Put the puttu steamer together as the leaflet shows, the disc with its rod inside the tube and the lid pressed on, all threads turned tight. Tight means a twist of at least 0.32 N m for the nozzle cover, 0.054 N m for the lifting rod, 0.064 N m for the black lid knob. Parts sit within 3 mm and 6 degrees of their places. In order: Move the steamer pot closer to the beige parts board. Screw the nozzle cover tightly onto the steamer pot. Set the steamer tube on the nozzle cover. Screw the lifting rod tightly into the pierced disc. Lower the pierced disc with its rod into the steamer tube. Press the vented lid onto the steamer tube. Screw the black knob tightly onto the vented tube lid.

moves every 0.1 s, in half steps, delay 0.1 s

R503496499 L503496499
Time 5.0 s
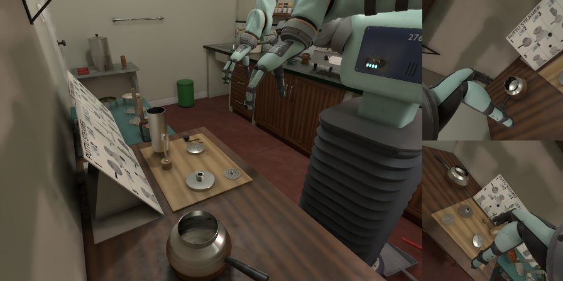C530 R522557462500600500419500442081t513490603i518589604m503590605e573462517 L527541367500600500581500558081t513510603i518411604m503411605e609491338

R503496499 L493496506
L478498514
L459498523
L442498531
L436498535
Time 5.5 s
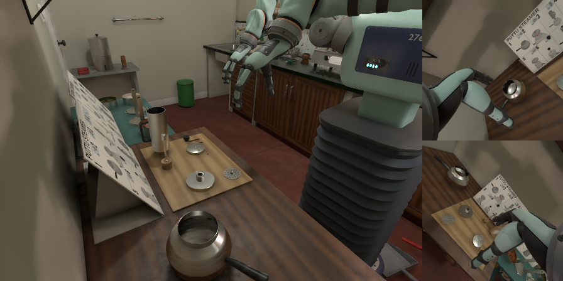C530 R522557462500600500419500442081t513490603i518589604m503590605e573462517 L518541371501600500581499558081t513510603i518411604m503411605e602494347

L438496536
L450496528
L465498519
L482496512
L496496505
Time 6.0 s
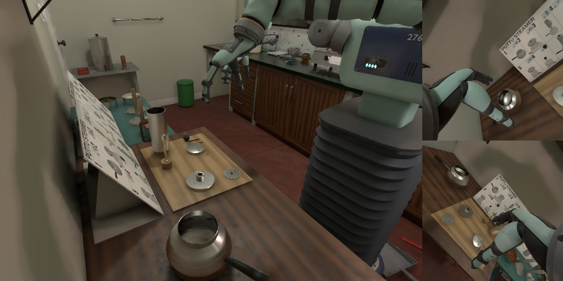C530 R522557462500600500419500442081t513490603i518589604m503590605e573462517 L505541378501600500581499558081t513510603i518411604m503411605e594499365

hold
hold
hold
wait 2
L506494501
L507492499
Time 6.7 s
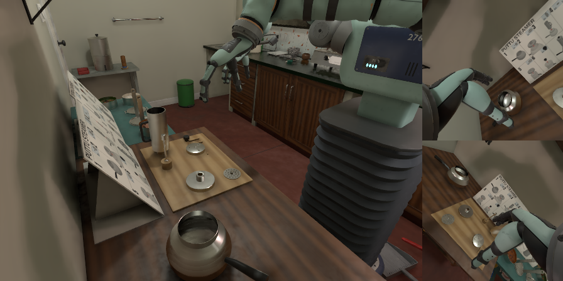C530 R522557462500600500419500442081t513490603i518589604m503590605e573462517 L505541379500600500581500558081t513510603i518411604m503411605e595499365

L507494499
hold
hold
hold
B499497505
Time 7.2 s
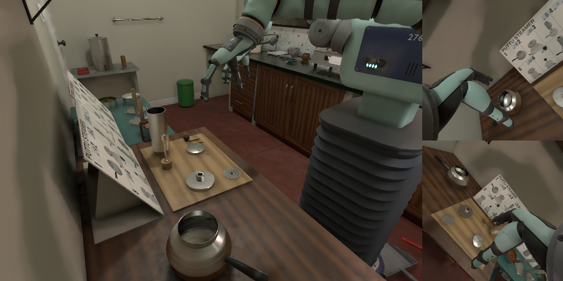C530 R522557462500600500419500442081t513490603i518589604m503590605e573462517 L505541379500600500581500558081t513510603i518411604m503411605e595499364

B497491516
B495485528
B494478538
B492472548
B491467557
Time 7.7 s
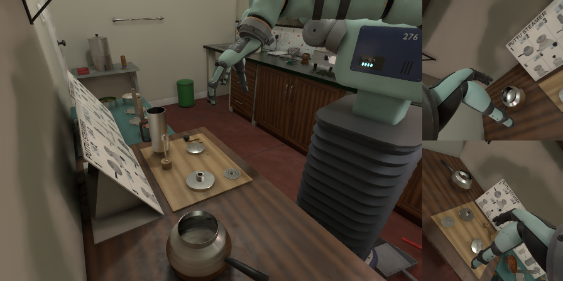C530 R516557456500600500426500433081t513490603i518589604m503590605e560462518 L510541372500600500574500567081t513510603i518411604m503411605e600499369

B490463565
R502498501 B489460571
B489458575
B489457576
L503498499 B489456576
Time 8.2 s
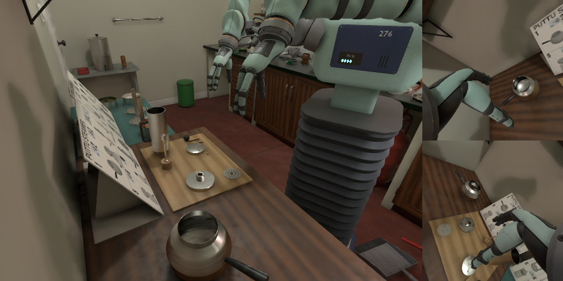C530 R505557443500600500447500415081t513490603i518589604m503590605e531462513 L522541359500600500553500585081t513510603i518411604m503411605e610499380

B489457574
B489460570
B490463564
B491468557
B492473548
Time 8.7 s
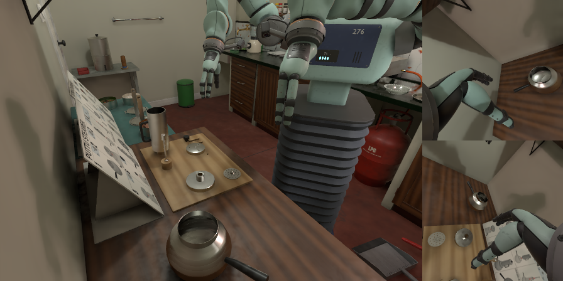C530 R498557427500600500471500404081t513490603i518589604m503590605e506462502 L535541351500600500530500596081t513510603i518411604m503411605e616499393

B494479537
B496485526
B498492515
hold
hold
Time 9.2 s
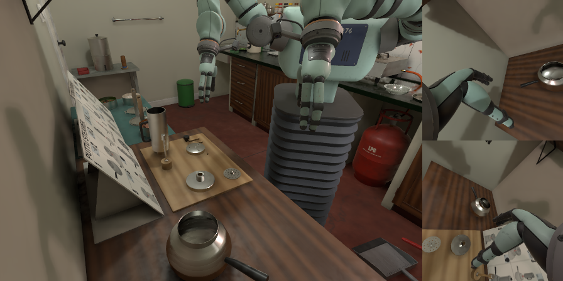C530 R497557421500600500479500402081t513490603i518589604m503590605e498462497 L541541349500600500521500598081t513510603i518411604m503411605e617499398

hold
hold
hold
hold
hold
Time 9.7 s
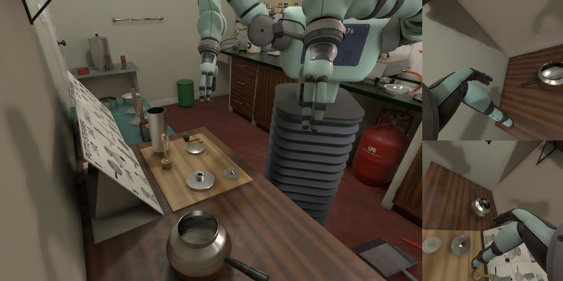C530 R497557421500600500479500402081t513490603i518589604m503590605e498462497 L541541349500600500521500598081t513510603i518411604m503411605e617499398

hold
hold
R494504484497502501500t500505501i500495501m500495500e467530501
R482514466494504504500t500510501i500490501m500489500e435560499
R470524449491506505500t500511501i500488501m500488500e420582488
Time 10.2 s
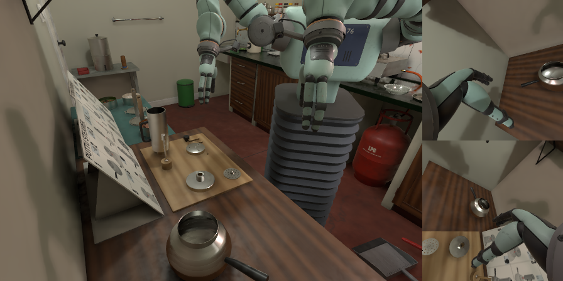C530 R495559417499600498478498403078t513494604i518584605m503585605e491468497 L541541349500600500521500598081t513510603i518411604m503411605e617499398

R464530434489508506500t500513500i500488500m500488500
R464530429486510507500t500512500i500489500m500488500
R461528430485510509500t500511500i500489500m500488500e413716507
R463532426485512509500t500502500i500499500m500498500e441724489
R473538418485510509500t500511499i500495499m500497499e476684454
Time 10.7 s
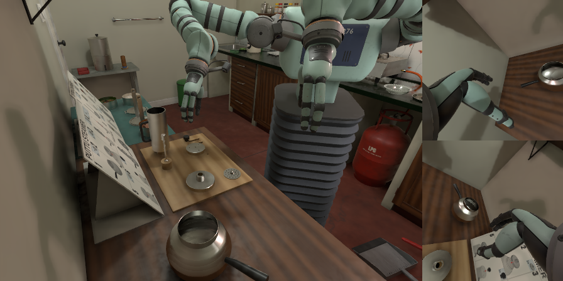C530 R484568398493599488469486406046t513510605i518568606m503568605e470513494 L541541349500600500521500598081t513510603i518411604m503411605e617499398

R480538412485510509500t500502500i500497500m500497500
R485536410485510509500t500504500i500495500m500495500
R491536413485510509500t500501500m500496500
R495534419483510508500t501511498i500493499
R499532423483508508500t500499500i500499500
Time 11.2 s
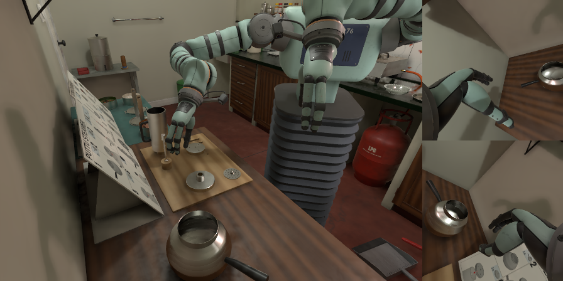C530 R479579373486596477462473412036t513516604i518563605m503564605e473543476 L541541348500600500521500598081t513510603i518411604m503411605e617499398

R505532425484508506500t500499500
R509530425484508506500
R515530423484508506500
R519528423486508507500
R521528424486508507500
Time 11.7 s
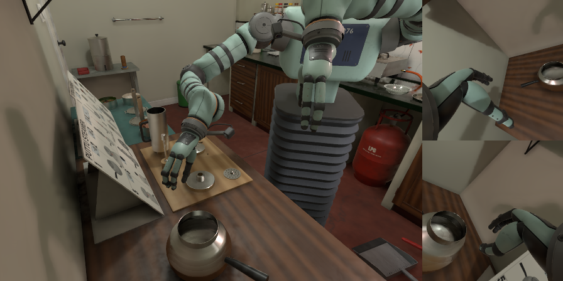C530 R481589351479592466457461419036t513515604i518563605m503564605e485558459 L541541349500600500521500598081t513510603i518411604m503411605e617499398

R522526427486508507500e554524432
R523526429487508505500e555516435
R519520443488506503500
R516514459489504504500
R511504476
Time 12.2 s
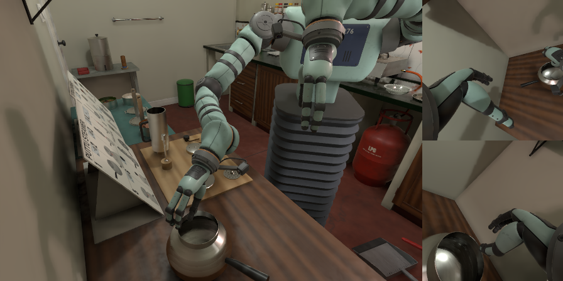C530 R485596334474587459454451426036t513515604i518563605m503564605e498563444 L541541348500600500521500598081t513510603i518411604m503411605e617499398

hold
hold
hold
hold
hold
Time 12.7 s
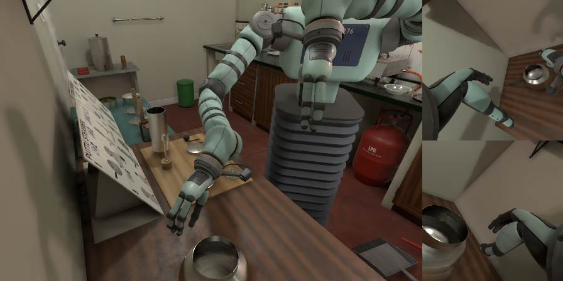C530 R485597333473587458454450427036t513515604i518563605m503564605e499563442 L541541349500600500521500598081t513510603i518411604m503411605e617499398

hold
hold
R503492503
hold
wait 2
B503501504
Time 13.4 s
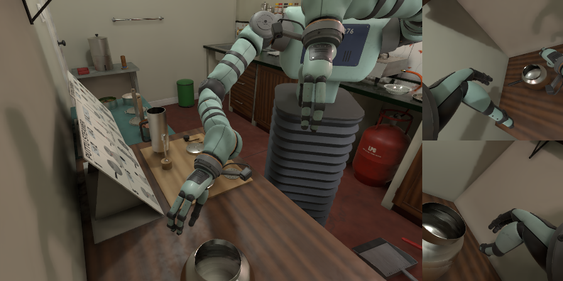C530 R485596333473587458454450427036t513515604i518563605m503564605e499563443 L541541349500600500521500598081t513510603i518411604m503411605e617499398

B511505517
B521510531
B524512537
B520510530
hold
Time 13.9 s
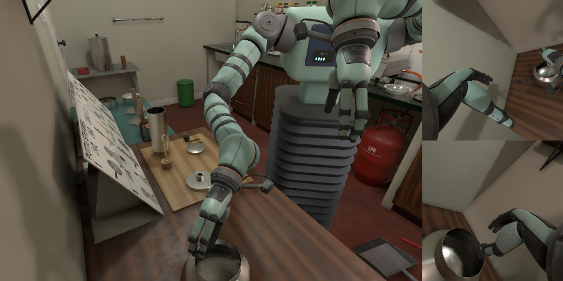C530 R502597313477587456461450423036t513515604i518563605m503564605e507563422 L556541333500600500512500599081t513510603i518411604m503411605e628499389

hold
hold
hold
hold
hold
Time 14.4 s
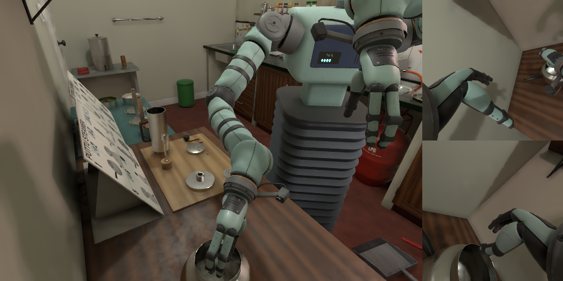C530 R503595313478586455461450423036t513515604i518563605m503564605e506563422 L557540335500600499511501599081t513510603i518411604m503411605e628499389

hold
hold
hold
hold
R485494509
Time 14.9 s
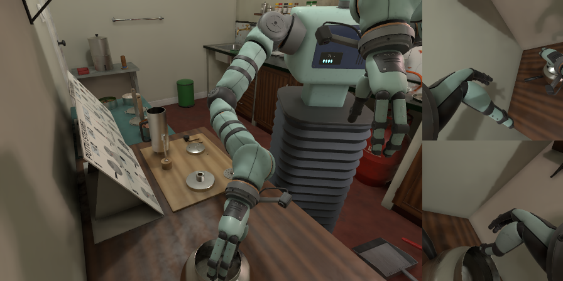C530 R504596311478587455462450422036t513515604i518563605m503564605e506563422 L558541332500600500511500599081t513510603i518411604m503411605e628499389

R473498507
R472500505 L505500498
R473500506
R484498506
R498496505498500499500
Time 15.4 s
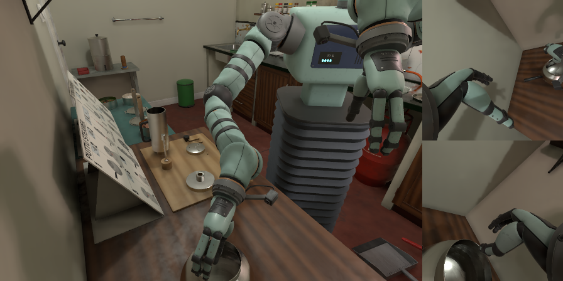C530 R497597312478587455462450422036t513515604i518563605m503564605e503562423 L558541332500600500511500599081t513510603i518411604m503411605e628499389

hold
hold
hold
R502496501
hold
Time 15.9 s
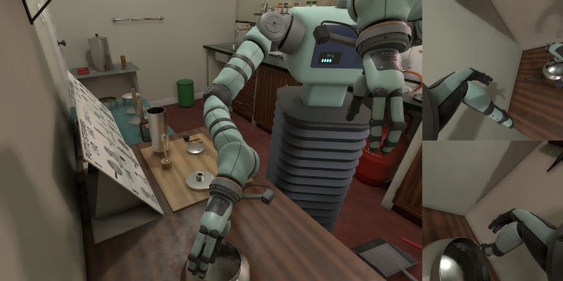C530 R497597312478586455461450423036t513515604i518563605m503564605e503562424 L558541332500600500511500599081t513510603i518411604m503411605e628499389

R501504503
R502518501
R504530500
R503538499
R502536496
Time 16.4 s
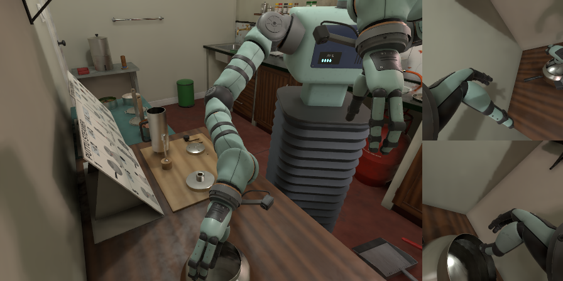C530 R497602312478586455461450423036t513515604i518563605m503564605e506564423 L558541332500600500511500599081t513510603i518411604m503411605e628499389

R501528494
R498520495
R498516495
R500510496t500505500i500495500m500496500
hold
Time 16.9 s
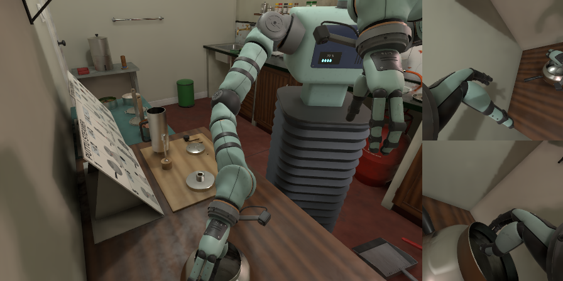C530 R496610310478586455461450423036t513515604i518563605m503564605e511564419 L558541332500600500511500599081t513510603i518411604m503411605e628499389

Ri500495500m500496500
Rt500504500i500494500m500496500
Rt500503500i500495500m500496500
R501496503500502500500t500503500i500494500m500496500
Rt500503500i500494500m500496500
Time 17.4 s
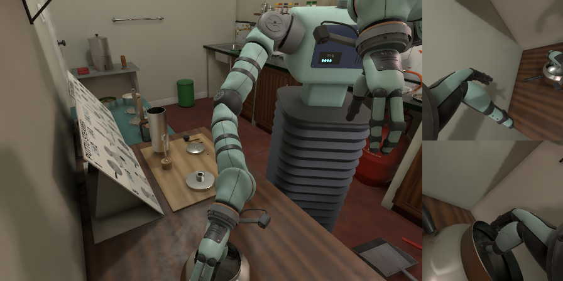C530 R496611310478586455461450423023t513521604i518555606m504558605e511564419 L558541332500600500511500599081t513510603i518411604m503411605e628499389

Rt500504500i500494500m500496500
Rt500504500i500494500m500496500
Rt500504500i500494499m500496500
Rt500504500i500494500m500496500
Rt500504500i500494500m500496500
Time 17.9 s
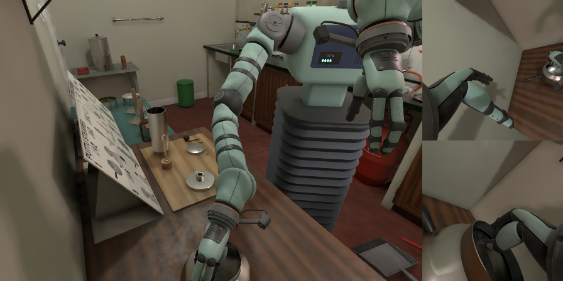C530 R496611309478587455461450423011t513526604i518547605m504552605e511565419 L558541332500600500511500599081t513510603i518411604m503411605e628499389

Rt500504500i500500499m500496500
R503496503t500504500i500500499m500496500
Rt500504500m500495500
R503496503500502500500t500504500m500495500
R503494503500500500500m500495500
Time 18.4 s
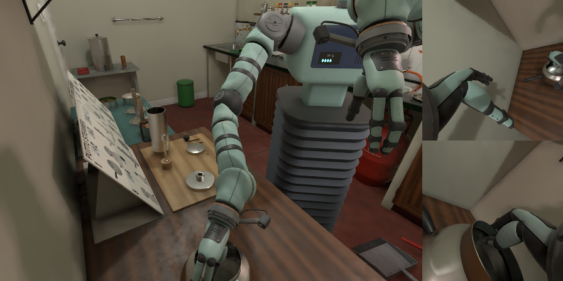C530 R496611310478587455461450423003t513531605i518547606m504546605e511565419 L558541332500600500511500599081t513510603i518411604m503411605e628499389

Rt500510496i499492497m500498498
R504496502499498502500t502520491i499485494m500494496
Rt503528485i498481490m501491494
hold
hold
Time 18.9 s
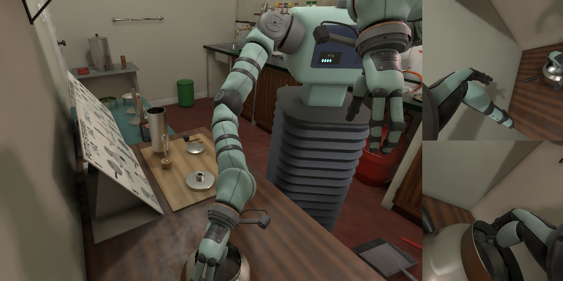C530 R496611309477586455461449423000t514533604i520544605m504544604e511565419 L558541332500600500511500599081t513510603i518411604m503411605e628499389

Ri497483492
Rt503527486
hold
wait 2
R506480511
R511464520e472496518
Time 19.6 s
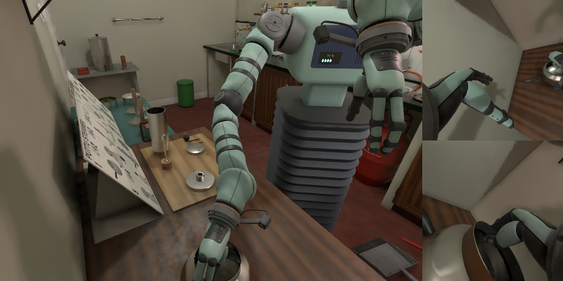C530 R496610310477586454462449423000t513533604i518543605m505544604e510565421 L558541332500600500511500599081t513510603i518411604m503411605e628499389

R516458523
R523458523503498499500
R534466522503488499500
R546476520503478499500
R560484522503472499500
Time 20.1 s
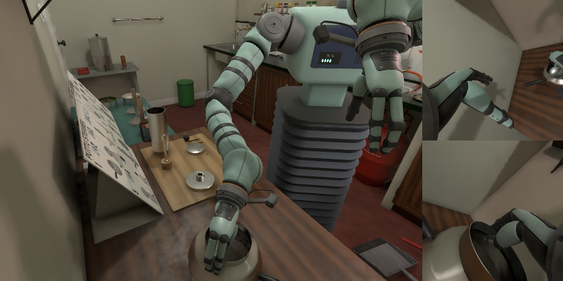C530 R504602316481587454468450419000t513533604i518543605m505544604e503565427 L558541332500600500511500599081t513510603i518411604m503411605e628499389

R575488524503466497500
R577490523503464497500
R577490523503466499500e481480504
R573490524500466500500
R569488522500468500500
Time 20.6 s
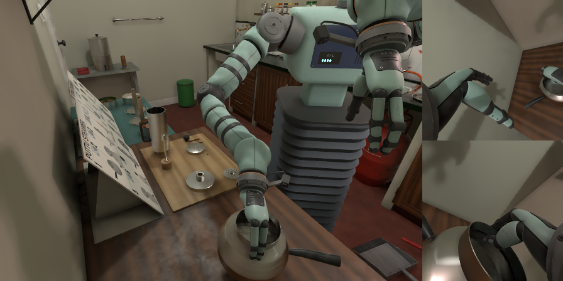C530 R524600322496587451495451413000t513533604i518543605m505544604e497562431 L558541332500600500511500599081t513510603i518411604m503411605e628499389

R567490521501470498500
R564490520499470497500
R552490517498476499500
R536492512500484500500
R521492507501490498500
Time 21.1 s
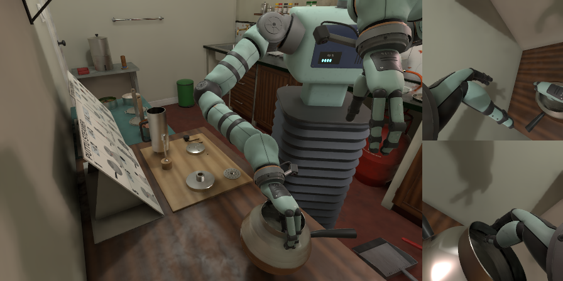C530 R538599326508587451514450415000t513533604i518543605m505544604e496560431 L558541332500600500511500599081t513510603i518411604m503411605e628499389

hold
hold
hold
hold
R503494503502500501500 B497498496
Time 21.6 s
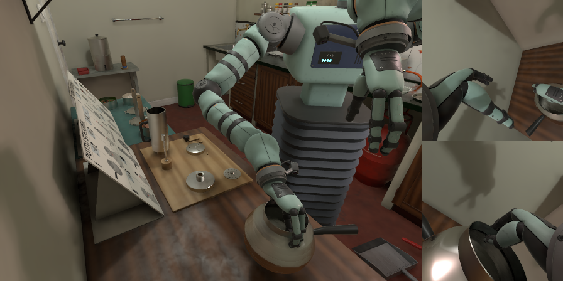C530 R539599326509587451516450415000t513533604i518543605m505544604e495560431 L558541332500600500511500599081t513510603i518411604m503411605e628499389

B487490485
B474481471
R493490515 B465475460
B462473456
Rt505528485 B465475459
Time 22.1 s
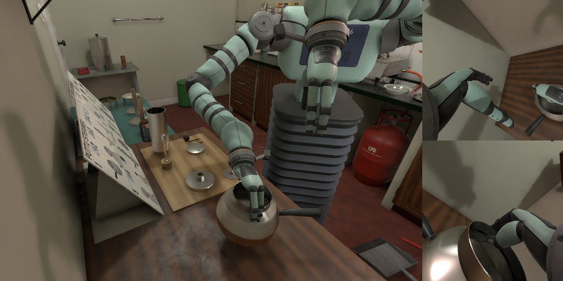C530 R514599351503587450506450413000t513533604i518543605m505544604e483560460 L533541355500600500522500597081t513510603i518411604m503411605e611498403

B474481470
B487490485
hold
hold
hold
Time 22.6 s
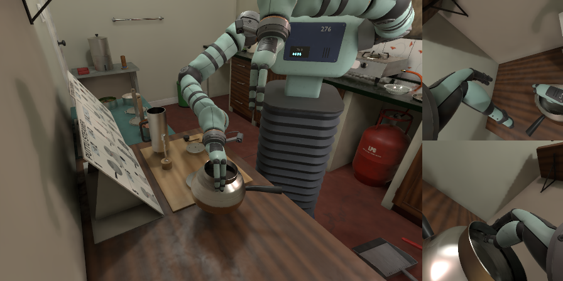C530 R505599362500587451501451413000t514533604i518543605m505544604e479560473 L524541365500600501528500596081t513510603i518411604m503411605e603499410

hold
hold
hold
hold
hold
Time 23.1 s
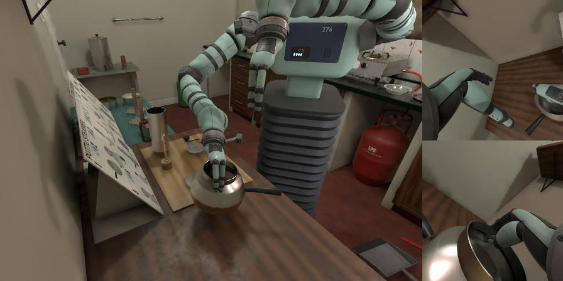C530 R503599364501587450501450413000t514533604i518543605m505544604e478560474 L522541367500600500528500596081t513510603i518411604m503411605e602499410

hold
R522496501501500498500
R540494505500500496500
R559494505498500495500
R581496501499498493500
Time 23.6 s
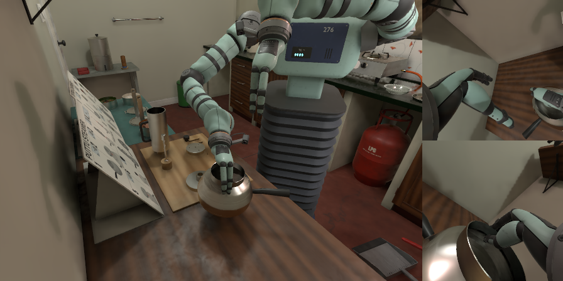C530 R512599363503586450500450414000t514533604i518543605m505544604e482564473 L523541366500600500528500596081t513510603i518411604m503411605e602499410

R591498497500498491500
R596498497498498490500
R596500495498498490500e553536480
R590508494500498491500e554530478
R566524485e552522477
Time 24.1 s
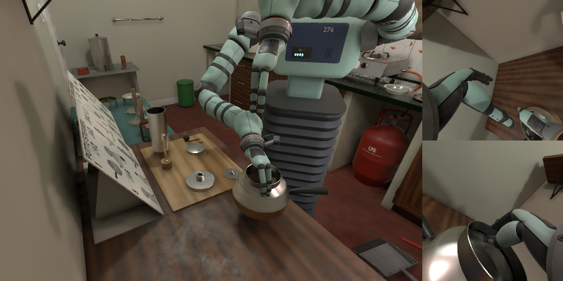C530 R537601361511585448497448415000t514533604i518543605m505544604e496574468 L523541366500600500528500596081t513510603i518411604m503411605e602499410

R539538476499500497500e546516475
R520536476e534508478
R508528482t503522490i499488494m499494497
R504514491t501508497i500496498m500498499
Rt500499500i500501500m500501500
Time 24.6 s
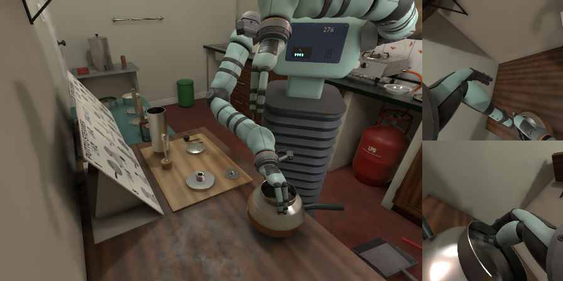C530 R542610355512584448496448415000t513532604i518543605m504545604e504577464 L523541366500600500528500596081t513510603i518411604m503411605e602499410

Rt500499500
Rt500499500i500502500m500502500
R501496503t500499500i500502500m501503500
Rt500495500i500508500m501506501
Rt500488499i500513500m500512501
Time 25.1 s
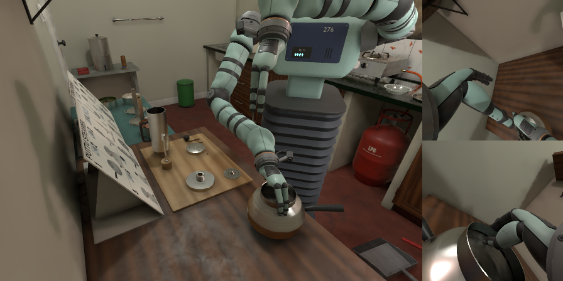C530 R542610356512584448496448415006t513529605i518547605m505548604e504577464 L523541366500600500528500596081t513510603i518411604m503411605e602499410

Rt500485500i500517500m499515501
Rt500489500
Rm499507500
Rm499503500
hold
hold
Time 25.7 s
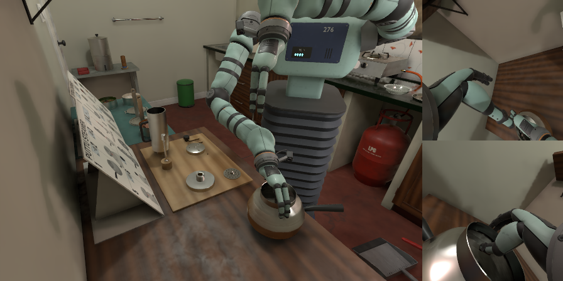C530 R542610356512584448496448415036t513515605i518564605m504563605e504577464 L523541366500600500528500596081t513510603i518411604m503411605e602499410

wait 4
R501498503
hold
hold
R502496501
hold
R502486505 L510504502499500502500t500495501i500505501m500506500
R501470512 L523518502500498504500t500489501i500511501m500511500
R501452512 L542534499502496510500i500512501m500512500
R502434505 L558552497503496512500t500487500i500512500m500512500
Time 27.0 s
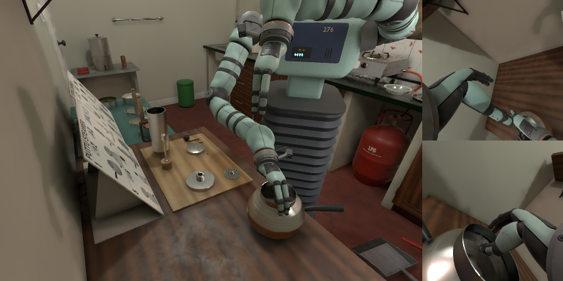C530 R542606357512584448496448415036t513515605i518564605m504563605e501576465 L526544366498600500527501596073t513503605i518419606m503418605e609500405

R490432513503496503500t500498500i500502500m500503500 L569562498502496514500t500488500i500511500m500512500
R467446534508490508500e430450506 L572568499503494517500t500488500i500511500m500512500
R449466552513486510500e414436521 L572570499505494518500t500488500i500511500m500512500
R437484564517482512500e411428533 L572572499503496517500t500492500i500503500m500502500
R430496569517480512500e415422539 L570570500504496515500t499500500i500502500m500501500
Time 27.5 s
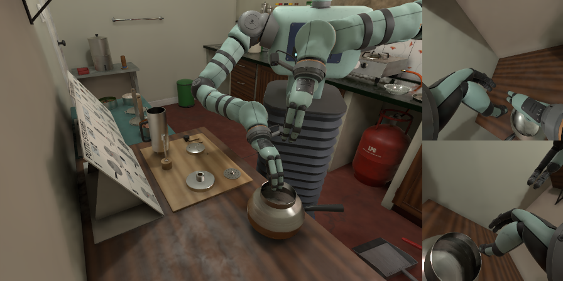C530 R533593365511588455506454412040t513513605i518566605m504566605e483562469 L544563365482598502522502598039t513487605i518435606m503435605e633507394

R430502569518480513500 L568568500504494515500t500498500i500503500m500503500
R431508566520480513500 L567564497504494515500t501492499i500508499m500505499
R435514563519480511500 L564560498504496515500t500498500i500502500m500502500
R441520559518480508500 L562560499502496514500t500494499i500504499m500502499
R444526556518482508500 L560560498502496514500t500502500i500498500m500500501
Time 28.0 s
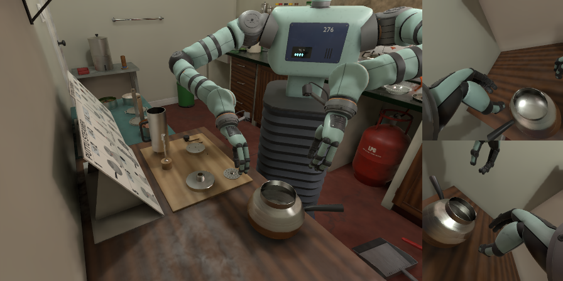C530 R515596384507596471527470408040t513513605i518566605m504566605e467541479 L561581364468595504517502598030t513481604i518440605m503438605e653520392

R446530553518482508500 L561560496505496513500e559542509
R449536552517482506500 L562560499505494513500e558540513
R449538550517482506500 L560558498502494514500
R448538549516484507500e498446484 L557556499502496514500m500500499
R449536545516486507500e498480499 L548546500503498512500
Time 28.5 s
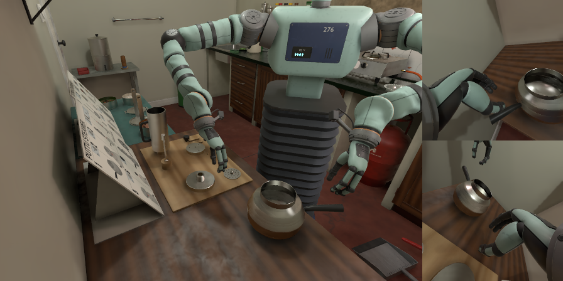C530 R500607398504599488544487411040t513513605i518566605m504566605e464524480 L577598364455589505513501599032t513483604i518439605m503438606e669532396

R454536545515484507500e496516518 L538534499503498508500
R462532540513484506500 L524520500500498504500
R471522531509488504500
R483512519505494502500
hold
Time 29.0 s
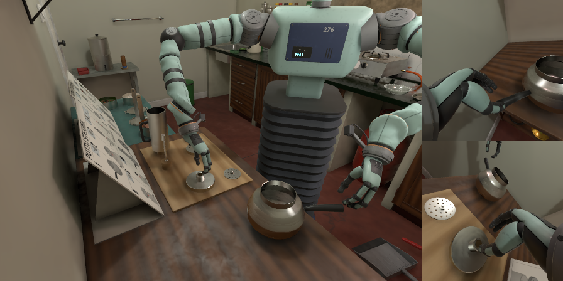C530 R489616409500600499556499417040t513513605i518566605m504566605e463528485 L583605363450587505511500599032t513483604i518439605m504438605e674537399

R501498503
hold
hold
R502496501
hold
hold
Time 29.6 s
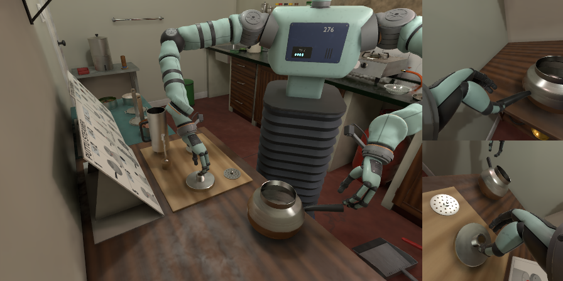C530 R488616409500600500556500417040t513513605i518566605m504566605e463528485 L583605363451587505511500599032t513483604i518439605m504438605e674537399

hold
hold
L501498503
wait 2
R501510498 L493512501
R499524497 L486526502500502500500
R501530498 L481532503
R500530500t500503500i500497500m500497500 L481532504
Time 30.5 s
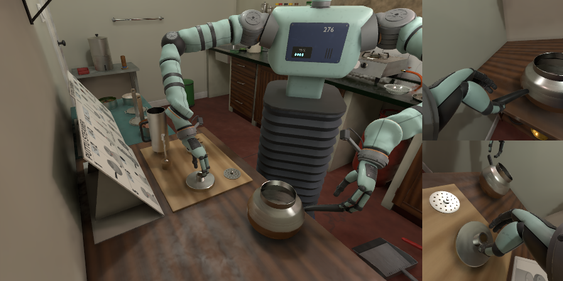C530 R488621408500600500556500417040t513513605i518566605m504566605e464533484 L580610363451587506512500599032t513483604i518439605m504438605e670541399

R500524500500500500500t500509500i500492500m500491500 L485528504
R504518502t500513500i500488500m500488500 L489522504t500498500i500502500m500502500
R503510503t500503500i500497500m500498500 L494510504499500502500t500497500m500501500
Rt501511498i499494499m500497499 Lt501488498i500507499m500503500
Rt502520493i499488496m500496497 L502498501t499500500i500501500m500501500
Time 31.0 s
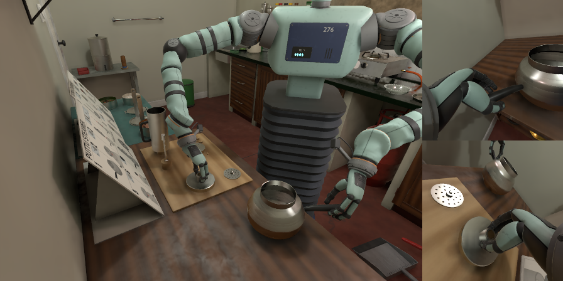C530 R488626408500600500556500417025t513521605i518558605m504559605e465537483 L577616364450587506512500599026t513479604i518441605m504440605e667546400

Rt503527489i499483494m500492496 Lt500490498i500507499m500504500
R502496501500502500500i499482494 Lt499504501i500499501m500501501
R502496501t503525490i499479493m500492498 Lt500496500i500503500m500501500
Lt500505501i500497500
R502494501500498500500 Li500498500
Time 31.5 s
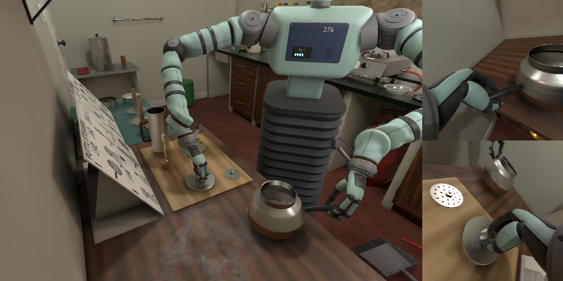C530 R488626408500600500555500417020t512524604i517558605m503555604e465537483 L577616364450586506512500599020t513476604i518444605m504442605e667546400

R502476501
R504454500
R513440495500494500500
R526436485500488500500e498462484
R544436469500478500500e505474469
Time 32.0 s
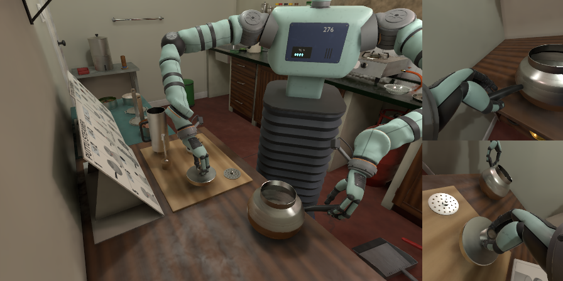C530 R491614407500600500559500420020t512524604i517558605m503555604e463529483 L577616364450586506512500599025t513480604i518442605m504442605e667546400

R562436455502470501500e511486455
R572436451502466501500e517492442
R573434449500464500500e522494442
R576438448500464500500e529498434
R578446447500464500500e537502427
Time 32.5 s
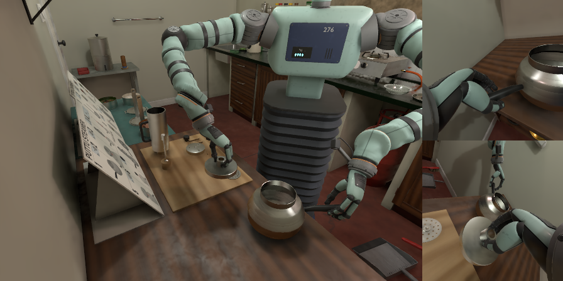C530 R509598393500600500582501442019t512524604i517558605m503555604e468526468 L577616364450586506512500599025t513480604i518442605m504442605e667546400

R580458444498462499500e547508420
R583468441498464499500e557512416
R586476440500464500500e571514414
R586484440500464500500e584518415
R579490445498468499500e587518423
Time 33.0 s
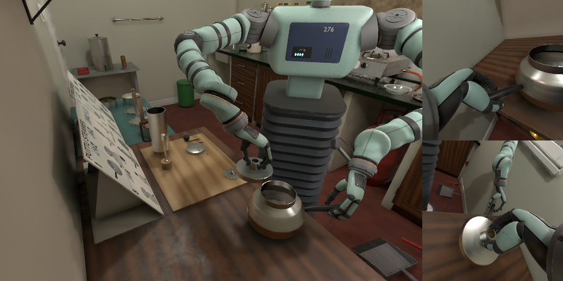C530 R532591376500600501597500475019t512524604i517558605m503555604e486529446 L577616364450586506512500599025t513480604i518442605m504442605e667546400

R569496454497472501500
R546508470497482501500
R523520488
R504514500499498502500
R498502504
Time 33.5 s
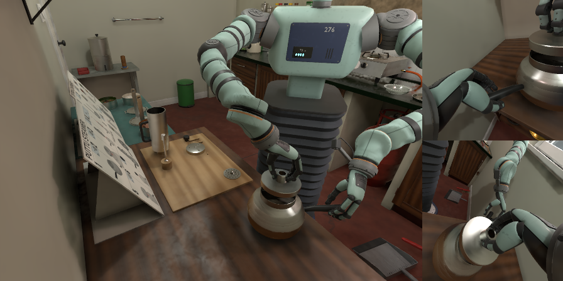C530 R542594368500600500599500490019t512524604i517558605m503555604e500533436 L577616364450586506512500599025t513480604i518442605m504442605e667546400

hold
hold
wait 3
R498496504 L498496504
hold
hold
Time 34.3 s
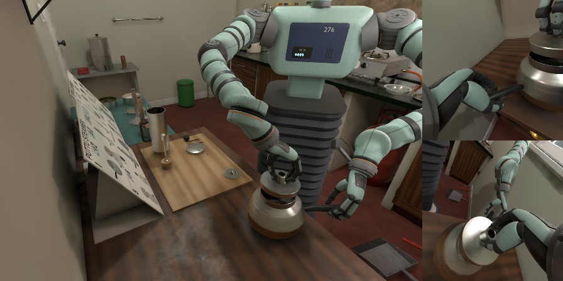C530 R542594368500600500599500490019t512524604i517558605m503555604e500533436 L577616364450586506512500599025t513480604i518442605m504442605e667546400

hold
R499506502
R497514501
R499516502
R500512500
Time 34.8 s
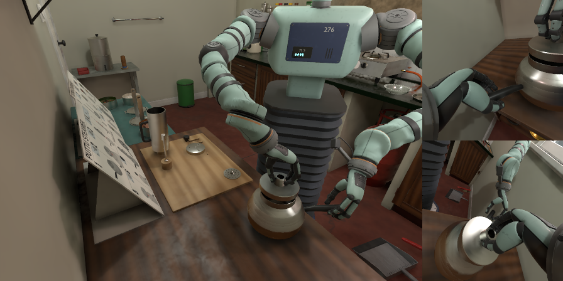C530 R542597368500600500599500490019t512524604i517558605m503555604e501535436 L577616364450586506512500599025t513480604i518442605m504442605e667546400

R500508500
R501506503
R500506504
R500506504
hold
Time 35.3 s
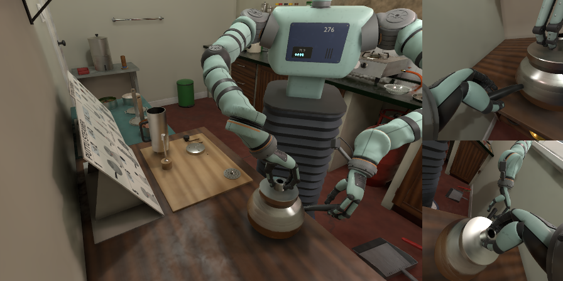C530 R542600368500600500599500489019t512524604i517558605m503555604e502537436 L577616364450586506512500599025t513480604i518442605m504442605e667546400

R499500502
hold
R500498504
hold
hold
hold
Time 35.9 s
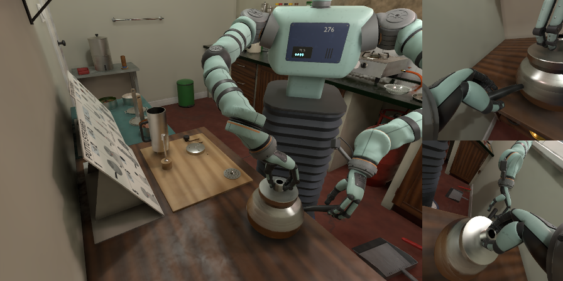C530 R542600368500600500599500489019t512524604i517558605m503554604e502537436 L577616364450586506512500599025t513480604i518442605m504442605e667546400

R499498502500542500500
R500496500500582500500e436468531
R499496502497596501500
R501496503497594501500
R503496503499576497500e510406483
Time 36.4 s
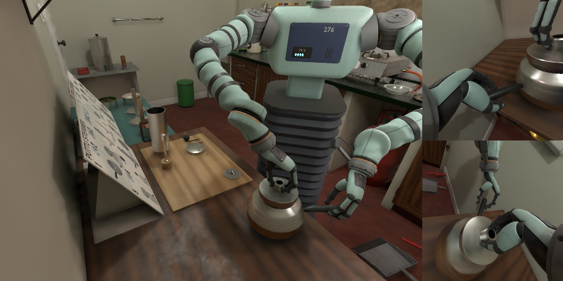C530 R541600368498600500577502436019t510524604i518557605m503555604e492524440 L577616364450586506512500599025t513480604i518442605m504442605e667546400

R501496503499560497500e530416476
R503496503501554498500
R502498505502558501500
R501498503500576500500
R500496500498592499500
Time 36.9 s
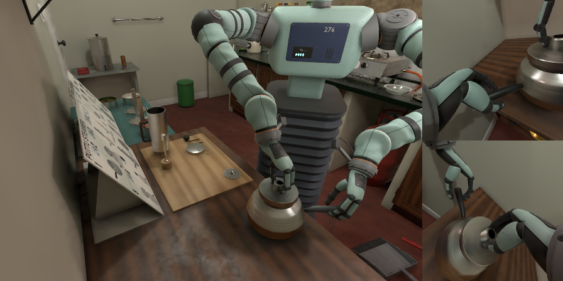C530 R542600368500600501528501404019t509524604i518557605m503555604e495516437 L577616364450586506512500599026t513480604i518441605m504442605e667546400

R500496500497598501500t508525490e536522479
R500496500499598502500 Li500501500
R503496499499598502500
R502496501501596503500e576510466
R501498503501596503500
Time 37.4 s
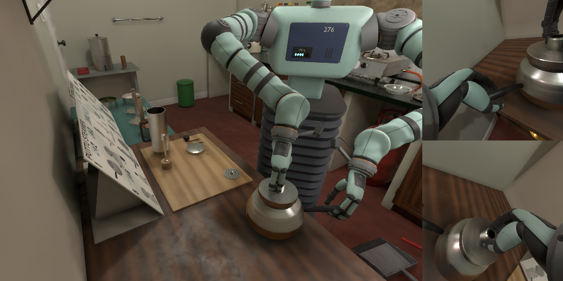C530 R542600368501600500441500419019t510524604i518557605m503555604e509519430 L577616364450586506512500599026t513480604i518441605m504442605e667546400

R501498503502598501500
R501496503502598501500t508526490
R501496503502582501500 Li500501500
R503496503502544501500
hold
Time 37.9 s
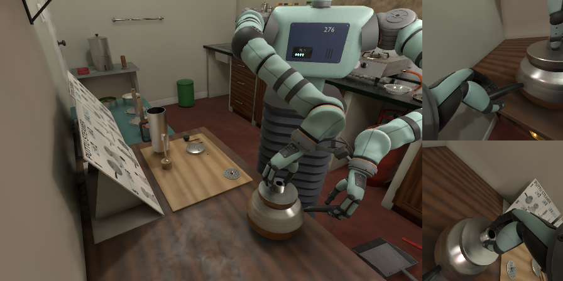C530 R542600367500600500401500487019t510524604i518557605m503555604e527524426 L577616364450586506512500599026t513480604i518442605m504442605e667546400

R498496505500502500500
hold
Rt509526490
Rt508525491i500486495m501494498
Rt507512498i500497498m500501499
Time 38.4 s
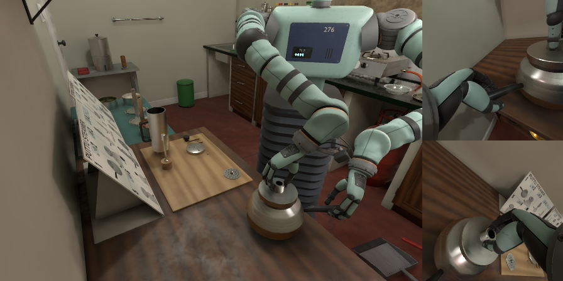C530 R542600368500600500401500490019t511524604i518557605m503555604e527524426 L577616364450586506512500599026t513480604i518442606m504442605e667546400

Rt502488503i500524498m500520500
R499498502t501459495i501544490m500539496
Rt501446486i501546487m500550488
Rt498458486i500532487
Rt497476486i499515491m500521490
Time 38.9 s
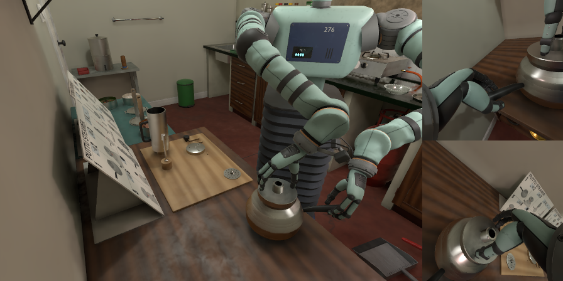C530 R542600367500600500401500490081t514484600i519600596m503596599e527524426 L577616364450586506512500599025t513480604i518442605m504442605e667546400

Rt499491492i499506495m500509494
hold
R498500504t501503503i500495504m500495504
R498510504t500506505i500490508m500493506
R498518504t500509507i500492506m500492506
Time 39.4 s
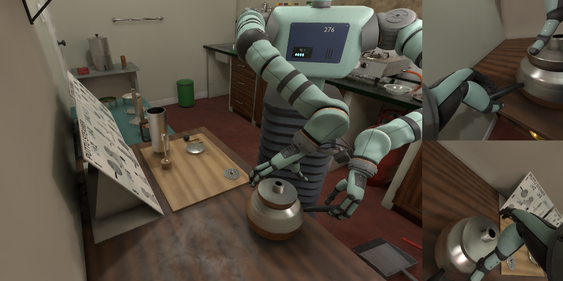C530 R542601367500600500401500490081t513471591i518607592m503608593e527525426 L577616364450586506512500599025t513480604i518442605m504442605e667546400

R499520502t500504503i500499501m500499500
R499516502500484500500t500497498i500501500m500498501
R499506502500448500500t500499499i500498502m500497502
R497500501498418499500t500501500e435476508
R497498501499408497500t500503502
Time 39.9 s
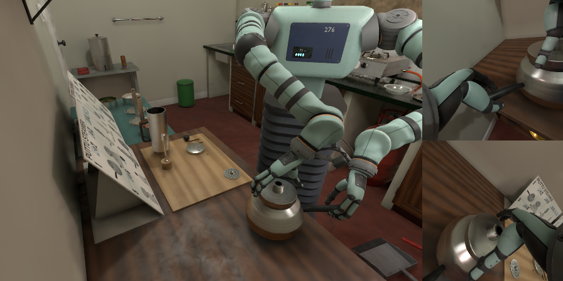C530 R542605367499600500407500464081t512474594i518602597m503602598e520525427 L577616364450586506512500599025t513480604i518442605m504442605e667546400

R499496502501406498500t500503502
R499496502500406500500t500502502
R499498502498404499500t500502502i500498501m500499501e431490526
R500498504499404497500t500509504i499492503m500495502
R500496504501406498500t500501500i499500500m501500500
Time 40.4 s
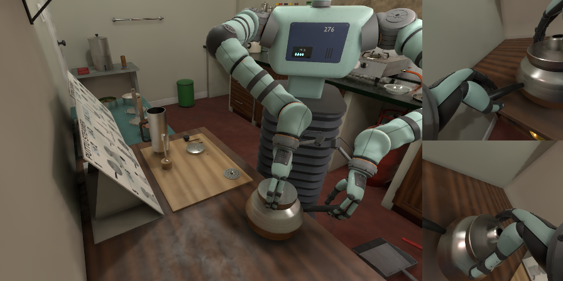C530 R542605367499600500471500404081t513479598i518599599m503600599e501521433 L577616364450586506512500599025t513480604i518442605m504442605e667546400

R498496504501406498500i500502499e471478516
R498498505501414498500m500502499
R498496504499438497500
R501496503501458498500t500499500e542454479
R500496500500466500500
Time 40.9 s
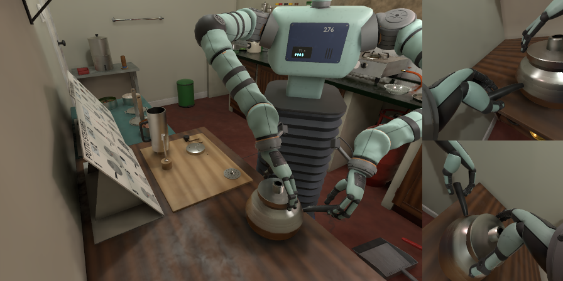C530 R542606368500600501543501410081t513480597i518599598m503599599e502512433 L577616364450586506512500599025t513480604i518442605m504442605e667546400

R499492497498466499500
R500496504500460500500
R493496506500440500500
R494498504500416500500
R496498505499406497500
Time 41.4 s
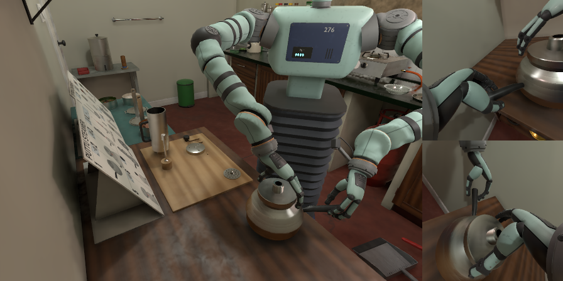C530 R542605367498600501579502438081t513479598i518599598m503599599e495533439 L577616364450586506512500599025t513480604i518442605m504442605e667546400

R502498505499412497500t500503502i500497502m500498502
R505498504500444500500t500508505i500492505m500492505
Rt500506503i500495503m501500500
Rt500511503i500493502m500497500
Rt501521505i500489503m500496500
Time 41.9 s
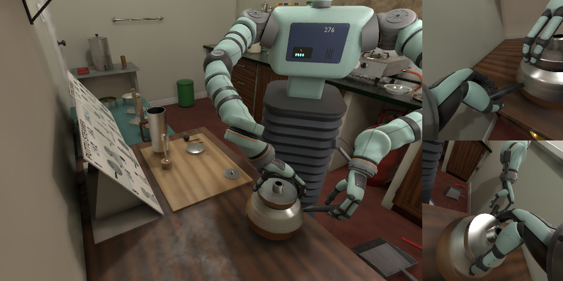C530 R542605367500600500599500486081t512482600i518595601m503596602e503540436 L577616364450586506512500599025t513480604i518442605m504442605e667546400

R498498504500500500500t501528505i499483504m500491502
R499496502500506500500i499483504
R502496501500540500500t501526504i499481505m500491502
R501498503499576502500
R500498504499590502500e449444517
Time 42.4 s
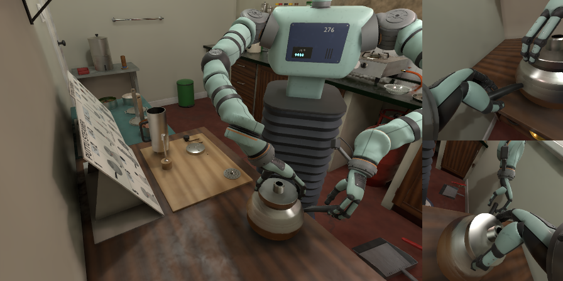C530 R542605367499600501594501465081t513487601i518594601m504594601e496537439 L577616364450586506512500599025t513480604i518442605m504442605e667546400

R501498503498590499500 Li500499500
R502498501498574499500
R501498503500554500500
R503498503503546499500e523464484 Li500501500
R503498503503548499500e490522507 Li500501500
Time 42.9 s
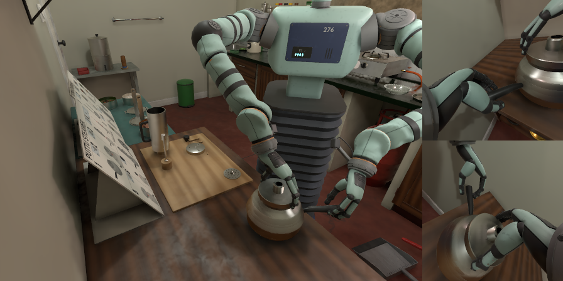C530 R542605367499600500550501414081t512487602i518594601m504594602e497517436 L577616364450586506512500599026t513480604i518441606m504442605e667546400

R501500503500564500500
R497500501499584502500
R498498499497594501500t502525503i499479504
R501500498499596502500
R501500498499596502500e559518471
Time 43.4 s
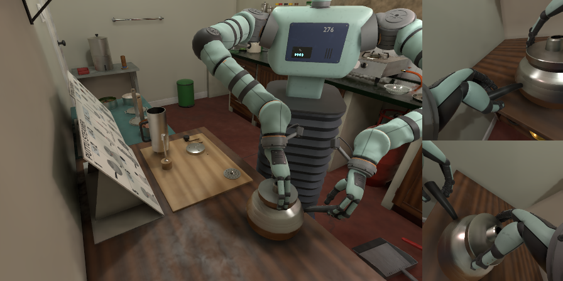C530 R542605367501600500481501402081t513488602i518594601m504595602e499527435 L577616364450586506512500599026t513480604i518441606m504442605e667546400

R500498500499596502500 Li500502499
R499498502499596502500
R499500502501596503500
R497500501501596503500e591518477
R498498504501592503500t500524503m500490502
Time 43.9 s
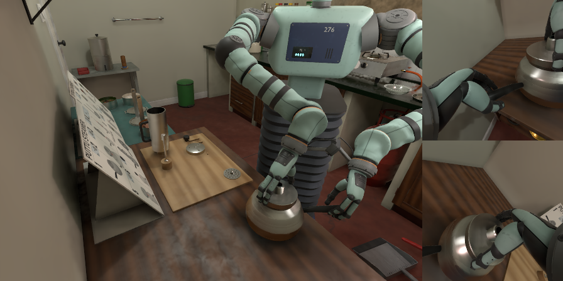C530 R542605367501600500411501454081t513488602i518594601m503595602e519530428 L577616364450586506512500599025t513480604i518442605m504442605e667546400

R500498504502562501500
R500498504502526501500
Li499501500
hold
Rt500523503i500478505
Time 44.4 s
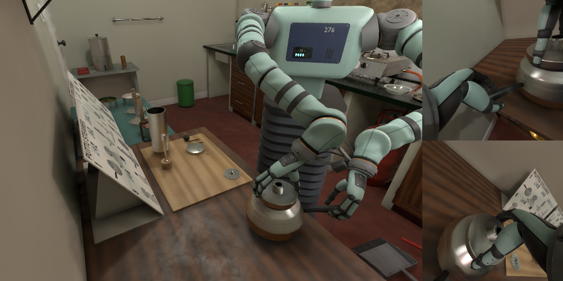C530 R542605366500600500401501490081t513488602i518594601m503595602e527532427 L577616364450586506512500599025t513480604i518442605m504442605e667546400

hold
R498500504
Li500500501
hold
Li501500500
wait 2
Rt500513502i499486504m500494501
Rt500502501i500498501m500499500
Rt500499500i500501500m500501500
R498500504499494502500t500498499i500501499m500501499
R498498504499460502500t500499499i500502498m500502498
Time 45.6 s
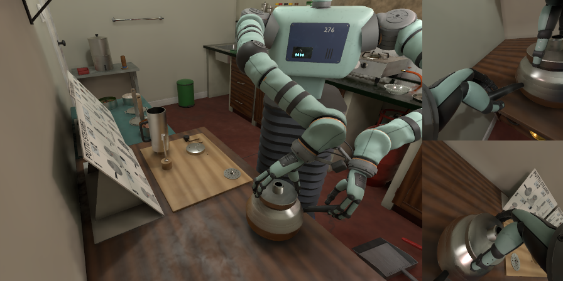C530 R542606366500600500401500489081t513485601i518596600m504596601e527532427 L577616364450586506512500599025t513480604i518442605m504442605e667546400

R497496503498424499500t500499499i500502498m500503498
R498496504498408499500t499498498i500503498m500503498
R498498504500406500500i500501499m500501500
R498496504500406500500t499496498i500500501e427486527
R498496504501404498500i500499501
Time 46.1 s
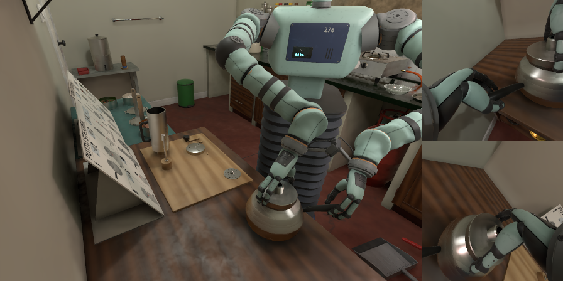C530 R542606367499600500434500425081t512483599i518599598m503599599e507528432 L577616364450586506512500599025t513480604i518442605m504442605e667546400

R500498504501404498500t500497499i500500501m500501500
R500498504499406497500m500501500e449486526
R498496504499406497500i500501500
R498496504501408498500
R499496502501426498500e508456492
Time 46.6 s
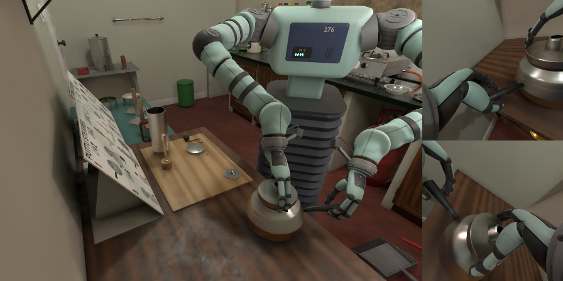C530 R542606368499600501518501402081t512480598i518600598m503600600e495523437 L577616364450586506512500599025t513480604i518442605m504442605e667546400

R498494499499446497500i500499500
R499492497498456499500
R501492498498458499500
R499496502500442500500
R496498505500422500500
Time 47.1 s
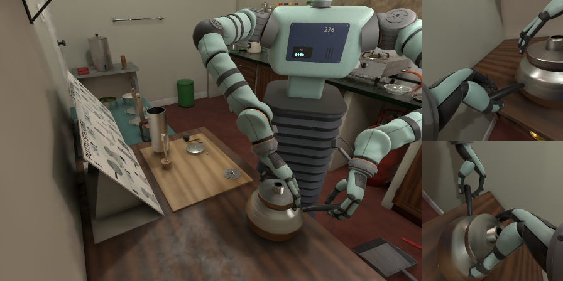C530 R542606367499600500564501424081t512480598i518599598m503600600e494527439 L577616364450586506512500599025t513480604i518442605m504442605e667546400

R495498506499410497500
R500498504499408497500i500499501m500499501
R503498503500430500500t500505502i500495503m500494503
R505498504500468500500
R503496503m500494503
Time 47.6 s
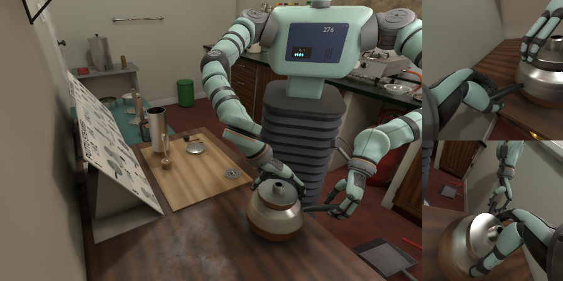C530 R541606367501600500599499485081t512481599i518597600m503597601e504541436 L577616364450586506512500599025t513480604i518442605m504442605e667546400

R498496504i500501500m500495503
Rt500497498i500501499m500496502
Rt501503501i500494502m500498500
R499498502501526503500t501514504i499487504m500494500
R499498502501564503500t501526506i499481505m500490501e444476523
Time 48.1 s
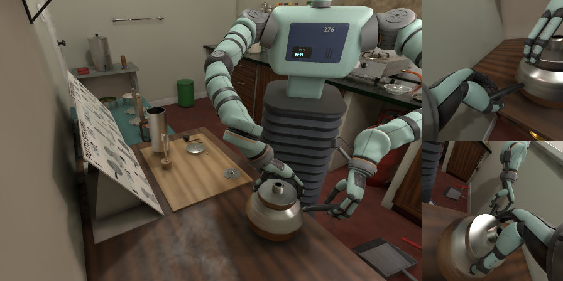C530 R541606367500600500599500483081t513483599i518594601m504593604e502540437 L577616364450586506512500599025t513480604i518442605m504442605e667546400

R501498503499586502500t501526505i499481504m500490501
R501498503497592501500t500526505i499481505m500489502
R501498503498582499500t500526504i499481505m500488502e498410486
R503498503499562497500
R502498505501550498500t501526504e528442477
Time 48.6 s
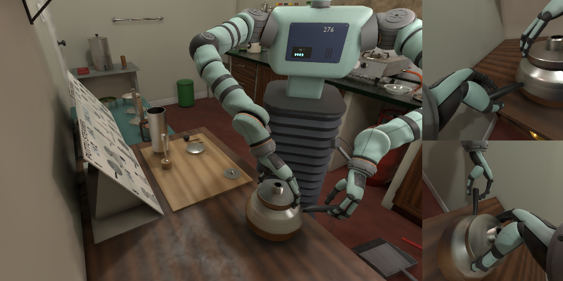C530 R541606367499600500560500420081t512486601i519592602m503592604e496520436 L577616364450586506512500599026t513480604i518442605m504442605e667546400

R502500505501546498500e501500498
R502500505500558500500 Li499500500
R501500503500578500500
R500500500498592499500
R500500500499596502500 Li500501500
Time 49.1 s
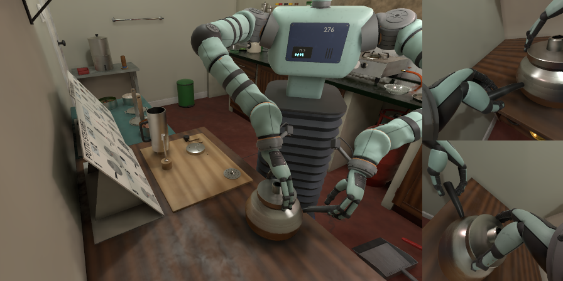C530 R541606367501600501505501400081t513487602i519593602m503593604e496525437 L577616364450586506512500599026t513480604i517441605m504442605e667546400

R500500500499596502500
R500500500499596502500e566518470
R499500502499596502500t501524503i498479504m501486501
R499500502501596503500
R499502502501596503500
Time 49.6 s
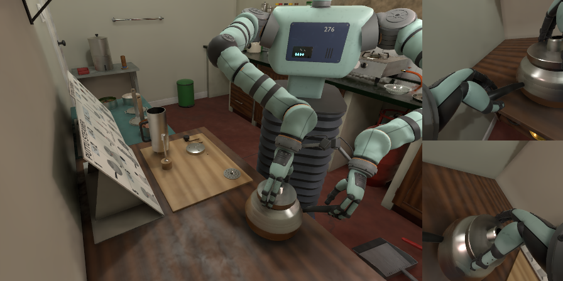C530 R541606366501600500424501435081t513487602i519593602m503593604e513530430 L577616364450586506512500599026t513480604i517441605m504442605e667546400

R500502504501596503500 Li500501500
R500500504501574503500t499519503i498482505m501488502
R502500505501534503500t498510502i498487504m502491502 Li501502500
Rt498504500i498491503m502493501
Rt499500499i498492503m502494501
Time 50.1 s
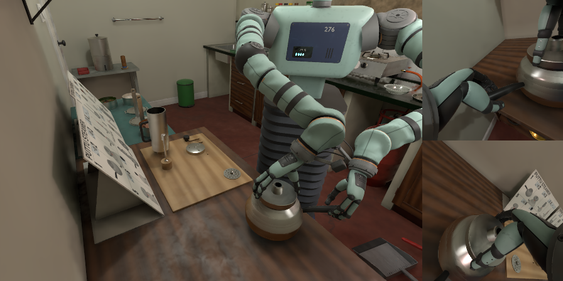C530 R541606366500600500401500489081t513487602i518595601m503594604e527533427 L577616364450586506512500599025t513480604i518442606m504442605e667546400

Rt499502499i498490503m501492501
Rt500502501i499495502m500496501
R502498505500502500500t500502501i500501500m500501500 Li500500499
R500498504t500501501i500503499m500503499 Li499499500
Rt500501500i500503498m500503498
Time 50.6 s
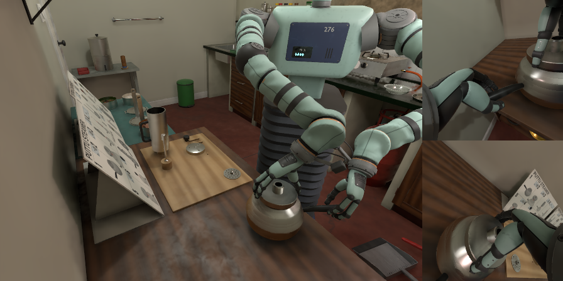C530 R541606366500600500400500490081t513484601i518595601m504593604e527534427 L577616364450586506512500599025t513480604i518443605m504442605e667546400

R498498504500474500500t500499499i500502498m500503498
R497498503500430500500t500498499i500503498m500503498e436482506
R497498503500402500500t500494497i500504497m500505497
R498498505500394500500t500494497i500502499
R498496505501392498500t499495497e415486528
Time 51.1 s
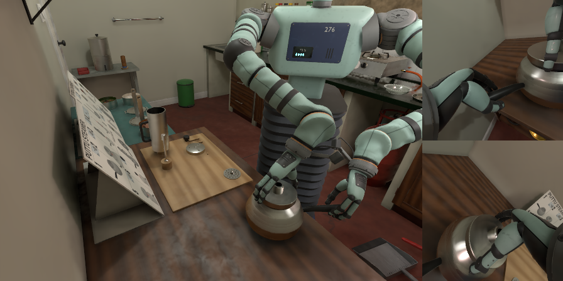C530 R541606366499600500420499439081t513480599i518599598m504599600e511530430 L577616364450586506512500599025t513480604i517442606m504442605e667546400

R500496504501392498500t499499498m500500499
R500496504501390498500t500501500
R498496504501390498500t500502501e446478528
R498496504499406497500
R499494502499432497500e489474504
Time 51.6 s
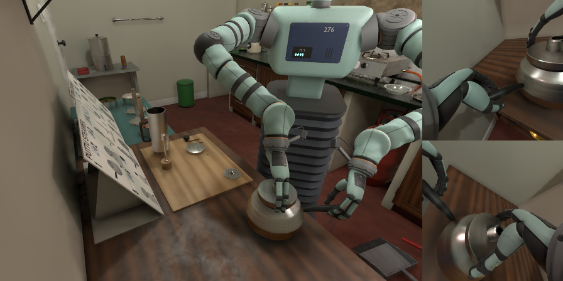C530 R541606367499600501510501400081t513479597i518599598m504599599e495525438 L577616364450586506512500599025t513480604i517442606m504442605e667546400

R499496502499448497500e511462490
R498496504499454497500
R499494502500456500500
R501496498499450502500
R502496501500440500500
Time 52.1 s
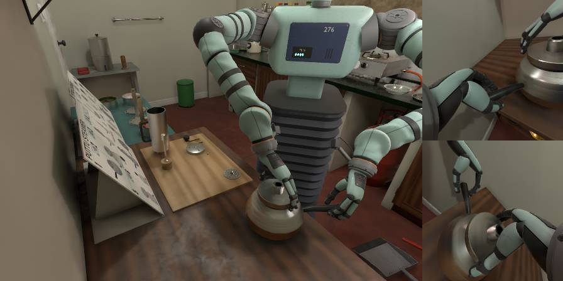C530 R541606367499600500556501417081t512479598i518599598m504599599e496521437 L577616364450586506512500599025t513480604i517442606m504442605e667546400

R495496506501434498500
R495496506499446497500t500505503i500493504m500496504
R500498504499474497500t500510506m500490507
Ri500493504m500491506
Ri500499500m500494503
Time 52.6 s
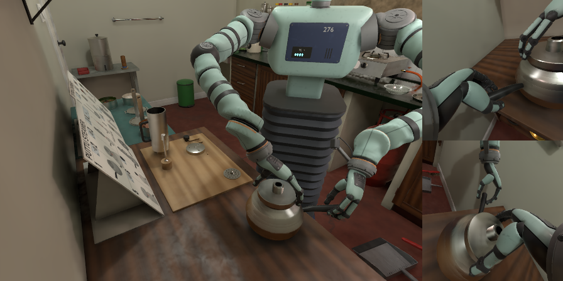C530 R541606367501600500585500447081t512484601i518596601m504595603e494535440 L577616364450586506512500599025t513480604i517442606m504442605e667546400

Rt501510503i499493502m500499499
Rt502521505i499487504m500495499
R501500503499514502500t502530505i499481505m500491500
R501498503499542502500t502533505i499478506m500489502
R504498502500560500500t502533505m500489502
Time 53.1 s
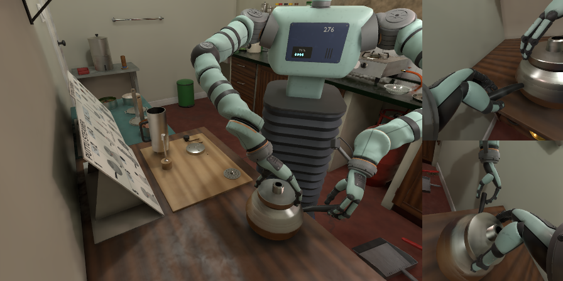C530 R541606367500600500580500440081t512487602i518595601m503594603e493531440 L577616364450586506512500599025t513480604i517442606m504442605e667546400

R504500502500564500500i499478505
R501500503500556500500t502533504i499478505e535428472
R502500505502548501500e506486496
R503500503500548500500
R500500500500550500500
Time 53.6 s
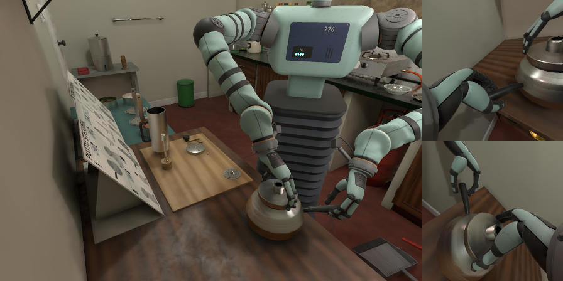C530 R541606367500600501538501407081t511487602i518594601m503593603e495521437 L577616364450586506512500599026t513480604i517441606m504442605e667546400

R500500500499566502500
R500500500499592502500 Li501501499
R503500499499606502500
R501500498499608502500e567524467
R500500500501608503500
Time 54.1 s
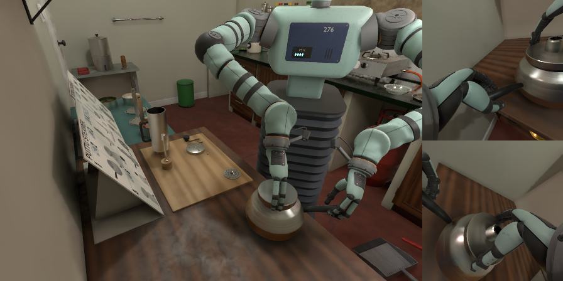C530 R541606367501600500461500408081t512487602i518594601m503593603e503528433 L577616364450586506512500599026t513480604i518442605m504442605e667546400

R500500500501610503500
R500500500501610503500
R499500502502608501500t503530504i498480505m501490501e608522478 Li499501500
R500500504502576501500t501513504i499491503m501496501
R500500504502532501500t500499500i501500500m500501500
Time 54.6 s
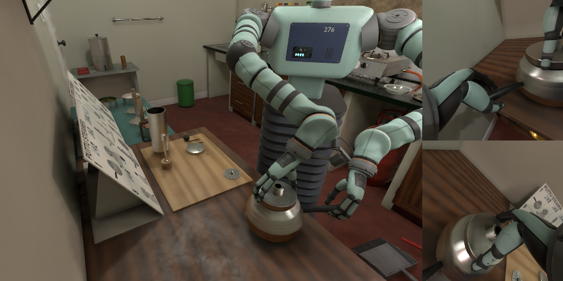C530 R541606366500600499401500483081t512487602i518594601m503593603e526533427 L577616364450586506512500599026t513480604i518442605m504442605e667546400

R498500505502506501500t500499499i500501499m500501499 Li500501500
Rt500500499i500501499m500502499 Li500500501
R500498504500470500500t500499499i500502499m500502498
R500498504500432500500t499497498i500504497m500504497
R500496504500412500500t499495497i500505497m500504497
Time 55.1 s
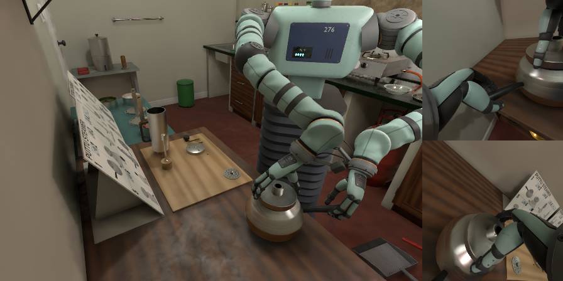C530 R541607366500600500404500474081t512483600i519597600m503596602e520532428 L577616364450586506512500599026t513480604i518442606m504442605e667546400

R500496504500406500500i499504497
R500498504500406500500t501498499i499501499e426486524
R500498504501406498500t502500500i499498501
R498496504501406498500t502500500
R498496504501406498500e443486529
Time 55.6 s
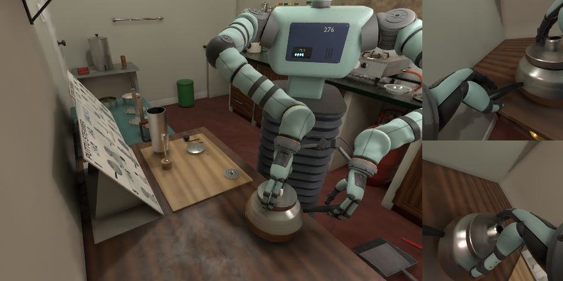C530 R541607367499600500460500408081t512479598i518600597m503599599e500528435 L577616364450586506512500599026t513480604i518442606m504442605e667546400

R498498504501406498500
R498498504501406498500e478470510
R498496504501420498500i501499501
R501494503499442497500e520452485
R500494500499454497500e519472487
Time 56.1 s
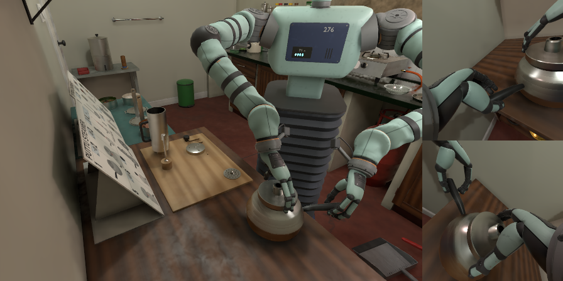C530 R541607368499600501539501408081t513479598i517600598m503600599e496519436 L577616364450586506512500599026t513480604i518442606m504442605e667546400

R498494499498458499500
R499494502498466499500t500505502i500494503m500496503
R498496504500482500500t500510505m500490506
Ri500495503m500495503
Ri500501500m500495503
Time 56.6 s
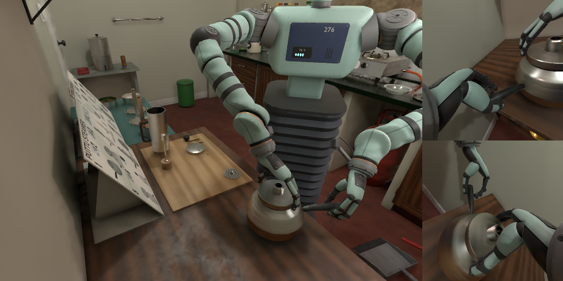C530 R541606367500600500563500423081t513484600i518596600m503595603e494524438 L577616364450586506512500599026t513480604i518442606m504442605e667546400

R502498505t500503501i499495502m500497500
Rt500514503i499487504m501493501
R501498503500508500500t501524504i499480505m501488501
R501498503500526500500t501525504e520468485
R500500504500538500500t502527504i499480505m500487502e525460483
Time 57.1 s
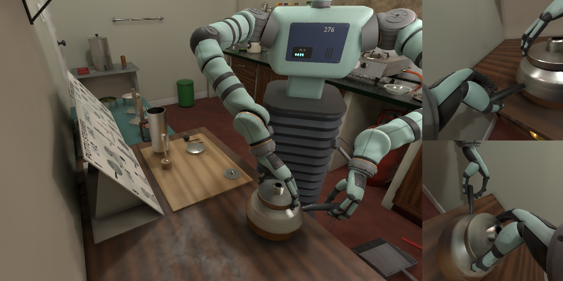C530 R541606367500600500559500419081t512487601i518593601m503593603e496520437 L577616364450586506512500599026t513480604i518442606m504442605e667546400

R502500505502542501500
R505498504502544501500e487532510
R501500503500560500500
R497500501500586500500 Li500500499
R498498499500574500500
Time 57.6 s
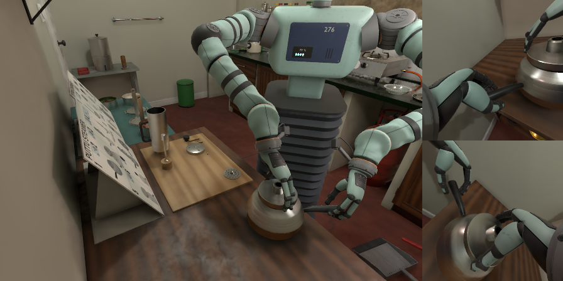C530 R541606367500600500514500401081t513487601i518593602m503593603e495525437 L577616364450586506512500599026t513480604i518442606m504442605e667546400

R500498500499536502500
hold
Li500501500
hold
R502500501500508500500
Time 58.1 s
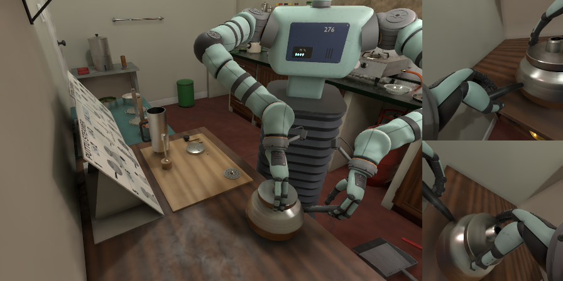C530 R541606367500600500489500401081t513487602i518594601m503593603e497527437 L577616364450586506512500599026t513480604i518441605m504442605e667546400

R503500499500520500500
R503500499500528500500
R503500499500530500500t499526503m501487502 Li500501500
R502500501500530500500
R502500501500532500500
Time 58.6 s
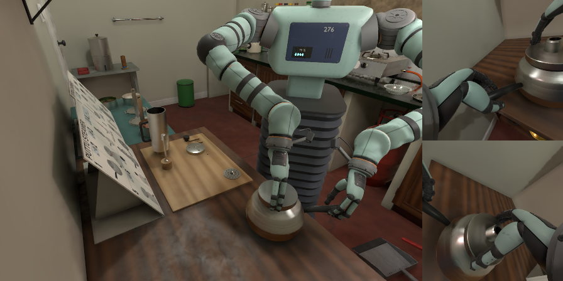C530 R542606367500600500468500405081t512487602i518594601m503594603e501528435 L577616364450586506512500599026t513480604i518442605m504442605e667546400

R501500503499532502500
R499500502499530502500
R499500502500532500500t504526503i498479505m500486502
R499500502500532500500
R499500502499526502500 Li500502500
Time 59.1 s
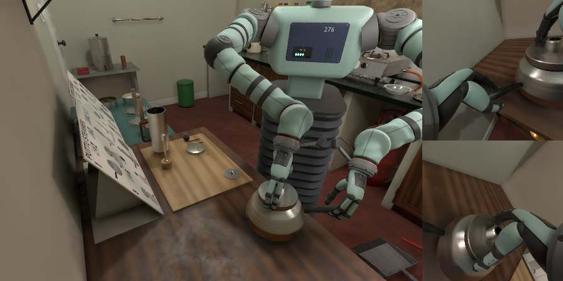C530 R542606366500600500443500418081t509488602i519594601m504594603e506530432 L577616364450586506512500599026t513480604i518441605m504441605e667546400

R497500501499518502500t507525503m500485502 Lm500501500
R499498502500494500500
Rt509525503i497479505m499485502 Li500503499
Li500503499m500501500
Li500503499
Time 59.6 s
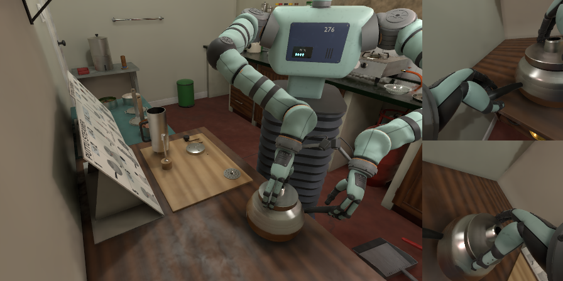C530 R542606366500600500440500420081t512488602i518594601m503594603e506530432 L577616364450586506512500599026t513480604i518441605m504442605e667546400

hold
R499498502500508500500
R499498502500520500500
R500500500499530502500 Li500504500m500501500
R500500500499534502500
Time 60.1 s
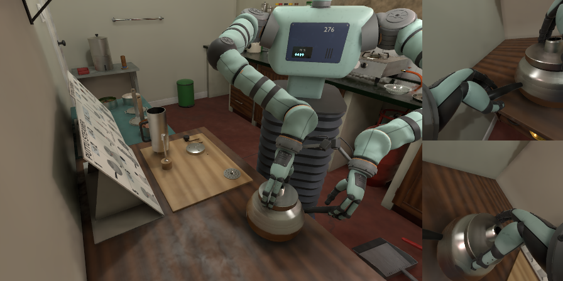C530 R542606366500600500434500425081t512488602i519594601m503594603e509531431 L577616364450586506512500599026t513480604i518441605m504441605e667546400

R497498501500536500500 Lm500502500
R497500501500536500500 Li499505499
R497500501499532502500t508524503i496478505
Rt512524503 L498498504i499506498
R497500501500510500500t516524503m498484502 Lm500503499
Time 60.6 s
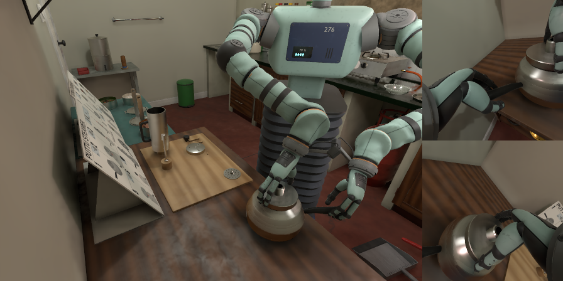C530 R542606366500600500417500444081t506489602i521594602m504594603e514532430 L577616363450586506512501599027t513480604i518440606m503440606e667546400

Li500507498
Rt519524503i494478505 Lm500504498
R499498502500500500500 Li500508498
Rt521524503i493478505
Li499509499m500504499
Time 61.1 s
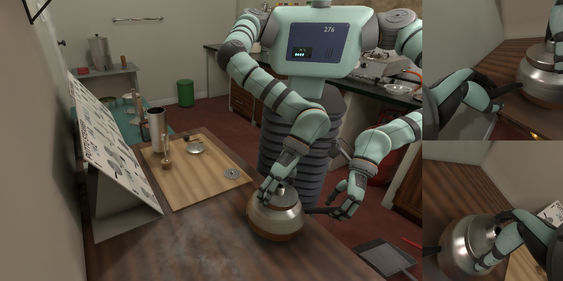C530 R542606366500600500419500442081t509488602i519594602m503594604e513532430 L577616363450586506512500599027t513480604i518440605m503441605e667546400

Lm500504499
Rt511518503i496484504m499490502 Lm500505499
R496500500500512500500t503505502i499496502m500497501 Li500509498
R496500500500514500500t499500500i501501500m500501500 Li500509498
R496500500t500499500i500502499m500502499 Li500509498
R497500501502508501500t501501500i500502498m500503498
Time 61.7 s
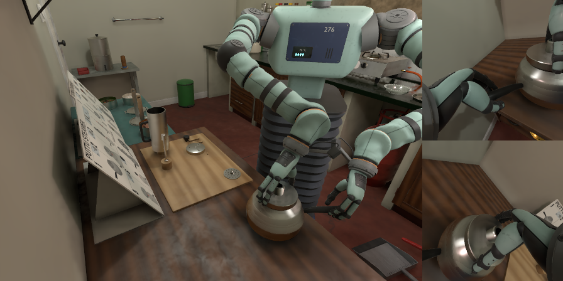C530 R542606366500600499416500445081t508484601i519595601m502594604e514532430 L577616364450586506512500599023t513480604i518445605m503445605e667546400

Rt502500501i500502498m500503498 Li500504499m500498500
R499494502t503498499i499506495m500506495 Li500501499m500497501
R499474502t504491495i499511492m501510493 Li500499500m500497501
R499454502t505491493i499508494m501507495 Li500497500
R500442504t502495496i499503498m501502498 Li500496501m500499500
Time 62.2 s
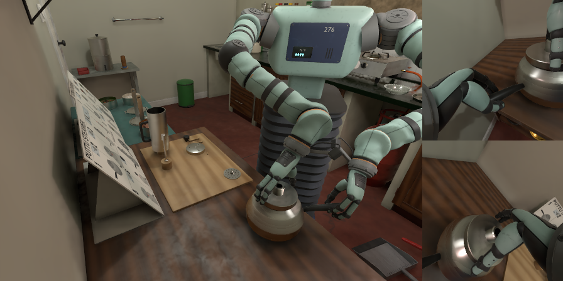C530 R542603366500600500415500447081t511479598i518604595m503603598e514530429 L577616364450586506512500599022t513480604i517448604m503443605e667546400

R497438507500498500500t500505502i500495503m500495503 Li500495501
R485440515500494500500t500511506i500489507m500489507 Li500496501
R470450528500488500500t500511506i500488508m500488507
R450468548500482500500i500490507m500495503
R434482565500476500500i500497502m500495502
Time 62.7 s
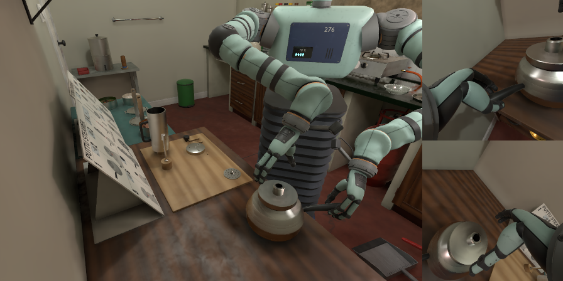C530 R537589370500600499419500442081t513485601i518595600m503594603e501520434 L577616364450586506512500599025t513480604i518443605m503442605e667546400

R425490574502472501500t500502501i500496502
R423492575502470501500t500499499i500495502m500498501
R424490573503470499500t500506501i500489504m500494502
R424490573503470499500t500501501i500499501m500501500
R425490574502470501500t500509502i500496501m500498500e428478602
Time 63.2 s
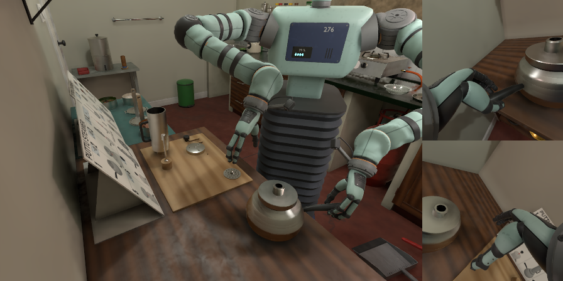C530 R517586389500600499437500422081t513489602i518586605m503589605e475516456 L577616364450586506512500599025t513480604i518442605m503442605e667546400

R425490574502470501500t500498500i500505498m500502500e439476608
R426490572502470501500i500503499e450474611
R426492572500472500500e460472614
R430492569501474498500e474468611
R434490565501474498500
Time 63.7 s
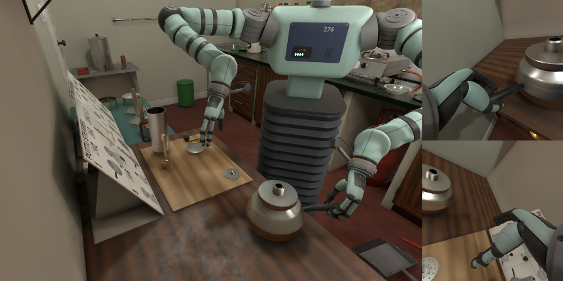C530 R496584409500600499462499408081t513489603i518591604m503591605e462508487 L577616364450586506512500599025t513480604i518442605m503442605e667546400

R437490562502474501500
R438490560502476501500
R439490558500476500500
R440490561500474500500
R440492561502474501500
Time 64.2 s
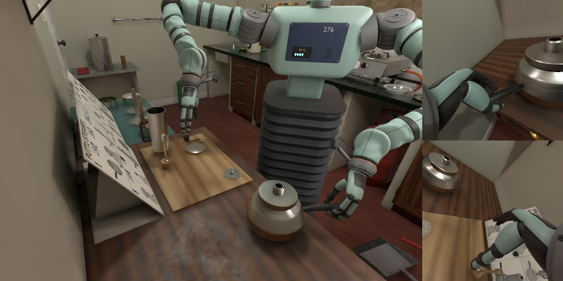C530 R478582426500600500485500401081t513488603i518590604m503591605e464499512 L577616364450586506512500599025t513480604i518442605m503442605e667546400

R438490560502476501500
R439490558500476500500
R438490560500476500500
R440490561500474500500
R443490560500474500500
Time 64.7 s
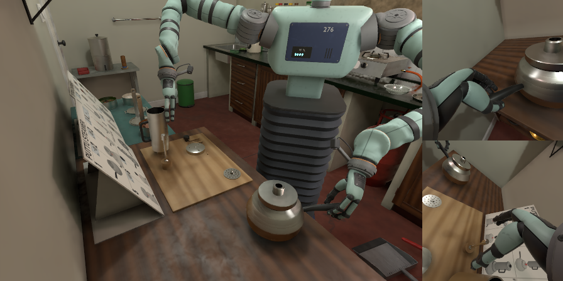C530 R461580443500600500508500400081t513488603i518590604m503591605e469495526 L577616364450586506512500599025t513480604i518442605m503442605e667546400

R444490556500476500500
R449490552500476500500
R461492539500482500500
R475494526500488500500
R489496515
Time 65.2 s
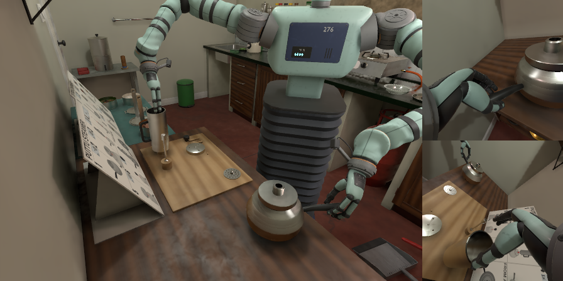C530 R447578456501600499528499404081t513488603i518590604m503591605e470495529 L577616364450586506512500599025t513480604i518442605m503442605e667546400

hold
hold
hold
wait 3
R504494500
R505494498
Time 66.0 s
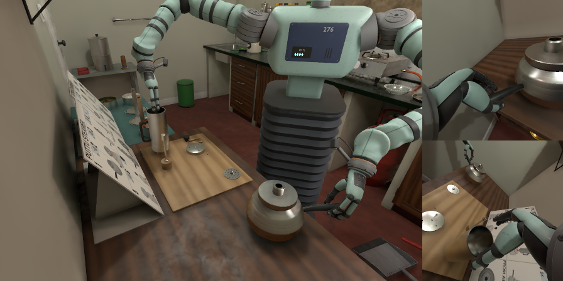C530 R446578457501600500529500404081t513488603i518590604m503591605e470495530 L577616364450586506512500599025t513480604i518442605m503442605e667546400

R504496500
hold
hold
R502510501500498500500
R501526503
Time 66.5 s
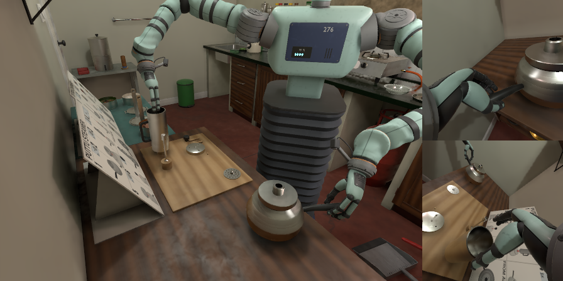C530 R446579456501600500530500405081t513488603i518590604m503591605e469496529 L577616364450586506512500599025t513480604i518442605m503442605e667546400

R501534503
R502534501501500503500t500503501i500497501m500497500
R502530501t500508502i500491502m500491501
R504524502t500511502i500488502m500488501
R504510502i500493500m500488500
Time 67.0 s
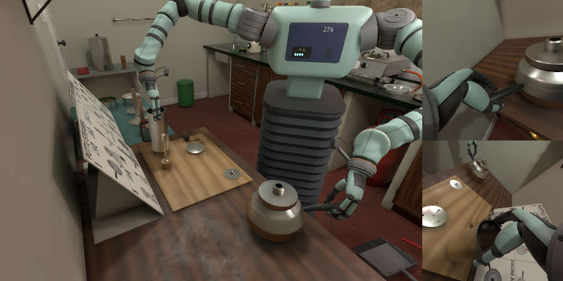C530 R446589456500600500530500405076t513494604i518582606m503583606e467499525 L577616364450587506512500599025t513480604i518442605m503442605e667546400

R503500503t500501501i500497500m500496500
Rt500501500i500502500
Rt500513501i500494501m500498500
Rt501527500i499486501m500493500
Rt501534498i499478500m500489499
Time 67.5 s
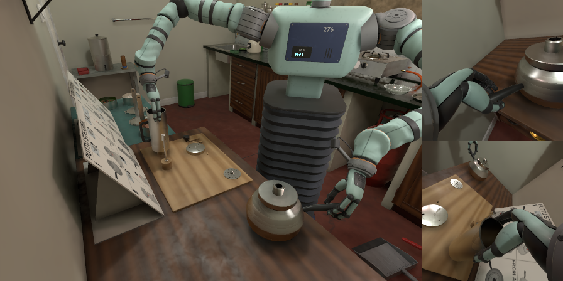C530 R446589456500600500530500405067t513500605i518579606m503579605e467500525 L577616364450586506512500599025t513480604i518442605m503442605e667546400

Rt501530498m500488499
R504494502t501530498i500478500m501487499
R504476502
R503454499t502530497m501488499
R507440499
R514432498
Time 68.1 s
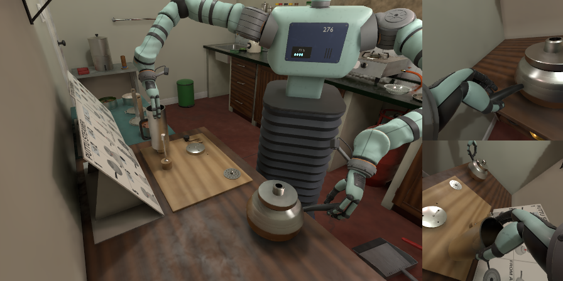C530 R446584456500600500530500405065t513501605i519578606m504578605e469500531 L577616364450587506512500599025t513480604i518442605m503442605e667546400

R535436485498508499500
R557448471498518499500
R576456462500522500500
R588458456501524498500
R591460453499526497500
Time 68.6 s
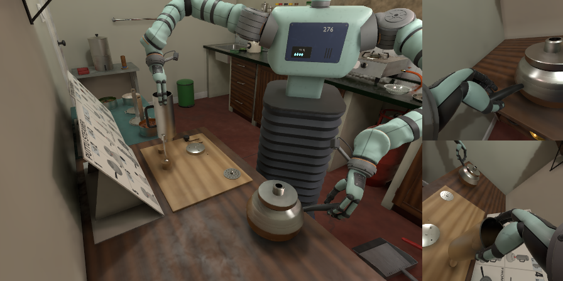C530 R459570449499600501517501401065t513501605i519578606m504578605e473496535 L577616364450586506512500599025t513480604i518442605m503442605e667546400

R591460453498526499500e494492480
R593460454498526499500
R592460451498526499500
R589462448499526497500
R588464445499528497500
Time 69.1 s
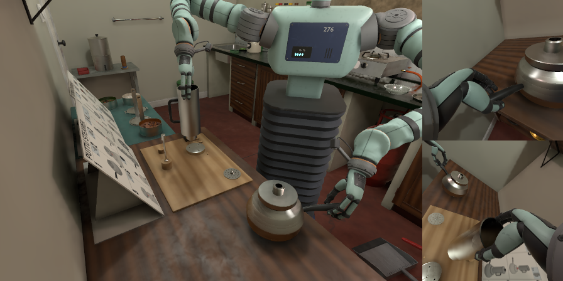C530 R484560436499600500492500400065t513501605i519578606m504578605e469494525 L577616364450587506512500599025t513480604i518442605m503442605e667546400

R586468440500528500500
R583470436500528500500
R580472433498528499500e495492360
R577476429498526499500e512486354
R575480426498526499500e529484355
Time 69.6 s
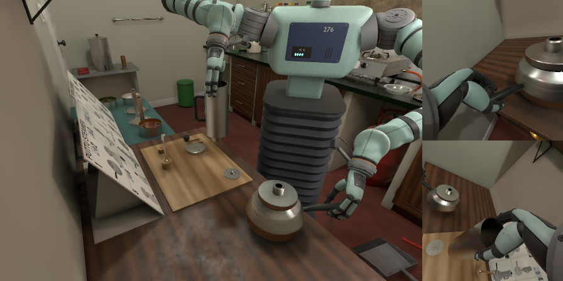C530 R506552417500600501467500406065t513501605i519578606m504578605e465493490 L577616364450587506512500599025t513480604i518442605m503442605e667546400

R572482423498528499500
R567486418500526500500
R564490415500526500500
R561490413497526501500t503530497i498479499
R559490412497526501500
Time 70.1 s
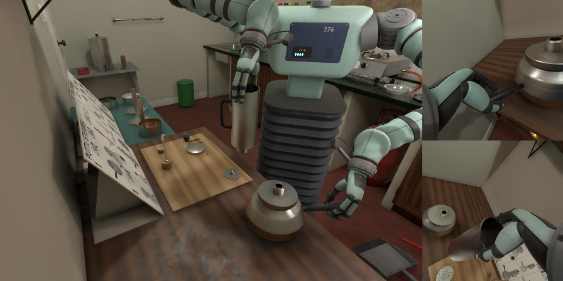C530 R525550394500600501444501417065t513501605i519578606m504578605e482488456 L577616364450586506512500599025t513480604i518442605m503442605e667546400

R556492413498526499500
R555494415498526499500
R551496420498524499500t501529498i499481500m500490499
R544502430498520499500t501527499i499483500
R526514457496512500500t501526499i499484500m501491499
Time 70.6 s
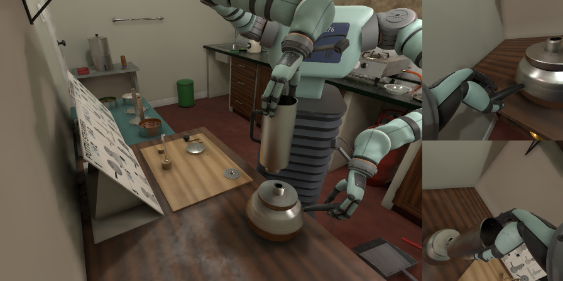C530 R540549370500600502426501433065t514500604i518578606m503578605e507490436 L577616364450586506512500599025t513480604i518442605m503442605e667546400

R510524483496506500500t500525499
R499516497
Rt500528499i499482500
hold
hold
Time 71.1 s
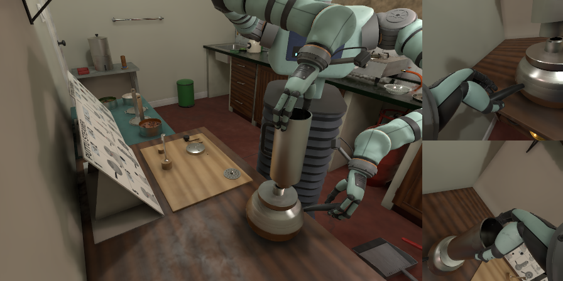C530 R542553366500600500423500436065t514500605i518578606m503578605e509492434 L577616364450586506512500599025t513480604i518442605m503442605e667546400

Rt501530498i499481500m501489499
Rt501531498i499480500
hold
hold
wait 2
R498496505
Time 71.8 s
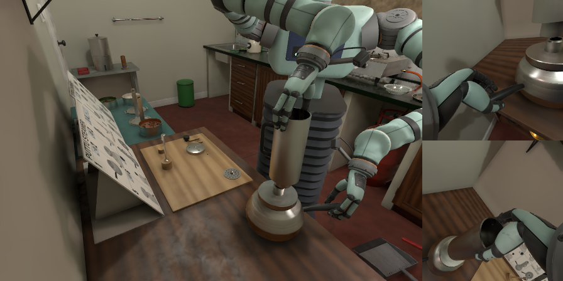C530 R542553366500600500423500436065t513501605i518578606m503578605e509492434 L577616364450586506512500599025t513480604i518442605m503442605e667546400

hold
hold
hold
R498498504500496500500
R498498504502492501500
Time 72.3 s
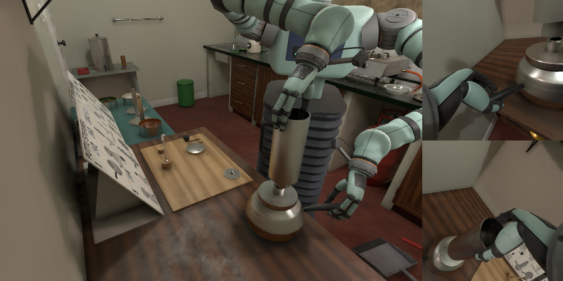C530 R542554366500600500424500435065t513501605i518578606m503578605e508492434 L577616364450586506512500599025t513480604i518442605m503442605e667546400

R497498503502490501500
R497498503499490502500
R498500505499490502500
R498500505500490500500
R498500504502492501500
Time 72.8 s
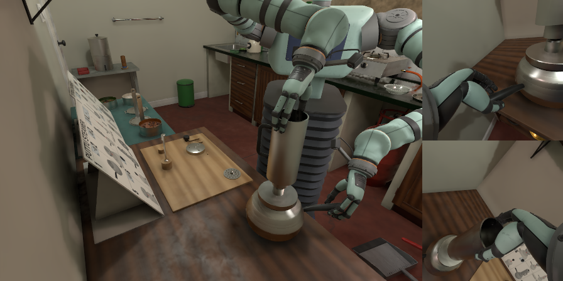C530 R541554366499600501430499428065t513501605i518578606m503578605e506494435 L577616364450586506512500599025t513480604i518442605m503442605e667546400

R498500504501492503500
R498504504
R498510504500498500500
R501514503t500530497
R501516503
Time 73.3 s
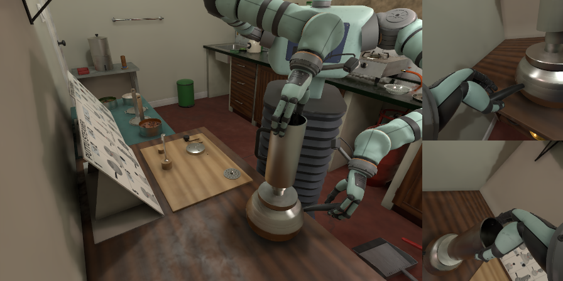C530 R541558366497600501433499425065t513501605i518578606m504578605e505496434 L577616364450586506512500599025t513480604i518442605m503442605e667546400

R498518504
R498516504
R501508503
hold
Rt500528498i500481500
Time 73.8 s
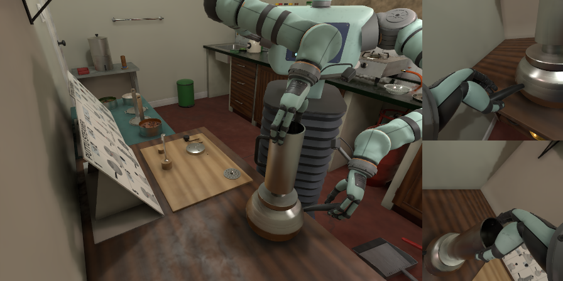C530 R541561366498600501433499426065t513501604i518578606m504578605e505498434 L577616364450586506512500599025t513480604i518442605m503442605e667546400

hold
R498498504t500520500i500486501m500492500 Lt500502500i500497500m500497500
Rt500507500i499495500m500497500 Lt500503500i500496500m500496500
Rt500499500i499500500m500501500
Rt500499500i499501500m500501500
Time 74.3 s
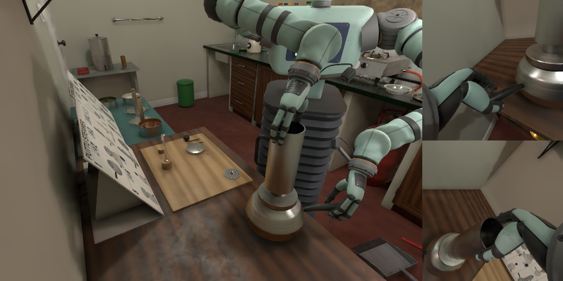C530 R541561366497600501433499426067t513499604i518579605m504579605e505498434 L577616364450586506512500599030t513482604i518439605m503439605e667546400

R499494502t500499500i499502500m500502500 L501494503
R501476503t500499500i500502500m500503500 L510480502
R501456503t500502501i500500499m500497500 L520462500
R498444505i501500500m500491500 L527450499
R491442511500498500500t500502500m500488500 L525448502t500499500
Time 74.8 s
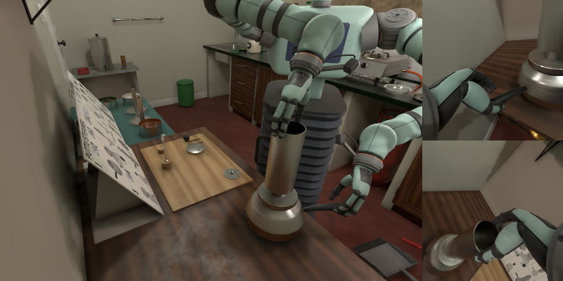C530 R541554367498600501433499426068t513498605i518580605m504578605e505494435 L581609363450586506512501599032t513483604i518438605m503438605e672541399

R478466521500486500500t500499500i500501501m500488500 L499462522498504504500t500495500i500503500m500502500
R465494528500474500500m500488500 L471482542499508506500t500499500i500501500e494504499
R451512537501468498500t500505500i499495500m500499499 L446502557499510508500t500495500i500503500e476524500
R442522542501466498500t500518501i499487501m500499499 L431514566499512508500t500502500i501500500
R441526544501464498500t500504500i500498500m500496500 L428518569499512508500i500499500
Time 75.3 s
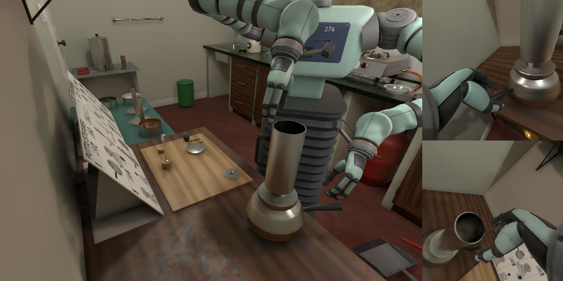C530 R531553374498600500453499412055t513503605i517576606m504566605e489495446 L572606375446584509519502598026t513479604i518441605m503440605e669544400

R445526545501464498500t500505499i500496499m500496500 L430518569498512510500i500499500
R447526546502464501500t500505499i500494499m500496500 L432518568498512510500t500501500e453550512
R446524544502464501500t500509499i500492499m500497500 L434518565498512510500e452544514
R446524544501466498500t500511500i500489500 L437518562498512510500e454544519
R446524544501466498500t500505500i500497500m500498500 L442516557498510510500e456542520
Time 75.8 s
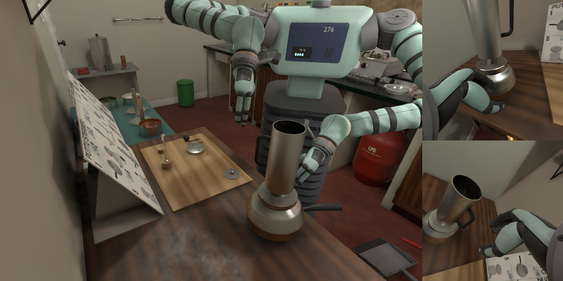C530 R515560386498600500485500401037t513514604i517567605m504560605e471502465 L553612393440579513530506595029t513482604i518440605m503440605e657558404

R446526544500464500500t501515497i500489498m500494498 L443516558498508510500e457540522
R446526544501464498500t500502500i500497500m500499500 L443514558498508510500e455538526
R446524542503464499500t500504500i500496500m500499500 L444514556498510510500e455536528
R448524543502466501500t501511497i500492498m500497499 L444516556498510510500e454534530
R452522540500468500500t500497501i500499501m500502501 L448516553496508509500e453532532
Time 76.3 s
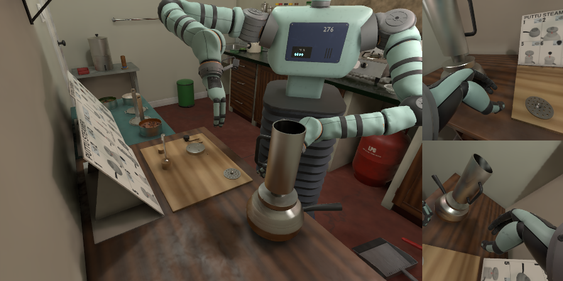C530 R500568398499600500519501402022t513523604i517559605m504557604e463505484 L536617408435574518537511592029t513481604i518440605m503440605e644568411

R455520537500468500500i500501501 L452512549497508507500
R456520535500468500500 L462508540499506506500
R456520535500470500500 L474504528499504506500
R458520536502470501500 L487502514
R458520536502470501500
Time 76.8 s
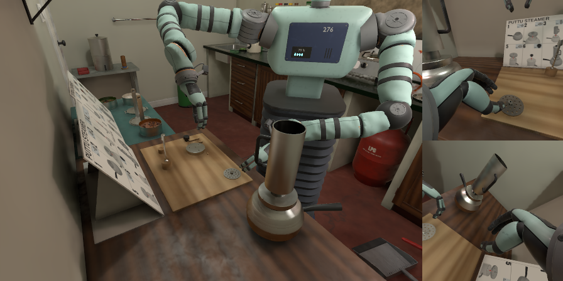C530 R487575408499600500547501412028t513519605i517559606m504559606e462506495 L526620418432570520541515590029t513481604i518440605m503440605e636573418

R458520536500470500500
R456520535500470500500
R455520537500470500500
R457520538500468500500
R458520536500468500500
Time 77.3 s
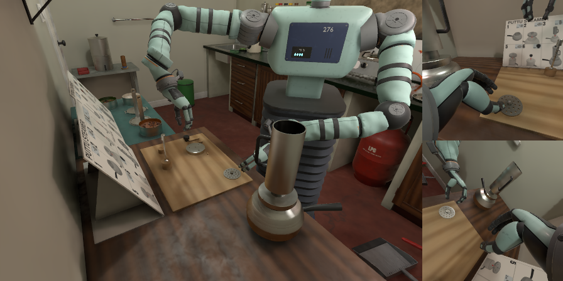C530 R474581418500600500570500429028t513519605i517559606m504559606e461510499 L526620418432570520541515590029t513481604i518440605m503440605e636573418

R458520536500470500500
R458520536501470503500
R456520535501470503500
R458520536502472501500
R461518533500474500500
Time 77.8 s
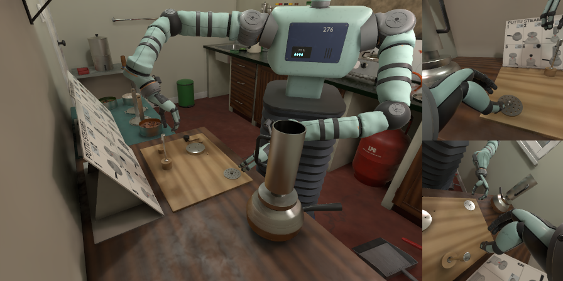C530 R461588427500600500587500451028t513519605i517559606m504559606e460515499 L526620417432570520541515590029t513481604i518440605m503440605e636573418

R469512526500480500500
R480508520502486501500
R493502510
R500498504
hold
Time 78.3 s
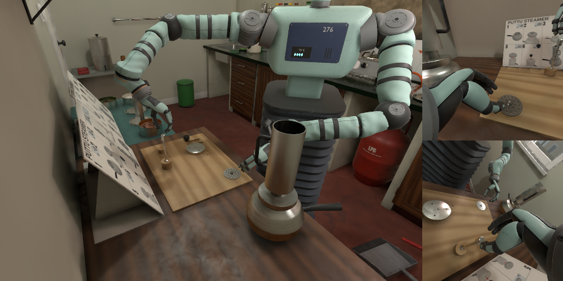C530 R456591431500600500592500461028t513519605i517559606m504559606e460517498 L526620417432570520541515590029t513481604i518440605m503440605e636573418

R502496501500498500500
hold
hold
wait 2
L504496502
R507496499 L504496500
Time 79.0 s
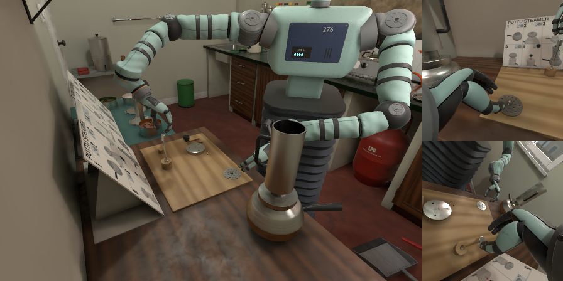C530 R456591431500600500593500462028t513519605i517559606m504559606e460518498 L526620418432570520541515590029t513481604i518440605m503440605e636573418

L505498498
L504498500
hold
hold
R500512500 L489504506
R500530500499500502500t500504500i500496500m500497500e501530494 L476514509
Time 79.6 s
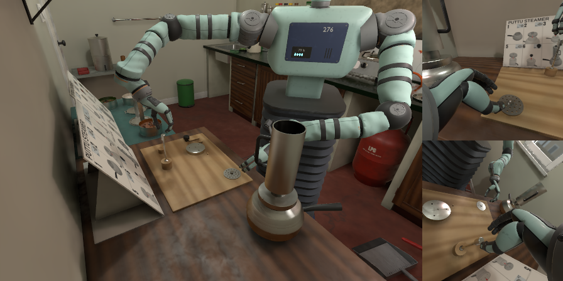C530 R456591431500600500593500462028t513519605i517559606m504559606e460518497 L526620417432570520541515590029t513481604i518440605m503440605e636574418

R500534500t500507500i500494500m500494500e501542498 L471520511
R500528500i500493500e503536499 L473522512
R502514501t500506500i500493500m500494500e503520499 L485522509
R504502502500502500500t500505500i500493500m500494500e502510501 L498520504
Rt500505500m500494500e501510503 L504514502
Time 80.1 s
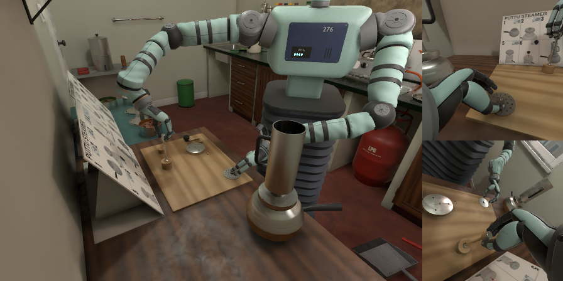C530 R456599430500600500593500462014t513526605i517552606m504553606e461525497 L520627420432570520541515590029t513481604i518440605m503440605e629576424

Rt500503499i500496499m500499499 L504508502
Rt501508497i500494497m500499498e501512503 L502504501
R502496501t501513495i500490496m500499498
R502494501t502515495m500498499
R502488501i499489496m500498499e501504503 Lm500499500
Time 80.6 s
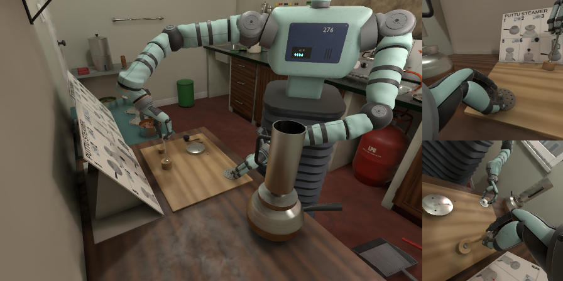C530 R456599430500600500592500462009t512528604i518551606m504549604e461527498 L520629420432570520541515590029t513481604i518440605m503440605e629577424

R502470501t503512496
R504454502m500499500 Lt499500500m500499501
R505442502t503512496i499488496
R509438500500498500500 Lt498501500m500499501
R521450498500488500500
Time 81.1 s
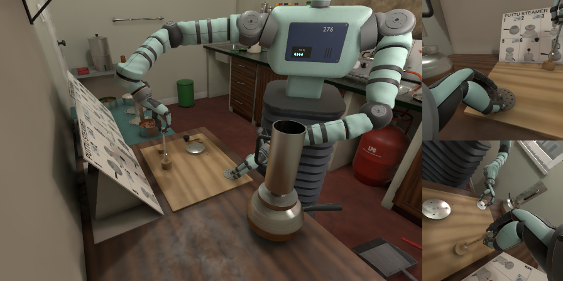C530 R456588430500600500592500462008t512529604i518551606m504547604e460521500 L520629420432570520541515590029t514481604i518440605m504440605e629577424

R533468495500478500500
R544480494500472500500
R556488492500466500500 Lt498501500
R561492492500464500500
R561492492500464500500
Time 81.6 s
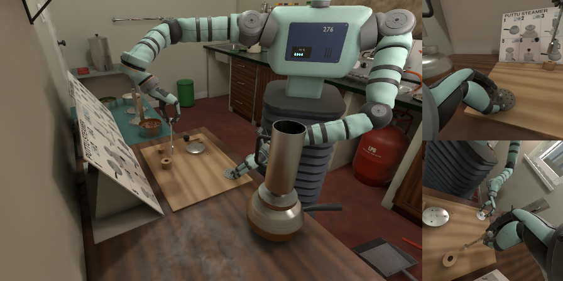C530 R467582429499600500599501486008t512529604i518551606m504547604e460521497 L520629420432570520541515590029t513481604i518440605m504440605e629577424

R561490492500464500500 Lt497501500m499498501
R559492491501464498500t504512496m500499499
R559492491501466498500
R561490490500466500500
R561492492500464500500
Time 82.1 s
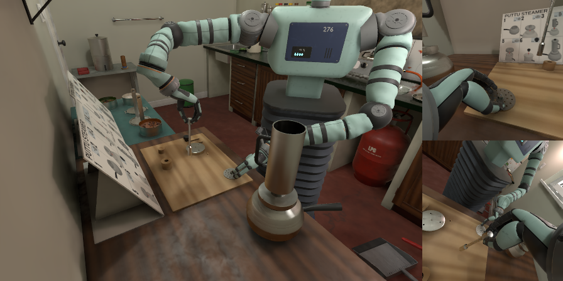C530 R483581426500600500598500520008t513529604i518551606m504547603e462525488 L520629420432570520541515590029t513481604i518440605m503440605e629577424

R559492491500464500500
R559492491500466500500
R561490492500466500500 Lt497502501
R561490492501464498500
R560492489501464498500
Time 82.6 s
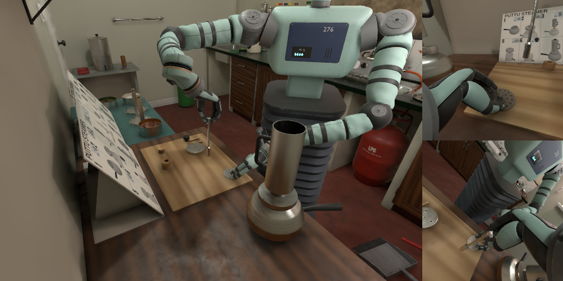C530 R499579423500600499586501552008t513529604i518551606m504547603e465527477 L520629420432570520541515590029t513481605i518440605m503440605e629577424

R559492491500466500500 Lt497502500m500498500
R559494491500466500500
R553502493500468500500
R544514494500472500500
R529540498500482500500 L502500501498500499500m500500501
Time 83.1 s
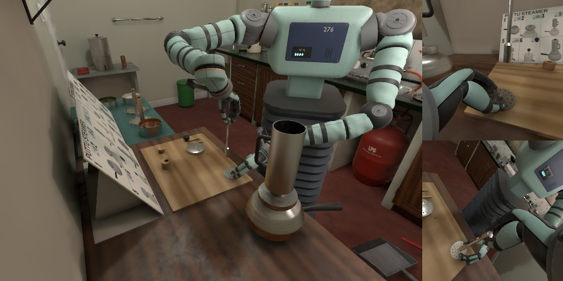C530 R514580421500600500565500576008t513529604i518551606m504547603e471531464 L520629420432570520541515590029t513481605i518440605m503438605e629577424

R513560499 Lt497503499
R504556502t504512496i499487495 Lm500501500
R502540501
R502518501
Lt498501500
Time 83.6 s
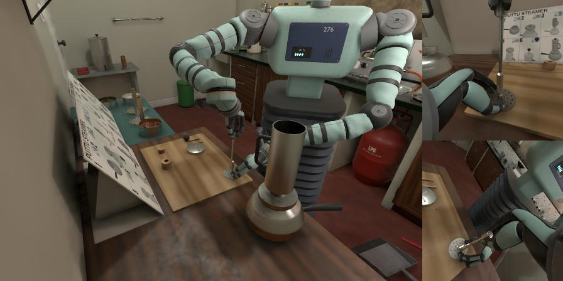C530 R517593420500600500561500580008t513529604i518551606m504547603e474539463 L520629419432571519541515590030t513482604i518440605m504439605e629577424

Lt500495500i500504500m500502500
Lt500490499i500507499m500504499
Lt501487497i500508498m500505498
Lt500491499i500505499m500504499
Lt500507502i500494501m500499501
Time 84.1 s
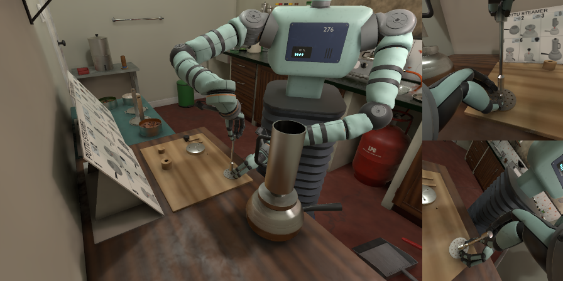C530 R517593420500600500561500580008t514528604i518551606m504547603e474539463 L520629419432571519541515590016t513473602i518447604m504442604e629577424

Lt499510502
R502498501 Lm499497501
R498506499 Lm499497501
R493510497 Lt499503500
R495506498 Lt499503500m499497501
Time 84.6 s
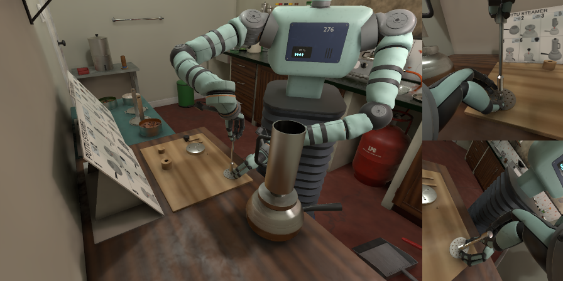C530 R516595420500600500560500580008t514528604i518551606m504547603e474540463 L520629420432571519541515590027t513480604i518440605m504441605e629577424

Lt499503501
Lt499503501
hold
hold
R501500494
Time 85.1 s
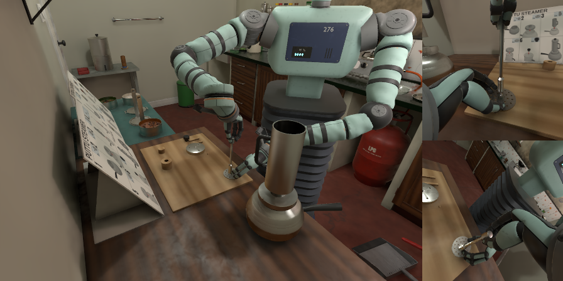C530 R516595419500600500561500580008t514528604i518551606m504547603e474540463 L520629420432571519541515590029t513481605i518440605m503440605e629577424

R499502487 Lt498503500m500498501
R500500491
hold
R502496501
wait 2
R503496503t504511497m500500501
R504498506 Lt497502500m500499501
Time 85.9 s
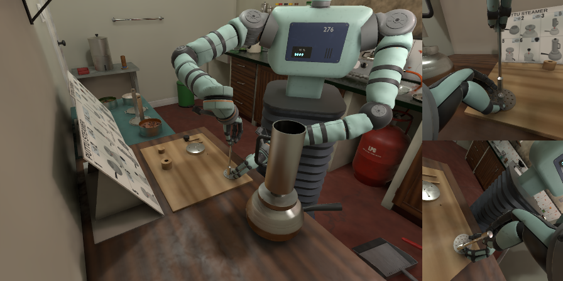C530 R515596418500600500561500580008t514528604i518551606m504547603e475540462 L520629419432571519541515590030t513482605i518440605m503439606e629577424

R502502505
R503504503 L501502503
R504504502
R502502501 L502502501m499500500
hold
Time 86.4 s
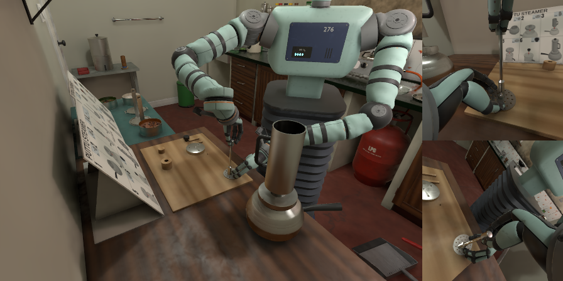C530 R516598418500600500561500580009t515527605i518550606m504547604e475542462 L520629420432571519541515590030t513482604i518440605m504439606e628577424

hold
Rt502513496 Lt496502500
Lm499501500
hold
hold
hold
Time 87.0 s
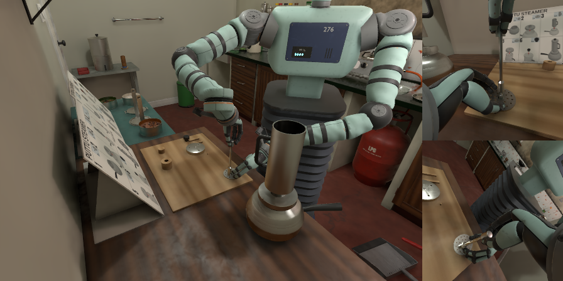C530 R515598418500600500561500580008t515528605i518550606m504547604e475542462 L520629420432571520541515590030t513482604i518440605m503439606e628577424

R502492501 Lm500501499
R502488501 Lm500502499
R502490501
hold
Lm500501500
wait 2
R508492506 Lt495501500
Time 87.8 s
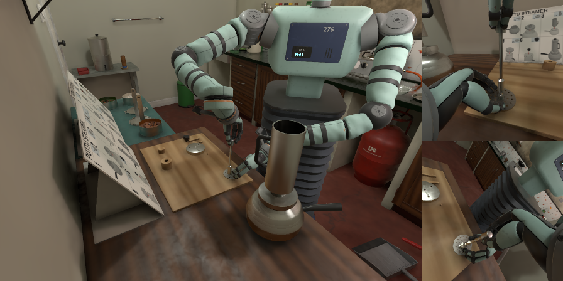C530 R515596418500600500561500580008t515528605i518550606m504547604e475541462 L520629419432571520541515590030t513482604i518440605m503440605e628577424

R513488510
R513488510
R511488509t501512496 Lm500501501
R508492506
hold
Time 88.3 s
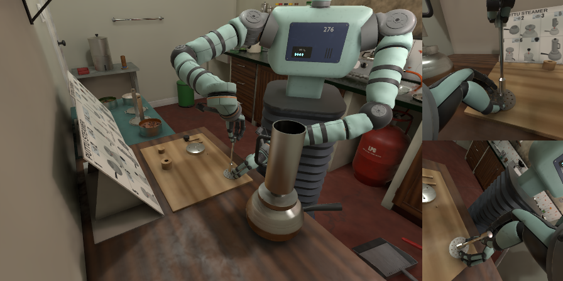C530 R518594420500600500561500580008t514528605i518550606m504547604e474540463 L520629420432571520541515590029t513482604i518440605m504440605e628577424

hold
Lt495501500
hold
Lt494501500
hold
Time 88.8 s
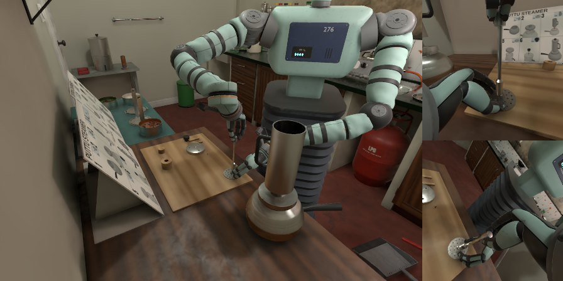C530 R518594420500600500561500580008t514528605i518550606m504547604e474540463 L520629419432571520541515590029t513482605i518440605m504440606e628577424

Lm499500500
hold
hold
L502502501
R500498500
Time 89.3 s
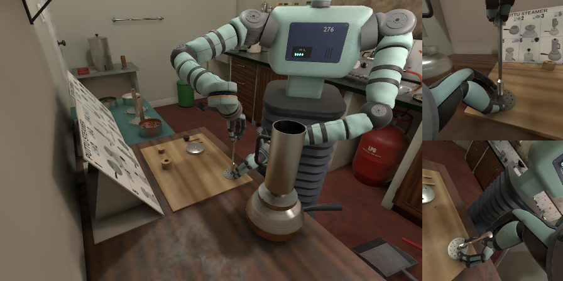C530 R518594420500600500561500580008t514528605i518550606m504547604e474540463 L520629420432570520541515590029t513481605i518440605m503440605e628577424

hold
hold
hold
R500498504
R498498505 Lm500499500
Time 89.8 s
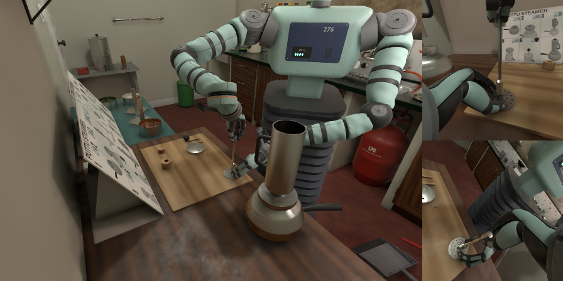C530 R518595420500600500561500580008t514528605i518550606m504547604e474540463 L520628420432571520541515590029t513481605i518440605m503440605e628577424

Lm500499499
R502500501 L502500501t495502500
R502502501
R502502501
Lm500500501
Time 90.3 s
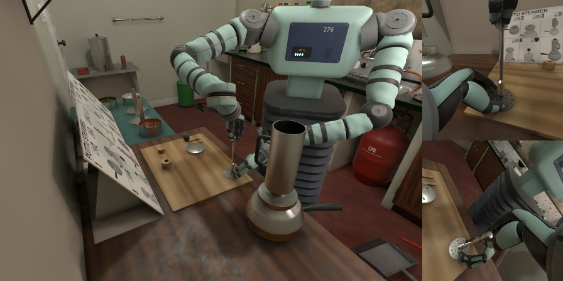C530 R517595421500600500561500580008t514528605i518550606m504547604e474540464 L520628420432571520541515590029t512481605i518440605m503439604e628576424

hold
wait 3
R503496503 Lm500501500
R503492503
R502492501
Lt496502499
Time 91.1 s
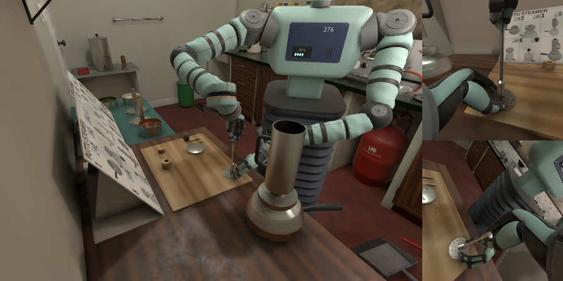C530 R517595421500600500561500580009t514527605i518550606m504547604e474540464 L520628420432571520541515590029t512482605i518440605m503440605e629577424

hold
hold
hold
Rt503513496
hold
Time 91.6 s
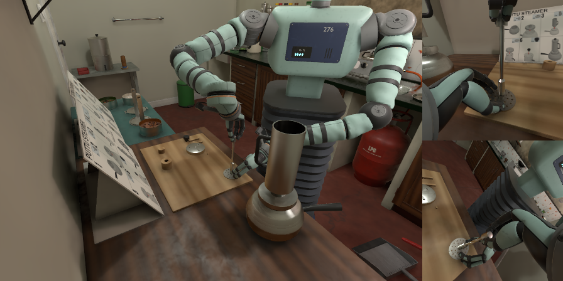C530 R517595421500600500561500580008t514527605i518550606m504547604e474540464 L520629420432571520541515590029t512482604i518440605m503440605e628577424

hold
R505496502
R509496504 L502502501t496501501m500499500
R507498503
hold
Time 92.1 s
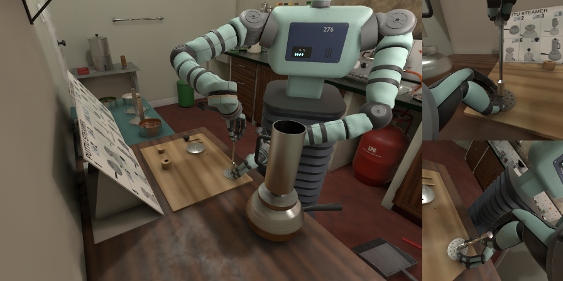C530 R518595421500600500561500580008t514527605i518550606m504547604e474540464 L520629420432571520541515590029t513481604i518440605m503440605e628577424

R502500501
R502502501
hold
Lt495503500
Lm500501500
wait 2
R500494500
R500488500
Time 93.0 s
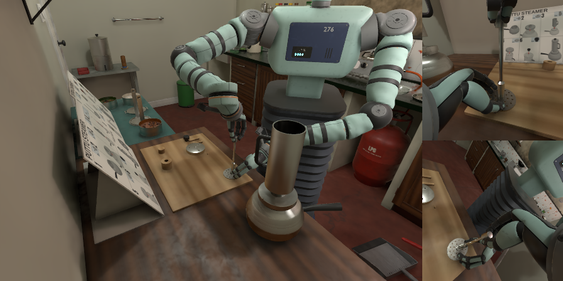C530 R518595421500600500561500580008t514527605i518550606m504547604e474540464 L520629420432571520541515590029t513481605i518440605m503440605e628576424

hold
hold
hold
hold
Lt495503499
hold
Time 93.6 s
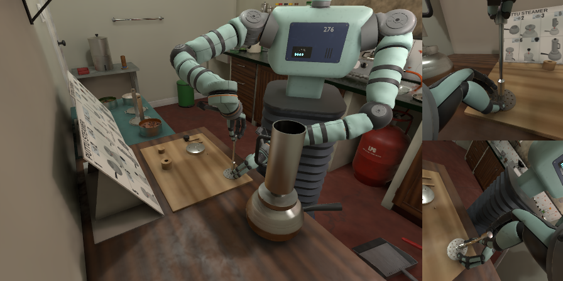C530 R518594421500600500561500580008t514527605i518550606m504547604e474540463 L520629419432571520541515590029t513482604i518440605m503440605e628576424

hold
Lm500499500
hold
Lm500499501
R500498500
Lt495502501
R500498500
R500500500
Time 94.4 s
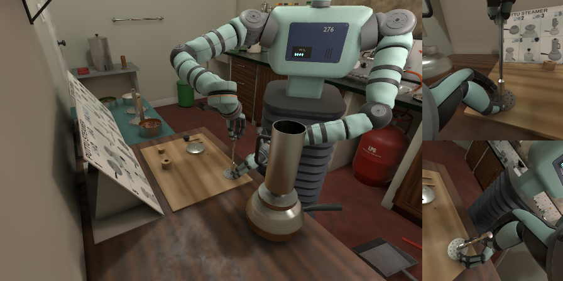C530 R518594421500600500561500580008t514527605i518550606m504547604e474540463 L520629420432571520541515590029t513481604i518440605m504440606e628577424

R500500500
Lt495503500m500499500
hold
hold
L502502501
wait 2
R500496500
hold
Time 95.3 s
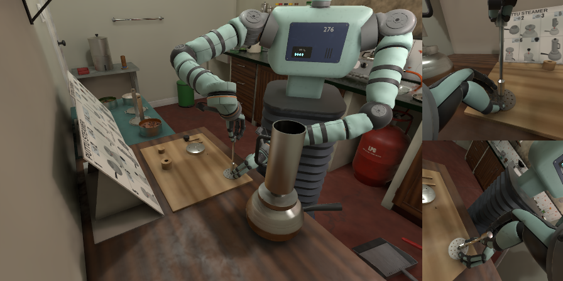C530 R517595421500600500561500580008t514527605i518550606m504547604e474540463 L520629420432571520541515590029t513481605i518440605m504439606e628577424

R500498500
L502500501t495504500m499501499
R502500501
R502502501 Lm500501500
hold
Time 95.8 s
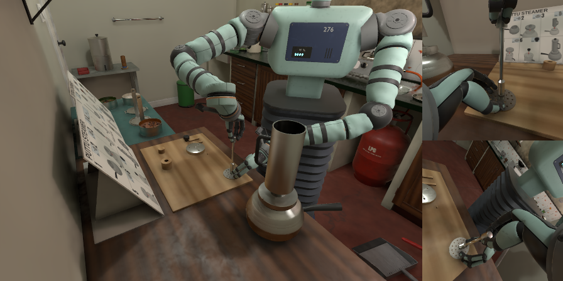C530 R517595420500600500561500580008t514527605i518550606m504547604e474540463 L520629419432571520541515590029t513482605i518440605m503440605e628577424

hold
Lt495503500
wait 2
R502498501500546500500t504515495i499487495m500499499
R500498500500590500500i499486495
R498498499500604500500
R498498499500606500500
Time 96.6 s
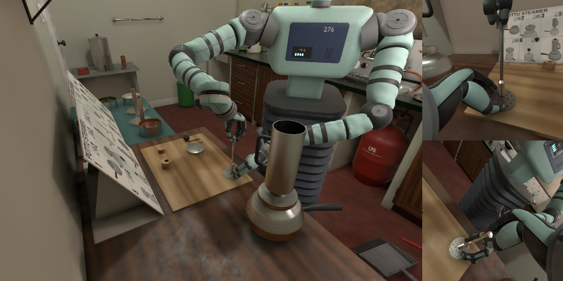C530 R517595420499600500588500547008t514528605i519550606m504546603e469541474 L520629419432571520541515590029t513482605i518440605m504440605e628577424

R497500501498606499500 Lm500499500
R497500501498606499500e473480580
R499498502498606499500
R499500502500606500500
R500500504500606500500
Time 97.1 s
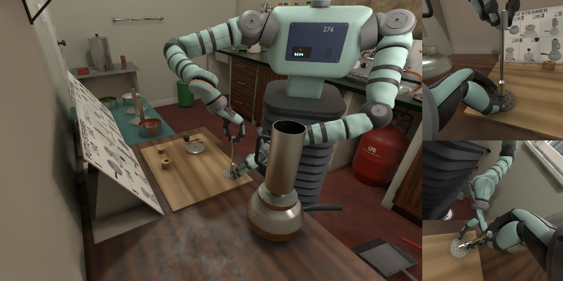C530 R516595420499600501587502450008t514528604i519550606m504546603e463535493 L520629420432571520541515590030t513482605i518440605m504439605e628576424

R502500505498606499500e498510539
R503500503498606499500
R503500503497606501500
R501500503497608501500 Lt495502500
R502500501497608501500
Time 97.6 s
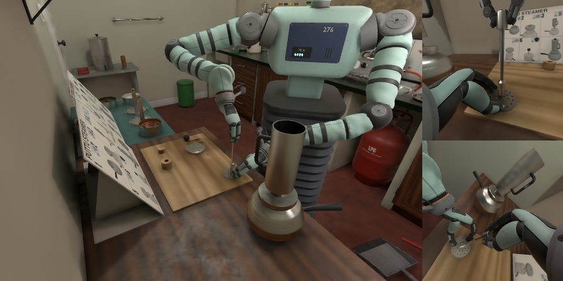C530 R516595421500600502505502400007t513528604i519550606m504546603e465546497 L520628420432571520541515590030t513482605i518440605m504439605e629577424

R504500502499608502500t506515495i497486494
R504498502501600503500
R504496502498562504500
hold
R502494501t503516495i501487495
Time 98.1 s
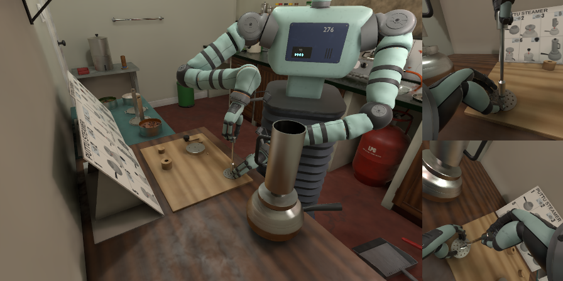C530 R516595421501600500433500426008t516527605i516550606m504546603e475562487 L520629419432571520541515590030t513482605i518440605m504439605e628577424

hold
Rt501516495
R504494500
hold
Rt500515494i500486494
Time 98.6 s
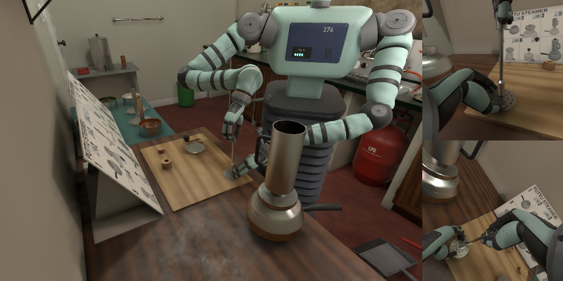C530 R516595421500600500433500426008t516528605i517551606m504546603e475562486 L520629419432571520541515590029t513481605i518440605m504439605e629577424

hold
hold
R501496503t500508498i499493498 Lt495502499
R502498501t501500500i499500500 Lm500501500
R502500501t501499500i499501500m500501500
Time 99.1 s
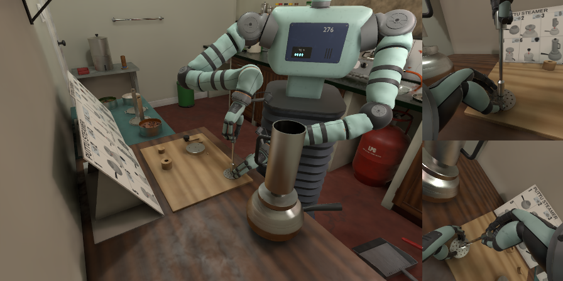C530 R516595421500600500433500426008t515527605i519551606m504546603e475562486 L520629419432571520541515590029t513481604i518440605m504439605e628577424

R504502502500494500500t501498500i499502500m500502500
R504502502502456501500t501498500i499502500m500503500
R504500500502414501500t501497500i500502500m500504500
R504498500501396498500t499494500i500507499m500509501 Lt496502501
R504496500499392497500t498495500m500509502
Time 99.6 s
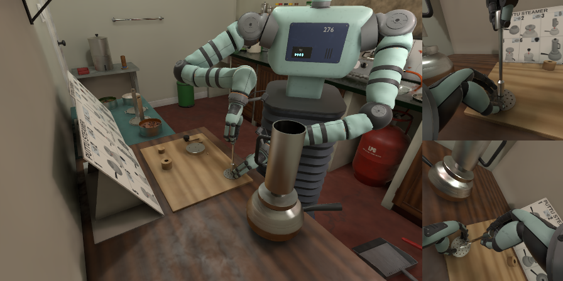C530 R516596421499600502470501405015t516524605i518554606m504549603e467550494 L520629419432571520541515590029t512482604i518440605m504440605e628577424

R504496502499392497500t497496500i500504500
R502496501499392497500i500501500m500504501
R499496497499394497500t498500500i500499500
R497496497499394497500t499500500
R499494497499394497500
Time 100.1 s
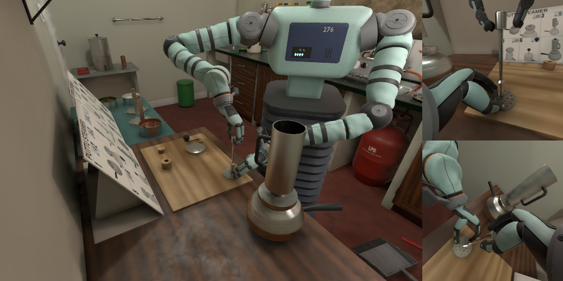C530 R516597421498600501565502424026t513520605i518559605m504558605e462533494 L520629419432571520541515590029t513481605i518440605m504440605e629577424

R501494498499394497500
R502494501501394498500
R504494502501392498500 Lt496503500
R504496500501392498500
R503496499502392501500
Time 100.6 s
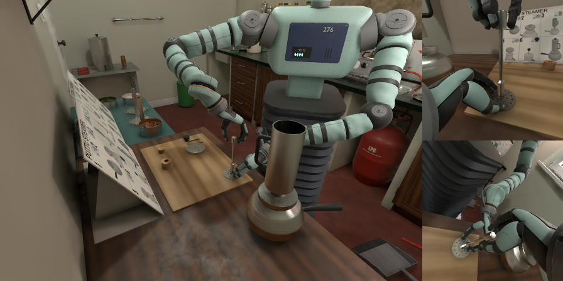C530 R516596421500600499599500515026t513520605i518559605m504558605e467538477 L520629419432571520541515590029t513481605i518440605m504440605e629577424

R503496499502392501500
R502496501502394501500
R502496501501394503500
R502496501499392502500
R502498501499392502500
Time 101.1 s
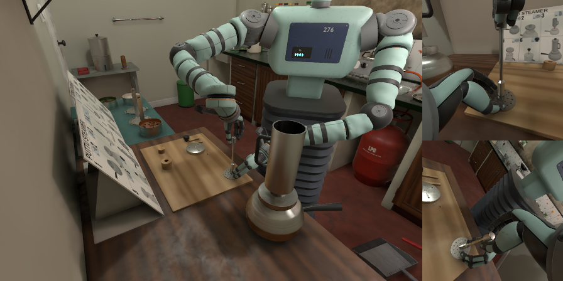C530 R516596421501600499539500592026t513520605i518559605m504558605e477537458 L520629419432571520541515590029t513482605i518440605m504440605e629577424

R503498499499392502500e533476451
R504496500501392503500e527456453
R502496501501402503500t500504500i500498500m500498500e520458465
R501496503501440503500t500509500i500492500m500492500
Rt500505499i500494500m500496500
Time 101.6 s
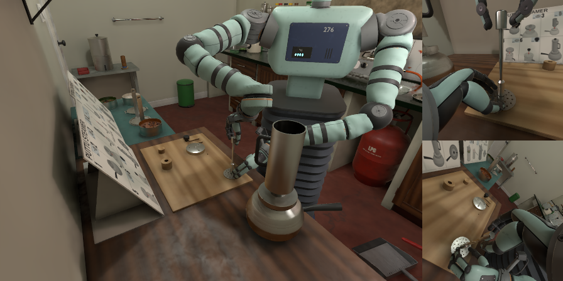C530 R516596420500600500448500585024t513521605i518558605m504558605e482529449 L520629419432571520541515590029t513481604i518440605m504440605e628577424

R502498501500498500500t500506498i500496499 Lt496503500
Rt501512497i500493498m500497499
Rt501518494i499490496m500495498
R501496503500508500500 Lm500499500
R501496503500546500500i499490497
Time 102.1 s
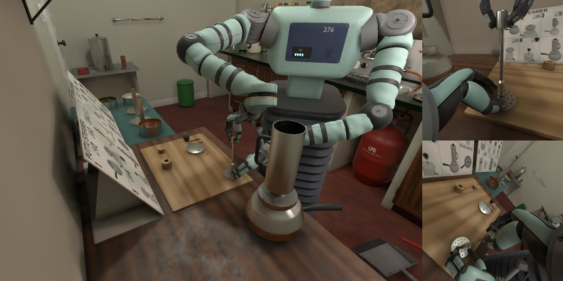C530 R517596420500600500445500584009t513530604i518552605m504551604e482529449 L520629419432571520541515590029t513482604i518440605m504440605e629577424

R501498503500586500500t502514495m500497499
R499498502500604500500t503514495 Lm499499500
R499496502500608500500
R501496503500608500500i500490496
R501498503498608499500
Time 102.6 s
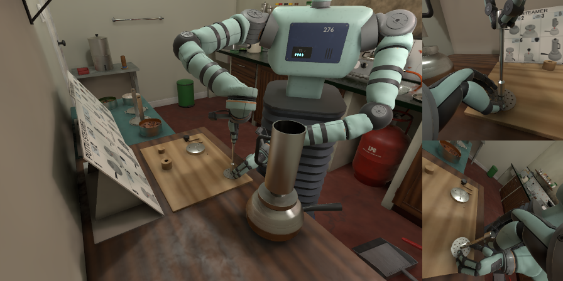C530 R516596420500600500526500596009t512530604i517552605m503550604e476529456 L520628419432571520541515590030t513482604i518440605m503440605e629577424

R501498503498608499500
R501496503501610498500 Lt497502500m500499501
R501498503501610498500
R502498501498608499500e465484579
R502496501498608499500
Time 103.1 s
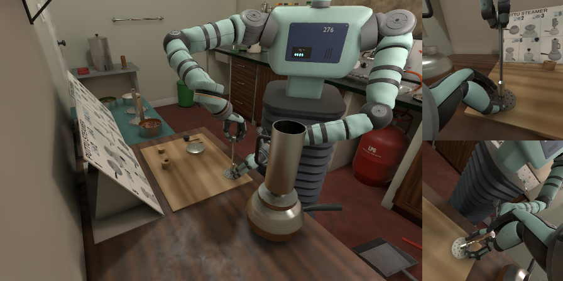C530 R516596421499600501596501527008t511530603i518551604m503550604e466527475 L520629419432571520541515590030t513482604i518440605m503440605e629577424

R502496501498608499500t505514495
R502498501498602499500
R503498503498594499500 Lt497502500
R503496503498586499500
R505496502498580499500e496510529
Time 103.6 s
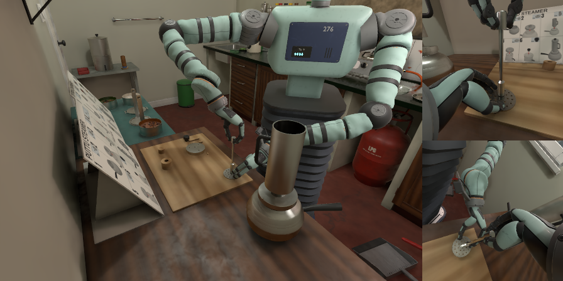C530 R516596421499600501577502436008t513530604i518551605m503550604e461520489 L520629420432571520541515590030t513482604i518440605m503439606e628576424

R508498501498580499500e500550530
R504498502500592500500e503566523
R500498500499604502500
R503498499497608503500 Lm500500499
R503496499497610503500 Lt497501500
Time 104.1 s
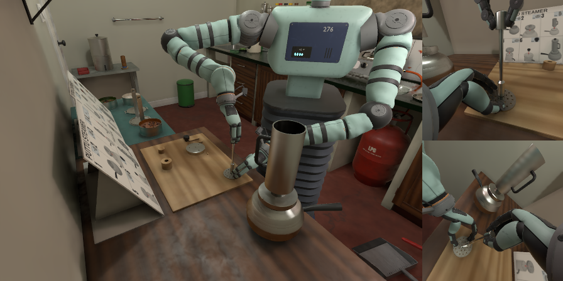C530 R516596421501600502501502400008t513530604i518551604m503550604e463536491 L520629420432571520541515590030t513482604i518440605m503439606e629577424

R503496499499610502500
R503498499501604503500
R503496499500566504500 Lt497501501m500500501
hold
R502496501500504504500
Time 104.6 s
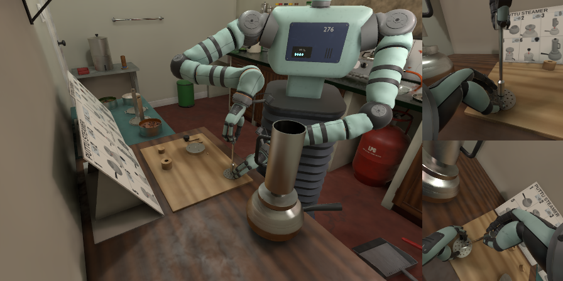C530 R517596420502600500428501431008t513530604i518551605m503550604e471551479 L520629419432571520541515590029t513481604i518440605m503439605e628577424

Lt497502500
hold
R502496501t503512496i499491497m500499500 Lt497503500m500501500
Rt501505499i499497499
Rt500499500i500501500m500501500 Lt497503500
Rt500499500i500501500m500501500
R502498501500496500500t500498500i500502500m500502500 Lt497503500
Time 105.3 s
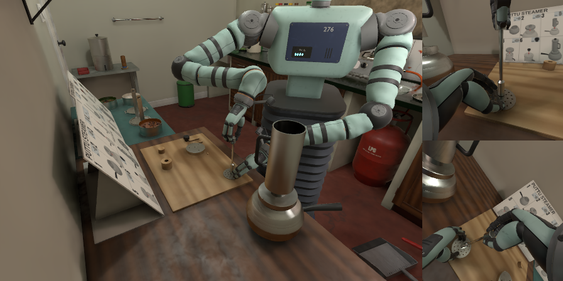C530 R517596420500600500428500431011t512528604i518553605m503550604e472551478 L520629419432571520541515590029t513481605i518440605m504440605e628577424

R502498501500460500500t500498500i500502500m500503500e476472529
R502496501500416500500t500494500i500505500m500505500 Lt497503500m500500499
R501496503500394500500t500494500m500506500
R501496503498390499500m500505501 Lt497503500
R501496503499390497500t500497500 Lt497504500
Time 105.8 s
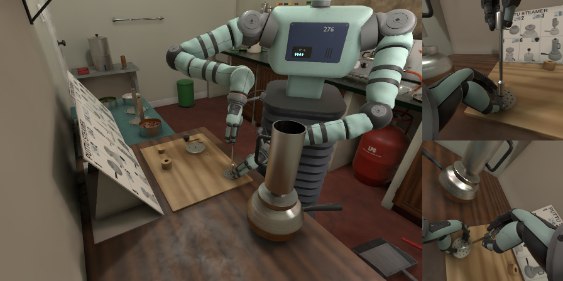C530 R517596421499600501481501402022t512522604i518558605m503556604e463537491 L520629419432571520541515590028t513481604i518440605m504440605e628577424

R501496503501390498500 Lm500500501
R502496501499400497500e492428492
R500494500499412497500
R496494498499416497500
R499496497501412498500m500501500
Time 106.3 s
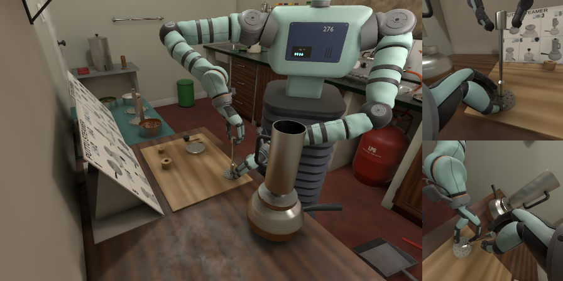C530 R516596421498600501569502427025t512521604i518558605m503558605e461521489 L520629419432571520541515590029t513481604i518440605m504440605e628576424

R503496499501406498500
R504494500499400497500
R504496502501394498500
R504496502503392499500
R504496500502390501500 Lm499499500
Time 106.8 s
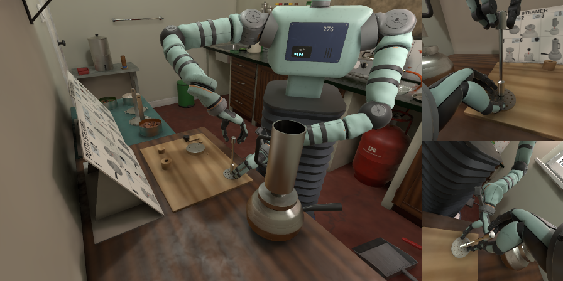C530 R516596421500600500599500512026t512521604i518558605m503559605e466529475 L520629419432571519541515590029t513482604i518440605m504440605e629576424

R504496502500390500500e539508417
R504496502500390500500
R502496501501390503500
R502498501501392503500 Lm500499500
R504498502501392503500e540488444
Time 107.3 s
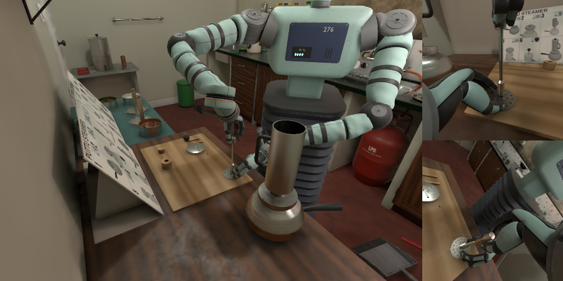C530 R516596420501600499540500591026t512521604i518558605m503559605e476530456 L520629419432571520541515590029t513482604i518440605m503440605e628577424

R502498501501390503500 Lt497503501
R502496501501390503500
R502496501499398502500t500502500i499499500m500498500
R504496502500438500500t500507500i499493500m500492500
R501498503502478501500t500510500i500490500m500489500 Lm500501500
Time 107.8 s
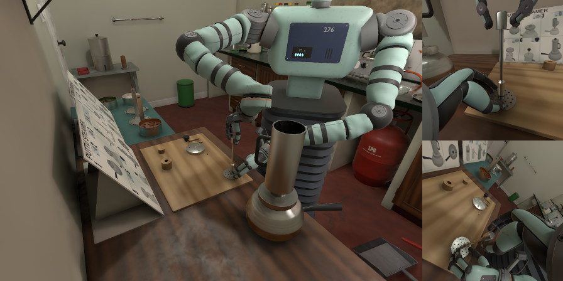C530 R516596420501600500448501585024t512521604i518558605m503558605e482529449 L520629419432571520541515590029t513481605i518440605m503439605e629577424

Rt500502500i500499500m500499500
R502498501499500502500t501507498i500497499m500499499
Rt502512495i499494497m500499498
R502496501500508500500t502516495i499491497m501495498
R501496503500546500500 Lt496503500
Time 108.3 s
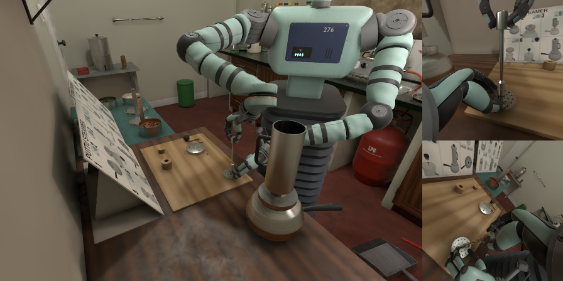C530 R516596420500600500445500584010t513529603i518552604m503551604e483529448 L520629419432571520541515590029t513482605i518440605m503440605e629577424

R501496503500586500500i500491497
R501496503500604500500i500490497
R501498503500608500500m500496499 Lt496503499
R501498503500608500500t502513495 Lm500499501
R501496503498608499500
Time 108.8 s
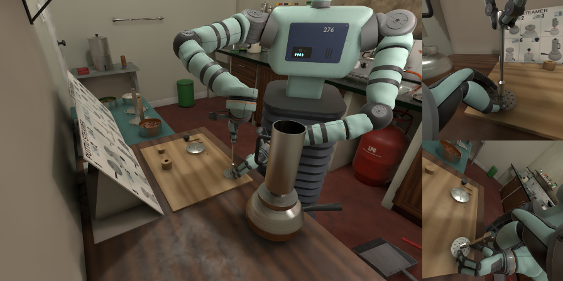C530 R516596420499600500526500597009t512530603i518551604m504551604e476528455 L520629419432571520541515590030t513482605i518440605m503440605e629577424

R501496503498610499500
R502498501499610497500
R502498501499608497500
R502498501500608500500 Lt496502500
R502498501500608500500
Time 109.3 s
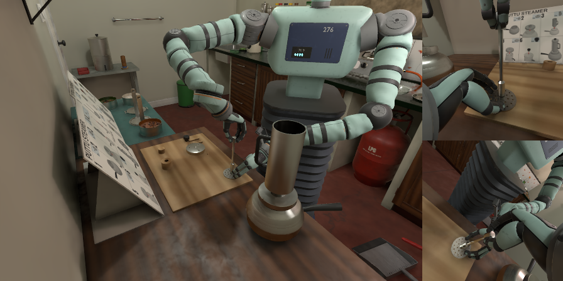C530 R516596421499600500596501527008t512530603i518551605m504550604e466527475 L520629420432571520541515590030t513482604i518440605m504440605e629577424

R502498501498608499500e476468568 Lt496501500
R502498501498602499500
R502498501498594499500 Lt497501501
R502498501498586499500 Lt497501501
R505498502498578499500e495512531
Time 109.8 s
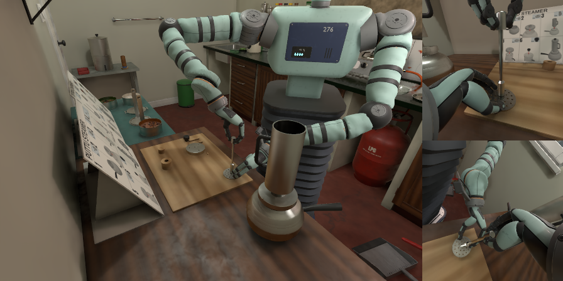C530 R516596421499600501577502437008t512530603i518551605m504550604e462519488 L520629420432571520541515590029t513481604i518440605m504439606e629577424

R506498501498578499500e497552536
R504498502500588500500
R500498500499602502500
R502498496497608503500 Lt497502500m499500499
R502498496497610503500
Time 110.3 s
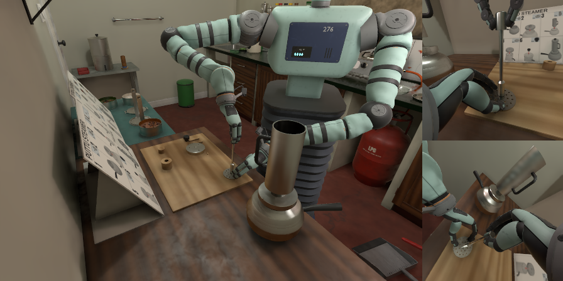C530 R516596421501600502503502400008t512530603i518551604m504550604e463534490 L520629420432571520541515590029t513481605i518440605m504439606e629576424

R503498499499610502500t504514495m500496498
R502498501501606503500
R502496501500570504500 Lt497503500
R503496499500526504500
Lm501500501
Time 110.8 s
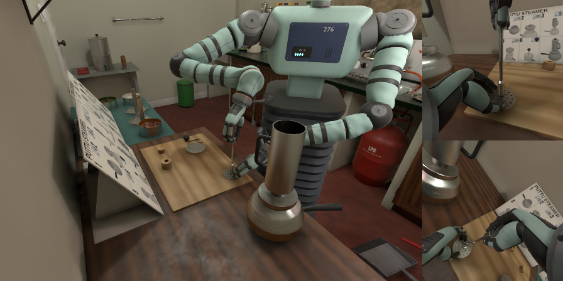C530 R517596420501600499428501431008t513530603i518551605m503550604e471550478 L520629419432571520541515590029t513481605i518440605m503440605e628576424

hold
Rt503512496i499492497m500497499 Lt497504500
Rt501505499i500497499m500499500
Rt500499500i500501500m500501500
Rt500499500
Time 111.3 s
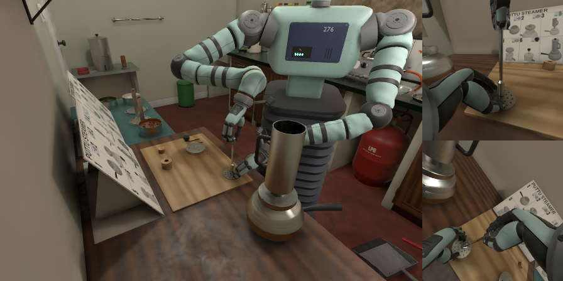C530 R517596420500600500428500431010t513529604i518552605m503550604e471550478 L520629419432571520541515590029t513481604i518440605m504440605e628577424

R502498501500496500500t500499500i500502500m500502500
R501498503500464500500t500498500i500502500m500503500
R501498503502420501500t500495500i500505500m500505500
R502496501499396502500t500493500i500505500m500505500e458426565 Lt496504500m499500500
R501496503498390499500m500505501
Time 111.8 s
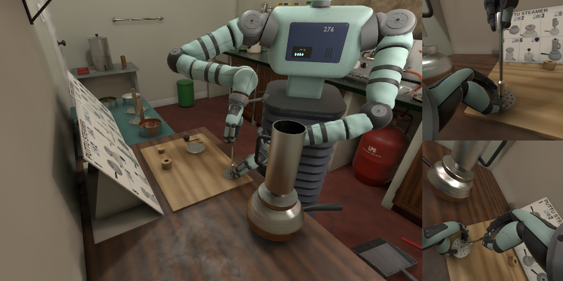C530 R516597420499600501469501405020t512524604i518556605m503555604e465541487 L520629419432571520541515590029t513481604i518440605m504440605e628576424

R501496503501390498500
R503496503501390498500i499501501
R502494501499400497500e494432495
R501494498497412497500
R499494497499420497500t500500501
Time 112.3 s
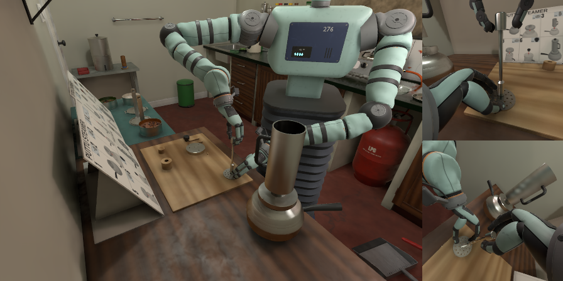C530 R516597421498600500561501421026t512520604i517559606m503558605e461522491 L520629419432571520541515590029t513482604i518440605m503440605e628577424

R498496499501418498500e506480463
R501496498501412498500
R503494499499404497500 Lt497503501
R504494500501396498500
R506496501501392498500
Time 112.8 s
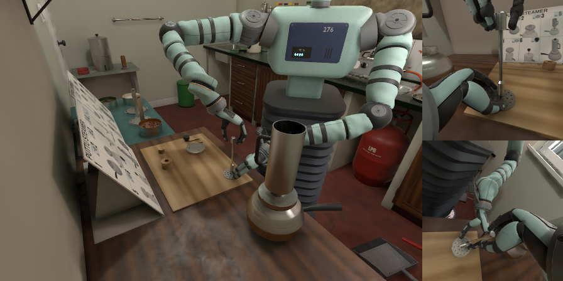C530 R516596420499600499600501495026t512520605i517559606m503558605e464525479 L520629419432571520541515590029t513481605i518440605m503440605e629577424

R504496500501390498500 Lt497503500
R504496502502390501500e539512417 Lm501500500
R504498502501392503500 Lt497503500
R502496501501390503500
R502496501501390503500 Lt497503500
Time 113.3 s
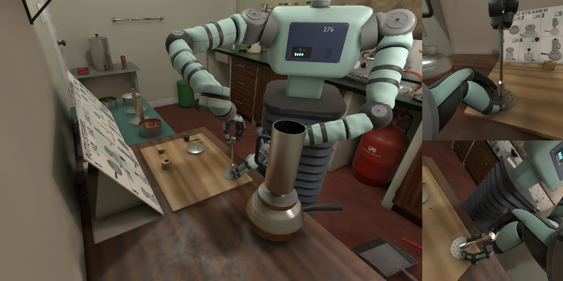C530 R516596420501600499555500583026t512520605i517559606m503558605e474529460 L520629419432571520541515590029t513482605i518440605m504440605e629577424

R504496500501390503500
R503496499499390502500 Lm499500500
R502498501499392502500
R504498502501392503500t500502500i500497500m500499500
R504496502501424503500t500506500i500494500m500493500
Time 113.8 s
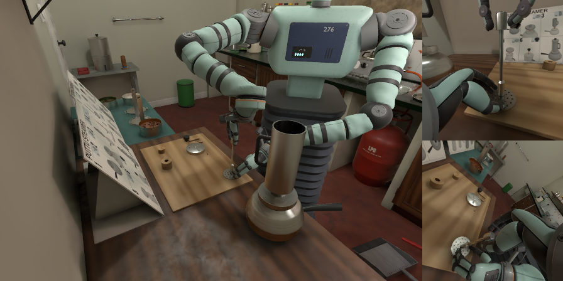C530 R516597420501600500457500590025t512521605i517558606m503558605e482529449 L520629419432571520541515590029t513482604i518440605m503440605e628577424

R502496501502468501500i500494500m500489500
Rt500506500i500493500m500495500
Rt500505500i500493500m500495500
Ri500496500m500499500
R504496502499502502500t501508498i500495498m500497499
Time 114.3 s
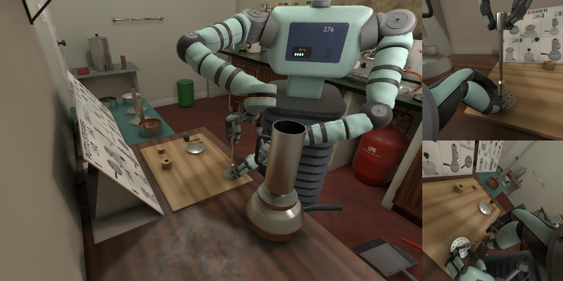C530 R516596420501600501444500583011t512526605i517551606m503550606e483529448 L520629419432571520541515590029t513482604i518440605m503440605e628577424

R504498502499532502500t502514495i500492496m500496498
R501498503500576500500t502516494i500490496m500495498
R499498502498602499500i499490496
R501496503498608499500t502515494i499489496m501495498 Lt497502500
R501496503500608500500t502515494 Lm500499500
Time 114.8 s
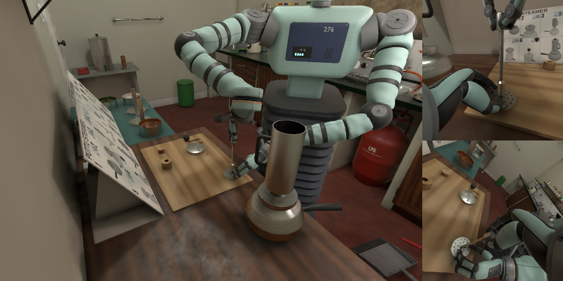C530 R516596420500600500510500599008t512529604i518550605m503548605e479528452 L520629419432571520541515590030t513482604i518440605m503440605e628577424

R501496503501608498500
R502496501499608497500
R502496501498608499500
R501496503500608500500
R501496503500608500500e464486576
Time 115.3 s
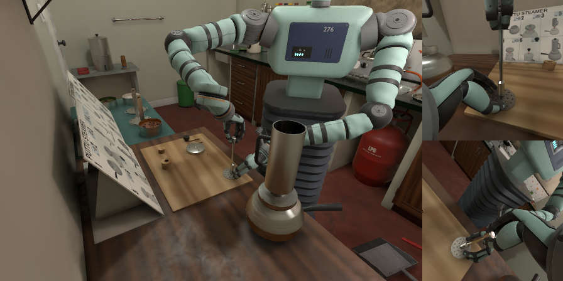C530 R516597420500600500591500542008t512529604i518550605m504548605e468528469 L520629420432571520541515590030t513482604i518440605m503440605e629577424

R502496501498608499500
R502496501498608499500
R501496503498602499500e481464557 Lt497501500
R501498503498594499500
R502496501498586499500 Lm500501500
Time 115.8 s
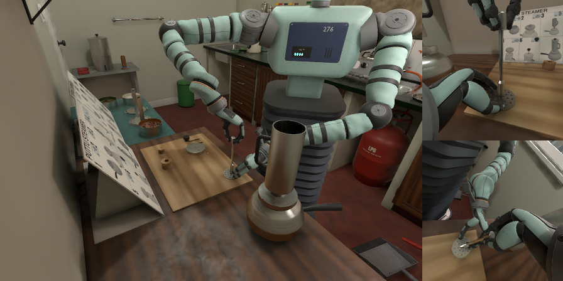C530 R516597420499600501586501448008t512529604i518550605m504548605e462520486 L520629420432571520541515590029t513481604i518440605m503439605e629577424

R504496502498578499500e494494528
R507498503498574499500e497536531
R505498502500580500500e499562532
R502498501499594502500t504515495
R502498501497604503500
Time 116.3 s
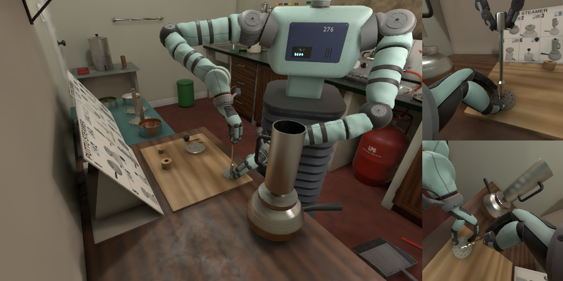C530 R516597421500600502524502403008t512529604i518550605m504548605e461529492 L520629420432571520541515590029t513481604i518440605m504440605e629577424

R503496499497608503500
R503496499499610502500
R503496499499610502500 Lm500500501
R503496499498592504500
R504496500500548504500
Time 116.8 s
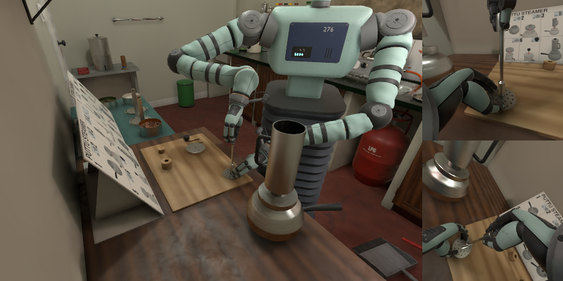C530 R516597420501600500432501427008t513528604i518550605m504548605e470549480 L520629419432571520541515590029t513481604i518440605m504440605e628577424

R504496500500514504500
hold
Rt502510497i499492497m500498499
Rt501506498i499495498
Rt500501500i500499500m500499500 Lt497502501m500499500
Rt500499500i500501500m500501500
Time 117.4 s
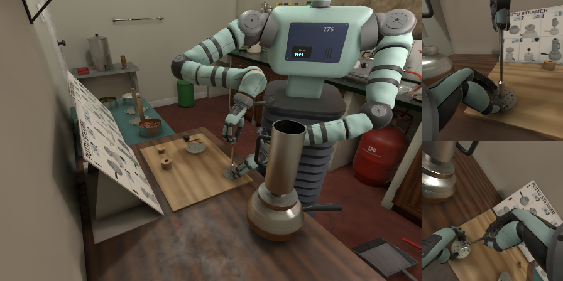C530 R516597420500600500428500431009t513528604i518550605m504548605e471551477 L520629419432571520541515590029t513481604i518440605m504440606e629577424

Rt500499500i500502500m500502500
R502498501500482500500t500499500i500502500m500502500
R501498503500440500500t501498500i500503500m500503500e468460543
R501496503500406500500t500494500i500507500m500509500
R501494503498394499500m500509500 Lt497503500
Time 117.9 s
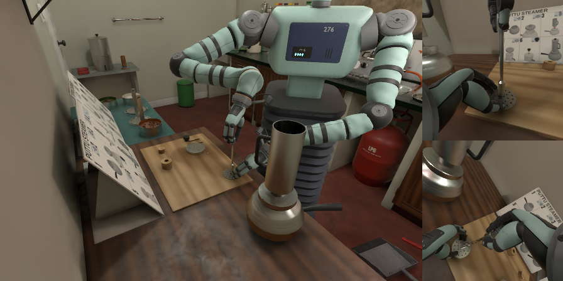C530 R516597420499600501451500413015t513525604i518553605m504552605e466543485 L520629419432571520541515590029t513481605i518440605m504440606e629577424

R501496503499390497500m500506500 Lm499500500
R501498503501390498500i499502500
R502496501501396498500e489422504
R500494500499410497500e497418477 Lt497503500
R498494499499422497500 Lm500500499
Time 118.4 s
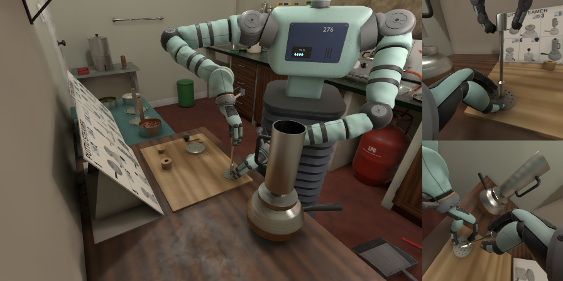C530 R517597421498600501547502412026t513520604i518559605m504559605e461522490 L520628419432571520541515590029t513481605i518440605m503440606e628576424

R498496499501424498500e504460467 Lt497503499
R499496497501422498500
R501494498501418498500 Lt497504500
R504494502501408498500 Lm501501500
R504496502501398498500
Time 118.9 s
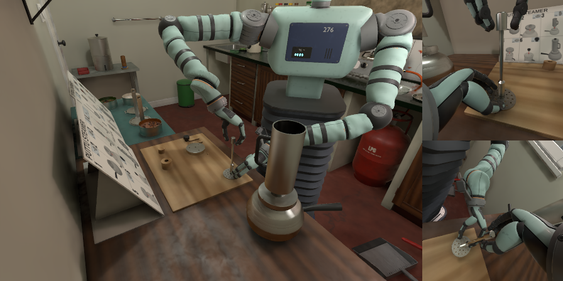C530 R516597421499600499595501469026t513520604i517559605m504559605e463521481 L520629419432571520541515590029t513482604i518440605m503440604e629577424

R504496500501392498500e526526426 Lm500500501
R504496500502392501500
R504496500502392501500
R502496501502392501500
R502498501501392503500e546502426
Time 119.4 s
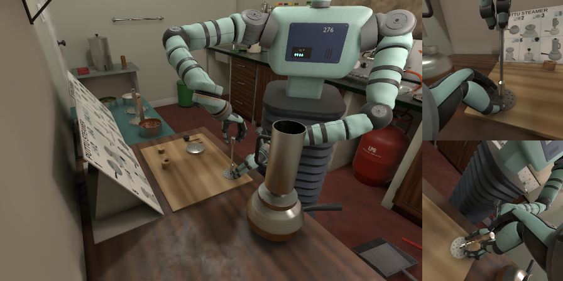C530 R516596420502600499576499565026t513520604i517559605m504559605e472527462 L520629419432571520541515590029t513482604i518440605m504440605e629577424

R502498501500392504500
R502496501500390504500
R502496501501390503500
R502496501501392503500
R502496501499394502500t500502500i500498500m500498500 Lt496503500
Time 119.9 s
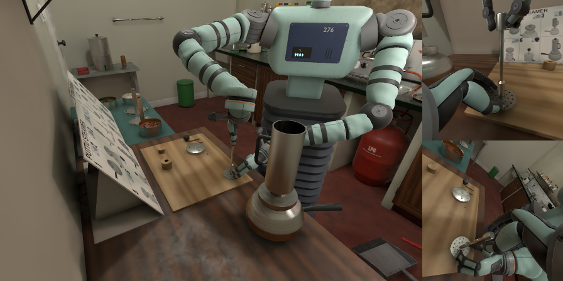C530 R516597420502600500483500599026t513520604i517559605m504559605e481527449 L520629419432571520541515590029t513482604i518440605m504440605e629577424

R502496501499428502500t500508500i500492500m500493500
Rt500507500 Lm500499500
R502498501499496502500t500506499i500496499m500498499
Rt500501500i500497500m500498500
Rt500499500i500499500m500495500
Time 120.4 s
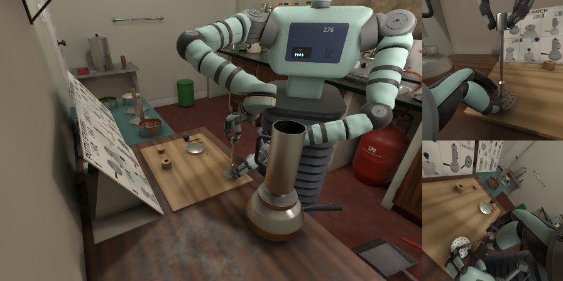C530 R516596420501600500444500583014t513526604i517552605m504553605e483527448 L520629419432571520541515590029t513482604i518440605m504440605e629577424

R502498501500502500500i500501500m500496500 Lt497502501
R502498501500536500500i500501500m500495500
R501496503500580500500t501506499i500495499m500500499
R501496503500604500500t501511497i500491498m500499499
R501498503500608500500t501515495i500489496m500498498 Lt496503500
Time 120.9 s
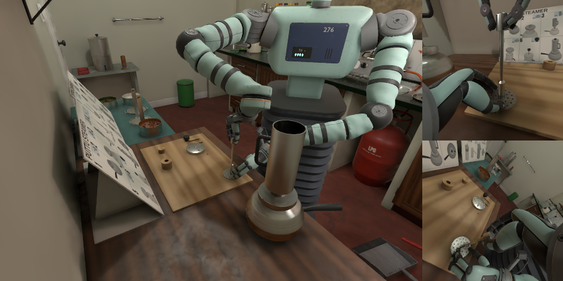C530 R516596420501600500481500598011t513527604i518552605m504549605e480526450 L520629419432571520541515590029t513481605i518440605m504439605e629577424

R499498502500608500500t502516495i499489496
R499496502500608500500t503515495i499489496m500497499
R502496501500608500500t504516495i499488496m500496499
R502498501498608499500 Lm500501500
R501498503498608499500e460492574
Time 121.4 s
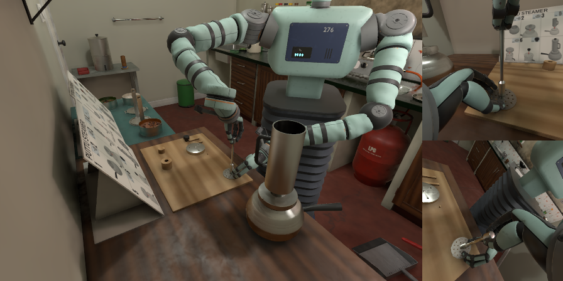C530 R516597420499600500574500567008t511529604i518550605m503548604e470526465 L520629419432571520541515590029t513481605i518440605m504439605e629577424

R501496503499608497500
R502498501499610497500
R502498501498608499500e474470567
R501498503498600499500
R502498501500590500500t505516494 Lt497504500
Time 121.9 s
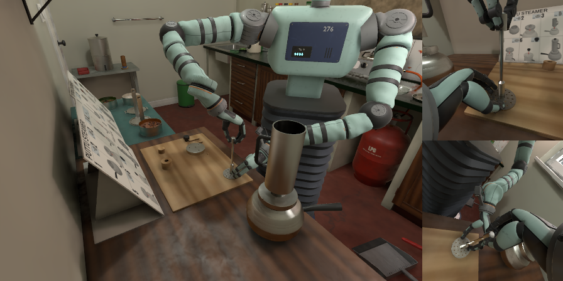C530 R516597420499600500596501471007t511529604i519550605m503548604e463520483 L520629420432571520541515590028t513481605i518440605m504440605e629577424

R504498502500582500500 Lm500499500
R505498502498576499500e494498528
R505498502498572499500e492536538
R505498502498576499500e496566538
R504500502499590502500
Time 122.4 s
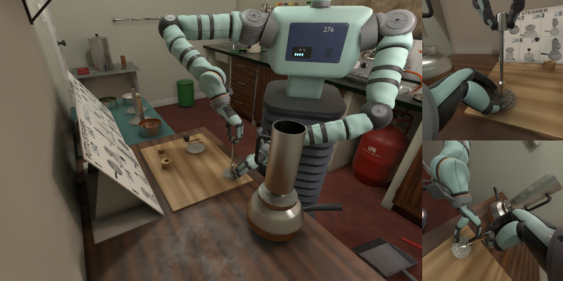C530 R516597421500600501550501413007t512529604i519550605m503548604e461523491 L520629419432571520541515590030t513482605i518440605m504440605e629577424

R500498500499604502500 Lt496503500
R501498498497610503500
R503498499497610503500t506515494i498487495
R503498499498608504500
R503498499500594504500
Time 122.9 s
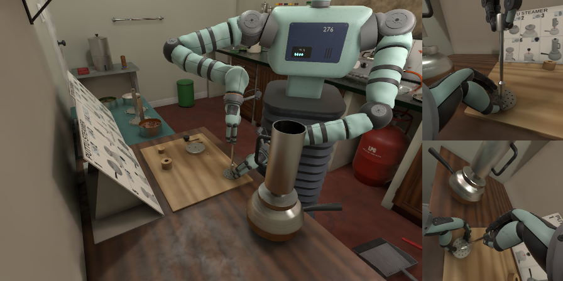C530 R516597421501600500455501411008t512529604i518550605m503548604e467544482 L520629419432571520541515590029t513482604i518440605m504440605e629577424

R504496500500552504500
hold
R502498501501502503500
hold
Lt496503500
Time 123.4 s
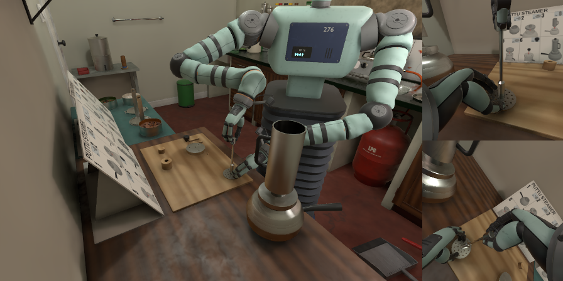C530 R516597420500600500428500431008t513529604i518550605m503547604e471549477 L520629419432571520541515590029t513481604i518440605m504440605e628577424

Rt503511497i499491497m500499499
Rt501502500i500498500m500499500
Rt500499500i500501500m500501500
Rt500499500i500501500m500502500
R502498501500486500500t500498500i500502500m500503500
R502498501500448500500t500498500i500503500m500503500
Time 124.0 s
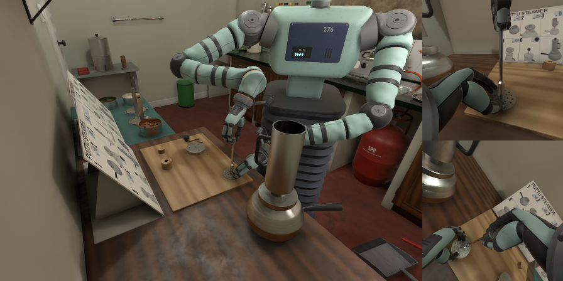C530 R516597420500600500431500428012t513526604i517552606m503549604e470548478 L520629419432571520541515590029t513481604i518440605m504440605e628577424

R502496501500412500500t500493499i500507499m500509500
R501496503500396500500t500494500m500508501
R501496503498392499500t500496500i500504500
R503496503499394497500
R502496501501396498500m500501500
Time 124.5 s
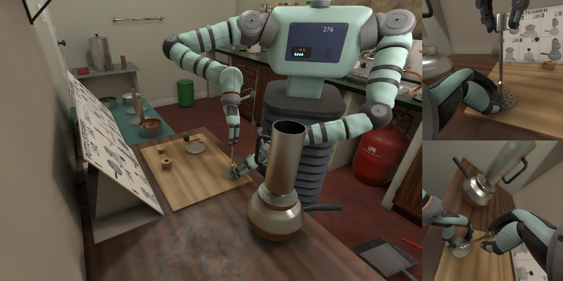C530 R516597421498600501516501401026t513520604i518559605m503558605e462531492 L520629420432571520541515590029t513481604i518440605m504440605e629577424

R500496500501408498500e494430489
R501494498499420497500
R501494498499422497500
R498496499501422498500e506488468
R500496500501418498500
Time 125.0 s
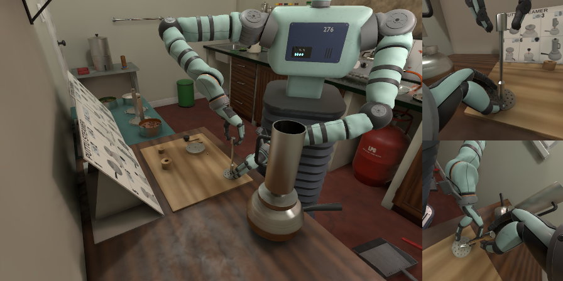C530 R516597420498600500582501443026t513520604i518559606m503558605e462519487 L520629419432571520541515590029t513481604i518440605m504440605e629577424

R504494500501408498500
R504494500501400498500
R504496500501396498500e525526430
R504496502503394499500
R504496502502394501500
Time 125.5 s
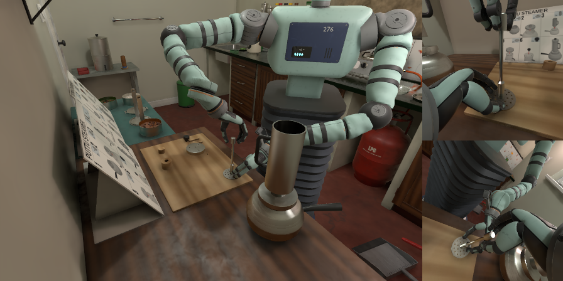C530 R516597420501600499594500533026t513520604i518559606m503558605e467526471 L520629419432571520541515590029t513482604i518440605m504440605e629576424

R504498502502394501500
R502496501501394503500e544502426
R503496499499394502500
R504496500499394502500 Lt497502501
R502496501501394503500
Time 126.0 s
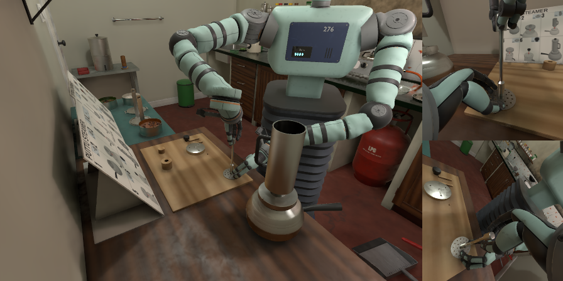C530 R516597420502600499523500597026t513520604i518559606m503558605e477528454 L520629419432571520541515590029t513481604i518440605m504440605e628576424

R502496501501394503500
R502498501501400503500t500502500i500497499m500498500
R502496501499434502500t500507500i500491500m500493500
R502496501499476502500t500505500i500494500m500496500
Rt500506499i500496499m500499500 Lt496503500
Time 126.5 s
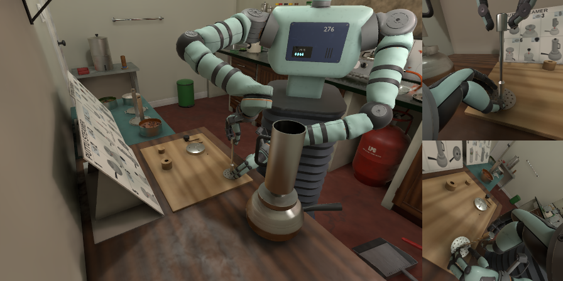C530 R516596420501600500456500590016t513525604i518553606m503554605e482528449 L520629419432571520541515590029t513481605i518440605m504440605e628576424

Rt500502500i500497500m500497500
Rt500503500i500495500m500495500
R502498501500504500500t500498500i500501500
R501498503500536500500t500501500i500498499m501500500 Lt496504499
R501498503500576500500t501507498i500494498m501500499
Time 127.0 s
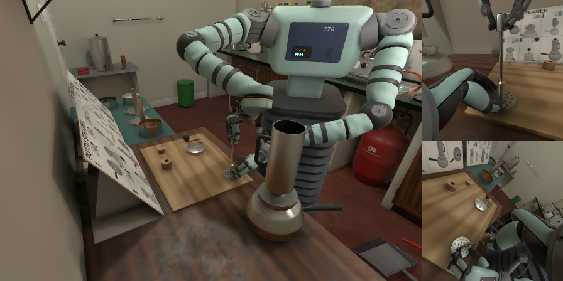C530 R516597420501600500466500594013t513525604i518552605m503550605e482528449 L520629419432571520541515590029t513481605i518440605m504440605e628576424

R501498503500594500500t501513496i500490497m500498498
R501498503500596500500t502517494i499488496m500496498
R502496501500596500500m500496498
R502496501500598500500m500495498
R501496503498598499500 Lt497503501
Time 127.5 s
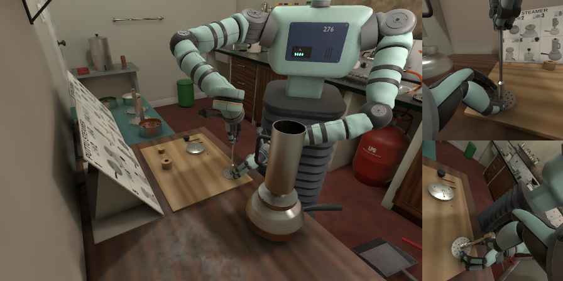C530 R516597420500600500555500584009t512529604i517549605m503550604e474528458 L520629419432571520541515590030t513482604i518440605m504439605e628576424

R501496503498596499500 Lm500501500
R502496501499596497500e465490563 Lt497502501
R502496501499598497500
R504496502500598500500
R504498502500596500500
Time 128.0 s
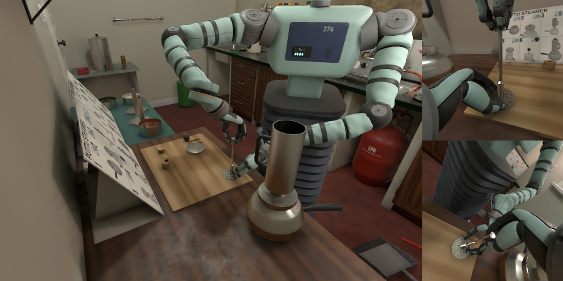C530 R516597420500600500600500505008t512529604i517549605m503550604e465525476 L520629419432571520541515590028t513481604i518440605m504440605e628576424

R502496501498596499500 Lm500499500
R501498503497596501500 Lt496504500
R501498503497588501500
R504498502498576499500 Lt496505500
R507498503500572500500e494518528
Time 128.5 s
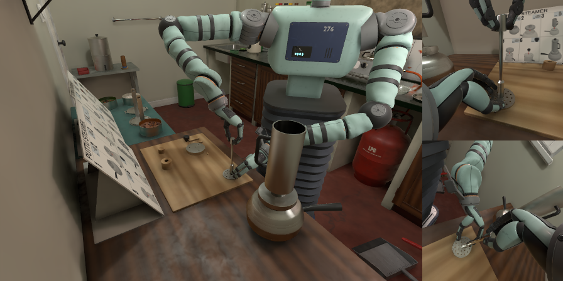C530 R516597420499600501570501428008t512529604i517549605m503550604e462518488 L520629419432571520541515590029t513481604i518440605m504439605e628576425

R505498504500580500500e498556534
R502496501497582501500
R500496500496552500500
hold
R504496500
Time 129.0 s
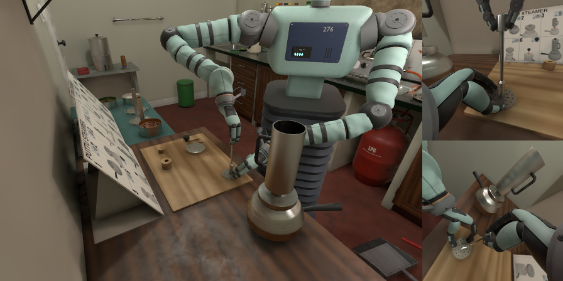C530 R516597420501600500524500403008t512529604i517549605m503550604e461528493 L520629420432571520541515590029t513482604i518440605m504440605e628577424

hold
R502496501501510503500i500488496m501496499
R502498501501548503500t503516494i500488495
R503498499499584502500 Lt496503501
R503496499499600502500
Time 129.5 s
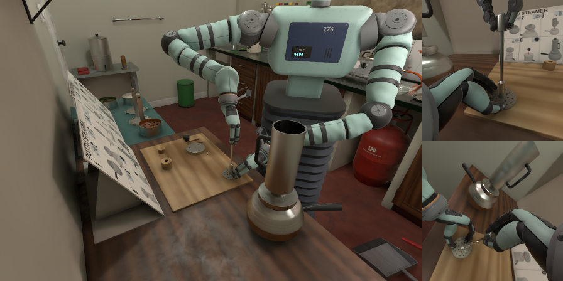C530 R516597420500600500490500400008t512529604i519548605m504550605e463535490 L520629420432571520541515590029t513482604i518440605m504440605e628576424

R503496499499594502500e528564442
R503496499499556502500
hold
hold
Rt504515495i498490496
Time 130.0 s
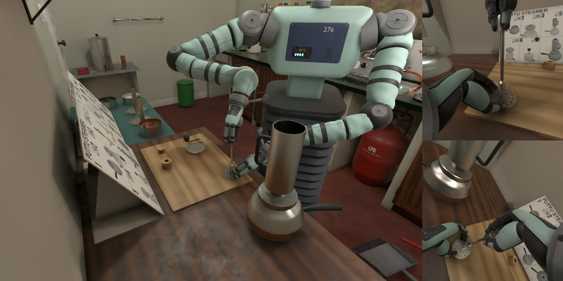C530 R516597420500600500448500414008t512529604i519548605m504550605e467544482 L520629419432571520541515590029t513481605i518440605m504440605e628577424

Rt502507498i499495498m500498499
Rt500499500i501500500m500501500 Lt496504499
Ri501501500
R502496501500494500500t500499500i500502500m500502500
R501498503500462500500t500499500i500502500m500502500
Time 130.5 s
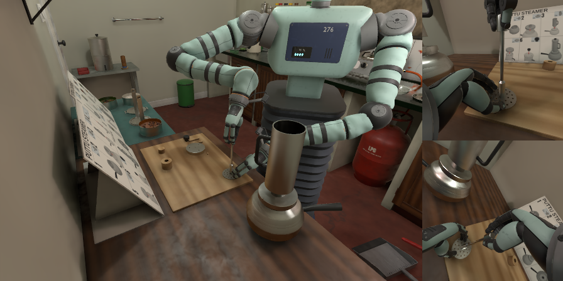C530 R516597420500600500450500413012t511526604i519550605m504551605e467543482 L520629419432571520541515590030t513482604i518440605m504440605e628577424

R499498502500428500500t500497500i500503500m500504500
R499496502500412500500t501493500i500507500m500506500
R501496503500408500500t501492500i499507500
R503498503501406498500t501496500m500504500 Lt496502501
R502498501499408497500
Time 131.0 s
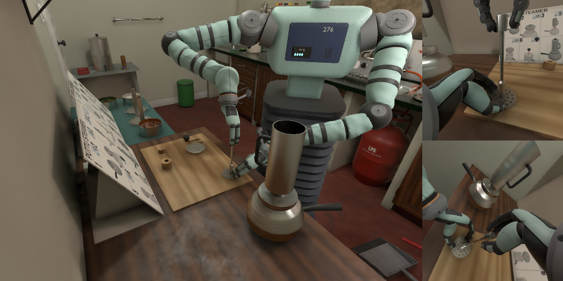C530 R516597421498600501527502404026t512519604i519557605m504558605e461528492 L520629420432571520541515590030t513482604i518440605m504440605e629577424

R500494500499414497500
R498494499499418497500i499501500
R499496497500418500500
R501496498500414500500
R503494499499436497500t500506500i500494500m500494500
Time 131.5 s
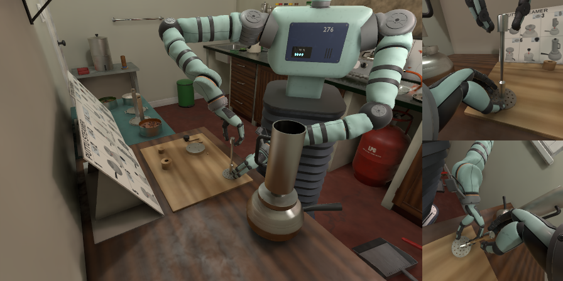C530 R515597420498600500588502453027t512519604i517558605m504559605e462522486 L520629419432571520541515590030t513482605i518440605m504440605e629577424

R504494500500474496500t500511500i500489500m500489500
Rt500509500i500492500m500492500 Lt495502500
Rt501505499i500498499m500499499
Rt501510497i500496498m500500499
Rt502516494i499491496m500498498
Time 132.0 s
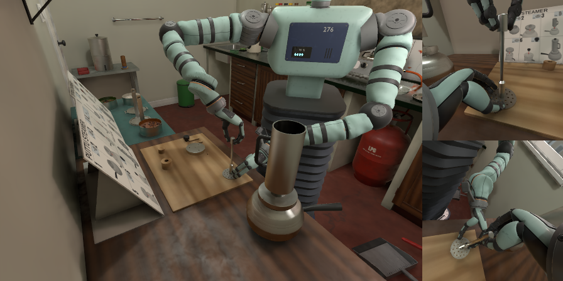C530 R516597420500600499593500463012t513527604i518552605m504551604e462523485 L520629420432571520541515590029t513481605i518440605m504440605e629577424

R502498501499524502500i499490496
R501498503501558503500t502514495i499488496m500496499
R501498503500576500500 Lt495502499
R505498502500578500500t503514495i500488496m500497499
R507496503500576500500e497540531
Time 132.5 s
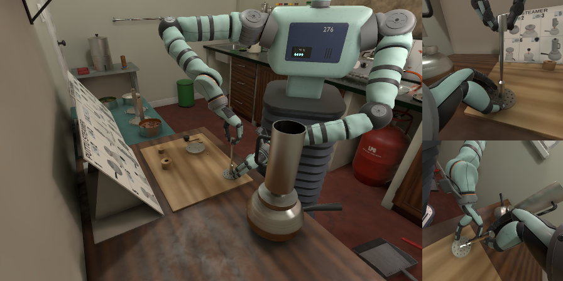C530 R516597420499600501563501423008t511529603i517551605m503549604e461520489 L520629420432571520541515590029t513481604i518440605m504440605e629577424

R503496499498560499500e498548530 Lt496503500
R499496497496530498500
Rt504516494i499488496m500497499
hold
hold
R504500502502544501500
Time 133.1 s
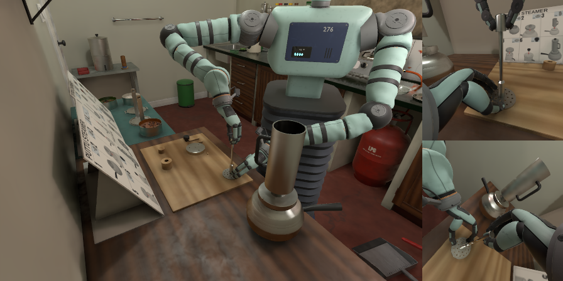C530 R516597420500600500540500409008t511529603i518551605m503548603e461526493 L520629419432571520541515590029t513482604i518440605m504440605e629577424

R504500502502588501500 Lt496502500
R503498499499602502500
R501498498499596502500t508516494
R501496498499560502500
R503496499498522504500 Lt497502501
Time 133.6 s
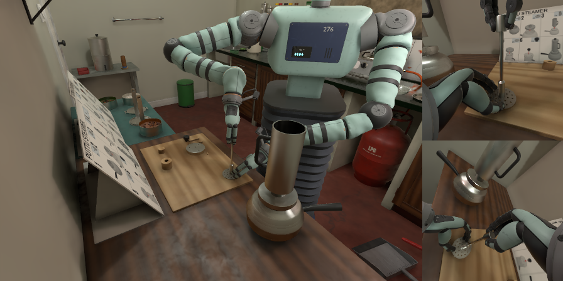C530 R516597420501600500468501405007t508529603i518549605m503548604e465541487 L520629419432571520541515590029t512481604i518440605m504440605e629576424

hold
Rt511516494m501496499
Rt509512496i499492497m500497499
Rt503504499i499497499m500499499 L501492503
Rt500499500i500501500m500501500 L501486503t497504500e498492490
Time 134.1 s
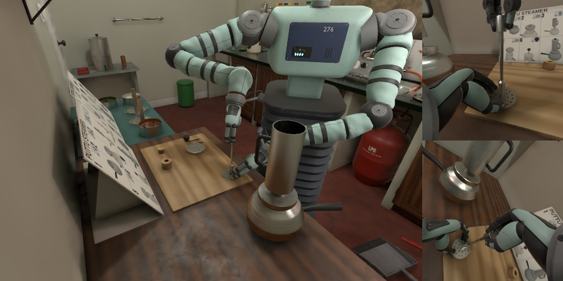C530 R516597420499600500464500407007t508529603i519549605m503548604e465542487 L520628419432571520541515590028t512480605i518440605m504440605e629576424

Rt499499500i500501500m500502500 L498488499t499502500
R501498503500494500500t499498500i500501500m500503500 L495492498t502500500
R503498503503458499500t499498500i500502500m500503500 L498500499t503498500
R503498503503420499500t500494500i500506500m500506500 L502506501
R501496503500404500500t502493500i500509500m500507501e479426532 L501510503
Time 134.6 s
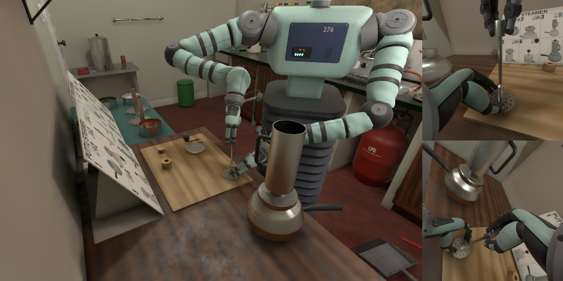C530 R516597420499600501485501401013t508526604i519553605m503551604e463536491 L519628419432571519541515590030t512482605i518440605m504440605e627576423

R500496504498402499500t504494501i499506500m500507501 L501510503
R501496503499408497500 L504506500
R501496498501416498500t503498501 L503506499t498501500
R500494496499440497500t502507500i500496500m500496500e503464473 L503506499m499501501
R499494497499472497500t501506500 L503506499t497502500
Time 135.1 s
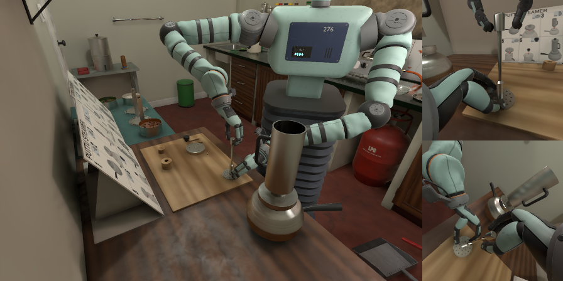C530 R516597420498600500564501423027t512519605i518559605m503559605e461521489 L519629419432570520541515590029t515480604i518440605m504439605e627576424

Rt501506500i500496500 Lt496502500
R502498501t500504500i500496500m500496500 Lm498501501
Rt500504500i500496500m500496500 Lt495502500
Rt500504500i500496500
Rt500504500i500496500m500496500 Lt495502500
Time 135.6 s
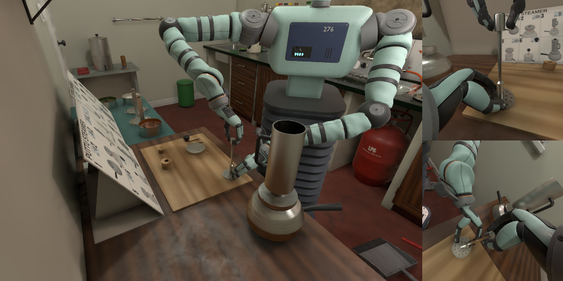C530 R515597420499600500569500428013t513527605i518553605m503552605e461520489 L519629419432570519541516590029t515481604i518440605m504440605e627576425

Rt500499500i500501500m500496501 Lt494502500
R502498501500510500500t500502499i500499499m500501500 Lm498501501
R501498503500530500500t501510497i500494498m500499499
R501498503500542500500t502517495i499490497m501497498 Lt494502500
R502496501500546500500t502516495i499489497m501495498 Lt493502500
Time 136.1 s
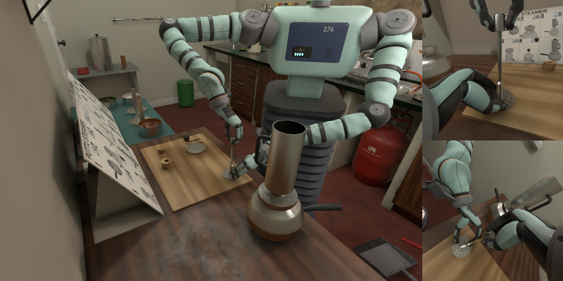C530 R515597420499600500558501418010t512529604i518552605m503551605e461522491 L519629419431570519541516590029t514481604i518440605m503440605e627576425

R503496499500548500500
R503498499500548500500t503514494i499489496m500494497
R501498498499538502500t504515494
hold
R500496500500504500500t507517493i499490496m500494497
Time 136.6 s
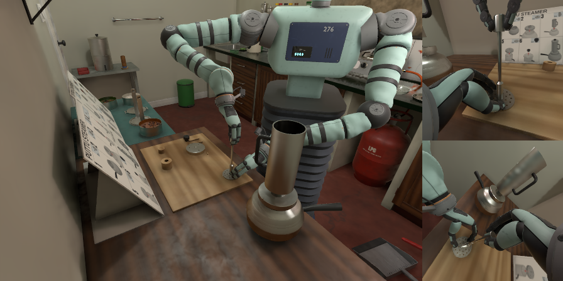C530 R516597420499600500523501403008t510530604i518550605m503551605e461528492 L519629419431570519541516590029t513481605i518440605m503439605e627576424

Rt507519492i499489496m500493497 Lt493503500
Rt507520492i499488496
R500496500500510500500t507519492 Lt493504500
R501496498498528499500i498488495 Lt493504499
R501496498498540499500
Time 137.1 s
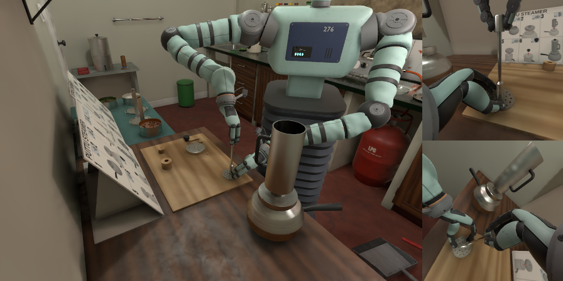C530 R516597420500600500512500401007t510531604i519550605m503550604e462530492 L519629419432570519541516590029t513481604i518440605m503439606e627576424

R499496497500544500500 Lm499502500
R501496498502544501500t509519492 Lt493504500
R500496500502544501500 Lt493505500
R500496500499534502500 Lm499503500
R500496500499516502500 Lt493505501
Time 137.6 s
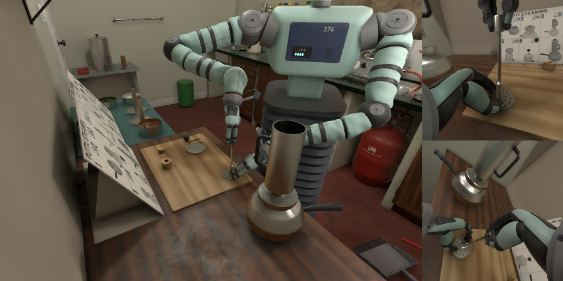C530 R516597420500600500474500403007t509531604i518550605m503549604e464537487 L519629419432570519541515590029t512480604i518440605m503439606e627576424

Rt511520492m501495498 Lt493506501
Lm499504499
hold
R499496502500502500500t506510497i499494498m500497499 L504500502t494507501
Rt499500500i500499500m499500500 L506486501
Rt500499500i500501500m500501500 L514468498
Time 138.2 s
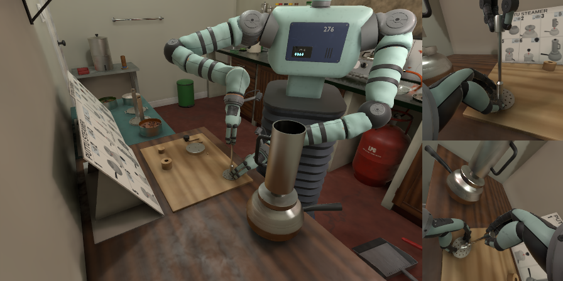C530 R516597420500600500472500404007t509530604i518551605m503550604e464538487 L519628419432571520541515590028t511481605i518440605m503442605e628576423

Rt499499500i500501500m500502500 L529456493t500502500m501499500
R504496502500482500500t500499500i500502500m500503500 L542452490t504501499i500496500m501493500e543480462
R504496500500454500500t500498500i500502500m500503500 L545452487t505505499i500490500m501488500e543476462
R504494500500452500500t502490500i500508500m500508500 L547452484501498503500t504511499i500485500m500484500e550480467
R503490499500474500500t503489500i499507500 L554448476505492504500t502516500i500483500m500482500e558484473
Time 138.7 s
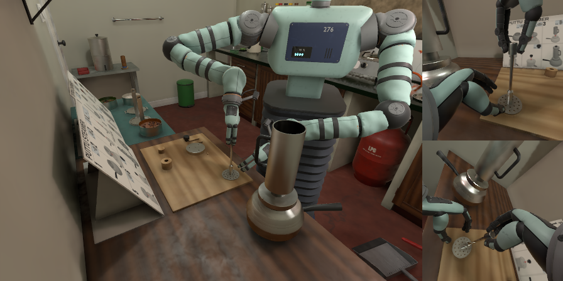C530 R516597419500600500492500400014t508527604i519554605m503553605e462533490 L528617416432571519541515590042t511488604i518434606m503434605e640571415

Rt503493500i499505500 L560442468506490507500t502516500i500482499m500481500e565484477
Rt502497500i499501500m501502501 L566436464506488507500t501515499m500484500e570480481
Rt502500500 L567436462506486507500t501510499e569476483
L564434459507486510500t500506499i500495499e566472484
L556432453507486510500e560470483
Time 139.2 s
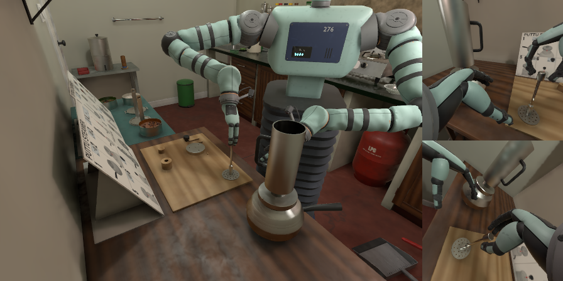C530 R516596419500600500499500400028t512519604i518560605m503560605e462532490 L545600406426566515530512595081t513509604i518414605m503411605e659565409

L548432447508486508500e549466483
L536436444508486508500e536462483
L525440443505488509500e525462483
L517442442505488509500e516462483
L509444441508488508500e508464482
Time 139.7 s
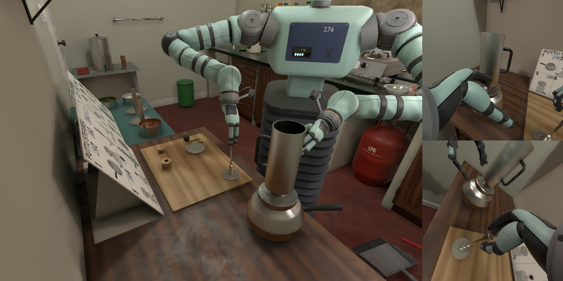C530 R516596419500600500499500400028t513519604i518559605m504559605e462532490 L555583391420559509517508598081t513511603i518410604m503411605e668555404

L504444438508490508500e502464481
L500446436505490509500e496464481
R502496501 L499448438506490507500
L497448442506490507500
L498456451504492506500
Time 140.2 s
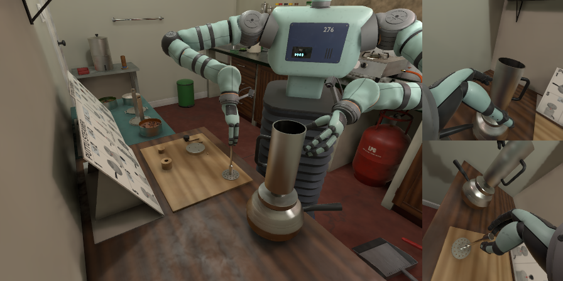C530 R516596419500600500499500400028t513519604i518559605m504559605e462532490 L555569373415553505507502600081t513511603i518410604m503411605e667545399

L500466465503492503500
L501478478503494503500
hold
hold
hold
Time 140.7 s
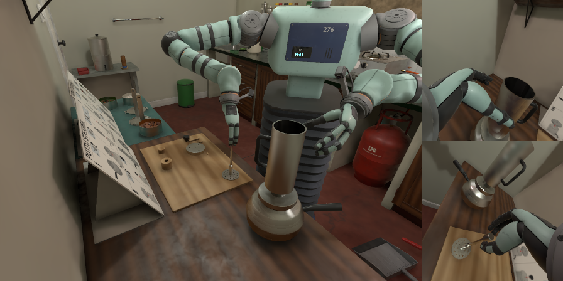C530 R516596419500600500499500400028t513519604i518559605m504559605e462532490 L554563366413550502502499600081t513511603i518410604m503411605e666542398

hold
hold
L488506503
Rt500502500i500498500m500497500 L472516503
R500498500t500508500i500492500m500491500 L463520503e461514498
Rt500512500i500488500m500489500 L461522504498500499500e459512499
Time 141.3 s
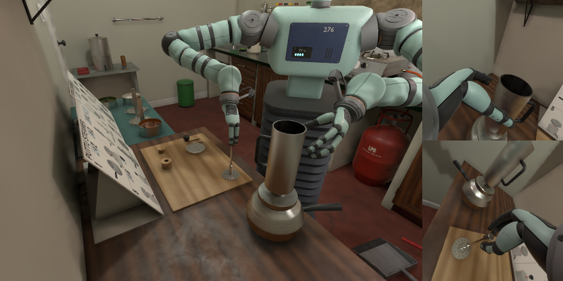C530 R516596419500600500499500400024t513521604i518557605m504557606e462532490 L549566366413550502502499600081t513511603i518410604m503411605e661545398

Rt500502500i500499500m500499500 L465520504
Rt501507499i500496499m500498499 L474514504t500497501i500503501m500503500
Rt501510497i500495498m500497498 L488506503t500492501i500508501m500508500
Rt501514495i500491497m500494498 Li500509501m500502500
Lt500493502i500504501m500503500
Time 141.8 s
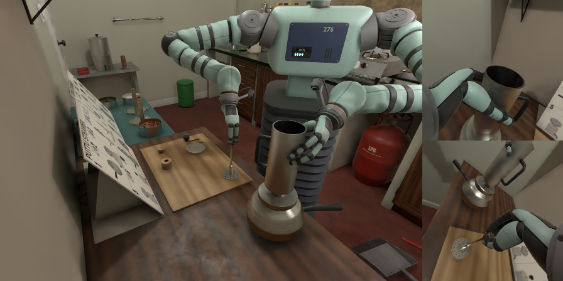C530 R515596419500600500499500400009t513529604i518551605m504551605e462532490 L542570367414550502502500600075t513504604i518418605m503416605e654548398

Rt501512496i499491497m500495498 Lt500498500i500501500m500502500
Lt500496500i500504500m500505500
Lt500498499i500504500m500505500
Lt500502500i500499500m500505500
Lt500496501i500502501m500501500
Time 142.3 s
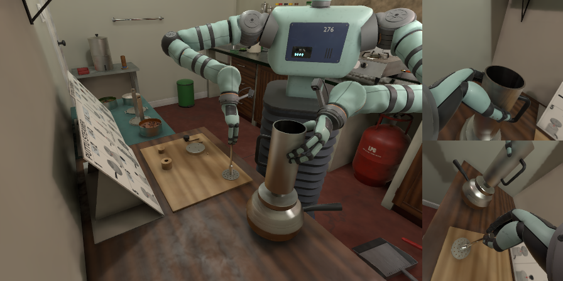C530 R515596419500600500499500400009t513529604i517550605m503550605e462532490 L542570367414550502502500600071t513503605i518419605m503420605e654548398

L504496502499502502500t500489501i500506501m500501500
R501494503 Lt500484501i500510501m500503500
R503490503 Lm500504500
R504480502 Li500511500m500506500
R502468501
R504462500
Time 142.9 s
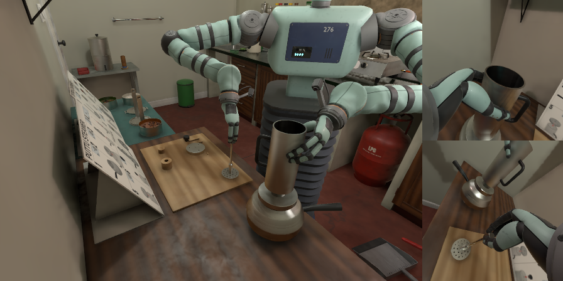C530 R515593419500600500499500400009t513529604i517550605m503550605e462529491 L543570367413550502503500600066t513500605i518421606m503421605e655548398

R504460500 Lt500486500
R503462499
R505460498498500499500
R510446493496500500500e500468491
R513430486496500500500
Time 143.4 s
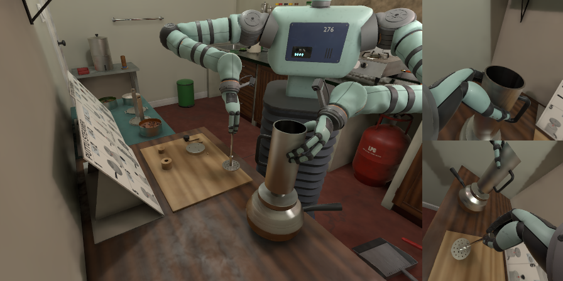C530 R516583418500600499499499400009t513529604i517550605m503550605e461522490 L543570367413550502503500600066t513500605i518421605m503421605e655548398

R515414481494500499500 L504496502500500500500
R517402477491500500500
R520396476491500500500
R520396474491500500500
R519396473491498500500
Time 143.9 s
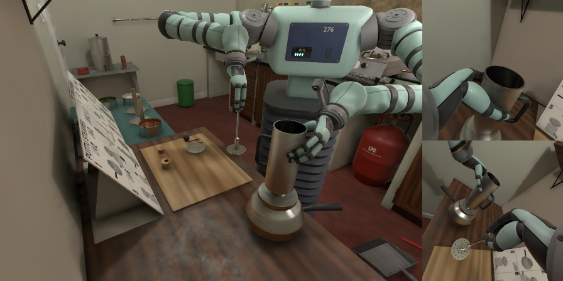C530 R520558412500600492499492400009t513529604i517550605m503550605e462511485 L543570367413550502503500600066t512500605i518421605m503421605e655548398

R520396476491498500500
R520396476491500500500
R520396474491500500500
R521396472491500500500
R523400469491500500500
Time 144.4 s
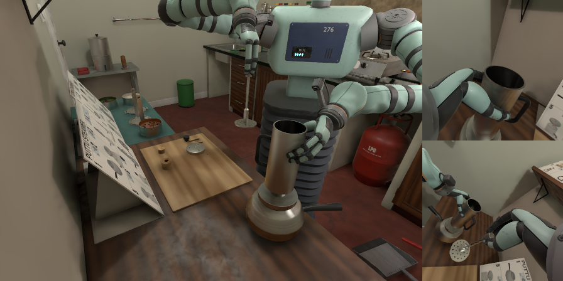C530 R525530404500599484500484401009t513529604i517550605m503550605e466500477 L543570367413550502503500600066t512500605i518421605m503421605e655548398

R530412457489500500500
R538426445489500500500
R544454436488500501500 Lt502486501
R546480431487500501500
R544500432487500499500
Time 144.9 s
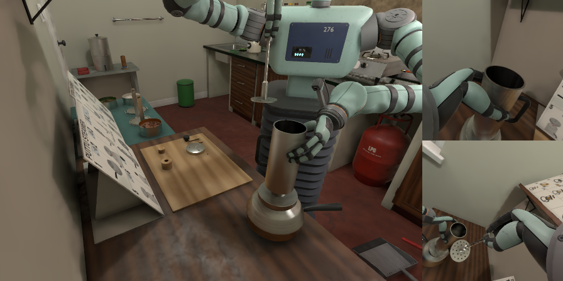C530 R534512389500597476500476403009t513529604i517550605m503550605e475496460 L543570366413550502503500600066t513500605i518421605m503421605e655548398

R541516437489500500500
R532520453
R523518469494500499500
R511508485
R503500499
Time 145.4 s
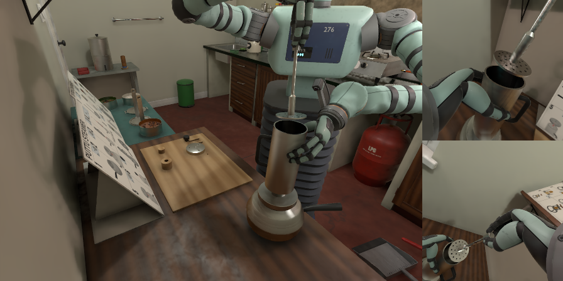C530 R542516374500595470499470405009t513529604i517550605m503550605e482500450 L543570366413550502503500600066t513500605i518421605m503421605e655548398

hold
Rt500511496
hold
hold
hold
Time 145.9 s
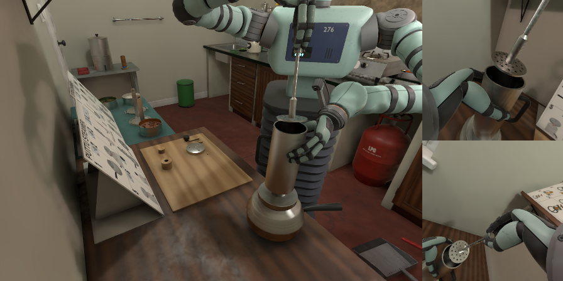C530 R542516374500595469499469405009t513529604i517550605m503550605e482500450 L543570366413550502503500600066t513500605i518421605m503421605e655548398

hold
hold
R504502502
R505510502
R505514502
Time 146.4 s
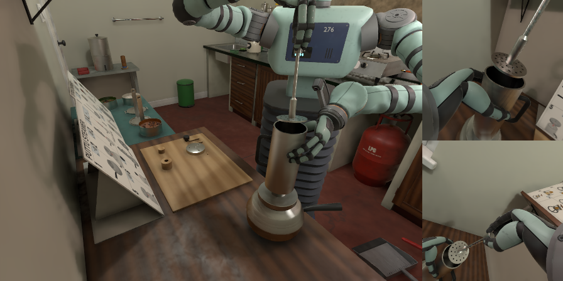C530 R542517374500595469499469405009t513529604i517550605m503550605e482501450 L543570366413550502503500600066t513500605i518421605m503421605e655548398

R503512503
R502506510
R502502514
R502500514
R501500513
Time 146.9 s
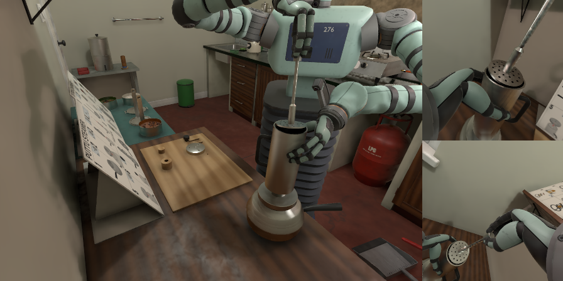C530 R543521376500595469499469405009t513529604i517550605m503550605e481502451 L543570366413550502503500600066t513500605i518421605m503421605e655548398

R500502509
R502506505
R503510503
R502514501
R501516492506500501500
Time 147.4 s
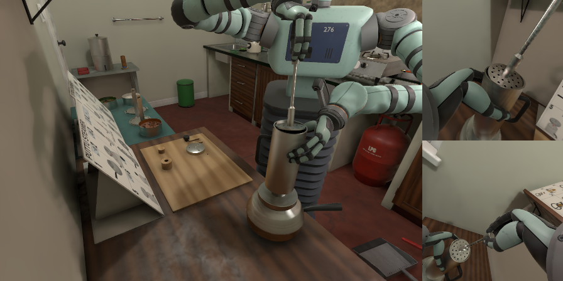C530 R543523377500595469499469405009t513529604i517550605m503550605e480504451 L543570366413550502503500600066t513500605i518421605m503421605e655548398

R502516486511500500500
R504520482514500502500
R503526479517500501500
R501532478518500499500
R500536480517500501500
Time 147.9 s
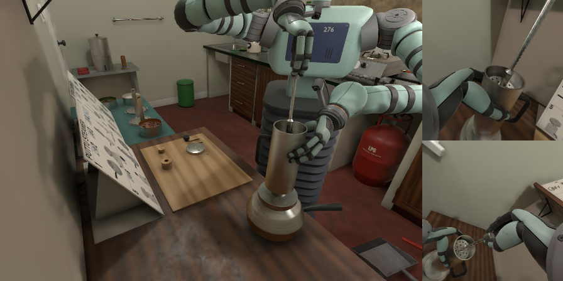C530 R543531372500598482500482402009t513529604i517550605m503550605e484506446 L543570366413550502503500600066t513500605i518421605m503421605e655548398

R501542483515500500500
R500546485513500499500
R499550487513500499500
R500552489511500500500
R501552494506500501500
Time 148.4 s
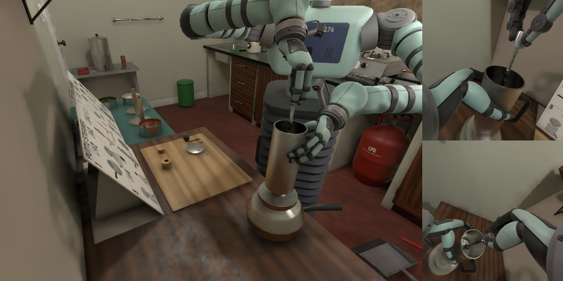C530 R542545367500600497500497400009t512529604i517550605m503550605e488512442 L543570366413550502503500600066t513500605i518421605m503421605e655548398

R501550498504500500500
R502542501
R502534505
R502526505
R502518505
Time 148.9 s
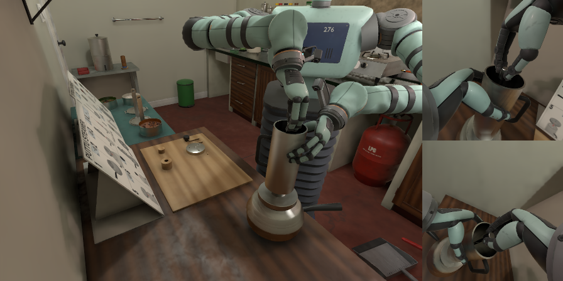C530 R542557366500600500500500400009t512529604i517550605m503550605e488519442 L543570366413550502503500600066t513500605i518421605m503421605e655548398

R500512504
R501508503 Lt500486501i499510501m501504500
hold
hold
R499498502
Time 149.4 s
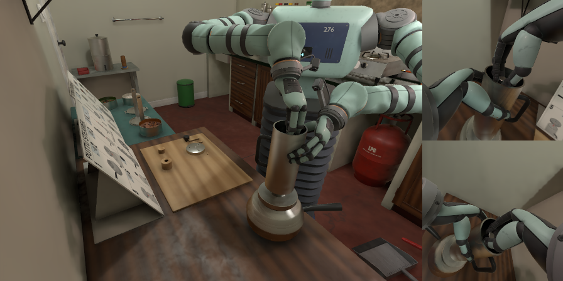C530 R542561367500600499500499400008t512529604i517550605m503550605e488520442 L543570366413550502503500600066t514498605i517420605m504420605e655548398

Lt499488500i500513501m501506500
Rt501509497i500494498m500497499
Rt500503499i500498499m500499499
Rt500499500i500501500m500501500
Rt500499500i500502500m500502500
R502494501t500499500i500502500m500503500
R501478503t500499500i500502500m500503500
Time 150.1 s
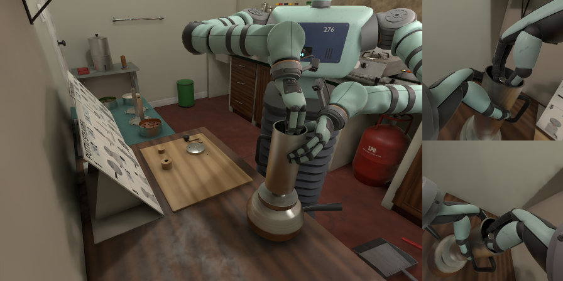C530 R542561367500600499500499400012t513526604i518551605m503550605e488520442 L543570366413550502503500600066t514499605i518420605m504420605e655548398

R501456503m500504500
R498442504
R493440510t500497500i500503500m500504500
R472456529500506500500t500491501i500509501m500509501 Lt500486501i499510501m500504500
R447478546500512500500t500486501i500514501m500514501
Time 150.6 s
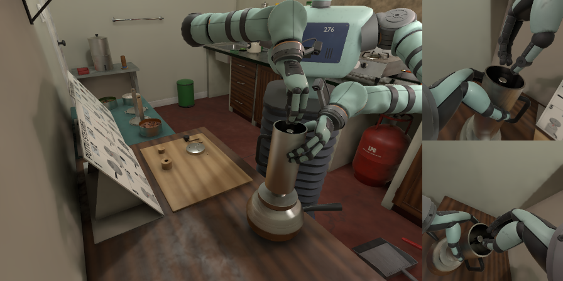C530 R541549368500600499499499400017t513525604i518554605m503555604e486513444 L543570366413550502503500600066t513500605i518421605m504421605e655548398

R430496559502514501500t500482500i500518500m500516500
R423504564502516501500t500481500i500519500m500517500
R422506568502516501500t500480500i500519500m500519500
R423510569502516501500t501483499i500518498m500519500
R425514570502518501500t500485496i500514496m500516498
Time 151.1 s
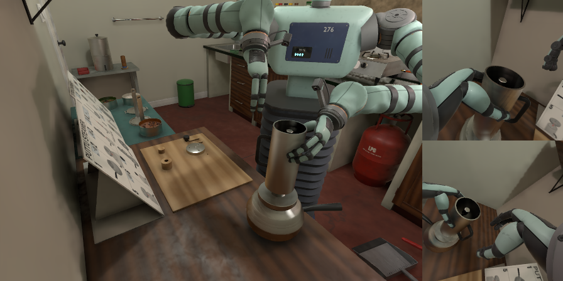C530 R521549384500600499485499401070t512498605i518582606m503580606e471510463 L543570367413550502503500600066t512500605i517421606m504421605e655548398

R427518570502518501500t500491497i500508497
R433526571502518501500
R437534573502518501500t500497499
R448540569503516499500
R456542564503516499500
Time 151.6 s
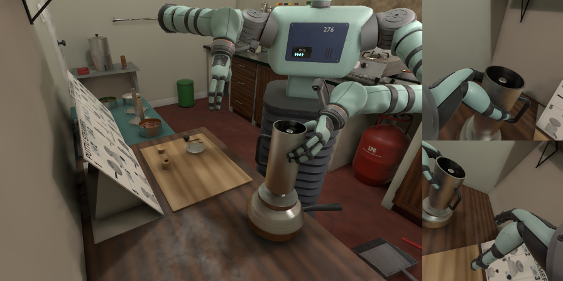C530 R502557403500600499468499405081t513487602i518592603m503592603e462509487 L543570367413550502503500600066t512500605i517421606m504421605e655548398

R464546561502514501500
R470550561502514501500 Lt502486501i500511501m500505500
R476554559500514500500
R481558557500514500500
R486560557502514501500
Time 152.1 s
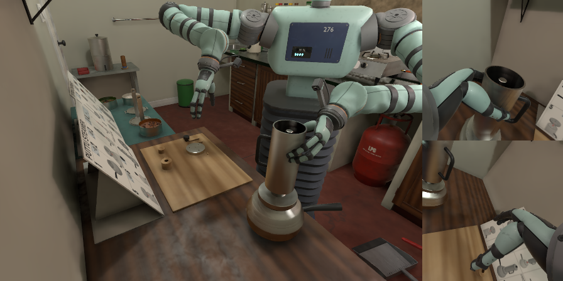C530 R492571420500600500456500410081t513487602i518592603m503592603e461508501 L543570367413550502503500600066t513500605i518421606m504421605e655548398

R486560555502514501500
R487562553500514500500
R488562556500514500500
R486562555501514503500
R486562555502512501500
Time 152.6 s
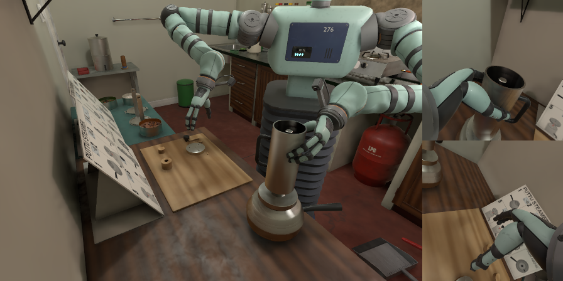C530 R488589435500600500444500417081t513487602i518592603m503592603e461512508 L543570367413550502503500600066t513500605i518421606m504421605e655548398

R488562556500512500500
R488560556500514500500
R486562555500514500500
R486562555499514502500
R487558553499512502500
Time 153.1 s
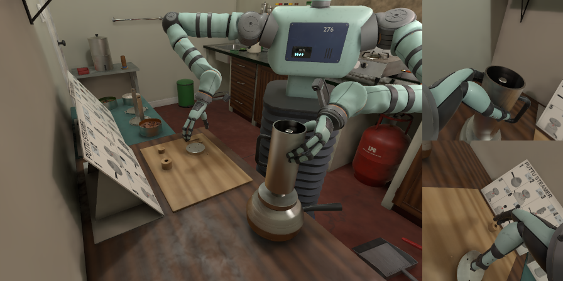C530 R484608450500600500434500425081t513487602i518592603m503592603e461519512 L543570367413550502503500600066t513500605i518421606m504421605e655548398

R489554550502512501500e500526504
R492542538502510501500
R495528526500506500500
R498512514500504500500
R502502505
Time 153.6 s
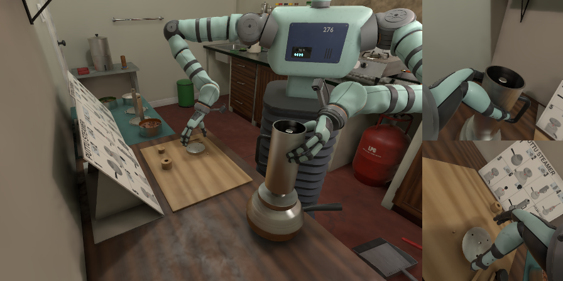C530 R481620460500600500428500431081t513487602i518592603m503592603e461524514 L543570367413550502503500600066t513500605i518421606m504421605e655548398

hold
hold
hold
R503508503
R503522503
R502528501
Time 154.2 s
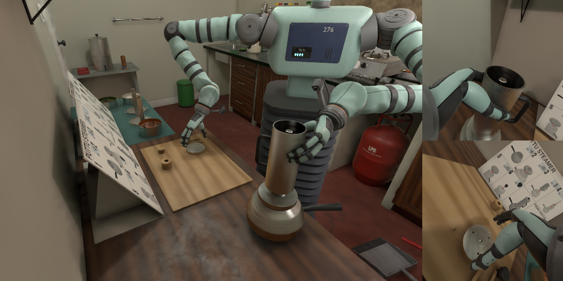C530 R481622460500600500427500431081t513487602i518592603m503592603e461526514 L543570367413550502503500600066t513500605i518421606m504421605e655548398

R502528501
R504524502
R504518502t500502501i500497501m500498501
R501508503t500508503i500492503m500493502
R502500501t500512503i500489503m500489502
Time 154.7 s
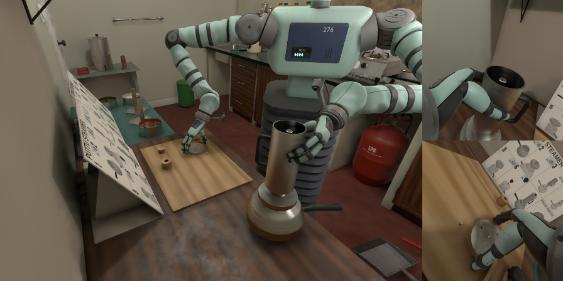C530 R481630460500600500428500431081t513487602i518591603m503592604e462532513 L543570367413550502503500600066t513500605i518421606m504421605e655548398

Rm500490501
Ri500494500m500495500 Lm499504500
Rt500498500i500495500m500496500
Rt500510503i500489501m500493500
Rt501524503i499482501m500489500
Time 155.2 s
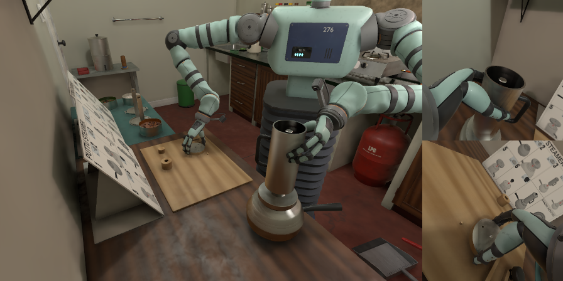C530 R481630460500600500428500431077t513492604i518581605m503582605e462532513 L543570367413550502503500600066t513500605i518421606m503421605e655548398

R501494503t501535502i499479500m500489499
R501480503
R502466501t500534501i499479499m501489499
R504458500m501488499
R506454496i499478500
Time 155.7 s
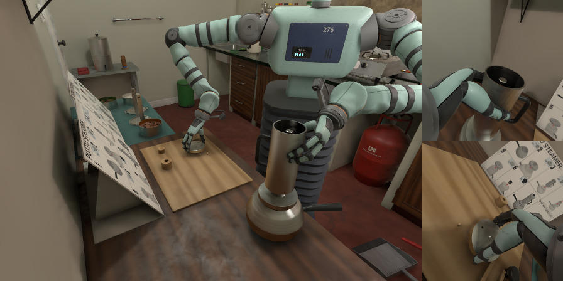C530 R481625460500600500428500431073t513495605i518580605m503581605e461527514 L543570367413550502503500600066t513500605i518421606m503421605e655548398

R512448488500502500500
R519442478500506500500
R525434463500508500500
R530428457500508500500e497484472
R527440464500508500500
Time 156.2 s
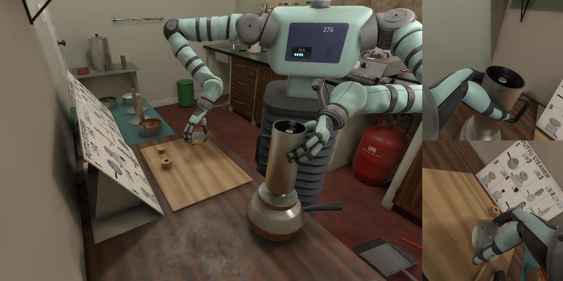C530 R485610454500600500424500435073t513495605i518580605m503580605e461521511 L543570367413550502503500600066t513500605i518421606m503421605e655548398

R520458474
R515466481500504500500
R517468481500504500500
R518468480500504500500e501544512
R520462474499504502500e512604538
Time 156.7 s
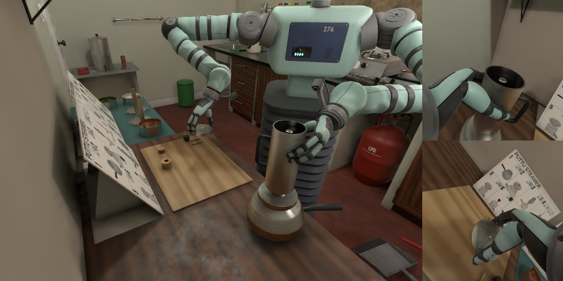C530 R490599446500600500421500438073t513495605i518580605m503580605e461524508 L543570367413550502503500600066t513500605i518421606m503421605e655548398

R520456474499506502500e529650543
R517454477499508502500t501532502e555674529
R517452477499508502500e574674496
R526440466500510500500e559618437
R537426451500510500500e491488382
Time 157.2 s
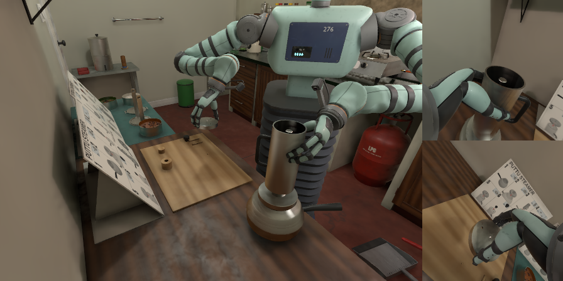C530 R495587439501600501418501443073t512494605i518579605m503580605e473563508 L543570367413550502503500600066t513500605i518421606m503421605e655548398

R538422445499508502500e445380368
R533426451501508503500e449338379 L502498501
R529432458500510500500e474322396
R529436460500510500500e498316411
R529438460501510498500e519332428
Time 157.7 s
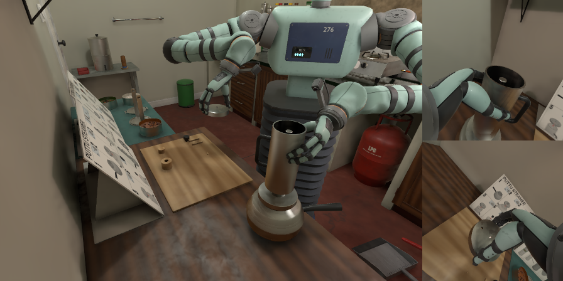C530 R504568425499600500413499450073t512494605i518579605m503580605e464521477 L543570366413550502503500600066t513500605i518421606m503421605e655548398

R535438450499512497500e541348428 Le498498499
R543436438499512497500t502533502e558368429
R550440428500512500500e570398426
R552446422500512500500e573426430
R556458420498512499500e576458429
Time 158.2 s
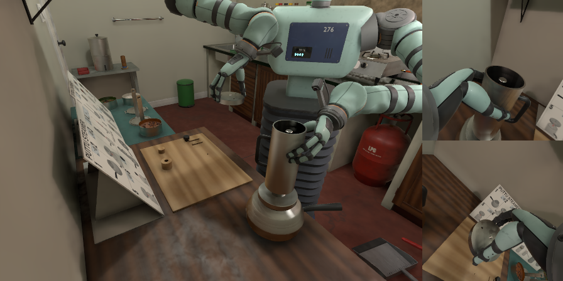C530 R515553408500600501408500460073t513494605i518579605m503580605e480489457 L543570367413550502503500600066t513500605i518421606m503421605e655547398

R556470420498512499500e575480430
R556482418498512499500e582484434
R557488416497510501500e585492437
R559490417497510501500
R558492419498510499500
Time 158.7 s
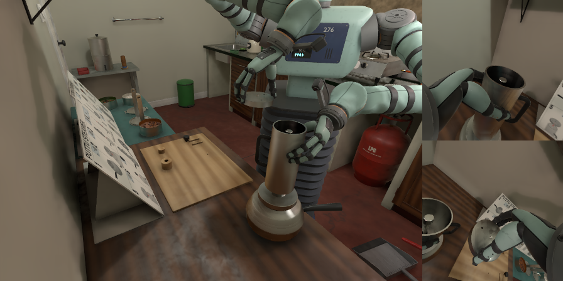C530 R530548384500600501404500471073t513494605i518579605m503580605e504484439 L543570366413550502503500600066t513500605i518421606m503421605e655547398

R554496423498508499500 Lt500486500m501505499
R546500431497508501500
R532510453496506500500
R517524477496502498500t501523496i500486498m500491499
R505520494498500499500t499481497i501516500m500507501
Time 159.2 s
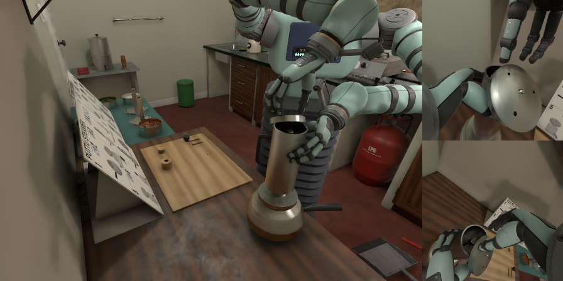C530 R542549366500600501402500479028t514523607i517559605m504569604e521492430 L543570366413550502503500600066t513500605i518421606m504421605e655548398

Rm500508501
hold
hold
hold
hold
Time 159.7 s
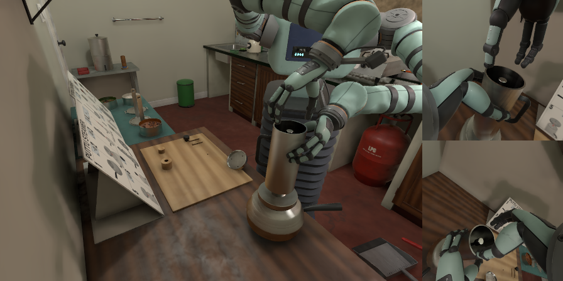C530 R542551366500600500402500479061t513503604i518576606m503576605e521492430 L543570366413550502503500600066t513500605i518421606m504421605e655548398

hold
hold
hold
hold
hold
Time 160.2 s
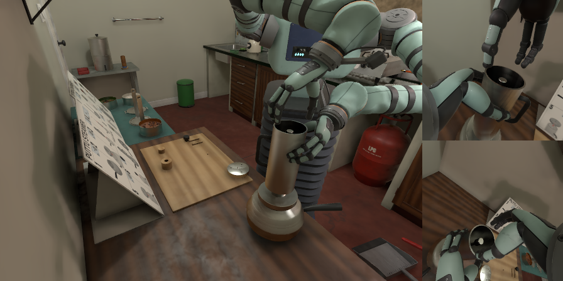C530 R542551366500600500402500479062t513502604i518576606m503576605e521492430 L543570366413550502503500600066t513500605i518421606m504421605e655548398

hold
R486496516500496500500t500495500i500505500m500505500
R468498532500492500500t500490499i500510499m500511500
R451500546500488500500t500486498i500515497m500516499
R439506558500484500500t500489497
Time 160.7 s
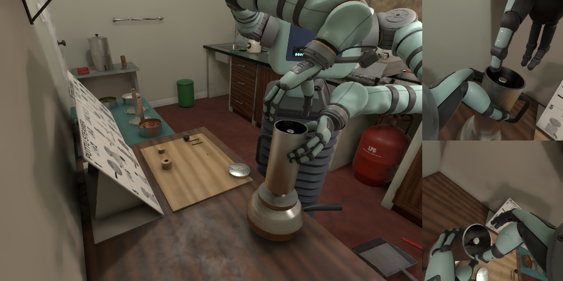C530 R538551370500600500403500475075t513496604i518583605m503583605e512490433 L543570366413550502503500600066t513500605i518421606m504421605e655548398

R437516568500482500500t500493498
R440526572503480499500m500502499
R449538569503478499500
R460546565502480501500e432534540
R473552560502480501500
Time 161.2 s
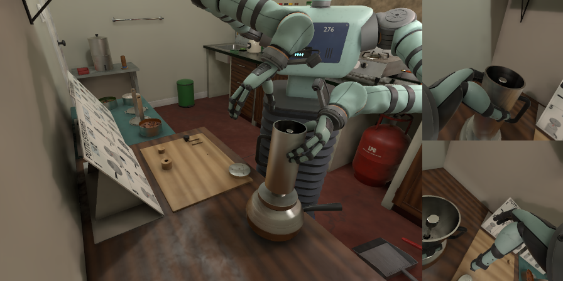C530 R522559388500600500410500457081t513487602i518592603m503593604e489492446 L543570367413550502503500600066t513500605i518421606m504421605e655548398

R483558554502482501500
R491564549500484500500
R497568547501484498500
R503570543500484500500
R506570540500484500500
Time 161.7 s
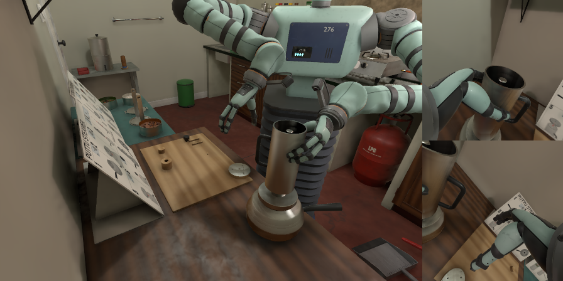C530 R518577401500600500419500442081t513487602i518592603m503593604e480504452 L543570367413550502503500600066t513500605i518421606m504421605e655547398

R509570539500484500500
R509572539500484500500
R509572539500484500500
R509570539500484500500
R509570539500486500500
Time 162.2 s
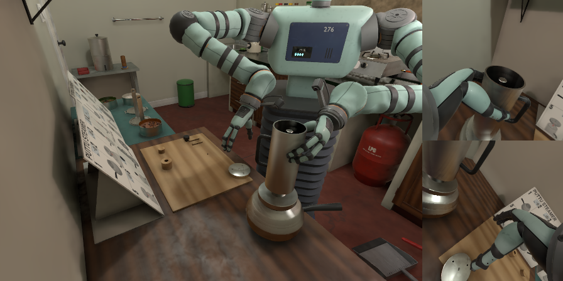C530 R520598412500600500429500430081t513487602i518592603m503593604e477519453 L543570367413550502503500600066t513500605i518421606m504421605e655547398

R509570539500486500500
R508568536501486498500
R507562534501486498500e492564527
R507548529498488499500e489562535
R504534521498492499500e493548530
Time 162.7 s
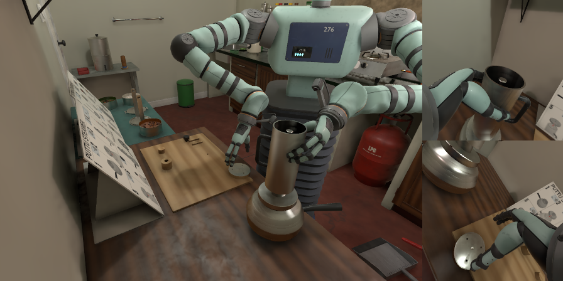C530 R522617421500600501439501421081t513487602i518592603m503593604e476535459 L543570366413550502503500600066t513500605i518421606m504421605e655547398

R502516510e496526518
Lt502486501m500504500
hold
hold
hold
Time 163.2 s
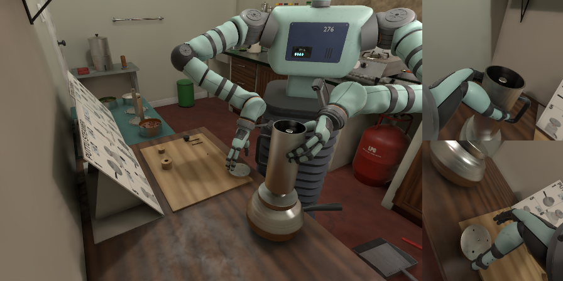C530 R522620423500600500441500420081t513487602i518592603m503593604e475538461 L543570366413550502503500600066t513500605i518421606m504421605e655547398

R504510502
R506522501499500502500
R508528501e509532504
R504530500e505536513
R504526502e504530511
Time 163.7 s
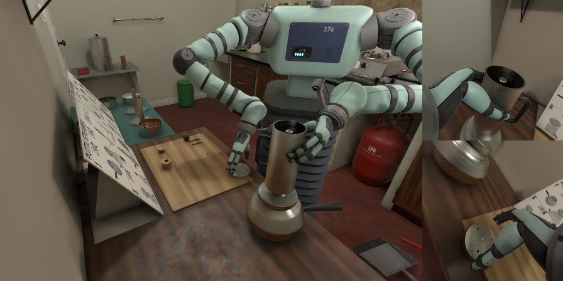C530 R523626422500600500441500420081t513487602i518592603m503593604e477545462 L543570366413550502503500600066t513500605i518421606m504421605e655547398

R502520501t500503501i500497501m500497501e505518504
R501510503t500508503i500491503m500492502
Rt500512503i500488503m500488502
Rt500510502m500489501
R502498501t500505500i500494500m500495500
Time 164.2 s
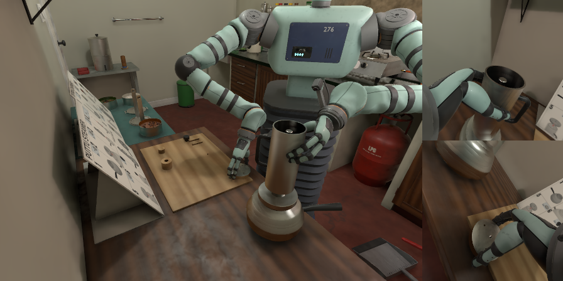C530 R524630422500600500441500420077t513494604i518583605m503584606e478547463 L543570366413550502503500600066t513500605i518421606m503421605e655548398

Rt500502501i499494501m500496500
Rt500515503i499487501m500493500
Rt501528503i499480500m500489499
R501494503t501534502i499479500m500489500
R501480503t501534501i499478499m500488499
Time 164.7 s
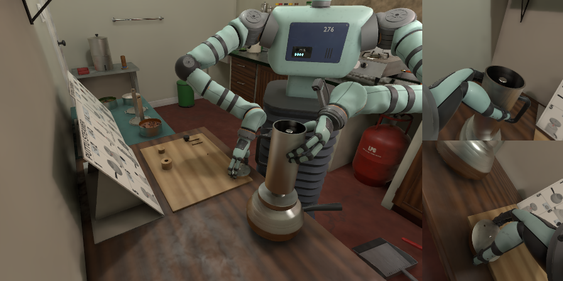C530 R524630422500600500441500420073t513494605i518579605m503580605e478547463 L543570366413550502503500600066t513500605i518421606m503421605e655548398

R502466501
R502458501m501488499
R503454499t500532501
R503450493500502500500e493470490
R506444487500504500500e498466484
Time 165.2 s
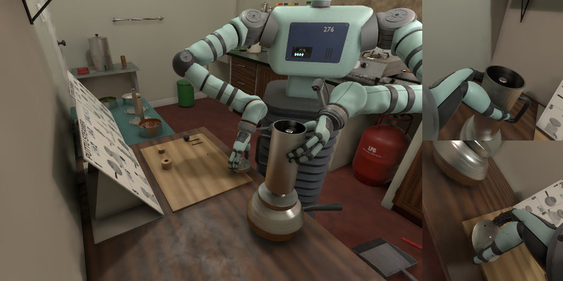C530 R524620422500600500440500420073t513495605i518579605m503580605e475541462 L543570367413550502503500600066t513500605i518421606m503421605e655548398

R510430478500508500500e503462479
R513416471500512500500e505456474
R513410466502512501500e508450468
R514406464502512501500e510444467
R514404464499512502500e515440467
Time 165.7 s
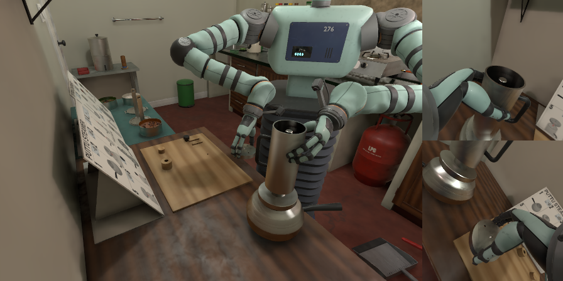C530 R526599414500600500433500425073t513495605i518579605m503580605e476529455 L543570367413550502503500600066t513500605i518421606m504421605e655548398

R515404465499512502500
R515406465500512500500
R514404464500512500500
R514404464500512500500
R515404465500512500500
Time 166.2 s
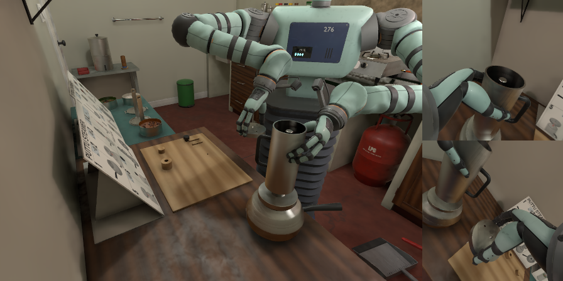C530 R529574404500600500425500434073t513495605i518579605m503580605e482510448 L543570366413550502503500600066t513500605i518421606m503421605e655548398

R515406461500512500500
R519412454502514501500
R522426440502514501500 Lt500486500
R526442426499512502500e554480463
R529462416497512501500e562502455
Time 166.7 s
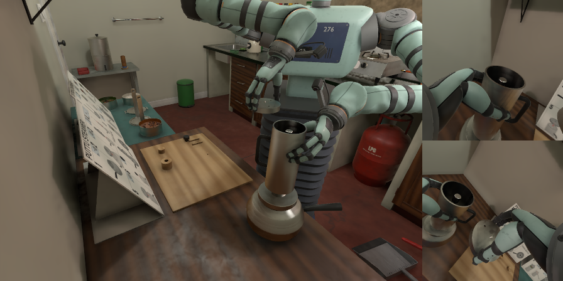C530 R534551390500600501417501444073t513495605i518579605m503580605e493496441 L543570367413550502503500600066t513500605i518421606m503421605e655547399

R530480413498512499500e567514453
R530490419497512501500e568522456
R525496430497510501500
R516512455
R507522479496502500500
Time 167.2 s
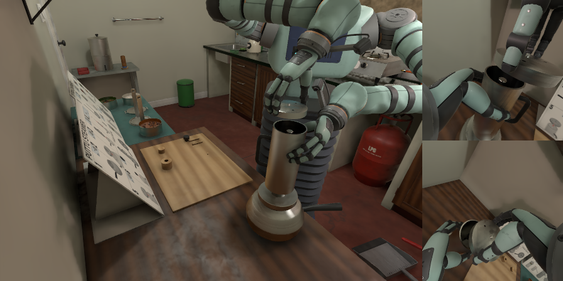C530 R542548368500600502412501453073t513495605i518579605m503580605e510500431 L543570366413550502503500600066t513500605i518421606m503421605e655547398

R500516496
hold
hold
R501498503
hold
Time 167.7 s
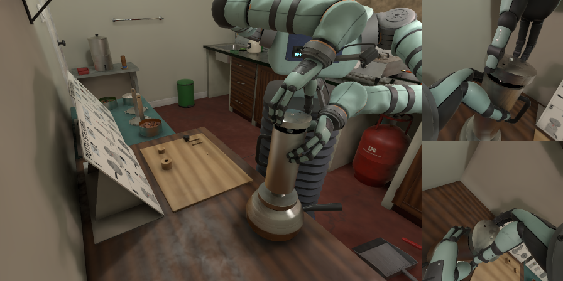C530 R542551366500600500412500453073t513495605i518579605m503580605e511502431 L543570367413550502503500600066t513500605i518421606m503421605e655547399

hold
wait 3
R500496504
R499496506
hold
hold
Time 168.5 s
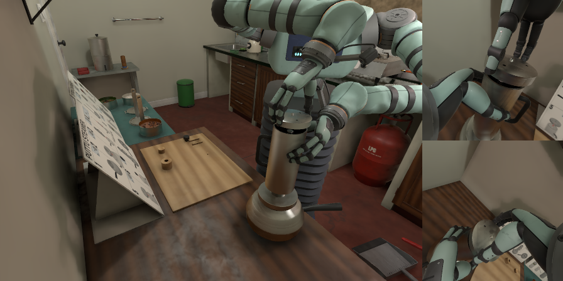C530 R542551366500600500412500453073t513495605i518579605m503580605e510502431 L543570366413550502503500600066t513500605i518421606m503421605e655547398

hold
R499502502503500497500
R498508499506500496500
R500510500503500497500
R499508502501500498500
R500508504
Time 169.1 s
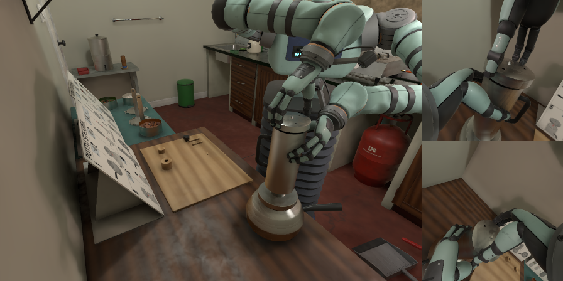C530 R542553366502600503412503453073t513495605i518579605m503580605e510504430 L543570366413550502503500600066t513500605i518421606m503421605e655547398

R500506504
R501506503
R501506503
R501506503
R501504503 Lt502486501i499510500
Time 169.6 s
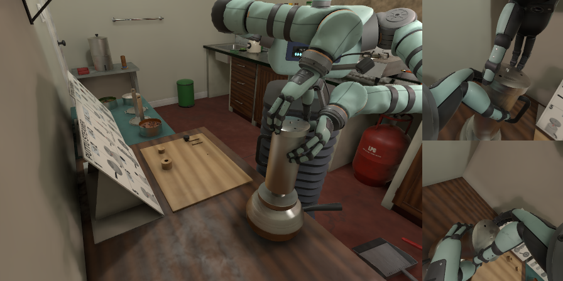C530 R542556366502600503412503453073t513495605i518579605m503580605e510505430 L543570367413550502503500600066t513500605i518421606m503421605e655547399

R501504503
R500508504
R500510504
R499512502
R499514502
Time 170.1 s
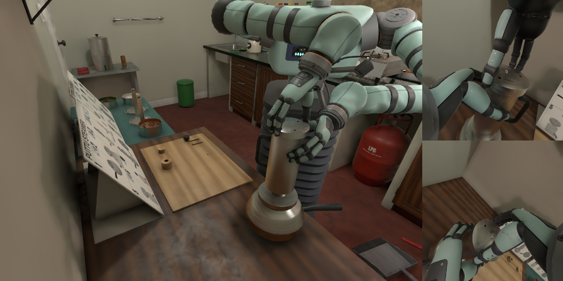C530 R542557366502600502412503453073t513494605i518579605m503580605e510506430 L543570367413550502503500600066t513500605i518421605m503421605e655547399

R501514503
R500516504
R500516504
hold
hold
R500498500500500500500
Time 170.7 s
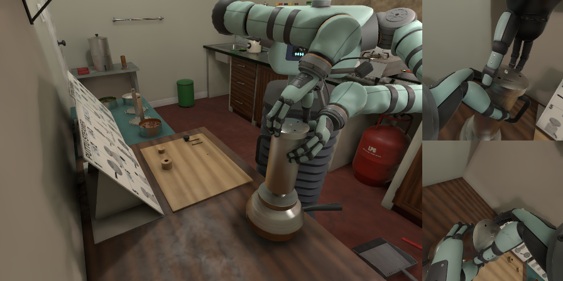C530 R542557366502600502412502453073t512494605i518580605m503580605e510506430 L543570367413550502503500600066t513499605i518421605m503421605e654547399

hold
hold
hold
Lt500487500i500510501
R501496503
hold
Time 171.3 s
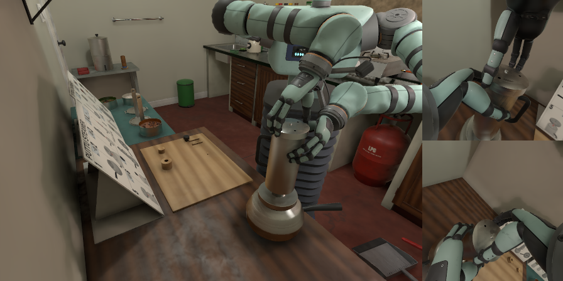C530 R542557365502600502412502453073t512494605i518579605m503580605e510505430 L543570367413550502503500600066t513499605i518421605m503421605e655547399

hold
hold
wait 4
R500508504t502529502i499480500m500489500
R499518506501500498500t501513502i500491501m500495500
R499518506t500499500i500501500m501500500
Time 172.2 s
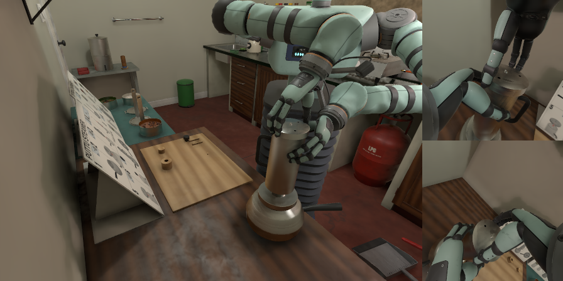C530 R542557366502600502412502453073t512494605i518579605m503580605e510506430 L543570367413550502503500600066t513499605i518421605m503421605e655547399

R500516504503500499500m500501500 Lt500488501
Rt499499500i499501500m500502500
R501504503t499499499i500501500m500502500
R500486504t499497499i500503500m500503500
R500464504t499490495i500512497m500511499
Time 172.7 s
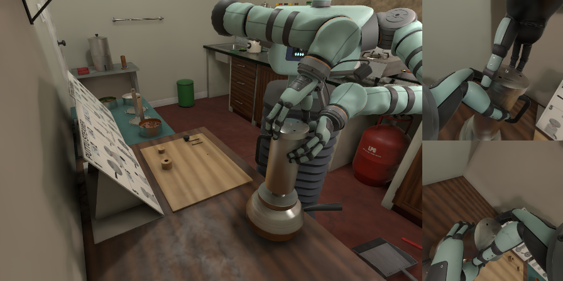C530 R542558366503600503412504454078t513492604i518583605m503583605e510506430 L543570366413549502503501600066t513500605i518421605m504421605e655548399

R500444504t499487494i500510497m500509499
R498438505t500502500i500493501m501495501
R488452521499498502500t500512503i500489502m501489501
R476476540500496500500t500509504i500492502
R463510558500494500500t500507503i500495501m500490500
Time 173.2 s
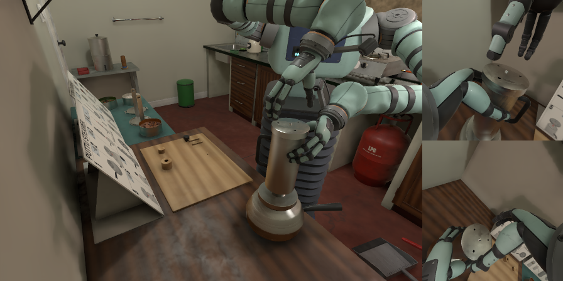C530 R540546369502600502412503452079t512491603i518582605m504583605e506497434 L543570366413550502503500600066t513500605i518421605m503421605e655547399

R455536572500492500500t500505501i500491500m500488500e425516536
R452546579500492500500t500507500i500487500m500488500e425528541
R452550579500492500500t500508500i500488500m500493500
R452550579502492501500t500510500i500494500m500495500
R453548580502492501500t500512500i500496500 Lt501486501i500510501m499505500
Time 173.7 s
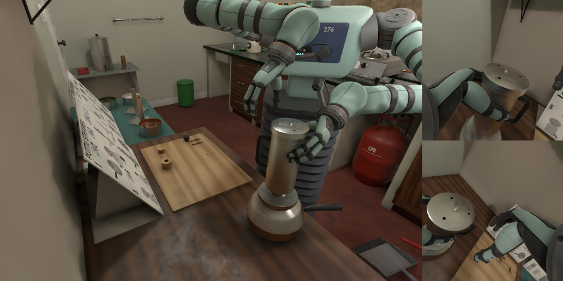C530 R527557388502600501416502446056t512500604i518569605m504569605e485503446 L543570367413550502503500600066t513500605i518421605m503421605e655547398

R453550580502490501500t500502500m500499500
R452550579502490501500t501510500i500491499m500495499
R452550579502492501500t500502500i500499500m500499500
R453548580500492500500t500504500
R454548578500492500500t500502500
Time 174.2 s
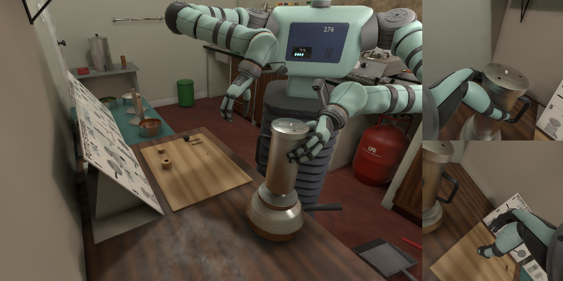C530 R514571409501600501421502439040t513511605i518563605m504565605e470510465 L543570367413550502503500600066t513500605i518421606m503421605e655547398

R455548576502492501500
R457544573502492501500
R463540564500494500500
R474528548500496500500
R484516532
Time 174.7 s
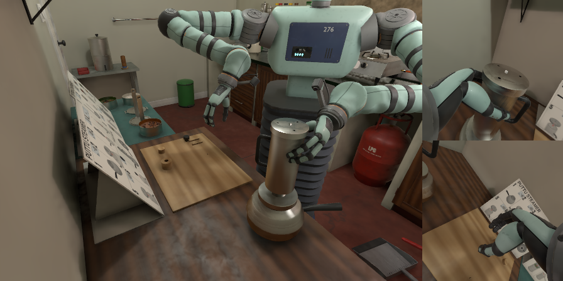C530 R502584428501600501426502433041t513512605i518566605m504566605e462514486 L543570367413550502503500600066t513500605i518421606m503421605e655547398

R490512522500498500500e492510532
R492512518500496500500e491552549
R491512520e493584565
R486514527499498502500e501596577
R480518535499496502500e512600595
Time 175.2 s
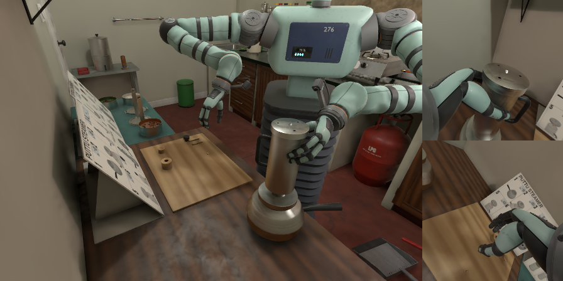C530 R498588434501600502428502431041t513513605i518566605m504566605e461528501 L543570366413550502503500600066t513500605i518421606m503421605e655547398

R474524543e522588604
R472526549497496501500e524548598
R468532556497494501500e517496591
R463538563499494502500
R463540564499494502500
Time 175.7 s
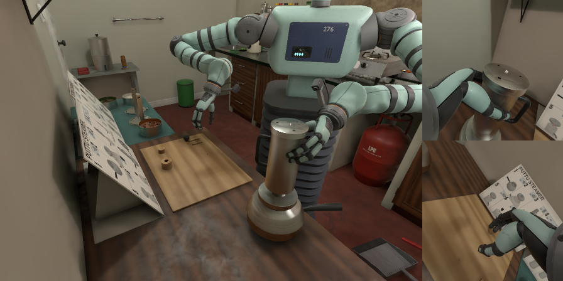C530 R490596447501600501431502428041t513513605i518566605m504566605e465534527 L543570367413550502503500600066t513500605i518421606m503421605e655547398

R463540564499494502500
R463538564499494502500
R462538566499494502500
R462538566500492500500 Lt500487501m501505501
R463538564500492500500e508464517
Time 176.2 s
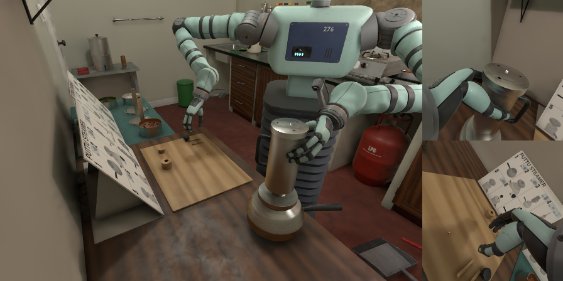C530 R479608465500600500436500423041t513513605i518566605m504566605e468518537 L543570367413550502503500600066t513500605i518421606m503421605e655547398

R463538563499494502500e507478514
R466534557499496502500
R475526546502496501500
R484516532502496501500
R493506516
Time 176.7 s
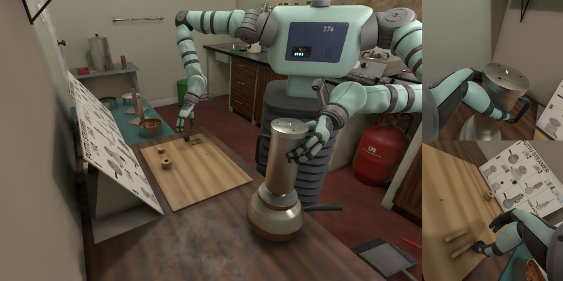C530 R470618479500600500441500420041t513513605i518566605m504566605e470516542 L543570367413550502503500600066t513500605i518421606m503421606e655547398

hold
hold
hold
hold
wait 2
R503496499
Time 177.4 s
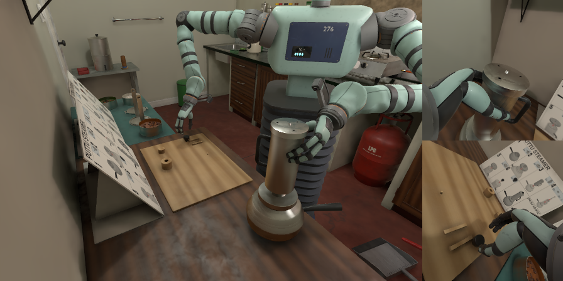C530 R469619480500600500441500419041t513513605i518566605m504566605e470516542 L543570367413550502503500600066t513500605i518421606m503421606e655547398

hold
hold
R504500502
R504514502
R502530501t500503500i500497500m500497500
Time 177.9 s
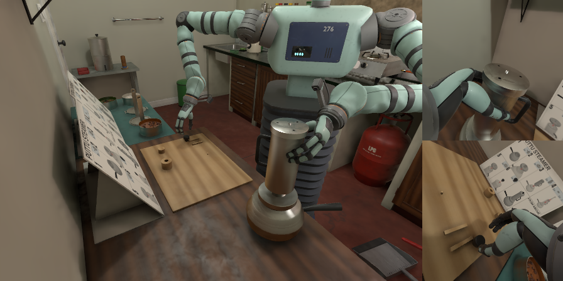C530 R469620480500600501441500419041t513513605i518566605m504566605e470518543 L543570367413550502503500600066t513500605i518421606m503421606e655547398

R503536499498502499500t500509500i500492500m500492500
R503532499t500513500i500488500m500488500 Lt501486501i499510501
R504516502t500504500i500496500m500496500
R504502502t500506498i500497499m500498499
Rt500509498i499495499m500497499
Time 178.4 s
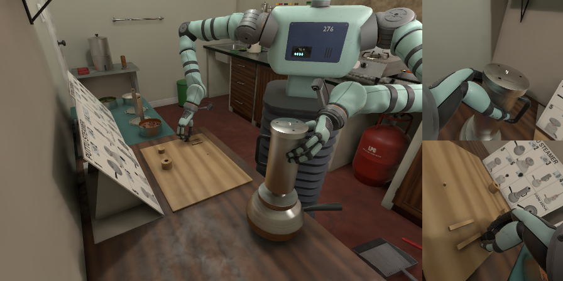C530 R469627480500600500440500420024t513521605i518557605m504558605e472527545 L543570367413550502503500600066t513500605i518421606m503421606e655547398

Rt501513496i499493498
Rt501509498i500494499m500496499
R501494503t500506498i500496499
R501476503t500506499m500496499
R501456498500498500500e488450482
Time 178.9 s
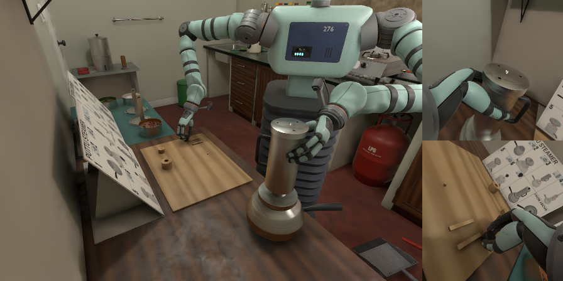C530 R469625480500600500440500420020t513523604i518555605m504557605e472525545 L543570367413550502503500600066t513500605i518421606m503421606e655547398

R502444486500496500500e484440471
R506442468500492500500t500509498i500495499m500496499e481440454
R506446442499486502500t500510497
R507452420500480500500t500509498
R507452411500478500500t500507498i499497499
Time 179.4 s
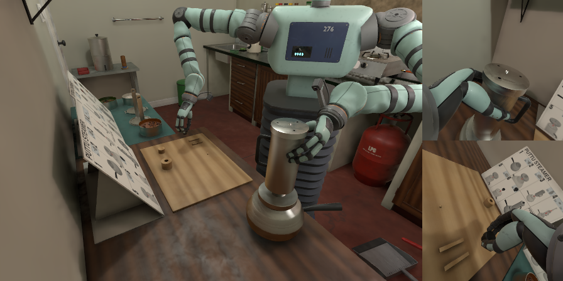C530 R470611467500600500449500414020t513524604i518555605m503557605e466510532 L543570367413550502503500600066t513500605i518421606m503421606e655547398

R508450409500476500500
R508450407500476500500i499496499
R508452407498478499500t501508498i500495499
R507452407498478499500t501510497m500495498
R507450407499476502500i500494498
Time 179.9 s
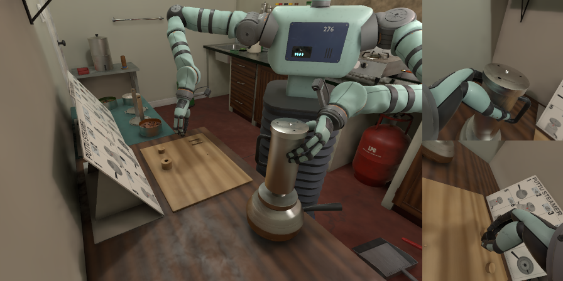C530 R472599441500600500469500405020t513524604i518555605m503557605e463512522 L543570367413550502503500600066t513500605i518421606m503421606e655547398

R508448407497476501500t500511497i500493498m500494498
R515448408498476499500t500509498i500494499m501495499
R523448409498476499500t500508498i500496499
R528446412498474499500
R535446417500474500500t500508498
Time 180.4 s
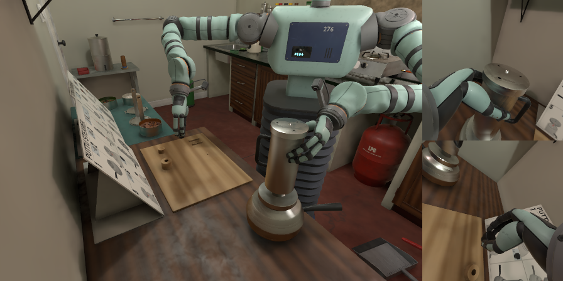C530 R476586416500600500492500400020t513523604i518554605m504557606e461522508 L543570367413550502503500600066t513500605i518421606m503421606e655547398

R544446421499474502500m500496498
R553446425497476501500
R561446431498476499500
R569446439498476499500
R575448446500476500500
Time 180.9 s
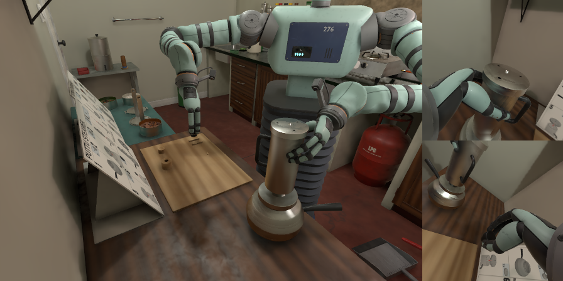C530 R491572395500600500516500401020t513523604i518554605m503557605e462529488 L543570367413550502503500600066t513500605i518421606m503421606e655547398

R578450452499476502500
R581450455497476501500
R585450457498478499500
R587452458501478498500
R585452457500476500500
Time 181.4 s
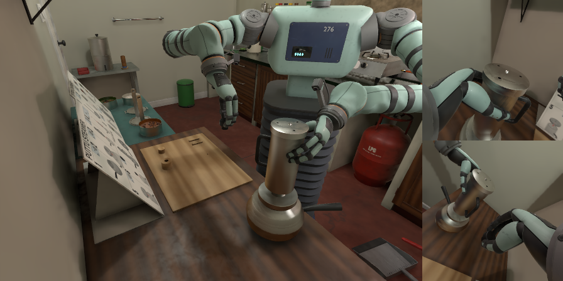C530 R513559382500600501538500408020t513523604i518554605m503557605e469528467 L543570367413550502503500600066t513500605i518421606m503421606e655547398

R585452457498476499500
R584452459498478499500
R584452459498478499500
R578456463498480499500
R569464467498482499500t500510498i499495499m500495499
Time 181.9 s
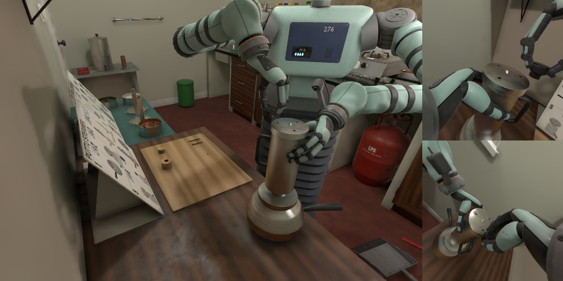C530 R535547370500600500557500418020t513523604i518554605m503557605e483523447 L543570366413550502503500600066t513500605i518421606m503421606e655547398

R547488479498486499500t501511497i499494498m500494498
R524510491
R510510498t500509498i500495499
Rt500508498i500496499m501496498
hold
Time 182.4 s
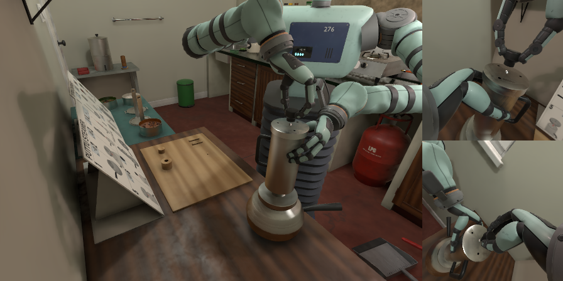C530 R542547366501600500562500422020t513523604i518554605m503556605e488523443 L543570366413550502503500600066t513500605i518421606m503421606e655547398

Rm500496499
hold
hold
hold
hold
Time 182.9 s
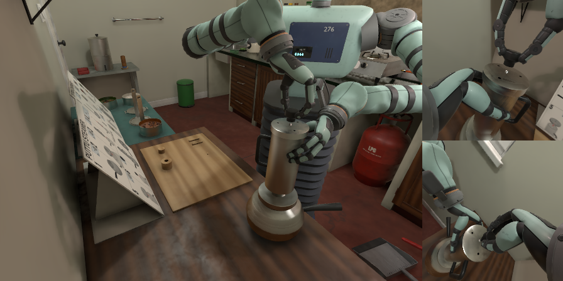C530 R542547366501600500562499422020t513523604i518554605m503557605e488523443 L543570366413550502503500600066t513500605i518421606m503421606e655547398

R500498504
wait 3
R502498505
R503500508
R501504507
R500508504
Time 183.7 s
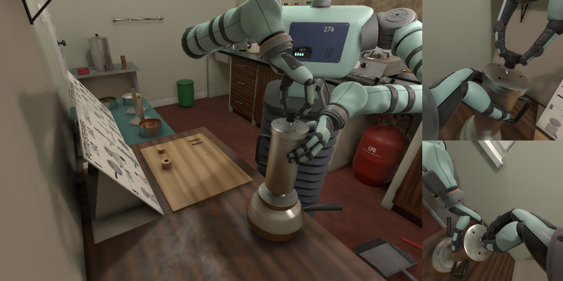C530 R542548367501600500562499422020t513523604i518554605m503557605e487524443 L543570366413550502503500600066t513500605i518421606m503421606e655547398

R501508503
R501504503
hold
R501500503m501495498
Rt500510498i499495499m501494498
Rt500511497i499494498
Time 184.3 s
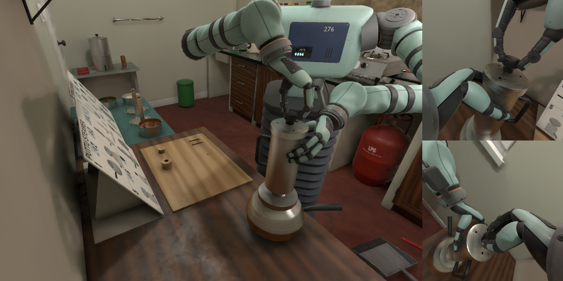C530 R542550367501600500562499422019t513524604i518554605m503557605e487525444 L543570367413550502503500600066t513500605i518421606m503421606e655547398

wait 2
R497500501501540503500
R498500499501580503500e499476497
R498498499502594501500
R498498499500596500500
R498498499499596502500
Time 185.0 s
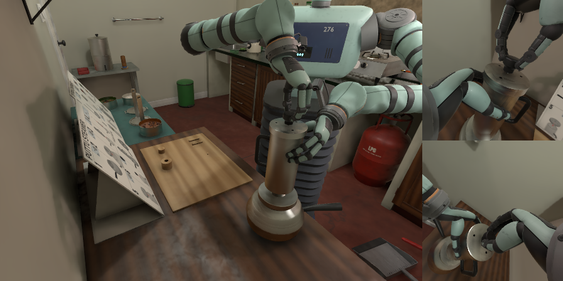C530 R542550367500600501510501401019t513524604i518554604m504557605e489518442 L542570367413550502503500600066t514500605i518421606m504421606e654548398

R498498499499594502500
R500498500500594500500
R500498500500596500500 Lm500504499
R501498503499596502500
R501498503499594502500
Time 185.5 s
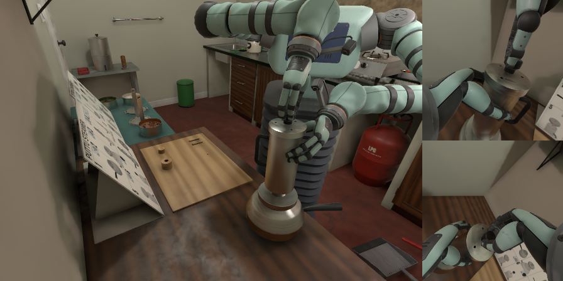C530 R541550367501600501428501431019t513524604i518554604m504556605e505504433 L542570367413550502503500600066t514500605i518422606m504421606e654548398

R501500503501594503500
R501500503499588502500t499508498i500496499m500495498e602446482
R501498503497554501500t500503500i500499500m500498500
R501498503498518499500t500499500i500501500m500501500e532482497
R498498504t500499500i500502500m500502500
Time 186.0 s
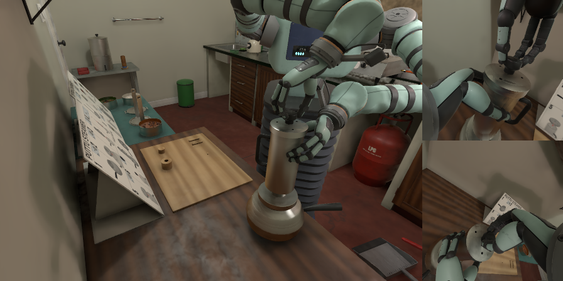C530 R542550366500600500400500493020t513522605i518554605m503557605e524492429 L543570367413549503503500600066t513501605i518422606m504422605e655547399

R498498504500492500500t500499500i500502500m500502500
R498498504500454500500t500498500i500503500m500503500
R500500504500414500500t500494500i500506500m500505500
R500498504501394498500t499494500i500506501
R498496504501390498500t499494500
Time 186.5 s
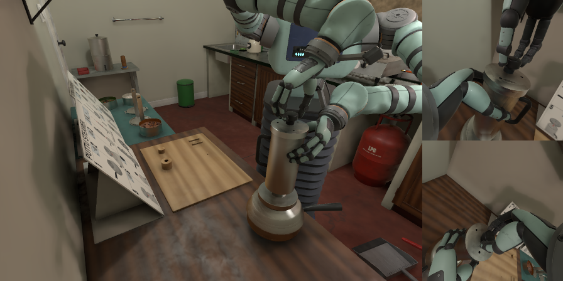C530 R542550366500600501412500452029t513518605i518559605m503561605e509495433 L543570366413550502503500600066t513501605i518422606m504421605e655547398

R498494504498390499500t499498500
R498496504498390499500i500501500
R498496504499392497500t500501500
R501496503499392497500
R499496502499390497500
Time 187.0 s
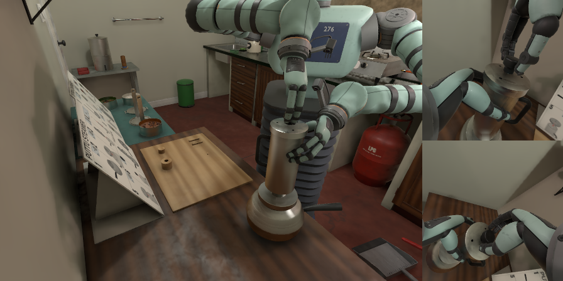C530 R541550367499600502497502400035t513515605i518563605m503563605e488509443 L543570366413550502503500600066t513501605i518422606m504421605e655547399

R497496501499390497500
R500496500497392497500
R500496500497392497500
R500496500499392497500
R502496501500392500500
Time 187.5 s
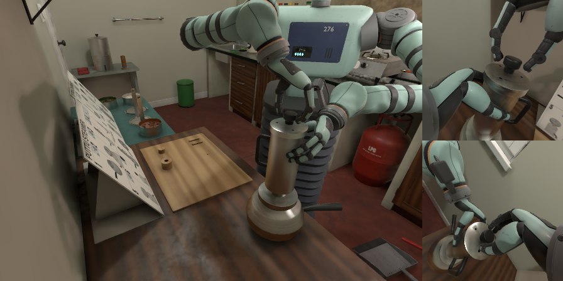C530 R541550367499600500584501446035t513515605i518563605m503563605e491520440 L543570367413550502503500600066t513501605i518422606m504421605e655547399

R504496502500392500500
R503496503500400500500t500503500i500497500m500497500e616484440
R503496503500438500500t500505500i500495500m500495500
R504498506499478502500t500505500i500495500
R499496506t500505500i500495500m500495500
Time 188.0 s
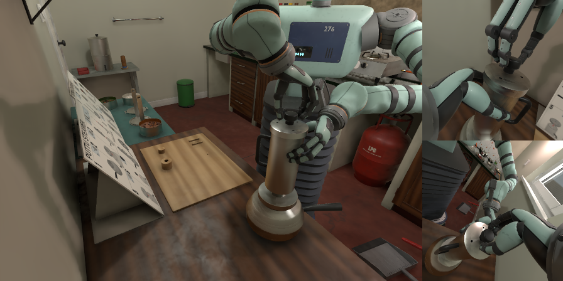C530 R541550366501600500597499523029t513518605i518560605m503560605e510518429 L543570366413550502503500600066t513501605i518422606m504421605e655547399

Rt500505500i500495500m500495500
Rt500505500i500499500m500495500
R501498503502508501500t500502499i500497499m500500499
R501498503502546501500t501507498i499494498m500500499
R500498504500588500500t501510497i499492498m500499499
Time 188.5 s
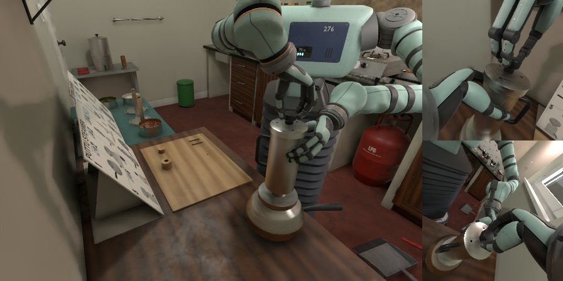C530 R541550366500600500599500516022t513522605i518557605m503555605e506519431 L543570366413550502503500600066t513500605i518422606m504421605e655547399

R498498505498606499500t501511497m500498499
R498496505498608499500i500492498m500497499
R500496504498608499500t502510497
R504498502498608499500
R504498502498608499500m500499500e484468512
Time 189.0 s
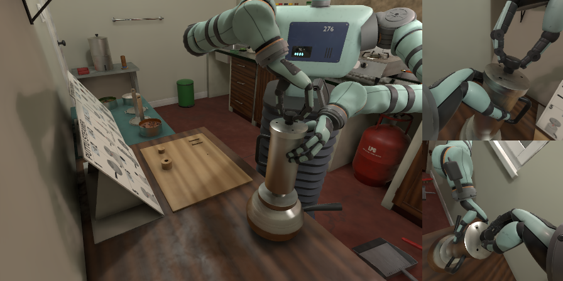C530 R541550367498600501567502426020t512523604i518557605m503555604e486519444 L543570367413550502503500600066t513500605i518421606m504421605e655547399

R504496502499608497500
R504496502499608497500
R502498501500608500500
R501498503499608502500
R501496503499608502500
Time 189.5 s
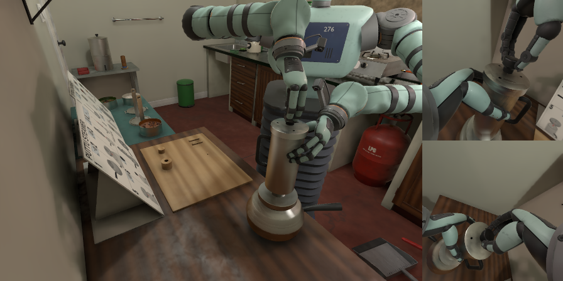C530 R541550367501600501471501404020t512523604i518556605m503555605e494506439 L543570366413550502503500600066t513500605i517421606m503421605e655547398

R502496501502610501500
R502498501502610501500
R501498503501608503500
R501496503501600503500
R501496503501562503500t504511497
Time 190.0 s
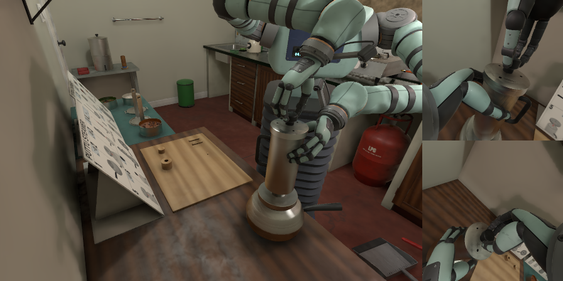C530 R541550366501600500403501475021t511522604i518556605m503555605e519494430 L543570366413550503503500600066t513500605i518421606m503421605e655547398

R501496503502522501500
hold
R498496504500500500500
Rt503508499i499494499
Rt501503500i500498500
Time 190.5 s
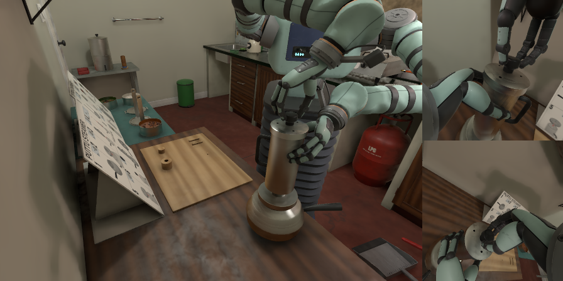C530 R541550366500600500400500493020t512523604i518556605m503555605e523494429 L543570366413550503503500600066t514499605i518421606m503421605e655547398

Rt500499500i500501500m500501500e507498499
Rt500499500m500502500
R500498504500492500500t500498500i500502500m500503500e501492503
R500498504500454500500t500498500i500503500m500503500e458498512 Lt499487500i500511501m500505500
R498496504500414500500t500495500i500505500m500505500
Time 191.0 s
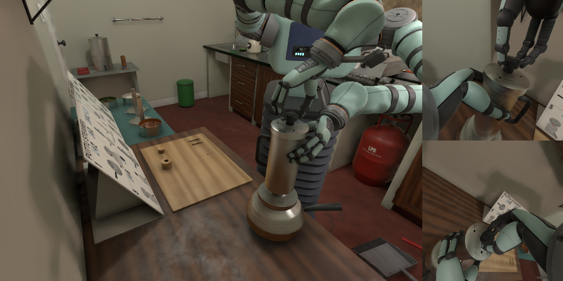C530 R542550366500600501401500486025t512520604i518558605m503557605e520492430 L543570367413550503503500600066t514500605i518421606m503421605e655547399

R498496505498396499500t501496500m500505500
R498498505499392497500e392558531 Le499500497
R498496504501392498500
R497496501498392499500
R499496502498390499500
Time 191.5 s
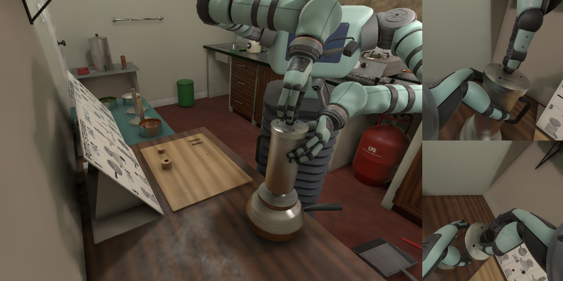C530 R541550367500600501457501410034t513516604i518563605m503563605e493505439 L543570367413550502503500600066t513500605i518421606m503421605e655547398

R500498504501392498500
R498498504499392497500
R497498501499392497500
R500498500499392497500
R502498501501392498500
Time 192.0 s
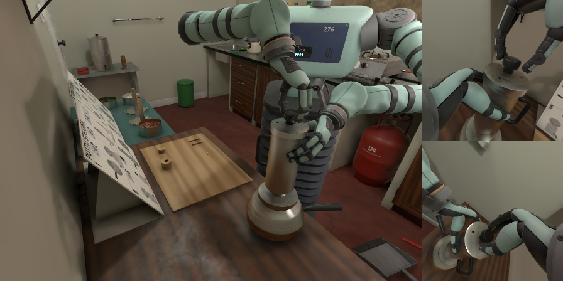C530 R541550367499600500556501417034t513516604i518563605m503563605e486518444 L543570367413550502503500600066t512500605i518422606m503421605e655547398

R502498501501392498500
R502498501501392498500
R504498502500392500500
R505496504500398500500t500503500i500497500m500498500
R505496504500438500500t500505500i500495500m500493500
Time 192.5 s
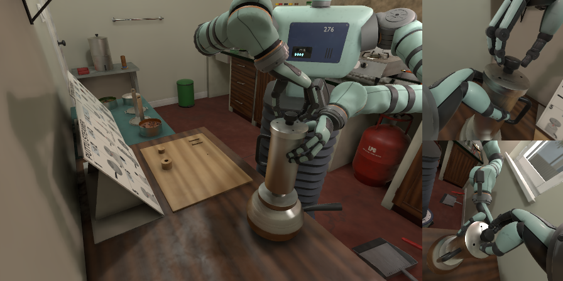C530 R541550366500600500600500505034t513516604i518563605m503563605e506518431 L543570366413550502503500600066t513500605i518422606m503421605e655547398

Rt500505500i500495500m500491500e540498483
R499498506501496503500t500504500i500495500m500496500
Rt500504500m500496500
Ri499500500m500501500
R501498503499508502500t500499500i499498499
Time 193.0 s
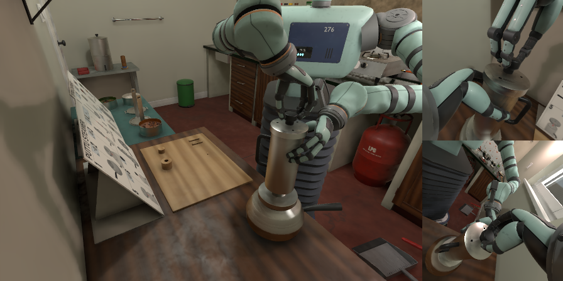C530 R541550367500600500597500524022t513522604i518558606m503555605e511518429 L543570367413550502503500600066t513500605i518422606m503421605e655547398

R501498503499546502500t500504499i499495499m500499500
R500498504500588500500t501508498i500491498m500497499e411544543
R498496505501606498500t501512497i500491498m500496499
R498496505499608497500
R500496504498608499500i499491498m501496499
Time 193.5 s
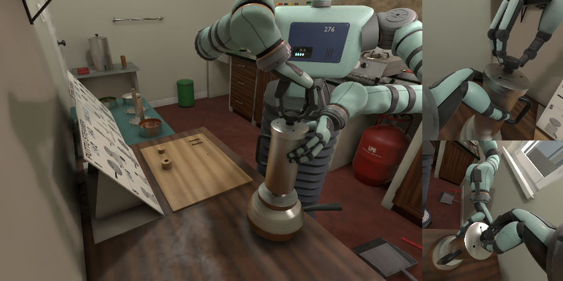C530 R541550367499600501591501460021t512523604i518556605m503555605e492525440 L543570366413550503503500600066t513500605i518421606m503421605e655547398

R503496503498608499500
R504496502498608499500t502511497
R504498502498608499500m500497499e502464496 Lt501486501
R502498501498608499500
R502496501500608500500
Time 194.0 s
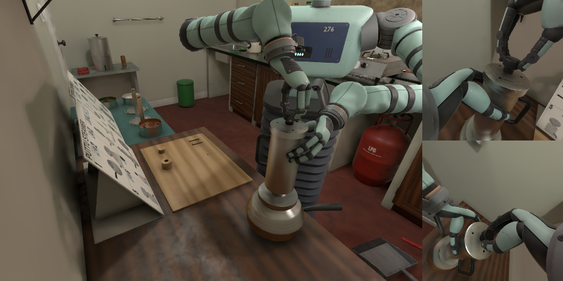C530 R541550367500600501512501401020t513523604i518556605m504554605e488515442 L543570367413550502503500600066t513500605i518422606m503421605e655547398

R502496501500610500500
R504498502499610502500
R504498502501608503500e588434460
R501496503501608503500
R499496502501608503500
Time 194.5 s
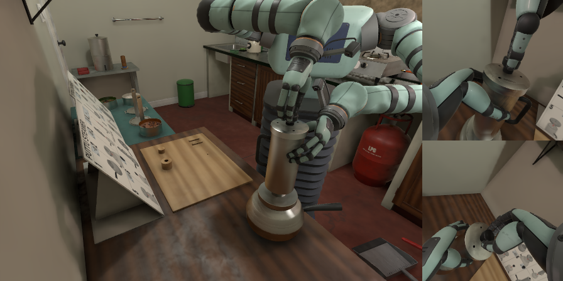C530 R541550367501600500421501439020t512522604i518556605m503554605e508499432 L543570366413550502503500600066t513500605i518421606m503421605e655547398

R499498502501602503500
R501496503499564502500e574480487
hold
hold
hold
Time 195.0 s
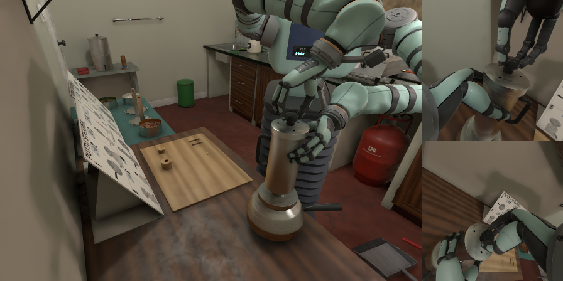C530 R541550366500600500400500493020t512522604i518555605m503554605e523493429 L543570366413550503503500600066t513500605i518421606m503421605e655547399

Rt502509498i500494498m500498499
Rt501503500i500498500m500499500e509496500
Rt500499500i500501500m500501500
R501496503500494500500t500499500i500501500
R498496504501456498500t500498500i500502500m500502500e458498510
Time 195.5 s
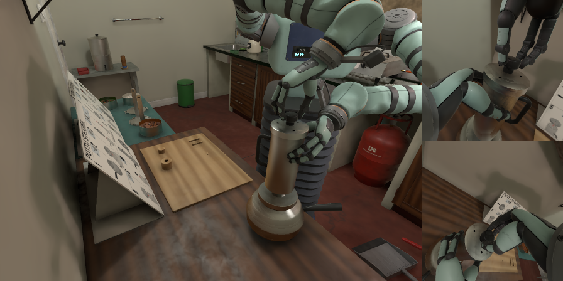C530 R542550366500600500400500492023t512520604i518556606m503555605e523492429 L543570366413550502503500600066t513500605i518421606m503421605e655547398

R498498505501414498500t500498500i500502500m500503500
R499496506500394500500t500495500i500506500m500507500
R498496505500390500500e395560530 Le496500498
R498496504499392497500t501497500
R499498502499392497500
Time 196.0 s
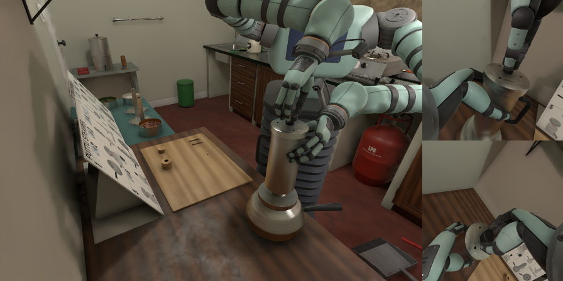C530 R542550367500600501440501420033t512516604i518562606m503562605e498501437 L543570367413550502503500600066t513500605i518421606m503421605e655547398

R499498502498392499500m500501500
R499498502498392499500
R498496504501392498500
R499496502501392498500
R500498500499392497500
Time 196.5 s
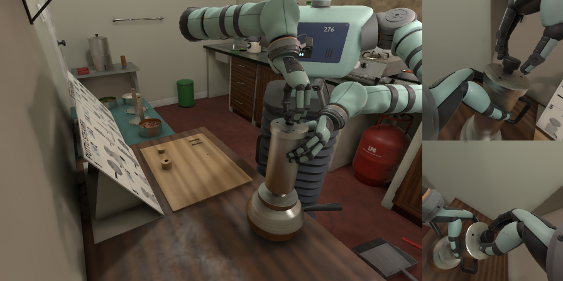C530 R541550367498600501537502407035t512515604i518563606m503563605e486515444 L543570367413550502503500600066t513500605i518421606m503421605e655547398

R500498500499390497500
R502498501501392498500
R504498502501392498500
R503496503501392498500
R503496503500398500500t500503500i500496500m500498500
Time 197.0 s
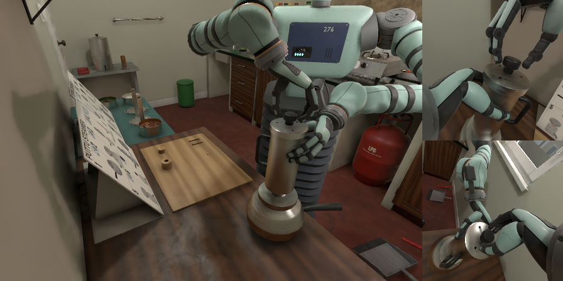C530 R541550367500600500599500485035t512515604i518563606m503563605e500520434 L543570366413550502503500600066t513500605i518421606m503421605e655547398

R503496503499436502500t500505500i500494500m500492500
Rm500495500e542498484
Rt500504500i500494500m500495500
Rt500504500i500495500m500496500
Rt500504500i500499499
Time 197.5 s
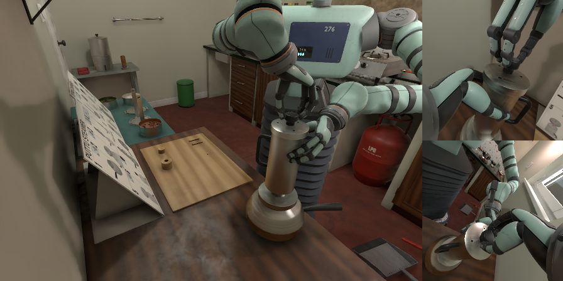C530 R541550367500600500597500523024t513520604i518557606m503557605e511518429 L543570366413550502503500600066t513500605i518421606m503421605e655547398

R503498503500508500500t500504500
R503500503500546500500i500495499m500500499
R500498504500586500500t501507498i499491498m500499499
R496498505500604500500t501509498i499490499m500497499
R496498505499608497500t502510497i499491498e428520549
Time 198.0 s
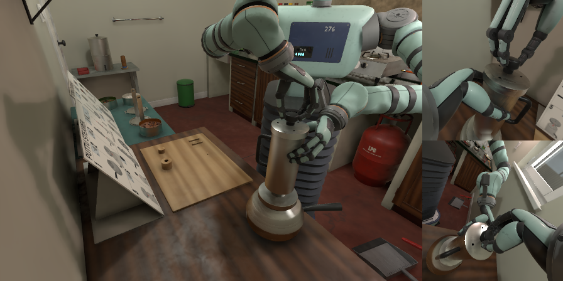C530 R541550367499600500598501479021t512522605i518556605m503556605e495523437 L543570366413550503503500600066t513500605i518421606m503421605e655547398

R500498504499610497500t502511497i500490498
R504498502498608499500
R504498502498608499500
R504498502500608500500i499491497
R502498501500608500500
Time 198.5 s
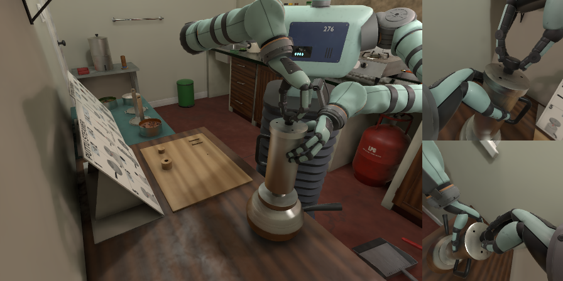C530 R541550367500600501532501405020t512522604i519555606m503555605e487517443 L543570367413550502503500600066t513500605i518422606m503421605e655547398

R502498501500610500500
R501498503500610500500 Li500509500
R501498503499608502500
R502498501500608504500
R502498501501610503500
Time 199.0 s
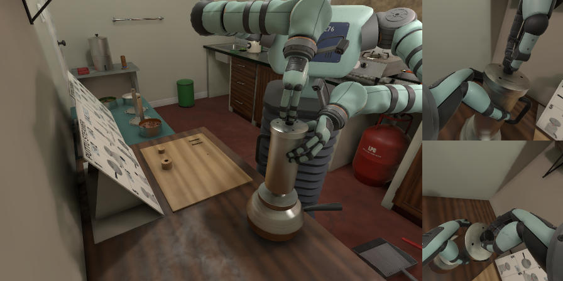C530 R541550367501600501435501424020t512522604i518555605m503555605e503502434 L543570367413550502503500600066t513500605i518422606m503421605e655547398

R501498503501610503500
R500498504501602503500e612458475
R501496503499562502500
R499496502499522502500
hold
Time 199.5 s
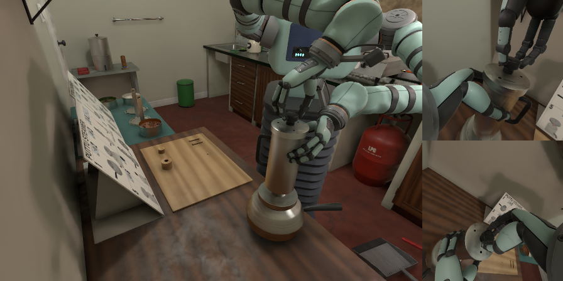C530 R542550366501600500400501493020t512522604i518555605m503554605e523494429 L543570366413550503503500600066t513500605i518422606m503421605e655547398

Rt503508498i499494498m501499499
hold
hold
Rt501504499i500497499m500499500
Rt499500500i501500500m499500500e509494500
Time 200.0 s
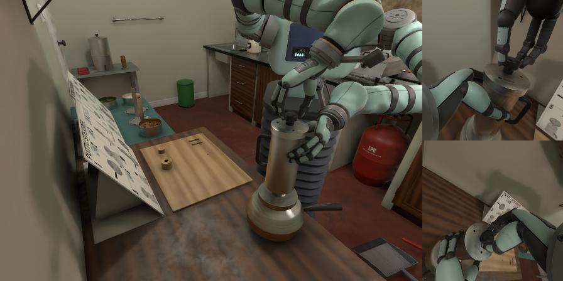C530 R541550367500600501400500493021t513521604i517555605m504555604e523494429 L543570366413550503503500600066t513500605i518422605m503421605e655547398

Rt499499500i500501500m499501500
R500496504498492499500t499499500i500501500m500502500
R500498504500454500500t500498500i500502500m500503500
R498498504500414500500t500497500i500503500m500503500
R498498504498396499500t500495500i500506500m500506500
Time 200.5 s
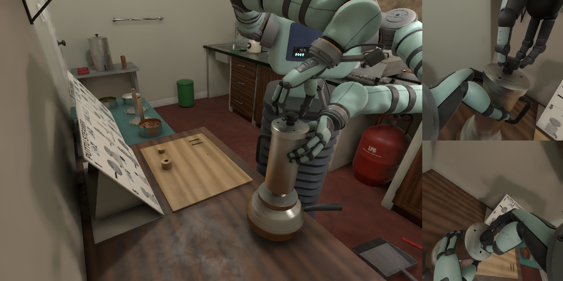C530 R542550367500600501405500469025t512519604i518558605m503557605e514493431 L543570366413550503503500600066t513500605i518422605m503421605e655547398

R498496504498392499500t501497500
R498496504498392499500
R498496504501392498500
R498498504501392498500
R499498502499392497500
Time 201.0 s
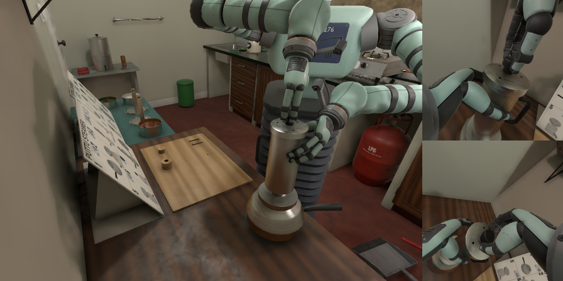C530 R542550367500600501477501403034t513516604i518563605m503562605e490507441 L543570367413550502503500600066t513500605i518422605m503421605e655547398

R499498502499392497500
R499496502499392497500
R499498502499392497500
R500498500501392498500
R502498501501392498500
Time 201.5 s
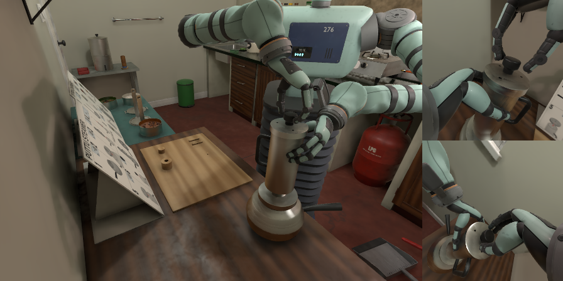C530 R541550367499600500572501430034t513516604i518563605m503562605e488519442 L543570367413550502503500600066t513500605i518422605m503421605e655547398

R504498502501392498500
R504496502500392500500
R504496502500400500500t500503500i500497500m500498500e618482441
R505496504500438500500t500505500i500495500m500493500
R504498506t500505500i500495500m500496500
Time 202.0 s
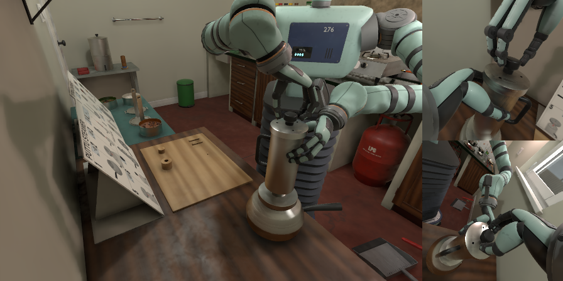C530 R541550366501600500598499519032t513517604i518562605m503562605e509518430 L543570366413550503503500600066t513500605i518422605m503421605e655547398

Rt500504500i500495500m500496500
Rt500504500i500495500m500496500
Ri500495500
R501498503500506500500t499500500i500499500m500501500
R501498503500544500500t500505499i500497499m500501500
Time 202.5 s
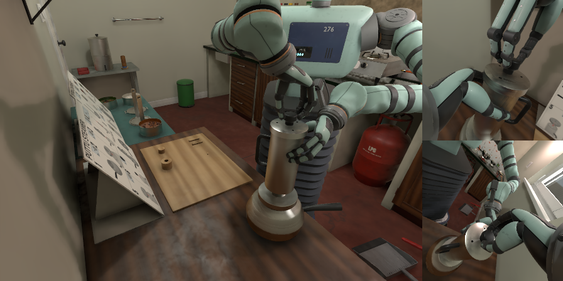C530 R541550367500600500598500522022t513521605i518556606m503555605e510518430 L543570367413550502503500600066t513500605i518421605m503421605e655547398

R500498504501586503500t501510497i499494498m500499499
R498498505500604500500t502512497i499492498m500497499
R498498505498608499500i499492498
R500496504498610499500i500491497m501496499e445498541
R504498502498610499500
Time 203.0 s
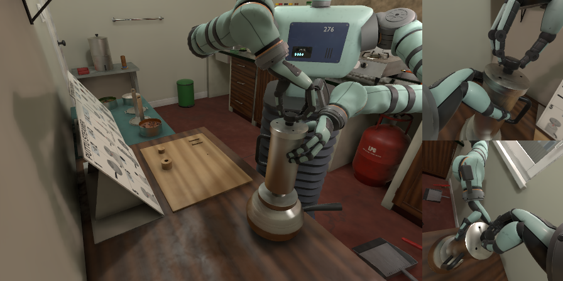C530 R541550367499600501581502442020t513523604i518557605m503556605e488522442 L542570367413550502503500600066t513500605i518421605m503421605e655547398

R505498502498608499500t501511497
R504498502498608499500
R504498502498608499500
R502496501498608499500
R502496501500608500500
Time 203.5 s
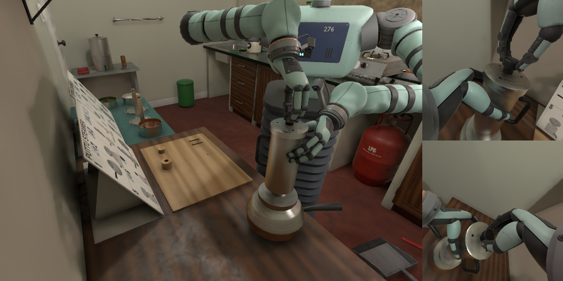C530 R541550367500600501492501400020t512523604i519556605m504555605e490510441 L543570367413550502503500600066t513500605i518421605m503421605e655547398

R502498501499610502500
R501498503499610502500
R501496503501608503500t503511497i499492498m500497499
R501496503501608503500
R501498503501602503500e616458475
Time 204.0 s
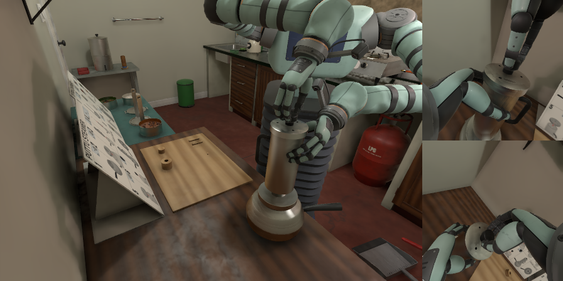C530 R541550367501600500410501456020t513523604i518556605m504555605e514496431 L543570367413550502503500600066t513500605i518421605m503421605e655547398

R501496503501564503500
R501494503499522502500
hold
hold
hold
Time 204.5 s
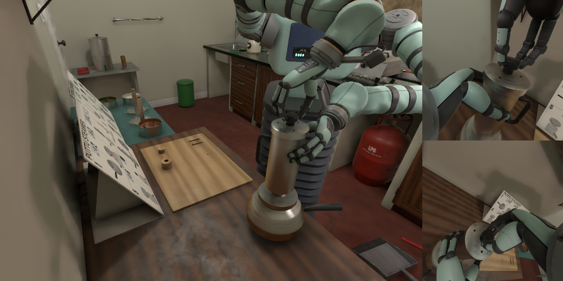C530 R541550367500600500400500494020t514523604i518556605m504555604e523492429 L543570366413550503503500600066t513500605i518421605m503421605e655547398

hold
Rt501506499i499496499m500499500
Rt499500500i500499500m500499500e510496498
Rt500499500i500501500m500501500
R500496504500492500500t500498500i500502500m500502500e502494501
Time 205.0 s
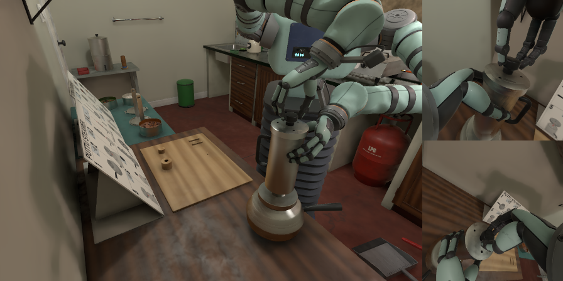C530 R542550367500600500400500493022t513522604i518557605m504555605e524491430 L543570366413550503503500600066t513500605i518421605m503421605e655547398

R498498504500454500500t500498500i500503500m500503500
R498498504500414500500t500498500i500503500m500503500
R498498504500396500500t500496500i500504500m500505500
R498496504498392499500m500505500e390554530
R498496504499390497500t499497500i500503500
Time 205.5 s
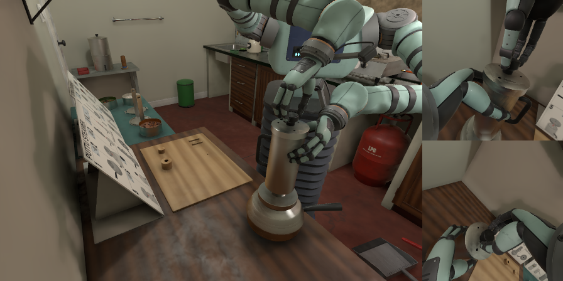C530 R542550367500600501425500434030t513518604i518561605m504560605e504496435 L543570366413550502503500600066t513500605i518421605m503421605e655547398

R498496504499390497500
R498498504498392499500
R499498502498392499500
R499496502499392497500
R499496502499392497500
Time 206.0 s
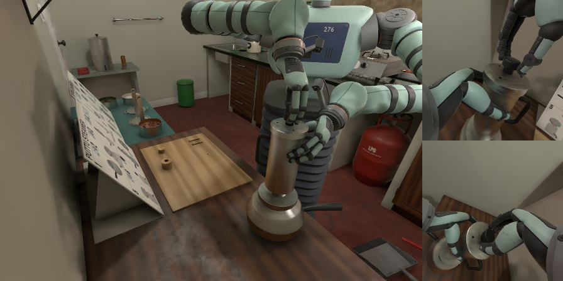C530 R542550367499600501518501402034t513516604i518563605m504563605e486511444 L543570367413550502503500600066t513500605i518421605m503421605e655547398

R499498502499392497500
R500498500501392498500
R502498501501392498500
R502498501501392498500
R503496503500392500500
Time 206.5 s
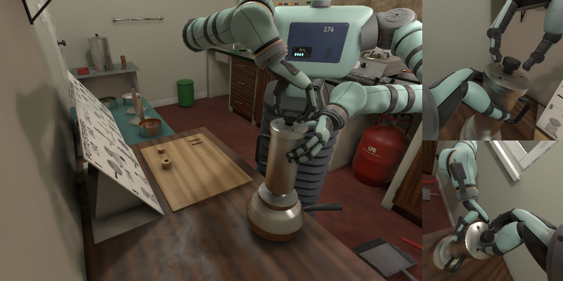C530 R541550367500600500594500465034t513516604i518563605m504563605e495520437 L543570367413550502503500600066t513500605i518421605m503421605e655547398

R503494503498398499500t500503500i499498500m500498500
R503496503500436500500t500505500i499492500m500492500e592490460
R505498504t500505500i500490500m500493500
Rt500504500i500495500m500496500
Rt500504500i501500500m500496500
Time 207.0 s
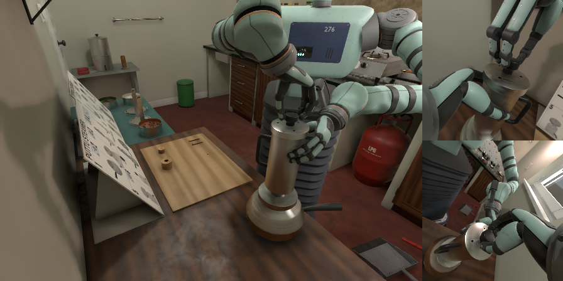C530 R542550366501600500597499523024t513520604i518557606m504557605e511518429 L543570366413550503503500600066t513500605i518421605m503421605e655547398

Rt500501500i500498499m499500500
R500498504500508500500t500505499i500494499m500499500
R501498503500546500500t501509498i499491498m500498499e451530522
R498498504499586502500t501505499i499495499m500499500
R498498505500604500500t502506499i499494499 Lt499487500i499510501
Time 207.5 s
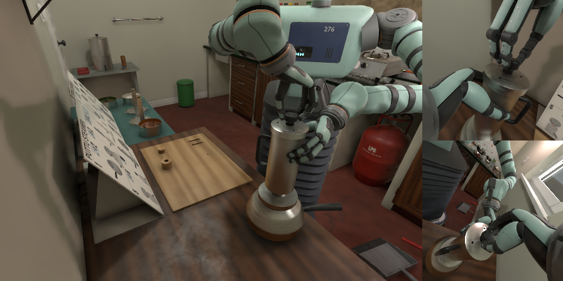C530 R542550366500600500600500499021t512522604i518556605m503556605e500523434 L543570366413550503503500600066t513500605i518421605m503421605e655547398

R498498505499608497500t502507498i500494498m500498499
R500498504498610499500t502508498i500493498
R501498503498610499500t501510498i500492498m500497499
R504498502498608499500t501510497e481470513
R504498502499608497500i499492498
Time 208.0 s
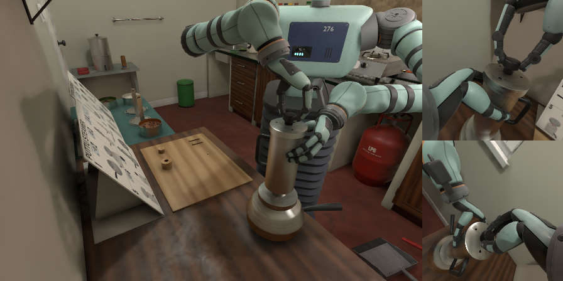C530 R541550367499600500551501414020t512522604i518556605m503555605e486520444 L543570367413550502503500600066t512500605i518422606m503421605e655547398

R502498501500608500500
R502498501500608500500t502509498
R502498501499610502500
R501498503499610502500 Lt501486501m500504500
R501498503499608502500e589438457
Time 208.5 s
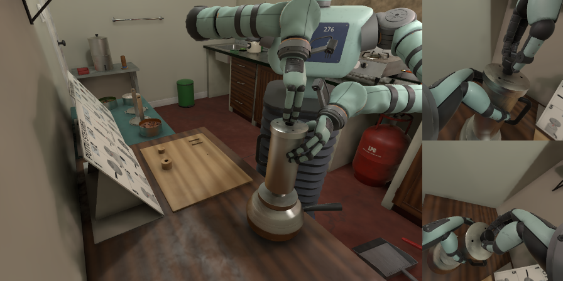C530 R541550367501600500452501412020t512522604i518555605m503555605e498506436 L543570367413550502503500600066t512500605i518422606m503421605e655547398

R502498501501608503500
R501498503501610503500
R499498502501602503500e612460475
R499496502499564502500
hold
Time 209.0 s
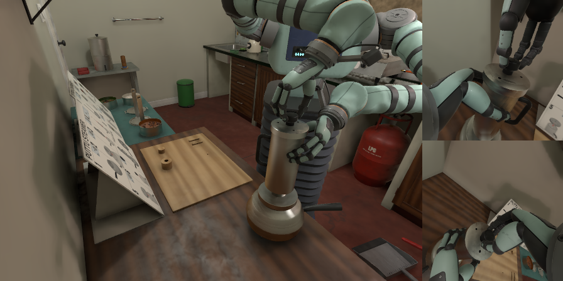C530 R542550367500600500401500489020t513522604i518555605m503554605e522493429 L543570366413550502503500600066t512500605i517422606m503421605e655547399

Rt501509498i500493498m500499499
Rt501507499i500495499m501500500
hold
hold
Rt501503499i499497499
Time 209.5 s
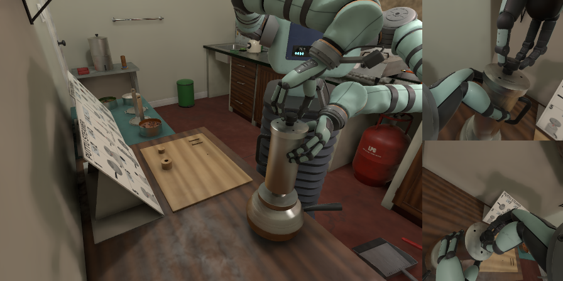C530 R541550367500600500400500493021t513522604i518555605m504555605e523493429 L543570366413550502503500600066t513500605i518422606m503421605e655547399

Rt500500499i500499500m499500500e512494499
Rt500499500i500501500m499501500
R501496503500494500500t500499500i500502500m499502500
R501496503500460500500t500498500i500503500m500503500
R498498504500426500500t500497500i500503500m500503500
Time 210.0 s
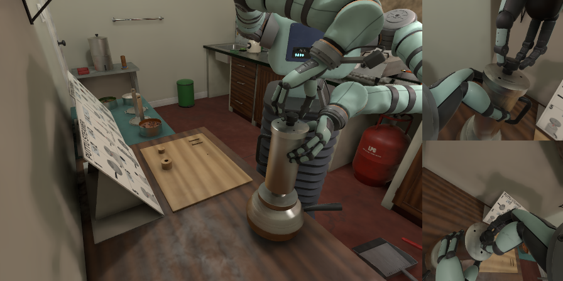C530 R542550366500600500401500487024t513520604i518557605m503556605e520492430 L543570366413550502503500600066t513500605i517422606m503421605e655547398

R498496505500410500500t500496500i500506500m500505500
R498496504501406498500i500505500m500505500
R498498504499406497500i500503500
R499498502498406499500
R499496502500404500500
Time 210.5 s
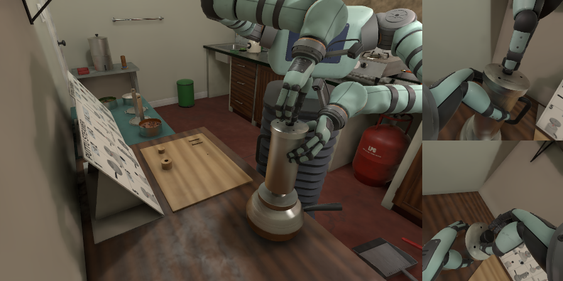C530 R542550367500600500446500416034t512516604i518563605m503562605e497501438 L543570367413550502503500600066t513500605i517422606m503421605e655547398

R498498504501404498500
R498498504499406497500
R499498502499406497500
R499498502501406498500
R499498502501406498500
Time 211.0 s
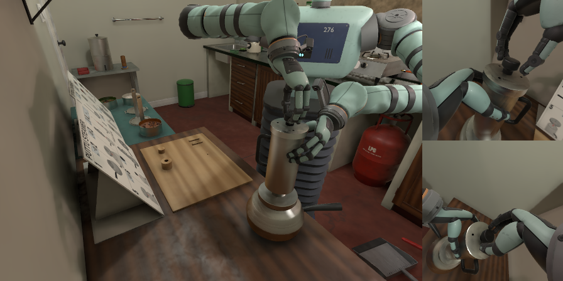C530 R541550367499600500533501406035t512516604i518563605m503563605e485513445 L543570367413550502503500600066t513500605i517422606m503421605e655547398

R500498500499406497500
R502496501499406497500
R502496501500404500500
R504498502500412500500t500502500i500497500m500498500
R503498503500446500500t500505500i500495500m500496500
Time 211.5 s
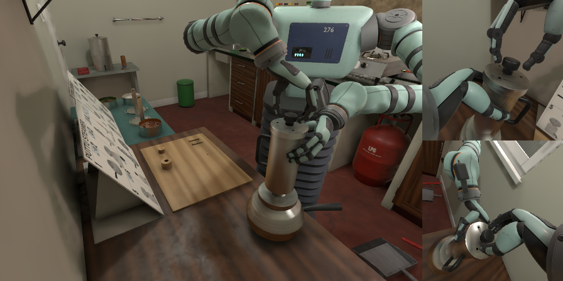C530 R541550367500600500594500467035t512516604i518563605m503563605e494520437 L543570366413550502503500600066t513500605i517422606m503421605e655547398

R503498503500482500500i500495500m500496500
Rt500504500i500494500m500495500
Rt500503500i500494500m500496500
Rt500503500m500496500
R499496502499506502500t500499500i499498499m501500500
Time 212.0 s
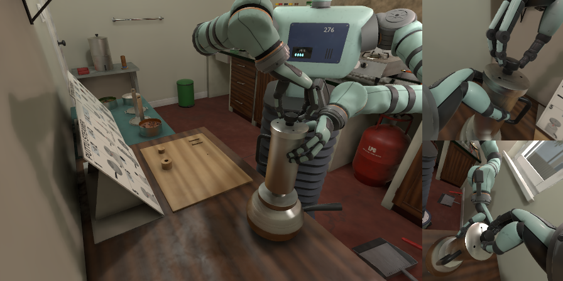C530 R541550367501600500598499482023t513521604i518556606m503557605e496520436 L543570367413550502503500600066t513500605i517422606m503421605e655547398

R501498503499540502500t501504499i499496498m500500499
R501498503500576500500t501509498i499493498m500499499
R498496504500592500500t501512497i500491498m500497499
R500496504500594500500t501510498
R503496503498594499500t501510498i499490498m500497500
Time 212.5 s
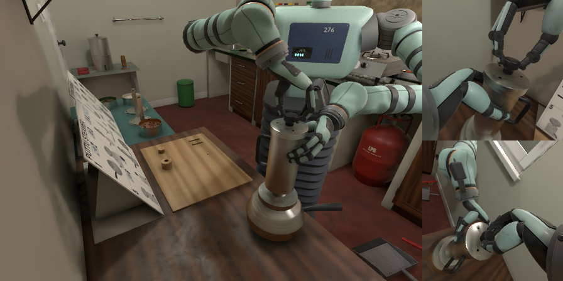C530 R541550367499600501573501432021t513522604i518555605m503556604e486516444 L543570367413550502503500600066t513500605i518421606m503421605e655547398

R504498502498594499500e494462508
R504498502500594500500i499491497
R501498503500596500500
R501498503500596500500
R504498502500594500500
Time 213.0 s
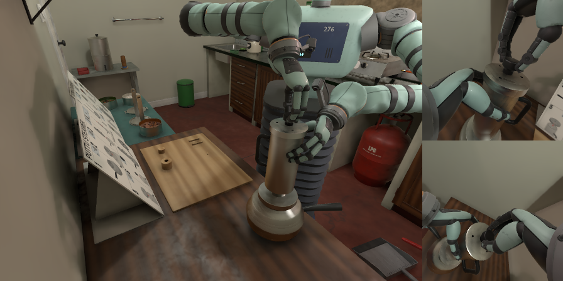C530 R541550367500600500492500400020t512522604i518555605m503555605e490504441 L543570367413550502503500600066t513500605i518422606m503421605e655547398

R502498501500594500500
R501498503499596502500
R503498503501596503500
R503498503502594501500
R501498503502594501500
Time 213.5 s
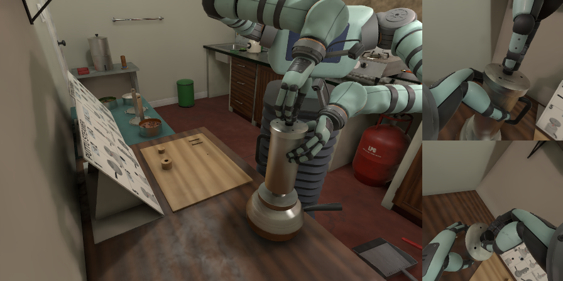C530 R541550367500600500417500445020t512522604i518555605m503555605e511493432 L543570367413550502503500600066t513500605i518422606m503421605e655547398

R501496503499588502500
R501496503499554502500
R501496503500518500500
Rt501509498i499493498
Rt501507498i499494498m501499499
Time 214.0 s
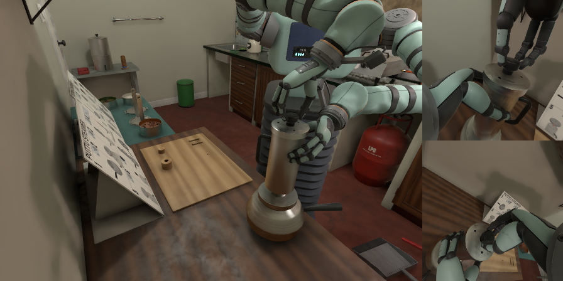C530 R542550366500600500400500493020t512522604i518555605m503555605e524491429 L543570366413550502503500600066t513500605i518422606m503421605e655547398

hold
hold
Rt500504500i500497500m500499500
Rt500500501i501500500m499500500
Rt500499500i500501500m499501500
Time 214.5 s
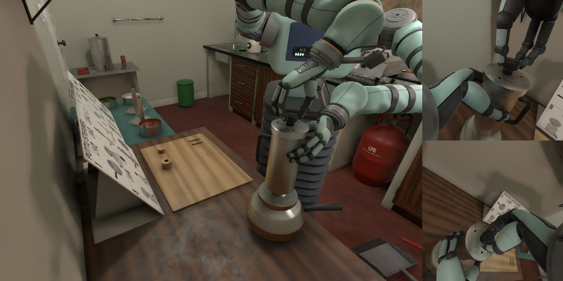C530 R542550366500600500400500493022t512521605i518556606m504556605e524491429 L543570366413550502503500600066t513500605i517422606m503421605e655547398

R498498504500494500500t500498500i500501500m500502500
R498498504500460500500t500498499i499502500m500503500
R500498504500424500500t500497500i500503500m500503500
R498498505500410500500t500495500i500506500m500505500e408530520
R498498505498406499500t500497500m500505500
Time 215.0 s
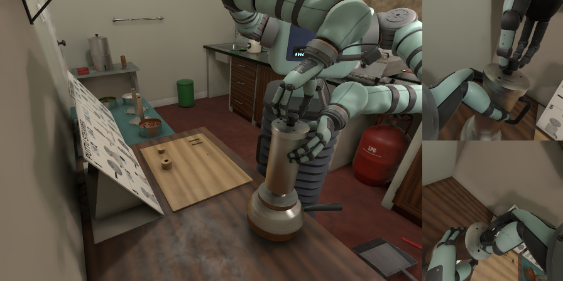C530 R542550367499600501415500448029t512518604i518559606m503559605e511494433 L543570366413550502503500600066t513500605i517422606m503421605e655547398

R498498504498406499500
R499496502501406498500
R499496502501406498500
R499498502498406499500
R498498504498406499500
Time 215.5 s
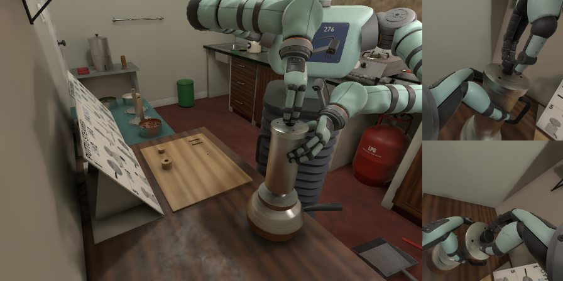C530 R542550367499600500488500401035t512516604i518563606m503563605e490506442 L543570366413550502503500600066t513500605i517422606m503421605e655547398

R498498504501404498500
R499498502501404498500
R500498500499406497500
R500498500501406498500
R502498501501406498500
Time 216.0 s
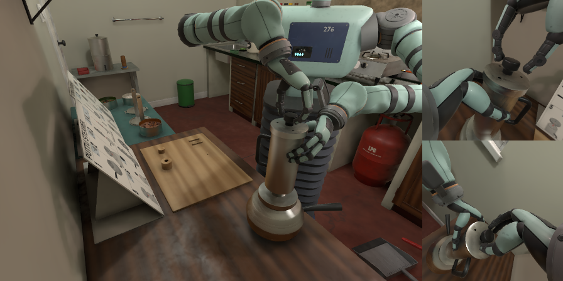C530 R541550367499600500571501430035t512516604i518563606m503563605e486517444 L543570367413550502503500600066t513500605i517422606m503421605e655547398

R502498501501406498500
R503498503500412500500t500503500i500496499m500498500
R503498503498446499500t500505500i500494499m500492500
R503498503500482500500i500495500m500490500
Rt500504500i500497500m500496500
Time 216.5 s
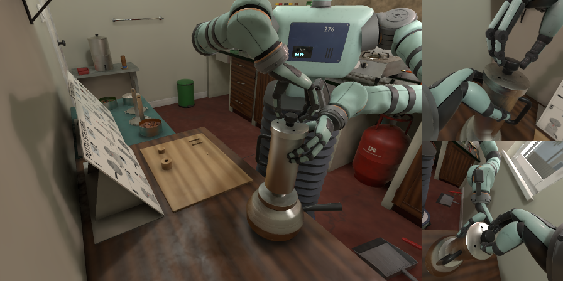C530 R541551367501600500598499482026t512519604i518558605m503557605e496520436 L543570366413550503503500600066t513500605i517422606m503421605e655547398

Rt500504500i500497500m500496500
Ri500496500m500501500
R499496502499506502500t501500500i500499500m500499500
R500498500499540502500t501505499i499497499m500498499
R501498503500576500500t501509497i499494498m500496498
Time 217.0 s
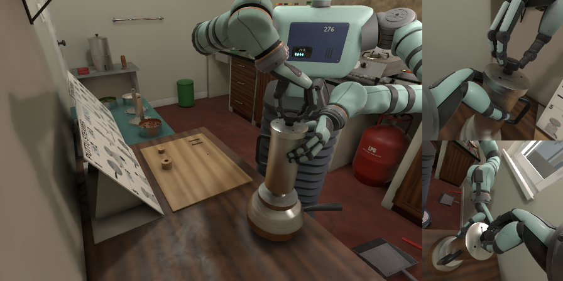C530 R541550367500600500595500470023t513521604i518557605m503556605e493520438 L543570366413550502503500600066t513500605i517422606m503421605e655547398

R500496504500592500500t501511497i499493498
R500496504498594499500t501511497i500492498m501495499
R501496503498594499500m501496499
R503496503498594499500
R504498502500594500500
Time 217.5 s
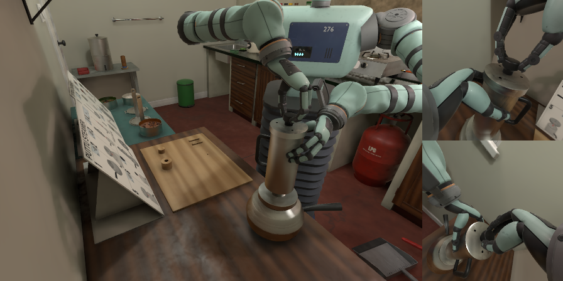C530 R541551367500600500536500407020t513523604i518556605m504555605e485511445 L543570367413550502503500600066t513500605i518422606m503421605e655547398

R504498502500596500500
R504496502500596500500
R503496503500594500500
R501498503500594500500
R501498503499596502500
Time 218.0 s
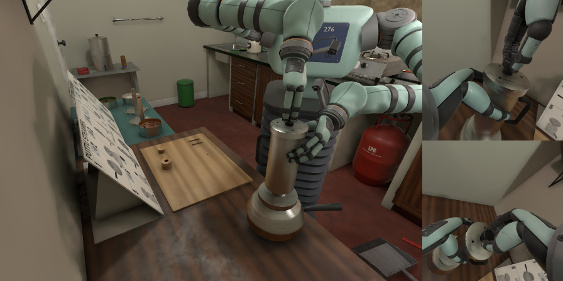C530 R541551367501600500450500414020t513523604i518556605m504555605e497499438 L543570367413550502503500600066t513500605i518422606m503421605e655547398

R501496503501596503500
R501496503502594501500
R501498503502594501500
R503496503501588503500
R503496503499554502500
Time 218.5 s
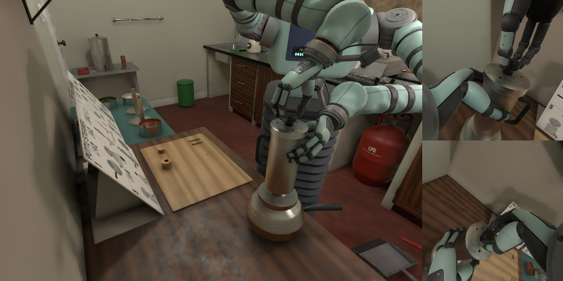C530 R541551367500600500401500485020t513522604i518556605m504555605e522491430 L543570367413550502503500600066t513500605i518422606m503421605e655547398

R501496503499518502500 Li501509501m499504500
R498496504500504500500
hold
hold
Rt501508498i499495499m500497499
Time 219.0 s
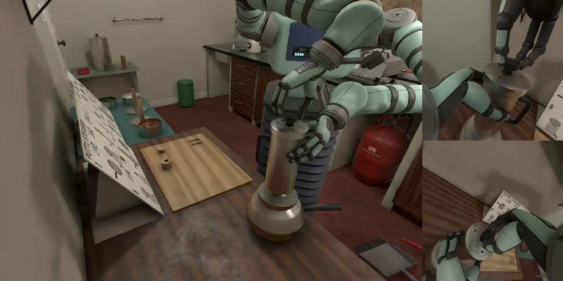C530 R541551367500600500400500494020t513522604i518556605m504555605e525491429 L543570366413550502503500600066t513500605i518421606m503421605e655547398

Rt500503500i500498500m500499500
Rt500499500i500501500m500501500
R498496504500492500500t500499500i500501500m500501500
R498498504500458500500t500498500i500502500m500502500
R498498504500422500500t500498500i500503500m500503500
R498498504500406500500t500495500i500505500m500506500
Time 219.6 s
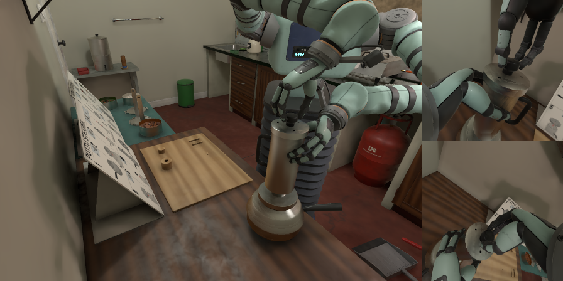C530 R542551367499600500407499463025t513520604i518558605m504557605e516491431 L543570366413550503503500600066t513500605i518421606m503421605e655547398

R498498504501402498500m500506500
R500498504501402498500t500497500
R500496504498402499500
R498498504499402497500
R498498504501402498500i499501500
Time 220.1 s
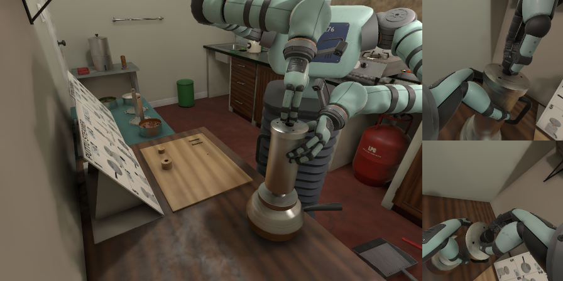C530 R541550367500600500474500403034t513516604i518562605m504563605e492503440 L543570366413550502503500600066t513500605i518421606m503421605e655547398

R499498502499402497500
R499498502499404497500
R499498502499404497500
R500498500501402498500
R502498501501402498500
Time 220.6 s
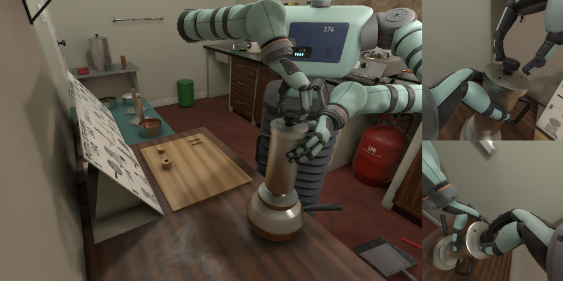C530 R541550367499600500562501422035t513516604i517563605m504563605e485515444 L543570367413550502503500600066t513500605i518421606m503421605e655547398

R502498501499410497500t500503500i500498500m500498500 Li499509501m501504500
R504498502498444499500t500505500i500492500m500495500
R503498503i500495500
R500496504500498500500t500504500i500495500m500495500
R500496504t500504500i501500500m500495500
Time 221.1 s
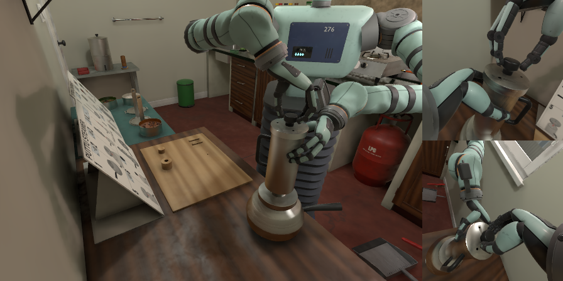C530 R541551367500600500589500455025t513520604i517558605m504558605e490519441 L543570367413550503503500600066t513500605i518421606m503421605e655547398

Rm500495500
R501498503500506500500t500501500
R502498501500536500500t500503499i500496499m500499499
R501498503500568500500t501508498i499493499m500498499
R500496504500582500500t501512497i499491498m500497498
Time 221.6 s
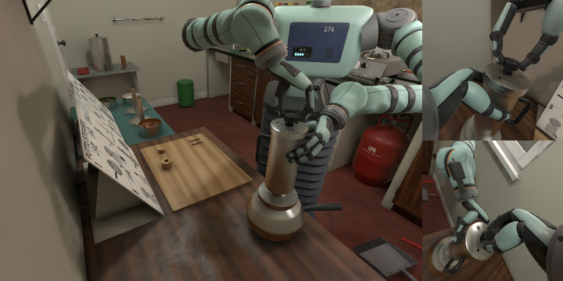C530 R541551367500600500574500433022t513522604i518557605m504556605e486517444 L543570366413550503503500600066t513500605i518421606m503421605e655547398

R500496504500584500500
R501498503500584500500m500495499
R502496501499584502500i500492498e516466489
R504496502499586502500m500496499
R504496502498580499500
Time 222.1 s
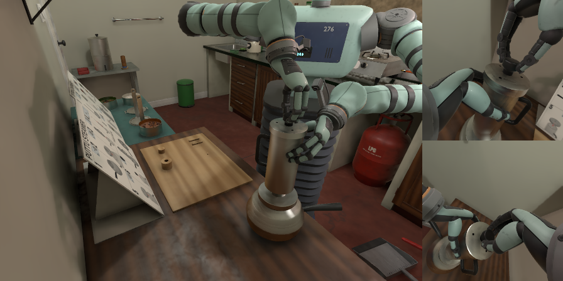C530 R541551367500600500503500400020t512523604i518556605m503555605e488506443 L543570367413550502503500600066t513500605i518421606m503421605e655547398

R502496501498550499500
hold
Rt504510498
Rt504511497
R500496504500506500500t505511497
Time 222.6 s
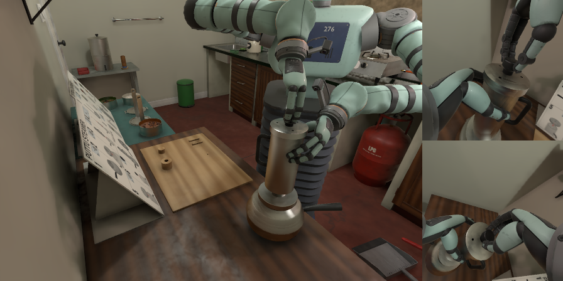C530 R541551367500600499481499402020t511523604i519555605m503555605e491503441 L543570366413550503503500600066t513500605i518421606m503421605e655547398

R503496503502536501500
R504496502502564501500
R504496502500548500500
R501496503499518502500
R498496504 Lt502486501i499509500
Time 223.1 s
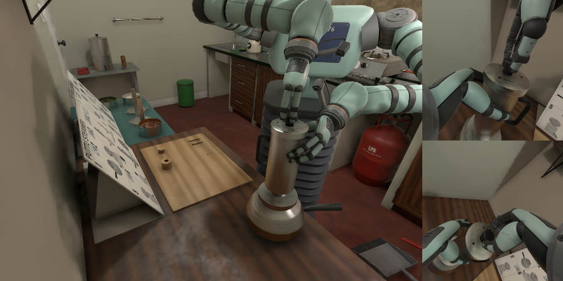C530 R542551367500600500450500413020t511523604i519555605m503555605e497499438 L543570366413550503503500600066t513500605i518422606m504421605e655547398

hold
Rt506511497
hold
R502496501500520500500
R502498501501554498500
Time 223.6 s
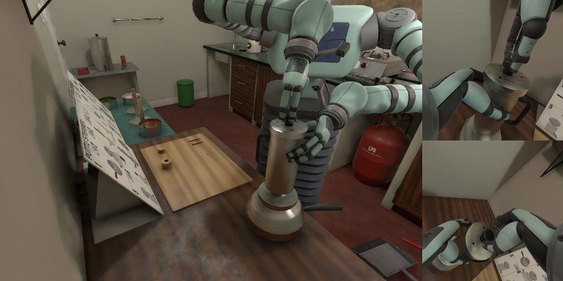C530 R541551367500600500445500416020t510523604i519555605m503555605e499498437 L543570367413550503503500600066t513500605i518422606m504421605e655547398

R504496502500558500500t507512497i498493498
R503496503499532502500
Rt504511497m500494498
hold
Rt500509498
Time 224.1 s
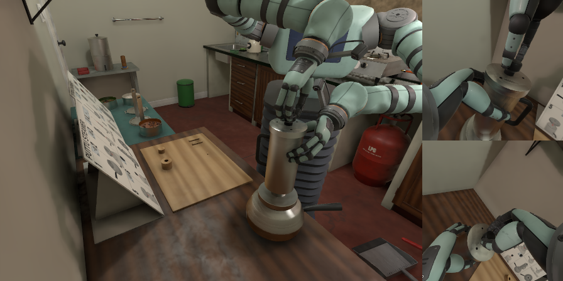C530 R542550367500600500425500434018t516525604i518554605m503557605e506495434 L543570367413550503503500600066t513501605i518422606m504421605e655547398

Rt500504499i500497499m501497499
Rt500499500i501500500m501500500
Ri500501500m500501500
Rt500499500i500502500m500502500
R501498503500482500500t500498500i499502500m500502500
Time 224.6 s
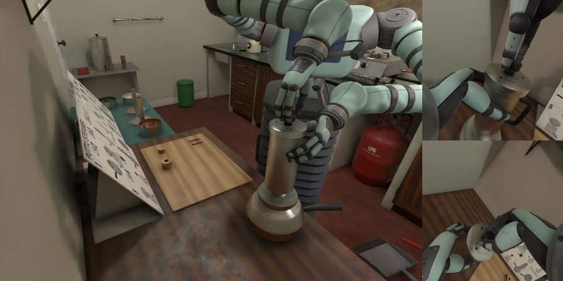C530 R542550367500600500425500434021t516523604i518556605m503558606e506495434 L543570367413550503503500600066t513501605i518422606m504421605e655547398

R498498504502450501500t500497500i500503500m500503500
R496498505502430501500t498493500i499507500m500505500
R496498505501424498500i500507500m500504500
R498496504499440497500t497504500i500501500m500494499
R499496502498470499500t498504500i500501500m500494499
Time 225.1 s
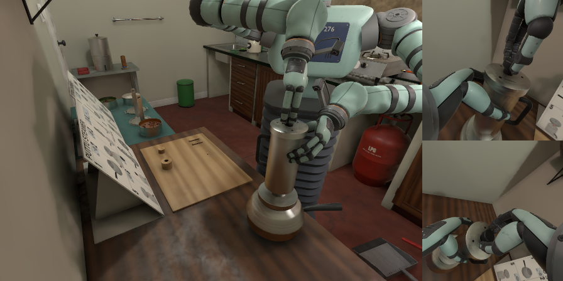C530 R541551367500600501471501404033t514517604i518563605m503562606e493502440 L543570366413550502503500600066t513500605i517422606m503421605e655547398

hold
Rt499503500m500495500
Rt500501500i500498500m501500500
Rt500506499i500495500m500499500
R500498504500512500500t501511498i500491499m500498499
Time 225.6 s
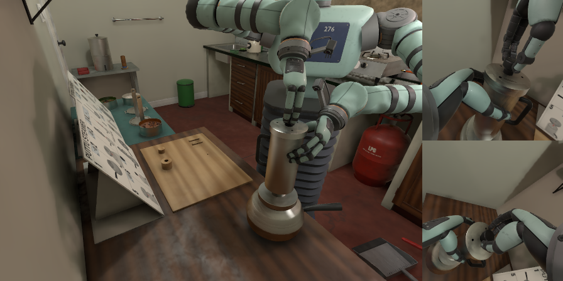C530 R541551367500600501474500403024t513522604i518561605m504557605e492503440 L543570366413550502503500600066t513500605i517422606m503421605e655547398

R500498504500532500500t501512497m500496498
R501496503500546500500t501512497i500493498m500494498
R504496502500550500500m500493498
R502496501499538502500
R499496502499518502500t505511497
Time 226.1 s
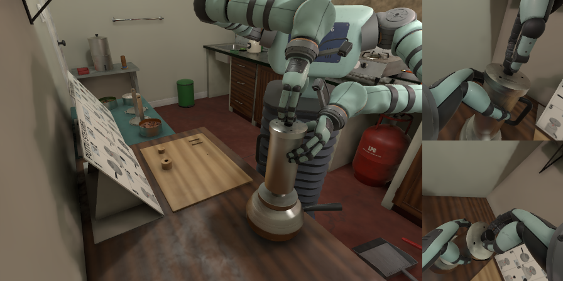C530 R541551367500600501441500419020t510524604i519557605m503556605e500498437 L543570366413550503503500600066t513500605i517422605m503421605e655547398

Rt506512497
hold
hold
R501498503500516500500
R504498502500532500500
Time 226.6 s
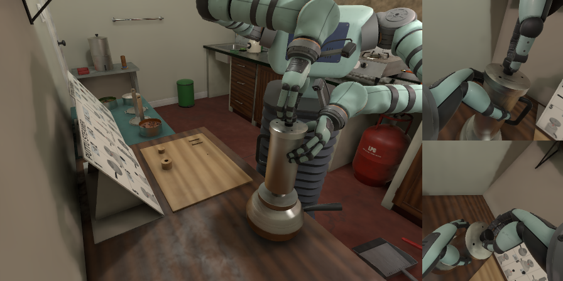C530 R541551367500600500436500423019t511524604i519557605m503555605e501497436 L543570366413550503503500600066t513500605i517422605m503421605e655547398

R504496502500536500500
R502496501500534500500t507512497m500496499
R501496503500522500500
Lt500487500i501510501m500505500
hold
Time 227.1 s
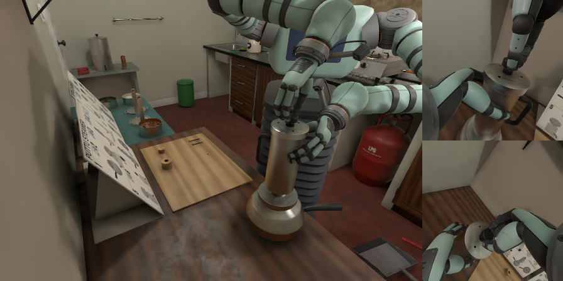C530 R541550367500600501420501440019t511524604i519557605m503554605e507494434 L543570366413550503503500600066t513499605i517421605m503421605e655547398

Rt508512497i498493499
R501498503497504501500
R500498500497524501500t508513496
R501498498500544500500
R503498499500554500500
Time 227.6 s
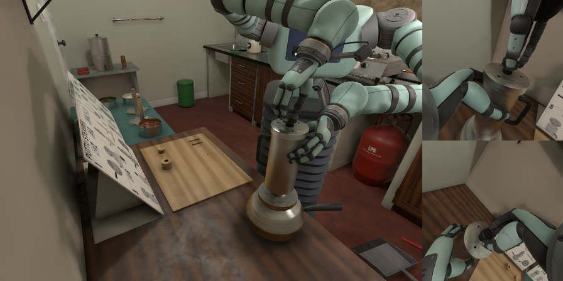C530 R541550367500600500411500454017t511525604i517558605m503552604e512493432 L543570366413550503503500600066t513498605i518420605m503420605e655547398

R502498501500552500500
R502496501500532500500
Rt509511497i500492498
hold
Lt498490501i500513501m500508500
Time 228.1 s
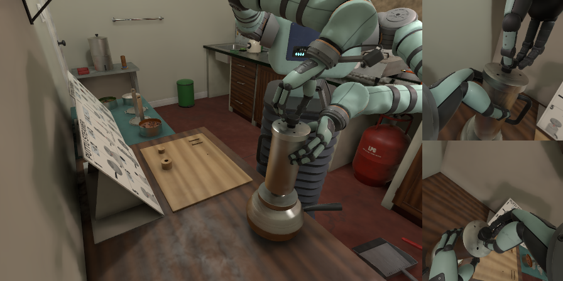C530 R541550366500600500403500477015t511527603i517557605m503551604e520491431 L543570366413550503503500600066t514497605i518419605m503419605e655547398

R498496504
hold
Rt509510497
hold
Rt508509498
Rt503504499i500497499
R500498500t499500500i500501500 Lt497490500i501514501
R500498500500502500500t500499500m500501500
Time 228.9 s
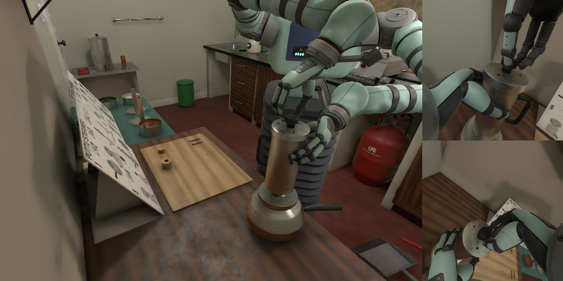C530 R541550367500600500403500477016t510526604i517558605m503551604e519491431 L543570366413550503503500600066t514498605i517419605m503419605e655547398

R502498501500498500500t501498500i500502500m500503500
R501498503500464500500t503498500i500503500m500504500
R498498504500424500500t503496500i500505500m500506500
R496498505498404499500t503493500i500505500m500510501 Lt499488500i500511501m501506499
R496498505499398497500t503493500i500503500m501511501
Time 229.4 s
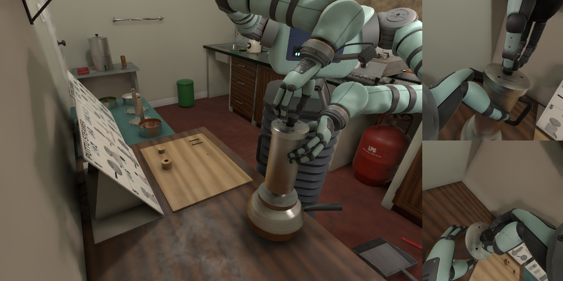C530 R541551367500600500423500436028t511520604i517563605m503558604e506494434 L543570366413550503503500600066t512500605i518422606m503421605e655547398

R498498504501398498500t502494500i501500500m500506501
R499496502498400499500t501501500i500499500m500499500 Lt501485501i500508501m500504500
R501496503498432499500t500505500i500493500m500491500
R501496503498474499500t500508500i500490500m500490500
Rt500502500i500498500m500501500
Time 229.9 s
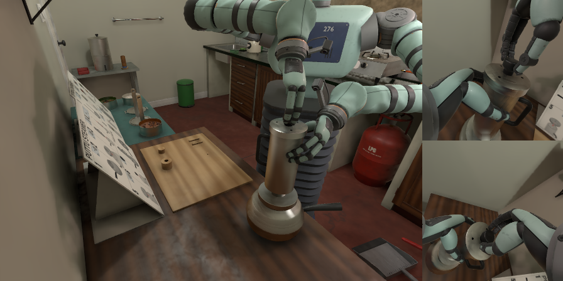C530 R541550367500600500482500402026t513519604i518559605m503557605e491504441 L543570367413550503503500600066t512500605i518422606m504421605e655547398

Rt500508499i500496499m500500499
R501498503t501515496i500492497m500497498
hold
hold
Rt501513497i499491498 Lt501487501i499510501
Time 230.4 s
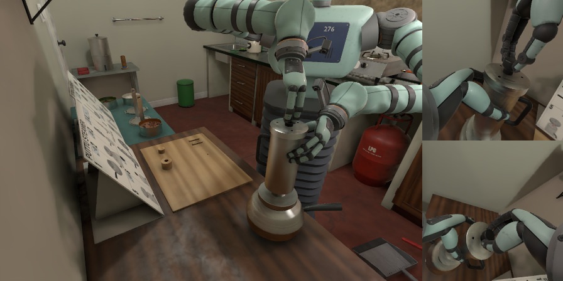C530 R541551367500600500482500402020t513524603i518557605m503556604e490504442 L543570366413550503503500600066t512500605i518421606m504421605e655547398

R501496503500512500500i499490498
R502496501500526500500t501514496m501496499
R502498501500534500500t502515496i499489497
R501498503499536502500t503516495i499489497m500495499
R501498503499536502500t505518494i499488496m500494498
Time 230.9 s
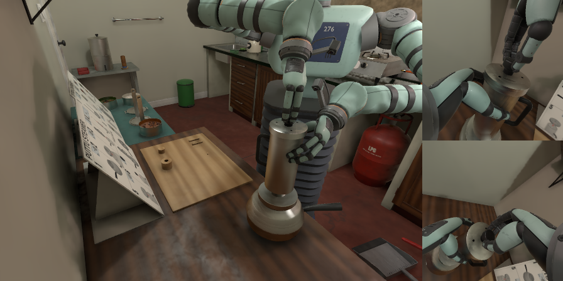C530 R541550367500600500460500408020t510524604i518556605m504557604e495501439 L543570367413550503503500600066t512500605i518422606m504421605e655547398

R499498502500536500500t506520493i499487496m500493498
R499498502500524500500
R499498502500510500500t509520493
Lt502486500
hold
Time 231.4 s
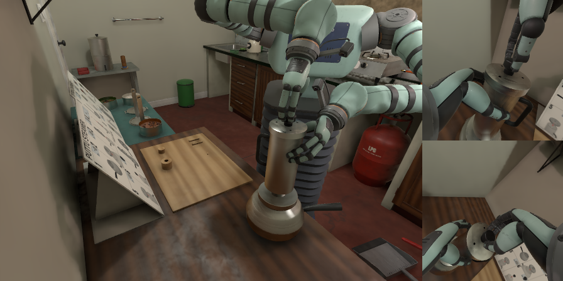C530 R541550367500600500444500417019t508524603i519555605m504556604e499499437 L543570367413550503503500600066t512500605i518422606m504421605e655547398

Rt509517495i499490497m500494498
Rt504507499i499496499m500497500
Rt500499500i500501500m500501500 Lt502488501i499508500m499504500
Lt501495501i500503500m500502500
R501498503t500499500i500502500m500502500 Lt500501500i500499500m500499500
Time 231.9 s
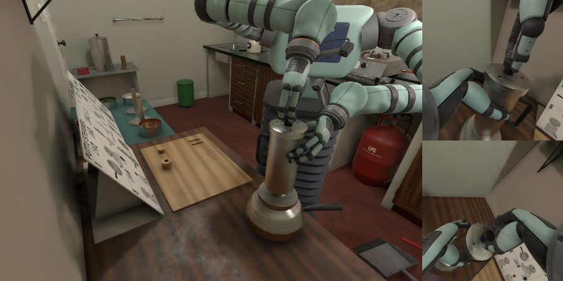C530 R541551367500600500444500417022t508522604i519556605m503557605e499499437 L543570366413550503503500600067t513500605i518421606m503421605e655547398

R501484503500496500500t500498500i500502500m500503500
R501466503500488500500t500495500i500504500m500505500 Lt500501500i500498501m500498500
R498450510500480500500t502490500i499509500m500509500 Lt500502500i500498500m500497500
R494440519500476500500t504491500m500507500 Lt500505500i500496500m500495500
R486446542500472500500 L512490503t500508499i500494498m500492500
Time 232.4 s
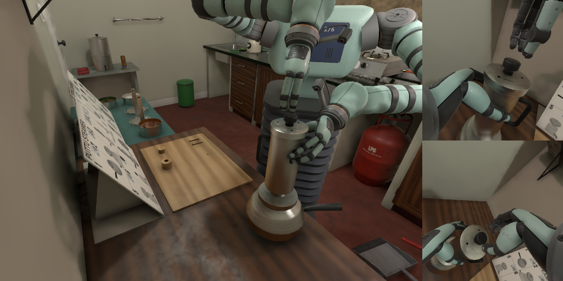C530 R541541368500600500456500410038t509514604i518564605m503565605e495495440 L543570366413550502503500600074t512504605i518418606m503417605e655547398

R478456565500468500500 L527482503t500507498i500492497
R477466571500470500500 L539474502t500504499
R479474567502474501500t501500500 L548468501i500496499
R483480552502478501500 L553468499
R488486536502484501500 L553468499e550466500
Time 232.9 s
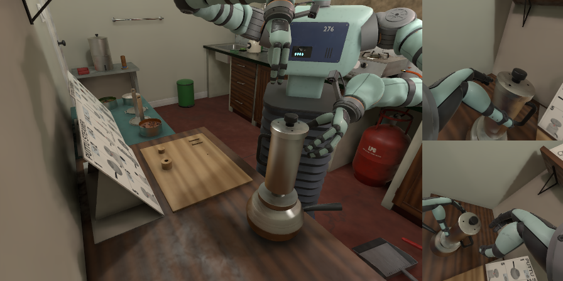C530 R535533385500600499481499402042t512512604i518566605m503567605e481493455 L554564366413550502503501600081t512511603i518412605m503411605e666543398

R496492520 L555466498e552462501
R499496508 L557466499e554464507
L548472500
L534476502
L518486504
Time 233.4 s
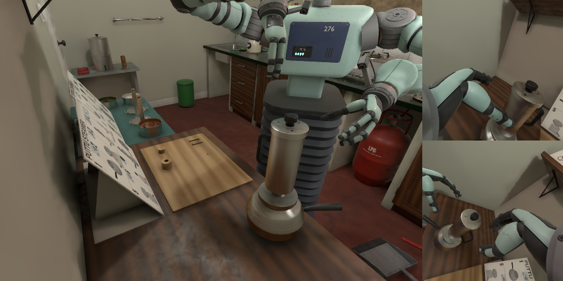C530 R534532387500600500484500401042t512512604i518566605m503567605e479493457 L567556366413550502503500600081t512510603i518411604m503411605e679534400

hold
hold
hold
hold
hold
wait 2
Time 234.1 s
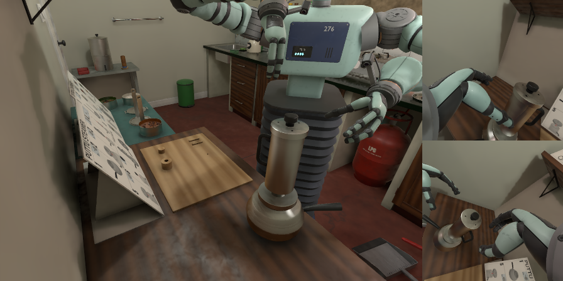C530 R534532387500600500484500401042t512512604i518566605m503567605e479493457 L568556366413550502503500600081t512510603i518411604m503411605e679534400

L483506503
L463516503
L448526503
L439530504e439532490
L441528504e440528493
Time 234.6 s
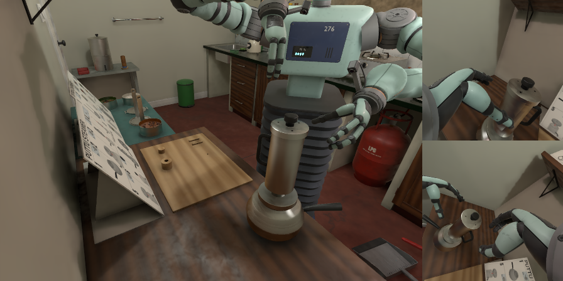C530 R534532387500600500484500401042t512512604i518566605m503567605e479493457 L557562366413550503503500600081t512510603i518411604m503411605e669540398

L450526504500498500500e447526496
L456524505e452522499
L459520504
L463516503
L472514503t500498501i500505501m500503500
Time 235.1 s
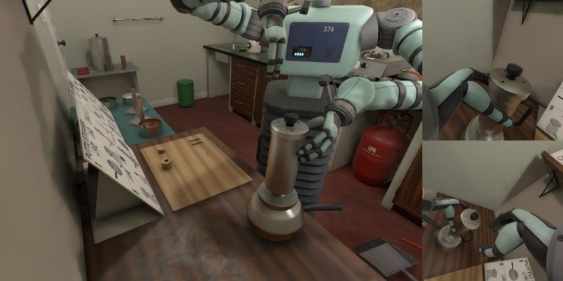C530 R534532387500600500484500401042t512512604i518566605m503567605e479493457 L544569367413550502503500600081t512510603i518411604m503411605e656546398

L486508502t500492501i500507501m500508500
Lt500489501i500507501m500511500
Li500505500m500505500
Lt501502500i499500500m500501500
L501496503498500499500t500498501i500505501m500502500
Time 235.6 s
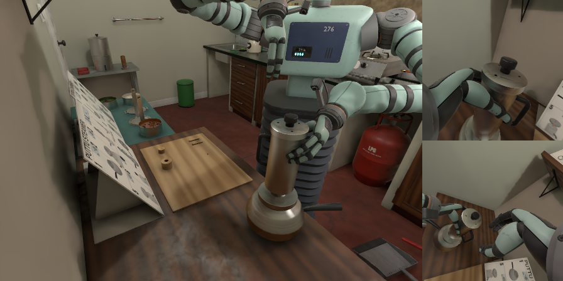C530 R534532387500600500484500401042t512512604i518566605m503567605e479493457 L542570367413550502502500600072t512503605i518418605m503418605e654547398

Lt500494501i500507501m500504500
Lt500485502i500512501m500507500
hold
L501496503502500501500t501487501i500510500m500506500
hold
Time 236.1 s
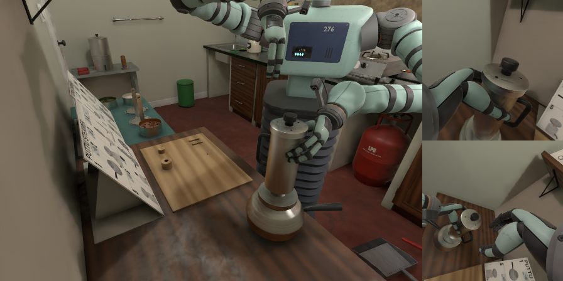C530 R534532387500600500484500401042t512512604i518566605m503567605e479493457 L542570367413550502502500600067t512501605i518422606m503421605e654547398

hold
hold
L503496503500494500500
L503496503500490500500e491524511
L500496504500488500500e487532514
L500498504500488500500
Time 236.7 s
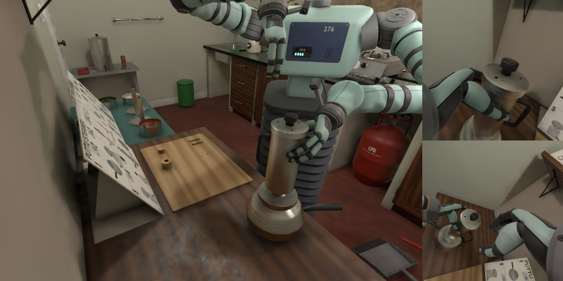C530 R534532387500600500484500401042t512512604i518566605m503567605e479493457 L542570367414550498497500600067t512501605i518422605m503421605e653551400

L501498503499492502500
hold
hold
Lt501491502i499507501m500504500
L503496503t500497500i500502500m500501500
Lt500501500i500499500m500499500
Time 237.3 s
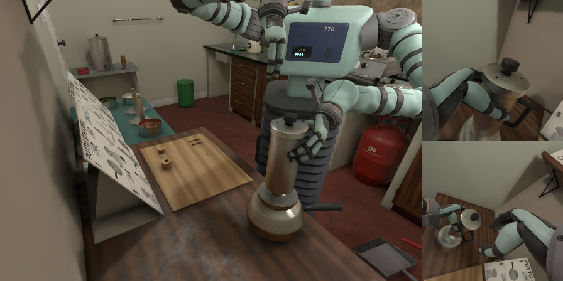C530 R534532387500600500484500401042t512512604i518566605m503567605e479493457 L542570367413550494493500600068t512502605i518422606m503421605e652553401

Li500499500m500499500
Lt500502500i500498500m500498500
L504496502t500502500i500498500m500497500
L516488503t500505499i500494500m500492500
L531480505t501505498i500493499m500491500
L543474506t501505499i500493499m500494500
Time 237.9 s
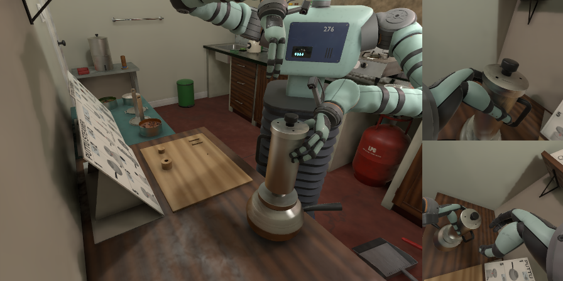C530 R534532387500600500484500401042t512512604i518566605m503567605e479493457 L544568367413550494493500600078t512506605i518416605m503415605e655553401

L550470505
L553466504
L554466507
L554466507e552472501
L554466507e552468501
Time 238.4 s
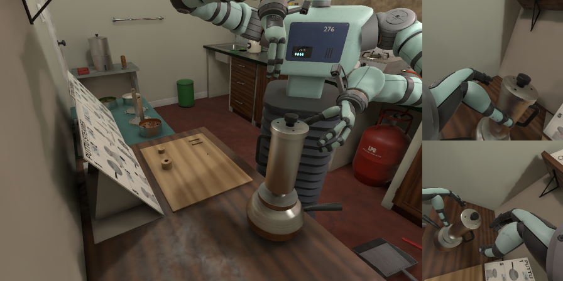C530 R534532387500600500484500401042t512512604i518566605m503567605e479493457 L558561368413550493493500600081t513510603i518412605m503411605e669548401

L546472505
L531480503
L516488503
hold
hold
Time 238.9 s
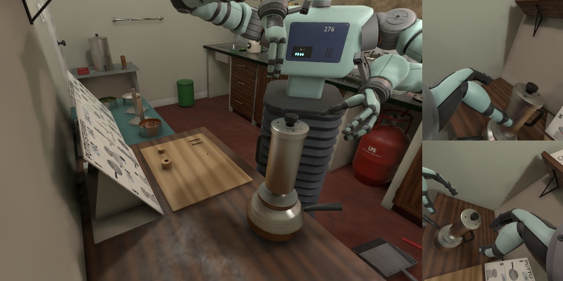C530 R534532387500600500484500401042t512512604i518566605m503567605e479493457 L567556369413550494493500600081t513510603i518412605m503411605e676544402

L499496502
hold
hold
hold
hold
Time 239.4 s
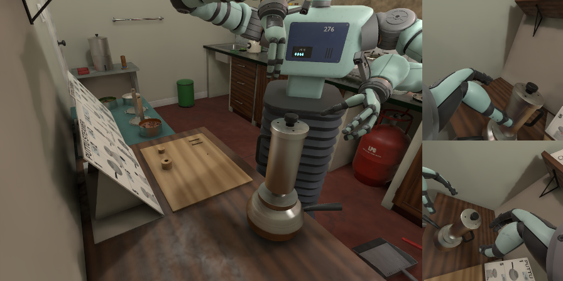C530 R534532387500600500484500401042t512512604i518566605m503567605e479493457 L567555369413550494493500600081t513510603i518412605m503411605e676544402

hold
hold
hold
hold
hold
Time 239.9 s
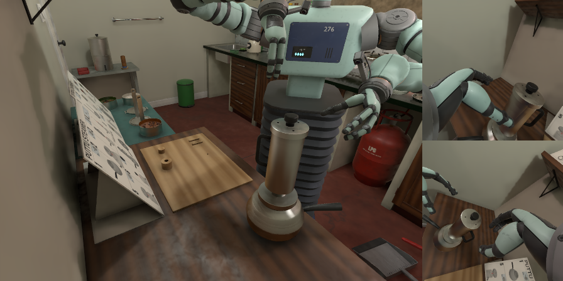C530 R534532387500600500484500401042t512512604i518566605m503567605e479493457 L567556369413550494493500600081t513510603i518412605m503411605e676544402

done
